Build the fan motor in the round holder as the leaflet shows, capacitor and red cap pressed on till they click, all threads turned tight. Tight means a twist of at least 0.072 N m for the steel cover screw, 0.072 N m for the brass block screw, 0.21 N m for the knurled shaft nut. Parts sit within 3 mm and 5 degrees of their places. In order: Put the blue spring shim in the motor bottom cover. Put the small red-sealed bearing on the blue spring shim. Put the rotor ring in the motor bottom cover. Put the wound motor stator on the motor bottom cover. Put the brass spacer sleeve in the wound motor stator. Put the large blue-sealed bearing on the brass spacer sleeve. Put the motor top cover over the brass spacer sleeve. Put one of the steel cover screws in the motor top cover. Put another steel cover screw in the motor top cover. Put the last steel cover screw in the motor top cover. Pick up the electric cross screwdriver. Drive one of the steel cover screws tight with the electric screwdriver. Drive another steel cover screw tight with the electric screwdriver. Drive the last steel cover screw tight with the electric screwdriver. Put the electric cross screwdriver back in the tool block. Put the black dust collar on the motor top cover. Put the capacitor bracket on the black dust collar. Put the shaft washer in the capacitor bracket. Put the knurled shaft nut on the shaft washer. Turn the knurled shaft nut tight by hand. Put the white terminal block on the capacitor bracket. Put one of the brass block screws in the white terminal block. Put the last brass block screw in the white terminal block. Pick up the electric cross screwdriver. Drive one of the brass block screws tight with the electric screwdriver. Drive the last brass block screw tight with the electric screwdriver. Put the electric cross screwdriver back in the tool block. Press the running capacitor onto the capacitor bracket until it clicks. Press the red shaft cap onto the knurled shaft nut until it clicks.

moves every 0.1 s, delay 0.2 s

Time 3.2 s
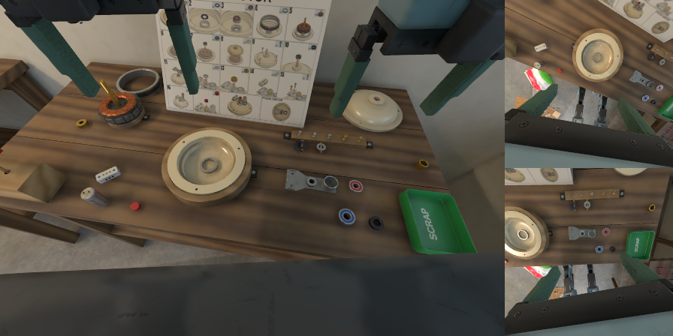C558 R541544298500600500600500505110e614505277 L466537300500600501600500504110e396500275

hold
R500501500 L500501500
Re501498500 Le499498500
Re501495500 Le499495500
Re501492500 L500501500e498493500
Re502491500 Le498491500
R500502500e502490499 Le498490500
Re501489499 Le498489499
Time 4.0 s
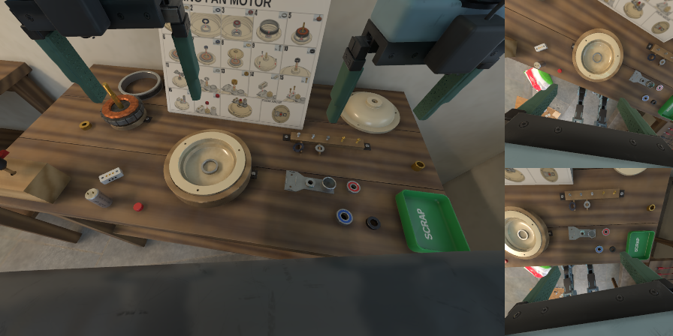C558 R541548299500600500600500505110e614507278 L466541301500600501600500504110e395501276

Re501488499 Le498489499
R500500500e501487499 Le498488499
Re501488499 L500500499e499488499
R500500500e501490499 Le499490499
R500499500e500492499 L500499500e500492499
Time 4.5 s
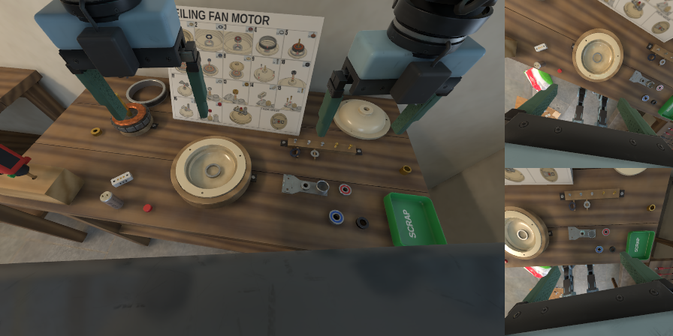C558 R541559302500600500600500505110e615511281 L466551304500600501600500504110e394506279

Re500495499 Le500494499
hold
hold
hold
hold
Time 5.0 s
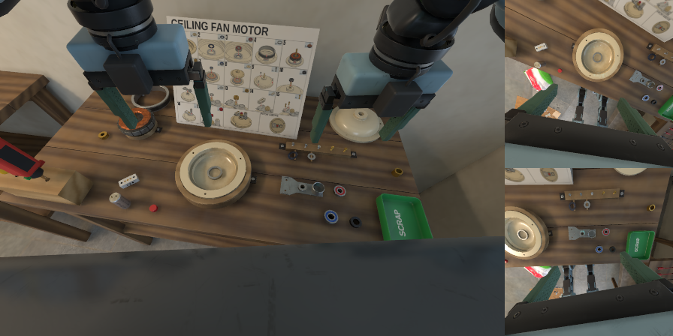C558 R540565304500600499600500505110e615513283 L466557306500600501600500504110e394508280

R497513510500502500460 L487506496
R494528520500503500460 L473513492
R491537527500504500460 L463518491
R490540529500504500460e486516516 L459520490
R491542530500505500467e485517516 L458520488
R491541530501505500500e484518516 L459520488
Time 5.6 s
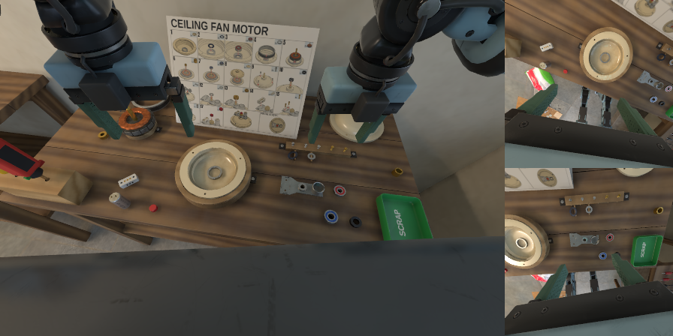C558 R538575311500600499600500501074e612518287 L456562304500600501600500504110e385512275

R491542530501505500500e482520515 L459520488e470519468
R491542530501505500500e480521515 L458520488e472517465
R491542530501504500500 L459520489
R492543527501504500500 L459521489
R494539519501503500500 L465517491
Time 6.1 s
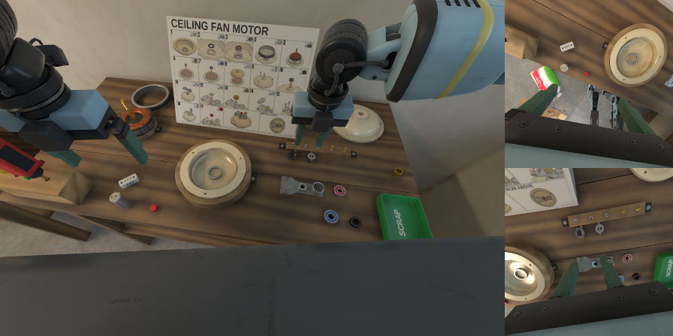C558 R533598328500600499600500492041e602529296 L433574297500600501600500504110e367523258

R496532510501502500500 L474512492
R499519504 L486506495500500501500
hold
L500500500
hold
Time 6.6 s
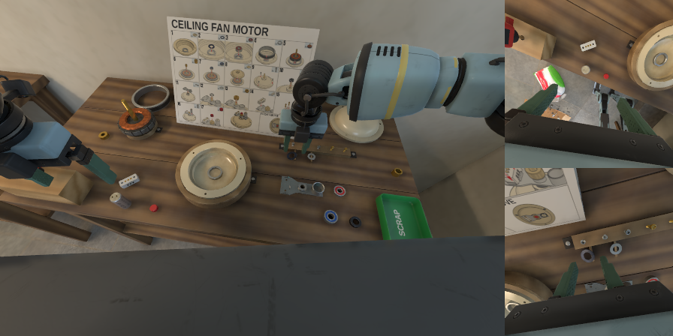C558 R530617336500600499599499487041e594540300 L417582293500600501600500504110e358531243

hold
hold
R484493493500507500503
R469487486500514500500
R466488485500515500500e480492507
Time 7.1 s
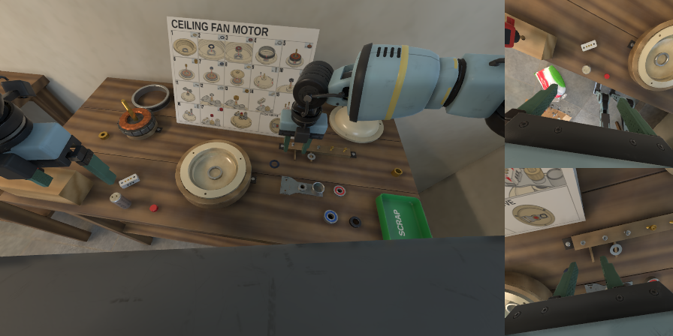C558 R530617337500600500599500487041e594540300 L417582293500600501600500504110e358531243

R473496488500513500500e481495506
R484512493500509500500e487505504
R493524497500506501500e491512503
R499519499
R500506500500501500500
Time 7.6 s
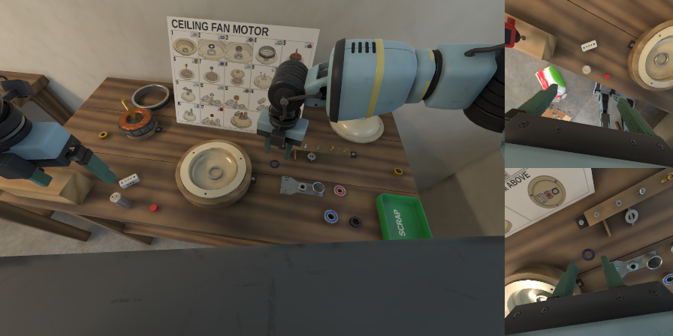C558 R516615330501600500593500464044e585538303 L417582293500600501600500504110e358531243

L500500500
hold
R500501500
R500509500
R500516500
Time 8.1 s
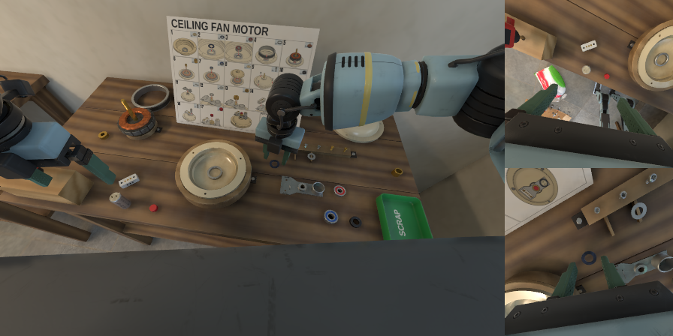C558 R515619330500600500592500461044e584540303 L417582293500600501600500504110e358531243

R500515500
R500509500
R500504500
hold
hold
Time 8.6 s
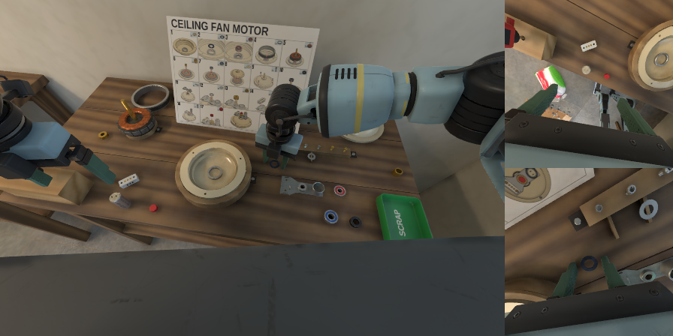C558 R515625330500600500592500462044e583544304 L417582293500600501600500504110e358531243

R500500500500500500460
R500500500500500500460
R500500500500500500460
R500500500500500500471
hold
hold
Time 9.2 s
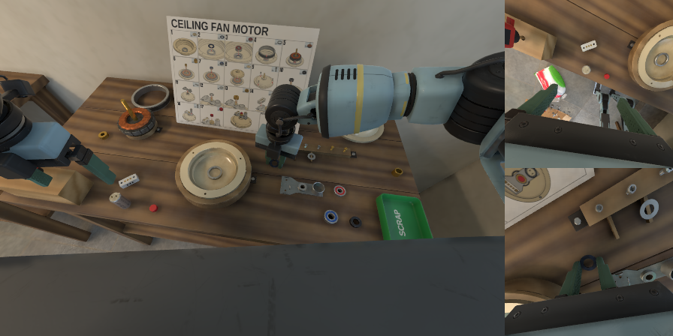C558 R515625330500600500592500462028e583544304 L417582293500600501600500504110e358531243

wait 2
R499484500
R496469499
R483467497
R468476493
R456484491
R450491489
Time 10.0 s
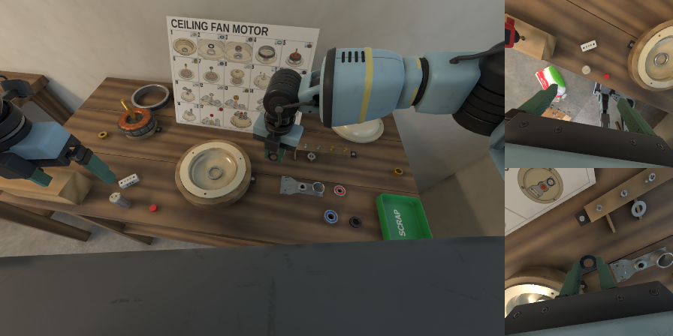C558 R512615329500600500592500462028e582539304 L417582293500600501600500504110e358531243

R448496489e454499503
R449499489e454499500
R450501489
R454504490
R469512494
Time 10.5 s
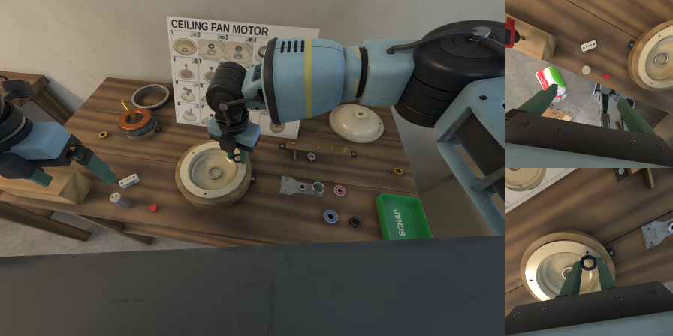C558 R486611323501600499592499462028e559538306 L417582293500600501600500504110e358531243

R485519497
R495515499
hold
hold
hold
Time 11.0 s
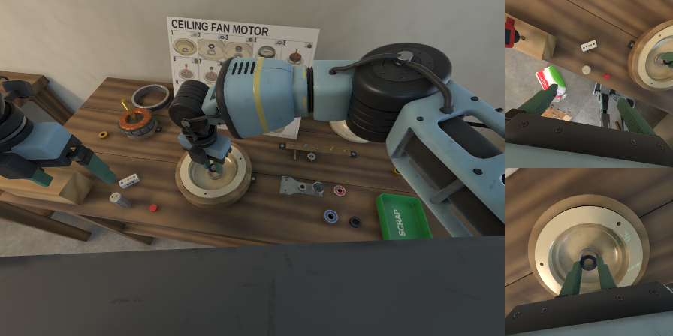C558 R471617320500600500592500462028e545543304 L417582293500600501600500504110e358531243

R500502499
R499503498
R499503498
hold
R500503500
R500506500
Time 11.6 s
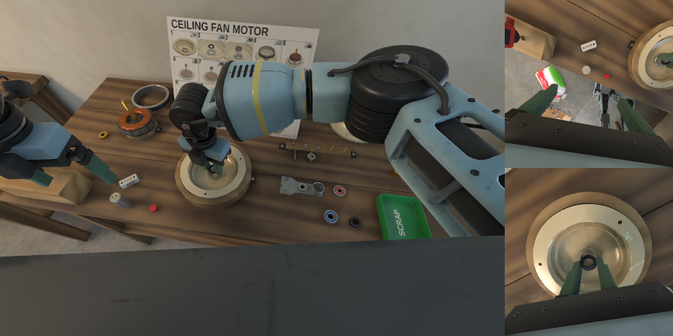C558 R471618319500600500592500462028e544543304 L417582293500600501600500504110e358531243

R500507500
R500505500
R500503500
hold
hold
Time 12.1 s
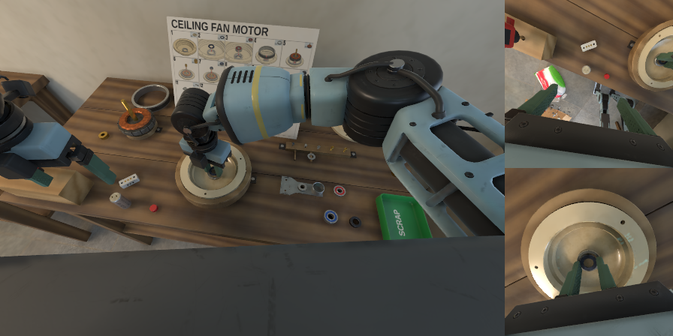C558 R471621319500600500592500462028e544545304 L417582293500600501600500504110e358531243

hold
R500500500500500500510
R500500500500500500509
hold
hold
hold
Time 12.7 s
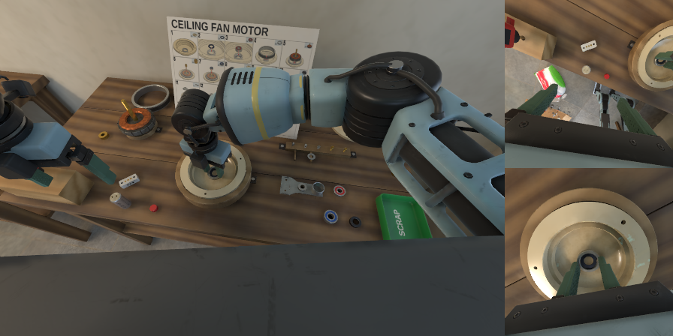C558 R471621319500600500592500462037e544545304 L417582293500600501600500504110e358531243

hold
R500485500500500500507
R503472500
R516473498
R530482495
R542490494
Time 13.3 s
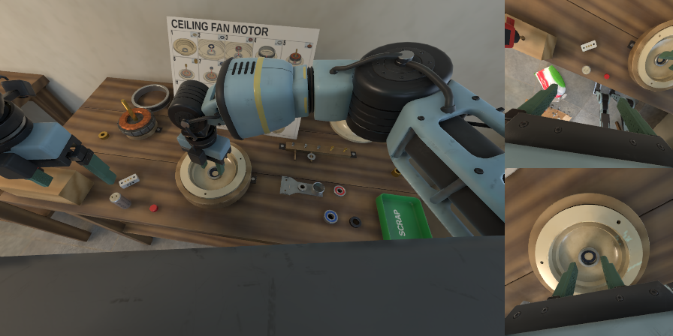C558 R472615319500600500592500462044e545542304 L417582293500600501600500504110e358531243

R548496493
R551500492
R551501492e549492496
R552502492
R551501492
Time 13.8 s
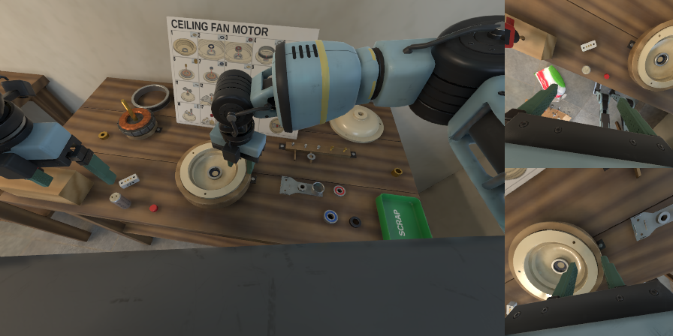C558 R494610316500600500592500462044e569536306 L417582293500600501600500504110e358531243

R551500493
R551501492
R551501492e547496479
R551501492e544496476
R551501492e545499472
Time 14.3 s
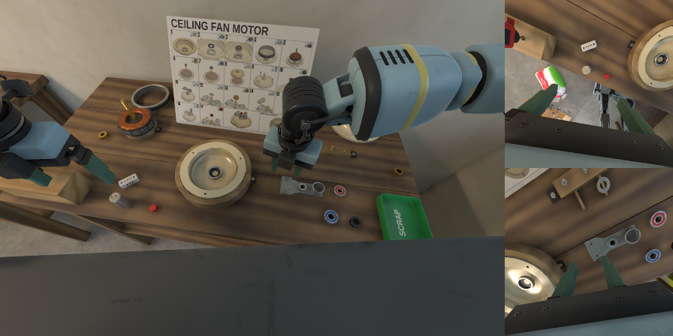C558 R522610312500600500592500462044e596534299 L417582293500600501600500504110e358531243

R551502492e543501469
R550504493e539504467
R545507493e534504468
R531516495
R516520497
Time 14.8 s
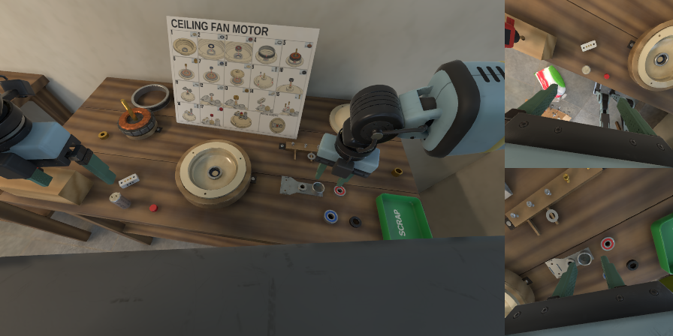C558 R550611308500600500592500462044e620534283 L417582293500600501600500504110e358531243

R506513500
hold
hold
hold
R500508500
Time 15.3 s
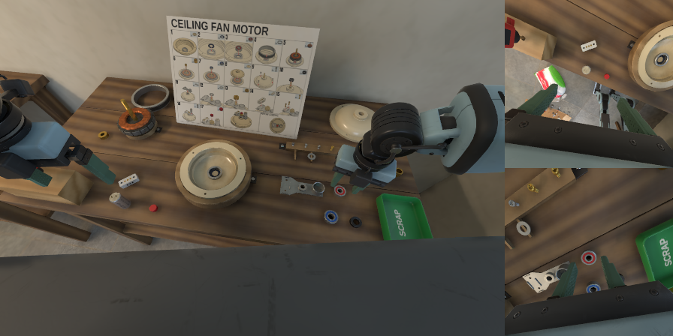C558 R560617306500600500592500462044e626537277 L417582293500600501600500504110e358531243

R500515500
R500515500
R499511500
R499506500
R500502500
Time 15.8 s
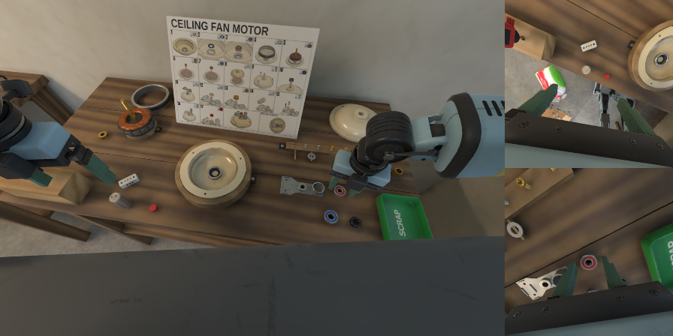C558 R559623306500600500592500462044e626539278 L417582293500600501600500504110e358531243

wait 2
R500500500500500500460
R500500500500500500460
R500500500500500500460
R500500500500500500469
hold
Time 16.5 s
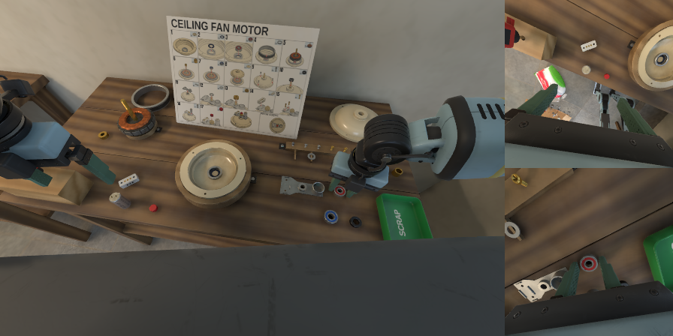C558 R559624306500600500592500462031e625540278 L417582293500600501600500504110e358531243

hold
R498484501
R494468501
R481464503e491482509
R468469505e478482521
R458480507e468487529
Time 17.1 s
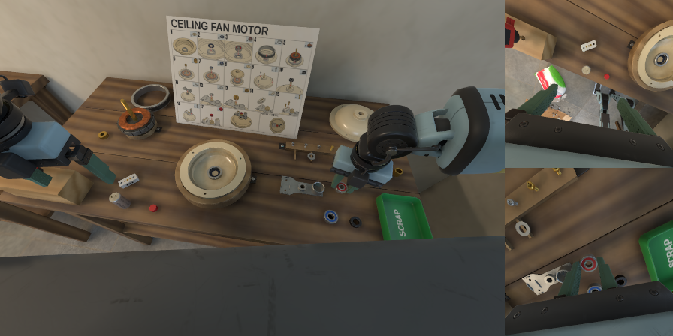C558 R558617307500600500592500462030e626537278 L417582293500600501600500504110e358531243

R452491508e461494532
R450497508e458499531
R449499508e456500528
R450501508e456500524
R450499508
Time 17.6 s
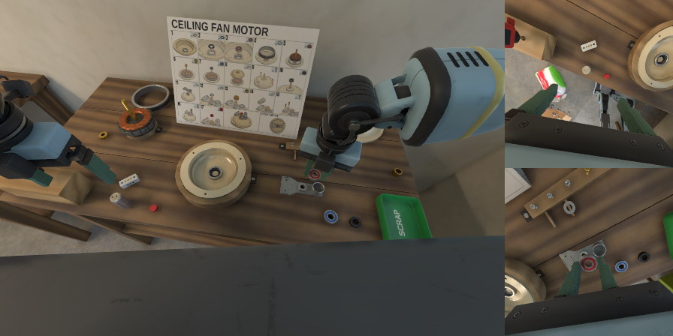C558 R536607310501600500592499462030e608532293 L417582293500600501600500504110e358531243

R449500508
R450501508
R450500508
R450501508
R449501508e449504505
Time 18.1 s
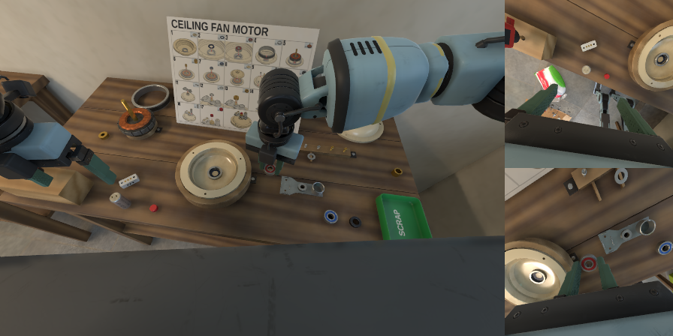C558 R508608315501600499592499462030e581533304 L417582293500600501600500504110e358531243

R450502508e452502501
R452505508
R456509507
R470517505
R486520503
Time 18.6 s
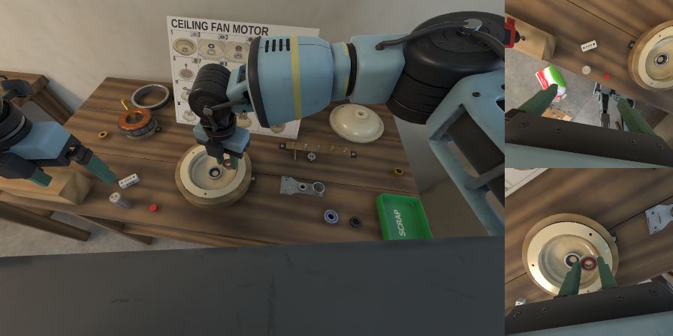C558 R480609319501600499592499462030e554536306 L417582293500600501600500504110e358531243

R496514501
hold
hold
hold
R501506500
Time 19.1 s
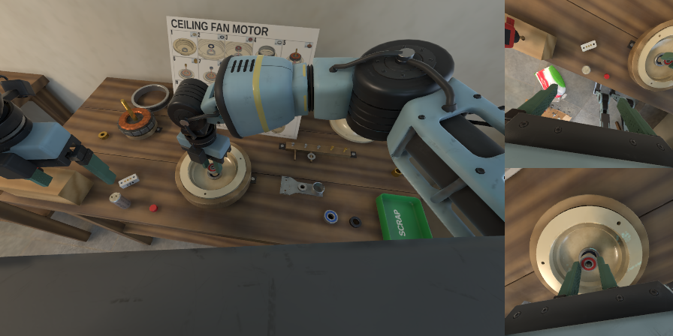C558 R471616320500600500592500462030e544542304 L417582293500600501600500504110e358531243

R501511500
R500512500
R500509500
R500505500
hold
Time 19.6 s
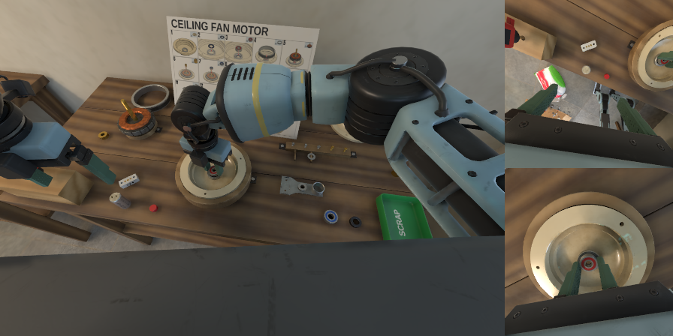C558 R471620320500600500592500462030e544544304 L417582293500600501600500504110e358531243

R500501501
hold
R500501501500500500510
R500501501500500500509
hold
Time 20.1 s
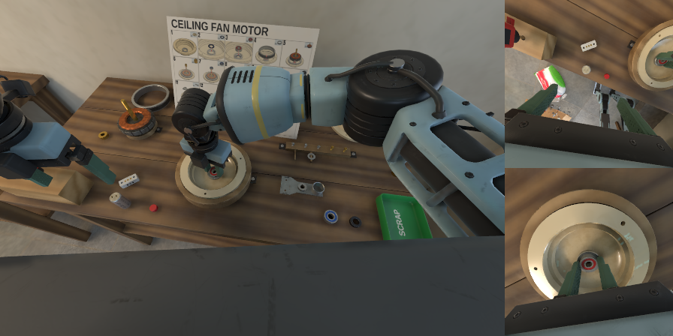C558 R471621320500600499592500462033e544545304 L417582293500600501600500504110e358531243

hold
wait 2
R501485500
R504471499
R516468497
R531474494
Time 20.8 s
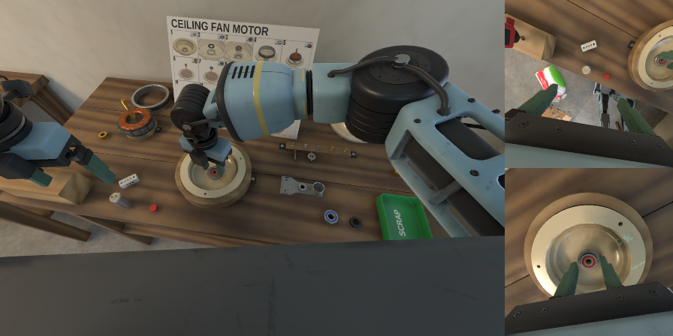C558 R472616320500600500592500462039e545543304 L417582293500600501600500504110e358531243

R543479492
R549484490
R551486490e552484497
R551487490
R551488490
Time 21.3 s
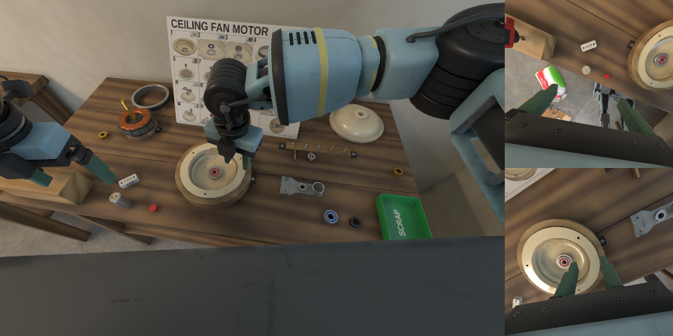C558 R492604316500600500592500462039e564534306 L417582293500600501600500504110e358531243

R551489490
R551488490
R551487489e550490479
R551487489
R551488490
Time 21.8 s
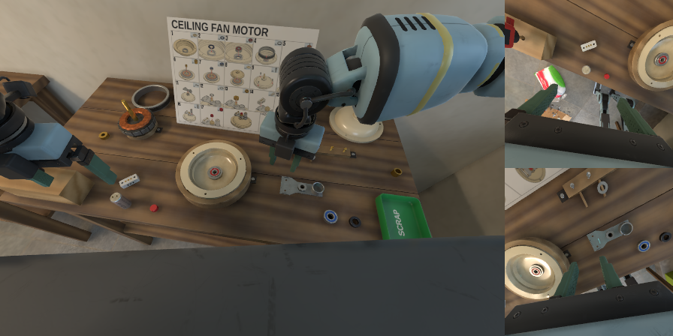C558 R520598311500600500592500462039e592528300 L417582293500600501600500504110e358531243

R551488490
R551487490
R551488490e542499461 Le501500500
R551488490e540502457
R551488489e536506455
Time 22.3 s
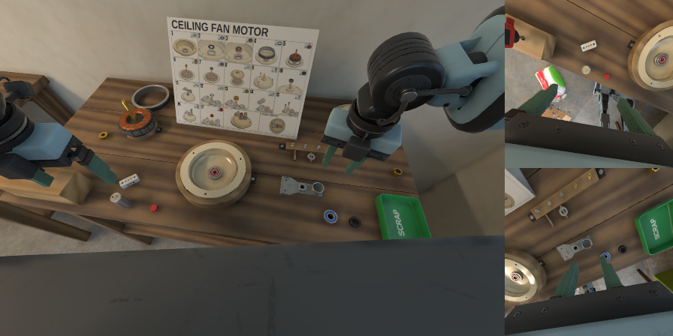C558 R548591305500600500592500462039e619526283 L417582293500600501600500504110e358531243

R549487490e531507455
R543489492
R534492494
R519496496
hold
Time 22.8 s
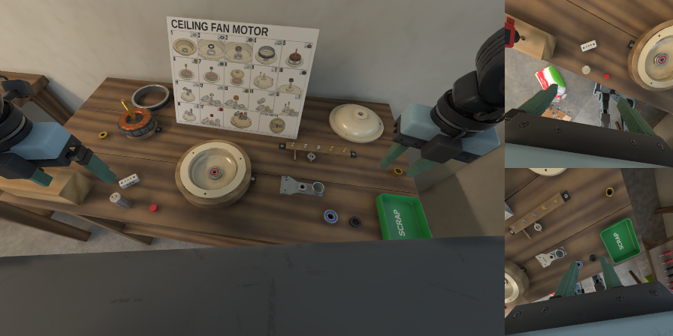C558 R573584300500600500592500462039e637529260 L417582293500600501600500504110e358531243

hold
hold
B501501499
B508505492
B520512480
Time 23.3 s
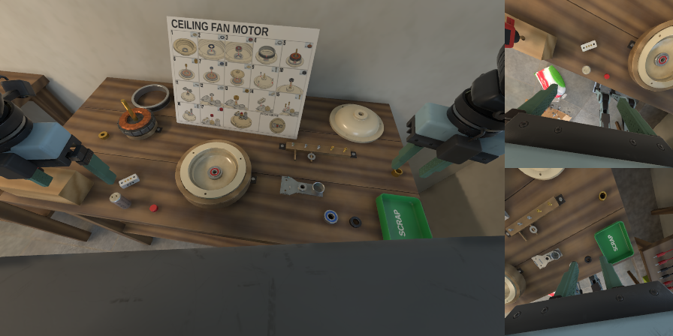C558 R576583300500600500592500462039e640530255 L417582293500600501600500504110e358531243

B534519467
B543524458
B546525456
B542523459
B533519467
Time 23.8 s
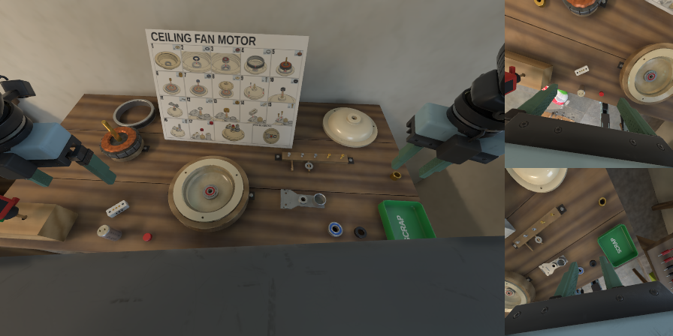C558 R576583300500600500592500462039e641530255 L417582293500600501600500504110e360531238

B519511480
hold
hold
hold
hold
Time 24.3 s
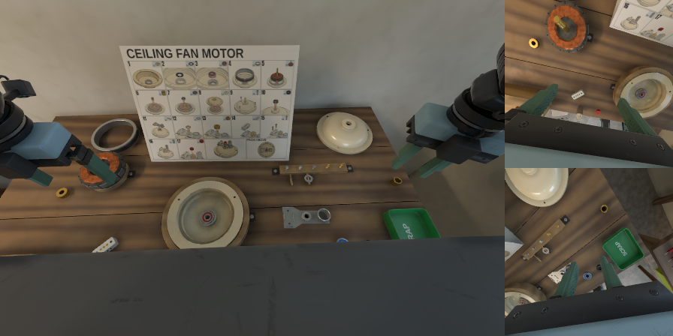C558 R576583299500600499592499462039e640530255 L417582293500600500600500504110e359531243

hold
hold
hold
L490509512500496500478
L479519526500492500500
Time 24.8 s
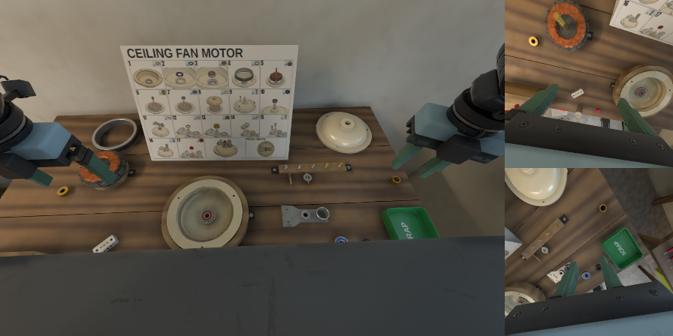C558 R576583300500600499592500462039e640530255 L417582293500600501600500504110e358531243

L474524535500490500500
L473523540500489500500
L475521544500489500500
L477519547501489500500e510500524
L478518549501489500500e514499529
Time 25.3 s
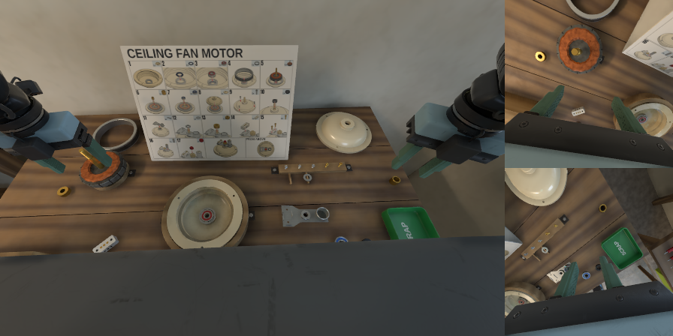C558 R576583300500600500592500462039e640530255 L405592309500600500598500521088e359534246

L480517549501489500500
L482517550501488500500
L482517551500488501500
L483517550500489501500
L486518547501490500500
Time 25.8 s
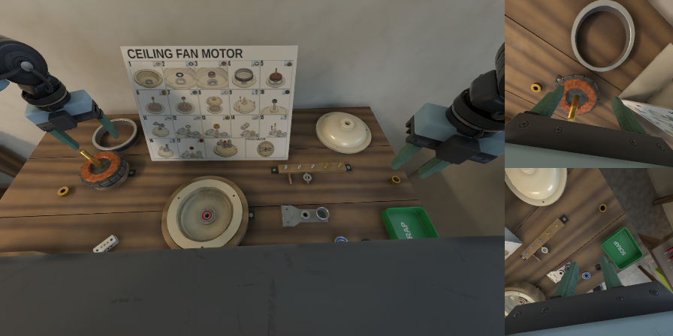C558 R576583300500600500592500462039e639530255 L394602336501600500591499541088e367535262

L489521539501492500500
L492523528501495500500
L496516515501497501500
hold
hold
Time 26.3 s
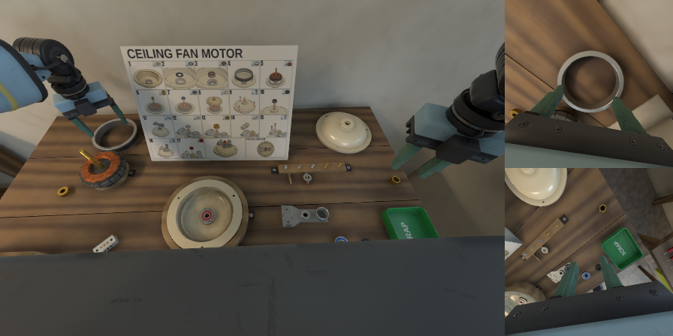C558 R576583300500600500592500462039e639530255 L387612356501600500584499554088e383543280

hold
L500509501
L499518502
L500519501
L501513501
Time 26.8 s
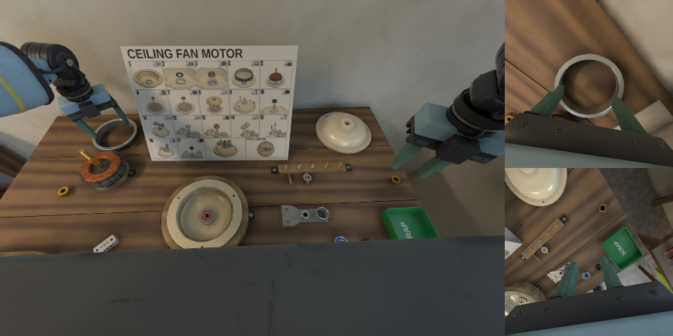C558 R576583300500600500592500462039e639530255 L387615357500600500584500555088e384544281

L500507500501500500500
hold
hold
hold
L500501501500500500522
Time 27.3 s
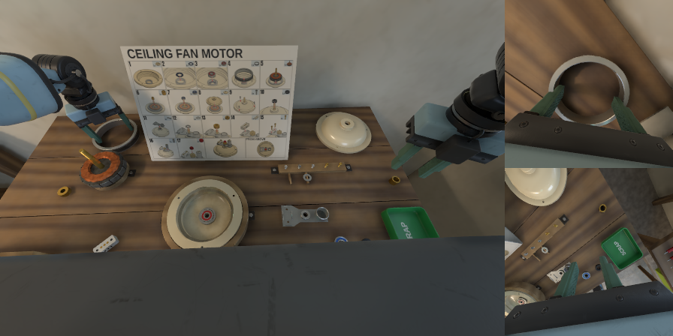C558 R576583300500600500592500462039e639530255 L387620357500600501584499555088e385548282

hold
L500502500
L500502500
hold
L500503500
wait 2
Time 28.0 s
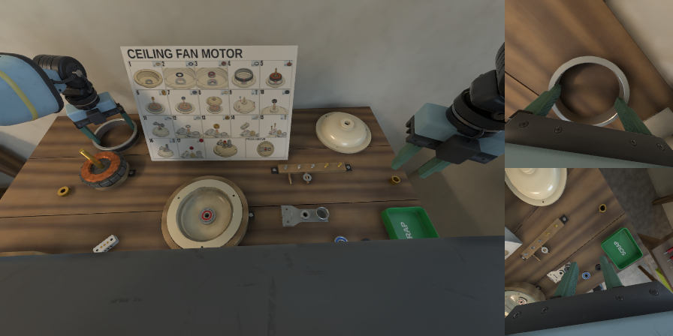C558 R576583300500600500592500462039e639530255 L386621358500600501584499555100e385548282

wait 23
L500500499
L501485497
L502467495e489479493
L503451490e484471488
L505447483e481471483
L509448478
L514454474
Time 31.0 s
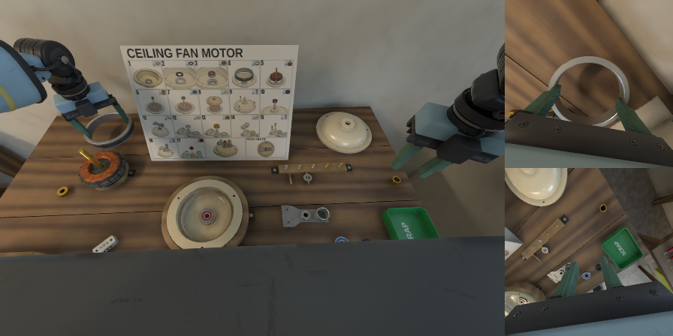C558 R576583300500600499592500462039e640530255 L387609354500600501584500555100e381540278

L521462469
L528470465
L535481462
L539490463
L542498465
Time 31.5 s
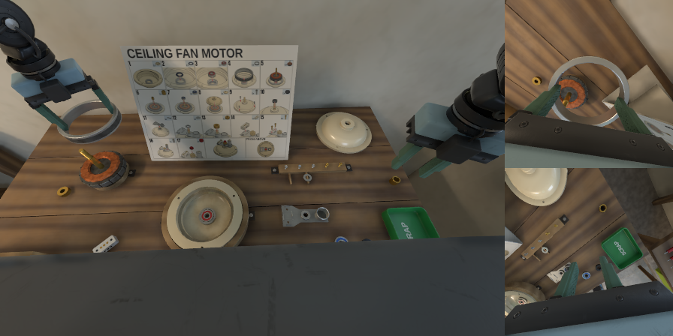C558 R576583300500600499592500462039e640530255 L397587339500600501584500555100e371530266

L544503467e498497498
L545507469e502497503
L546510471e506497509
L546512471
L546511472
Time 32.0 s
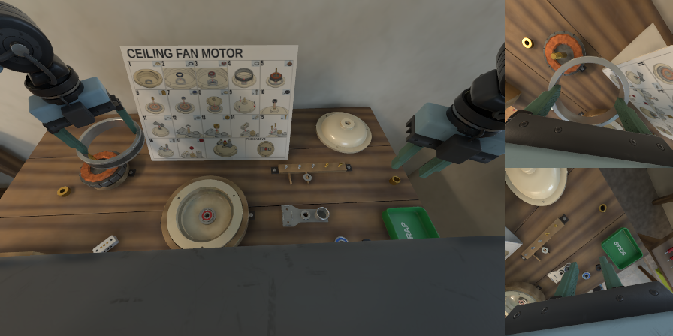C558 R576583300500600499592500462039e640530255 L420587320500600501584500555100e368529263

L546511471
L545511472
L545512472e524498525
L546512471
L545513472
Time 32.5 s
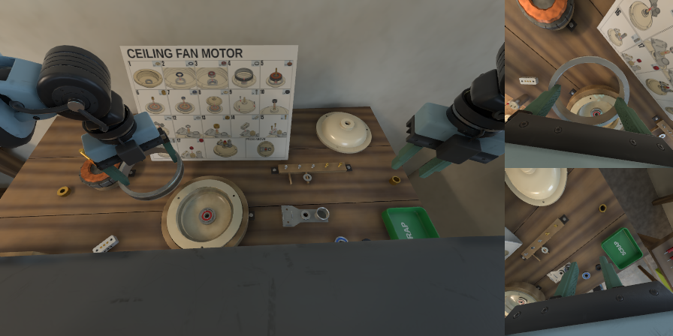C558 R576583300500600500592500462039e639530255 L444595305499600501584500555100e376529272

L542516473
L533518479
L523519485
L512512492
hold
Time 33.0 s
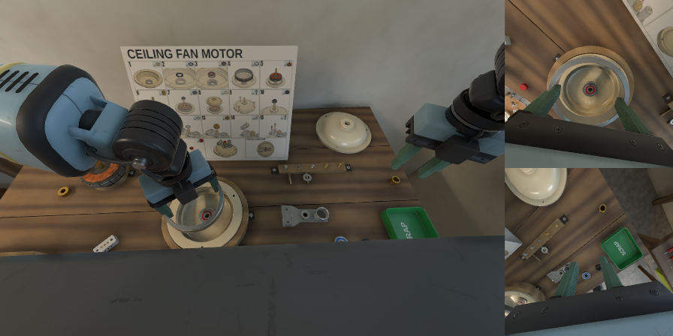C558 R576584300500600499592500462039e639530255 L467604291499600501584500555100e392532287

hold
hold
hold
hold
hold
hold
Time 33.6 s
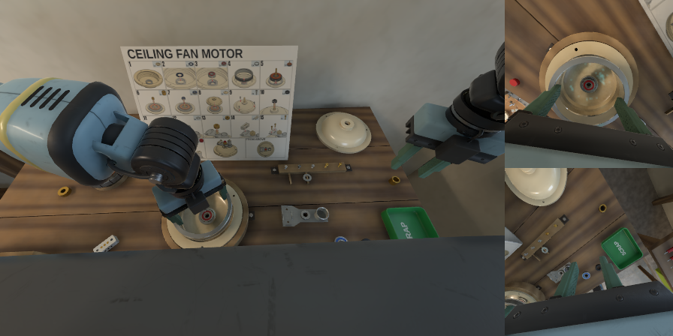C558 R576584300500600500592500462039e639530255 L470608289499600501584500555100e396535289

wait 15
L500504500e502498501
L500509500500501500500
L500510500
L500510500
L500509500
L500506499
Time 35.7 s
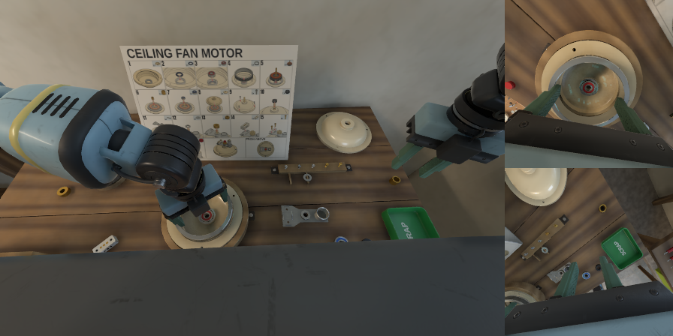C558 R576583300500600500592500462039e639530255 L470612289499600501584500554100e396535289

L500503499
hold
hold
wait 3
L500500500500500500490
L500500500500500500490
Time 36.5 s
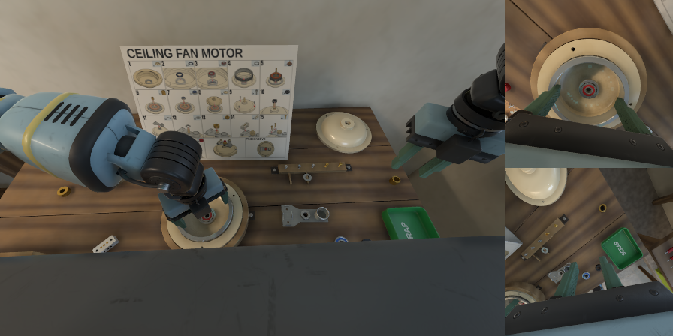C558 R576583300500600499592500462039e639530255 L470614289499600501584500554100e397538290

L500500500500500500494
hold
hold
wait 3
L499486502500500500465
L496473505
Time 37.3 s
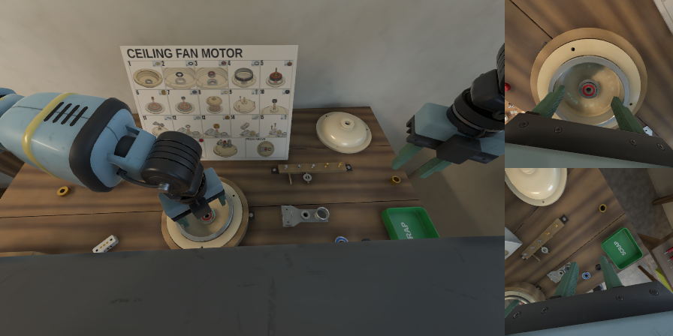C558 R576583300500600500592500462039e639530255 L470614289499600501584500554086e397538290

L487468513
L477469523
L472471530
L470475531e477487481
L468477531e481488482
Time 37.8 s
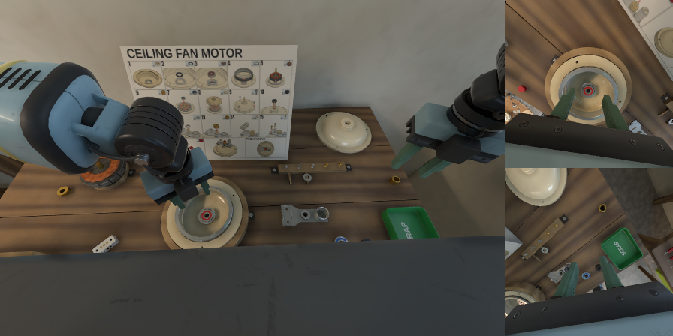C558 R576583300500600500592500462039e639530255 L464601295500600501584500554051e390531285

L466479531
L464484529
L460487528
L458491526
L456494523
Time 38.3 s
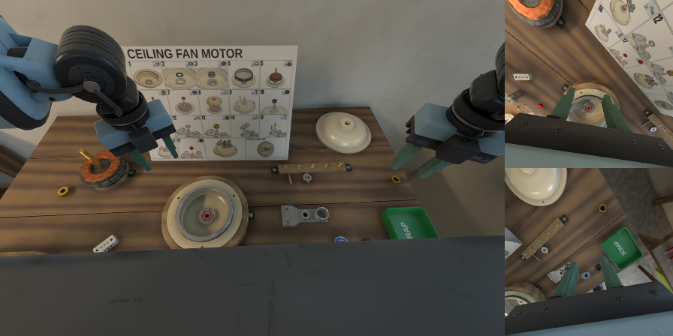C558 R576583300500600500592500462039e639530255 L446589312500600501584500554051e379526275

L454497519
L452499516e484503481
L451500510e484502479
L451498505e485503478
L450498498e484504475
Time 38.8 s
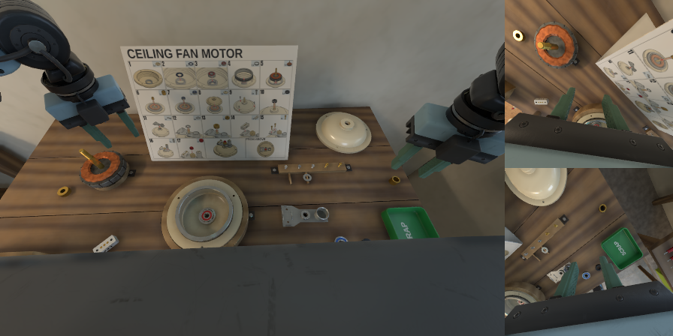C558 R576583300500600500592500462039e639530255 L421586323500600501584499554051e370528265

L453501493e484506474
L464508493e488507479
L476513495e493506487
L489509498
L497503499
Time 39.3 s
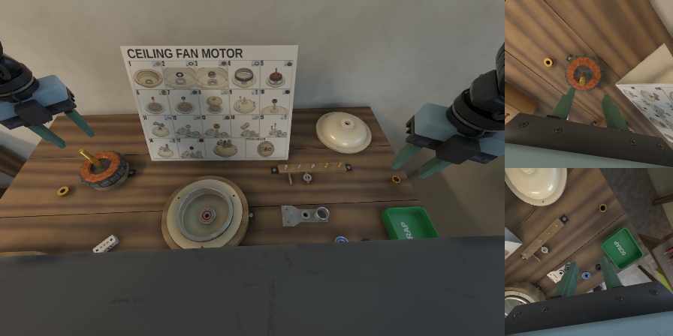C558 R576583300500600500592500462039e640530255 L397587322501600501584499554051e362531253

L500501500
hold
L500500500500499500478
hold
hold
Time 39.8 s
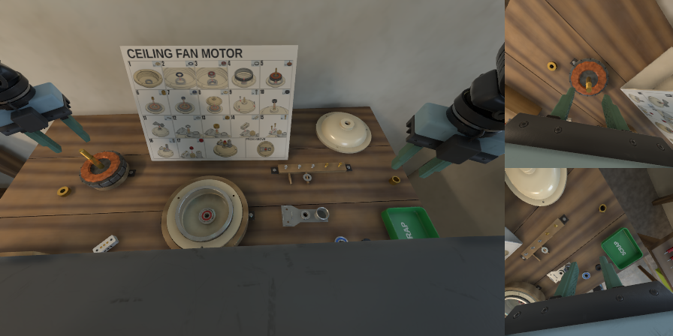C558 R576583300500600500592500462039e639530255 L394589321500600501584499554051e361532251

hold
L500502500
L500514500
L501528500
L500535500
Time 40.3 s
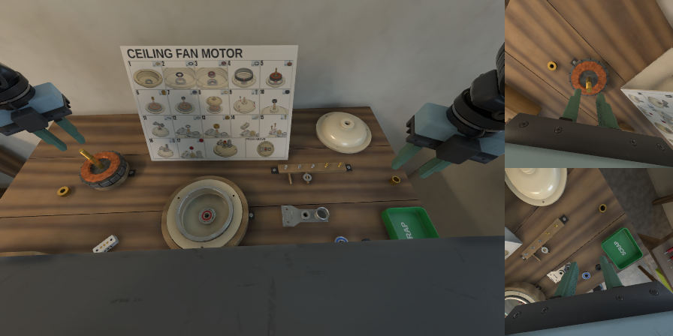C558 R576583300500600500592500462039e639530255 L394590321500600501584499555029e361532251

L500535500
L500531500
L501525500
L500514500
hold
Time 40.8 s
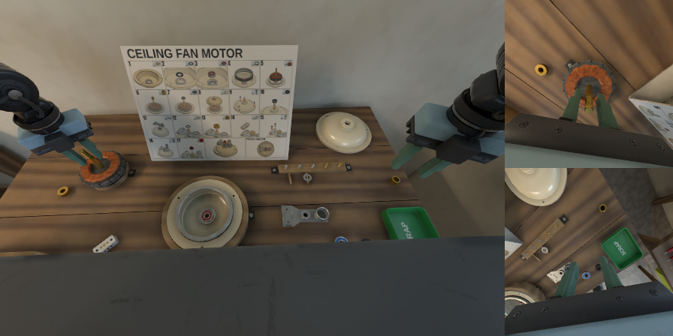C558 R576583300500600500592500462039e639530255 L394607321500600501584500555029e362537253

hold
hold
L500500500500500500472
hold
hold
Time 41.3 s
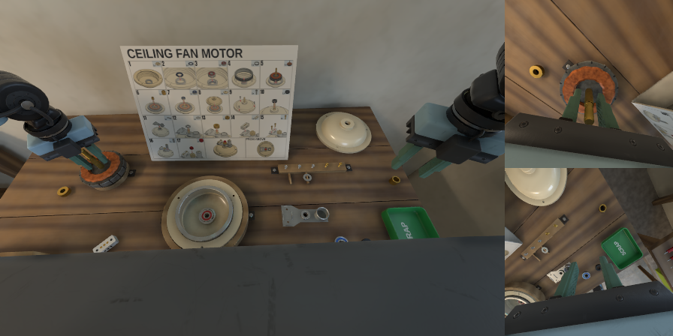C558 R576583300500600500592500462039e639530255 L394610322500600501584499555029e362539253

hold
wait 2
L500485500
L503470499e499489497
L516463496e499487497
L530464489e500489499
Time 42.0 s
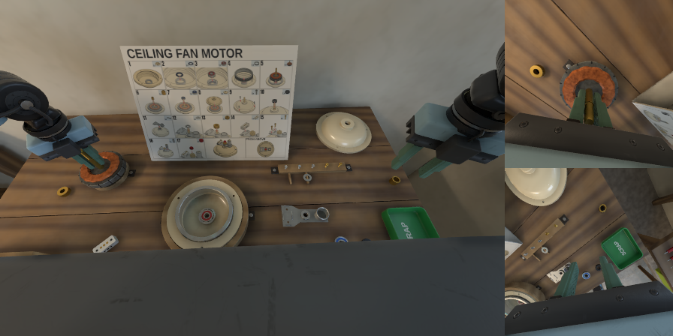C558 R576583300500600499592499462039e640530255 L394609321500600500584500555015e362538252

L541475483500499500500e503492505
L547483482e505492509
L549490479e506494511
L549490479501499499500e509494515
L550490479e512492519
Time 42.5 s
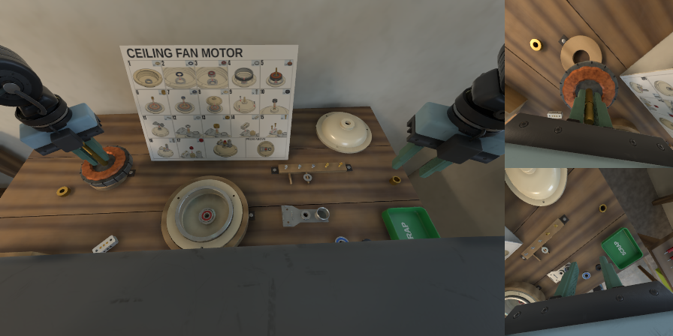C558 R576583299500600499592500462039e640530255 L410597314500600500583500556015e363533254

L550491479500499500500e516492524
L550489480e520490527
L549491479500499500500e522491528
L549490479e527490530
L550490479e530489531
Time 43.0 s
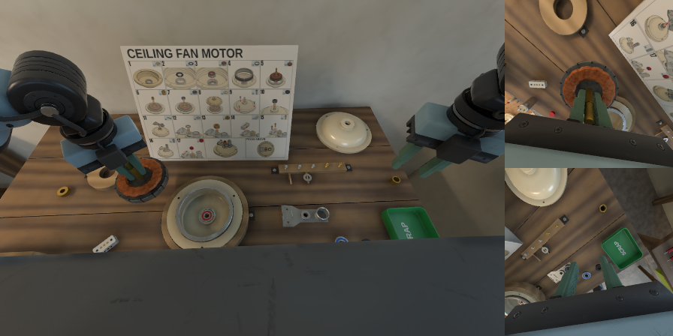C558 R576583300500600500592500462039e640530255 L437594303500600501582500557015e370530265

L549492479500499499500e537489531
L547494480e537492529
L537501484e532495523
L525509489500500500500
L511506495
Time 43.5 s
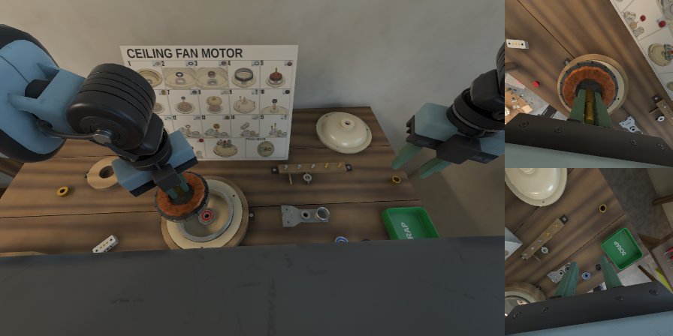C558 R576583300500600499592499462039e639530255 L464592292500600501581499559015e388526283

L503500499
hold
hold
L500502499
L500509499
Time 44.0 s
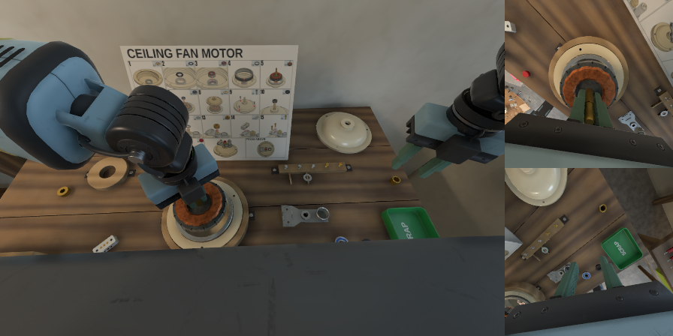C558 R576583300500600499592500462039e640530255 L470596289500600501581500559015e395527287

L500512499
L500511500
L500511500
L500510500
L500509499
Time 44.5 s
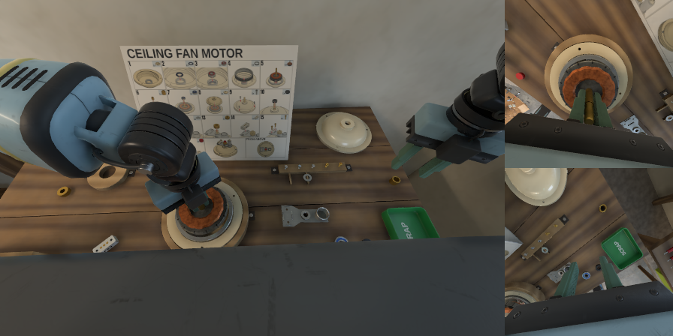C558 R576583300500600499592500462039e640530255 L470602289500600501581499559015e395531288

L500507499
L500502500
hold
hold
hold
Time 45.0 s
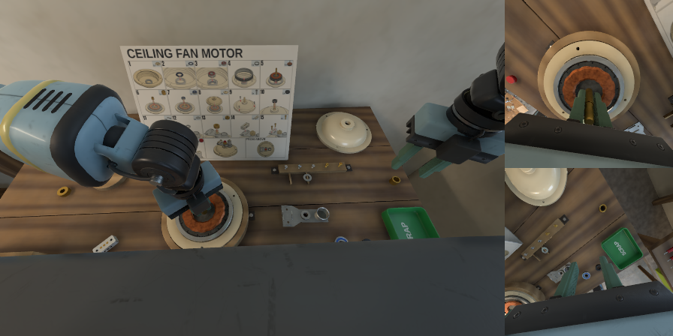C558 R576583300500600499592500462039e640530255 L470609289500600501581500559015e396535289

L500500499500500500510
L501500499500500500509
L500500499
hold
hold
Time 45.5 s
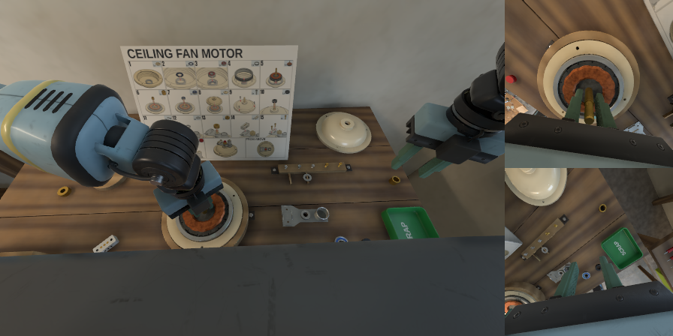C558 R576583300500600500592500462039e639530255 L470609289500600501581499559024e396535289

hold
R509510505500498500495 L500485500e501487499
R519520511500496500500 L500468500
R525527515500495500500 L500459500
R527530517500494500500 L497457501
R528532517500493500500 L487461507
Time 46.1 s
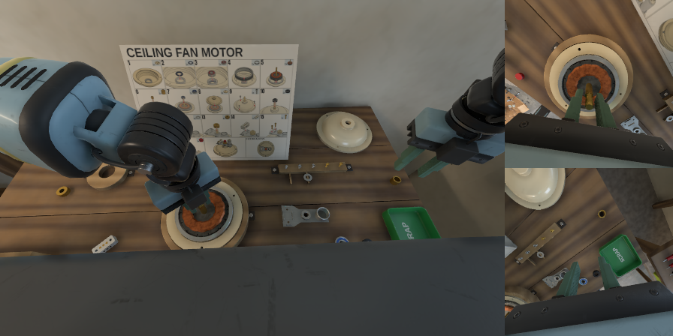C558 R582588303500600499594500465034e640532253 L470599289500600501581499559024e395529288

R529532517501494500500 L475468514
R528533517501494500500e501505498 L466476517e470491475
R525532515500494500500 L460482517
R518529511500496500500 L456488515
R510526505500498499500 L453493511
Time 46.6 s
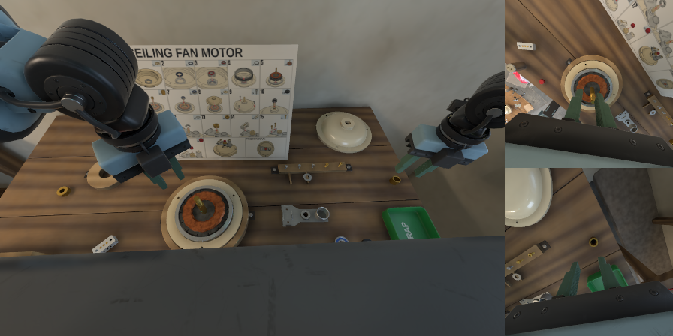C558 R597607312499600499597500477034e642538251 L458581295500600501581499559024e385521279

R503514502501499499500 L452497506
R500504500 L452501500e471508462
R500500500 L452505494
L454506491
L461507490
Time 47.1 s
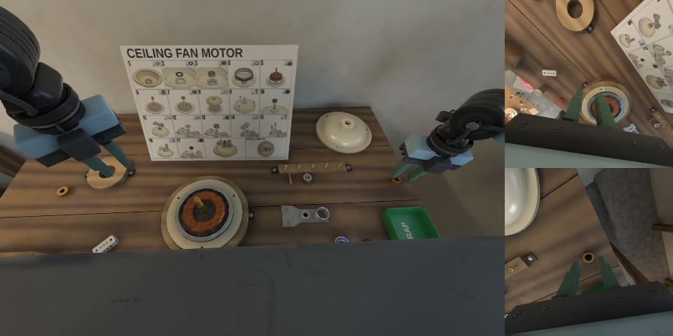C558 R601616314500600499598500480034e641540252 L432579298501600501581499559024e367525260

L471506491
L485503494
hold
hold
L500500501
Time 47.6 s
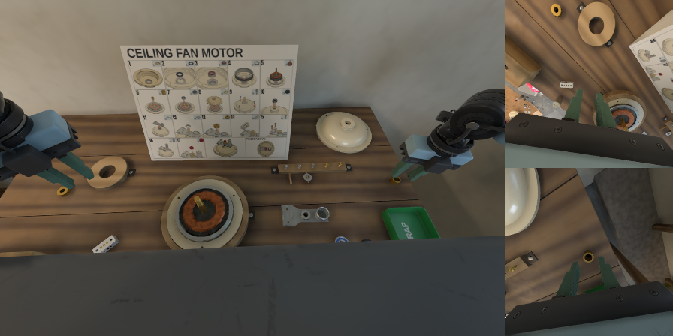C558 R601616315500600500598500480034e641540252 L417582293501600501581499559024e358532243

R500501500
R499509500
R499517500
R500518500
R500514500
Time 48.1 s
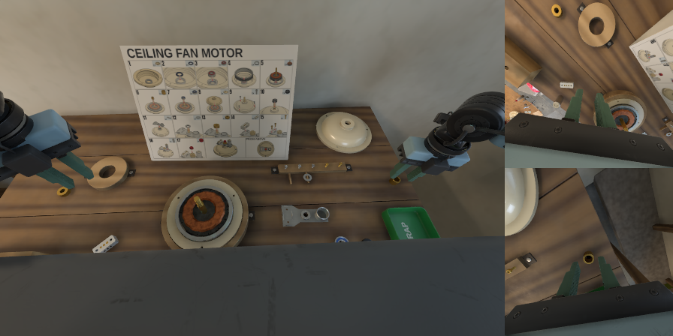C558 R600618315500600500598500480034e641540253 L417582294500600501581499559024e358532243

R500507500
hold
hold
R500500500500500500465
hold
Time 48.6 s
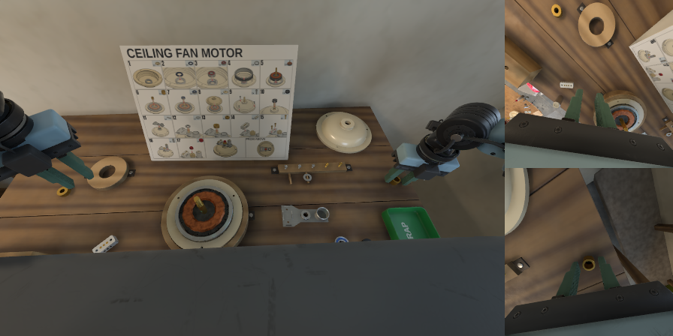C558 R600623315500600499598500480034e640541254 L417582294500600501581499559024e358532243

hold
hold
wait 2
R495488499
R487476498
R473474495e497491507
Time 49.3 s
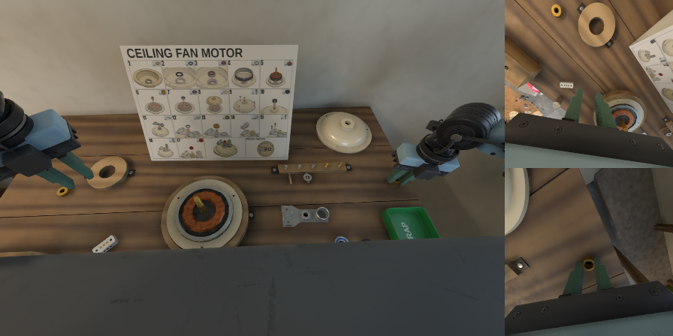C558 R600623315500600499598500480020e640541254 L417582294500600501581499559024e358532243

R458479492e493491516
R451483490e489492523
R450486489
R450487490
R450488490
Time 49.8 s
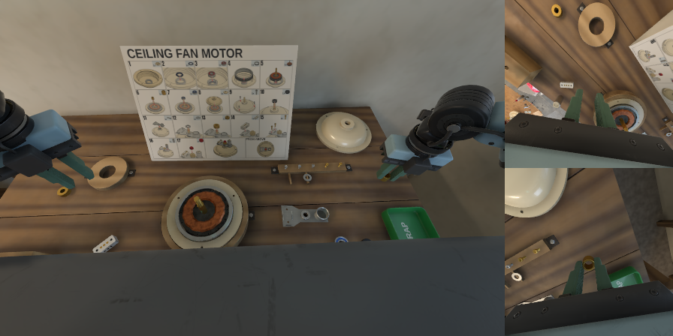C558 R583612311501600500598499480020e638537260 L417582294500600501581499559024e358532243

R449488490
R449487490e472489534
R449487490e469488534
R449487490e466488533
R450489489
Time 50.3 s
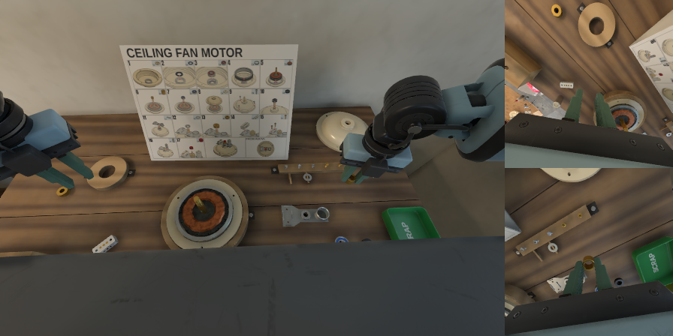C558 R556605305501600499598499480020e626534278 L417582294500600501581499559024e358532243

R450487490
R449488489
R449487490e454489524
R449487490e452490521
R450488490e451491517
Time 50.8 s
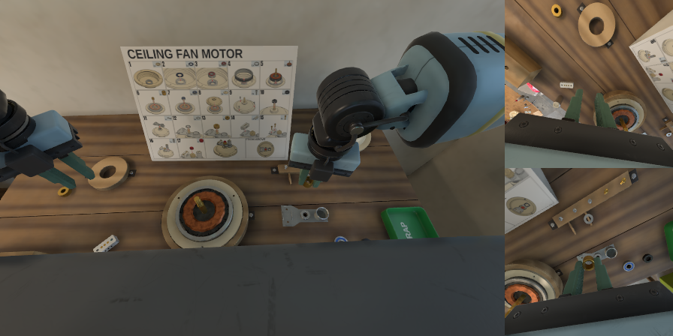C558 R528598299501600499598499480020e603529295 L417583294500600501581499559024e358532243

R450488490e449491513
R449486491
R450488490
R450488490
R449489489
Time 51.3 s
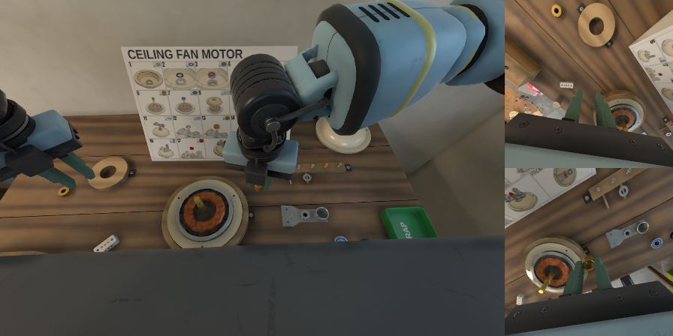C558 R500591294501600499598499480020e575524304 L417583294500600501581499559024e358532243

R451492490
R461500492
R472508494e472502496
R486507497
R496502500
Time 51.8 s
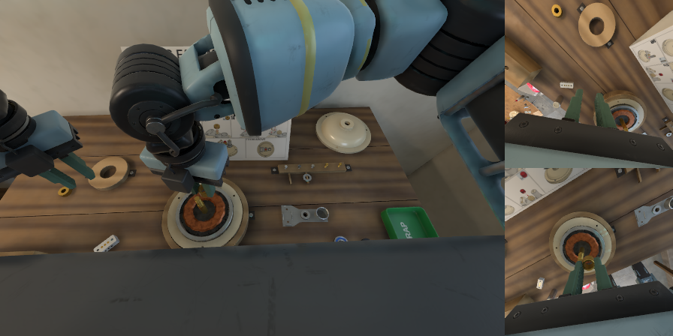C558 R474587288501600499598498480020e549523303 L417583294500600501581499559024e359532243

hold
hold
hold
hold
R500509500
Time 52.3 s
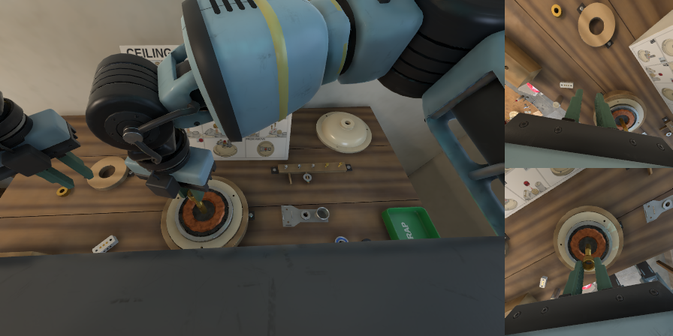C558 R470588287501600499598499480020e545522302 L417582294500600501581499559024e358532243

R500519500
R500523500
R500523500
R500522500
R500522500
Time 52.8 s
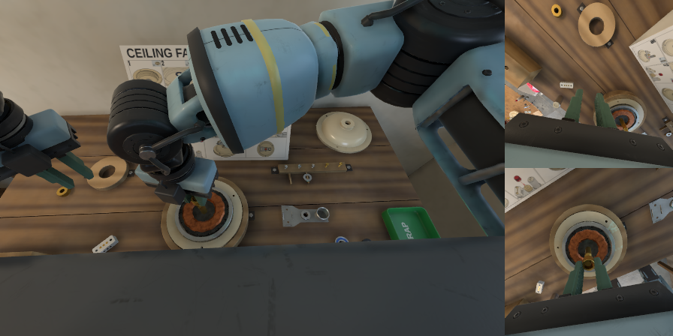C558 R470596287501600499598499480020e545526303 L417582294500600501581499559024e358532243

R500522500
R501523500
R500519499
R500515499
R500508500
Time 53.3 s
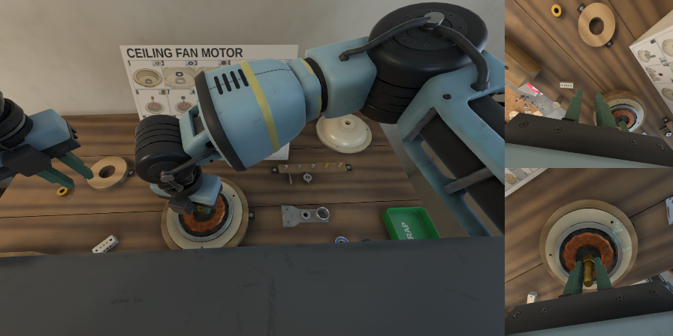C558 R470608287501600499598499480020e544533303 L417582294500600501581499559024e358532243

hold
hold
R501500500500500500510
R501500500500500500509
R500500500
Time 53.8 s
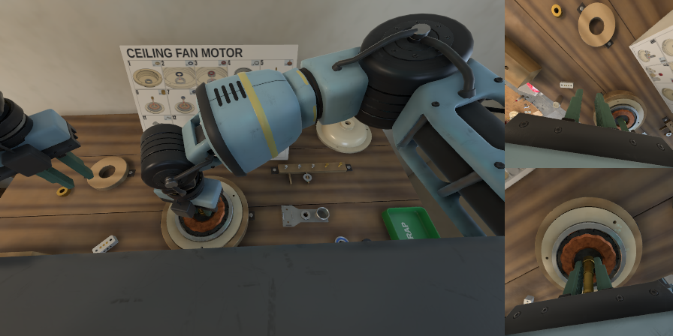C558 R470611287501600499598499480021e543535303 L417582294500600501581499559024e358532243

hold
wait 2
R500482500
R500464500
R501455500
R504454500e506472497
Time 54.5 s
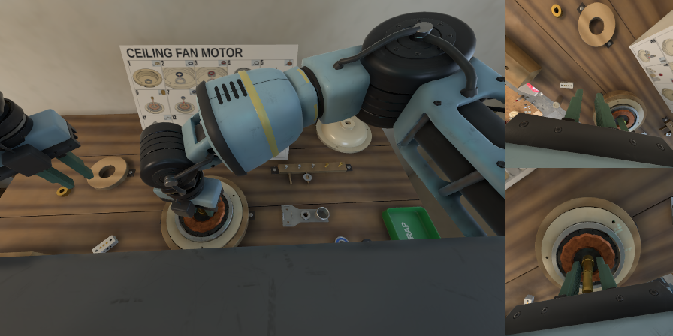C558 R470608287501600499598499480029e543534303 L417582294500600501581499559024e358532243

R516458502
R530463503
R540468504
R545471505
R548475506
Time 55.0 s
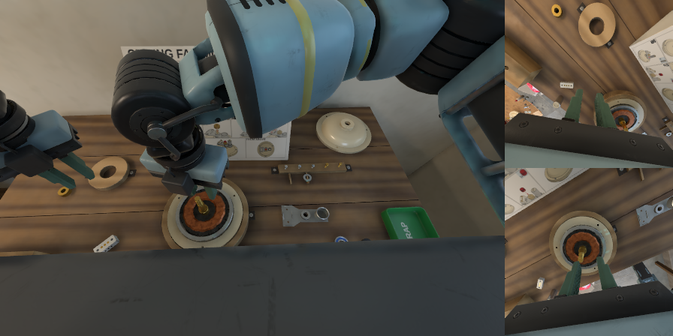C558 R478586288501600500598499480029e553521303 L417583294500600501581499559024e359532243

R550478506
R551483506e552492489
R553487506e553494485
R554492506
R554496506
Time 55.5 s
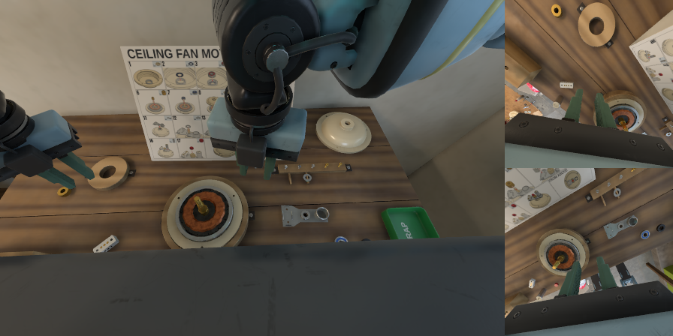C558 R504572291500600500598500480029e580515300 L417582294500600501581499559024e358532243

R555500506
R554502506e552511472
R554506506e549512468
R553509506e544514466
R552512506
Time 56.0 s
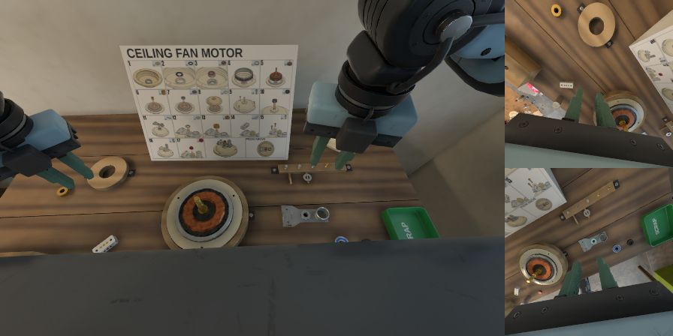C558 R533570295500600499598500480029e610519288 L417582294500600501581499559024e358532243

R552514506
R551518506
R549519506
R542518505
R533514503
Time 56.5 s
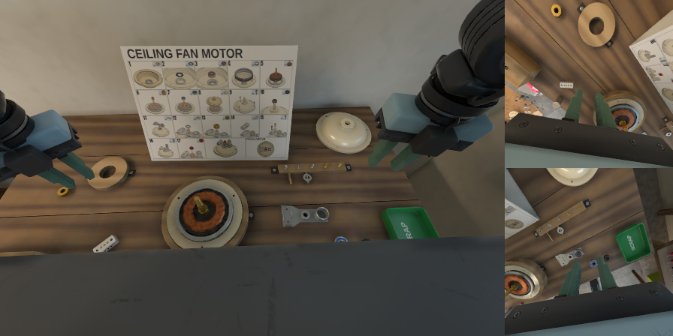C558 R562577298500600499598500480029e633529268 L417582294500600501581499559024e358532243

R518508502
hold
R500500501
hold
hold
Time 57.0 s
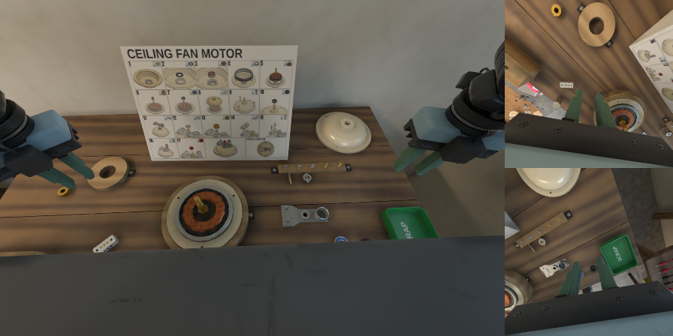C558 R576584300500600499598500480029e639535256 L417582294500600501581499559024e358532243

B499496500
B498489500
B496481500
B495475500
B495471500
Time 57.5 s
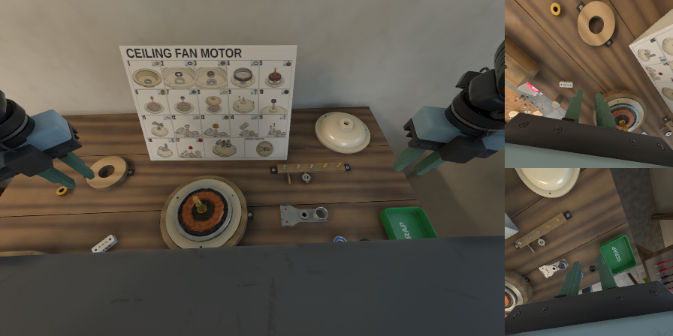C558 R577583300501600499598499480029e640534256 L417583294501600501581499559024e359532243

B495469500
B495469500
B495471500
B495475500
B496480501
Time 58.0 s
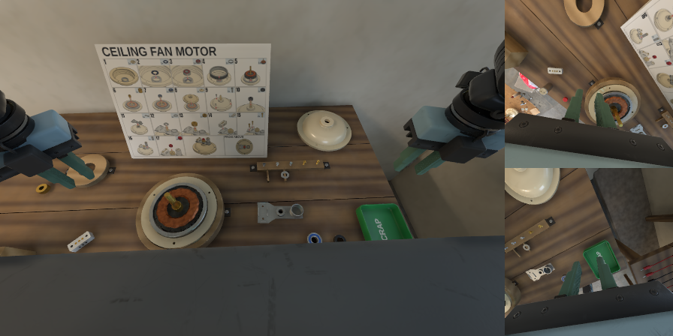C558 R576583300500600499598500480029e639534256 L417582294500600501581499559024e358532243

B498487501
hold
hold
R498499500
hold
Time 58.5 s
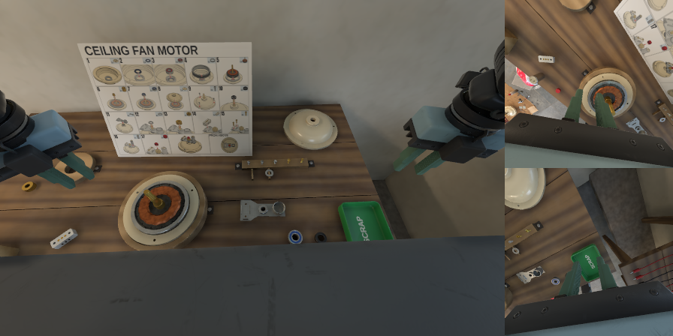C558 R576584300500600499598500480029e639535256 L416582294500600501581500559024e358532243

hold
hold
hold
hold
L516504497500500500524
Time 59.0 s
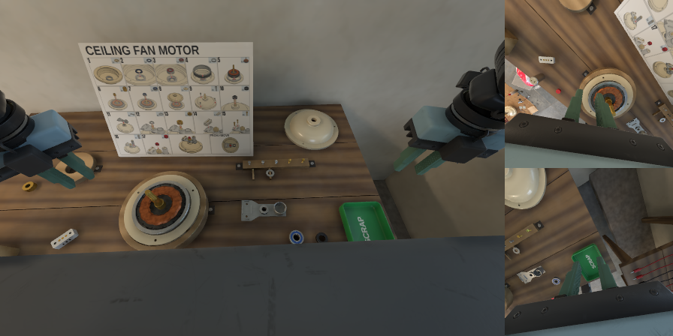C558 R576583300500600499598500480029e639534256 L417582294500600501581499559024e358532243

L534508494
L544511493500501500500
L548512493e521493540
L550512492e526491544
L550513491500501500500
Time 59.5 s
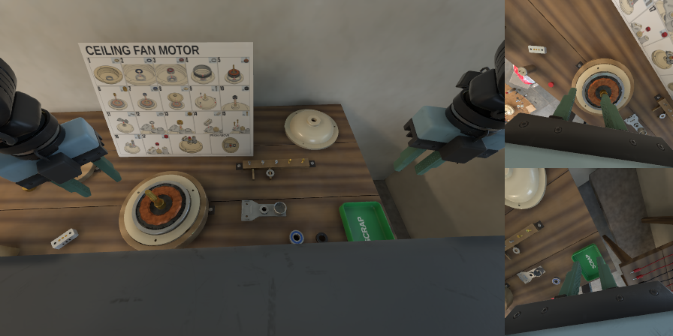C558 R576583300500600499598500480029e639534256 L429585292500600501581500558048e362530253

L550513491
L550512491500501499500
L550512492e545501540
L549512492e547500536
L549512492500501500500e550501533
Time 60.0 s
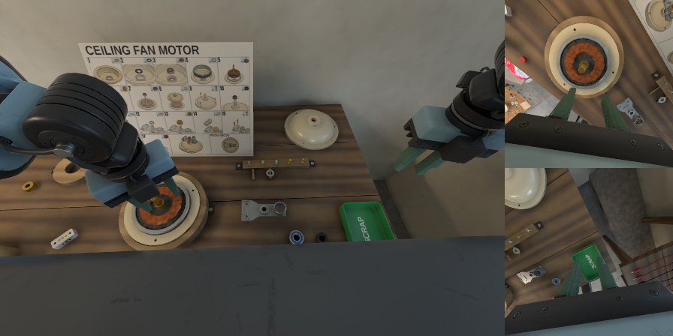C558 R576583300500600499598499480029e639534256 L456592287499600501582500557048e381528277

L549513491
L550513491500501499500
L550511492
L549512492
L549513492500501500500e554508511
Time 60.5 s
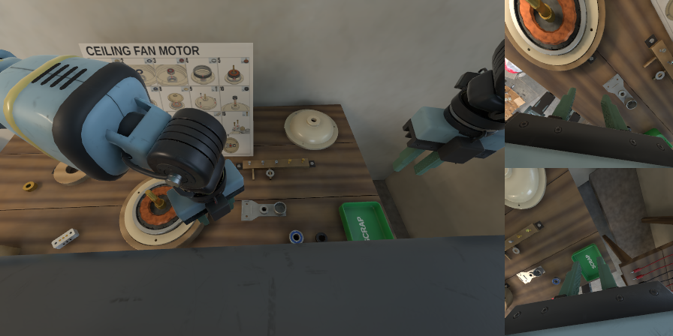C558 R576584300500600499598499480029e639535256 L484600283499600501583500556048e409531295

L549513492e555507506
L550513492
L549515492500501499500
L544518492
L532521495501501499500
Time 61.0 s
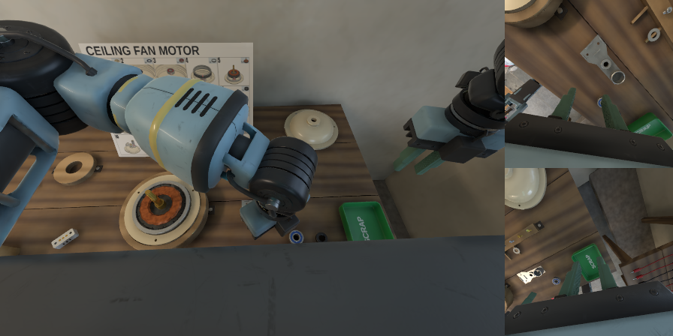C558 R576584300500600500598500480029e639535256 L511607279499600501583501555048e440536300

L518523497
L506515499
L501505500
hold
hold
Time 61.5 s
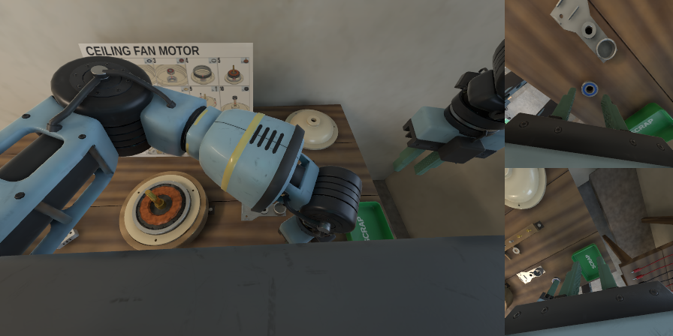C558 R576584300500600499598500480029e639535256 L526617277499600501584500554048e455544298

L500509501
L500518501
L500518500
L500513500
L500507500
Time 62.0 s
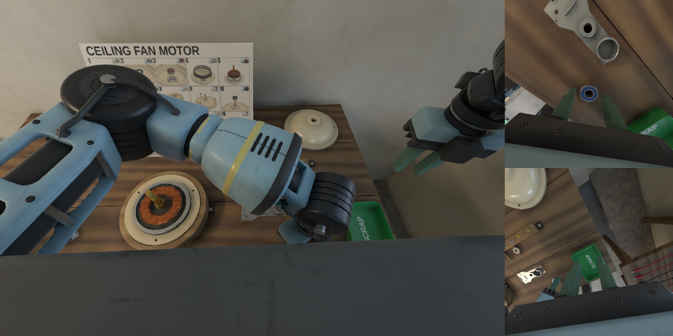C558 R576584300500600499598500480029e639535256 L526622277500600501584500554048e455546298

hold
L500500500
hold
L500500500500500500460
L500500500500500500460
L500500500500500500462
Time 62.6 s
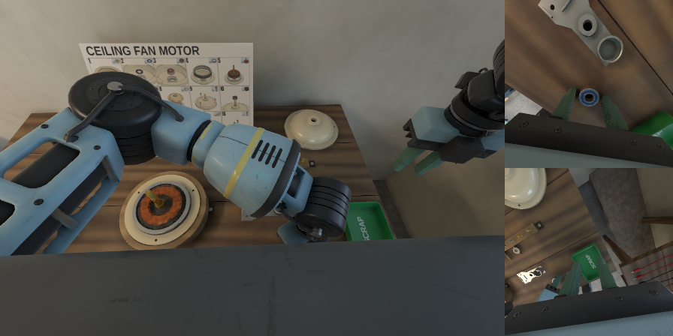C558 R576584300500600499598500480029e639535256 L526625277500600501584500554048e456548298

hold
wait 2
L495486501
L487473503
L473470506
L460474508
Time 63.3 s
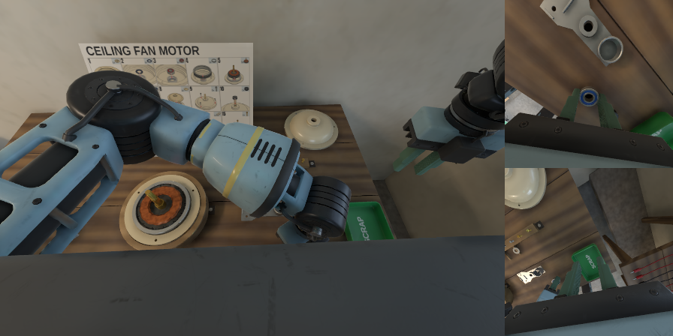C558 R576584300500600499598500480029e639535256 L525623277500600501584500554033e455547298

L453477510e450479504
L451480510e449481500
L451481510e449484495
L451481510e446484491
L451482510e446485487
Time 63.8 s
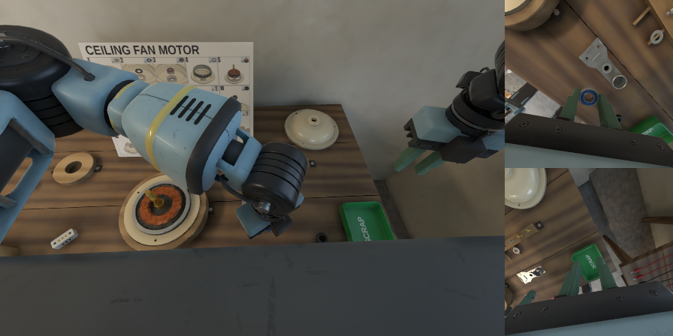C558 R576583300500600499598500480029e640534256 L504608281500600501584499554033e432536300

L451482510
L451480511
L451480510
L451481510
L451482510e452491465
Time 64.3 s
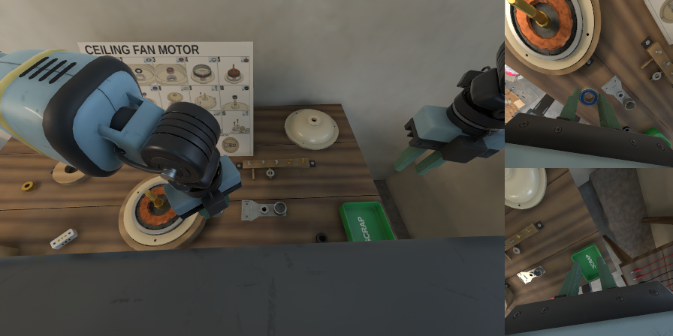C558 R576583300500600499598500480029e639534256 L477597286500600501584499554033e402528291

L451483511
L453485510
L463495508
L474505506
L487507503
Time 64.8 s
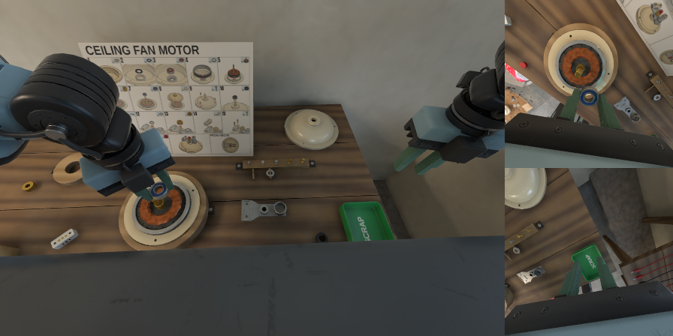C558 R576583300500600499598500480029e639535256 L450588291501600501584499554033e376526272

hold
hold
hold
L500508500
L500516500
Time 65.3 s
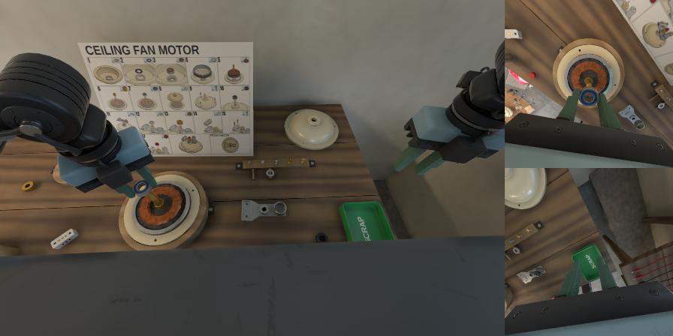C558 R576583300500600499598500480029e639534256 L443589293500600501584499554033e371528266

L500519500e501505502
L500518500
L501518500
L500519500
L500518501
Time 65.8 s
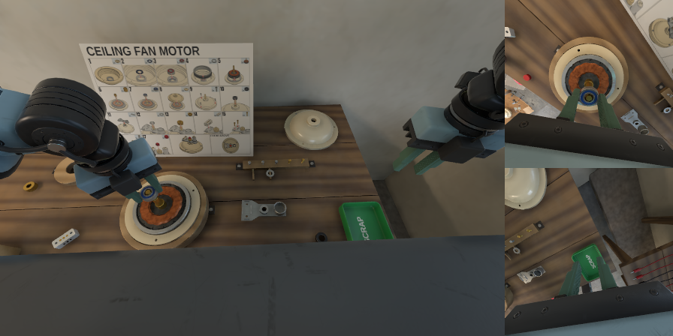C558 R576584300500600499598500480029e639535256 L443599293500600501584500554033e372533268

L500517500
L500514500
L500511500
L500506500
hold
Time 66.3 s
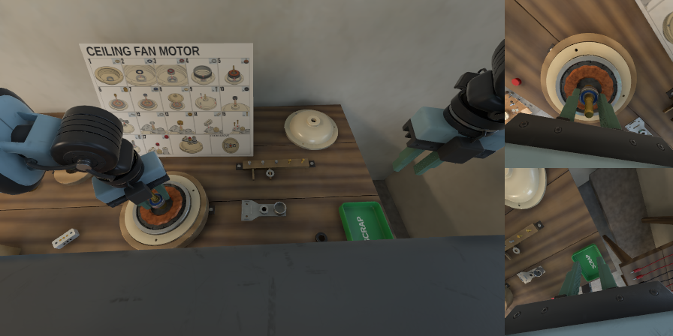C558 R576584300500600499598500480029e639535256 L443607293500600501584500554033e372537269

hold
L500501500500500500510
L500501500500500500509
hold
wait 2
L500500500
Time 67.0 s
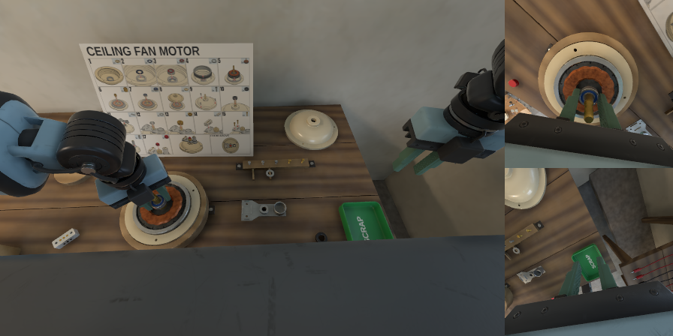C558 R576584300500600499598500480029e639535256 L443609293500600501584499554040e372537269

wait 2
R493505516500500500528 L500483500
R487511533 L500466500
R483514544 L499457501e497478494
R481515548 L495457501e496478491
R480516549 L482467500e488487480
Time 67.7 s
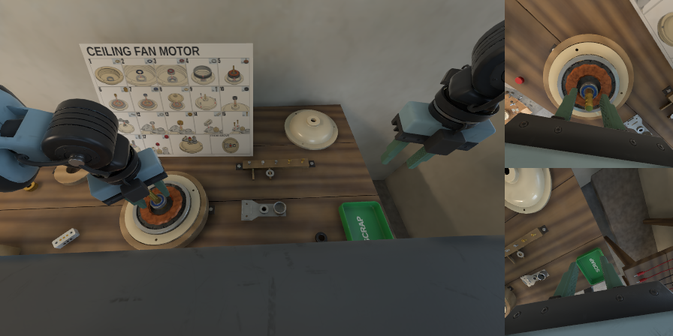C558 R573586307500600499598500480048e636535263 L443601293500600501584499554042e371534268

R480515550 L468480501e481497470
R479516549 L457489501e477505462
R480515549 L453490502e479507460
R481516549 L458492501
R481516550 L467494501
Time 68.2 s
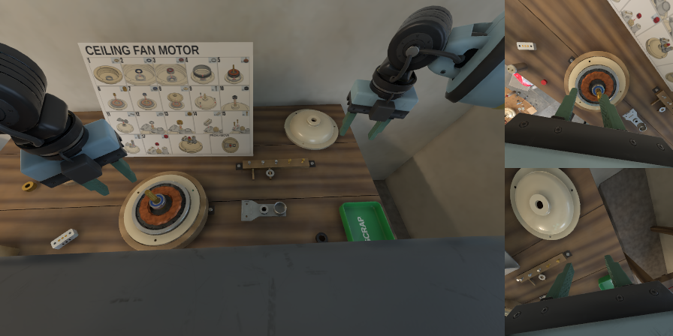C558 R562594334500600499598500480057e620536283 L431585293500600501584499554042e364529255

R480517550 L481496501
R481518547
R486522537
R491523525
R496515512
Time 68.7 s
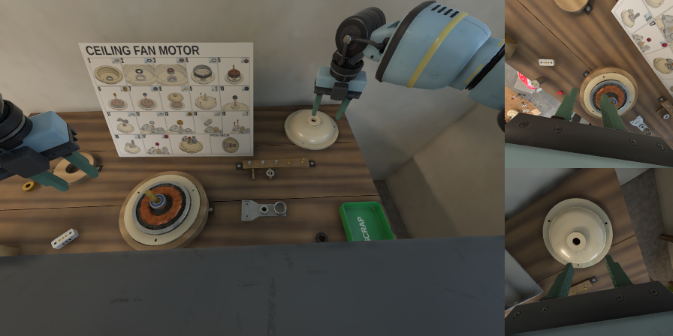C558 R551603360500600499598500480057e597542299 L416582293501600501584499554042e358532242

hold
hold
hold
R500509501
R500518501
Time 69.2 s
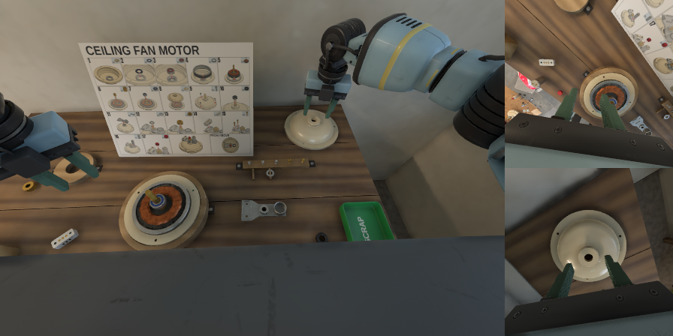C558 R549610367500600499598500480057e589545302 L416582294500600501584499554042e358532243

R500520500
R500515500
R500507500 L500500500
R500502500
hold
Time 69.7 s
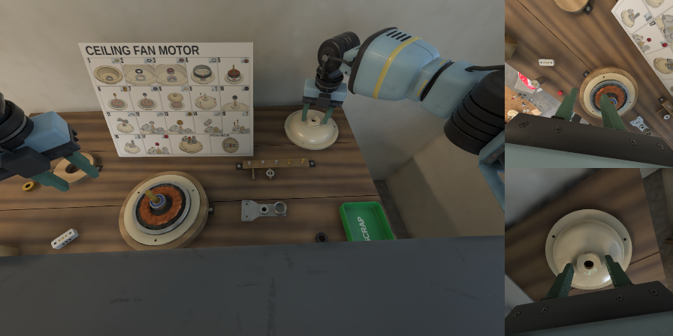C558 R549617367500600500598500480057e588549302 L416582293500600501584499554042e358532243

hold
R500500500500501500460
R500500500500501500460
R500500500500500500460
R500500500500500500490
R500500500500500500490
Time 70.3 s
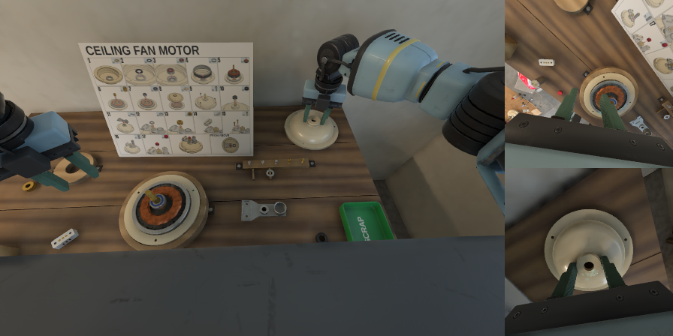C558 R549617367500600500598500479042e588549302 L416582294500600501584499554042e358532243

R500500500500500500490
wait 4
R499487496
R497474490
R492473476e521481493
R488479461
R486484452
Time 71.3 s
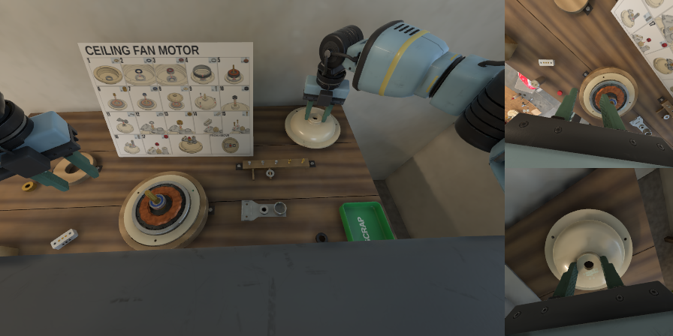C558 R548611364500600500598500479042e591547301 L416582293500600501584499554042e358532242

R485486451
R485487451
R485488452
R487489458500500500490
R490491467
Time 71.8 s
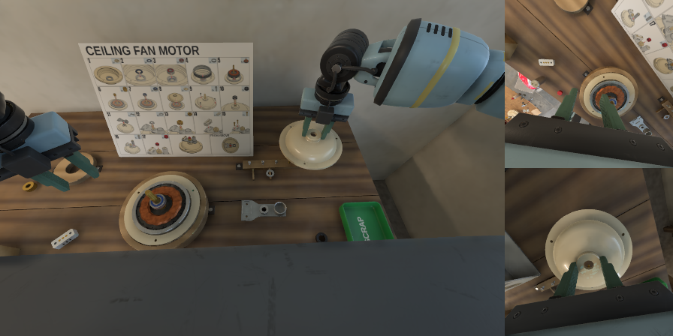C558 R540603335500600500598500479040e605540295 L416583294500600501584499554042e358532243

R494495482e504495498
Re500497500
hold
hold
hold
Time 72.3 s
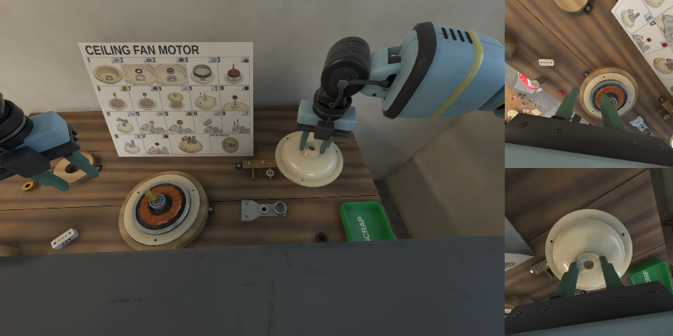C558 R537601326500600500598500479040e607539294 L416582294500600501584499554042e358532243

R500498499
hold
R500498500
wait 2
B499503500
B497508500
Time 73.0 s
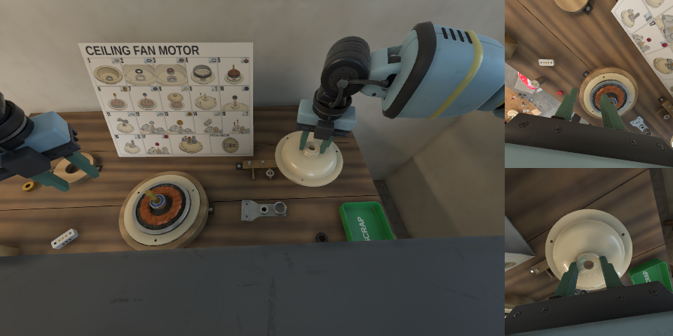C558 R537601326500600500598500479040e607539294 L416583294500600501584499554042e358532243

B495513500
B493518500
B491523500
B490527500
B489530501
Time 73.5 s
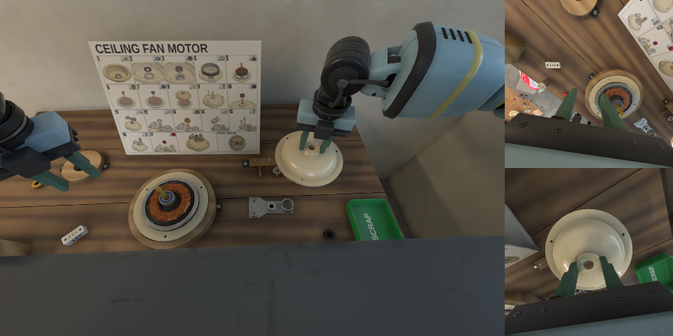C558 R537601326500600500598500479040e608539294 L416582293500600501584499554042e359532243

B487532501
B486534500
B486535500
B487536500
B487535500
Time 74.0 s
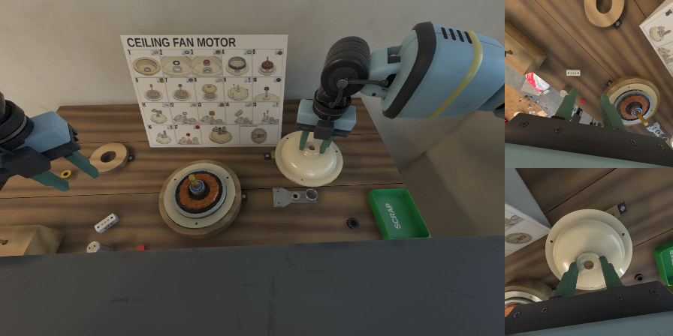C558 R537601326500600500598500479040e609539295 L416582294500600501584499554042e360532243

B487534501
B488532501
B489529500
B490524500
B492520500
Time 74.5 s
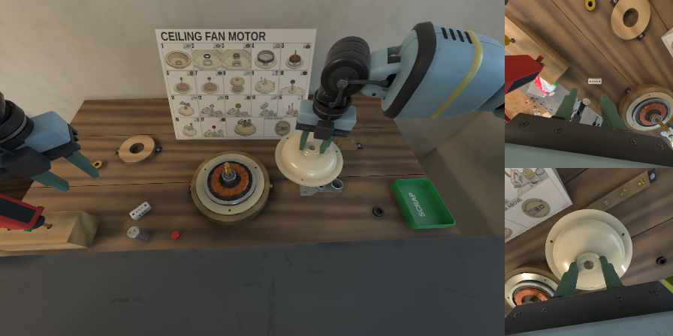C558 R537601326500600500598500479040e609539295 L417583294500600501584499554042e360532243

B494516500
B496511500
B498506500
hold
hold
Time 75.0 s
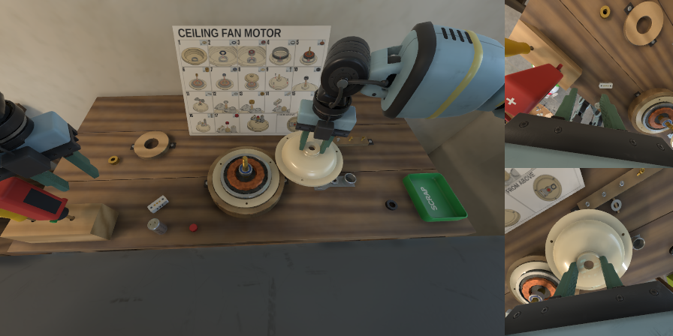C558 R537601326501600500598499479040e608539294 L417583294500600501584499554042e359532243

hold
hold
hold
R492484498500496500500
R484469495500491500500
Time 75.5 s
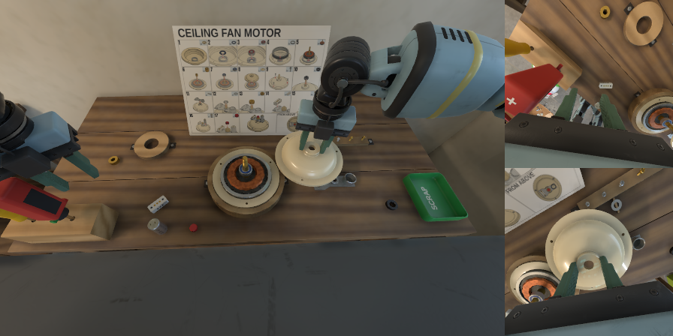C558 R537601326500600500598500479040e607539294 L416583294500600501584499554042e358532243

R477460494500488500500
R472459492500486500500
R467462491500486500500
R463469490500486500500
R457481489500486500500e464486512
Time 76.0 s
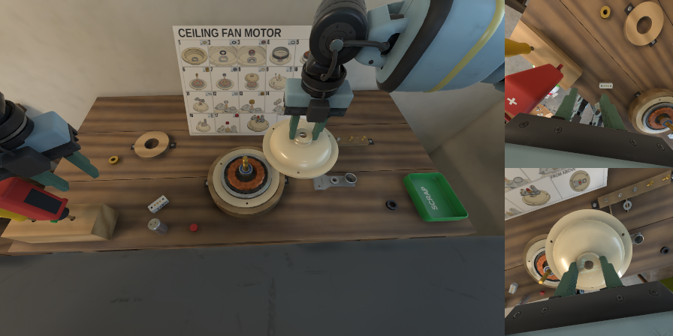C558 R526584323501600500600499499040e600532297 L416583294500600501584499554042e358532243

R453492488500487500500
R452498487500487500500
R455501488500487501500
R467508491500491501500
R481515494501496500500
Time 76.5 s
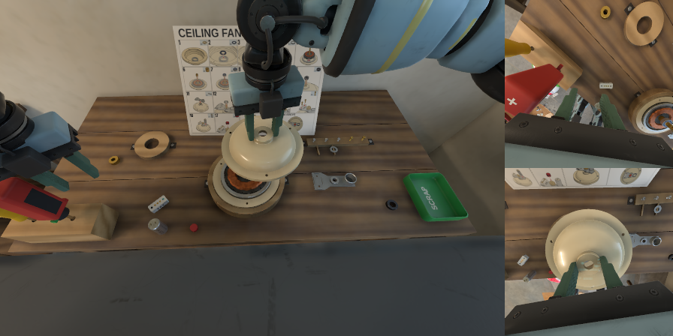C558 R502578316501600499597499525040e580527303 L416583294500600501584499554042e358532243

R493511497500498500500
hold
R500498500
hold
R500499500501501500500
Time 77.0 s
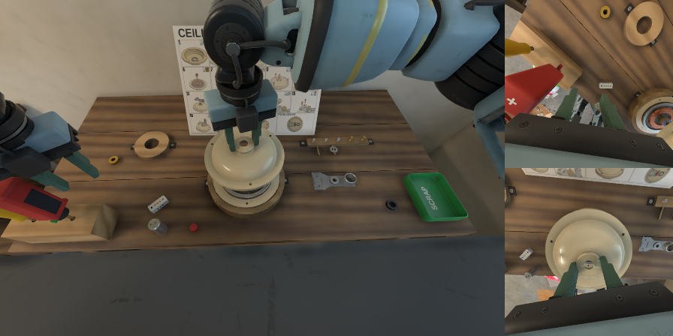C558 R494583314501600499595500532040e571530305 L416583294500600501584499554042e358532243

R501497500501508500500
R501495500500514500500
R500496500500510500500
hold
hold
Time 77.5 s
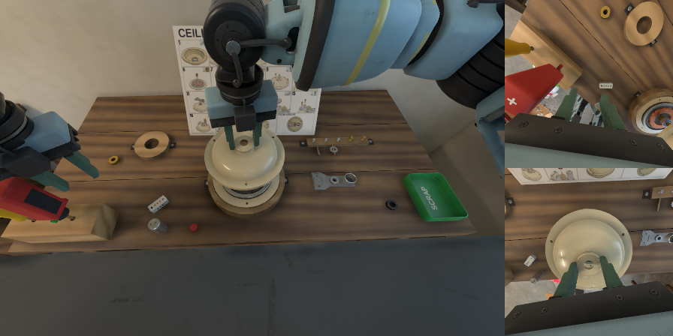C558 R494582314501600500598499519040e571529305 L416583294500600501584499554042e358532243

hold
R501508499
R502518499
R502523500499500500500e502510501
R501523500e500511501
R500522500e499512501
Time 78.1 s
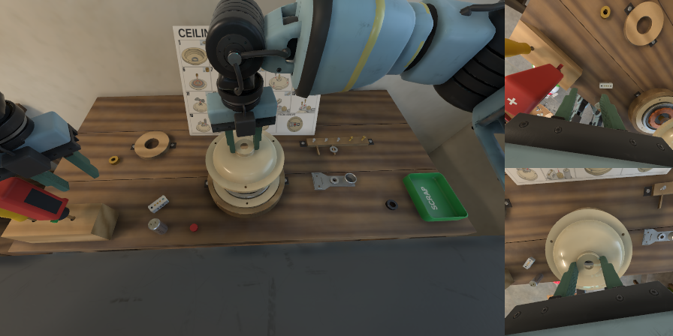C558 R495586314501600500598499518040e571531305 L416583294500600501584499554042e358532243

R500522499e499512501
R500522499e501511500
R500521500e499510500
R500518501
R501516499
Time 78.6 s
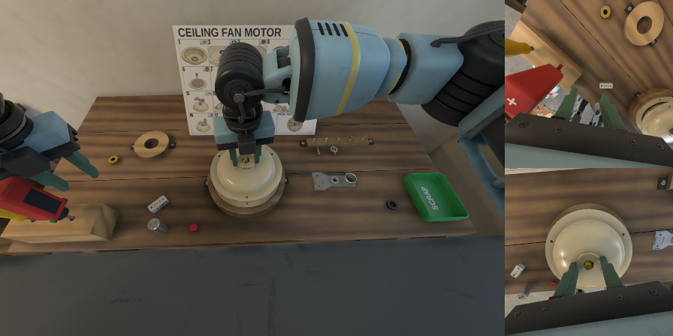C558 R495600314501600499598500518040e572538306 L416583294500600501584499554042e358532243

R500507500
hold
hold
hold
R500501500500500500510
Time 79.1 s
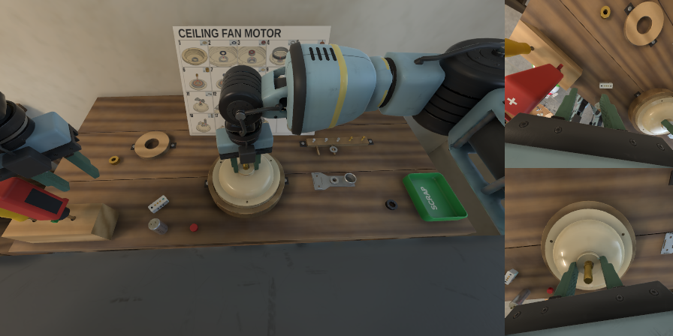C558 R495607314500600499598500518040e571542306 L416583294500600501584499554042e358532243

R500501500500500500509
hold
hold
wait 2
R500482499
R501464500
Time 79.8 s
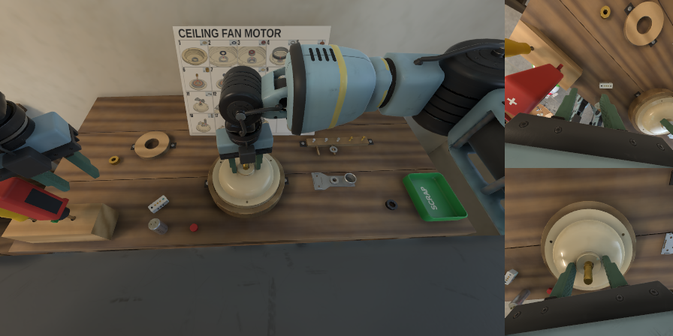C558 R495607314500600499598500518049e571542306 L416583294500600501584499554042e358532243

R504460503
R510469506500501500500
R523487515500502500500
R535504524500503500500
R542514528500503499500
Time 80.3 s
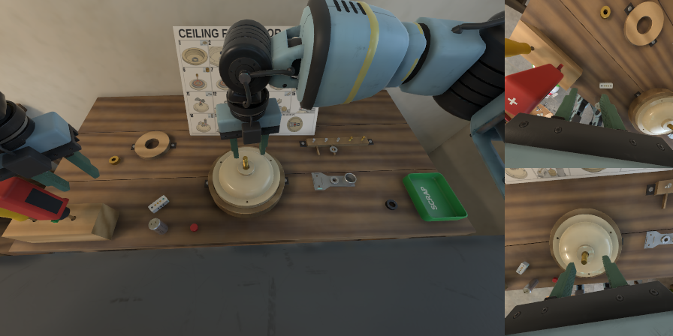C558 R498591316500600500598500517049e574534305 L416583294500600501584499554042e358532243

R544516529500503499500
R544517529500503500500e530506491
R544518529500503500500
R543517529500503500500
R544518529500503500500
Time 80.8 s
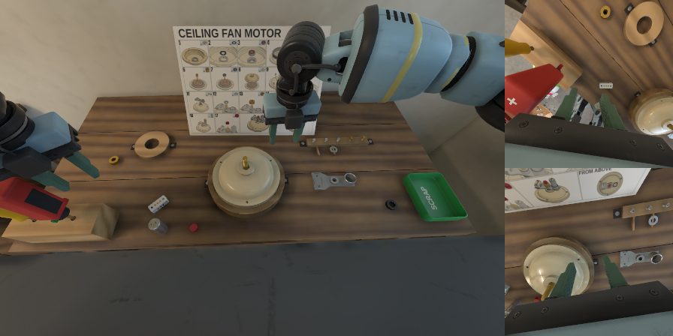C558 R521599332500600499599500512049e590538302 L416583294500600501584499554042e358532243

R544518529501503500500
R542519528501503500500
R532523522500503500500
R520524514
R509516507
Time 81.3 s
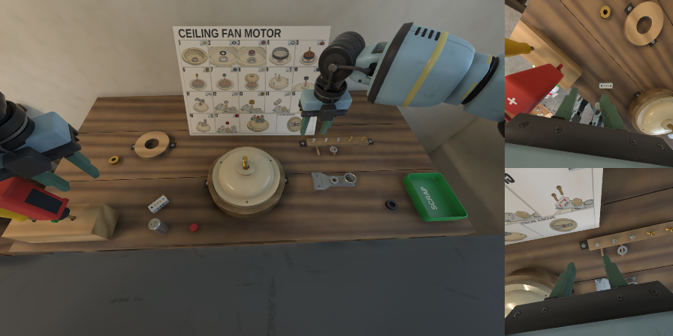C558 R544609347500600500600500506049e601543297 L416583294500600501584499554042e358532243

R503505502
hold
hold
R500500500500500499472
hold
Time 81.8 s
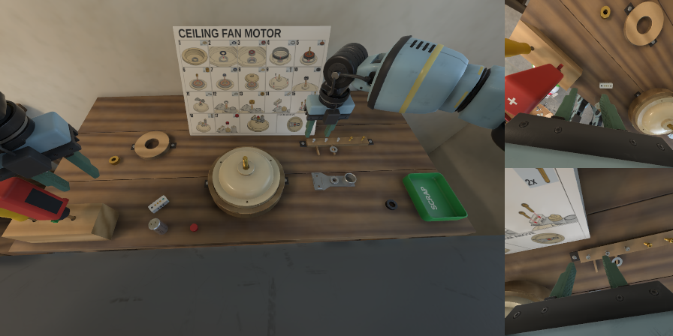C558 R548615350500600499600500505049e602546296 L416583294500600501584499554042e358532243

hold
hold
R500501500
R499508499
R499515498
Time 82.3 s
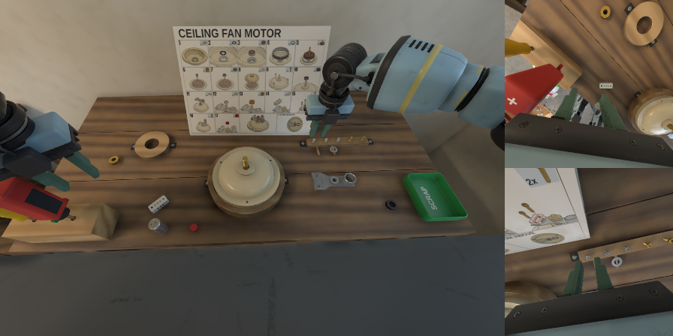C558 R548615350501600499600499505021e602546297 L416583294500600501584499554042e358532243

R500515498
R500511500
R500507500
hold
hold
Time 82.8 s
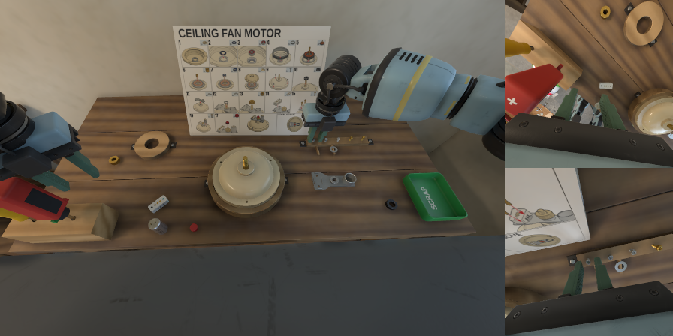C558 R548621350501600499600499505021e601549297 L416583294500600501584499554042e358532243

hold
R500499500501500500478
hold
hold
hold
hold
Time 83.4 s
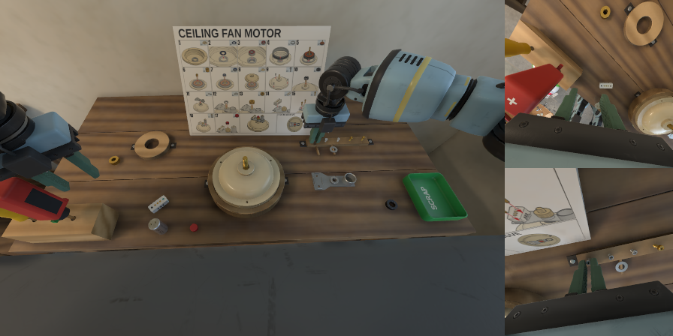C558 R548621349501600500600499505008e601549296 L416583294500600501584499554042e358532243

hold
R499487499
R497474496
R491471484e507482498
R484475471
R479480463
R476484460
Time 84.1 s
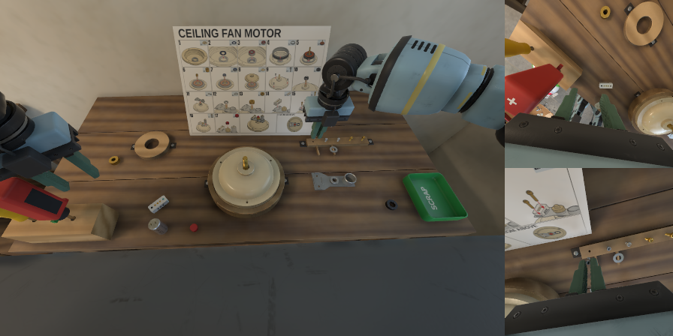C558 R546612346500600501600500505008e603544296 L416583294500600501584499554042e358532243

R474488458
R472490459
R470493460
R469495461e485496508
R467497462e477496511
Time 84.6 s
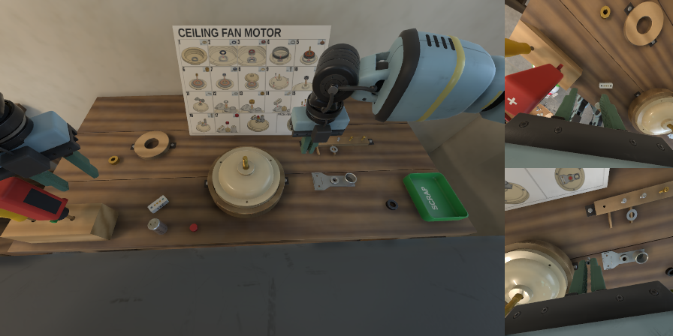C558 R533604324501600501600499505008e604540295 L416582294500600501584499554042e358532243

R465499464
R463500466
R461499468
R458500472
R458501478
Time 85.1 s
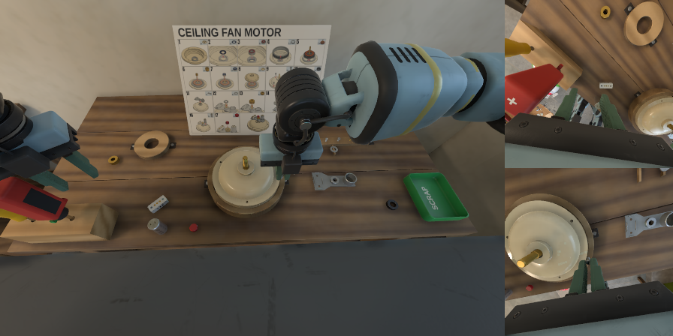C558 R515602304501600500600499505008e591539301 L416582293500600501584499554042e358532243

R468508485
R480515491
R491511496
hold
R500500500
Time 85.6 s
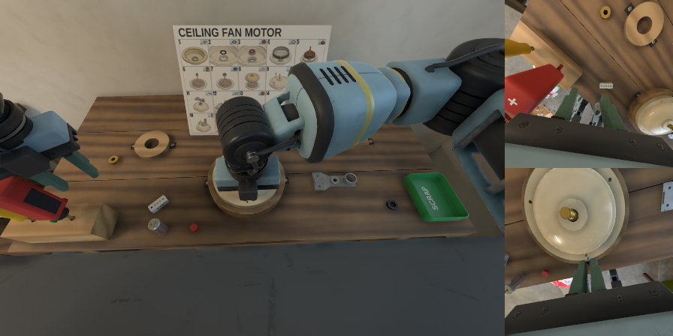C558 R497605293502600500600498505008e572542306 L417582293500600501584499554042e358532243

hold
R500501500
R500504500
R500508500e499501500
R500510501
R500510501
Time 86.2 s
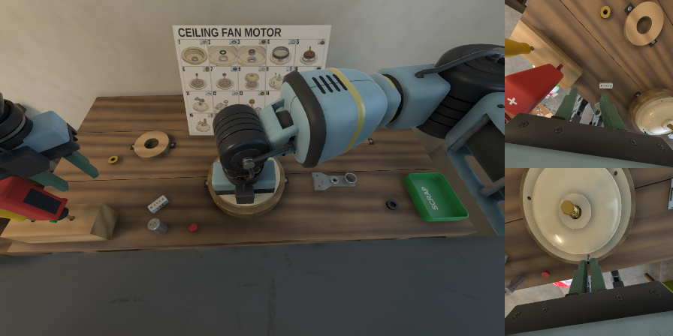C558 R496607292501600500600499505008e571543306 L416582293500600501584499554042e358532243

R500509500499499500500
R500508500
R500505500
R500502500
hold
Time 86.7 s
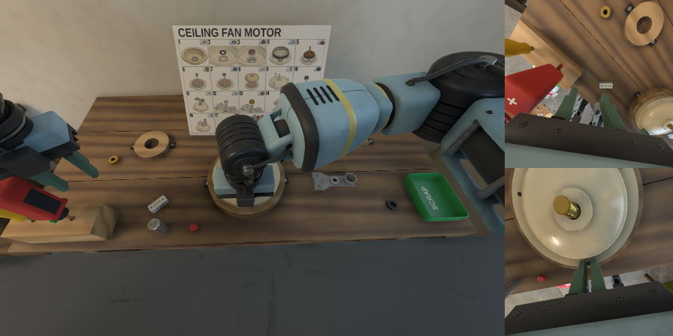C558 R496612293501600499600499506008e571545306 L416582293500600501584499554042e358532243

hold
R500500500
hold
hold
hold
R500500500500500500510
R500500500500500500509
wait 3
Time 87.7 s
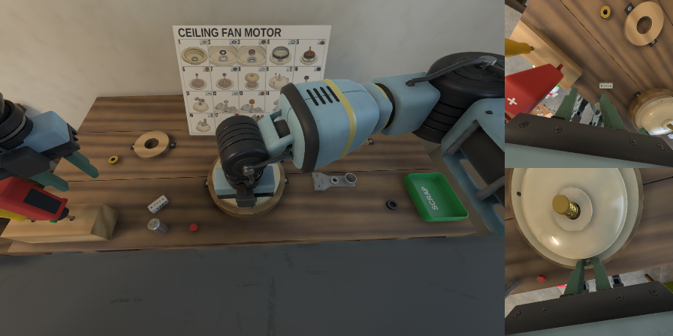C558 R496612293501600499600499506017e571545306 L416582293500600501584499554042e358532243

hold
R505488502500500500505
R513476505
R527476512
R540482517
R545488522
R545492527
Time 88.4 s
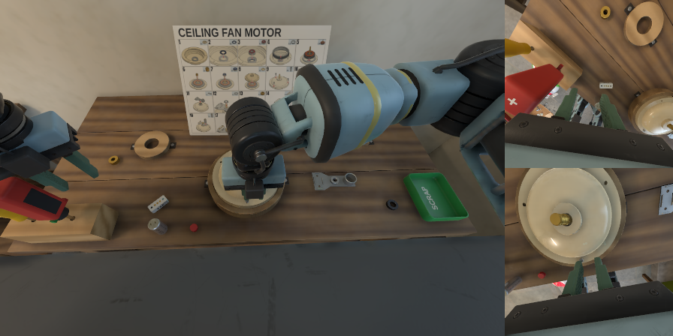C558 R502605295501600500600499506022e578541305 L417582293500600501584499554042e358532243

R542496530
R541498533500501500500
R539500536e529497485
R538502537e523497487
R536504538
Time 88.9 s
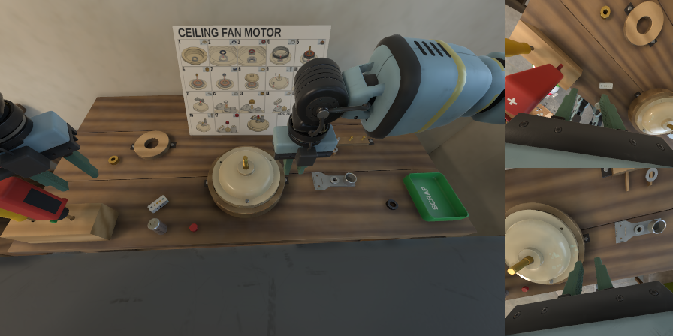C558 R526601311501600499600500505022e601539297 L416582293500600501584499554042e358532243

R534507540
R532509541
R530511541
R529514541
R527517540501500500500
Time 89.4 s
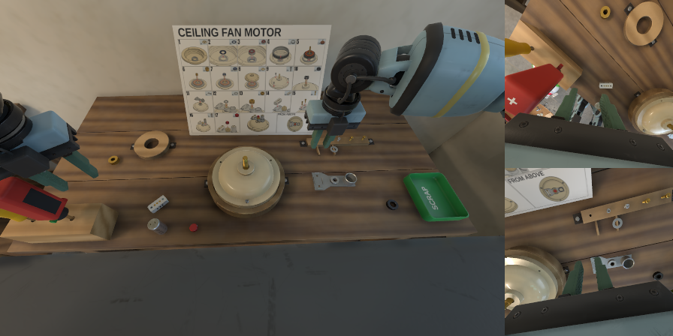C558 R545603332500600499600500505022e610540292 L416582293500600501584499554042e358532243

R520520532
R513521521
R506513510
R501504503
hold
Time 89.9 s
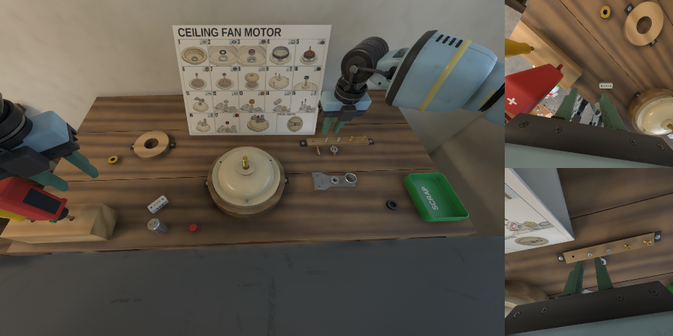C558 R557613351500600499600500505022e607545293 L416582293500600501584499554042e358532242

hold
R500509500
R500516500
R500516500
R500511500
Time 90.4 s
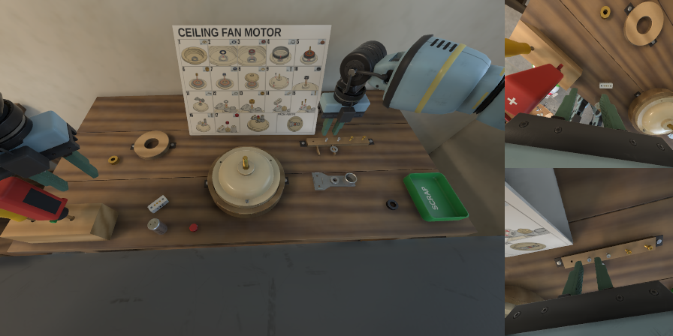C558 R558617352500600500600500505022e606547294 L416582293500600501584499554042e358532243

R500506500
hold
hold
R500501500500500500478
hold
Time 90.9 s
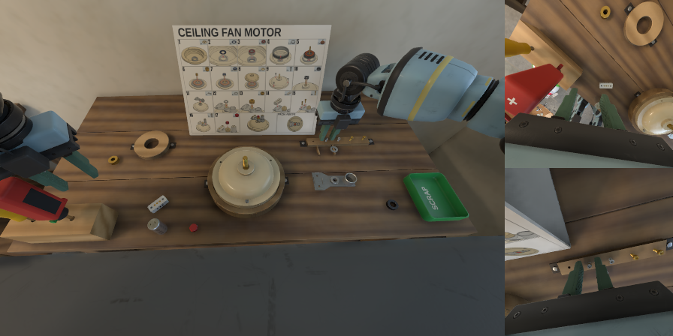C558 R558621352500600500600500505022e606549294 L416582293500600501584499554042e358532243

R500500500
hold
hold
hold
R499485500500499500500e501489500
R495470500500496500500
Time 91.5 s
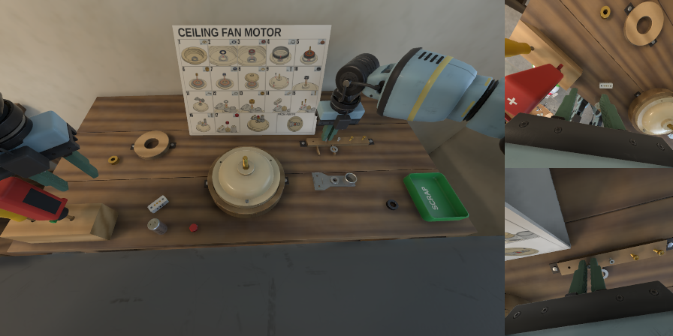C558 R557621352500600500600500505008e606549294 L416582293500600501584499554042e358532243

R483463499500491500500
R471464498499487500500
R463465499500485500500
R458469498500484500500
R455475495500483500500
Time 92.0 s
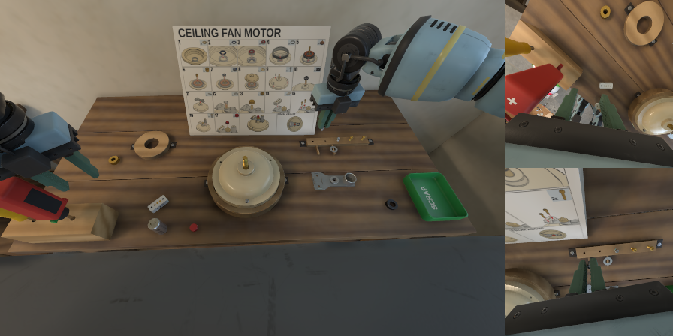C558 R549604351500600500598500520008e603542296 L416583294500600501584499554042e358532243

R454480493500484500500
R452485490500484500500
R451490488500484500500
R451497485500484500500e467495509
R452500483500484500500
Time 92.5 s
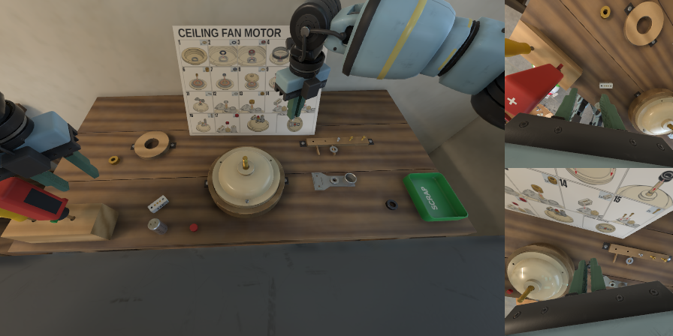C558 R523593347500600500587500550008e588536302 L416582294500600501584499554042e358532243

R453503481500484500500
R453505480500484501500
R454509478500484501500
R456511476500484500500
R458515474500484500500
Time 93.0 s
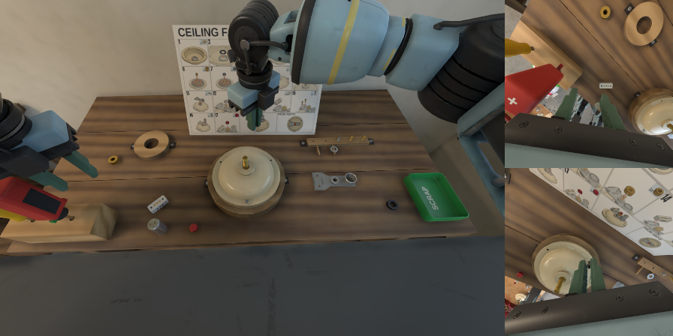C558 R497594337500600500567500574008e570536306 L416582293500600501584499554042e358532243

R460518475500485500500
R469521481500489500500
R481522488500494500500
R491514494500497501500
hold
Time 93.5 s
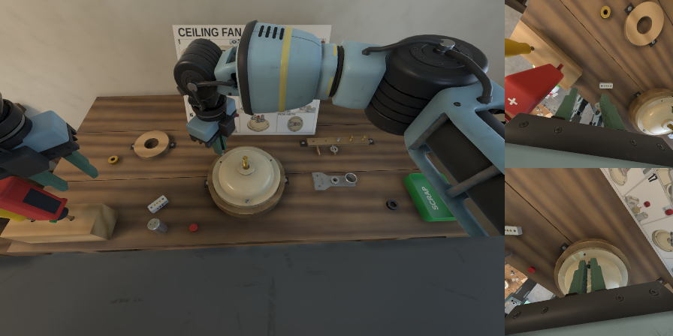C558 R477604324501600500546500589008e551542305 L417582293500600501584499554042e358532243

hold
hold
R500504500
R500509500
R500510500
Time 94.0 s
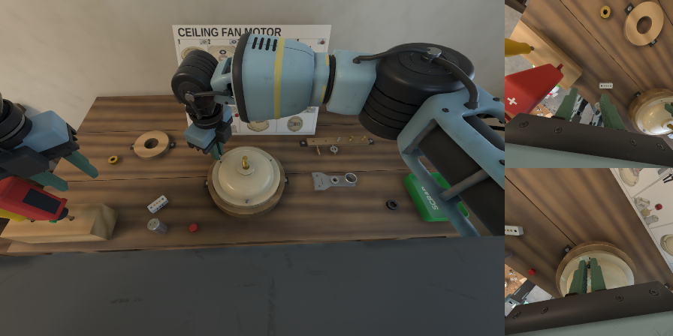C558 R476606323500600500545500589008e551543305 L416582293500600501584499554042e358532243

R500509501
R500509500
R500509500
R500505500
hold
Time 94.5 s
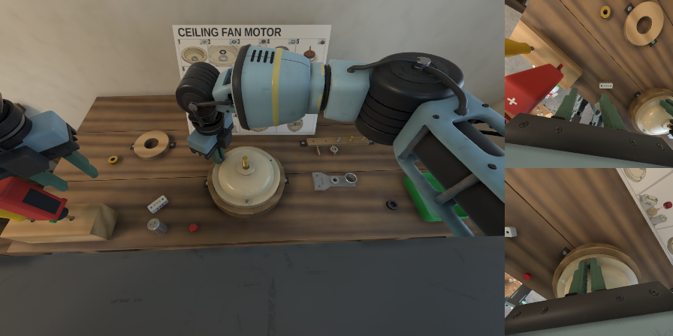C558 R476611323500600500545500589008e550545305 L416582293500600501584499554042e358532243

R500500500
hold
R500500500500500499510
R500500500500500499509
hold
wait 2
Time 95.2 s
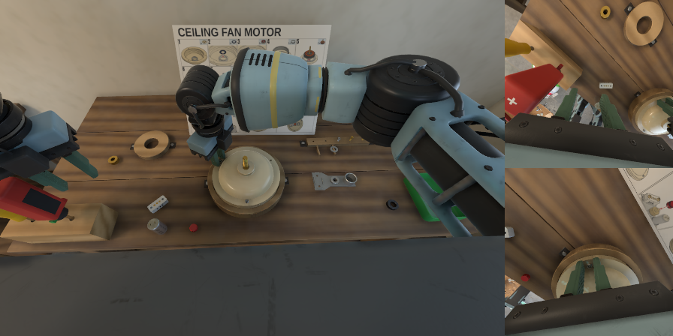C558 R476612323501600500545500589017e550546305 L416582293500600501584499554042e358532243

hold
R502484501500503500505
R506468503500507500500
R516464509500510501500
R528469514500512500500
R537479520500514500500
R542490523500514500500e534491500
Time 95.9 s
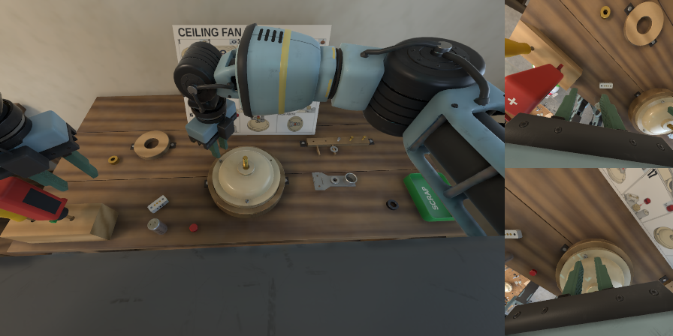C558 R479601325500600500553500585022e554540306 L417582293500600501584499554042e358532243

R545497524500514500500
R545499524500514500500
R545501524499514500500
R545500524500514500500
R545500524500514500500
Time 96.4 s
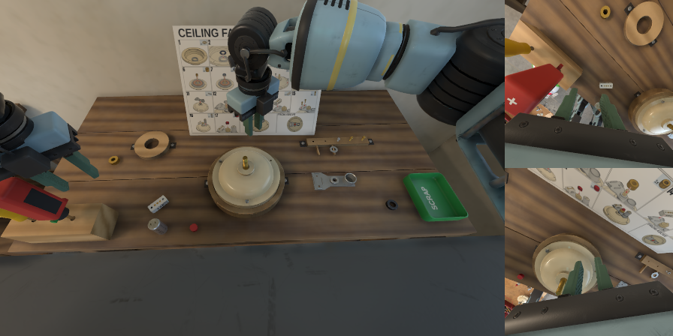C558 R502596338500600500574500568022e572537306 L416583293500600501584499554042e358532243

R545501524500513500500
R545502522500513500500
R547503520500514499500
R548506515500514499500
R548510509500514500500
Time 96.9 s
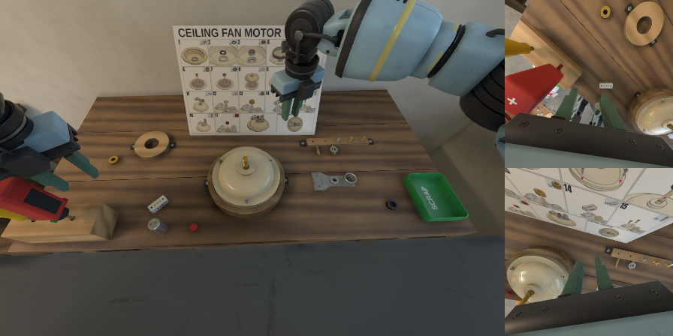C558 R527596351500600500589500546022e587538303 L416582293500600501584499554042e358532243

R548515503500514500500e530503487
R547518498500514500500
R544521493500514500500
R541524491500513500500
R531525493500509500500
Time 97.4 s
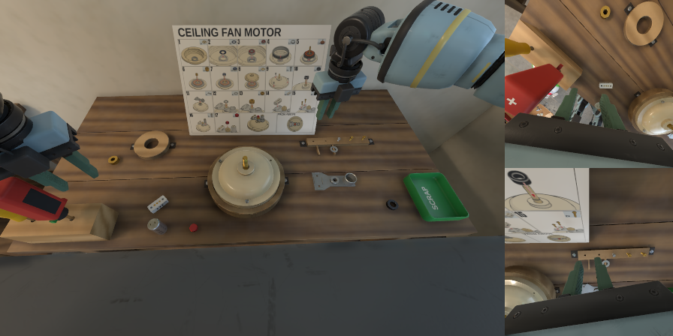C558 R553602355500600500598500521022e602540296 L416582293500600501584499554042e358532242

R521524495500505500500
R510515498
R503505499500501500500
hold
hold
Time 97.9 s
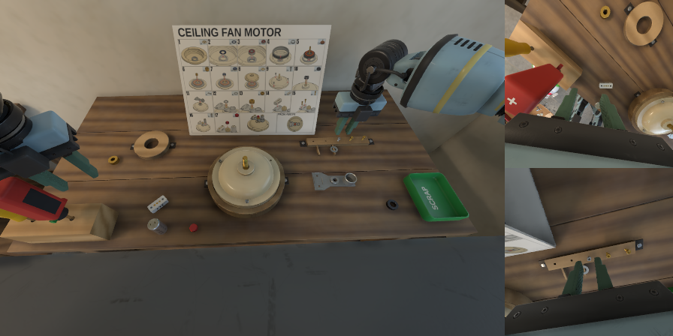C558 R568614352500600500600501506022e612545290 L416582293500600501584499554042e358532242

R499508500
R499516501
R500516500
R500511500
R500506500
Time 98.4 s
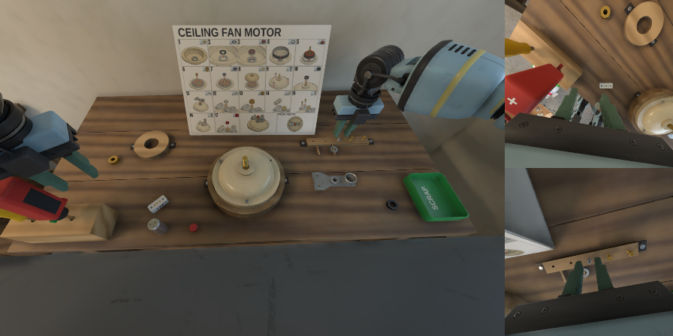C558 R567617352499600500600501505022e612547290 L416582293500600501584499554042e358532243

hold
hold
hold
R500500500500500500478
hold
hold
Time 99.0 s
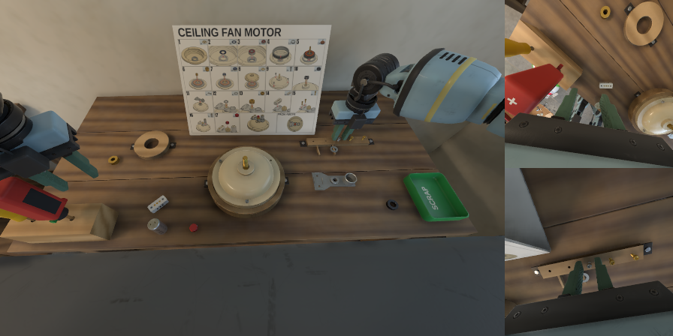C558 R568621352499600500600501505022e611548290 L416582293500600501584499554042e358532243

hold
hold
hold
R499485499500502500500
R495471498500505500500
R481471492500512500500
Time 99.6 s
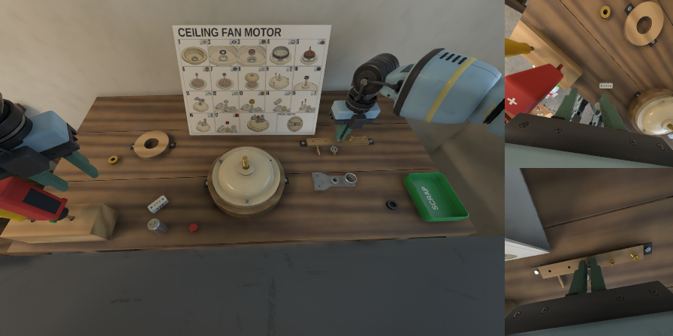C558 R567620352500600499600500505008e611548290 L416582293500600501584499554042e358532243

R466480484500520500500e494487505
R457486480500524499500
R453490478500525500500
R452492477500526501500
R453491478500526501500
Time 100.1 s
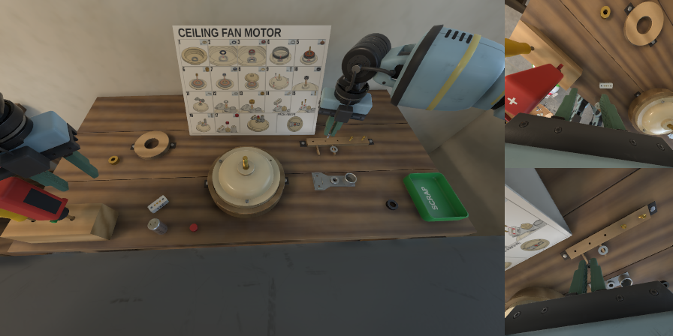C558 R552608345501600500596500473008e609542292 L416582293500600501584499554042e358532243

R452491477499526500500
R452492477499526500500
R452493478500526500500
R455495479500524500500e470495512
R465503484500517501500
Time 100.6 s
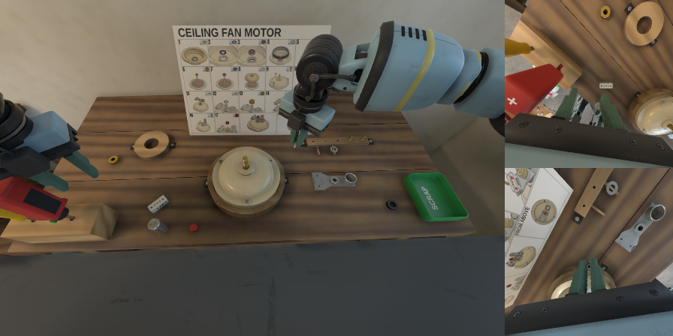C558 R526603332500600500572499431008e597541299 L416582293500600501584499554042e358532243

R478511489500510501500
R490510494
R497504499
R499501500500500500500
R500500500
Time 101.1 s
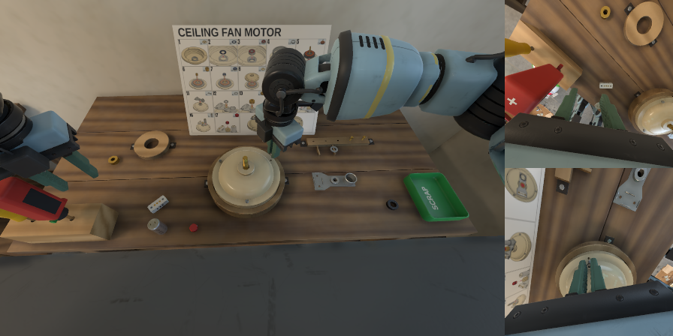C558 R512606325500600500555500416008e586541303 L416582293500600501584499554042e358532243

R500500500
R500504501
R500508500
R500510500
R500510500
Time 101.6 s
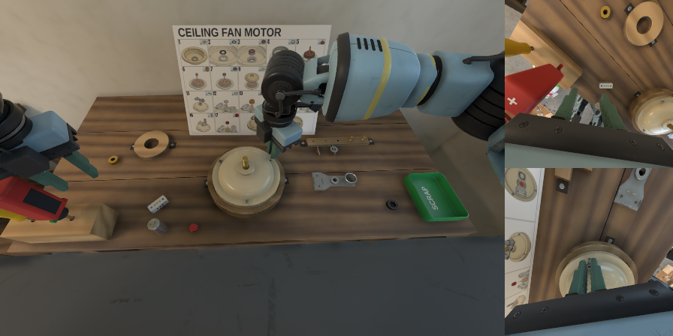C558 R512607325500600500555500416008e586542303 L416582293500600501584499554042e358532243

R500509500
R500508500
R500505500
hold
hold
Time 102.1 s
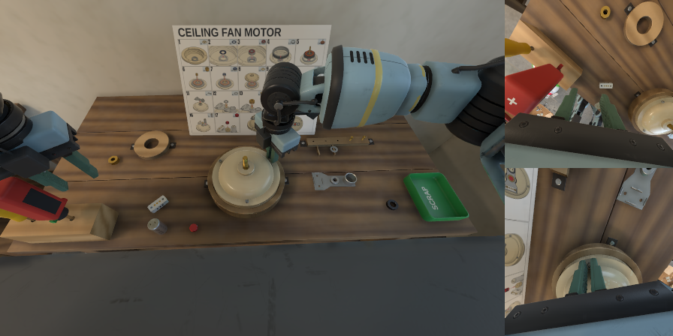C558 R512612325500600500555499416008e585545303 L416582293500600501584499554042e358532243

R500500500500501500510
R500500500500501500509
hold
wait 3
R506486498 L496483503500506500522
R515473494 L491466506500513500500
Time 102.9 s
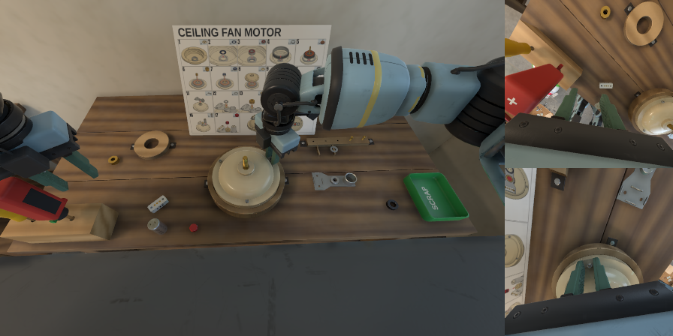C558 R512612325500600500554500416017e585545303 L416582293500600501584499554042e358532243

R529472488 L486456507500517500500
R541478483 L483455505500518500500
R548481481 L479464500500517500500
R549483480e547488473 L475477492500515501500
R548483479 L472488479500516501500
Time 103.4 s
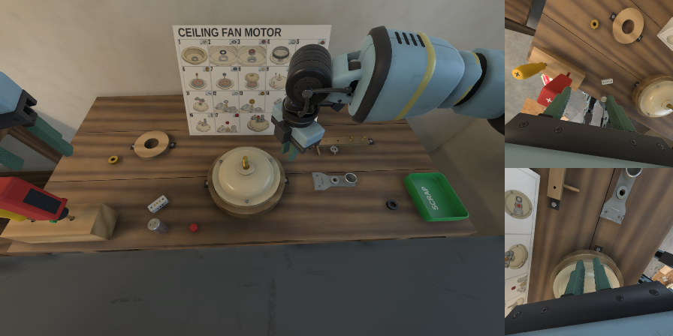C558 R524601321500600500554500416017e598539298 L411565296501600501594499533064e358528241

R548483479 L472497468500516500500
R549484479 L480509472500512500500
R549484480 L489516482499507501500
R550484481 L496512492499503501500
R548484481
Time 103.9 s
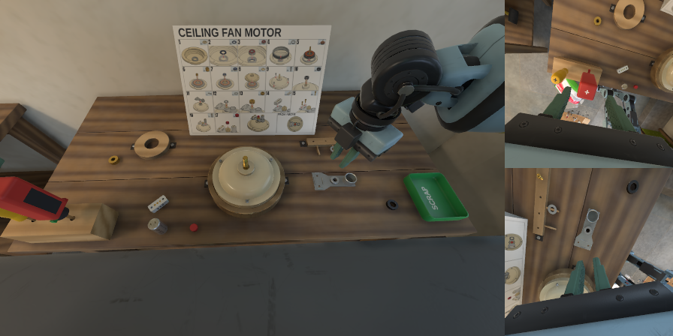C558 R551592310500600500554500416017e623535281 L397560285501600502600499505064e355534226

R542485482
R533488486
R518494493
R505499498
hold
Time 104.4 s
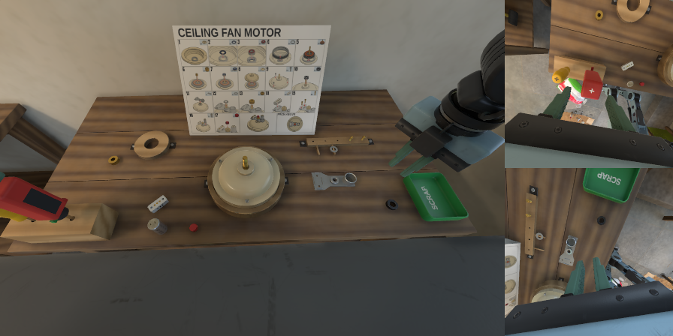C558 R574584300500600500554500416017e639535258 L396563283500600501600500503064e354535224

hold
L503500500
L505500500500499500500
L504500500
hold
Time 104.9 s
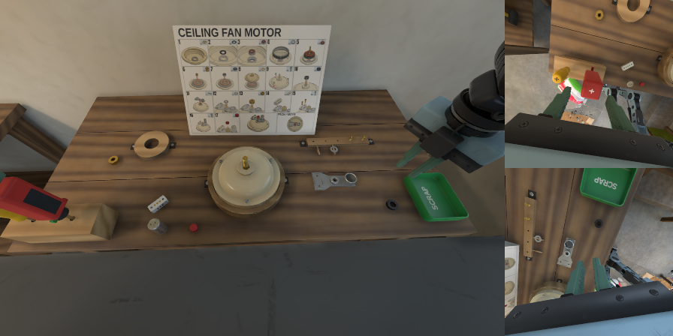C558 R576583300500600500554500416017e639535256 L397563283500600501600500503064e354535224

hold
hold
L500512500
L500524500
L500529500
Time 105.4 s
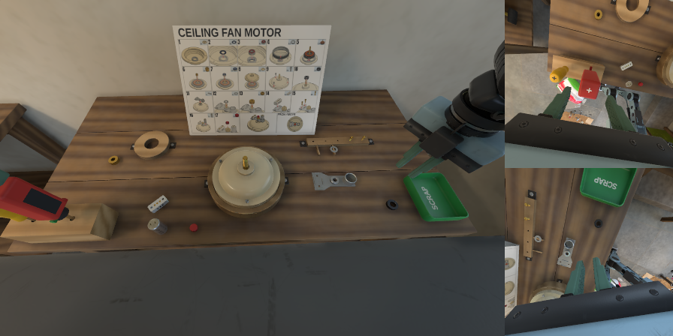C558 R576583300500600500554500416017e639535256 L398564283500600501600500504064e354535224

L500529500
L500530500
L500529499
L500525499
L500519500
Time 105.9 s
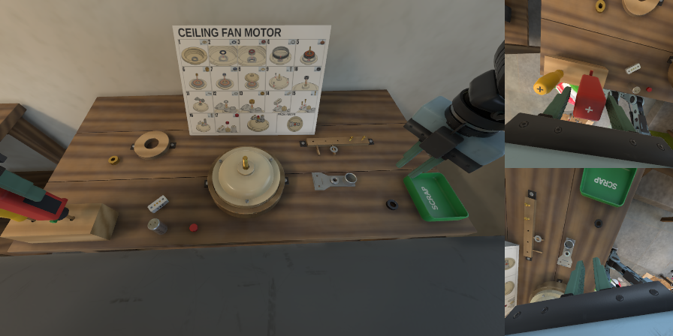C558 R576583300500600500554500416017e639535256 L398580283500600501600500504064e354538221

L500510500
hold
hold
L500500500500500500460
L500500500500500500460
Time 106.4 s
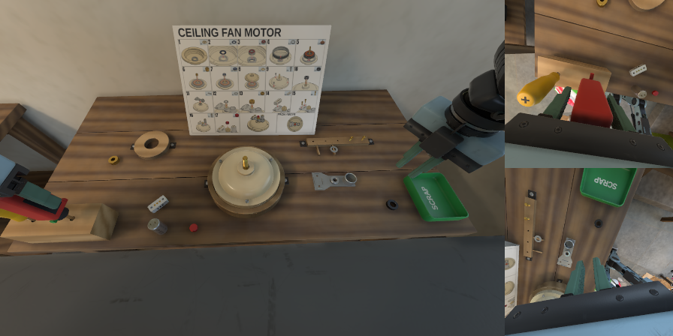C558 R576583300500600500554500416017e639535256 L398587283500600501600500504064e354539219

L500500501500500500460
L500500500500500500460
L500500500500500500490
L500500500500500500490
L500500500500500500490
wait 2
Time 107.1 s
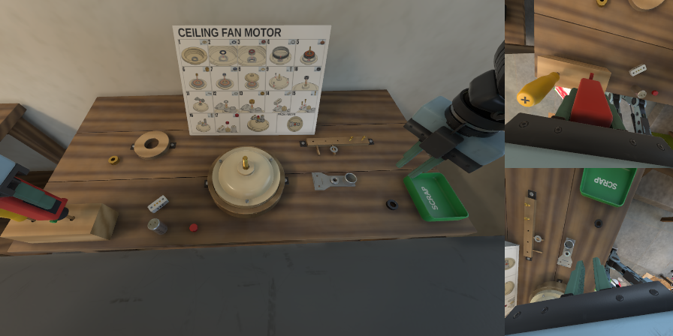C558 R576583300500600500554500416017e639535256 L398587283500600501600500504042e354539220

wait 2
L500483500
L500465500
L500453501
L501451501
L507459504
Re500500501 L515470508e504483522
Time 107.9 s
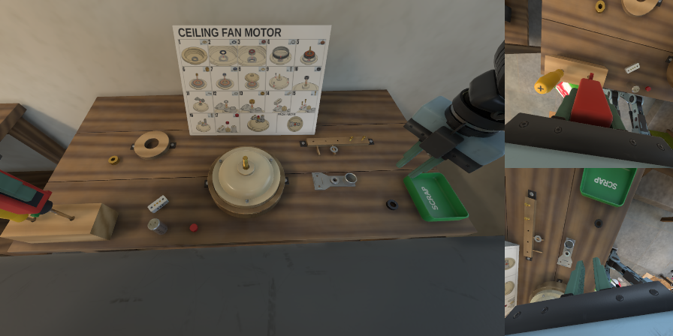C558 R576583300500600500554500416017e639535256 L398574283500600501600500504042e354538221

L529484515e507478531
Re501496499 L541494521
L546501524
L547503524
L547504524
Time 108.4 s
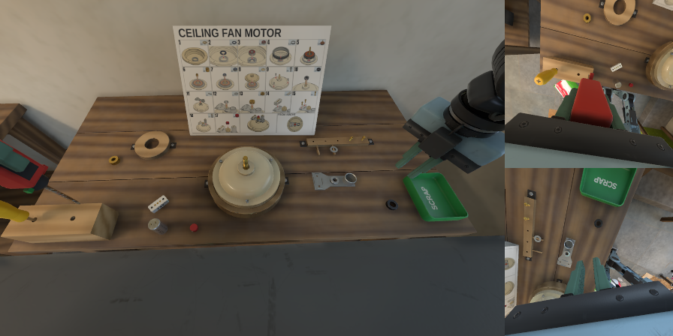C558 R576584300500600500554499416017e639535256 L410561289500600500600500504042e357528237

L547504524
L547503524e529485542
L547503524e532486540
L547503525e534489538
L547504525e537491536
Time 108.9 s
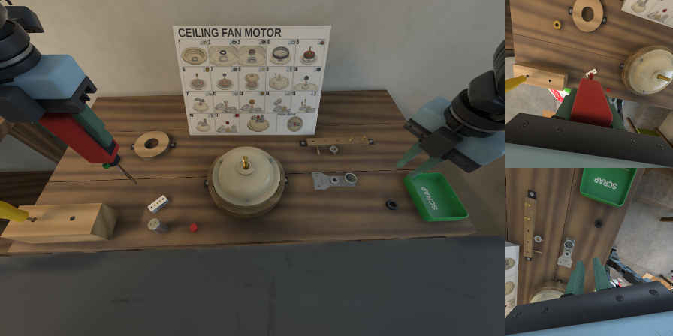C558 R576583300500600500554499416017e639535256 L435563302500600500600500504042e370519262

L547505524
L547504524
L546505525
L544507523501500499500
L535512518e533503518
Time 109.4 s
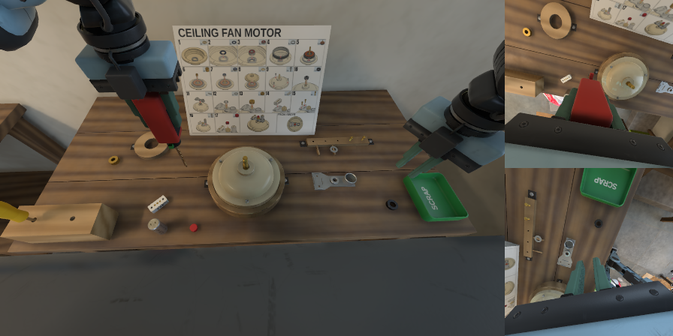C558 R576583300500600500554500416017e639535256 L461565315499600500600501504042e392515282

L523516513e522506512
L511511507e511504506
hold
L500499500
hold
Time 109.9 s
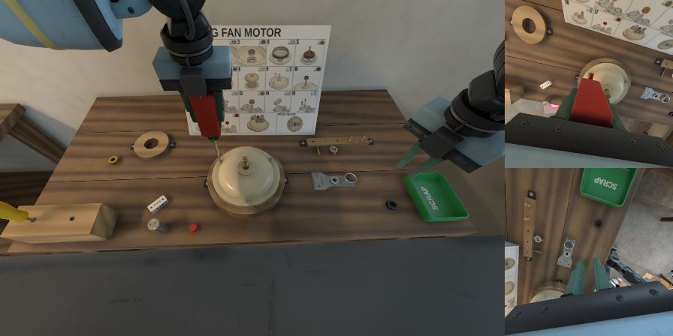C558 R576583300500600500554500416017e639535256 L477571324500600501600500504042e407517291

L500500500
L500504500
L500509500
L500509500
L500506500
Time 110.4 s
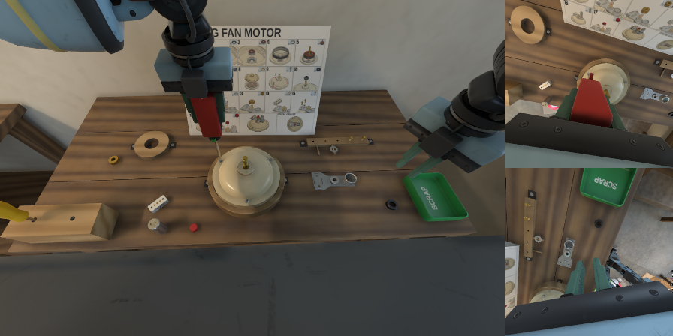C558 R576584300500600500554500416017e639535256 L477572324500600501600500504042e407518291

L500506500
hold
L500505500
hold
hold
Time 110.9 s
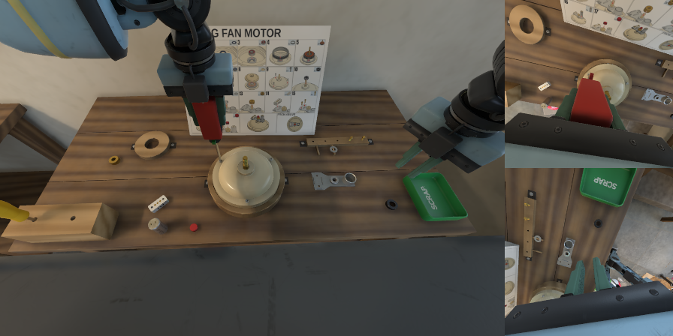C558 R576584300500600500554500416017e639535257 L477574325500600502600500504042e407519292

hold
hold
L500504500500501500500
hold
L500505500
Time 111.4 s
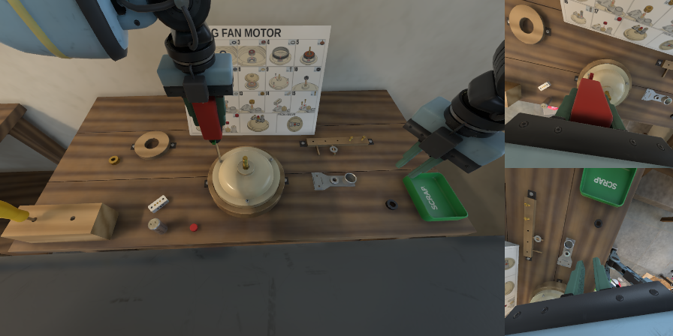C558 R576584300500600500554500416017e639535256 L477574324500600501600500504042e407519292

hold
hold
hold
hold
hold
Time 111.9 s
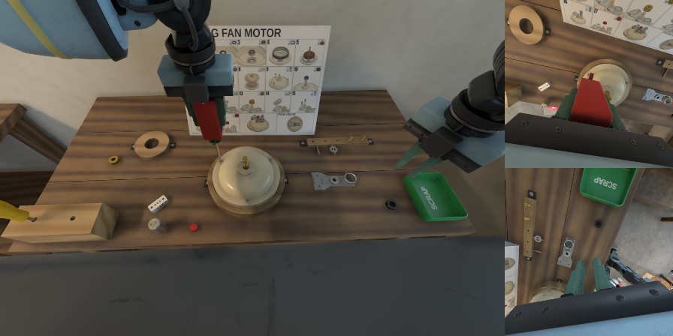C558 R576583300500600500554500416017e639535257 L477574324500600502600500503042e407519292

L500505500
hold
hold
hold
L500505500
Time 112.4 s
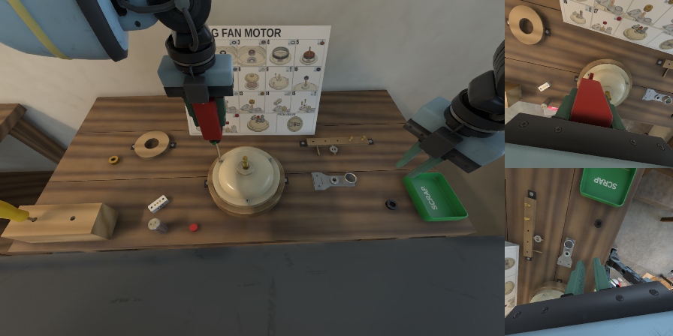C558 R576583300500600500554500416017e639535257 L477574324500600502600500503042e407519292

hold
hold
hold
L500505500
hold
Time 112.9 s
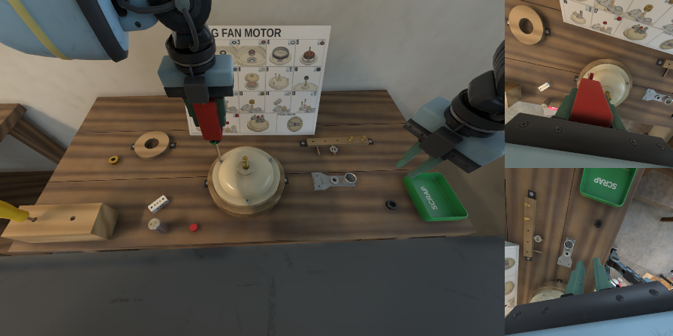C558 R576583300500600500554500416017e639535256 L477575324500600502600500503042e407519292

hold
L500505500
hold
L500505500
hold
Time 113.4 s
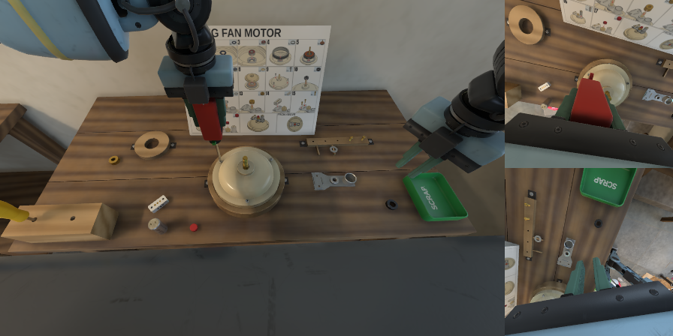C558 R576583300500600500554500416017e639535256 L477575324500600502600500503042e407519292

L500505500
hold
hold
L500505500
hold
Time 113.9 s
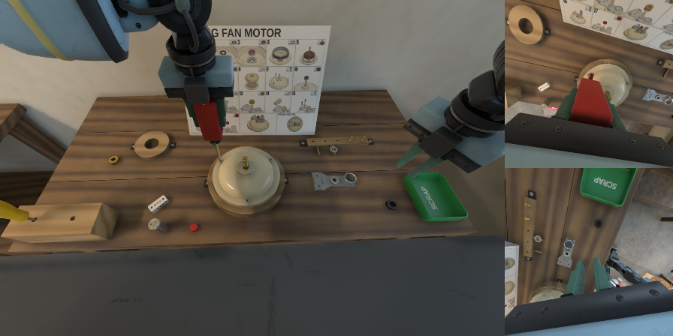C558 R576583300500600500554500416017e639535257 L477575324500600502600500503042e407519292

L500505500
hold
L500505500
hold
hold
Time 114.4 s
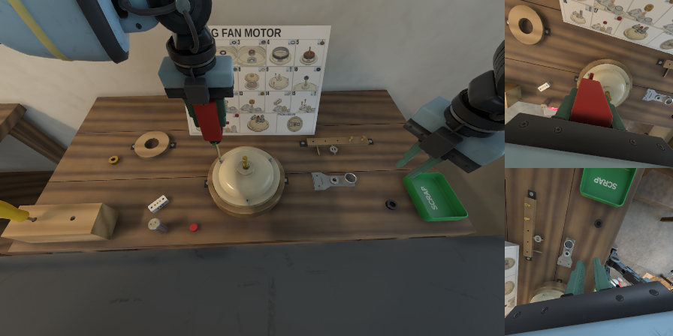C558 R576583300500600500554500416017e639535256 L477575324500600502600500503042e407519292

L500505500
hold
hold
hold
hold
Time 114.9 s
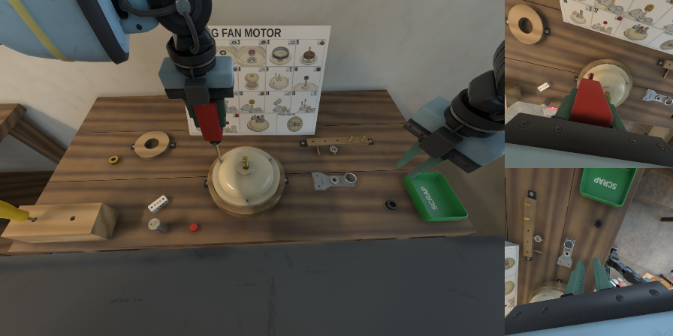C558 R576583300500600500554500416017e639535257 L477575324500600502600500504042e407519292

L500505500500502500500
hold
hold
hold
L500504500
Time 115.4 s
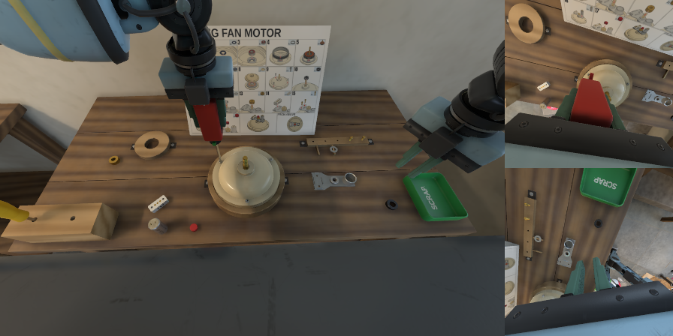C558 R576583300500600500554500416017e639535257 L477575324500600502600500505042e407519292

hold
L500505500
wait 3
L500501500500499500500
L500495500500495500500
L501482498
L503467495
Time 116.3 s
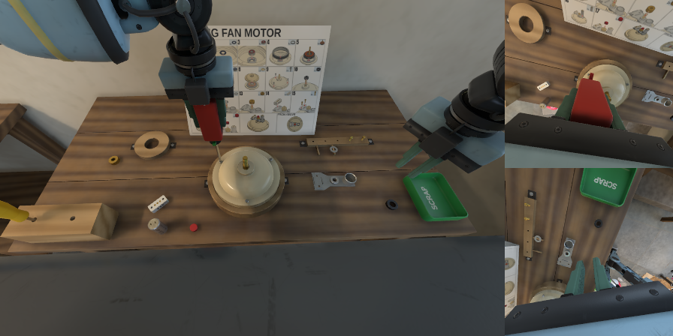C558 R576583300500600500554500416017e639535256 L477575324500600502600500506042e407519292

L508460487500501500500
L513460479500502500500
L519468471500502500500e509479495
L522479465500502500500e512481496
L524495462500502500500e513490500
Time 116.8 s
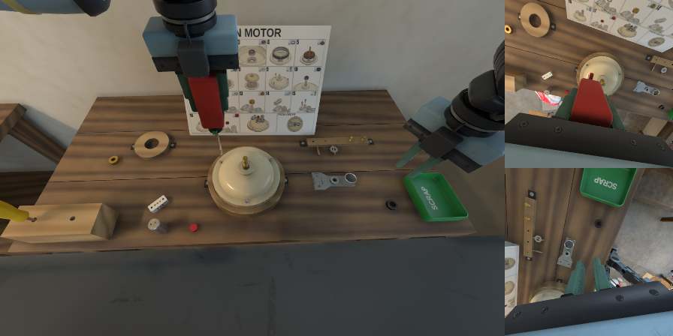C558 R576583300500600500554500416017e639535256 L481558317500600502600500507042e409511290

L523511463499502500500e514497503
L520525468499502500500e513504506
L516534474499502500500e512510508
L511533483e509513508
L506528491e506511506
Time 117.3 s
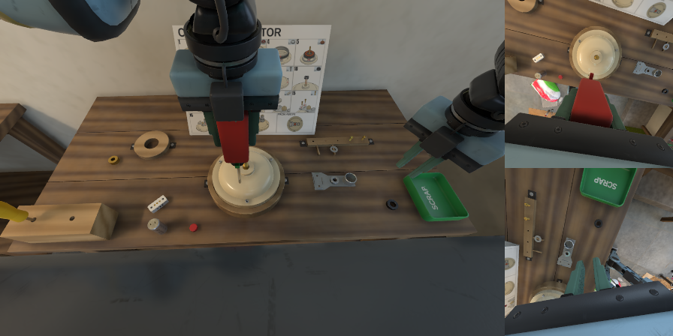C558 R576583300500600500554500416017e639535256 L493562298499600502600501503042e416507291

L503515496
hold
L500500500
hold
hold
L500503501
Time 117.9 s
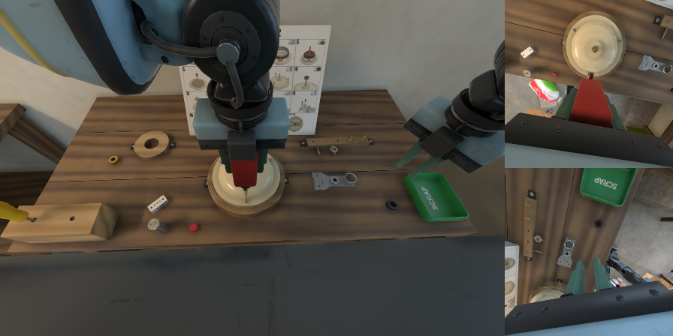C558 R576583300500600500554500416017e639535256 L496572295499600501600501502042e419511293

L500507501501501499500
L500507500
L500505500
hold
hold
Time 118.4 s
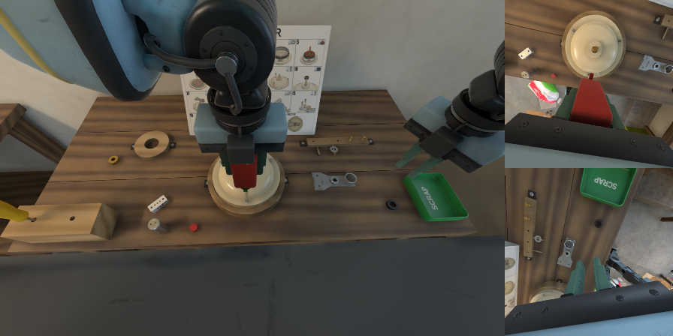C558 R576583300500600500554500416017e639535256 L496574295500600502600500502042e419512294

hold
L500504501
hold
hold
hold
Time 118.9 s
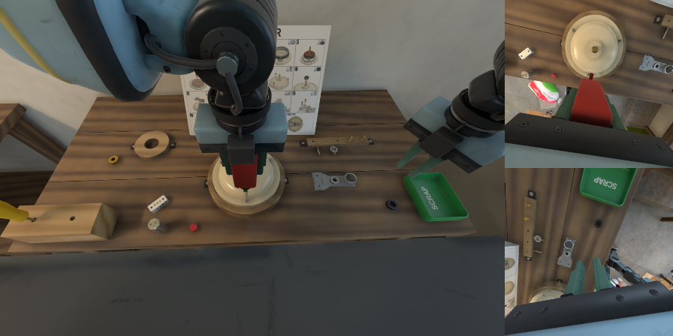C558 R576583300500600500554500416017e639535256 L496574295500600502600500502042e419512294

hold
hold
hold
L500504500
hold
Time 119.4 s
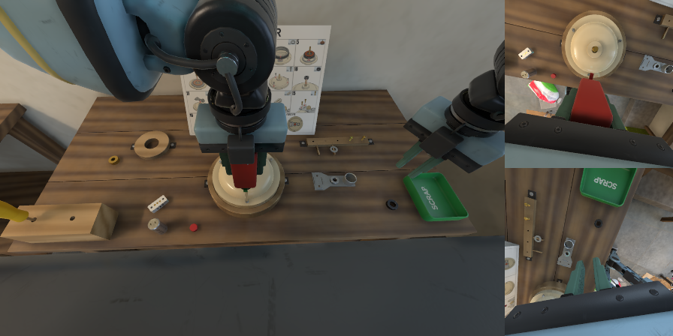C558 R576583300500600500554500416017e639535256 L496574295500600502600500502042e419513294

hold
hold
hold
hold
L500504501
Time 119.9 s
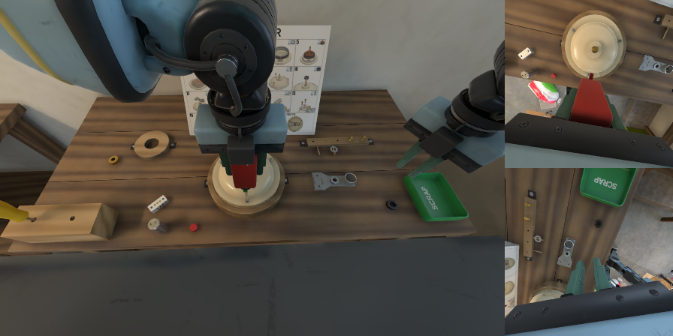C558 R576583300500600500554500416017e639535256 L496574295500600502600500502042e419512294

hold
hold
hold
hold
L500504500
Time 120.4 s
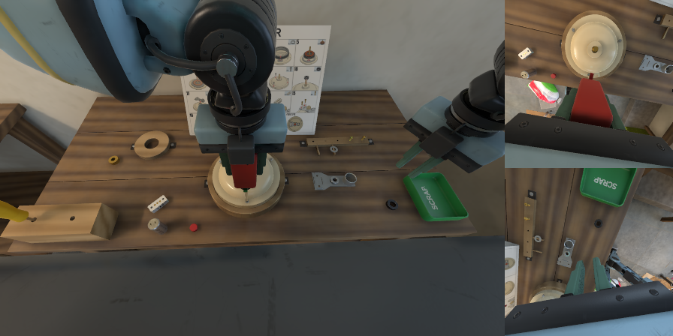C558 R576583300500600500554500416017e639535256 L496575295500600502600500502042e419513294

hold
hold
hold
L500504501
hold
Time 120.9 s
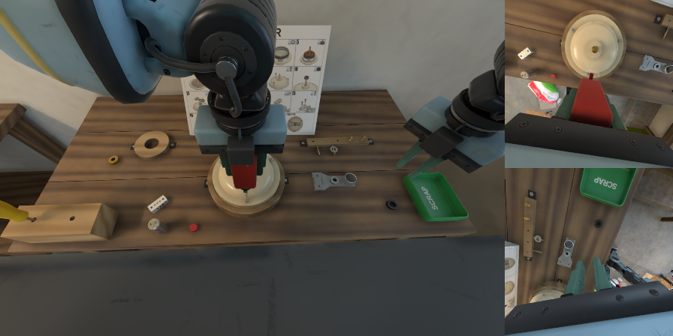C558 R576583300500600500554500416017e639535256 L496575295500600502600500502042e419513294

L500504501500501500500
hold
hold
hold
L500504500
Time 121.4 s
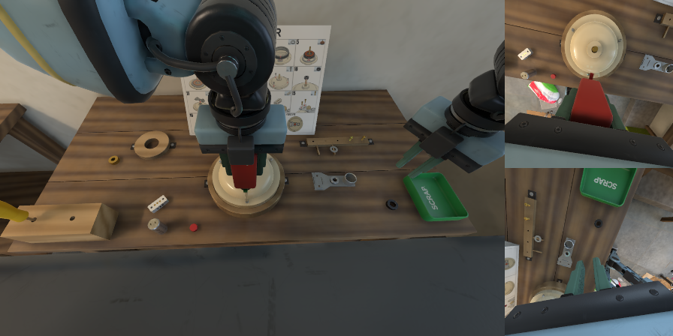C558 R576583300500600500554500416017e639535256 L496575295500600501600500501042e419513294

hold
hold
hold
hold
hold
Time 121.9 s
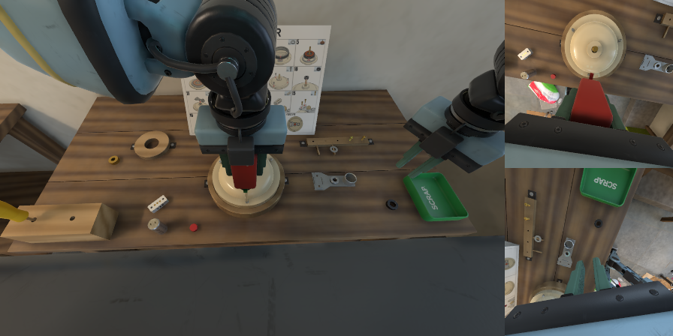C558 R576583300500600500554500416017e639535256 L496575295500600502600500501042e419513294

L500504500
hold
hold
L500504501
hold
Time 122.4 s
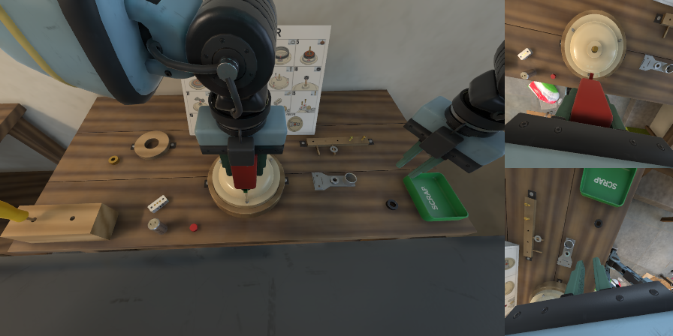C558 R576583300500600500554500416017e639535256 L496575295500600502600500501042e419513294

L500504500
hold
hold
hold
L500504501
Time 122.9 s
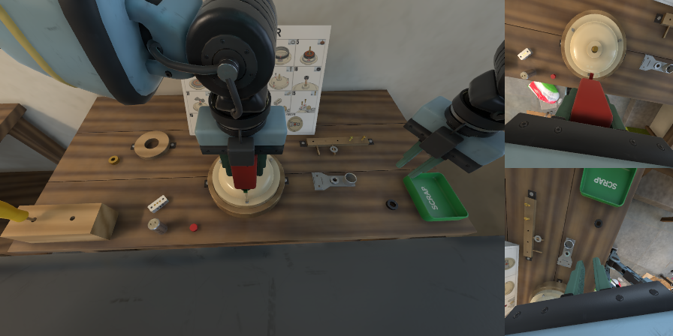C558 R576583300500600500554500416017e639535256 L496575295500600502600500501042e419513294

hold
hold
hold
L500505500
L500504500
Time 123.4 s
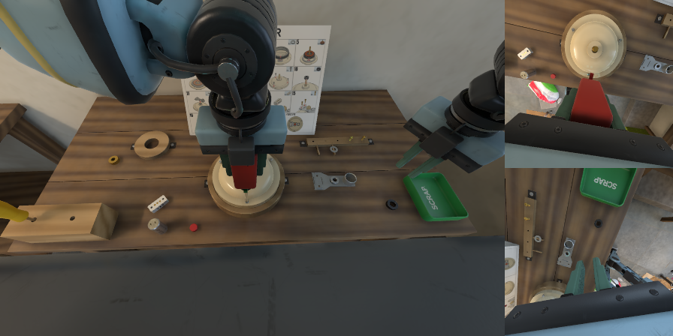C558 R576583300500600500554500416017e639535256 L496575295500600501600500502042e419513294

hold
hold
hold
hold
L500500500500499500500
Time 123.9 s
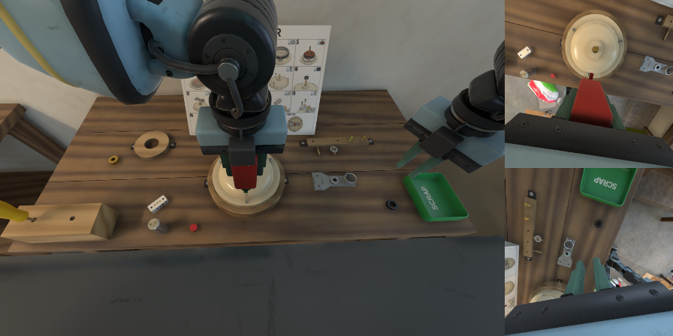C558 R576583300500600500554500416017e639535256 L496575295500600501600500503042e419513294

L500495501500495500500
L501481500
L504467500
L511464501500501500500
L518468505500502500500
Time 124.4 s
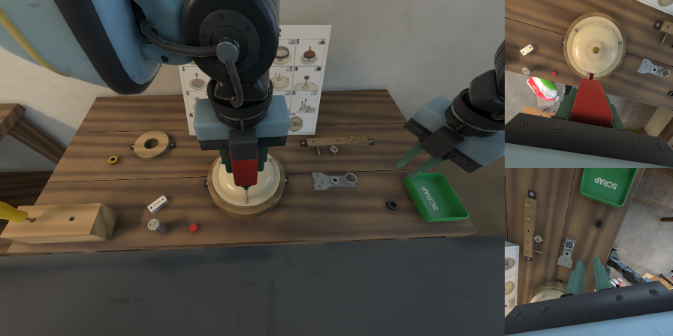C558 R576583300500600500554500416017e639535256 L496570295500600501600500507042e419511293

L522479518500502500500e522491500
L522491532500502500500e524499503
L519503540500502500500e523508506
L516511543500502499500e520514507
L512517543501502499500
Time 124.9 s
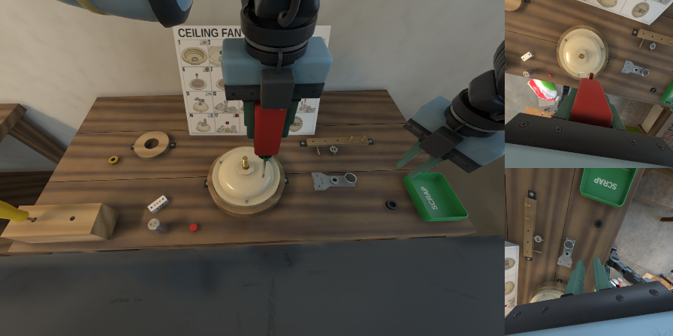C558 R576583300500600500554500416017e639535256 L506559305500600501600500504042e429506293

L510521540501502500500
L507523530
L504523519501501500500
L502514508
L500504502
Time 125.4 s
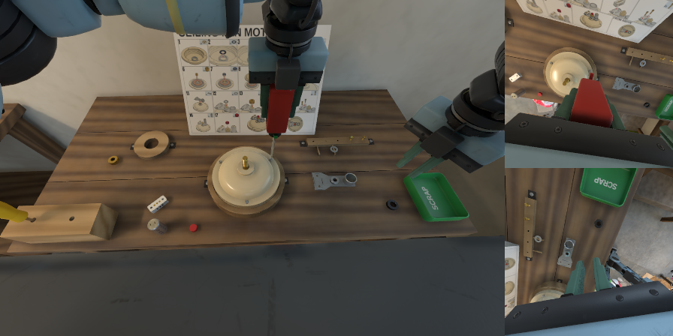C558 R576583300500600500554500416017e639535256 L512569324500600501600500501042e439515296

hold
hold
L500500500
L500504500
L500509500499499501500
L500509499
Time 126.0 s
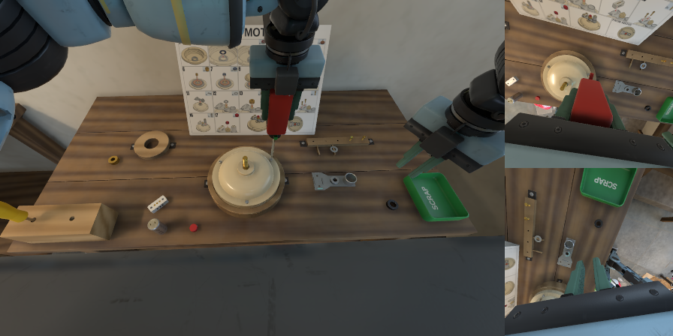C558 R576583300500600500554500416017e639535256 L512571326500600502600500500042e440517297

L500506499500500500500
L500507499
L500506500
hold
L500505500
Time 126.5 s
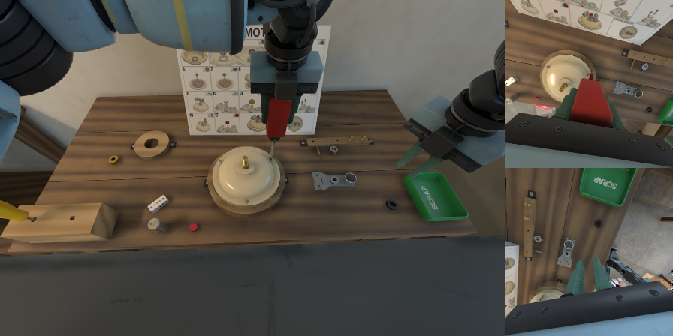C558 R576583300500600500554500416017e639535257 L512574326500600502600500501042e440519298

hold
hold
hold
hold
hold
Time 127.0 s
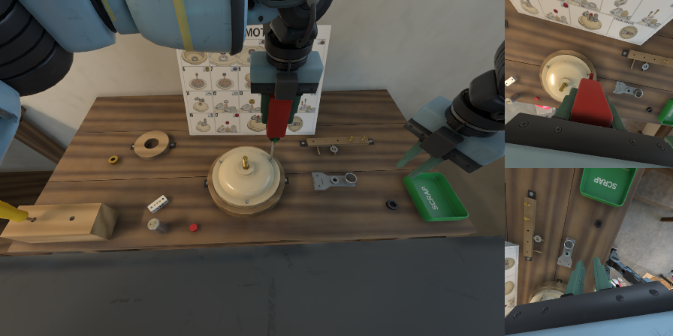C558 R576583300500600500554500416017e639535256 L512574326500600502600500501042e440519298

hold
L500505500
hold
hold
hold
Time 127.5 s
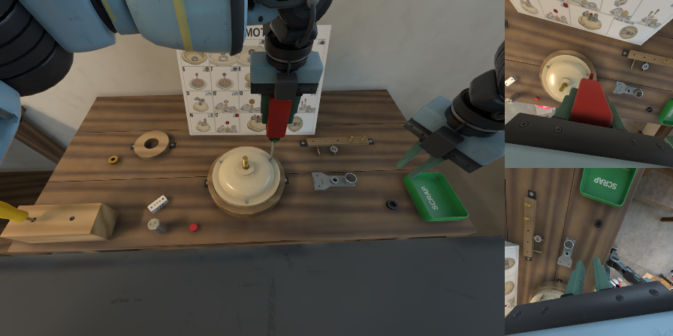C558 R576583300500600500554500416017e639535256 L512574326500600501600500501042e440519298

hold
L500505500
hold
hold
hold
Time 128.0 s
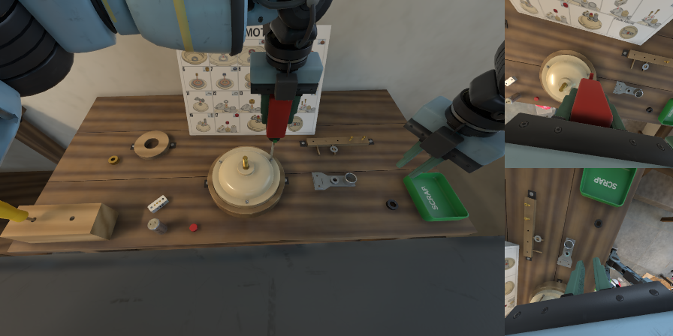C558 R576583300500600500554500416017e639535256 L512574326500600501600500501042e440519298

L500505500
hold
L500505500499501500500
hold
hold
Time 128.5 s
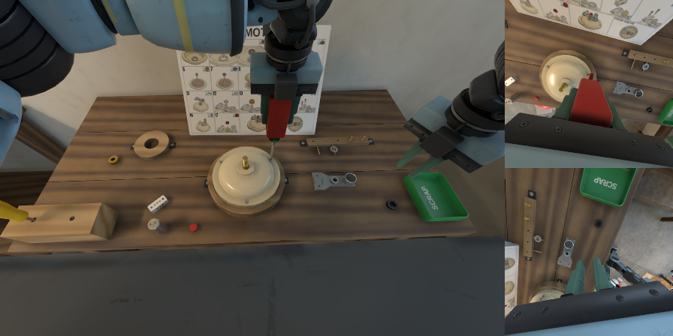C558 R576583300500600500554500416017e639535256 L512574326500600501600500501042e440519298

L500505499
hold
hold
hold
hold
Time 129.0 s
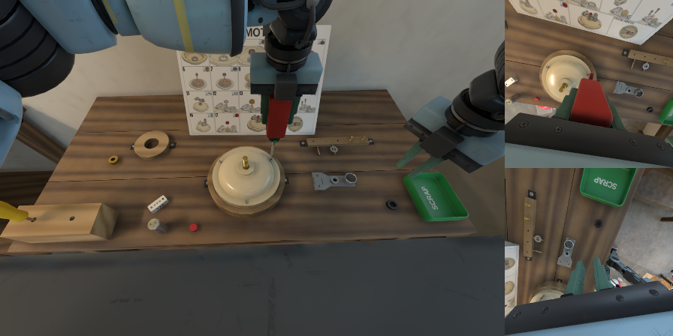C558 R576583300500600500554500416017e639535256 L512574326500600501600500500042e440519298

hold
hold
L500505500
hold
L500505499
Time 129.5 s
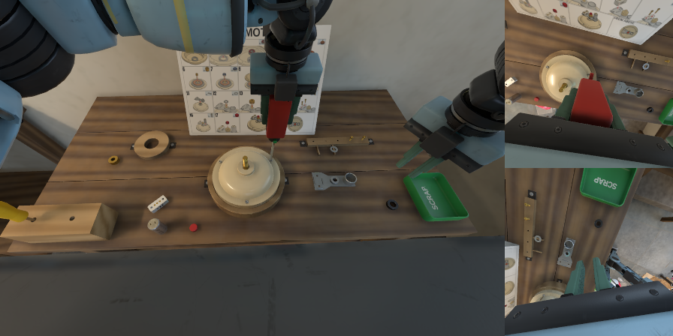C558 R576583300500600500554500416017e639535256 L512574326500600501600500500042e440519298

L500505499
hold
hold
hold
hold
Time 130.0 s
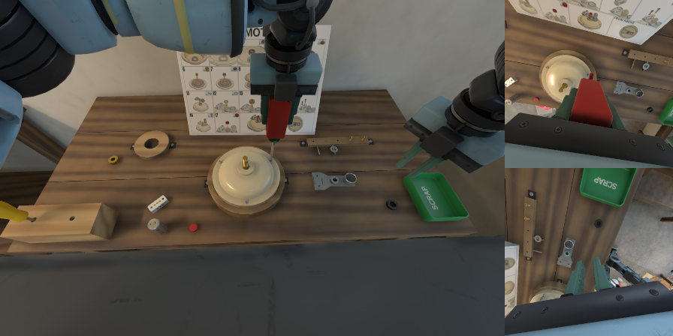C558 R576583300500600500554500416017e639535256 L512575326500600501600500500042e440519298

hold
L500505499
hold
hold
hold
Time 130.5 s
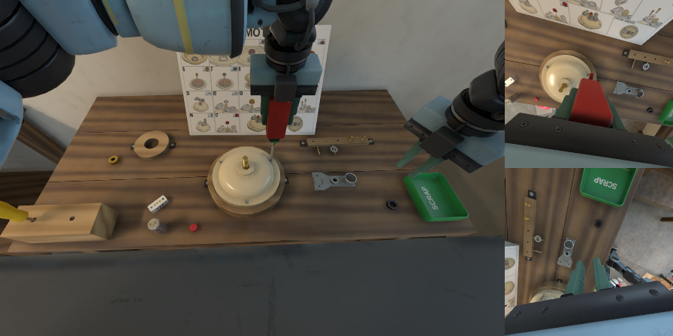C558 R576583300500600500554500416017e639535256 L512575326500600501600500501042e440519298

hold
hold
hold
L500504500499503500500
hold
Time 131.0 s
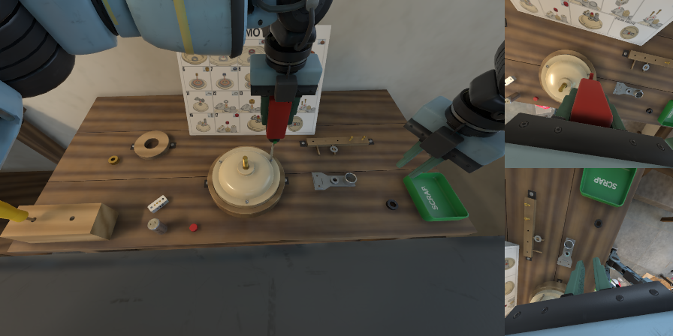C558 R576583300500600500554500416017e639535256 L512575326500600501600500502042e440519298

L500505499
hold
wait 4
L500501500500498500500
L500495500500495500500
L499480500499496500500
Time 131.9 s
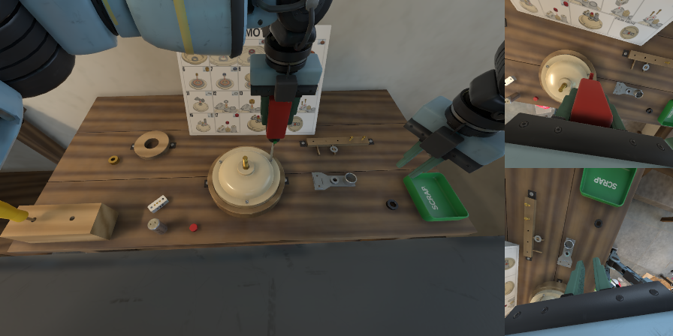C558 R576583300500600500554500416017e639535256 L512575326500600501600500502042e440519298

L497464499500498500500
L489457495
L480458492
L468468488
L459480485e458488492
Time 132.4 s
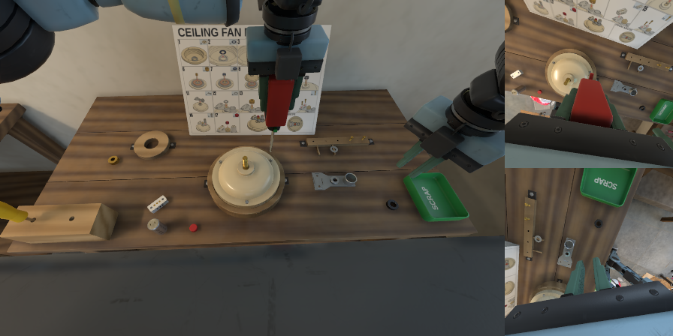C558 R576583300500600500554500416017e639535256 L510562325500600501600500507042e438513296

L454490483499501500500e453492490
L452496482e451497488
L451500481e450502486
L451499481e452502483
L451500481e453504480
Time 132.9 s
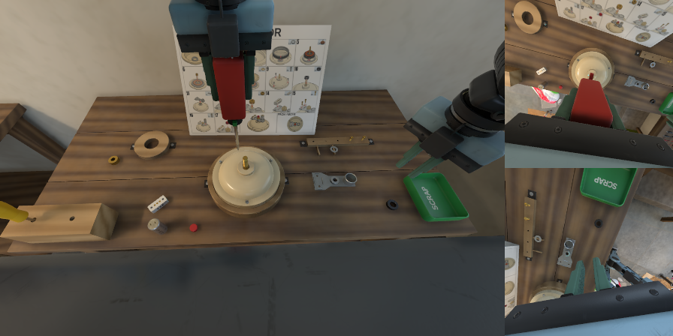C558 R576583300500600500554500416017e639535256 L488553316500600501600500506042e416508291

L451499482e455507478
L451500482500501501500e456508475
L452500482e457507471
L452500481e460509469
L451500481499500500500e461512466
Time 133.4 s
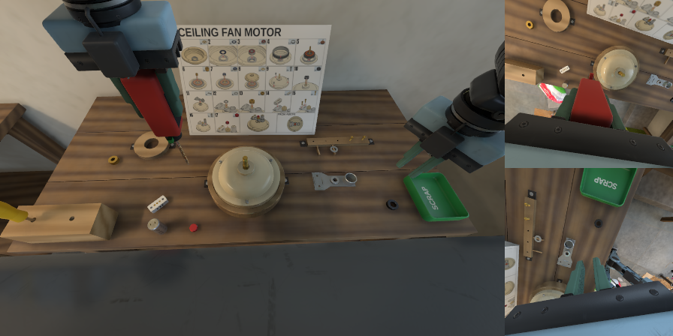C558 R576583300500600500554500416017e639535256 L459553305500600502600500505042e386511276

L452502482e463513463
L452504482
L452505482
L452507482500501501500
L453509482
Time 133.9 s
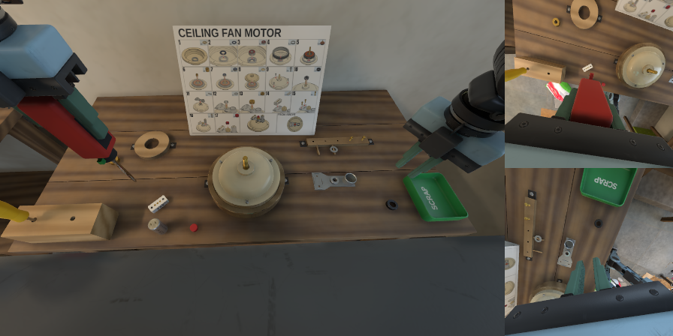C558 R576584300500600500554500416017e639535256 L432554295500600501600500505042e366520255

L453511482
L453514483
L456516483
L466518487
L478519491500501500500
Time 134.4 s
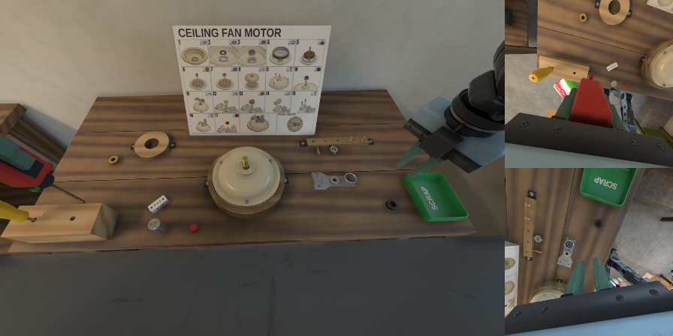C558 R576583300500600500554500416017e639535256 L409560286500600501600500504042e356530235

L490512496
L497503499
hold
hold
L500510501500499500500
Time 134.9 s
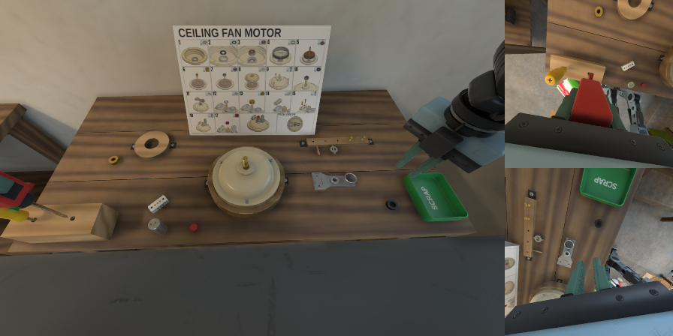C558 R576583300500600500554500416017e639535256 L398568282500600501600500503042e354536223

L500520501
L500524501
L500524500
L500524499
L500523500
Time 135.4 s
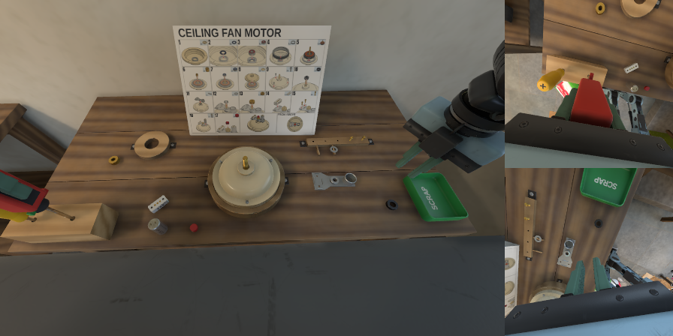C558 R576583300500600500554500416017e639535256 L398576282500600501600500504042e354538221

L500518500
L500512500
L500505499
L500501499
L500499500
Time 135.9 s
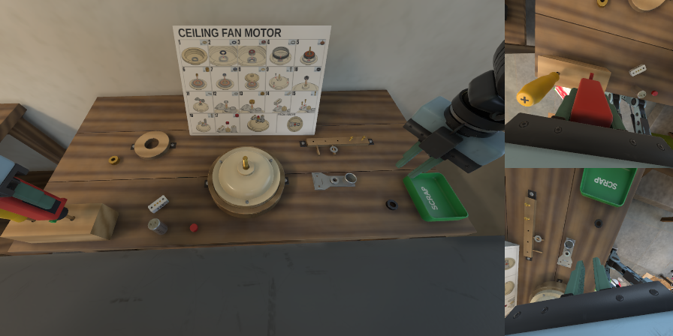C558 R576583300500600500554500416017e639535256 L398587282500600501600500504042e354539219

hold
hold
hold
L500500500500500500516
hold
hold
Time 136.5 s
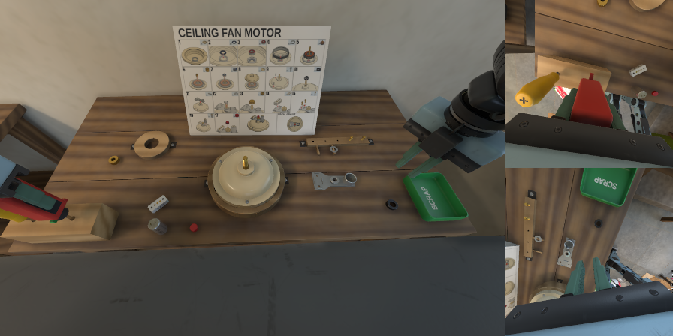C558 R576583300500600500554500416017e639535256 L398587282500600501600500504042e354539219

hold
hold
hold
R510515498500488500523 L500482500
R519530497500477500500 L500463500
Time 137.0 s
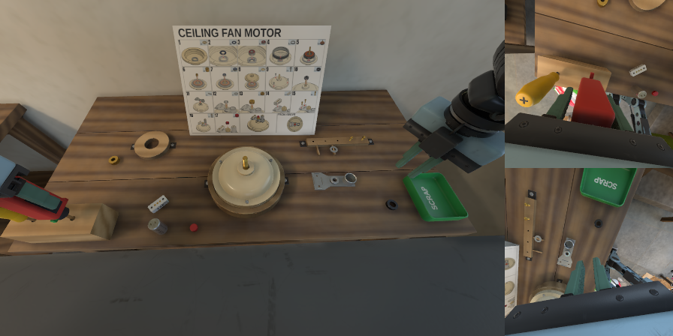C558 R576584300500600500554500416017e639535256 L398587282500600501600500504058e354539219

R525539496500472500500 L501454500
R527542496500469500500 L501454503
R526543496500468500500 L504466515499500500500
R524543496500469500500e503505489 L508480529e505484534
R516540498500476500500e502506491 L514492540e508482541
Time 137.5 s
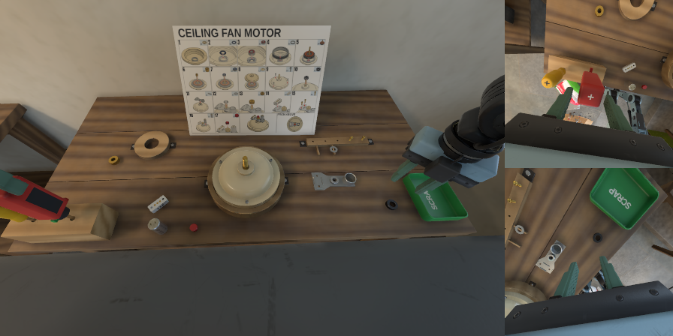C558 R585599298500600499583500444040e643540247 L398569283500600501600500504058e354537223

R508533500501485500500 L518500543e512485543
R503520499500493500500 L522509530e511491534
R500505500 L524514513
L523527494
L520537481
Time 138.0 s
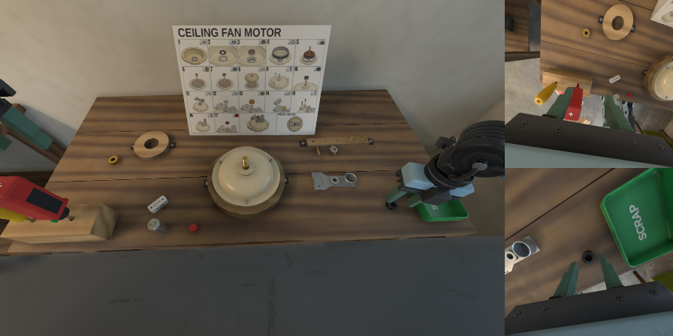C558 R593618297500600499598500479040e644543243 L406564301500600500600500504058e359529243

R500500500 L515537477
L511529481500500499500
L506516489
L502505497
hold
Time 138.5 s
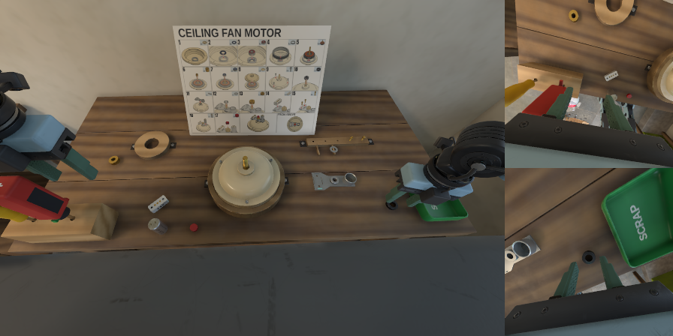C558 R593618297500600499598500479040e644543243 L416581294500600500600500504058e358534243

R500500500500499500500 L500500500
hold
hold
R500509500
R500517500
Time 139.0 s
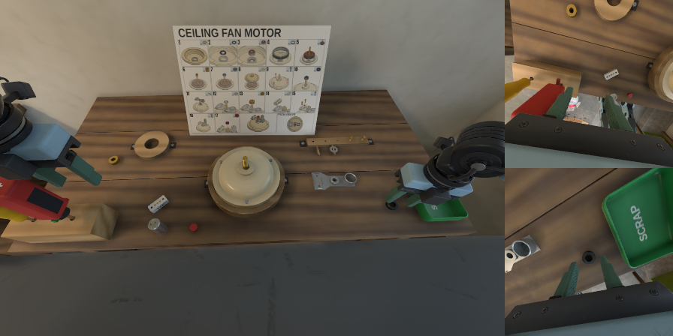C558 R593618297500600499598500480040e644543243 L416583293500600500600500504058e358534243

R500517500
R500513500
hold
hold
R500500500
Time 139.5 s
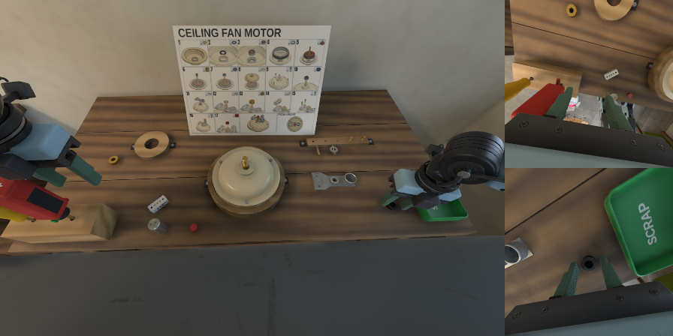C558 R593625297500600499598500480040e644545245 L416582293500600500600500504058e358534243

hold
R500500500500500500460
hold
hold
hold
hold
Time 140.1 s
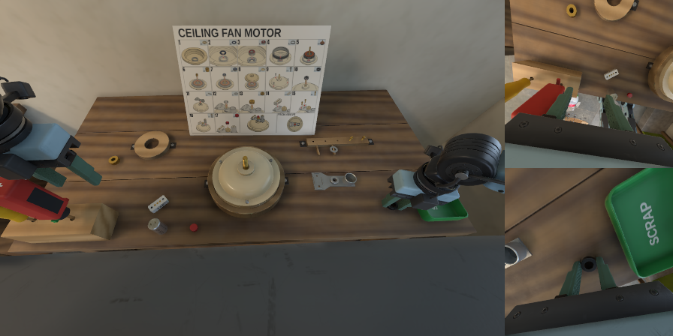C558 R593625297500600499598500480027e644545245 L416582293500600500600500504058e358534243

hold
R494487501
R486474502
R471471505
R458476508
R451480510e482496545
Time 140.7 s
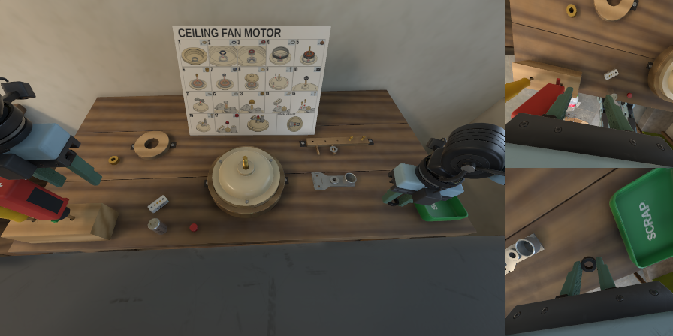C558 R588618298500600500598500479027e643544246 L416582293500600500600500504058e358534243

R448482510e478493548
R448483509
R449484509
R449483509
R449483510
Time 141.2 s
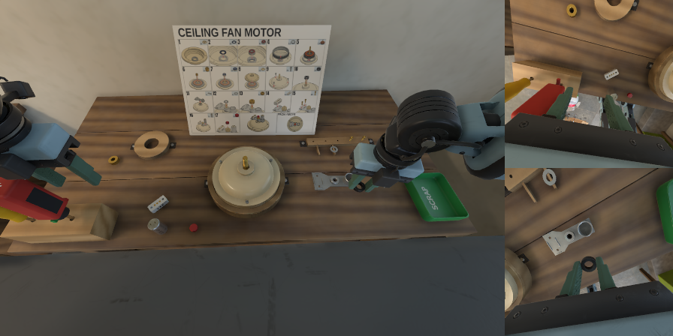C558 R561607302500600499598500480027e633541269 L416582293500600500600500504058e358534243

R449483510e460491538
R449484509e456489535 L500500500
R449483509
R449483509
R449483509
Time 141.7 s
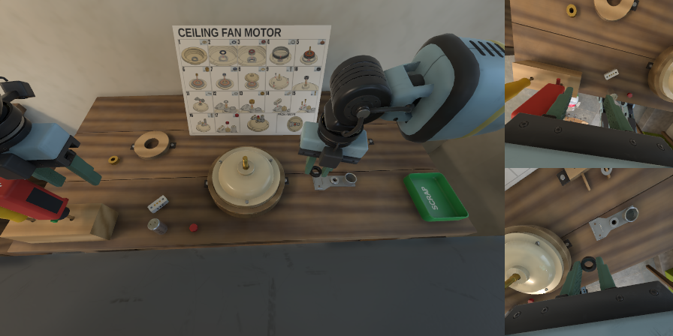C558 R533598307501600499598499480027e611537291 L416582293500600500600500504058e358534243

R449484509
R449485510
R451487509e451491512
R460497507501501500500e462494507
R472506505
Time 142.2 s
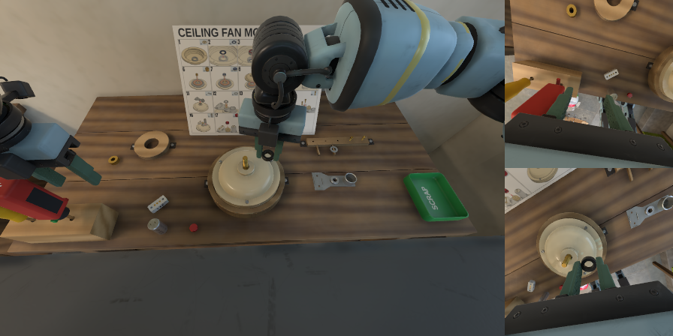C558 R505589312501600499598499480027e584534303 L416582293500600500600500504058e358534243

R486507503
hold
hold
hold
R500508500
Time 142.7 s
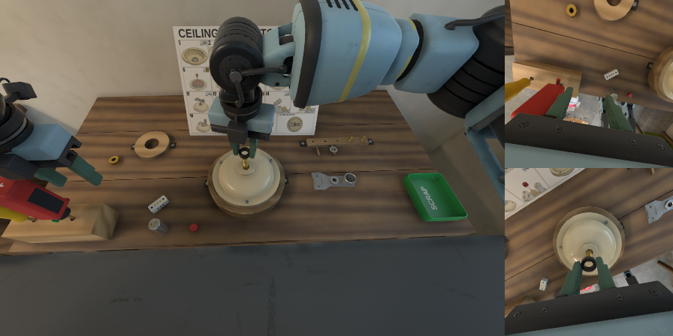C558 R495591314501600500598499479027e571533306 L416583293500600500600500504058e358534243

R500515500
R501518500
R500517500
R500517500
R500517500
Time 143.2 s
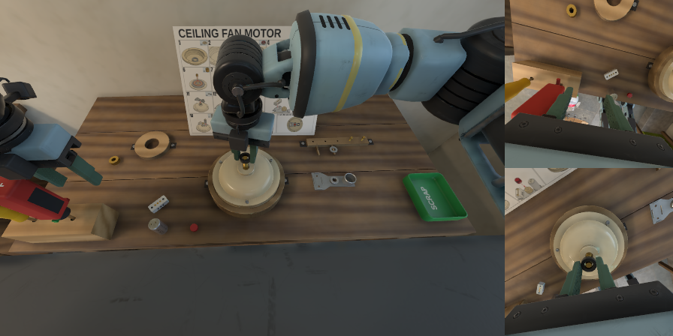C558 R495597314501600500598499479027e571536306 L416583293500600500600500504058e358534243

R500514500
R500511499
R500506500
hold
hold
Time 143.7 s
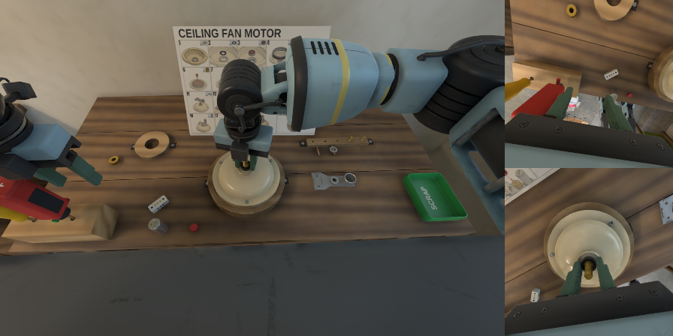C558 R495605314501600500598499479027e571541306 L416583293500600500600500504058e358534243

R500500500500499500510
R500500500500499500509
hold
hold
hold
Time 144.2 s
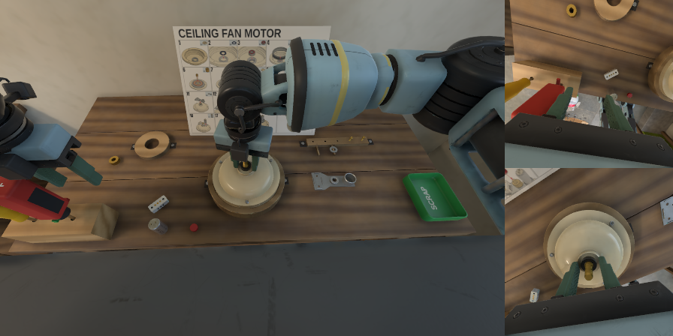C558 R495605314500600500598500480036e571541306 L416583293500600500600500504058e358534243

hold
R500484500
R501468501500501500500
R506463504500505500500
R512467509499510500500
R522473519500516500500
R532479526500521500500
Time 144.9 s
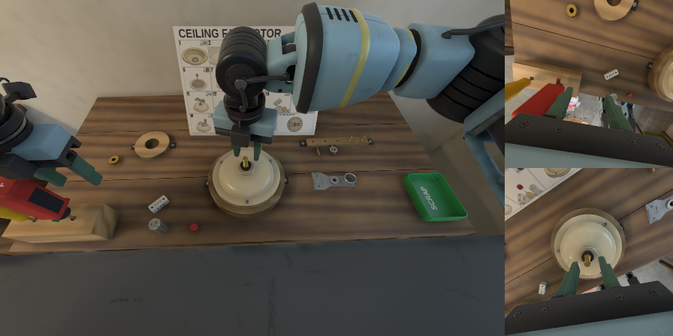C558 R497592316500600500597500475036e573536306 L416583293500600500600500504058e358534243

R540484526500523500500
R544488523500523500500e532491491
R546493516500522500500
R548497509500522500500
R549504502500522500500
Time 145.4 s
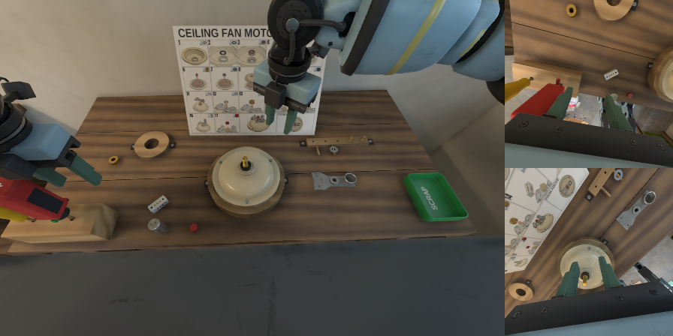C558 R516582328500600500579500439036e587529302 L416582293500600500600500504058e358534242

R548512495500523500500
R543522489500523500500
R538529486500522499500
R533533483500522499500e530512479
R528536482500522500500e527512479
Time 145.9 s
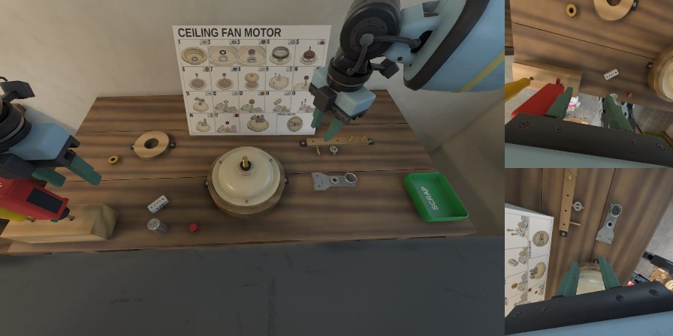C558 R541588326500600500546500411036e609532292 L416582293500600500600500504058e358534243

R526539482500522500500
R523540483500521500500
R517536487500516500500
R511529491500509500500
R505516495500504500500
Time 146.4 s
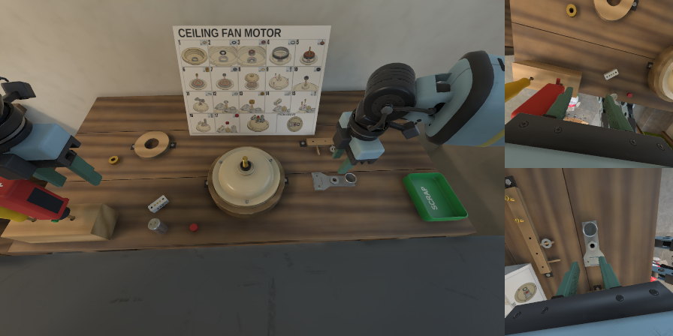C558 R556609317500600500507500400036e622541281 L416582293500600500600500504058e358534243

R501505499
hold
hold
R500511500
R500522500
R500524500
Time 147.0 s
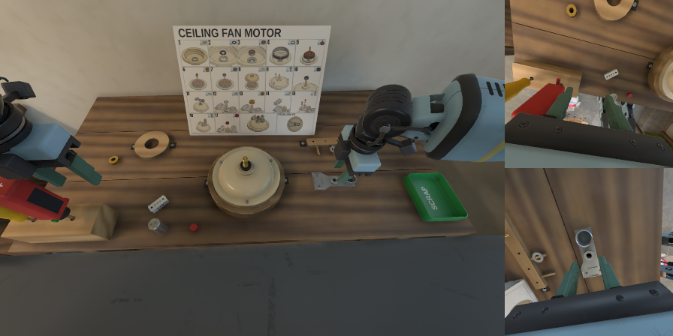C558 R558616316500600500501500400036e624545279 L416582293500600500600500504058e358534243

R500519500
R500511500e498501502
hold
hold
hold
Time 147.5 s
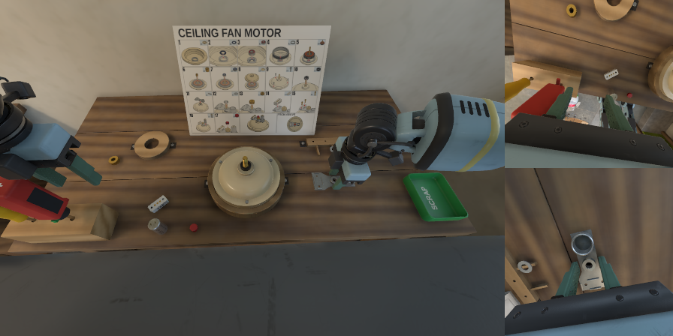C558 R558625315500600500501500400036e623548280 L416582293500600500600500504058e358534243

R500500500499500500464
hold
R500500500
hold
hold
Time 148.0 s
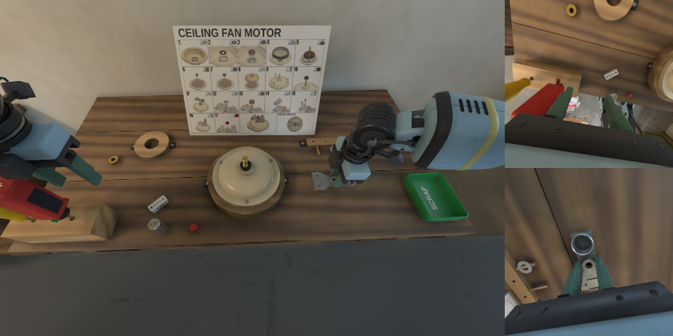C558 R558625316500600499501499400023e623548280 L416582293500600500600500504058e358534243

hold
R497483500
R492466500
R484456500501499500500
R476455499
R471455500
R468458500499499500500e478479519
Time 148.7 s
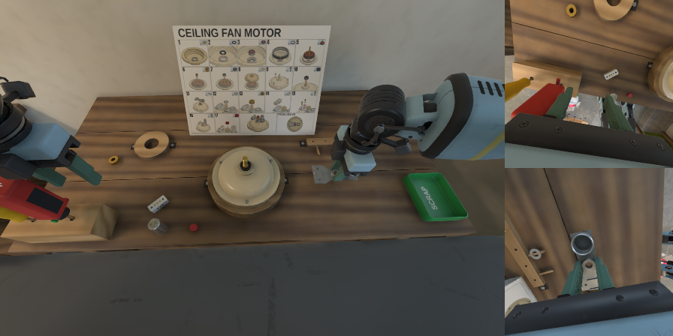C558 R554613315500600500502500400023e622544281 L416582293500600500600500504058e358534243

R463463499e471478522
R458469500500499500500
R453480499
R449489499
R447495499500499500500
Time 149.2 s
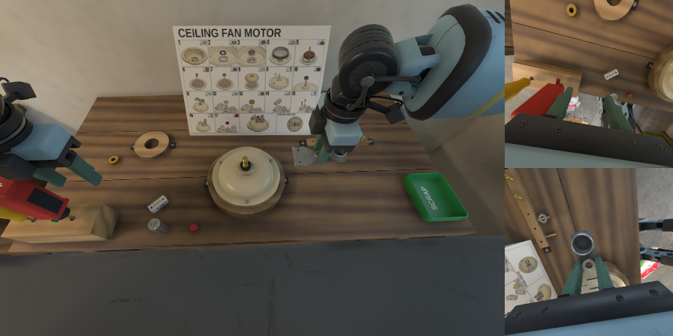C558 R535592315500600500503500400023e609533292 L416583293500600500600500504058e358534243

R447496500
R447495499e451494515
R450495499e453494511
R462503499501499500500e464500507
R476511500e477505504
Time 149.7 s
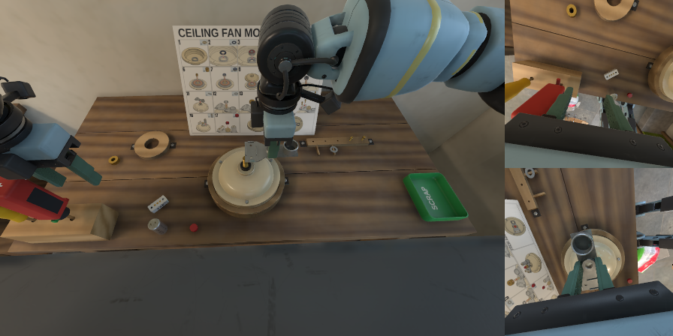C558 R507588314501600499504499400023e583531303 L416582293500600500600500504058e358534243

R489509500
R497503500500500501500
hold
hold
R501506500
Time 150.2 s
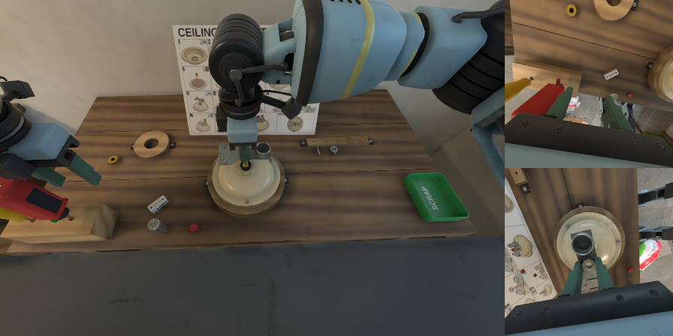C558 R495590314501600500505500400023e571531305 L416582293500600500600500504058e358534242

R501512500
R500514500
R500513501
R500513500
R500513500
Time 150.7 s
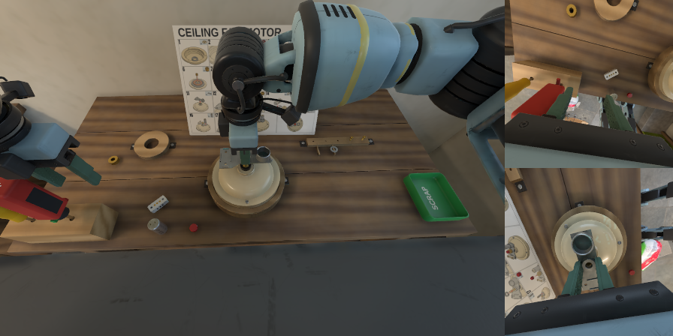C558 R495594314500600500505500400023e571534305 L416582293500600500600500504058e358534242

R500512500
R500510500
R500506500
hold
hold
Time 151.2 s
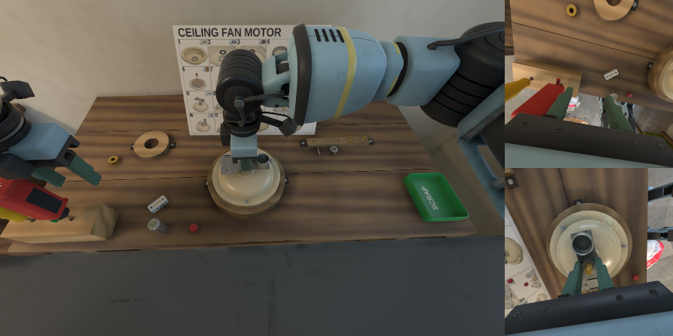C558 R495601314500600500505500400023e571538306 L416582293500600500600500504058e358534242

R500501500500500500510
R500501500500500500509
R500500500
hold
hold
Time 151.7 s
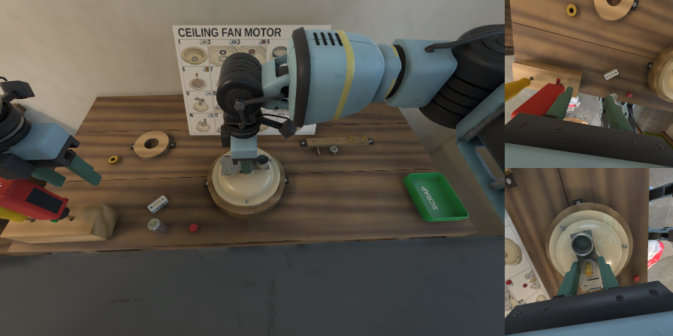C558 R495602314500600500505500400032e571538306 L416582293500600500600500504058e358534243

hold
R500484500500500500504
R502470500500499500500
R513473499500492500500
R526485498500484500500
R540499499500477500500
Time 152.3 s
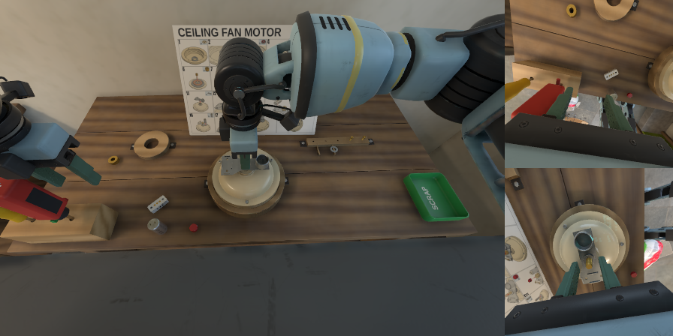C558 R495595314500600500506500400036e572535305 L416582293500600500600500504058e358534242

R549509501500473500500
R553512505499471500500e547505485
R552510511499470499500
R551507516500470499500
R550507519500470500500
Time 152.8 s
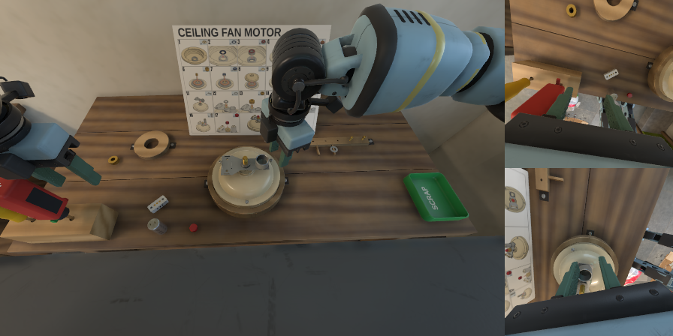C558 R517594315499600500547500412036e593535300 L416582293500600500600500504058e358534242

R548508523500470500500
R546512527500470499500
R543517530500470499500
R540521531500471500500e512506491
R537525531500471500500
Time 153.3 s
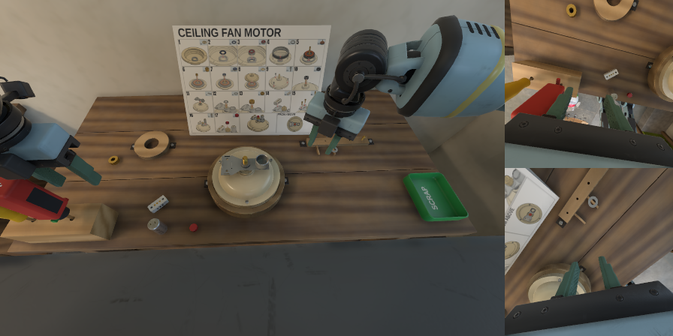C558 R544599327500600500587500451036e612539290 L416582293500600500600500504058e358534243

R533527529500471499500
R523530521500478499500
R511529512501487500500
R504518505501494500500
hold
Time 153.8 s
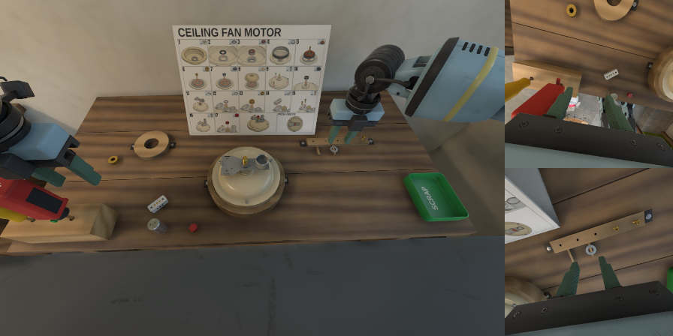C558 R562613342500600499600500500036e615544288 L416582293500600500600500504058e358534242

hold
hold
R500508499
R500515499
R500515500
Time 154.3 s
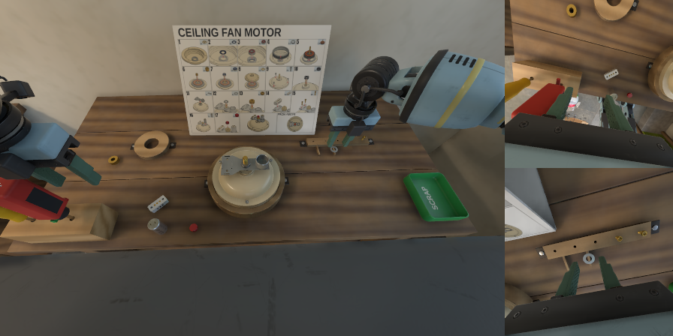C558 R563618343500600500600500505036e615546288 L416582293500600500600500504058e358534243

R500510501
R499506500
hold
hold
hold
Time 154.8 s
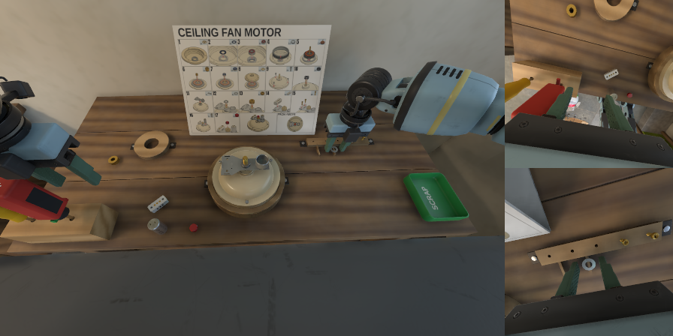C558 R563624343500600500600500505036e614549288 L416582293500600500600500504058e358534242

R500499500500500500464
hold
hold
hold
hold
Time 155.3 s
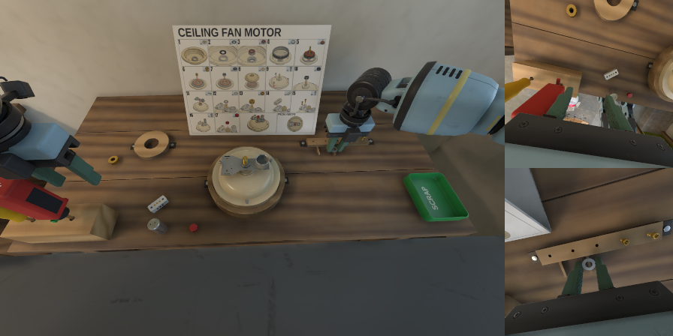C558 R563624343500600500600500505023e614549288 L416582293500600500600500504058e358534243

hold
R500486500
R497472499500502500500
R486468494500508500500
R474471489500514500500
R463476485500518500500e489487509
R458481483499519500500
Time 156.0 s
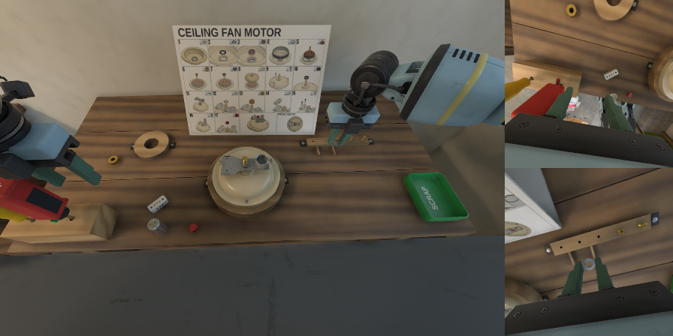C558 R559613341500600500600500497023e614545288 L416582293500600500600500504058e358534243

R457483482499519500500
R456483482500519500500
R456483482500519500500
R456483482500519500500
R456483482500519501500e472489513
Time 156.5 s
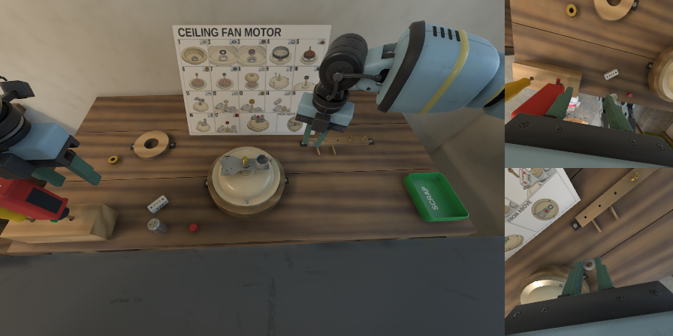C558 R536602332500600500592500462023e605540295 L416582293500600500600500504058e358534243

R456483482500519501500
R457483482500519500500
R457484481500520500500
R456485482500519500500
R458488483500517500500
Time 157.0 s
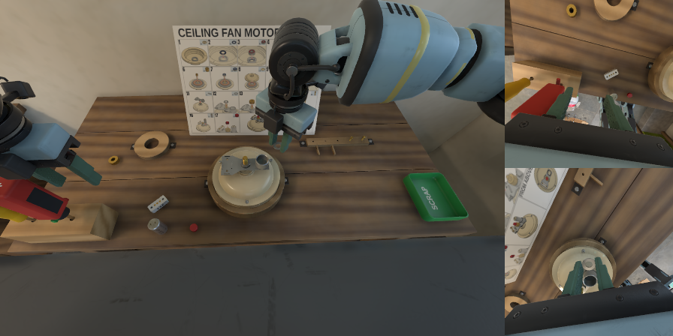C558 R512593321500600500573499431023e589535302 L416582293500600500600500504058e358534243

R468497487500512501500
R479507492500507501500
R491508496
hold
R500500500
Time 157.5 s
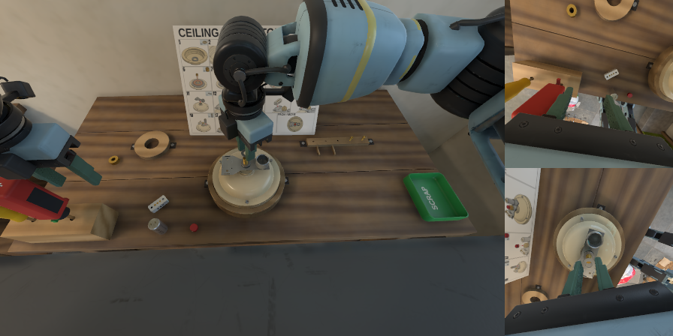C558 R495591314500600500555499416023e572533305 L416582293500600500600500504058e358534243

hold
R500501500
R500506500
R500512500e500501500
R500514500e500503500
R500514501
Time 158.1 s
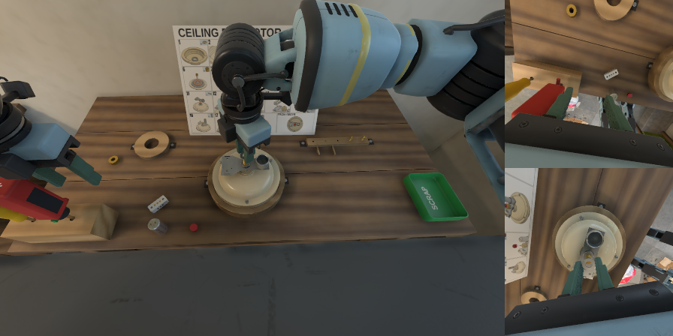C558 R495593314500600500555500416023e572534306 L416582293500600500600500504058e358534243

R500513500
R500510500
R500506500
hold
hold
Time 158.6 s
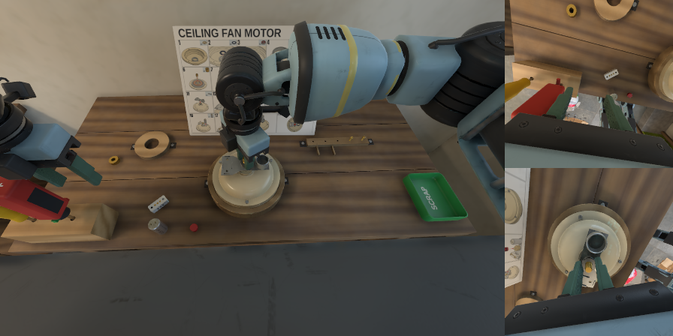C558 R495600314500600500555500416023e571537306 L416583293500600500600500504058e358534243

R500500500500500500510
R500500500500500500509
hold
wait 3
R501485500 L500488500
R503472499 L500475500
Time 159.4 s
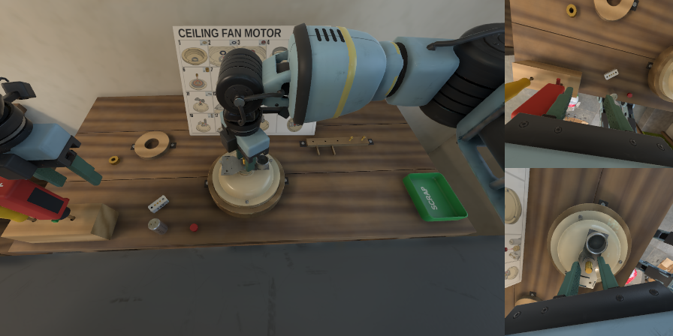C558 R495600314500600500555500416032e571538306 L416583293500600500600500504058e358534243

R515470497 L500466500
R529477495 L500464500e503487503
R541484493 L501468500e504486504
R548490491 L501476500
R550494490 L500487500
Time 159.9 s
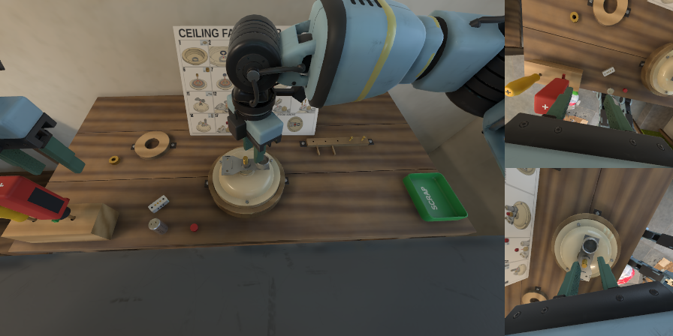C558 R501589313500600500555500416032e579532304 L416569293501600500600499504058e359530244

R549495491
R550497491e547498476
R551499491e547499472
R550500491e543502470
R550500490
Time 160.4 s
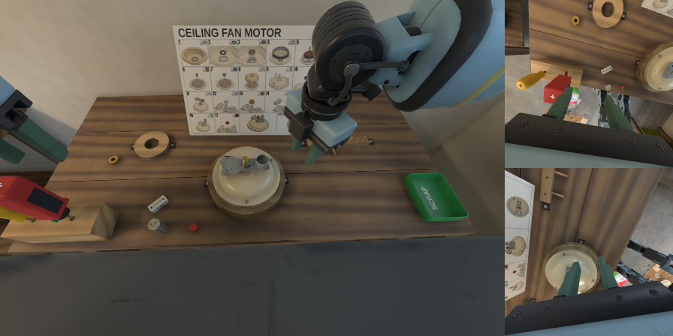C558 R528585308500600500555500416032e605531294 L416562293501600500600499504058e359527244

R550498490
R550498491
R550498491
R549498491
R542498492
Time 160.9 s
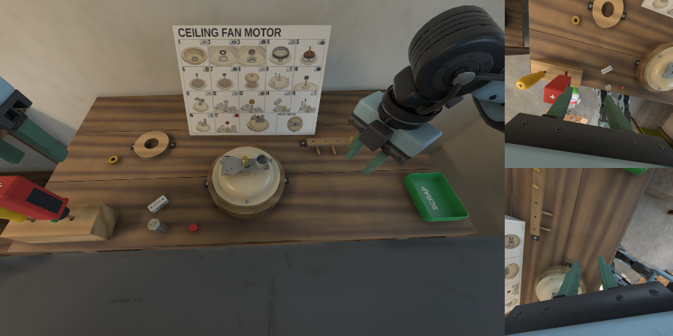C558 R556584303499600500555500416032e628533275 L416562292501600500600499504058e359527244

R533499494
R518499497
hold
R500500500
hold
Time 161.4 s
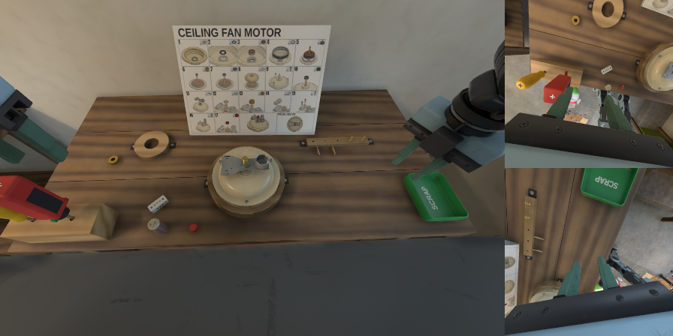C558 R576583300499600500555500416032e639536256 L416562293500600500600500504058e359527244

hold
hold
B500502500
B499504500
B499506500
B499506500
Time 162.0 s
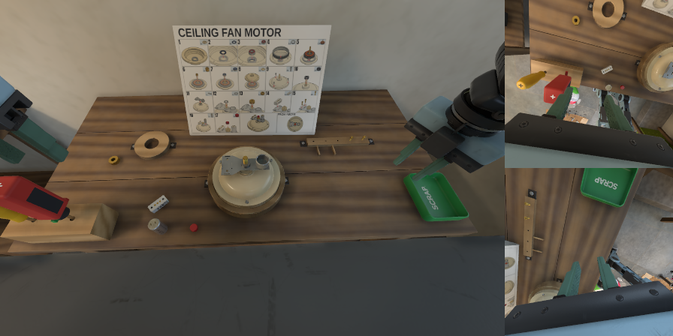C558 R576583300500600500555500416032e639536256 L416562292500600500600500504058e359527244

B499507500
B499508500
B498509500
B498510500
B498510500
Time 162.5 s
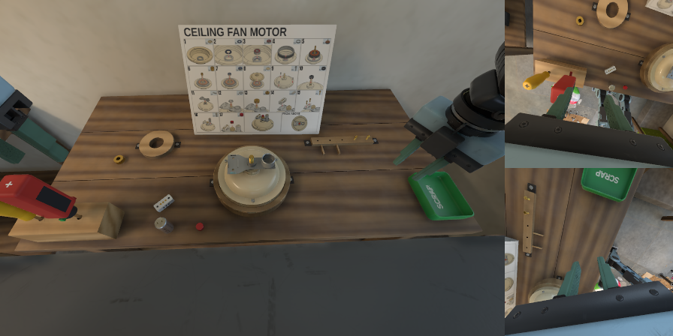C558 R576583300500600500555500416032e640536256 L416562292500600500600500504058e360527244

B499510500
B499510500
B498510500
B498509500
B499508500
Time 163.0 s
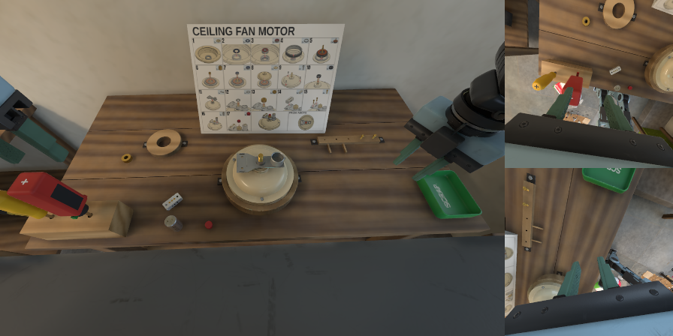C558 R576583300500600500555500416032e640536256 L416562292500600500600500504058e360527244

B499507500
B499506500
B499504500
B499503500
hold
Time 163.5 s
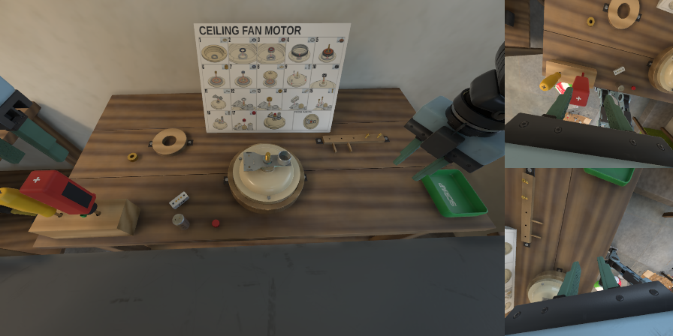C558 R576583300500600500555500416032e640536256 L416562292500600500600500504058e360527244

hold
hold
hold
hold
hold
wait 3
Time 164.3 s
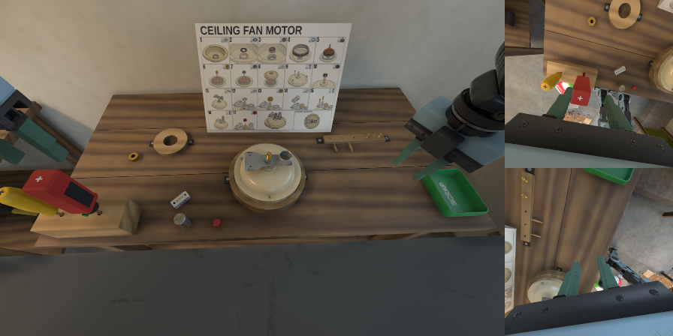C558 R576583300500600500555500416032e640536256 L416562292500600500600500504058e359527244

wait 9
B501500500
B509501500
B523503500
B538504500
B549505500
B553506500
B550506500
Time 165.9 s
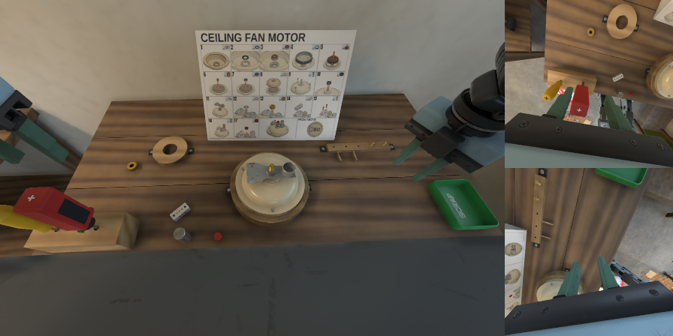C558 R576583300500600500555500416032e640536254 L416562293500600501600500504058e360527242

B539504500
B525502501
hold
hold
hold
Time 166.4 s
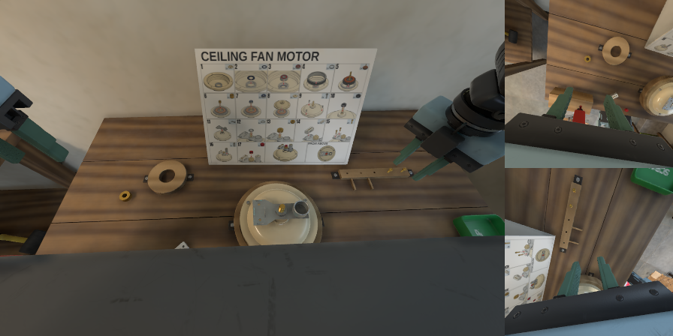C559 R576583299500600499555499416032e640536254 L416562292501600500600500504058e360527243

hold
hold
hold
hold
hold
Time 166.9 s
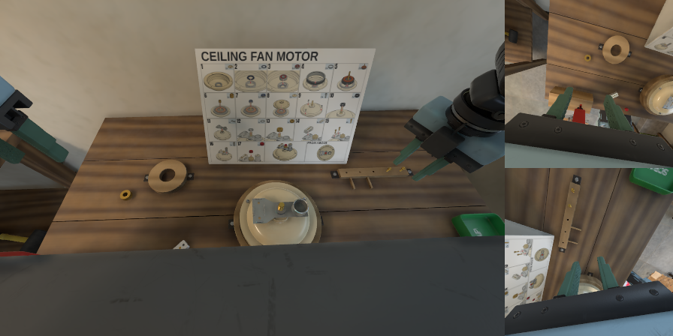C558 R576583300500600500555500416032e640536256 L416562292500600500600500504058e359527244

hold
L500502501500498500482
L499511503500486500500
L498522505500474500500
L498527506500469500500
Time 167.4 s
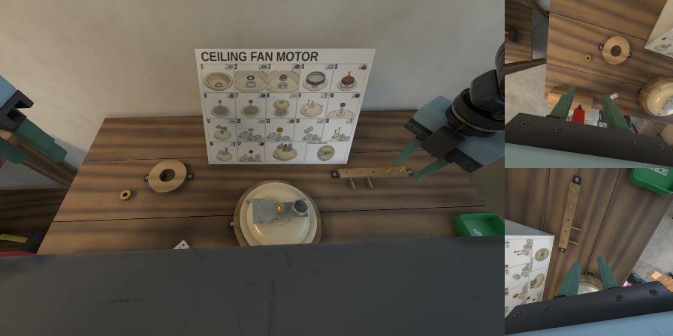C558 R576583300500600500555500416032e640536256 L416563293500600500600500508044e359527244

L498527506500468500500
L498527506500467500500
L497527506501467500500
L497526506501468500500e498504499
L497527506500468500500e500503501
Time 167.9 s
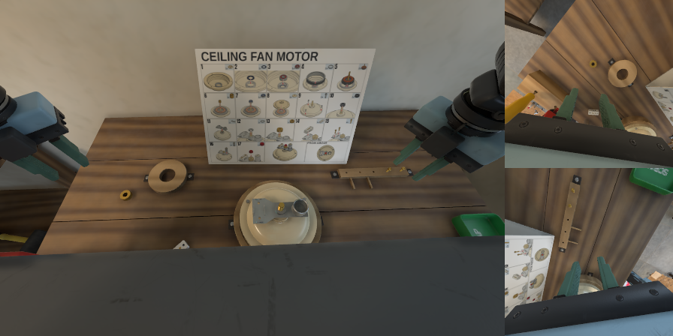C558 R576583300500600500555500416032e640536256 L415578296500600500577500563040e359532244

L498527506500467500500
L498527506500467500500
L498526506500468500500
L498527506500468500500
L498527506501467500500
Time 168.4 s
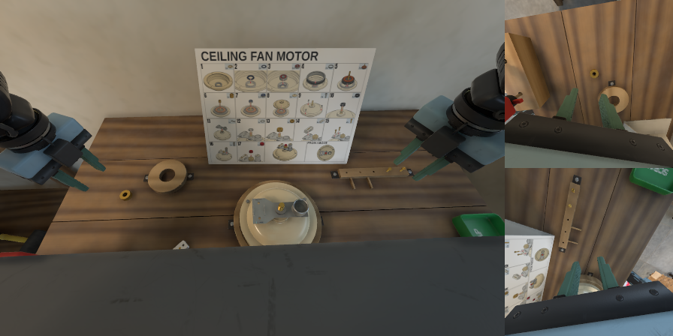C558 R576583300500600500555500416032e640536256 L414592300500600500526500597040e359535245

L497527506501467500500
L498527506500468500500e503504507
L498527505500469500500
L498527504500475500500
L499526502500484500500
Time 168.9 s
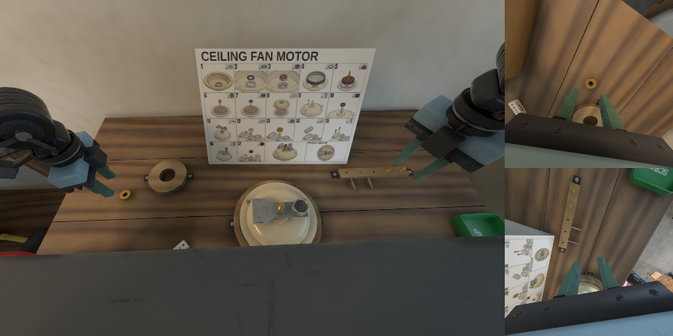C558 R576583300500600500555500416032e640536256 L412608303500600500465500594040e360539248

L500516501500493500500
L500505500500498500500
hold
hold
hold
L500508500
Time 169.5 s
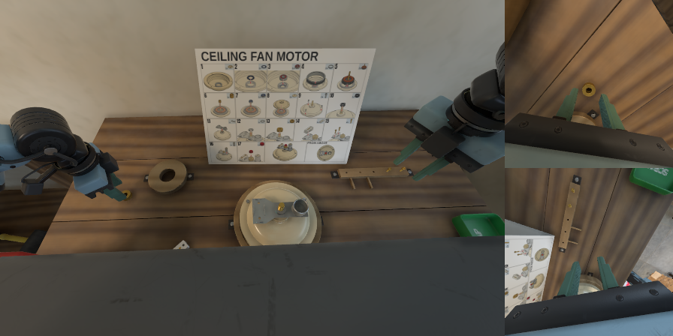C558 R576583300500600500555500416032e639536256 L412616304500600500446500584040e361542250

L500516500
L500516500
L500512500501500500500
L500506500
L500502500
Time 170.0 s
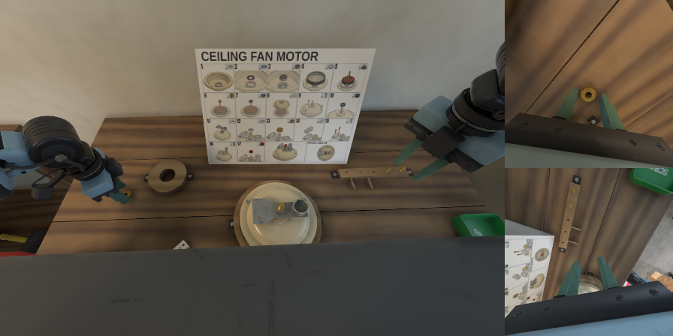C558 R576583300500600500555500416032e640536256 L412622304500600501446500584040e361544251

hold
hold
L500500500500500500460
hold
hold
hold
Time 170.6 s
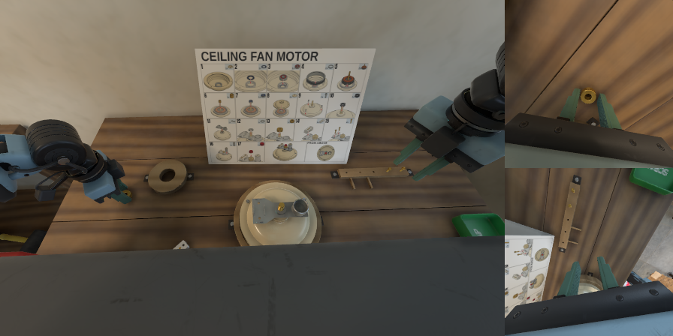C558 R576583300500600500555500416032e640536256 L412623304500600501446499584027e361544251

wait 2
L505487499500496500500
L512475498500490500500
L526473495500483500500e506491512
L539477493499476500500e511490523
L546481492499473500500
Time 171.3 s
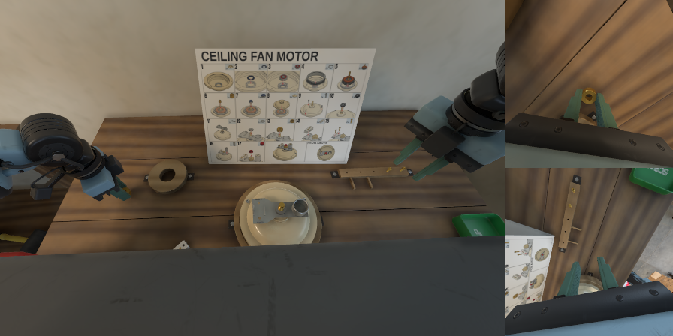C558 R576583300500600500555500416032e640536256 L414617304500600501440499580025e361543251

L547484491500473500500
L548485491500473500500
L548485491500472500500
L548485492500472500500
L548485492500472500500e535492535
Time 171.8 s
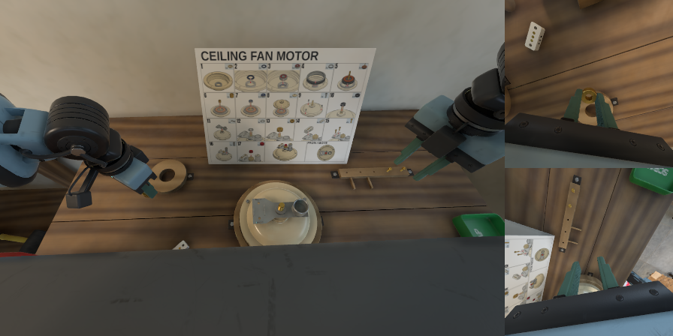C558 R576583300500600500555500416032e640536256 L438607299499600501410499543025e370539266

L548485491500472500500e537490533
L548485491500473499500e539491530
L548486492500473499500e542492528
L548485492500472500500e544491526
L548484492500472500500e546489522
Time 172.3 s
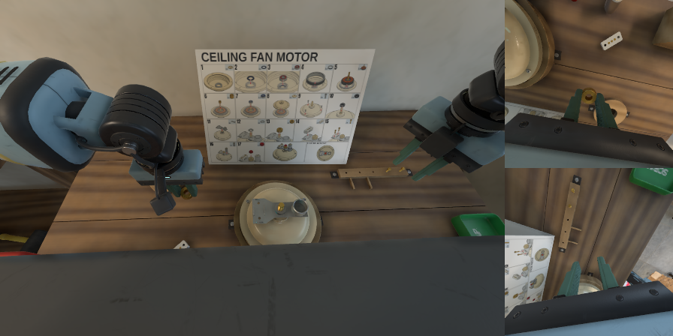C558 R576584300500600500555500416032e639536256 L465599295499600501400499492025e389536285

L548485491500472500500
L549485491500472499500
L548486491500473499500
L548486492500473500500
L546489492500474500500
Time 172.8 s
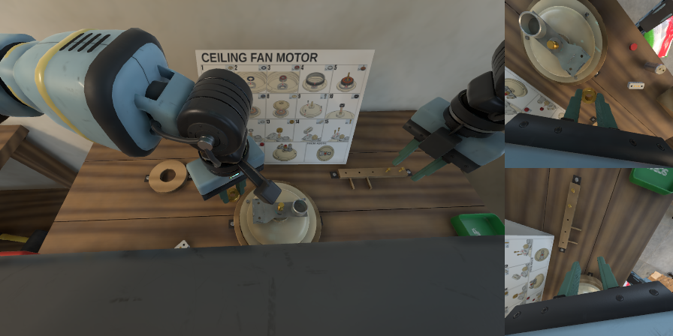C558 R576584300500600500555500416032e639536256 L492591290499600501418500443025e416531297

L537498493500482500500
L525507495500490499500
L512507498
hold
L500500500
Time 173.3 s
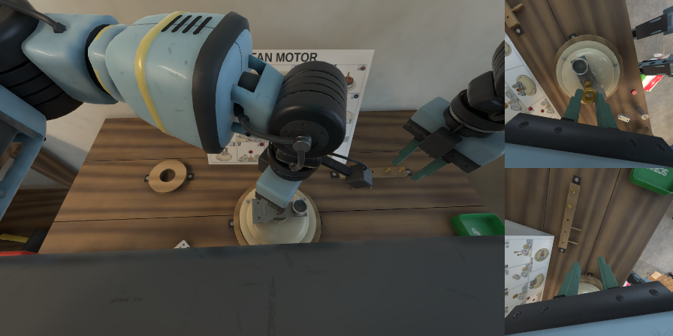C558 R576584300500600500555500416032e639536256 L513589287499600501446500416025e438529300

hold
L500501500
L500505500
L500510500
L500512500
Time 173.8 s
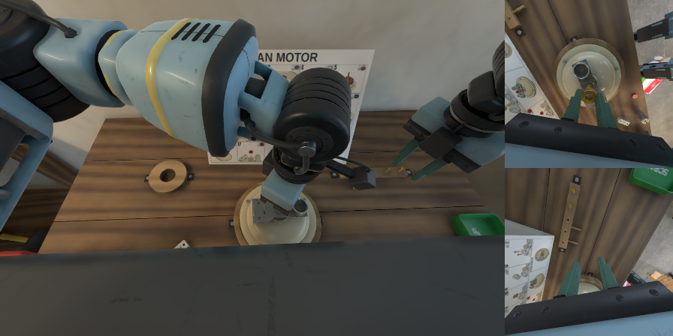C558 R576584300500600500555500416032e639536256 L514590287499600501446500416025e439530300

L500512500e503501500
L500510500e503500500
L500507500e502503500
L500504500e501502500
Le501501500
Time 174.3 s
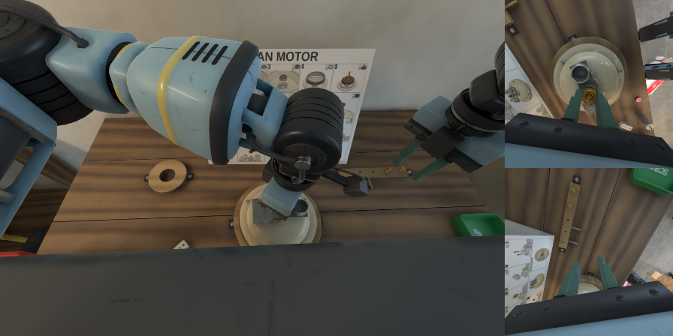C558 R576583300500600500555500416032e639536256 L514595286499600501446500416025e440531300

L500501500500499500500
hold
L500501500500500500500
L500501500500504500500
L500501500500524500500
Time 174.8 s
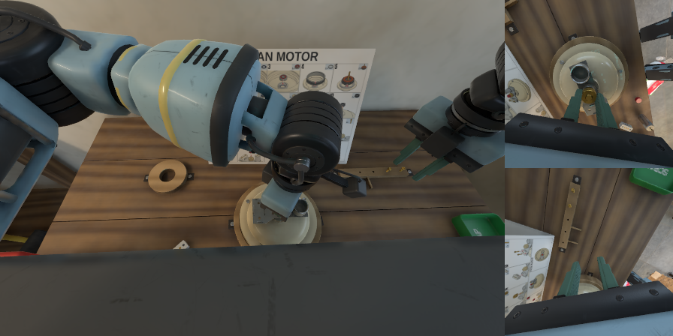C558 R576583300500600500555500416032e640536256 L514596286499600501447500415025e440531300

L500501500500545500500
L500501500500554500500
L500501500500555500500
L500501500500556500500
L500501500500557500500
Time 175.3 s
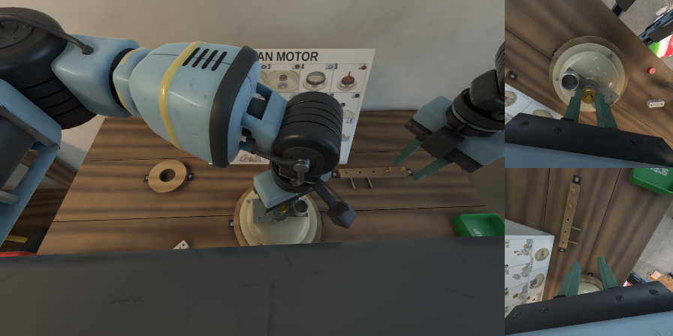C558 R576583300500600500555500416032e640536256 L514596286499600501406500466025e440533300

L500501500500557500500
L501501500500556500500
L501501501499556500500
L500501501499556500500
L500501500500556499500e499500500
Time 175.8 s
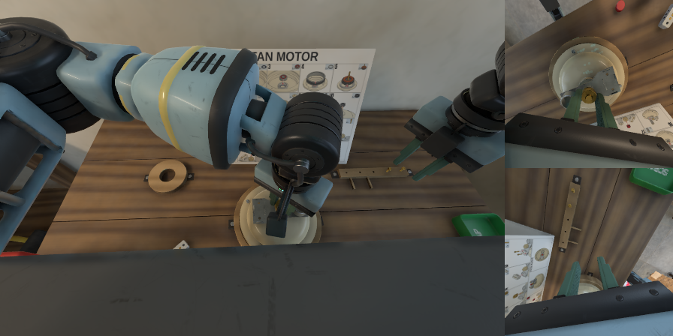C558 R576583300500600500555500416032e640536256 L514596286499600501424498565025e439535300

L500501500500556499500
L501501500500556500500
L501501500500556500500
L500501500500556500500
L500501500500556500500
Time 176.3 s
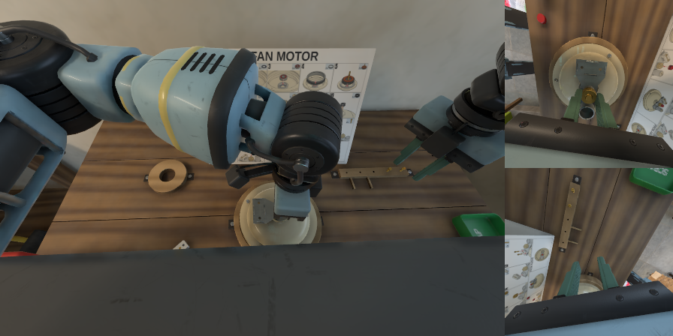C558 R576583300500600500555500416032e640536256 L514596286499600501520499598025e439535300

L500501500500556500500
L501501500500556500500
L501501500500557500500e500499500
L500501500500556500500
L500501500500556500500
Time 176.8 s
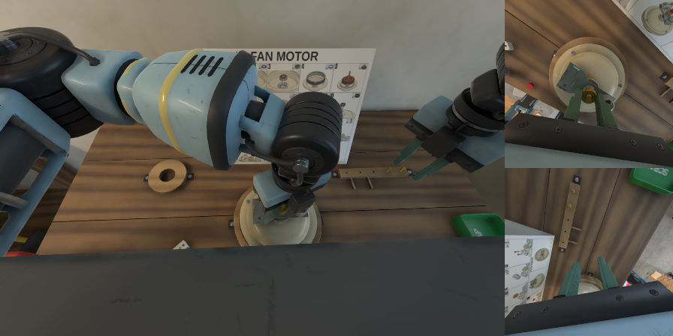C558 R576583300500600500555500416032e640536256 L514596286499600501595500531025e439537300

L500501500500556500500
L500501500500555500500
L500501500500555500500
L501501500500555500500
L501501500500552500500
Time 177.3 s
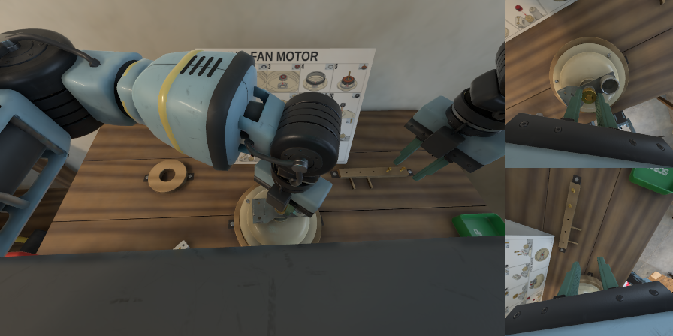C558 R576583300500600500555500416032e640536256 L514596286500600501573501432025e439537300

L500501500500533500500
hold
hold
L500501500500500500500
hold
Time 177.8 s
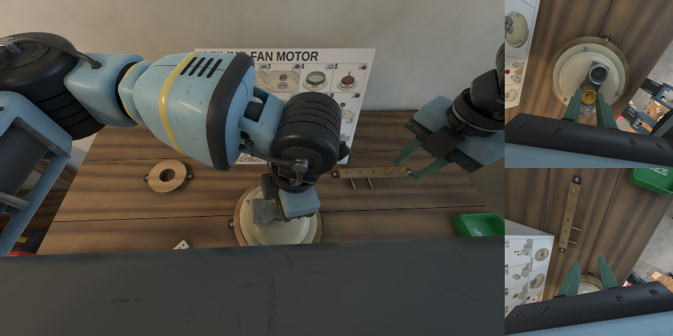C558 R576583300500600500555500416032e640536256 L514596286500600501521501402025e439538300

R500500500500500500518 L500501500500500500510
L500501500500499500504
hold
L500500500500500500500
R498501498499501502500 L500499500500499500500
R489505486494505510500 L500497500500494500500
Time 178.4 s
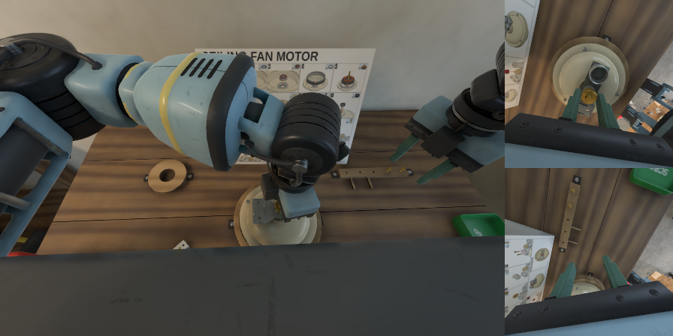C558 R576583300500600500555500416050e640536256 L514596286500600501522501402029e439538300

R479509473489509519500 L501495500500486500500
R473511467488512524500 L501496500500470500500e500493500
R469511468488513527500 L500498500500455500500
R465512473488513529500 L499500500500448500500
R461513480489513530500 L500500500500446500500
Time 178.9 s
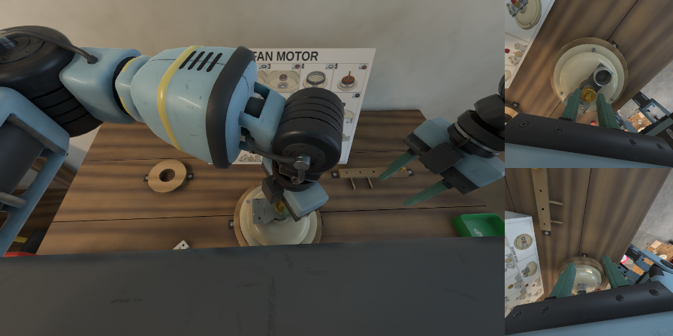C558 R566587288470595487542500409050e642538249 L514594286500600501553501415029e439536300

R459514492491513530500 L500500500500447500500
R459513503493513530500 L500500500500447500500
R459512510495513531500 L500500500500446500500
R459511513496513529500 L500500500500447500500e499497500
R458512510498510522500 L500500500500447500500
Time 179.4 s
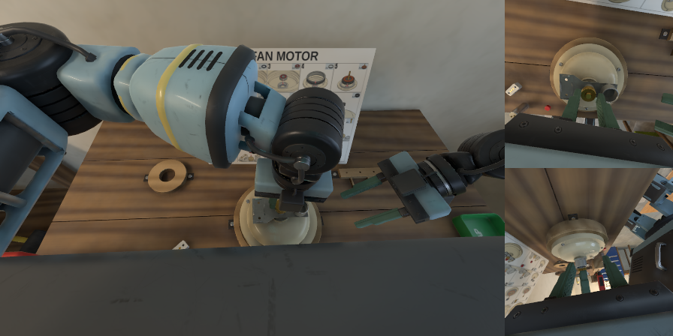C558 R544593282422560485519500402050e645543240 L514594286499600501600501500029e439536300

R459513504499507515500e489519528 L500500500500447500500
R466511500500504508500 L500500500500447500500
R476509499 L500500500500446500500
R488505499 L500501500500446500500e499496500
R496501500 L500500500500447500500
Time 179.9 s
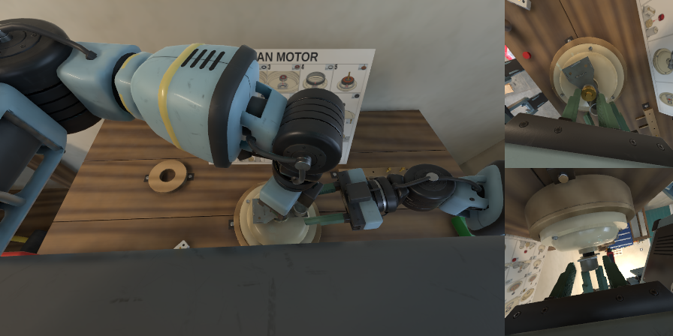C558 R524600285406534495505500400050e640553253 L514595286499600501553500585029e439535300

L500500500501447500500
R500500500 L500500500501446500500
L500500500500447499500
L500500500500447499500
L500500500500446500500e500495500
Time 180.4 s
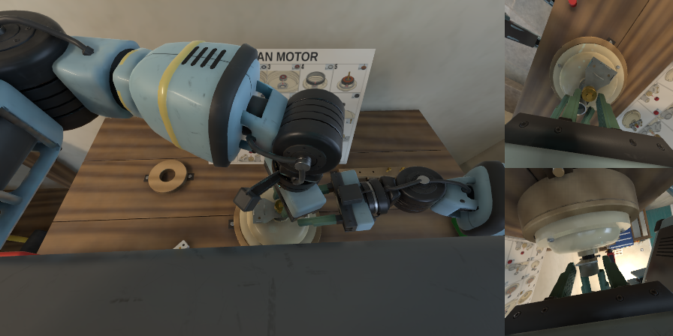C558 R522601285406534495505500400050e639554256 L514595286499600501455498589029e440533300

L500500500500447500500
L500500500500447500500
L500499500500446500500
L500500500500446500500
L500500500500446500500e501493499
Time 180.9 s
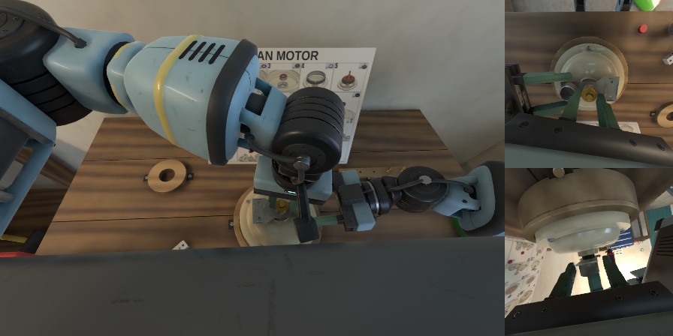C558 R522600285406534495505500400050e639554255 L514594286500600501400500509029e439531300

L500500500500447500500
L500500500500450500500
L500503500500463500500
L500504500500479500500
L500503500500491500500
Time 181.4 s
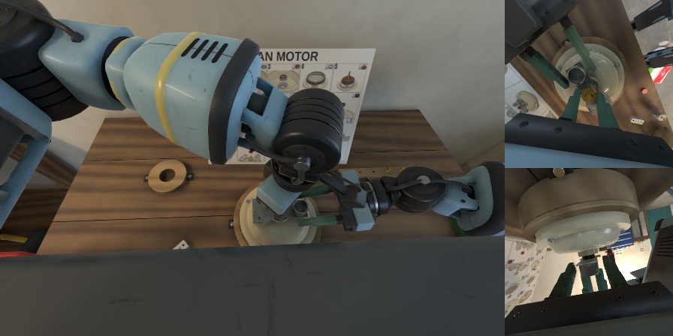C558 R522600285406534495505500400050e639554255 L514595286500600501436501423029e440529300

hold
hold
R500500500500500500460 L500500500500501500471
R500500500500500500460
R500500500500500500460
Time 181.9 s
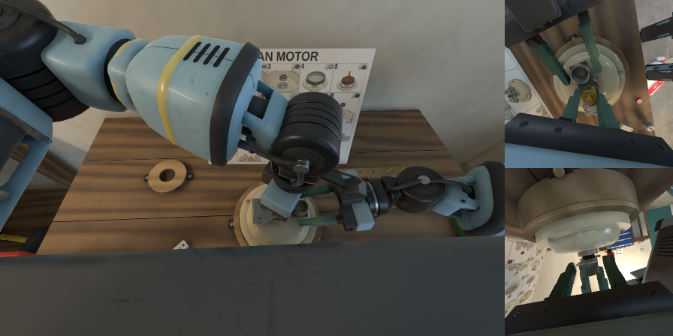C558 R522600285406534495505500400049e639554255 L514596286499600501446501416029e440529300

R500500500500500500490
R500500500500500500490
R500500500500500500490
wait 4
L500501500499523500500
L500501500499547500500
L500501500500555500500
L500501500500556500500
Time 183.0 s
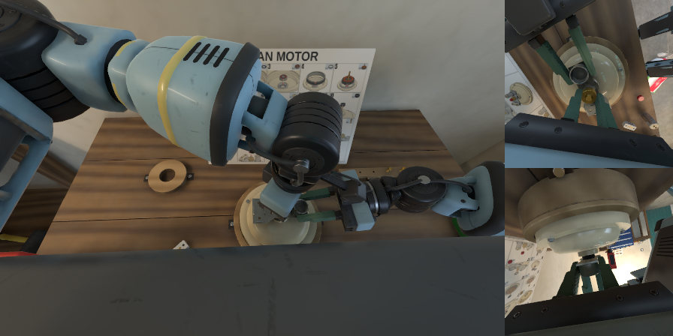C558 R522600285406534495505500400033e639554255 L514596286499600501435500424025e440530300

L500501500500556500500e500501500
L500501500500556500500
L500501500500556500500
L500501501500555500500
L500501501500556500500
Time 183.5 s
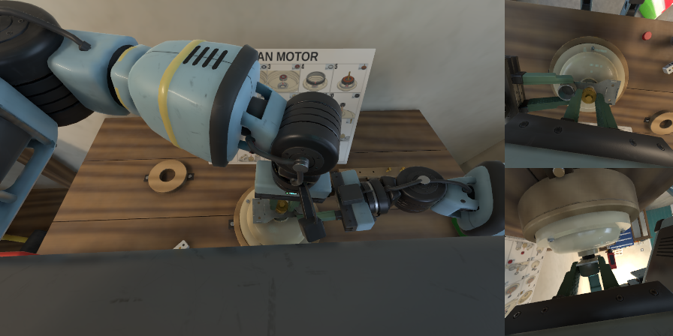C558 R522601285406534495505500400033e639554255 L514596286499600501402499519025e440532300

L500501500500556500500
L501501500500555500500
L501501500500555500500
L501501500500556499500e499500500
L500501500500556499500
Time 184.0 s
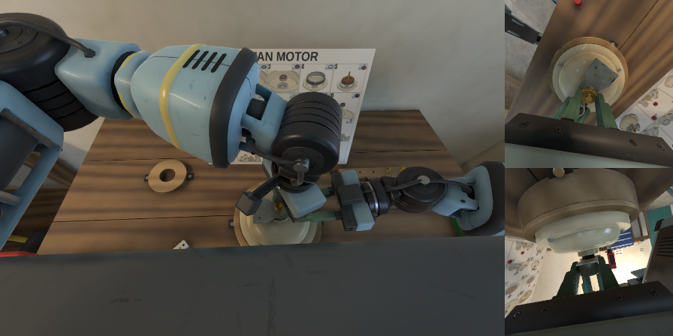C558 R522600285406534495505500400033e639554255 L514596286499600501468499595025e440534300

L500501500500555500500
L501501500500556500500
L501501500500556500500
L501501500500556500500
L500501500500555500500
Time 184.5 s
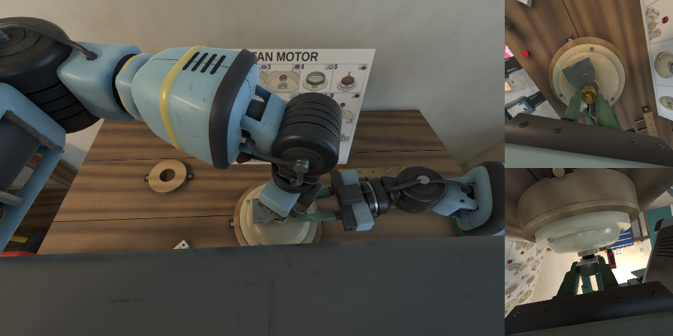C558 R522601285406534495505500400033e639554255 L514596286499600501567500574025e439535300

L500500500500555500500
L500500500500556500500
L500500500500556500500
L500500500500556500500e500499500
L500500500500556500500
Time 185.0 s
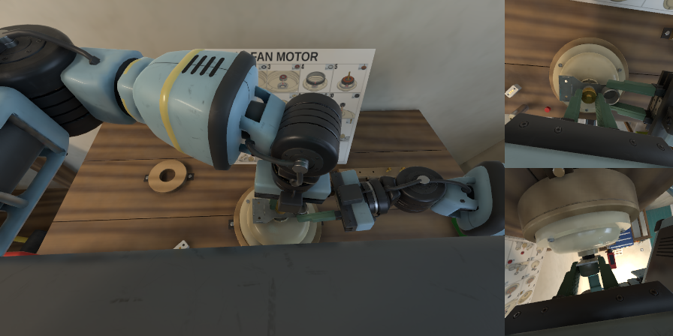C558 R522601285406534495505500400033e639554255 L514596286499600501598501479025e439537300

L500500500500555500500
L500500500500552500500
L500500500500532500500
L500500500500511500500
hold
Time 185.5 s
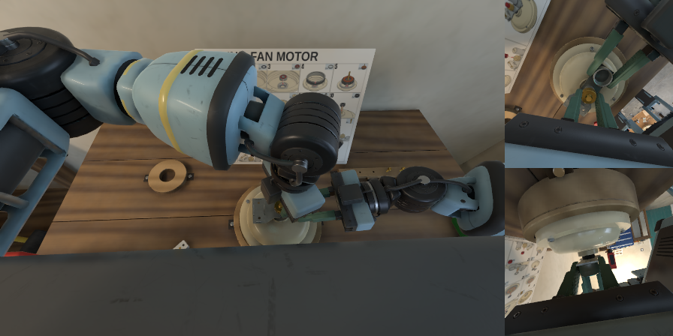C558 R522600285406534495505500400033e639554255 L514596286500600501525501403025e439537300

hold
L500500500500500500510
L500500500500500500504
hold
hold
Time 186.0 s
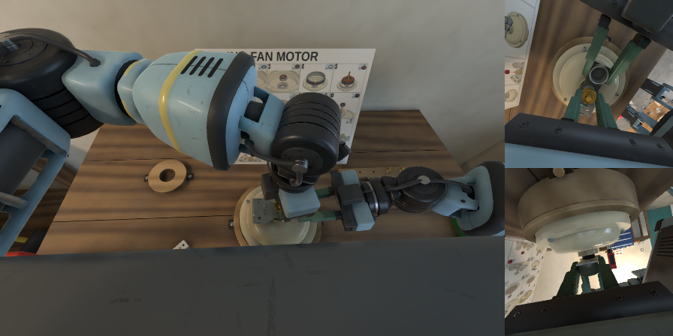C558 R522600285406534495505500400033e639554255 L514596286500600501522501402031e439537300

L500500500500499500500
L500498500500494500500
L500496500500486500500
L500497500500470500500
L500499500500455500500e500496500
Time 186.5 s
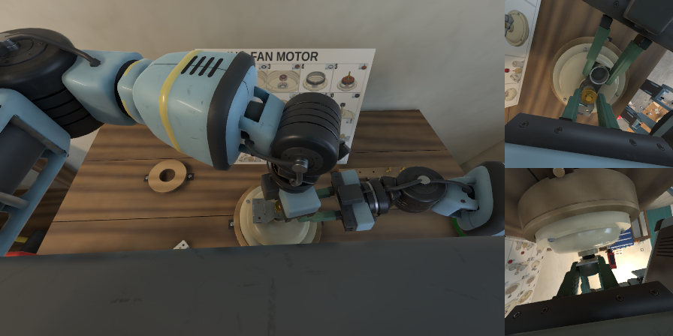C558 R522600285406534495505500400033e639554255 L514596286500600501525501403029e439537300

L500500500500448500500
L500500499500447500500
L500500500500446500500
L500500500500446500500e499497500
L500500500500446500500
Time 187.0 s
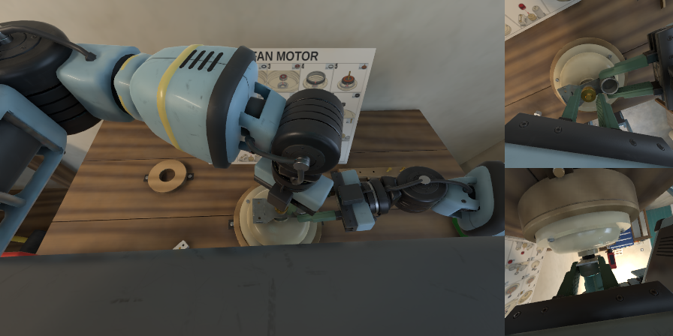C558 R522600285406534495505500400033e639554255 L514595286499600501587501451029e439535300

L500500500500447500500
L500500500500447500500
L500500500500447500500e499496500
L500500500500447500500
L500500500500446500500
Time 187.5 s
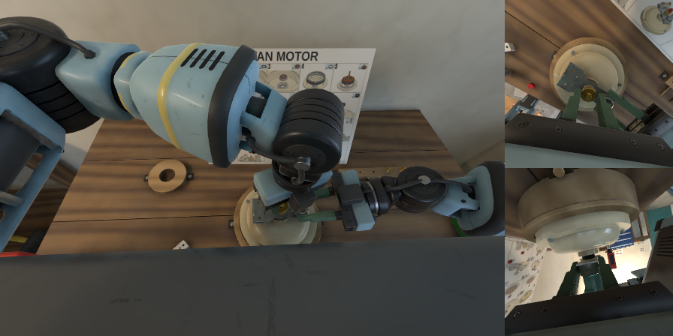C558 R522600285406534495505500400033e639554255 L514595286499600501587500549029e439535300

L500500500500446500500
L500500500501447500500e501494499
L500500500501447500500
L500500500500446499500
L500501500500446499500
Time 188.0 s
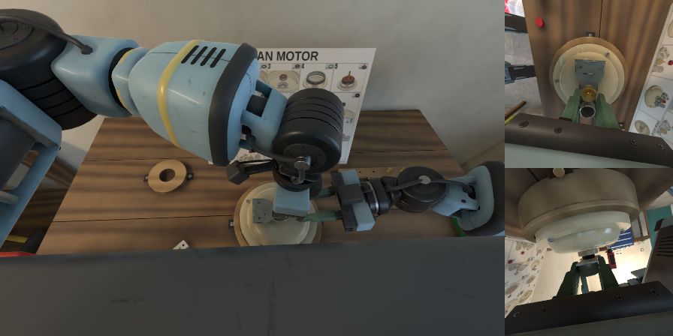C558 R522601285406534495505500400033e639554255 L514595286499600501505499600029e440533300

L500500500500447500500
L500500500500447500500e503492499
L500500500500446500500
L500499499500446500500
L500499500500447500500
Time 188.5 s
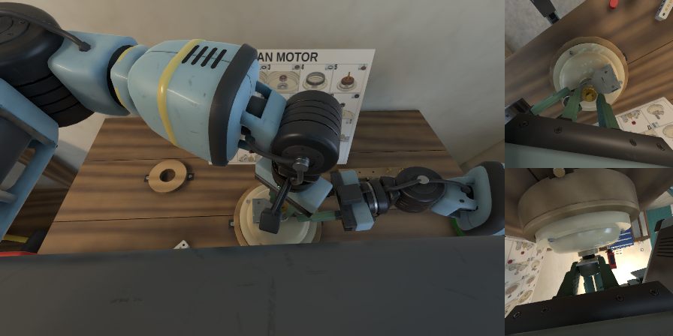C558 R522600285406534495505500400033e639554255 L514595286500600501412499548029e440530300

L500500500500447500500
L500500500500446500500
L500500500500446500500
L500501500500449500500e501493499
L500504500500463500500
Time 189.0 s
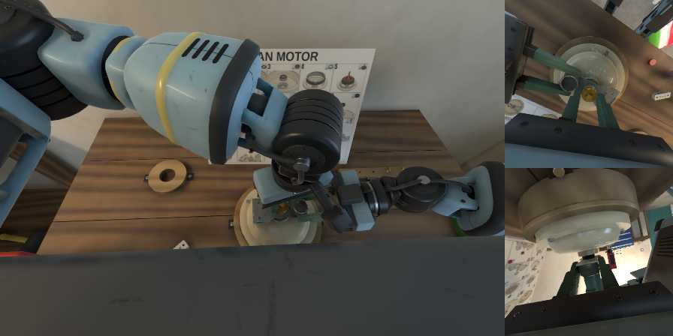C558 R522600285406534495505500400033e639554255 L514595286500600501409500459029e440528300

L500506500500480500500
L500505500500491500500
hold
hold
hold
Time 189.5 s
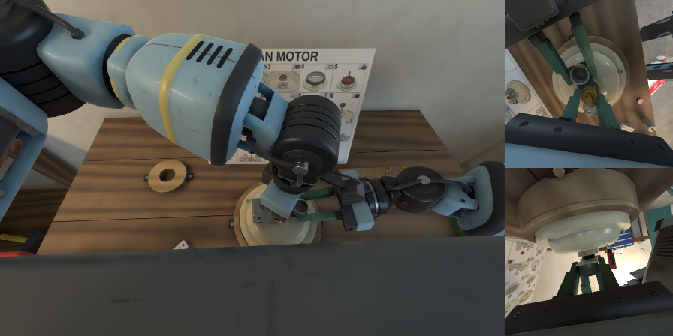C558 R522600285406534495505500400033e639554255 L514597286499600501447501416029e440527299

L500500500500501500471
hold
hold
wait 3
L500500500500523500500
L500500500499547500500
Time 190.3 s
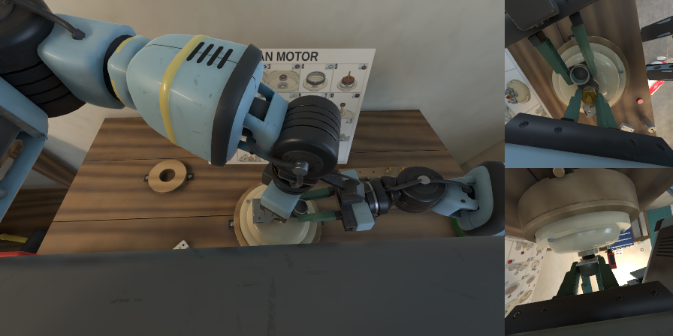C558 R522600285406534495505500400033e639554255 L514597286499600501446501416025e440527299

L500500500499555500500
L500500500500555500500
L500500500500555500500
L500500500500556500500
L500500500500556500500e500501500
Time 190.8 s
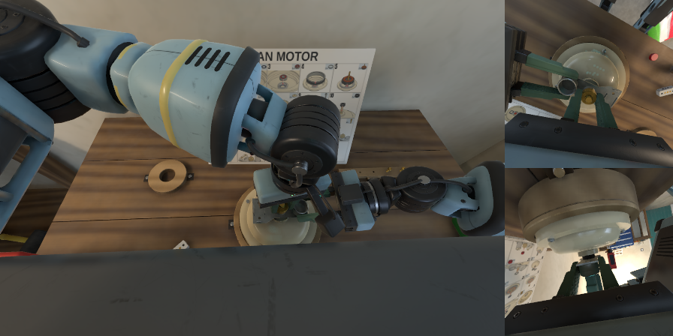C558 R522600285406534495505500400033e639554255 L514597286499600501400499498025e440530300

L500500500500555500500
L500500500500555500500
L500500500500555500500
L500500500500556500500
L501500500500556500500
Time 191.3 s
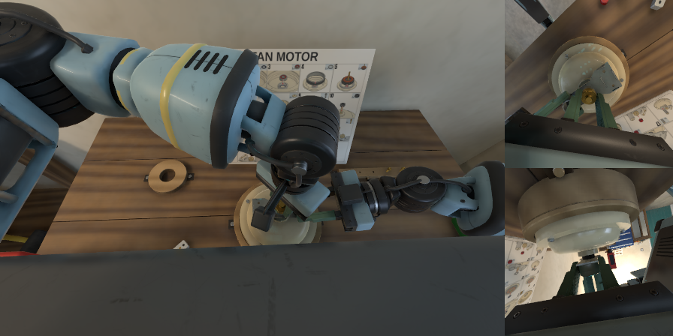C558 R522601285406534495505500400033e639554255 L514597286499600501440499580025e440532300

L501500500500555500500
L500500500500555500500e500500500
L500500500500556500500
L500500500500556500500
L500500500500556500500
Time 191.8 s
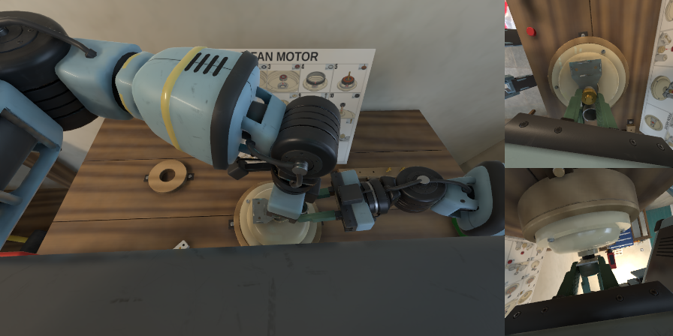C558 R522601285406534495505500400033e639554255 L514597286499600501540499592025e440533300

L500500500500556500500
L501500500500555500500
L501500500500555500500
L500500500500556500500e500499500
L500500500500556500500
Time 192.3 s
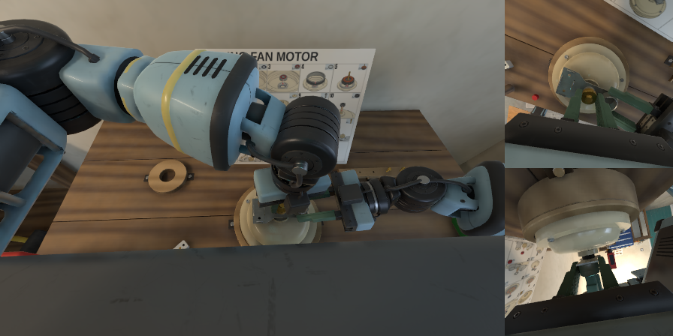C558 R522600285406534495505500400033e639554255 L514597286499600501599501510025e439535300

L500500500500556500500
L500500500500556500500
L500500500500555500500
L500500500500552500500
L500500500500532500500
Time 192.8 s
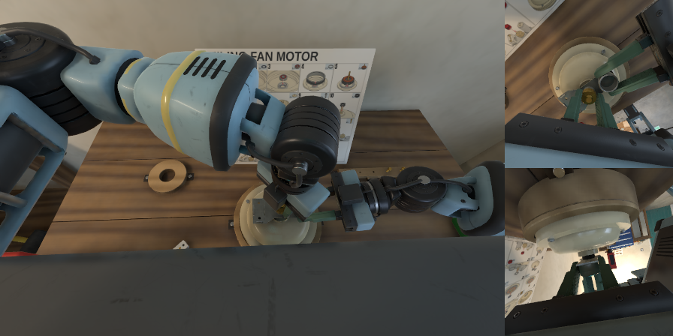C558 R522600285406534495505500400033e639554255 L514597286499600501557501418025e439536300

L500500500500511500500
hold
hold
L500500500500500500510
L500500500500500500504
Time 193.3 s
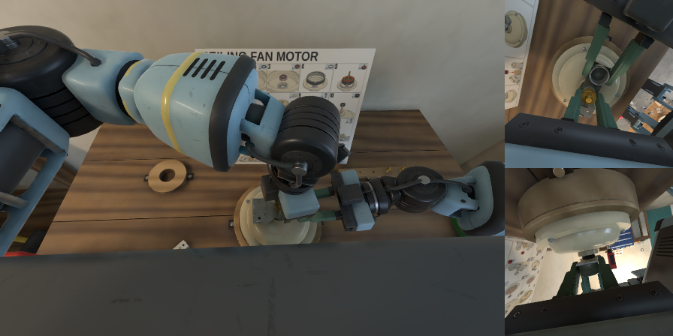C558 R522600285406534495505500400033e639554255 L514597286499600501522501402025e439537300

L500499500500499500500
L500496500500494500500
L500494500500486500500
L500495500500470500500e499494500
L500498500500454500500e499495500
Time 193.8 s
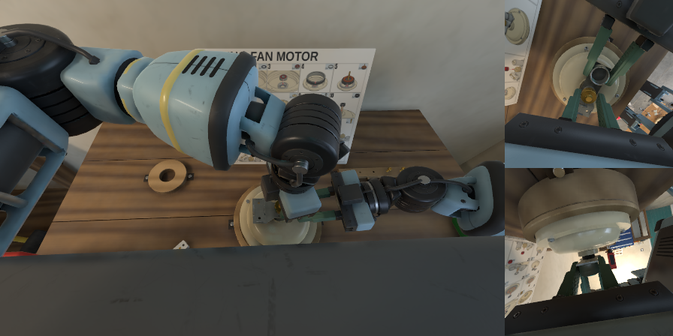C558 R522600285406534495505500400033e639554255 L514596286499600501528501404029e439536300

L500500500500448500500
L500500500500447500500
L500500500500447500500e499497500
L500500500500446500500
L500500500500447500500
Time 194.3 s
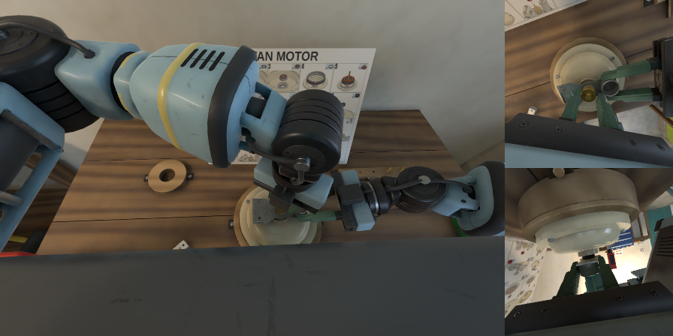C558 R522600285406534495505500400033e639554255 L514595286499600501592501461029e439534300

L500500500500447500500e501494499
L500500500500447500500
L500500500500446499500
L500501499500446500500
L500500500500447500500
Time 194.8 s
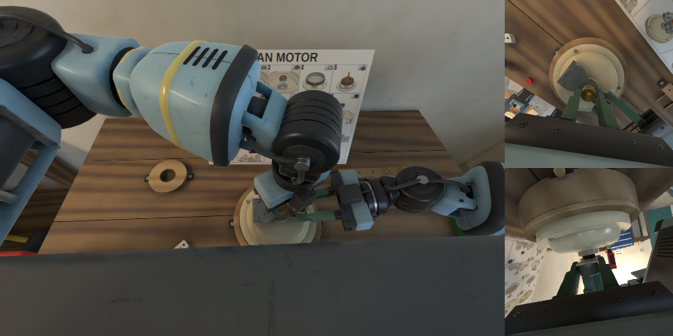C558 R522601286406534495505500400033e638555256 L514596287499600501582500557029e440532300

L500500500500447500500
L500500500500447500500e499495500
L500500500500447500500
L500500500501446500500
L500499500501447500500
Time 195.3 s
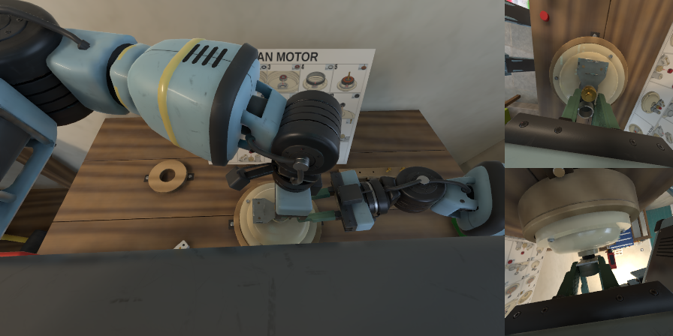C558 R522600285406534495505500400033e639554255 L514595286499600501494499600029e440531300

L500500500500447500500e501493499
L500500500500447500500
L500500500500447500500
L500500500500446500500
L500500500500446500500
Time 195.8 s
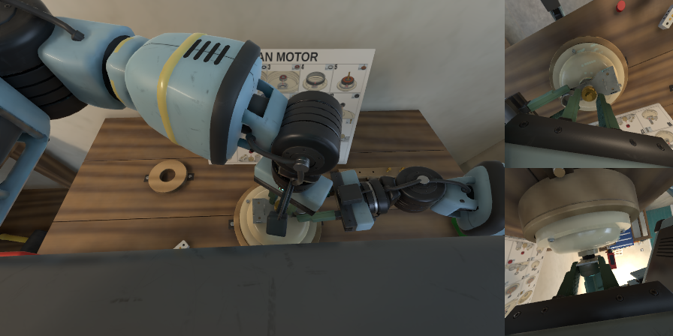C558 R522601285406534495505500400033e639554256 L514595287499600501412499548029e440528300

L500500500500447500500e500492499
L500500500500447500500
L500500500500447500500
L500500500500449500500
L500504500500463500500
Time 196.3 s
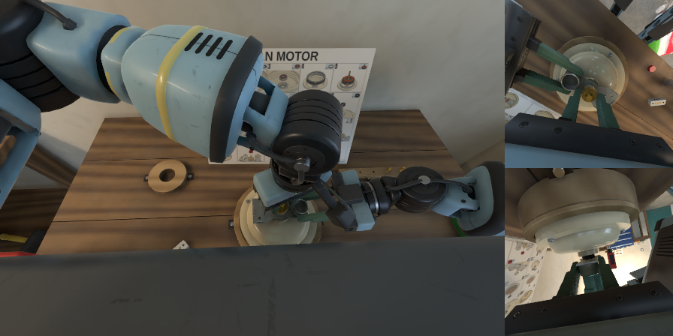C558 R522600285406534495505500400033e639554255 L514595286499600501413500450029e440525299

L500506499500479500500
L500505500500491500500
L500502500
hold
hold
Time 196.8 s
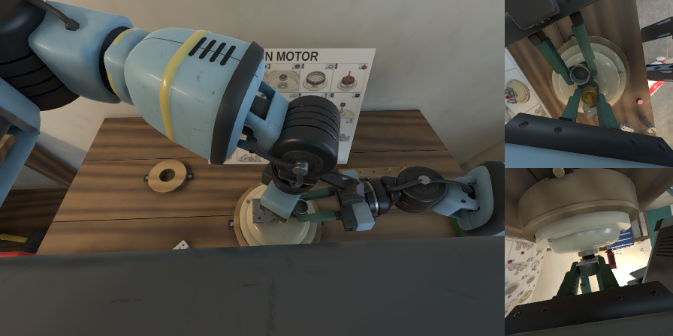C558 R522600285406534495505500400033e639554255 L514597286499600501447501415029e441524299

L500500500500500500471
hold
hold
L500500500
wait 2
L500500500500524500500
L500500500500547500500e498504501
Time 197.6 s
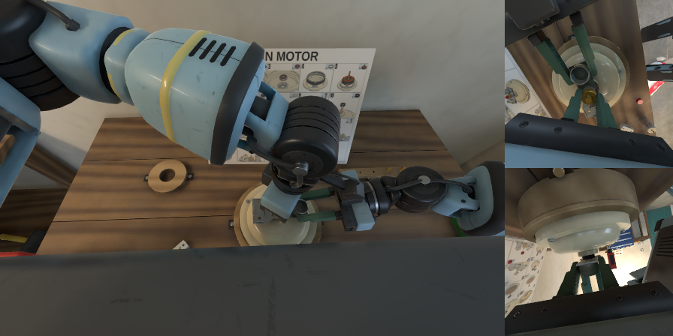C558 R522600285406534495505500400033e639554255 L514597286499600501447501415025e441524299

L500500500500555500500
L500500500500556500500
L500500500500556500500
L500500500500555500500e501503500
L500500500500556500500
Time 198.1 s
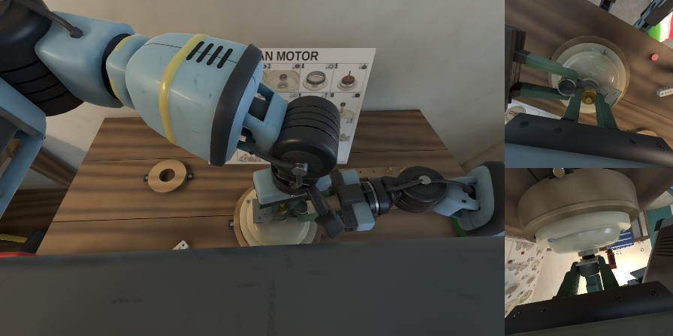C558 R522600285406534495505500400033e639554255 L514597286500600501401500487025e440527299

L500500500500556500500
L500500500500555500500
L500500500500555500500
L501500500500555500500
L501500500500556500500
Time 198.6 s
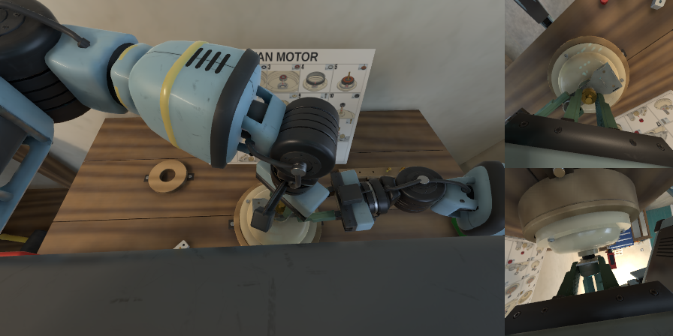C558 R522601285406534495505500400033e639554256 L514597286500600501440499580025e440530300

L501500500500556500500e501500500
L500500500500556500500
L500500500500556500500
L500500500500556500500
L500500500500555500500
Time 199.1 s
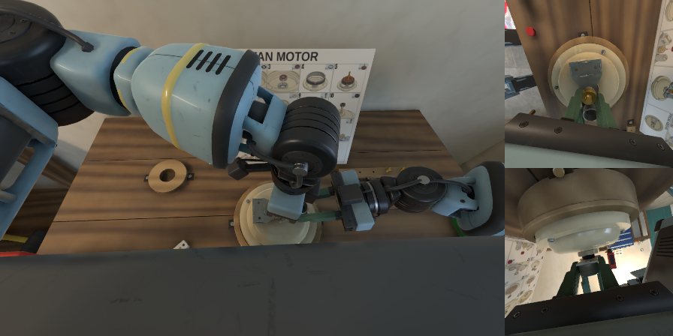C558 R522601285406534495505500400033e639554255 L514597286499600501540499592025e440531300

L500500500500555500500
L500500500500556500500
L500500500500556500500
L501500500500555500500e500500500
L501500500500556500500
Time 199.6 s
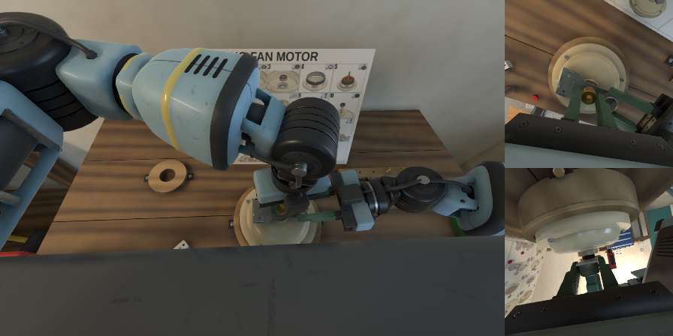C558 R522601285406534495505500400033e639554255 L514597286499600501600501510025e440534300

L500500500500556500500
L500500500500556500500
L500500500500555500500
L500500500500551500500
L500500500500532500500
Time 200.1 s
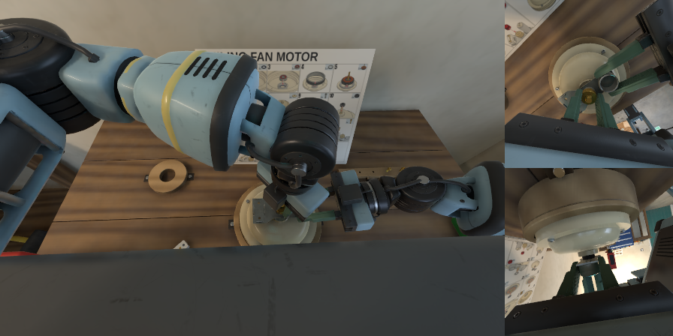C558 R522601285406534495505500400033e639554255 L514598287499600501557501418025e439535300

hold
L500500500500502500500
hold
hold
L500500500500500500510
L500500500500500500504
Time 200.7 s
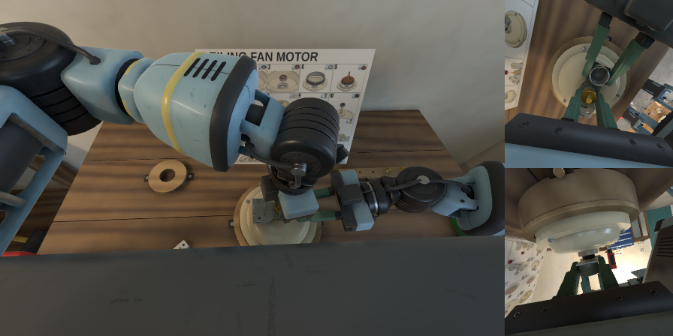C558 R522601285406534495505500400033e639554256 L514598287500600501522501402025e439536300

hold
hold
L500499500500499500500
L500496500500494500500
L500494500500486500500
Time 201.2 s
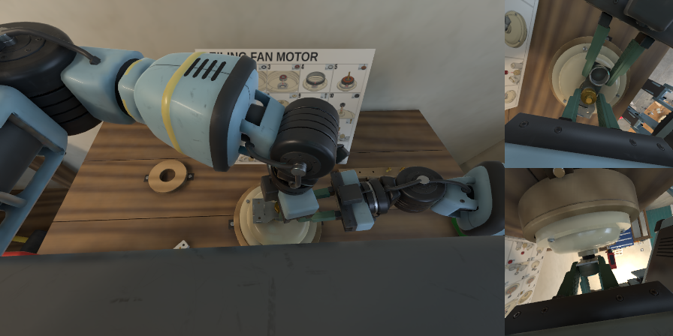C558 R522601285406534495505500400033e639554256 L514598287500600501522501402029e439536300

L500495500500470500500e500494500
L500498500500455500500e500494500
L500500500500448500500
L500500500500446500500
L500500500500446500500e501494499
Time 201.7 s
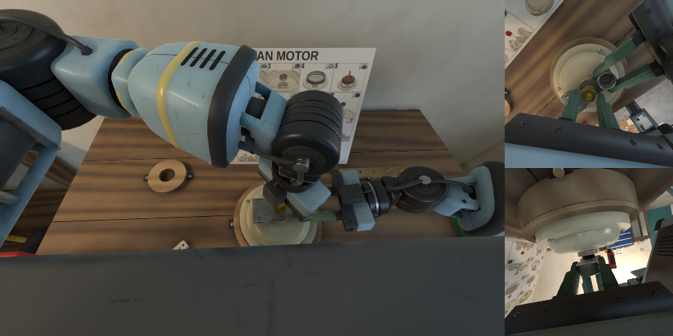C558 R522600285406534495505500400033e639554255 L514595286499600501569501427029e439533300

L500500500500446500500
L500500500500447500500
L500501499500447500500
L500500500500447499500
L500500500500447499500e498496500
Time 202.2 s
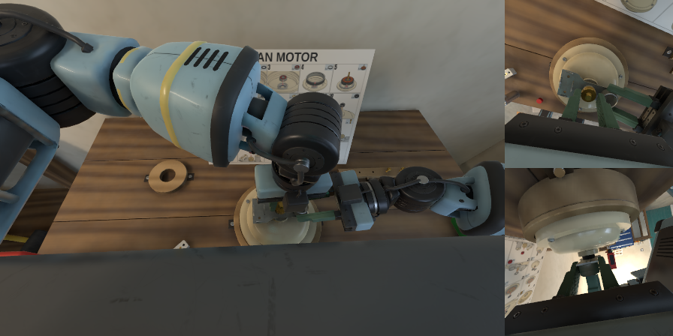C558 R522601285406534495505500400033e639555256 L514596287499600501598501521029e440532300

L500500500500446500500
L500500500500447500500
L500499500500447500500
L500500500500447500500e501493499
L500500500500446500500
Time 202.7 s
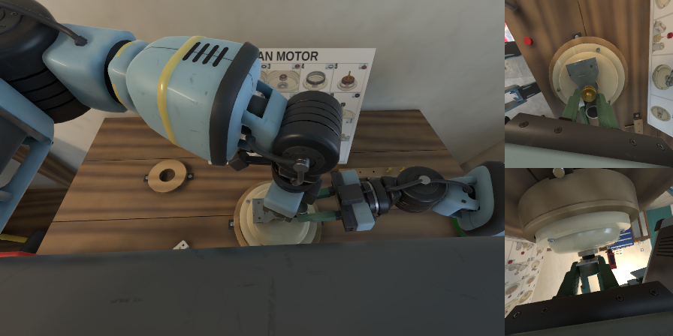C558 R522600285406534495505500400033e639554255 L514595286500600501534499594029e440530300

L500500500500446500500
L500500500500447500500
L500500500500447500500
L500500500500446500500e501493499
L500500500500446500500
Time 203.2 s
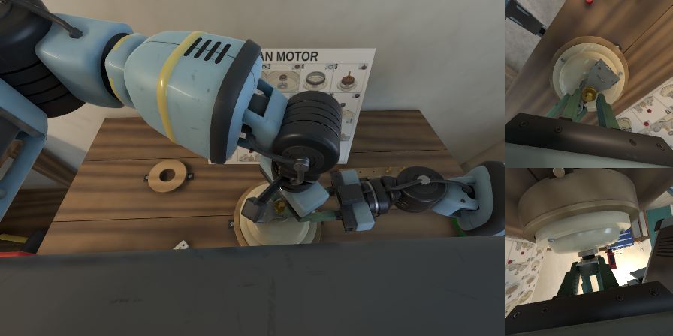C558 R522600285406534495505500400033e639554255 L514595286500600501430499572029e440527299

L500500500500447500500
L500500500500447500500
L500500499500447500500e503492498
L500500499500447500500
L500500500500447500500
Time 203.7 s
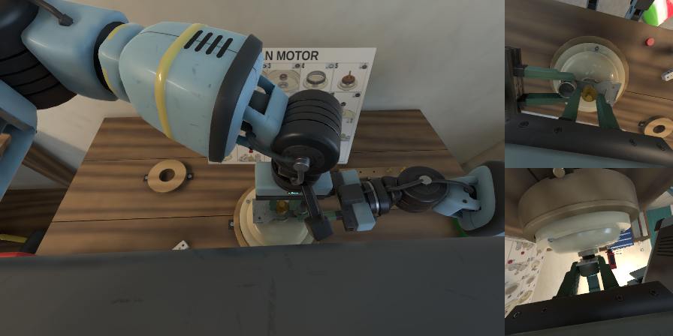C558 R522600285406534495505500400033e639554255 L514595286500600501401500488029e440524299

L500501500500449500500
L500503500500463500500e503493498
L500506500500479500500
L500505500500491500500
hold
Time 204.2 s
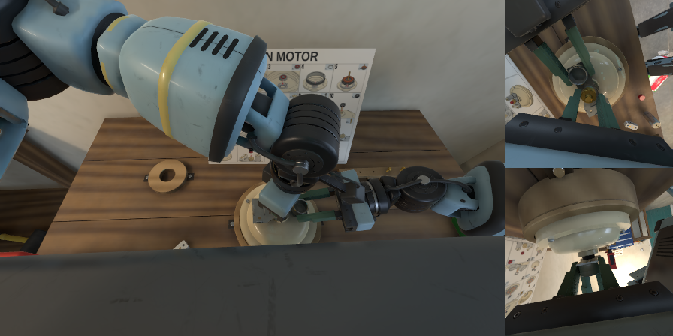C558 R522601285406534495505500400033e639554255 L514597286500600501443501418029e442520298

hold
hold
L500500501500500500471
hold
hold
L500500500
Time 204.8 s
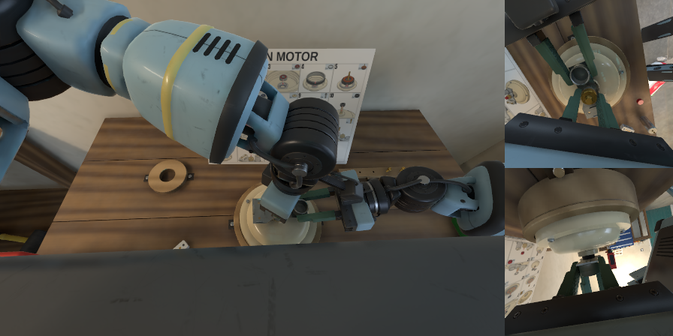C558 R522601285406534495505500400033e639554255 L514597286500600501447501415026e442520298

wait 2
L500500500500522500500
L500500500500543500500
L500500500500550500500
L500500500500551500500
L500500500500551501500
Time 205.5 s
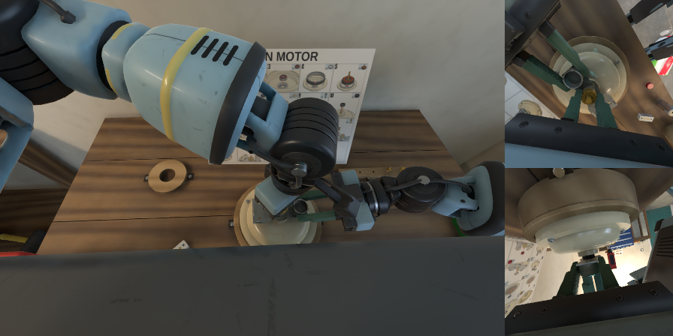C558 R522601285406534495505500400033e639554255 L514598286500600501417500444025e441522298

L500500500500551500500
L500500500500551500500
L500500500500550500500
L500500500500550500500e501502500
L500500500500551500500
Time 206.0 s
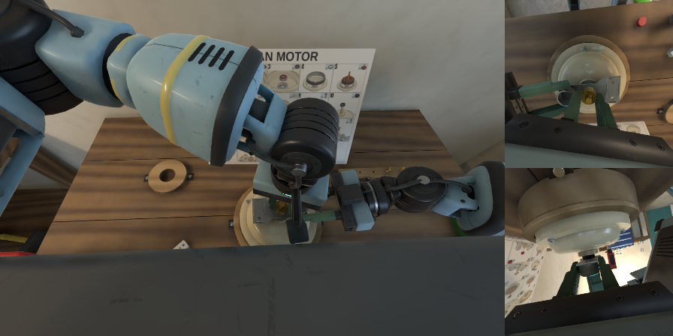C558 R522601285406534495505500400033e639554255 L514598286500600501411499545025e441527299

L500500500500551500500
L500500500500551500500
L500500500500551500500
L500500500500548500500
L500500500500536500500
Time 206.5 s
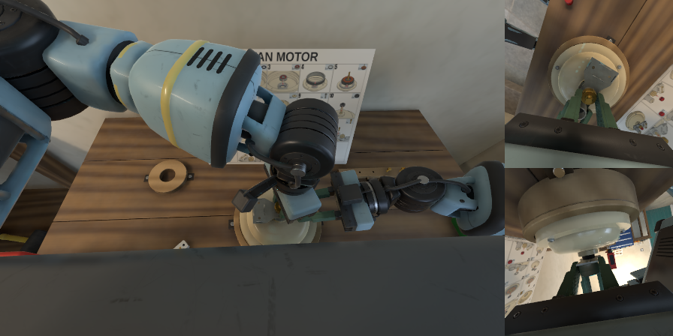C558 R522601285406534495505500400033e639554256 L514598286500600501477499597025e440529300

L500500500500524500500
L500500500500518500500
L500500500500517500500
L500500500500517500500
L500500500500516500500
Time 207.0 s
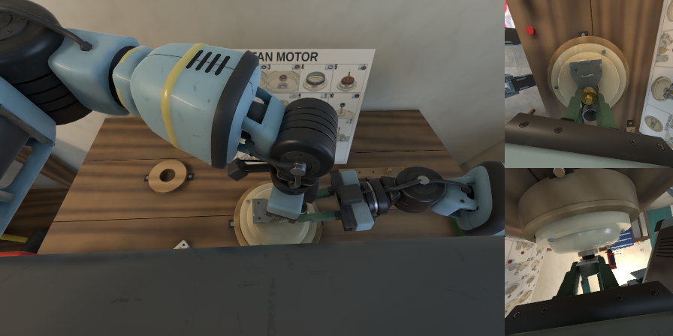C558 R522601285406534495505500400033e639554256 L514598287500600501533499595025e440531300

L500500500501517500500e501498500
L500500500501517500500
L501500500500517500500
L501500500500517500500
L500499500500513500500
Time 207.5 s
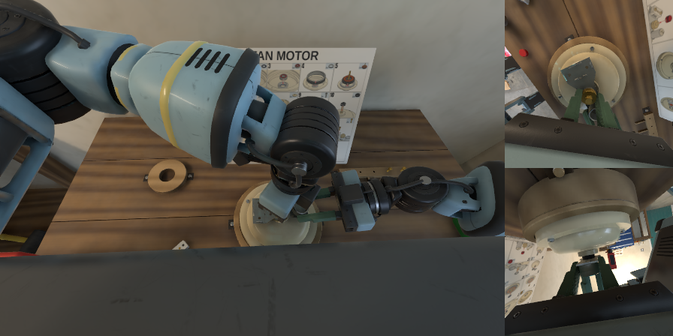C558 R522600285406534496505500400033e639554255 L514597286499600501560499580025e440530300

L500499499500508500500
L500499499500506500500
L500499499500507500500
L500499500500507500500
L500499500500507500500
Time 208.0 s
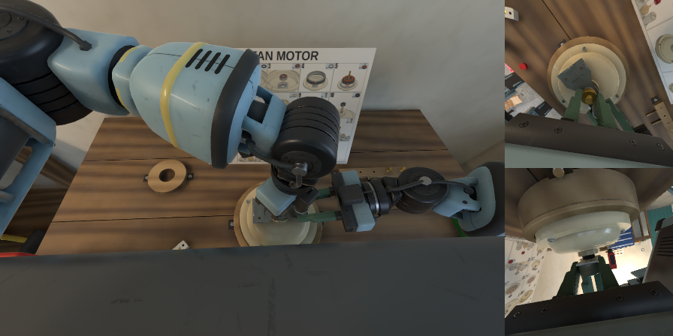C558 R522600285406534496505500400033e639554255 L514597286499600501574500568025e440531300

L500499500500507500500
L500500499500507500500
L500500499500507500500
R500500500500500500500 L500500500500499500500
hold
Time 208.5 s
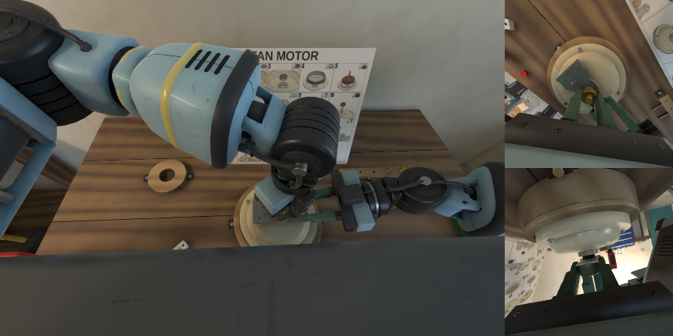C558 R522600285406534496504500400033e639554255 L514597286500600501581500559026e440531300

hold
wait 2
R500500500500500500516 L500500500500499500510
L500500500500499500503
hold
hold
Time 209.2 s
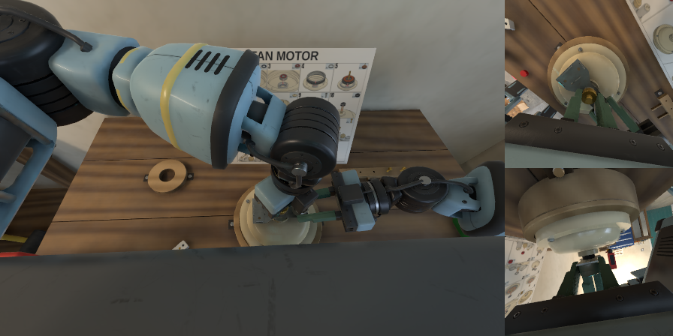C558 R522600285406534495505500400033e639554255 L514597286500600501580500560028e440531300

hold
hold
R509497500 L500489500
R519493501 L500479500
R527490501 L500477500
R531489501500500499500 L500481500
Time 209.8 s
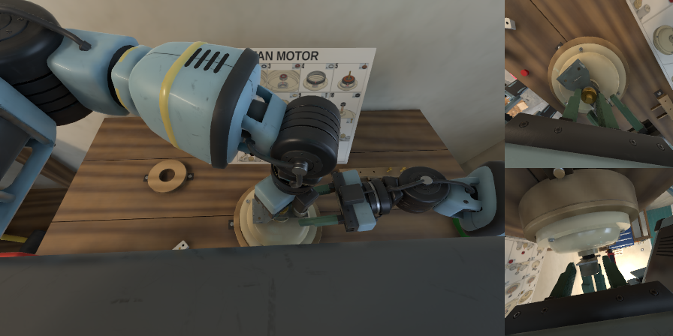C558 R524600285406534496505500400049e640553254 L514595286500600501579500561028e440530300

R528491503500500490500 L500488501
R523495505500500479500
R521496507501500474500 L500500500
R523496509501500472500
R525495509501500471500
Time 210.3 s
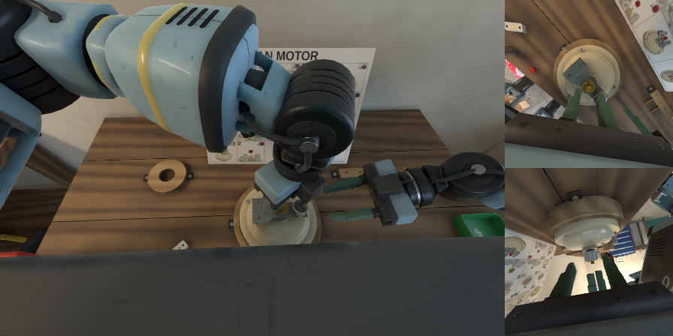C558 R538595286413548496505500400049e644546242 L514587286500600501579500561028e439526299

R526494509501500471500
R527494508501501471500
R527493508501501471500e491489525
R526492508500500471500e490487529
R527492508500499471500e487486531
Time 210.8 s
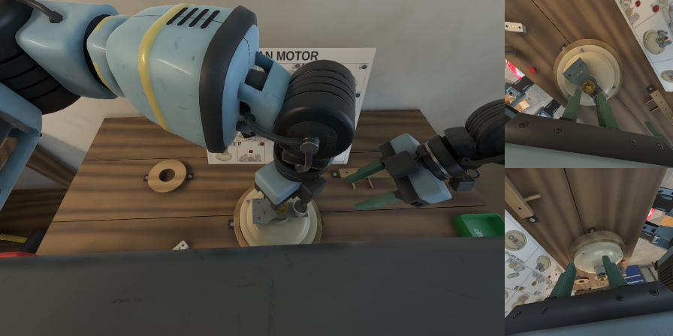C558 R552592291450586498504500400049e643541247 L514587286499600501579500561028e439526299

R529490509500499475500e491489522
R532486510500500480500
R531486509500500487500
R526487508
R516492506
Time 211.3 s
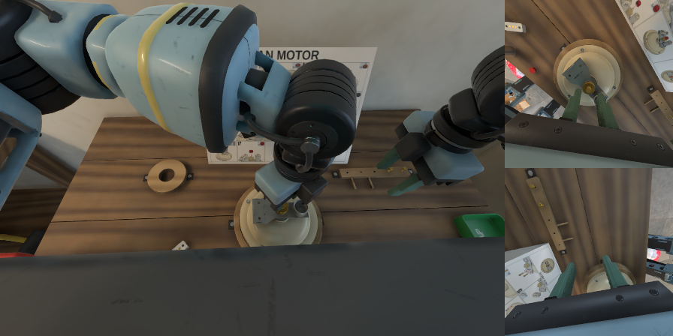C558 R569586296496600500504500400049e639535258 L514587286500600501579500561028e439526299

R506497502
hold
hold
hold
B499498500
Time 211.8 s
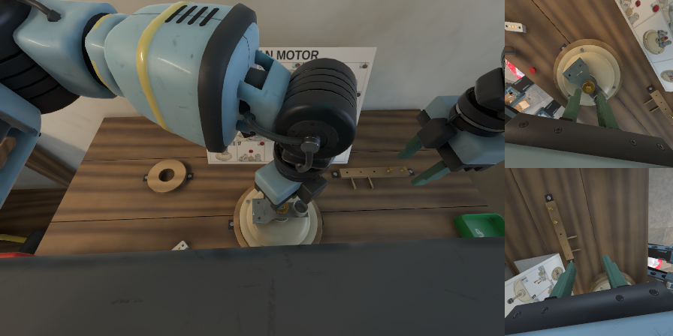C558 R576582299500600500504500400049e640534255 L514587286500600501579500561028e439526299

B496494500
B493489500
B490485500
B487480500
B484476501
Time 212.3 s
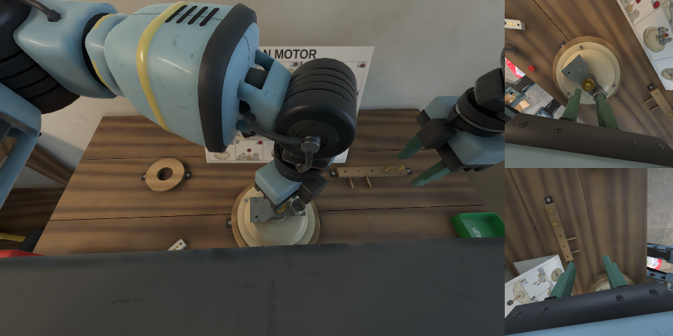C558 R576582299500600500505500400049e640534255 L514587286500600501579500561028e439526299

B482473501
B480470500
B478467500
B477465501
B476464501
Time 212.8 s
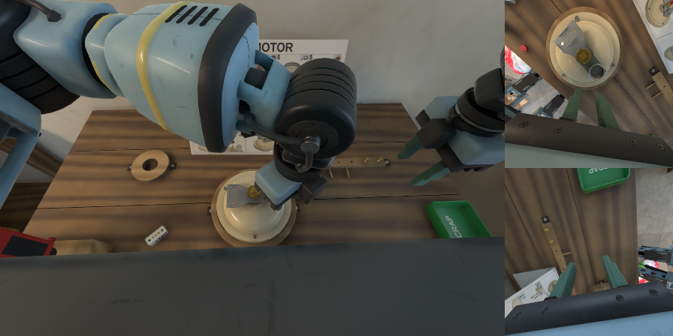C558 R576582299500600500505500400049e640534255 L514587286500600501579500561028e439526299

B476464500
B476464500
B476464501
B477465501
B479467500
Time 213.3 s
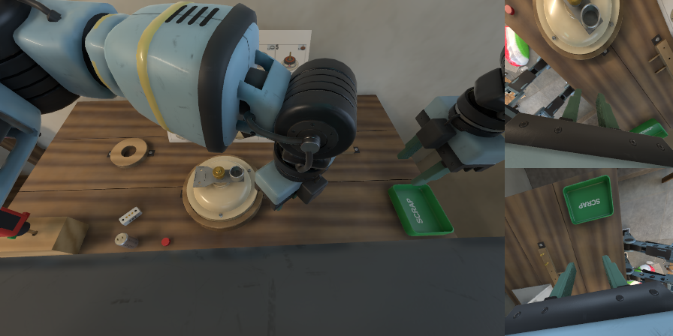C558 R576582299500600500505500400049e640534256 L514587286500600501579500561028e439526299

B480470500
B482473501
B484477501
B487480500
B490484500
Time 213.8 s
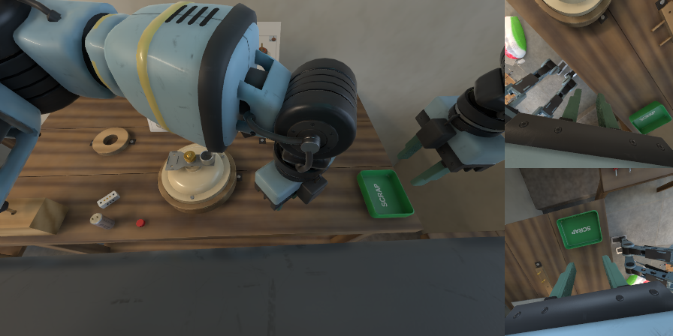C558 R576582299500600500505500400049e639534256 L514587286499600501579500561028e439526299

B493489500
B496494500
hold
hold
hold
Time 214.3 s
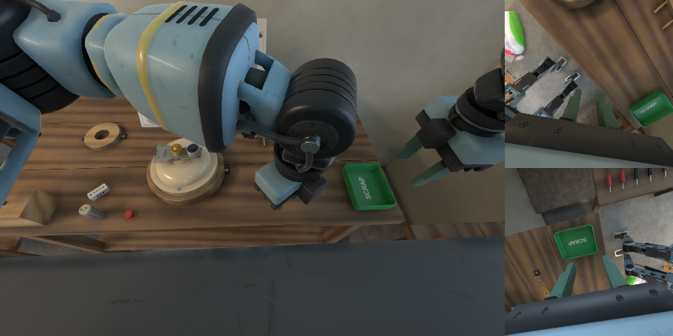C558 R576582299500600500505500400049e639534256 L514587286499600501579500561028e439526299

hold
hold
L484503503500494500505
L467506506500487500500
L456508507500482500500
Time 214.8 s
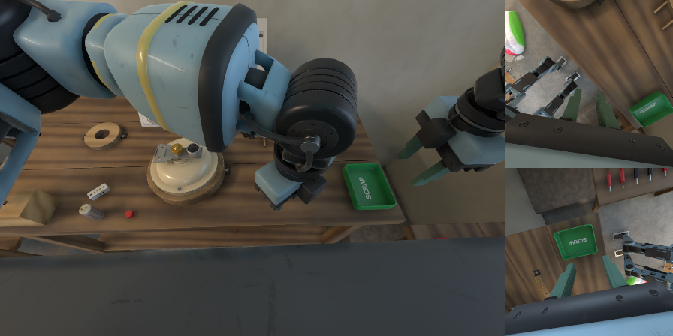C558 R576582299500600500505500400049e640534256 L514587286500600501579500561028e439526299

L452509508500481500500
L451509508500480500500
L451509508500480500500e449501486
L450509508500480501500
L450509509500480501500
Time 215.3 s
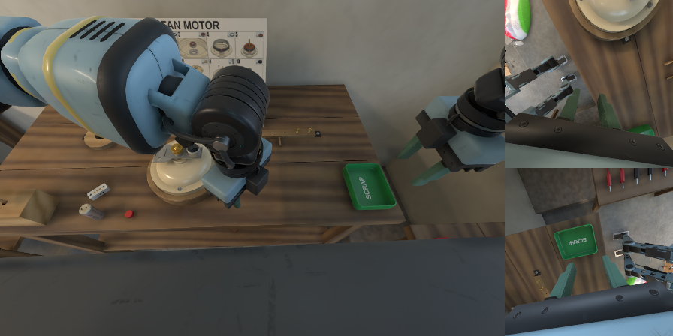C558 R576582299500600500505500400049e640534255 L491591290500600501556499583033e415528296

L451509509499480500500
L451509509500480500500
L451509508500480500500
L451509508500481501500e461504468
L450509508500481501500e463504465
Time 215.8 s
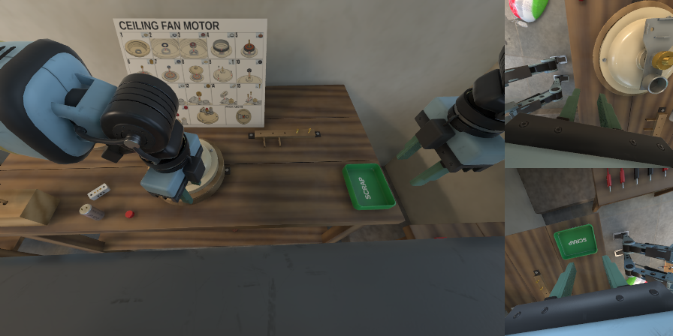C558 R576583299500600500505500400049e640534256 L464596295500600501521499598033e388531284

L451508509500480500500e466506463
L450509509500480500500e471507463
L450510509500480501500e474507464
L451510508500480501500e479506466
L451508509500480500500
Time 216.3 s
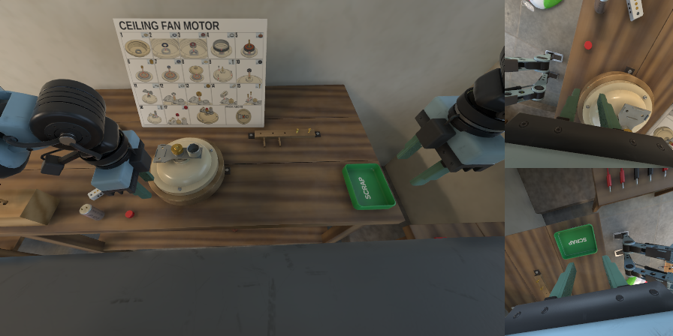C558 R576583299500600500505500400049e640534256 L437601299500600501483499599033e369535264

L451508509500480500500
L451510508500480501500
L452512508500480501500
L454515508500482500500
L465518506500487500500
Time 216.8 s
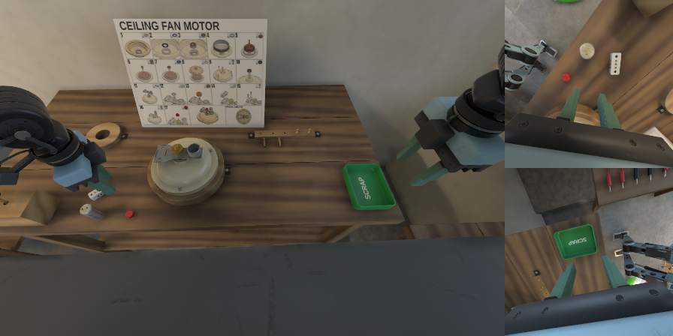C558 R576583299500600500505500400049e640535256 L409606304500600501447499585033e359539246

L479520504500492501500
L491513502
hold
L500500500501500500500
hold
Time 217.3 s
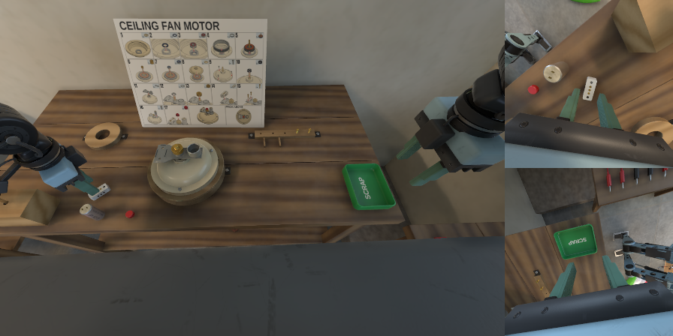C558 R576583299500600500505500400049e640534256 L393615306500600500430500571033e357541241

hold
L500509500
L500518500
L500518500
L500513500
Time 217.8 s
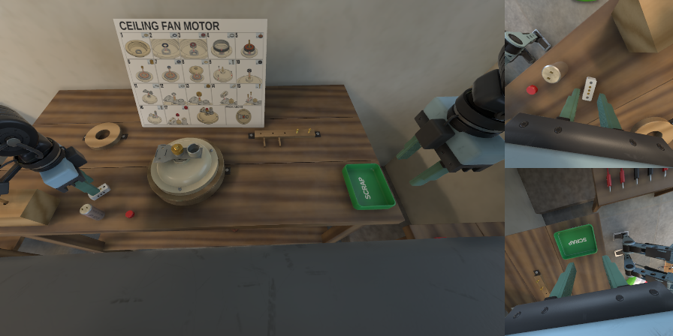C558 R576583299500600500505500400049e640534256 L393617306500600501430499571033e357542241

L500507500
L500502500
hold
hold
L500500500500500500467
hold
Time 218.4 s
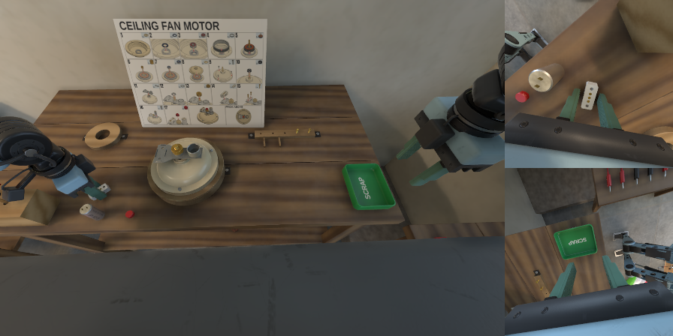C558 R576583299500600500505500400049e640534256 L393623306500600501430499571033e358543242

hold
hold
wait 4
L503486501500497500500
L508473503500492500500e500489502
L520470508500487500500e504490512
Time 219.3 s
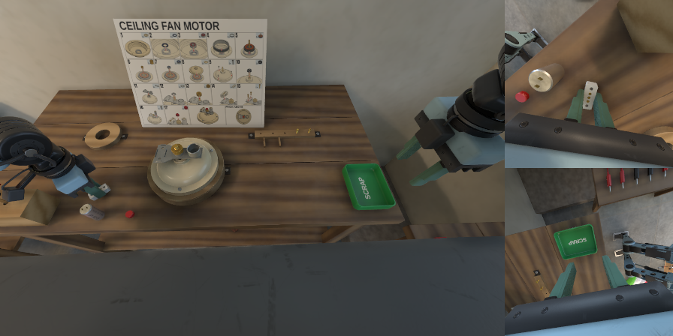C558 R576583299500600500505500400049e640534256 L393623306500600501430499571019e358543242

L531473511499483500500e508493522
L538476513499481500500e511492528
L540477515500481500500e514492531
L540477515500481500500e515490530
L540478514500480500500e518488531
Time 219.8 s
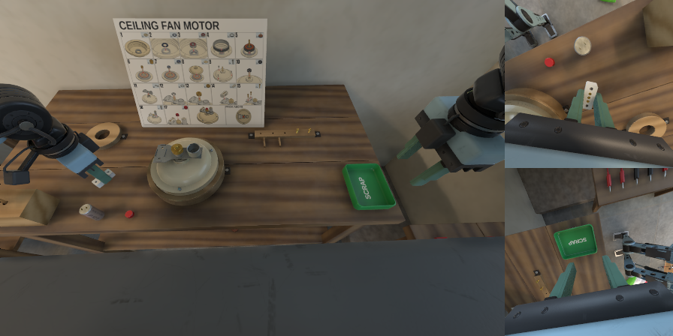C558 R576582299500600500505500400049e640534256 L406608311500600501414499551019e361538250

L540478514500480500500
L540478514500480499500
L539480514500481499500
L536484513500483500500
L527495510500489500500
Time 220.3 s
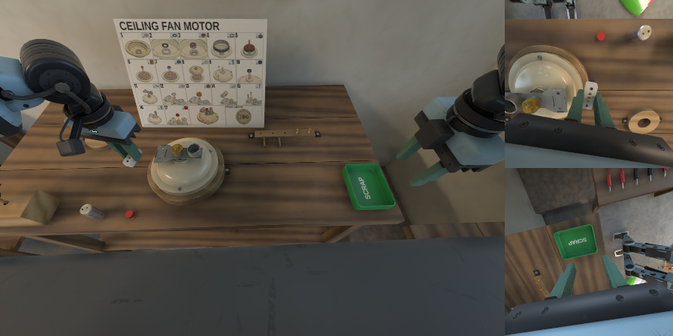C558 R576583299500600500505500400049e640534256 L428596319500600501401500516019e371533267

L517506506500495500500e513498513
L508507503
hold
hold
hold
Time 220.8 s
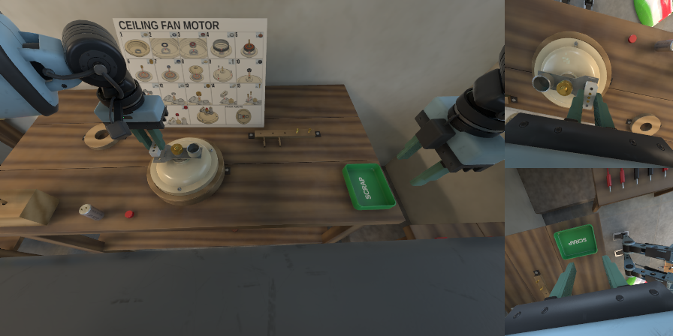C558 R576582299500600500505500400049e640534255 L441593323500600500400500498019e380531277

hold
hold
L500506500
L500511500
L499512500
L500509500
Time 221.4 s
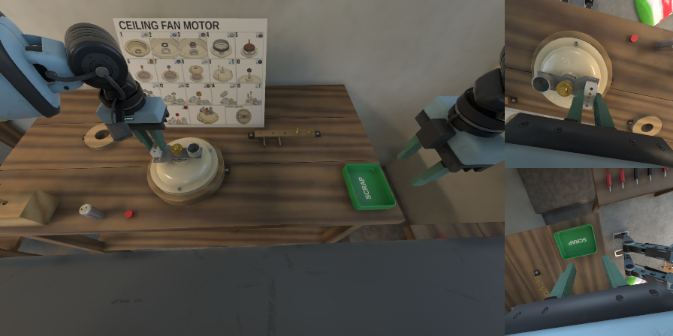C558 R576582299500600500505500400049e640534256 L441595323500600500400500498019e380531277

L500505500
hold
hold
L500501500500499500510
L500500500500499500509
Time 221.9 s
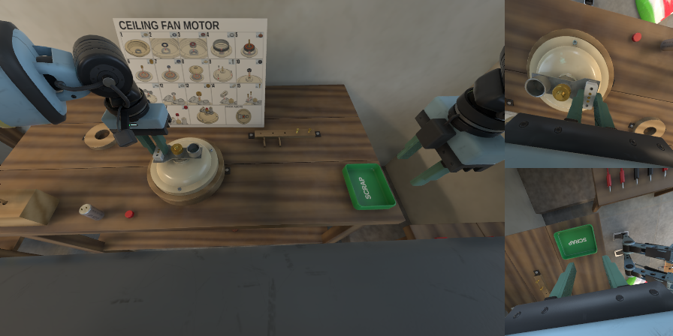C558 R576582299500600500505500400049e640534256 L440598323500600501400500498019e380533277

L500500500
hold
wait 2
L499485500
L496470499
L489461497
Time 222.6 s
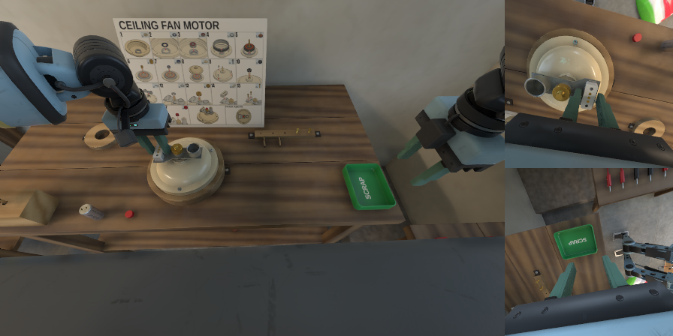C558 R576582299500600500505500400049e640534256 L440598323500600500400500497028e380533277

L482460494
L476467487
L472477479e479491472
L472490470
L474500463
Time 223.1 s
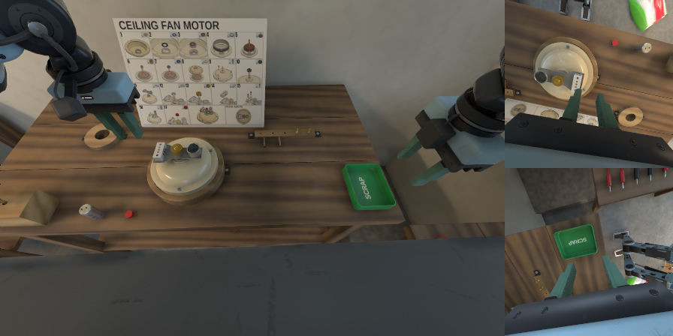C558 R576583299500600500505500400049e640534255 L430578317500600501400500497028e372526266

L477507460
L479509460
L483509465
L488507473
L494504486
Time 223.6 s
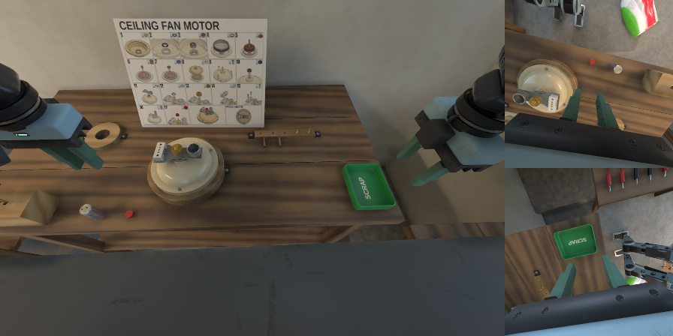C558 R576583299500600500505500400049e640534256 L419580298500600501400500497028e361530250

L498501496
L500500500
hold
B500501500
B500505500
B500511500
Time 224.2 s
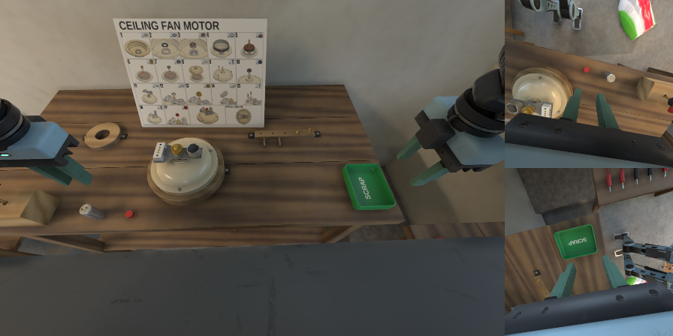C558 R576583299500600500505500400049e640534256 L416582293500600501400500497028e358532242

B500518500
B501525500
B501530500
B500532500
B500531500
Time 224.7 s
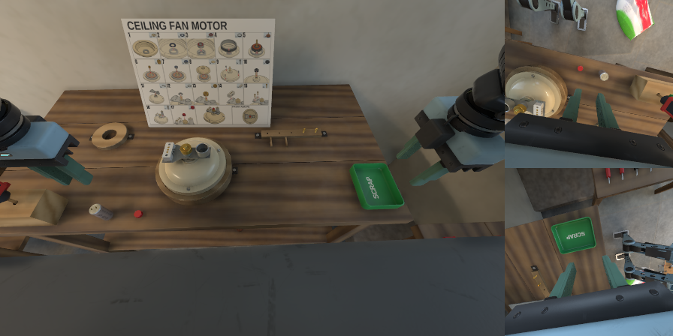C558 R576583299500600500505500400049e638534256 L416582293500600501400500497028e356532242

B500528500
B501524499
B501517499
B500510500
hold
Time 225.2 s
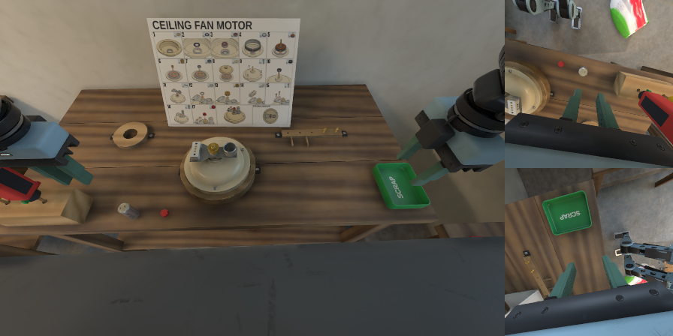C558 R576583299500600500504500400049e640534256 L416582293500600501400500497028e359532243

hold
hold
hold
hold
hold
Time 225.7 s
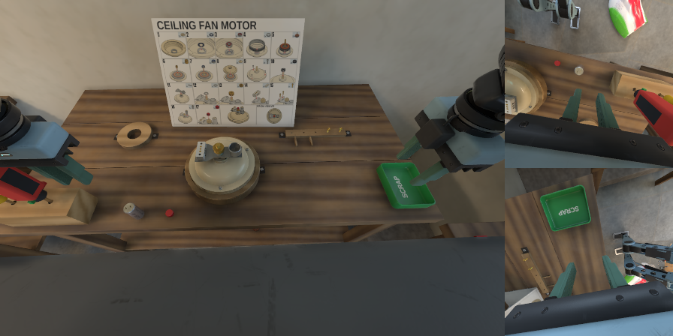C558 R576583299500600500505500400049e639534256 L416582293500600501400500497028e358532242

hold
R497506515500495500473
R493512530500489500500
R490517540500485500500
R490518544500483500500
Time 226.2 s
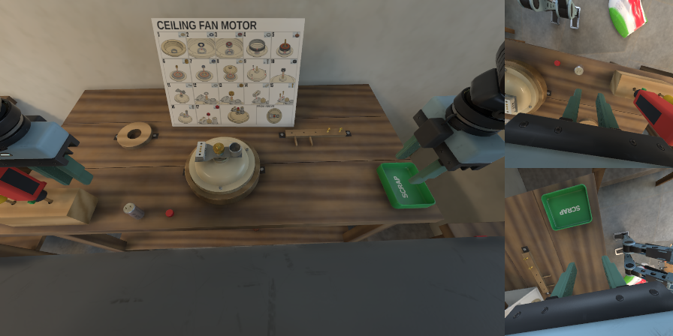C558 R575584302500600500508500400040e639535258 L416582293500600501400500497028e358532243

R490518545500483500500
R489518546501483500500e478503531
R489519546501483500500e477502529
R489518546501483500500
R489518546500483500500
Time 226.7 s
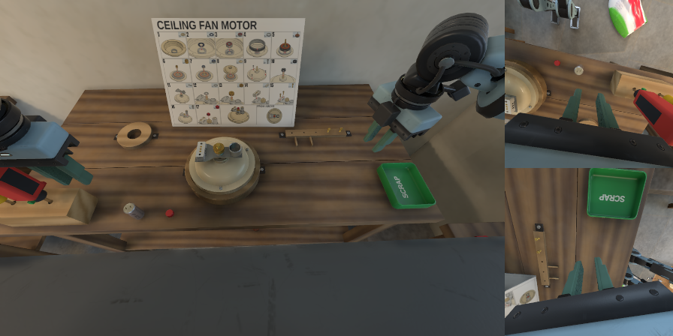C558 R570593325500600499537499407022e628537275 L416581293500600501400500497028e358532242

R490519546500483500500
R490520546501483500500
R490521543501483500500
R492523532501488500500
R495523520501493500500
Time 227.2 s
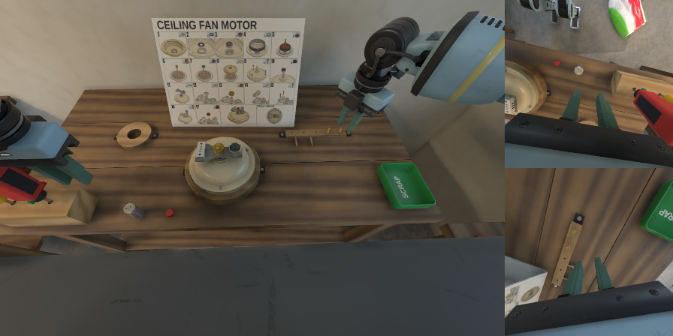C558 R563604350500600499565499424022e612541290 L416582293500600500400500497028e358532242

R499514510
R500504503
hold
R500500500
R500502500
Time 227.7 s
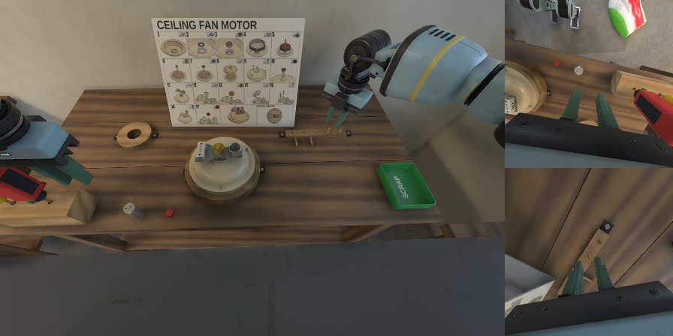C558 R561612360500600499574500433022e602546296 L416582293500600500400500497028e358532242

R500508500
R500515500
R500516500
R500512500
hold
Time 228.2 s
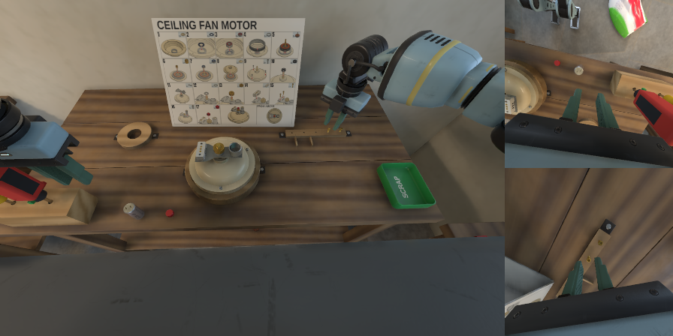C558 R561616360500600500574500433022e602548296 L416582293500600500400500497028e358532242

hold
R500500500
hold
R500500500500500500478
R500500500
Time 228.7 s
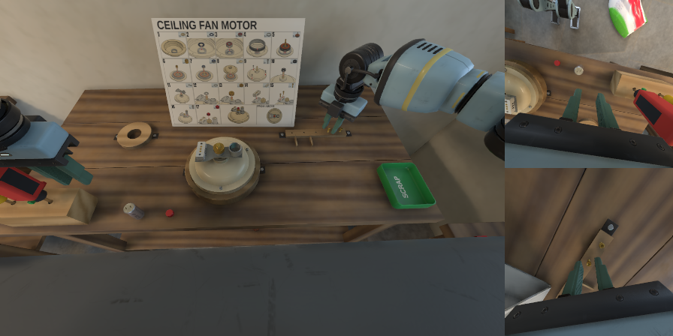C558 R561619360500600500574500433022e602549296 L416582293500600500400500497028e358532242

hold
hold
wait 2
R499485499
R495469498
R484462494e500479501
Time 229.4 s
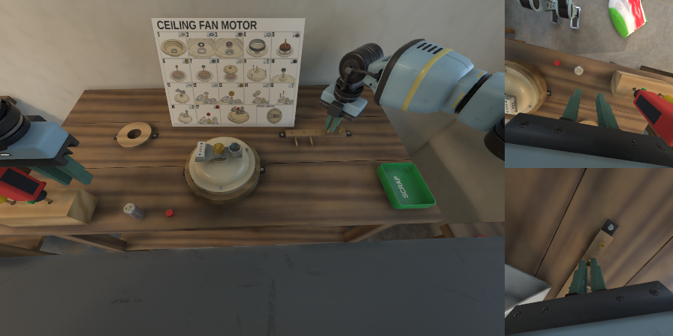C558 R561619360500600500574500433008e602549296 L416582293500600500400500497028e358532242

R472463488e496479503
R464464485
R462467483
R460469483
R457474482
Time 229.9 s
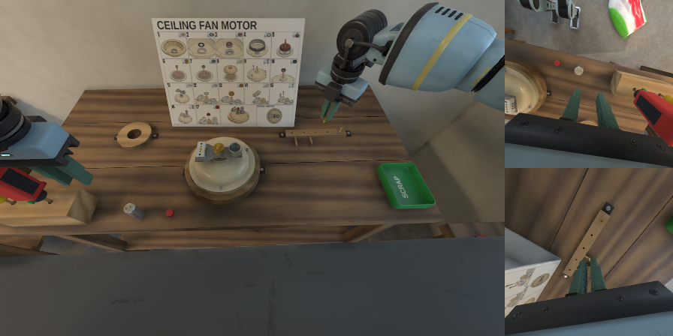C558 R550601355500600500574500433008e601540297 L416582293500600500400500497028e358532242

R455479481
R454483480
R453489479
R452494480e471494508
R451497480e467495508
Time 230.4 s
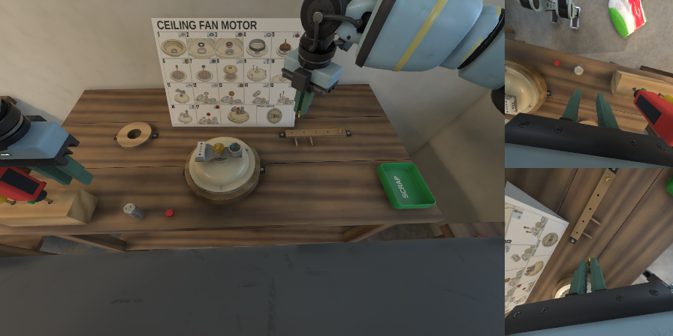C558 R527587345500600500574500433008e591533301 L416582293500600500400500497028e358532242

R451499479e465497507
R451500479e465498505
R452500479e462499504
R451499479e459498502
R451499479
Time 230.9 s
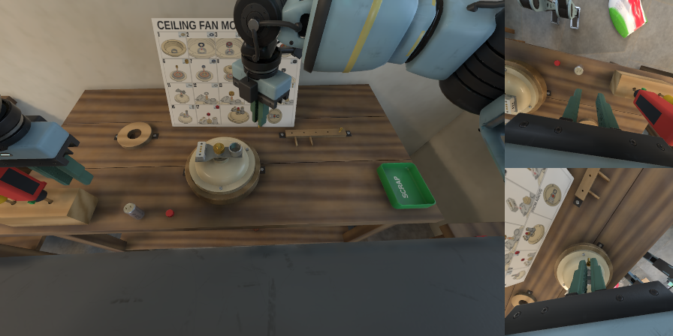C558 R497585332500600500574499433008e568531305 L416582293500600500400500497028e358532243

R451499479
R454502480
R463509484
R474514489
R487510495
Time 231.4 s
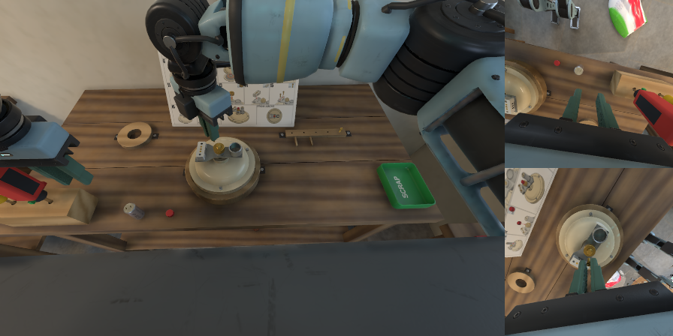C558 R474585321501600499574499433008e549531304 L416582293500600500400500497028e358532243

R496503499
hold
hold
R500505500
R500510500
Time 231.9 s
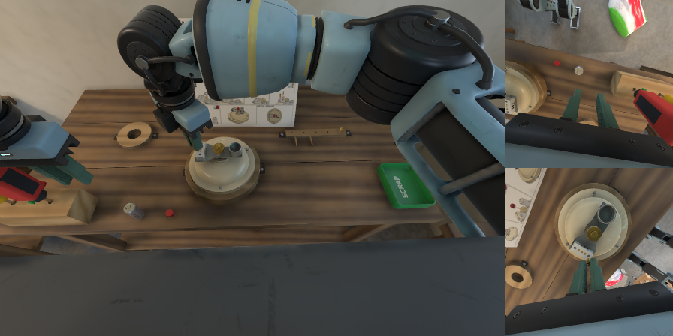C558 R466589318500600500574500433008e542533303 L416582293500600500400500497028e358532243

R501512500
R501511500
R500510500
R500509500
R500506500
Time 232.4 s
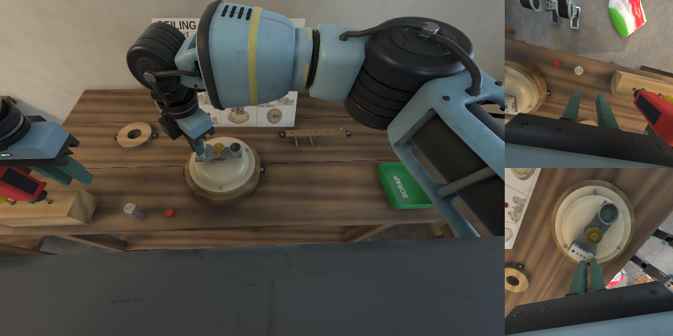C558 R467594318500600500574500433008e542536303 L416582293500600500400500497028e358532242

hold
hold
hold
R500500500500500500510
R500500500500500500509
hold
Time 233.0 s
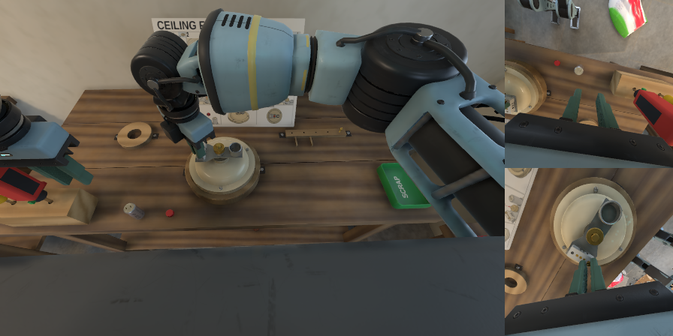C558 R466596318500600500574500433008e542537303 L416582293500600500400500497028e358532242

hold
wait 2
R506489502500498500505
R513478505500497500500
R527477511500496500500
R540483516500495500500
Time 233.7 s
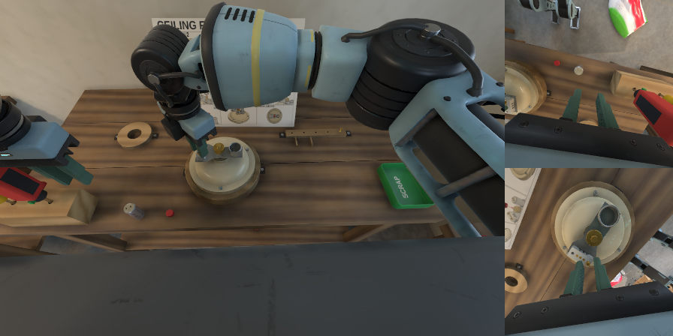C558 R468593319500600500575500434022e543536304 L416582293500600500400500497028e358532242

R546489518500494500500
R547491518500493500500
R547493519499493500500
R547495519499494500500
R548497518500494499500
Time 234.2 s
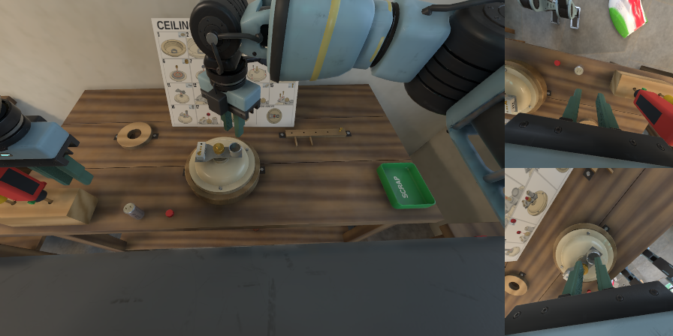C558 R491585328500600500582500443022e563532306 L416582293500600500400500497028e358532242

R548498519500494499500e535496494
R548499519500494500500
R548499519500494500500
R548502519500494500500
R547504519500494500500
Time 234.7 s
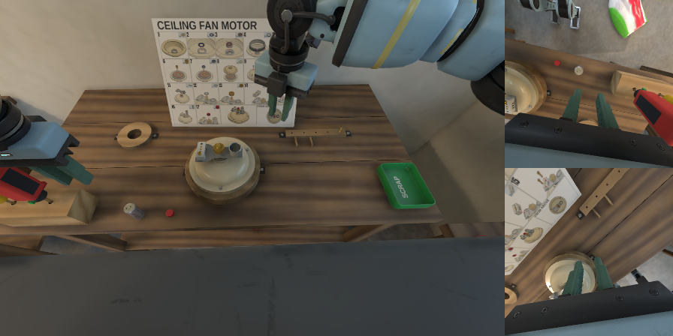C558 R517584339500600500588500453022e584531303 L416582293500600501400500497028e358532242

R546509518500493499500
R546512518500493499500
R545517518500494500500
R543522517500494500500
R541526516500494500500
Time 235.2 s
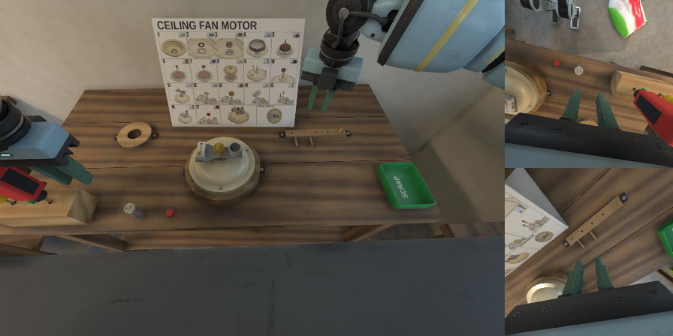C558 R543588349500600500593500464022e599534298 L416582293500600501400500497028e358532242

R540528515500494499500
R538530515500494499500
R535532514501494500500
R527530511501496500500
R518526507500497500500e500508500
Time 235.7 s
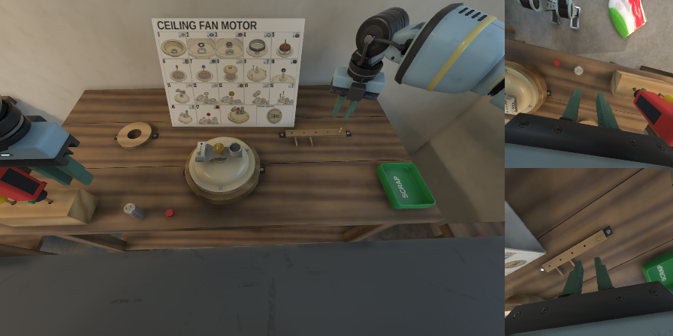C558 R564604358500600499597500476022e606542294 L416582293500600501400500497028e358532242

R507515503
R502505501
hold
R500500500
R499501500
R499508500
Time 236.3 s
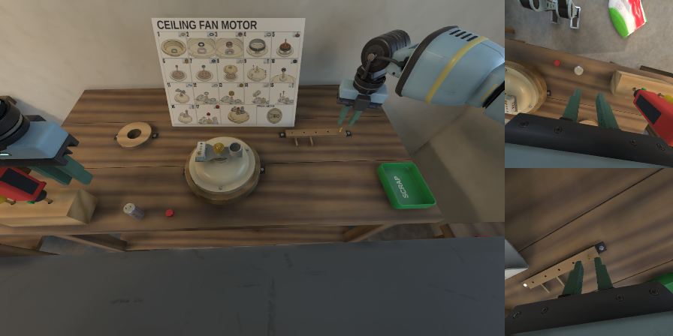C558 R571613361499600499598500479022e607546293 L416581293500600501400500497028e358532242

R500515500
R500516500
R500512500
hold
hold
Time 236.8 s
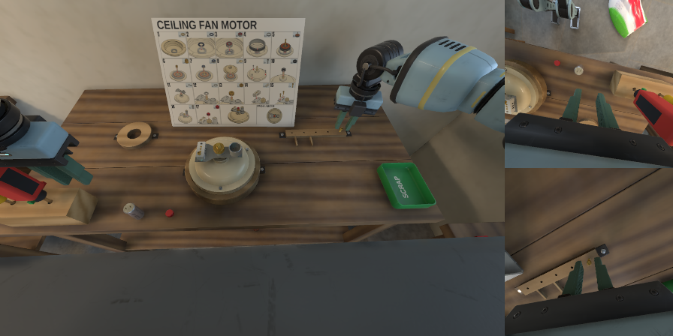C558 R571618361499600499598500479022e606548293 L416582293500600500400500497028e358532242

R500500500
hold
R500500500500500500478
hold
hold
hold
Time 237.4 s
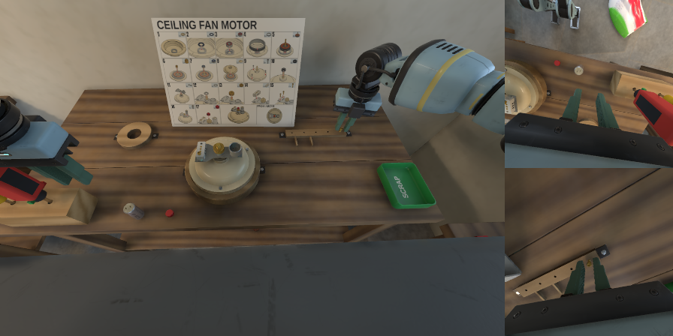C558 R571619361499600499598500479010e606549293 L416582293500600500400500497028e358532242

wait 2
R499486499
R494473498
R479470494
R463476488
R453481486
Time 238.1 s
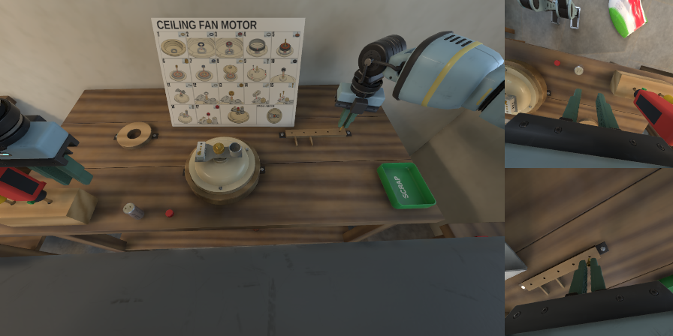C558 R570613360499600500598501479008e607546293 L416582293500600500400500497028e358532242

R450486485
R449488485
R450488485
R450488484e475491511
R449488484
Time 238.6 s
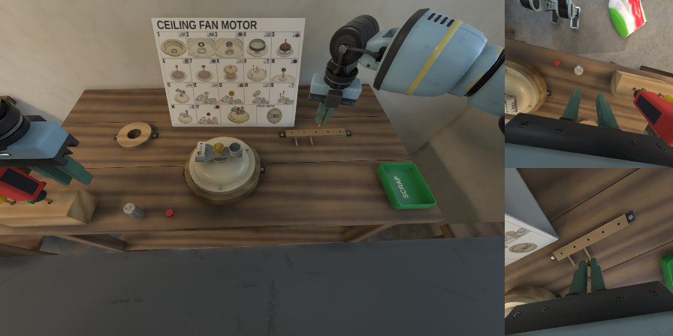C558 R546603352500600500598500479008e600542297 L416582293500600500400500497028e358532242

R449488485
R450489484
R449488484
R449488484
R449488485
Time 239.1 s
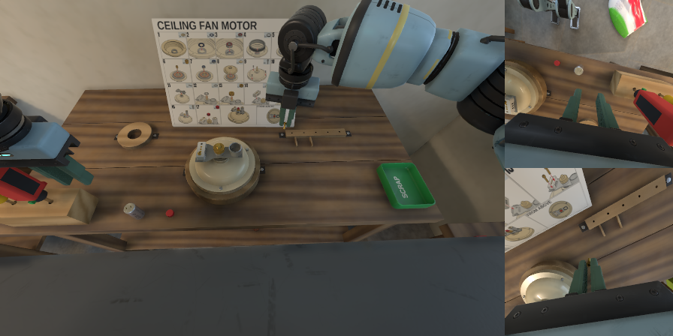C558 R518597344500600499598500479008e584539303 L416582293500600500400500497028e358532243

R450488485
R450488484
R449488484
R449490485
R451493485
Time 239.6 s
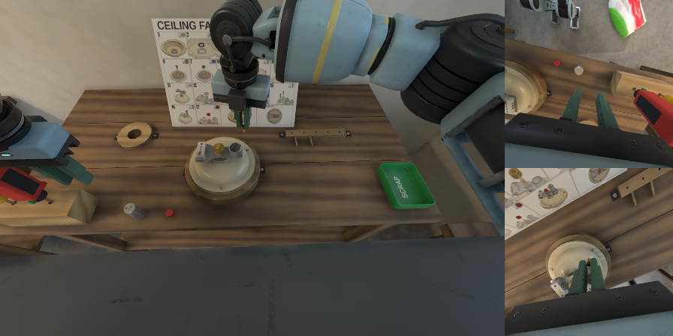C558 R490590335500600499598500479008e562536306 L416582293500600500400500497028e358532243

R460501488
R472508492
R487508496
R497503499
R500500500
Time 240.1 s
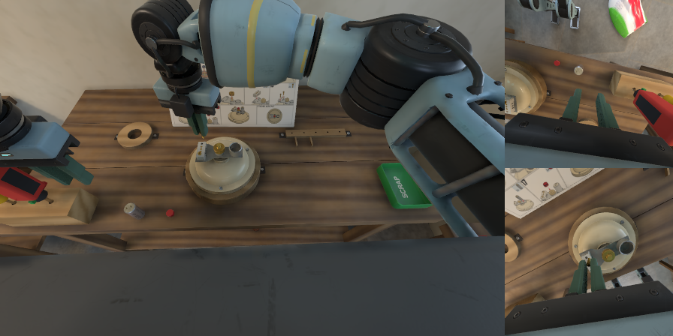C558 R467589327500600499598500479008e540535303 L416582293500600500400500497028e358532243

hold
R500501500
R500505500
R500509500500501500500
R500511499
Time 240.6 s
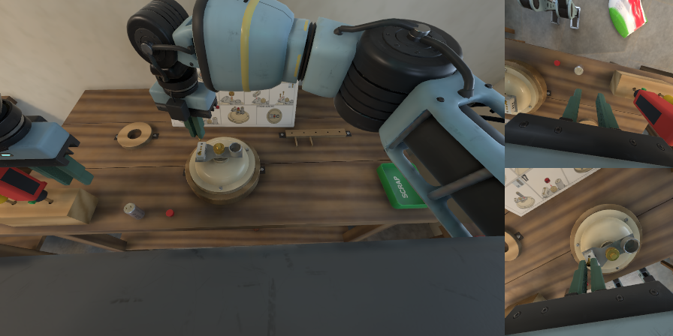C558 R466590327500600499598500479008e539536303 L416582293500600500400500497028e358532243

R500511499
R500511500
R500510501
R500506500
hold
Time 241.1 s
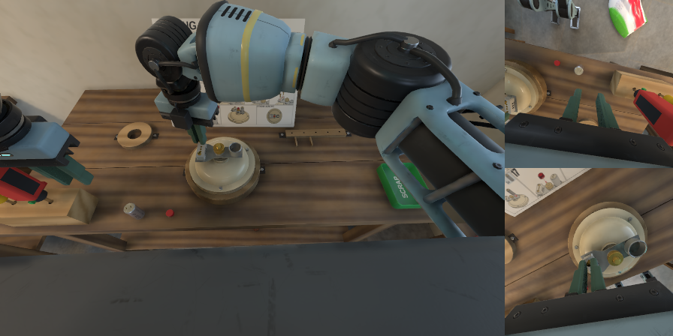C558 R466596327500600499598500478008e539539303 L416582293500600500400500497028e358532243

hold
R500499500500500500510
R500499500500500500509
R500500500
hold
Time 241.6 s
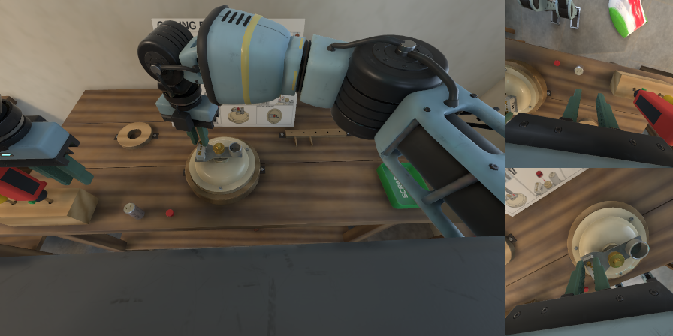C558 R466597327500600499598500478018e540540303 L416582293500600500400500497028e358532242

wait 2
R506487499 L491485500500500500536
R515474497 L481470500
R528470493e533479506 L473463499
R540474489 L467463499
R547478488 L460472500
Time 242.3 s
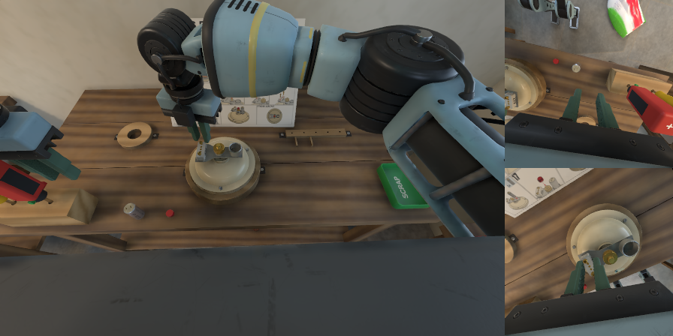C558 R469591326500600499598500478017e543536303 L412575293500600501400500497028e357532240

R548481488 L455483500
R549484488 L453487500
R550486487 L456487500500501501500
R552490486 L467497500
R552494487 L480508500
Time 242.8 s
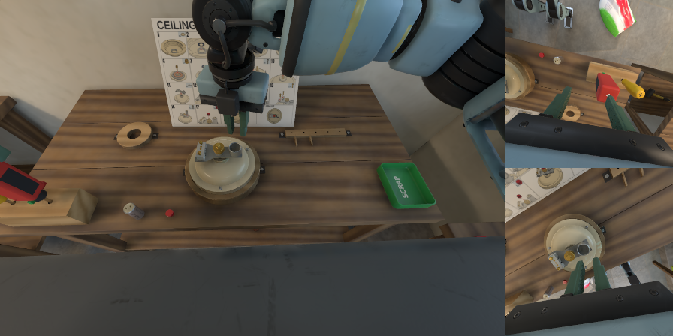C558 R494579320500600500598500478017e570529305 L390561292501600501400501497064e355533229

R552497487 L491508500
R552499487e551499480
R552500487
R552501487
R552504486
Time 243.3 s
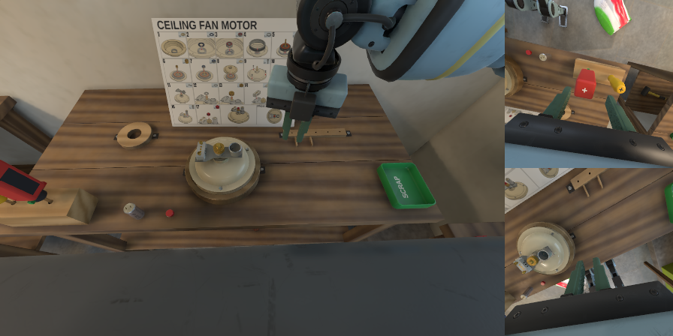C558 R522576313500600500598500478017e598528298 L380562292500600501400500498064e354535225

R552505486
R551506487
R551507487e539505459
R551509487
R549510487 L500500500
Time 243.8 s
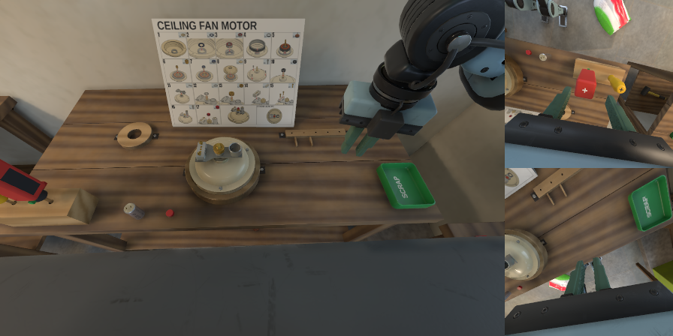C558 R553578305500600500598500478017e627533275 L380562292500600501400500498064e354535225

R543509489
R533507492
R518504496
R506501499
hold
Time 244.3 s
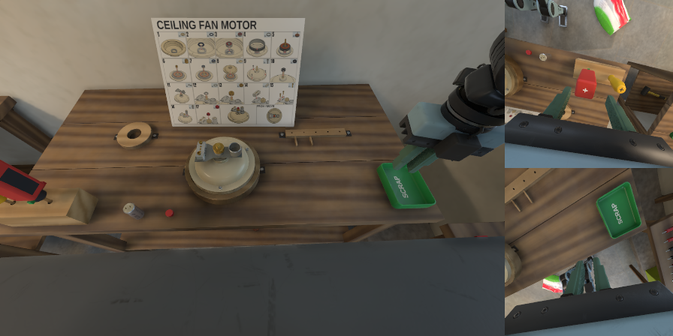C558 R575582300499600499598501478017e639536257 L380562292500600501400500498064e354535225

hold
L503500500500499500500
L506500501
L505500501
hold
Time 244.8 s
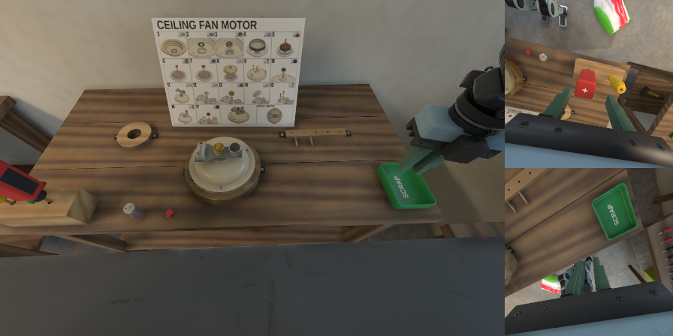C558 R576583300500600499598500478017e640537256 L380562292500600501400500498064e354535225

hold
hold
L500512500
L500524500
L499529500
L500530500
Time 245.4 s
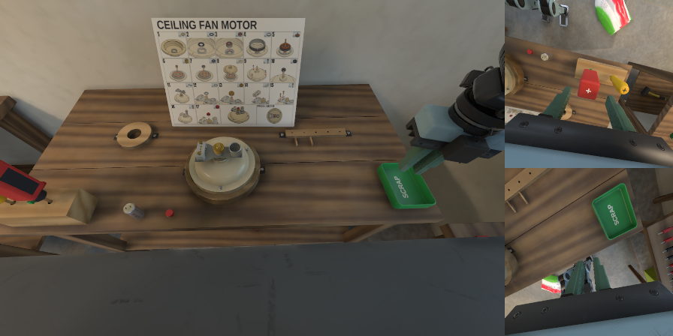C558 R576583300500600499598500478017e640536256 L382564293500600501400500497064e354535225

L500530500
L500529500
L500525500
L500519500
L500510500
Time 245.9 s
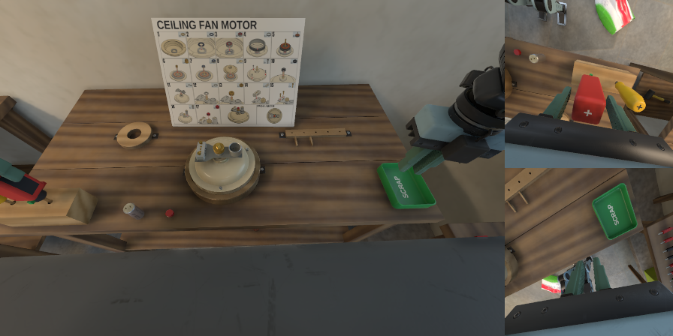C558 R576583300500600499598500478017e640536256 L382582293500600500400500497064e354539222

L500503500
hold
hold
L500500500500500500460
L500500500500500500460
L500500500500500500460
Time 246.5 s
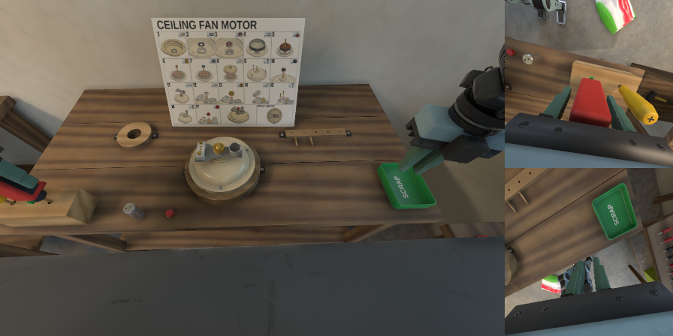C558 R576583300500600499598500478017e640536256 L382586293500600501400500497064e354539221

L500500500500500500460
L501499500500500499490
L501499500500500499490
L501499500500500499490
hold
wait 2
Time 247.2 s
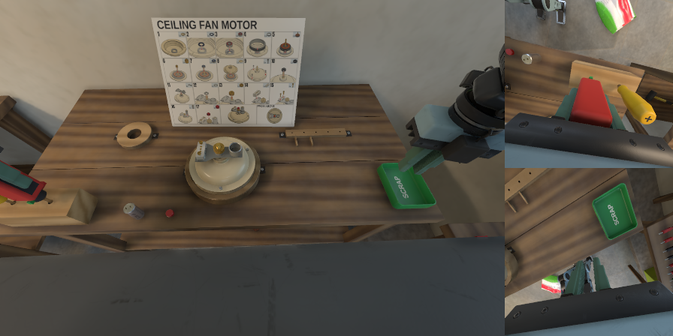C558 R576583300500600499598500478017e640536256 L381586293500600501400500497042e354539221

hold
R483504504493508502533 L501482500
R466508508486517505500 L501465500
R457510512482521507500e475501542 L501455501
R453510513481523510500e475503537 L502452501
R450509513481523512500e476507532 L508456502
R450510513482523514500 L516467504
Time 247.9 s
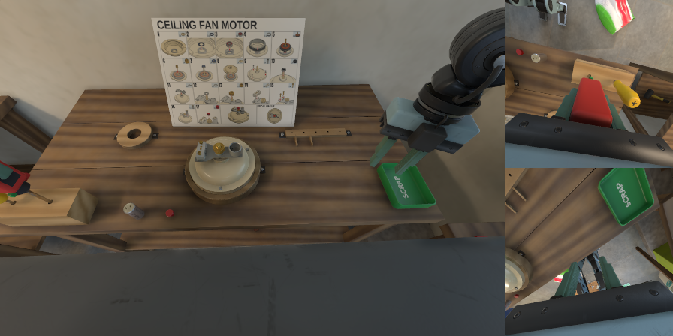C558 R564586303492598482591500459045e633537269 L381574293500600501400500497042e354537223

R449509516484524515500 L531478510e506484524
R449509517485524517500 L544487514e508481531
R450508518487524518500 L549491515e511481535
R450507518488524519500 L550494515501500500500
R449505519491524521500 L550494515
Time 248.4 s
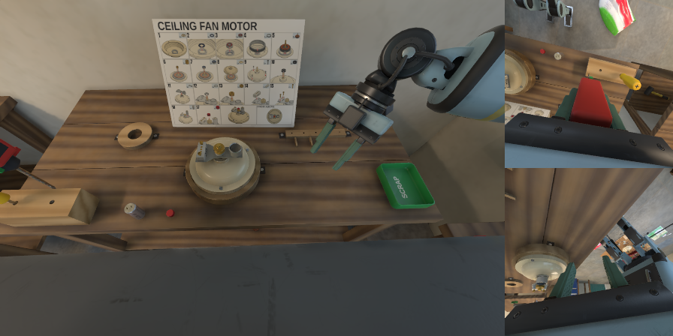C558 R536591311456581463564500423050e621545283 L394558297500600501400500497042e356530235

R449507520493525522500 L550495515
R450508519494525522500e492529499 L550495516
R451508516496523522500e490530499 L549495516
R452510510499518517500 L549495515e528483535
R455512504500512511500 L550495514e530483533
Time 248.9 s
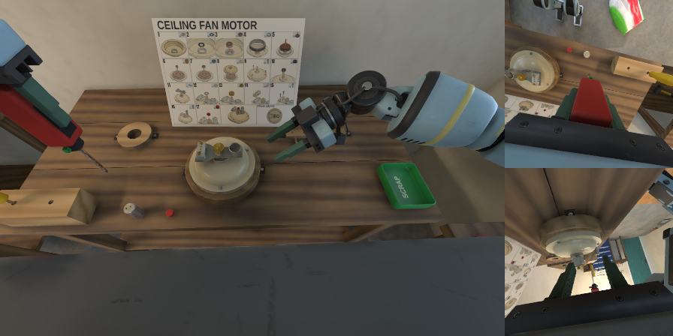C558 R505595322413547482519499402050e614562285 L424555306500600501400500497042e369519260

R465510501501506506500 L550494515501500500500e535483533
R477508500 L549495516
R489504500501501500500 L549496515
L548498514
L538505512
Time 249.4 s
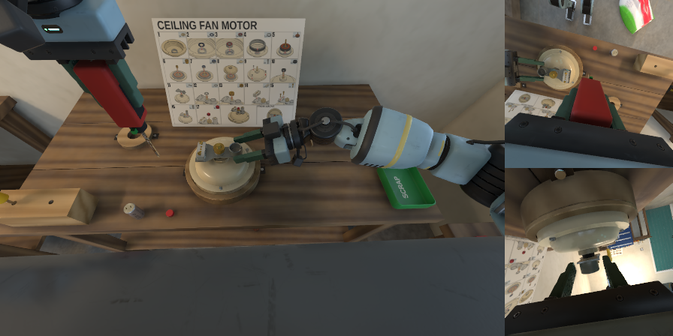C558 R486600323406534495505500400050e605570288 L449552314500600502400500497042e384512275

L525512508
L511509504
L503503501
L500499500501500500500
hold
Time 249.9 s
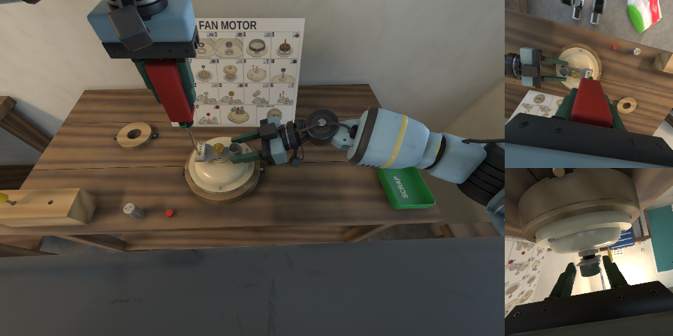C558 R486600323406534496504500400050e604570289 L466556319500600502400500497042e398512285

R501500500500500500460
R500500500500500500460
R500500499500500500460
R500500500500500500490
R500500500500500500490
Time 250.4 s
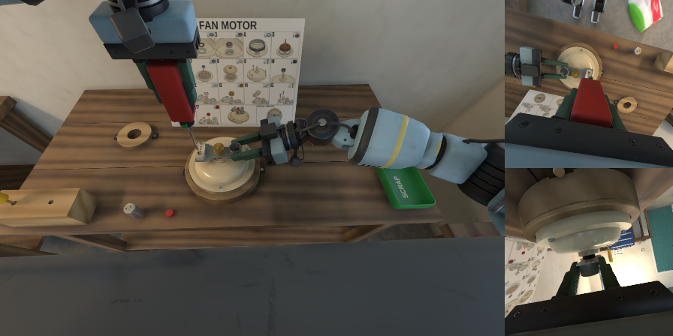C558 R486600323406534496504500400034e605569289 L467556320500600503400500497042e398512285

R500500500500500500490
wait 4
L500502500
L500506500
L500508500
L500507500
L500506500
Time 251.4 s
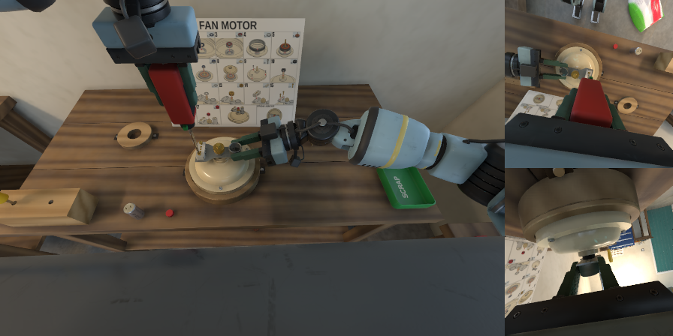C558 R486600323406534496504500400033e605570289 L466558320500600503400500497042e398513285

L500507501
L500506501
hold
L500505501
hold
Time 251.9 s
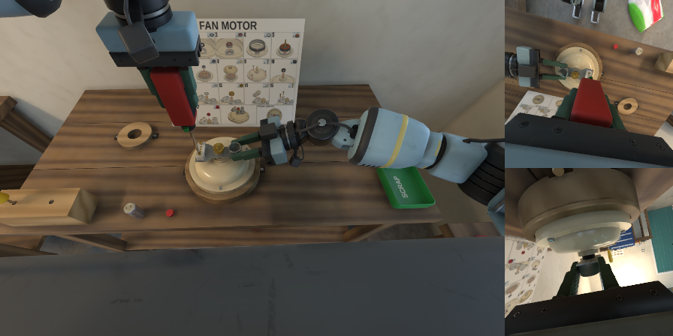C558 R486600323406534497504501400033e605569289 L466558320500600503400500497042e398513286

hold
hold
hold
hold
L500505500
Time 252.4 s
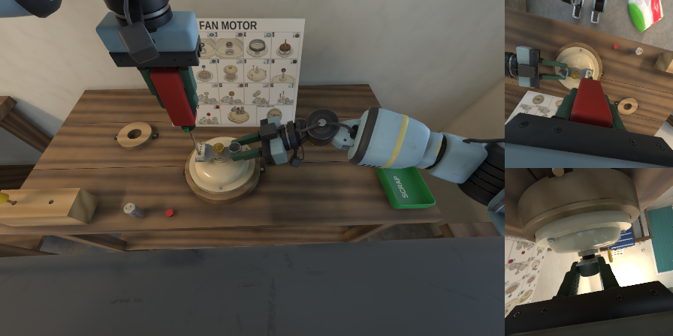C558 R486600323406534497504500400033e605569289 L467559320500600503400500497042e398513286

hold
hold
L500505501
hold
hold
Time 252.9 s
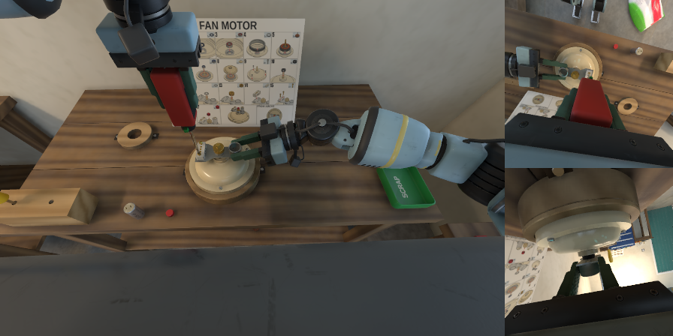C558 R486600323406534496504500400033e605569289 L466559320500600503400500497042e398513286

L500505501500501500500
hold
L500505500
hold
hold
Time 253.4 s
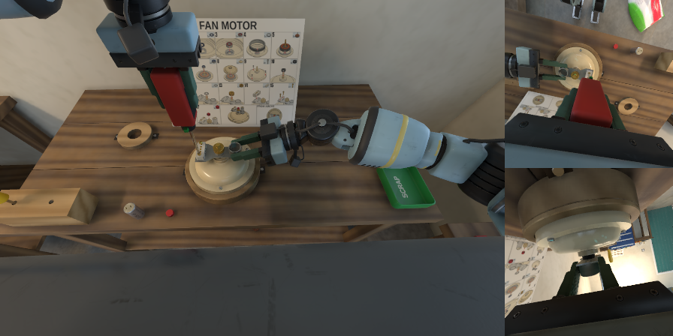C558 R486600323406534496504500400033e605569289 L466559320500600502400500498042e398514286

L500506501
hold
L500505501
hold
hold
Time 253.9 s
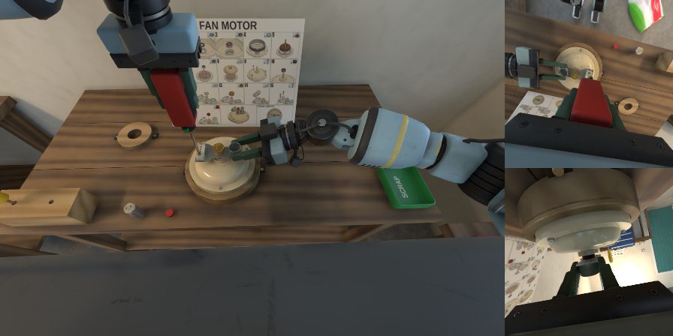C558 R486600323406534497504500400033e605569289 L466559320500600503400500498042e398514286

L500505500
hold
hold
L500505501
hold
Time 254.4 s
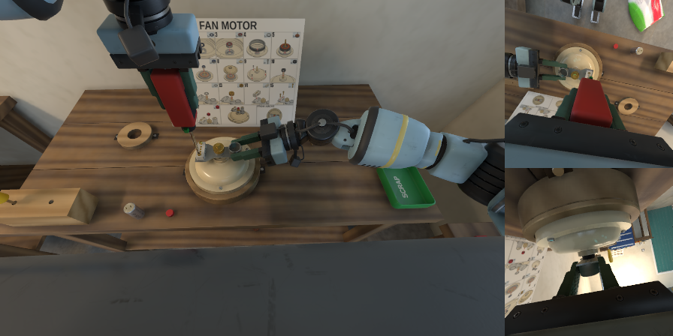C558 R486600323406534496504500400033e605569289 L466559320500600503400500498042e398514286

L500506500
hold
L500505501
L500505501
hold
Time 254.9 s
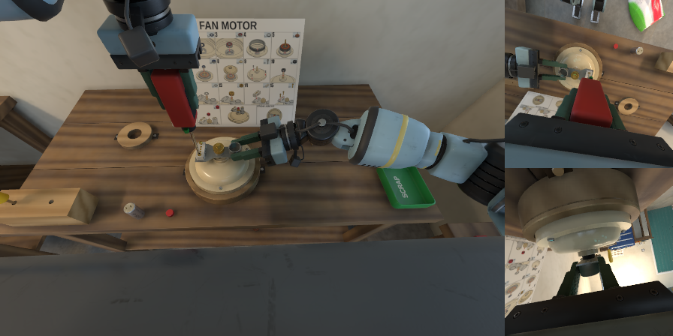C558 R486600323406534496504500400033e605569289 L466559320500600503400500498042e398514286

hold
hold
L500506500
hold
L500505501
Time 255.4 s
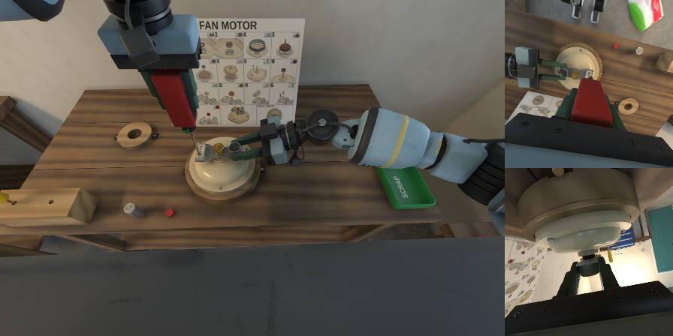C558 R486600323406534496504500400033e605569289 L466559320500600503400500498042e398514286

hold
hold
L500505500
hold
hold
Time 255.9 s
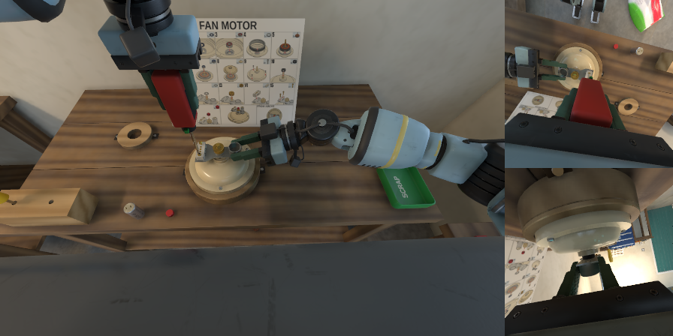C558 R486600323406534497504500400033e605569289 L466560320500600503400500497042e398514286

hold
L500505501500502500500
hold
hold
hold
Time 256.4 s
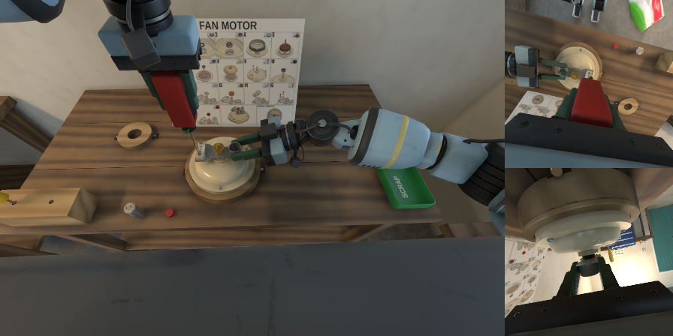C558 R486600323406534497503500400033e605569289 L466560320500600503400500497042e398514286

hold
L501506500
hold
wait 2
L500502500500498500500
L500496500500495500500
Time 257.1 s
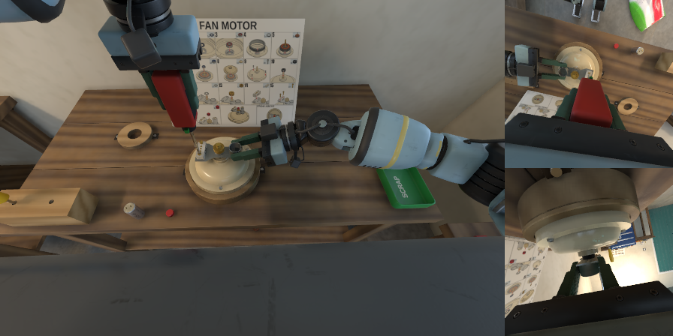C558 R486600323406534497503500400033e605569289 L466560320499600503400500497042e398514286

L499485502
L499474504500500500500
L500479513500504500500
L501492522500505500500
L500508520500504500500
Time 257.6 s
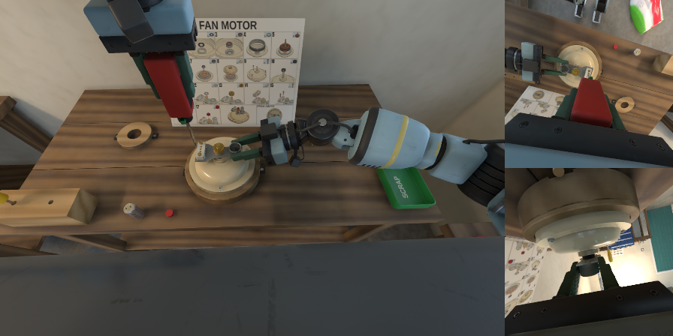C558 R486600323406534496504500400033e605570289 L466553321500600503400500494042e398511285

L500516511500502500500
L500511503
hold
L500499500
hold
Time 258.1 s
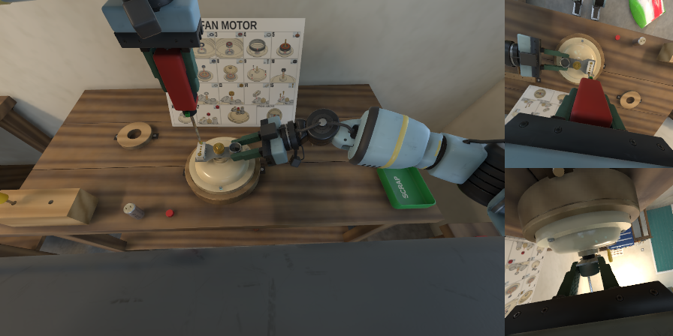C558 R486600323406534496504500400033e605570289 L466556328500600503400500499042e401514287

L500500501
L500504501
L500507501
L499507501
L500506501
L500507500
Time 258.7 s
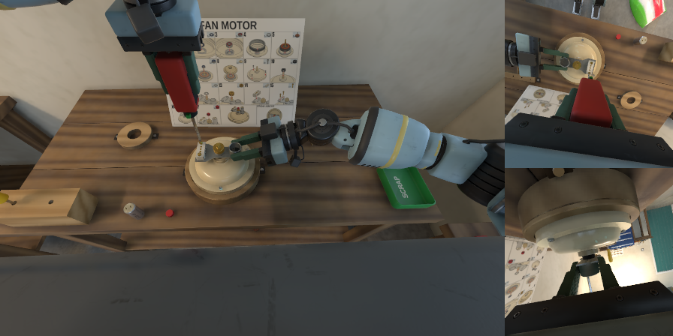C558 R486600323406534496504500400033e605570289 L466558328500600503400500499042e401515288

hold
L500506501
hold
L500505501
hold
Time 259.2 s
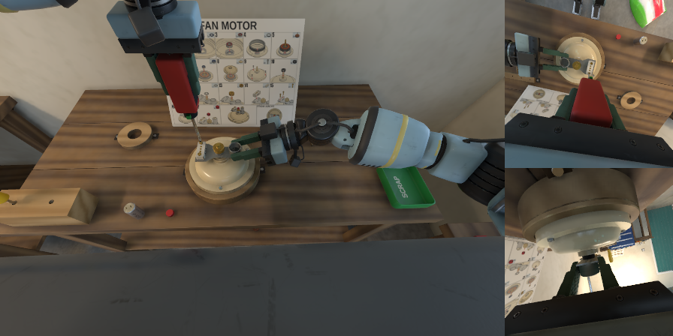C558 R486600323406534496504500400033e605569289 L466558329500600503400500498042e401515288

L500505501500501500500
hold
hold
L500506500
hold
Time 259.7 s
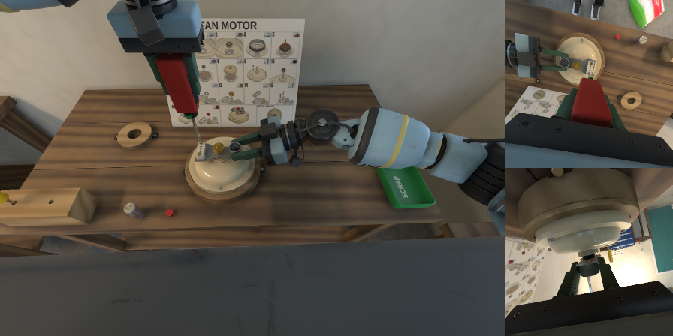C558 R486600323406534496504500400033e605569289 L466558329500600502400500499042e401515288

hold
hold
hold
hold
hold
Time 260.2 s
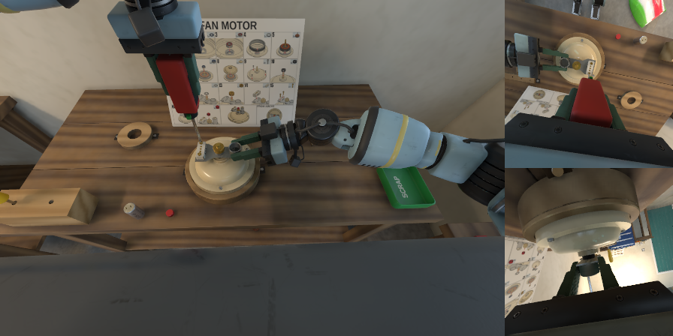C558 R486600323406534496504500400033e605569289 L466559329500600503400500499042e401515288

hold
hold
hold
hold
L500506501
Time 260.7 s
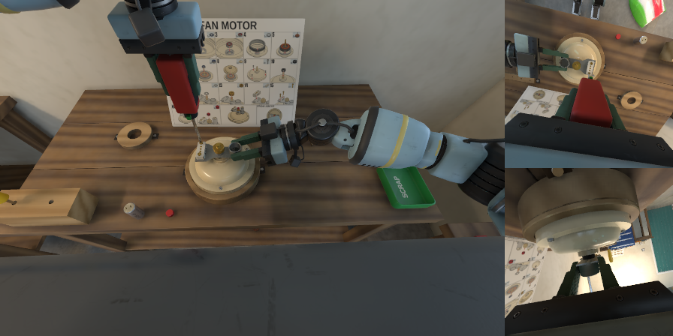C558 R486600323406534496504500400033e605569289 L466559329500600503400500499042e401515288

hold
hold
hold
hold
hold
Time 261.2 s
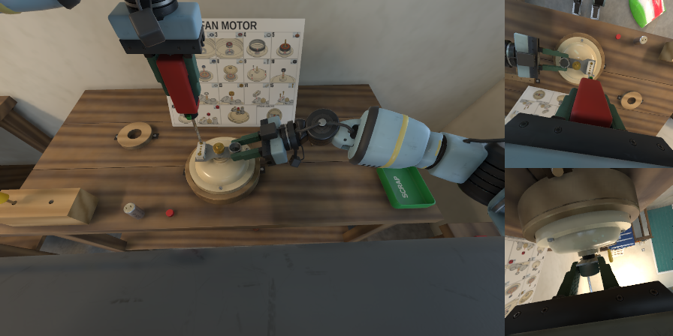C558 R486600323406534496504500400033e605569289 L466559329500600502400500499042e401515288

hold
hold
L500506500
hold
hold
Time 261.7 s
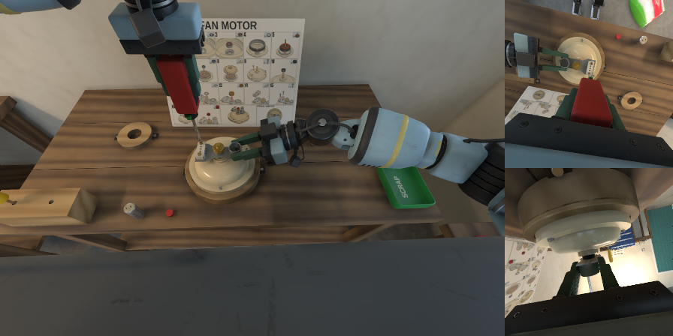C558 R486600323406534496504500400033e605569289 L466559329500600502400500499042e401515288

hold
hold
hold
hold
hold
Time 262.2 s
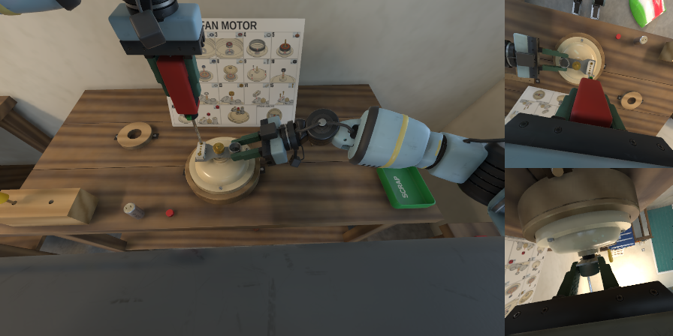C558 R486600323406534496504500400033e605569289 L466559329500600503400500499042e401515288

hold
L499506501
L499506501500501500500
hold
hold
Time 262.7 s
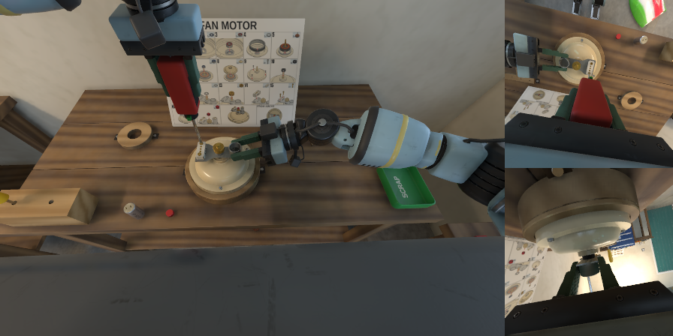C558 R486600323406534496504500400033e605569289 L466559329500600503400500499042e401516288

hold
hold
hold
hold
hold
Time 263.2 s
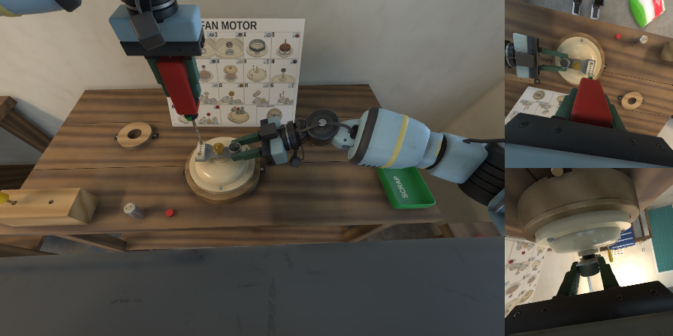C558 R486600323406534497504500400033e605569289 L466560329500600502400500500042e401516288

L500505500500501500500
hold
L500506501
hold
hold
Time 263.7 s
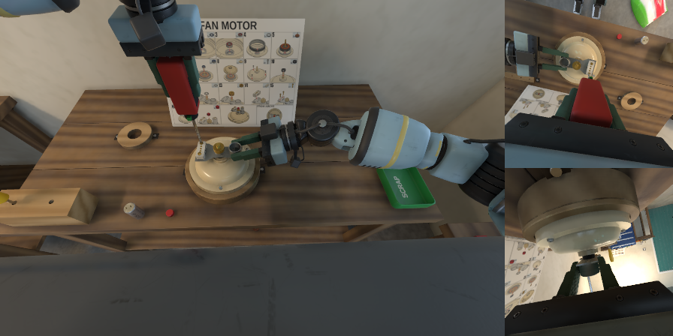C558 R486600323406534497503500400033e605569289 L466560329500600503400500498042e401516288

L500505500
hold
L500506500
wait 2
L500502500500498500500
L499496500500495500500
L498481500500496500500
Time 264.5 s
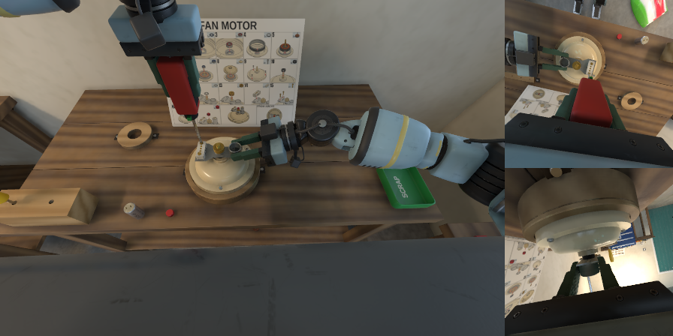C558 R486600323406534497503500400033e605569289 L466560329500600503400500498042e401516288

L493464498
L481462491
L467470486
L457481483500501500500
L452491480
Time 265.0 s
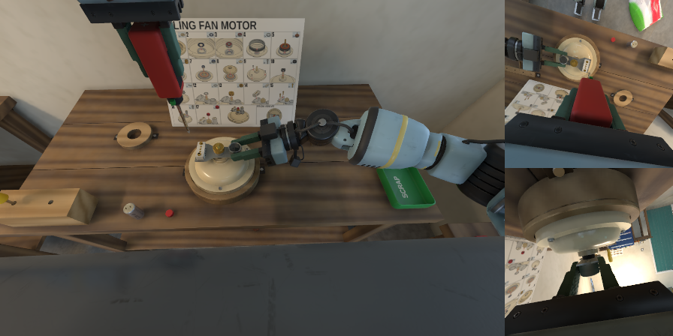C558 R486600323406534496504500400033e604570289 L460546326500600503400500493042e398511285

L451498479
L451499480e463508468
L450500480499501500500e466508466
L450500479
L451502479
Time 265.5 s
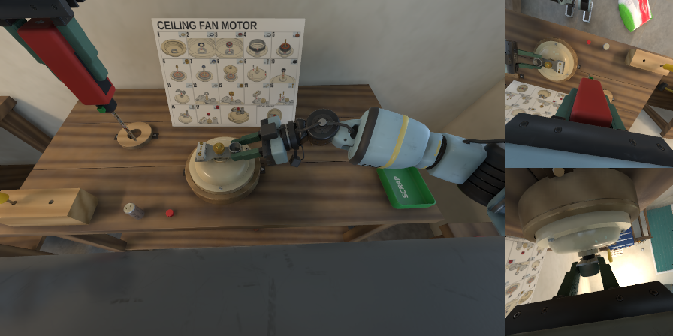C558 R486600323406534496504500400033e605570289 L434543315500600503400501494042e379513270

L451504479
L452508480500501501500
L452513480
L455518481
L456523482
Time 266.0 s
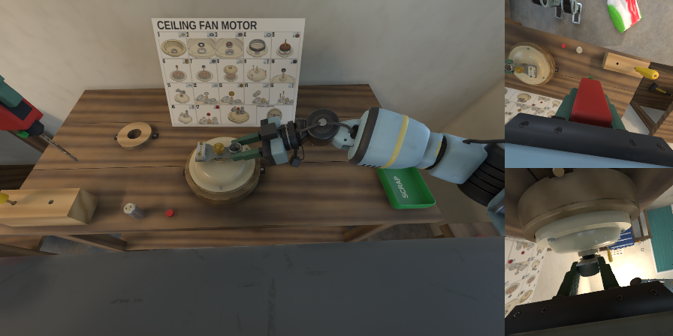C558 R486600323406534496504500400033e605570289 L407546303500600503400501496042e363522250

L459528483499501500500
L463530484
L471530488
L481527492
L491516496
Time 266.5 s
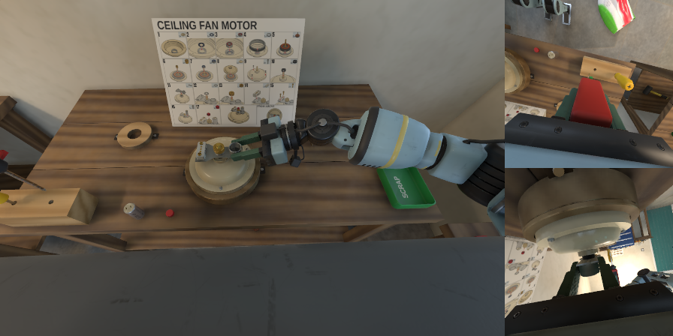C558 R486600323406534496504500400033e605570289 L384561294501600502400501497042e355534229

hold
hold
hold
hold
hold
L501510500
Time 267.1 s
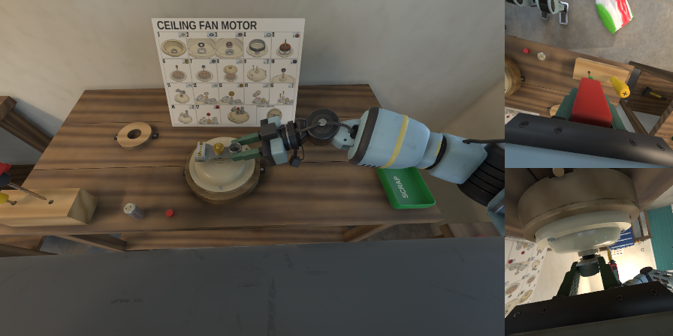C558 R486600323406534496504500400033e605570289 L381567292500600502400501497042e354537223

L501520500
L501524499
L500524499
L500531500500500500500
L499540500
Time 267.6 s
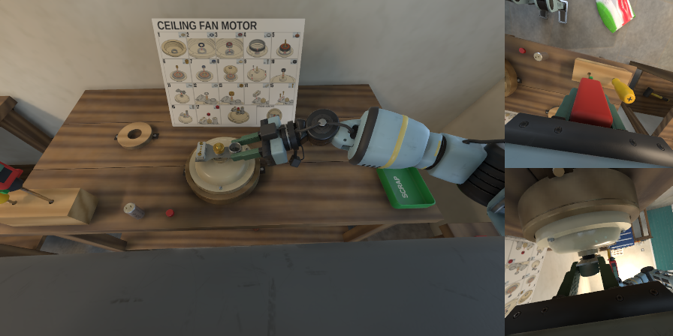C558 R486600324406534496504501400033e604570289 L381573293500600503400500497042e354538222

L498525501
L500511499
L500505500
L500502500
hold
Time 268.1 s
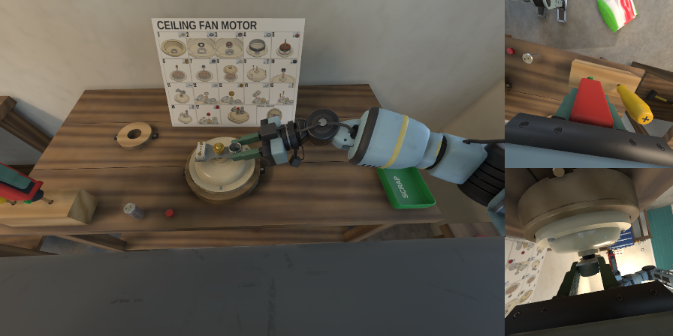C558 R486600323406534496504500400033e605570289 L381586292500600503400500497042e354539219

hold
hold
R499500500500500500516 L500500500500500500516
hold
L500499500
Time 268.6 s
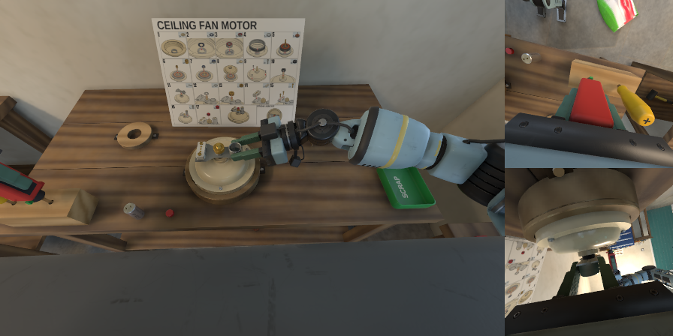C558 R486600323406534496504500400034e605570289 L381586293500600503400500497042e354539219

hold
hold
hold
R509497500 L500483500
R520493501 L500464500
R528490501 L501454500
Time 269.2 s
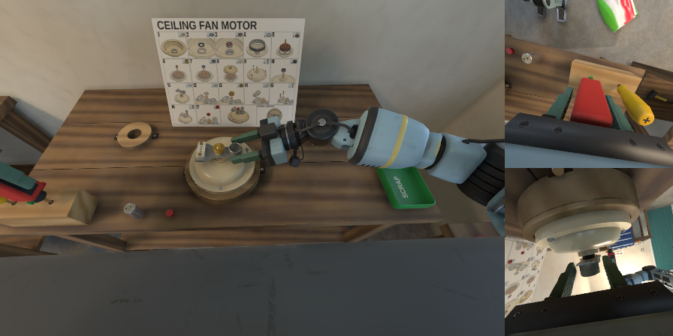C558 R486600323406534496504500400049e605570289 L381586293500600503400500497058e354539219

R532489500500500499500 L503453500500501501500
R536492495500500491500 L514463499499506500500
R540494489500500482500e515480494 L527475499499511500500e502489517
R547494485501500475500e526448490 L540488498499514500500
R554495483501500471500e526435489 L551495497500516500500
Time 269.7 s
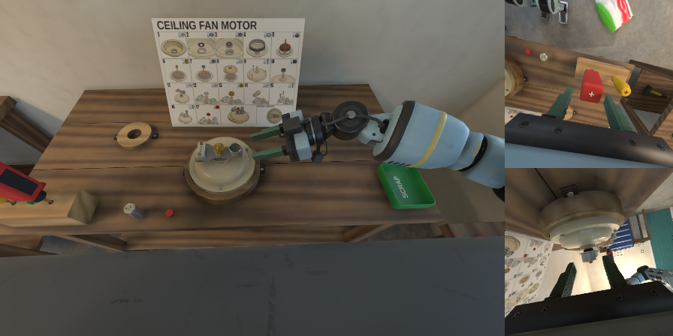C558 R501595323408539496504500400049e616564283 L384564292500600503400500501058e354536224

R560492482501500469500 L551506497500517500500
R558493482500500469500 L546516498499516500500
R556492483500500470500 L538529499499516500500
R557492483501500470500 L531541499499517500500
R558491483501500470500e509478485 L524548499500517499500
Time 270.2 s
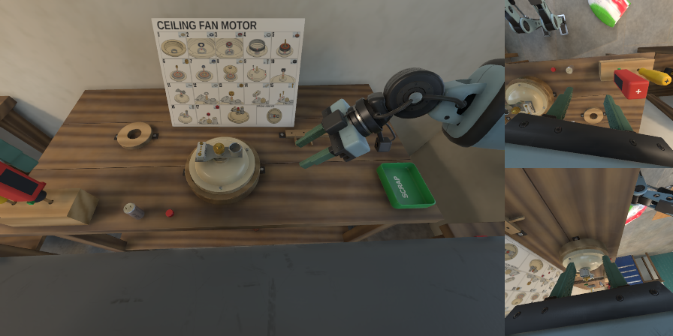C558 R529592314439579497504500400049e628540275 L408564291500600502404499530058e357530237

R558489483500500470500e507480487 L519550499500516499500
R557488482500500473500e508488485 L517551499500516500500
R555489483500499478500e511495480 L515550499500516500500
R547490485500499487500e513498474 L512543499500512499500
R535492488e514505473 L507535499500507500500
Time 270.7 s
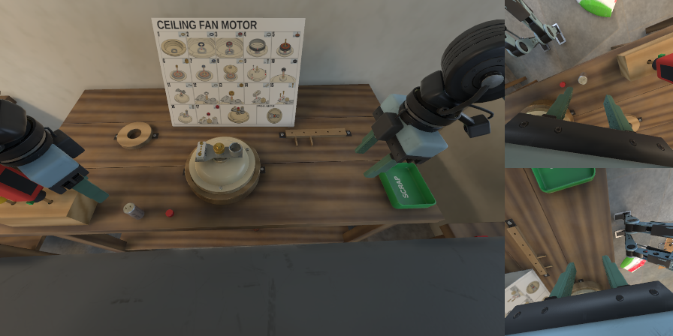C558 R561586304488599500504500400049e634530265 L421590291499600501418499558058e359535246

R519495493499500498500e508505484 L503519500
L501506500500501500500
R500500500
hold
L500499500501500499482
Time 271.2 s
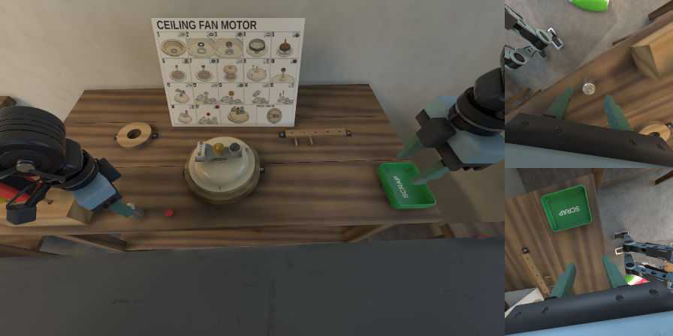C558 R576583299500600500504500400049e640531255 L425605291499600500427499568058e361540250

hold
L500500500500500500500
hold
L500503500
L500515500
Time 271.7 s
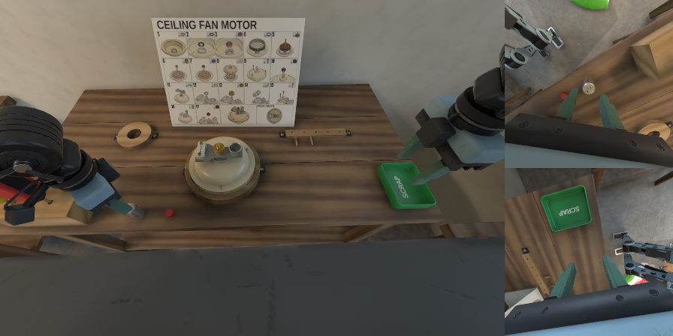C558 R576582300500600500504500400049e639531255 L425604291500600501427499568040e360540249

L500527500
L500529500
L500524500e502505504
L500513500
hold
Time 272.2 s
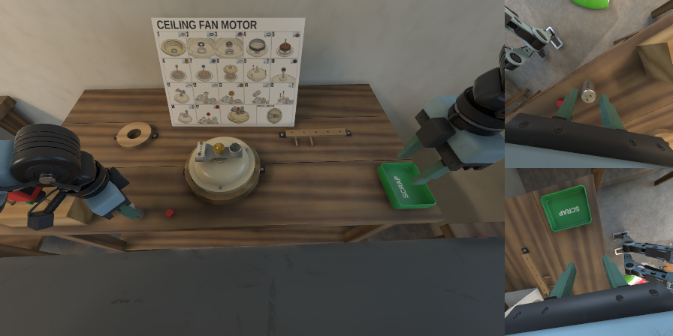C558 R576583299500600499504499400049e640531255 L425614291500600501427499568040e361543251

hold
hold
L500500500500500500460
hold
hold
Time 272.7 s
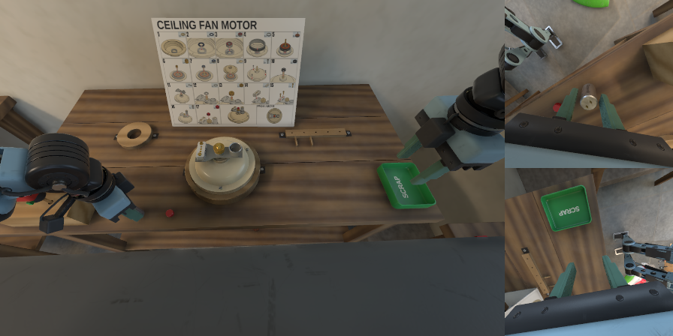C558 R576583300500600500504500400049e639531255 L425617291500600501427499568040e361544251

hold
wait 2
L505485500
L513470501500502500500
L527468501500504500500
L541472502500505500500
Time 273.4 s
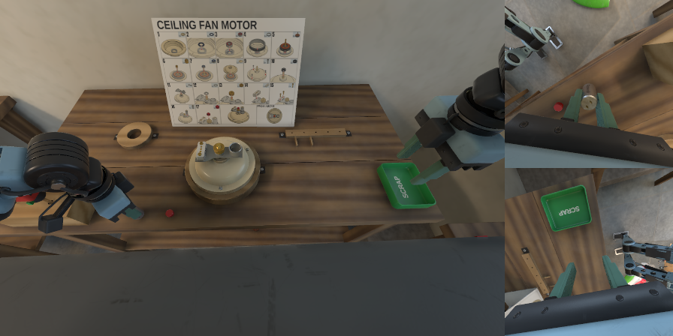C558 R576583300500600500504499400049e640531255 L427613291500600501427499568026e362542253

L548475506500505500500e531488546
L549477511500505500500e534485546
L547479516500505500500e539486543
L545479520500505500500e540487538
L544479525500505499500
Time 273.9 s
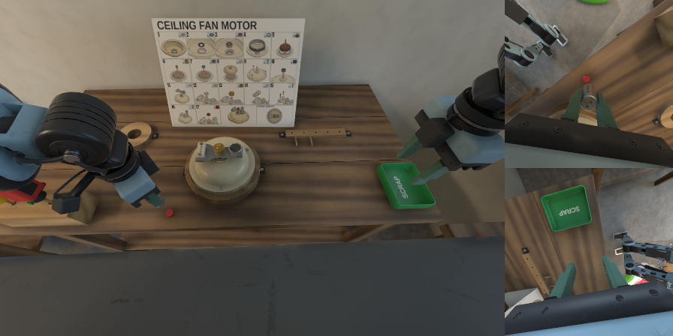C558 R576583300500600499504499400049e639531255 L447600294500600501433499574026e374537271

L543480528500505499500
L541480530500505500500
L539481532500505500500
L537483535501505500500
L534487536501505500500
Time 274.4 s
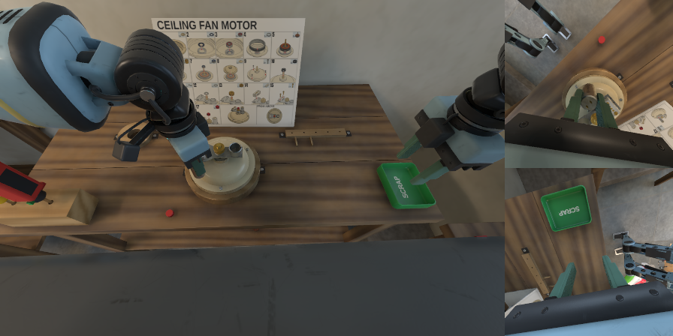C558 R576583300500600499504499400049e639531255 L471588308499600501440499580026e396531289

L527497530
L519507521501502499500
L509508511
hold
L499500500500500500500
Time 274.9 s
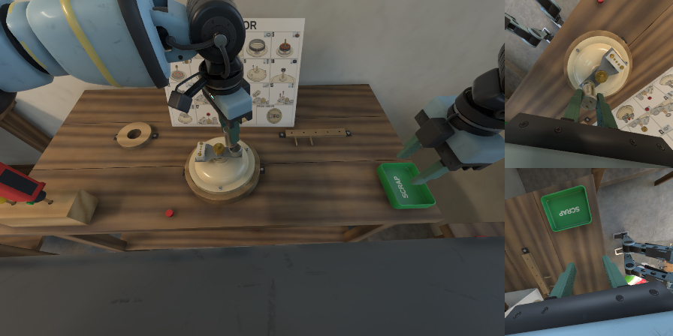C558 R576583300500600500504499400049e639531255 L487584324500600501446499584026e415530297

hold
L500501500
L500507500e500500500
L500513500
L500515500
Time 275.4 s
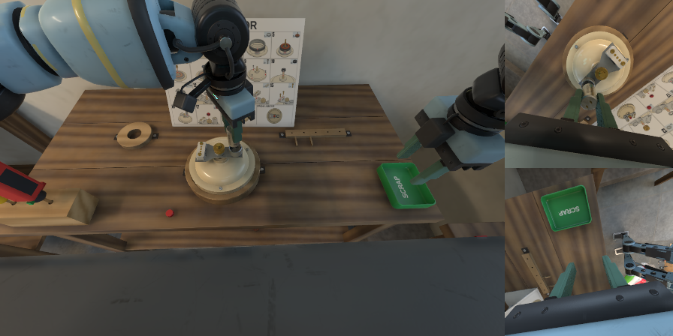C558 R576583300500600500504500400049e639531255 L488585325500600501447499585026e416530297

L500514500
L499515499
L499517499
L498519500
L498521500
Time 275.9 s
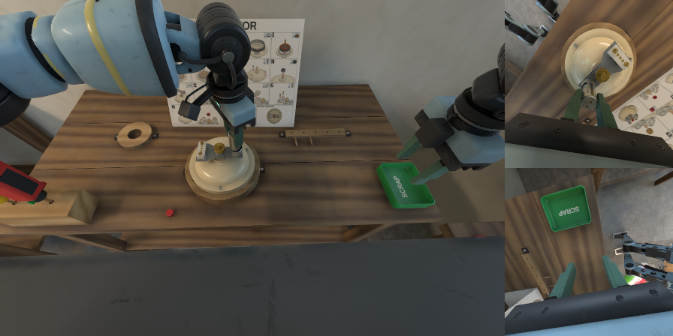C558 R576583300500600500504500400049e639531256 L488589326500600502447498585026e416532298

L497524499
L496525500
L499513501
hold
hold
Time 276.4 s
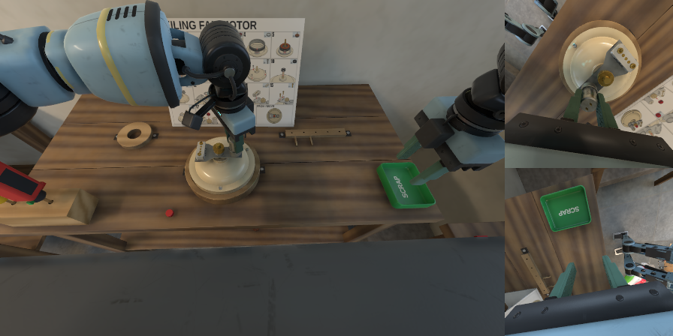C558 R576583300500600499504499400049e639531255 L489594325501600501447499585026e416535297

hold
L498500500
L497497500
L498497500
hold
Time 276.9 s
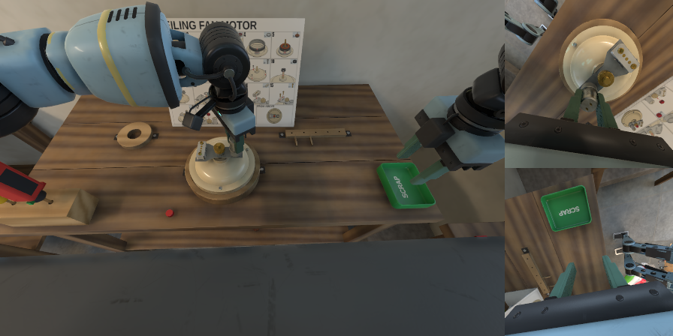C558 R576583300500600500504500400049e639531255 L488594325501600501447499585026e416535297

hold
L500500500500500500500
hold
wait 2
L500500500500500500510
L500500500500500500509
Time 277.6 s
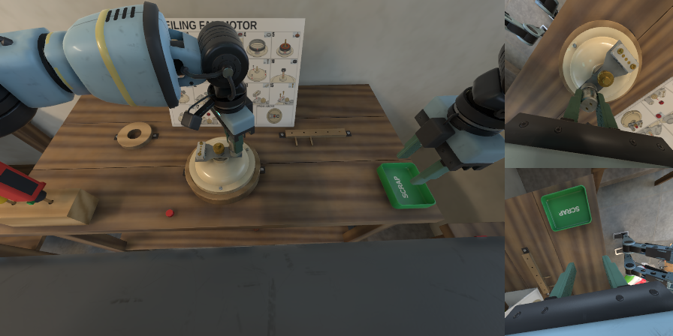C558 R576583300500600500504500400049e639531255 L488594325501600501447500584026e416535297

hold
hold
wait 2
L500482500500500501500
L498465499500501501500
L489466492500506501500
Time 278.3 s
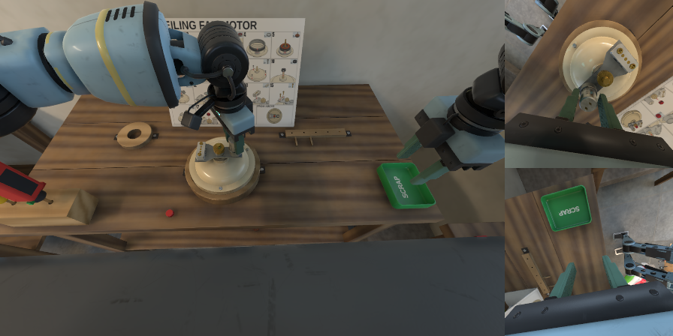C558 R576583300500600499504499400049e639531255 L488594325500600501446500584035e416535297

L478477483500511500500
L467487475500514500500
L459497469499515500500
L457501467499516500500
L457504467500517500500
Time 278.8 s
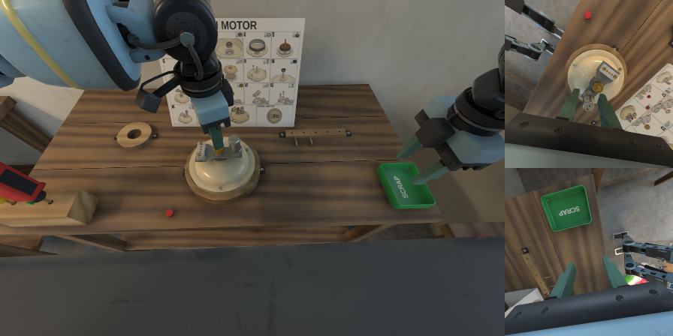C558 R576583300500600500504500400049e639531255 L477580316500600501462499592035e406528293

L459515469500517500500e459507473
L463527472499517501500
L469537476499517501500
L474543480499517500500
L478547483499517500500
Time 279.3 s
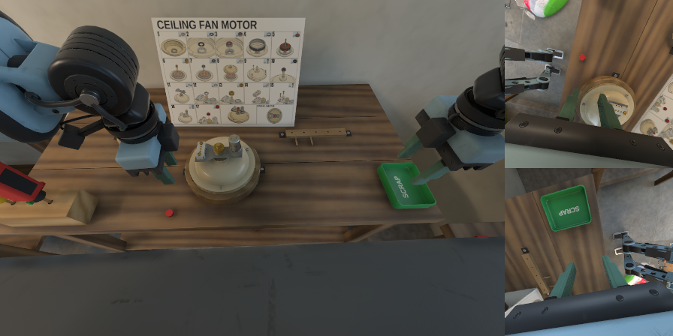C558 R576582300500600500504500400049e640531255 L455588299500600501493499600035e383532280

L481548486500516500500
L487543490500512500500e492517489
L493535494500507500500
L498520498500503500500
hold
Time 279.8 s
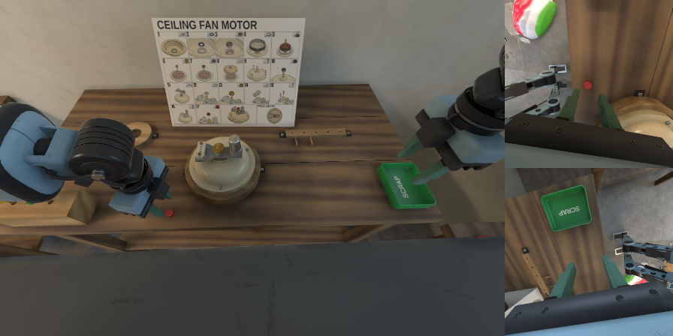C558 R576583300500600500504500400049e640531255 L445613292500600501520499598035e373545270

hold
hold
L500509500500500500497
L500517500
L500518500
L500513500
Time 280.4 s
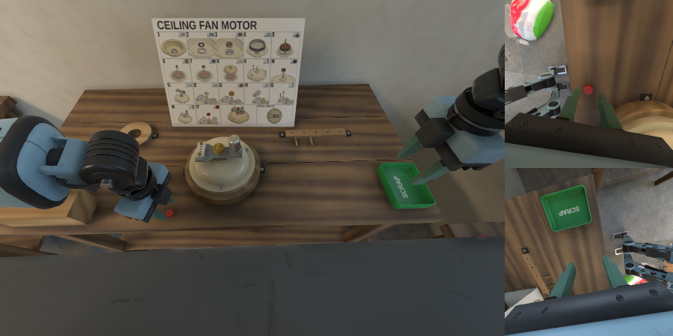C558 R576583300500600500504500400049e639531255 L445618292500600501522499598032e373548270

L500507500
hold
hold
L500500500500500500468
hold
hold
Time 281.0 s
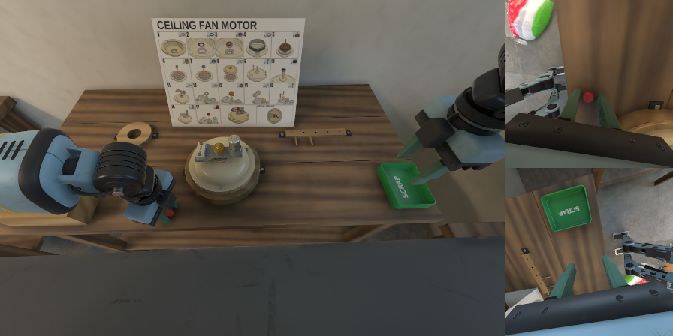C558 R576583300500600500504500400049e639531255 L445624292500600501522500598032e374551270

hold
hold
hold
L503485500
L508469500
L518463501
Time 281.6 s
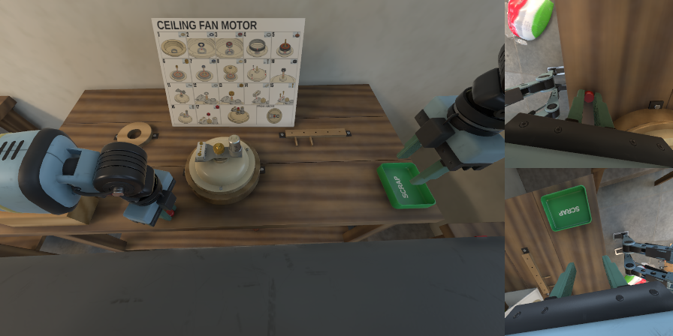C558 R576583300500600500504500400049e639531255 L445624292500600500522500598018e374551270

L528465504e521482524
L532467511
L532468519
L530471525
L528473529
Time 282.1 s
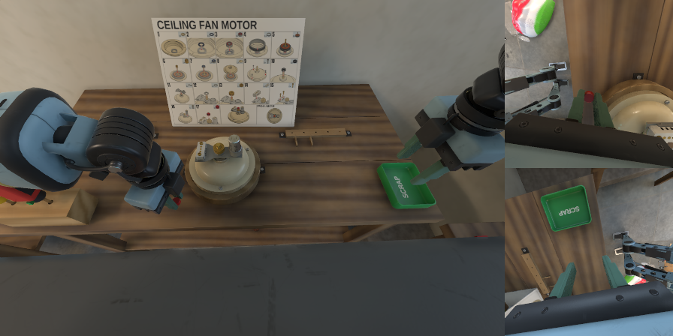C558 R576583300500600499504499400049e639531255 L458603295500600501522499598018e384540281

L526475533
L524477536
L521480538
L519484538e526490512
L514495530
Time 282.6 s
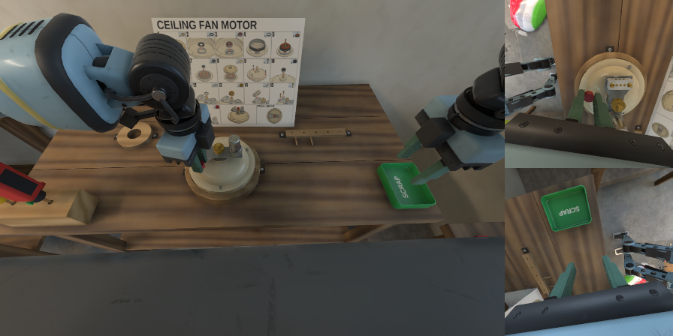C558 R576583300500600500504500400049e639531255 L471590310500600500522500598018e397535290

L509505519
L504507509
hold
hold
hold
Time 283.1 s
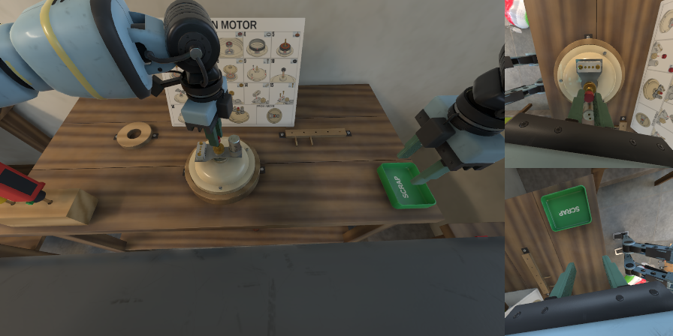C558 R576583299500600499504499400049e639531255 L478588324500600500522500598018e407534294

L500507500
L500513500
L500512500
L500508500
L500506500
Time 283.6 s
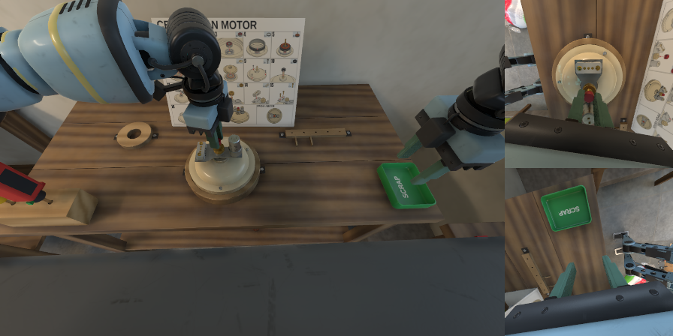C558 R576583300500600500504500400049e639531255 L478591324500600500522500598018e407536294

L500506500
L500507500
L500509500
hold
hold
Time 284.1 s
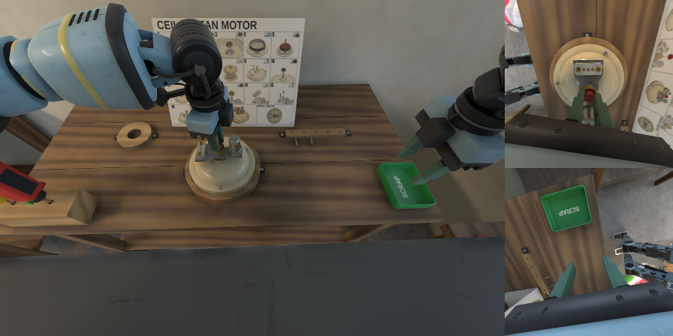C558 R576583300500600500504500400049e639531255 L478593324500600501522499598018e407537295

L500503500
L500499500
L500498500
hold
hold
L500500500
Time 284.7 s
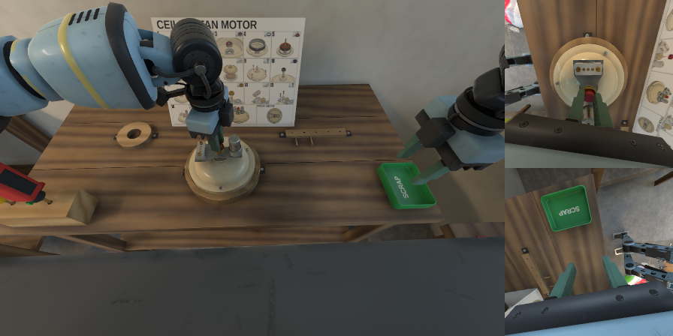C558 R576582299500600499504499400049e639531255 L478593324500600500522500598018e407537294

hold
hold
hold
L500500500500500500510
L500500500500500500509
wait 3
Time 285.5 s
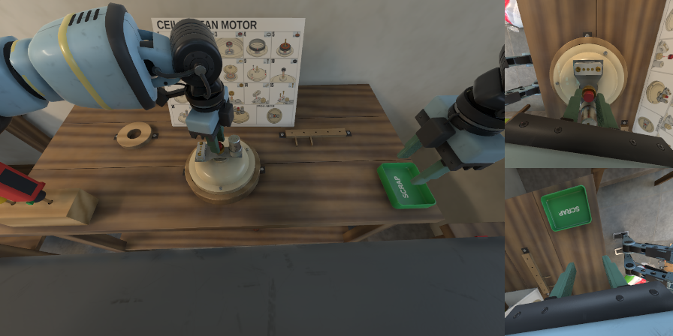C558 R576583300500600500504500400049e639531255 L478593324500600501522499598027e407537294

hold
L496482499
L490465499
L480458498
L470460496
L462465494
L458470491
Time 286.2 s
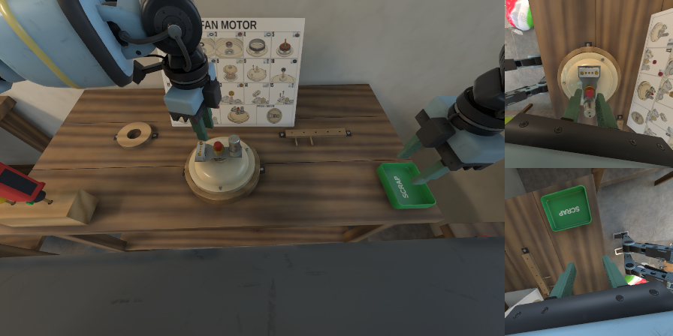C558 R576583300500600500504500400049e639531255 L471579323500600501522499598027e403531292

L455478486
L453487482e462495471
L453496478
L454503475
L456511473
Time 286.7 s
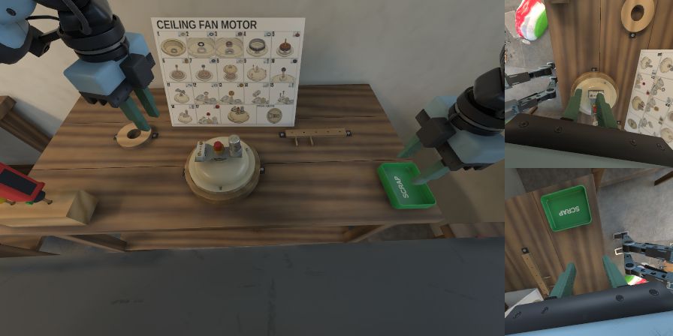C558 R576582299500600499504499400049e639530255 L447566316500600501522499598027e384526279

L459517471
L462522470
L465524471
L471522474
L478518479
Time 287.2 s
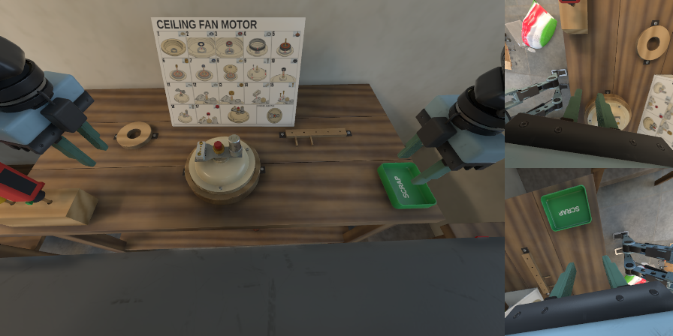C558 R576582299500600500504500400049e640531255 L425575300500600501522499598027e365532257

L488510488
L496503497
hold
hold
hold
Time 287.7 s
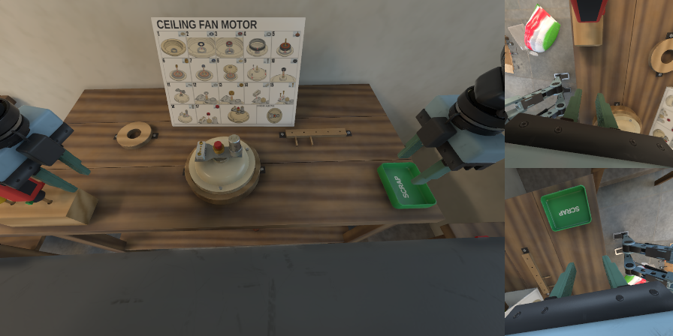C558 R576582299500600500504500400049e640530255 L417581293500600501522499598027e358536243

hold
hold
hold
hold
hold
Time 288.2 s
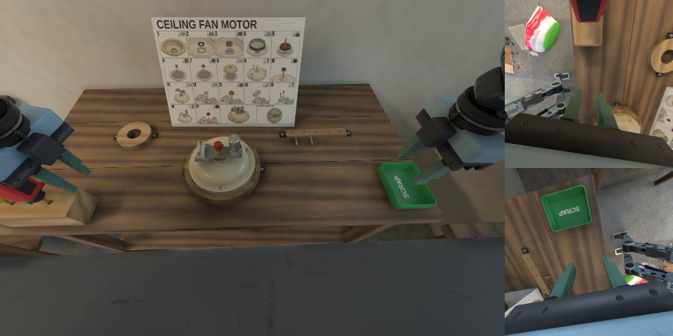C558 R576582299500600500504500400049e639530255 L417581293500600500522499598027e358536243

hold
hold
hold
hold
hold
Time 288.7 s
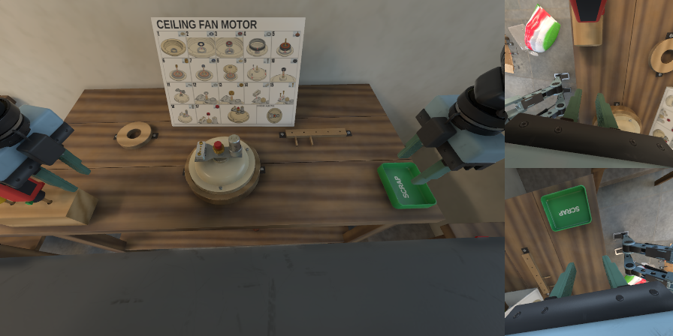C558 R576582299500600500504500400049e639530255 L417581293500600501522499598027e358536243

done
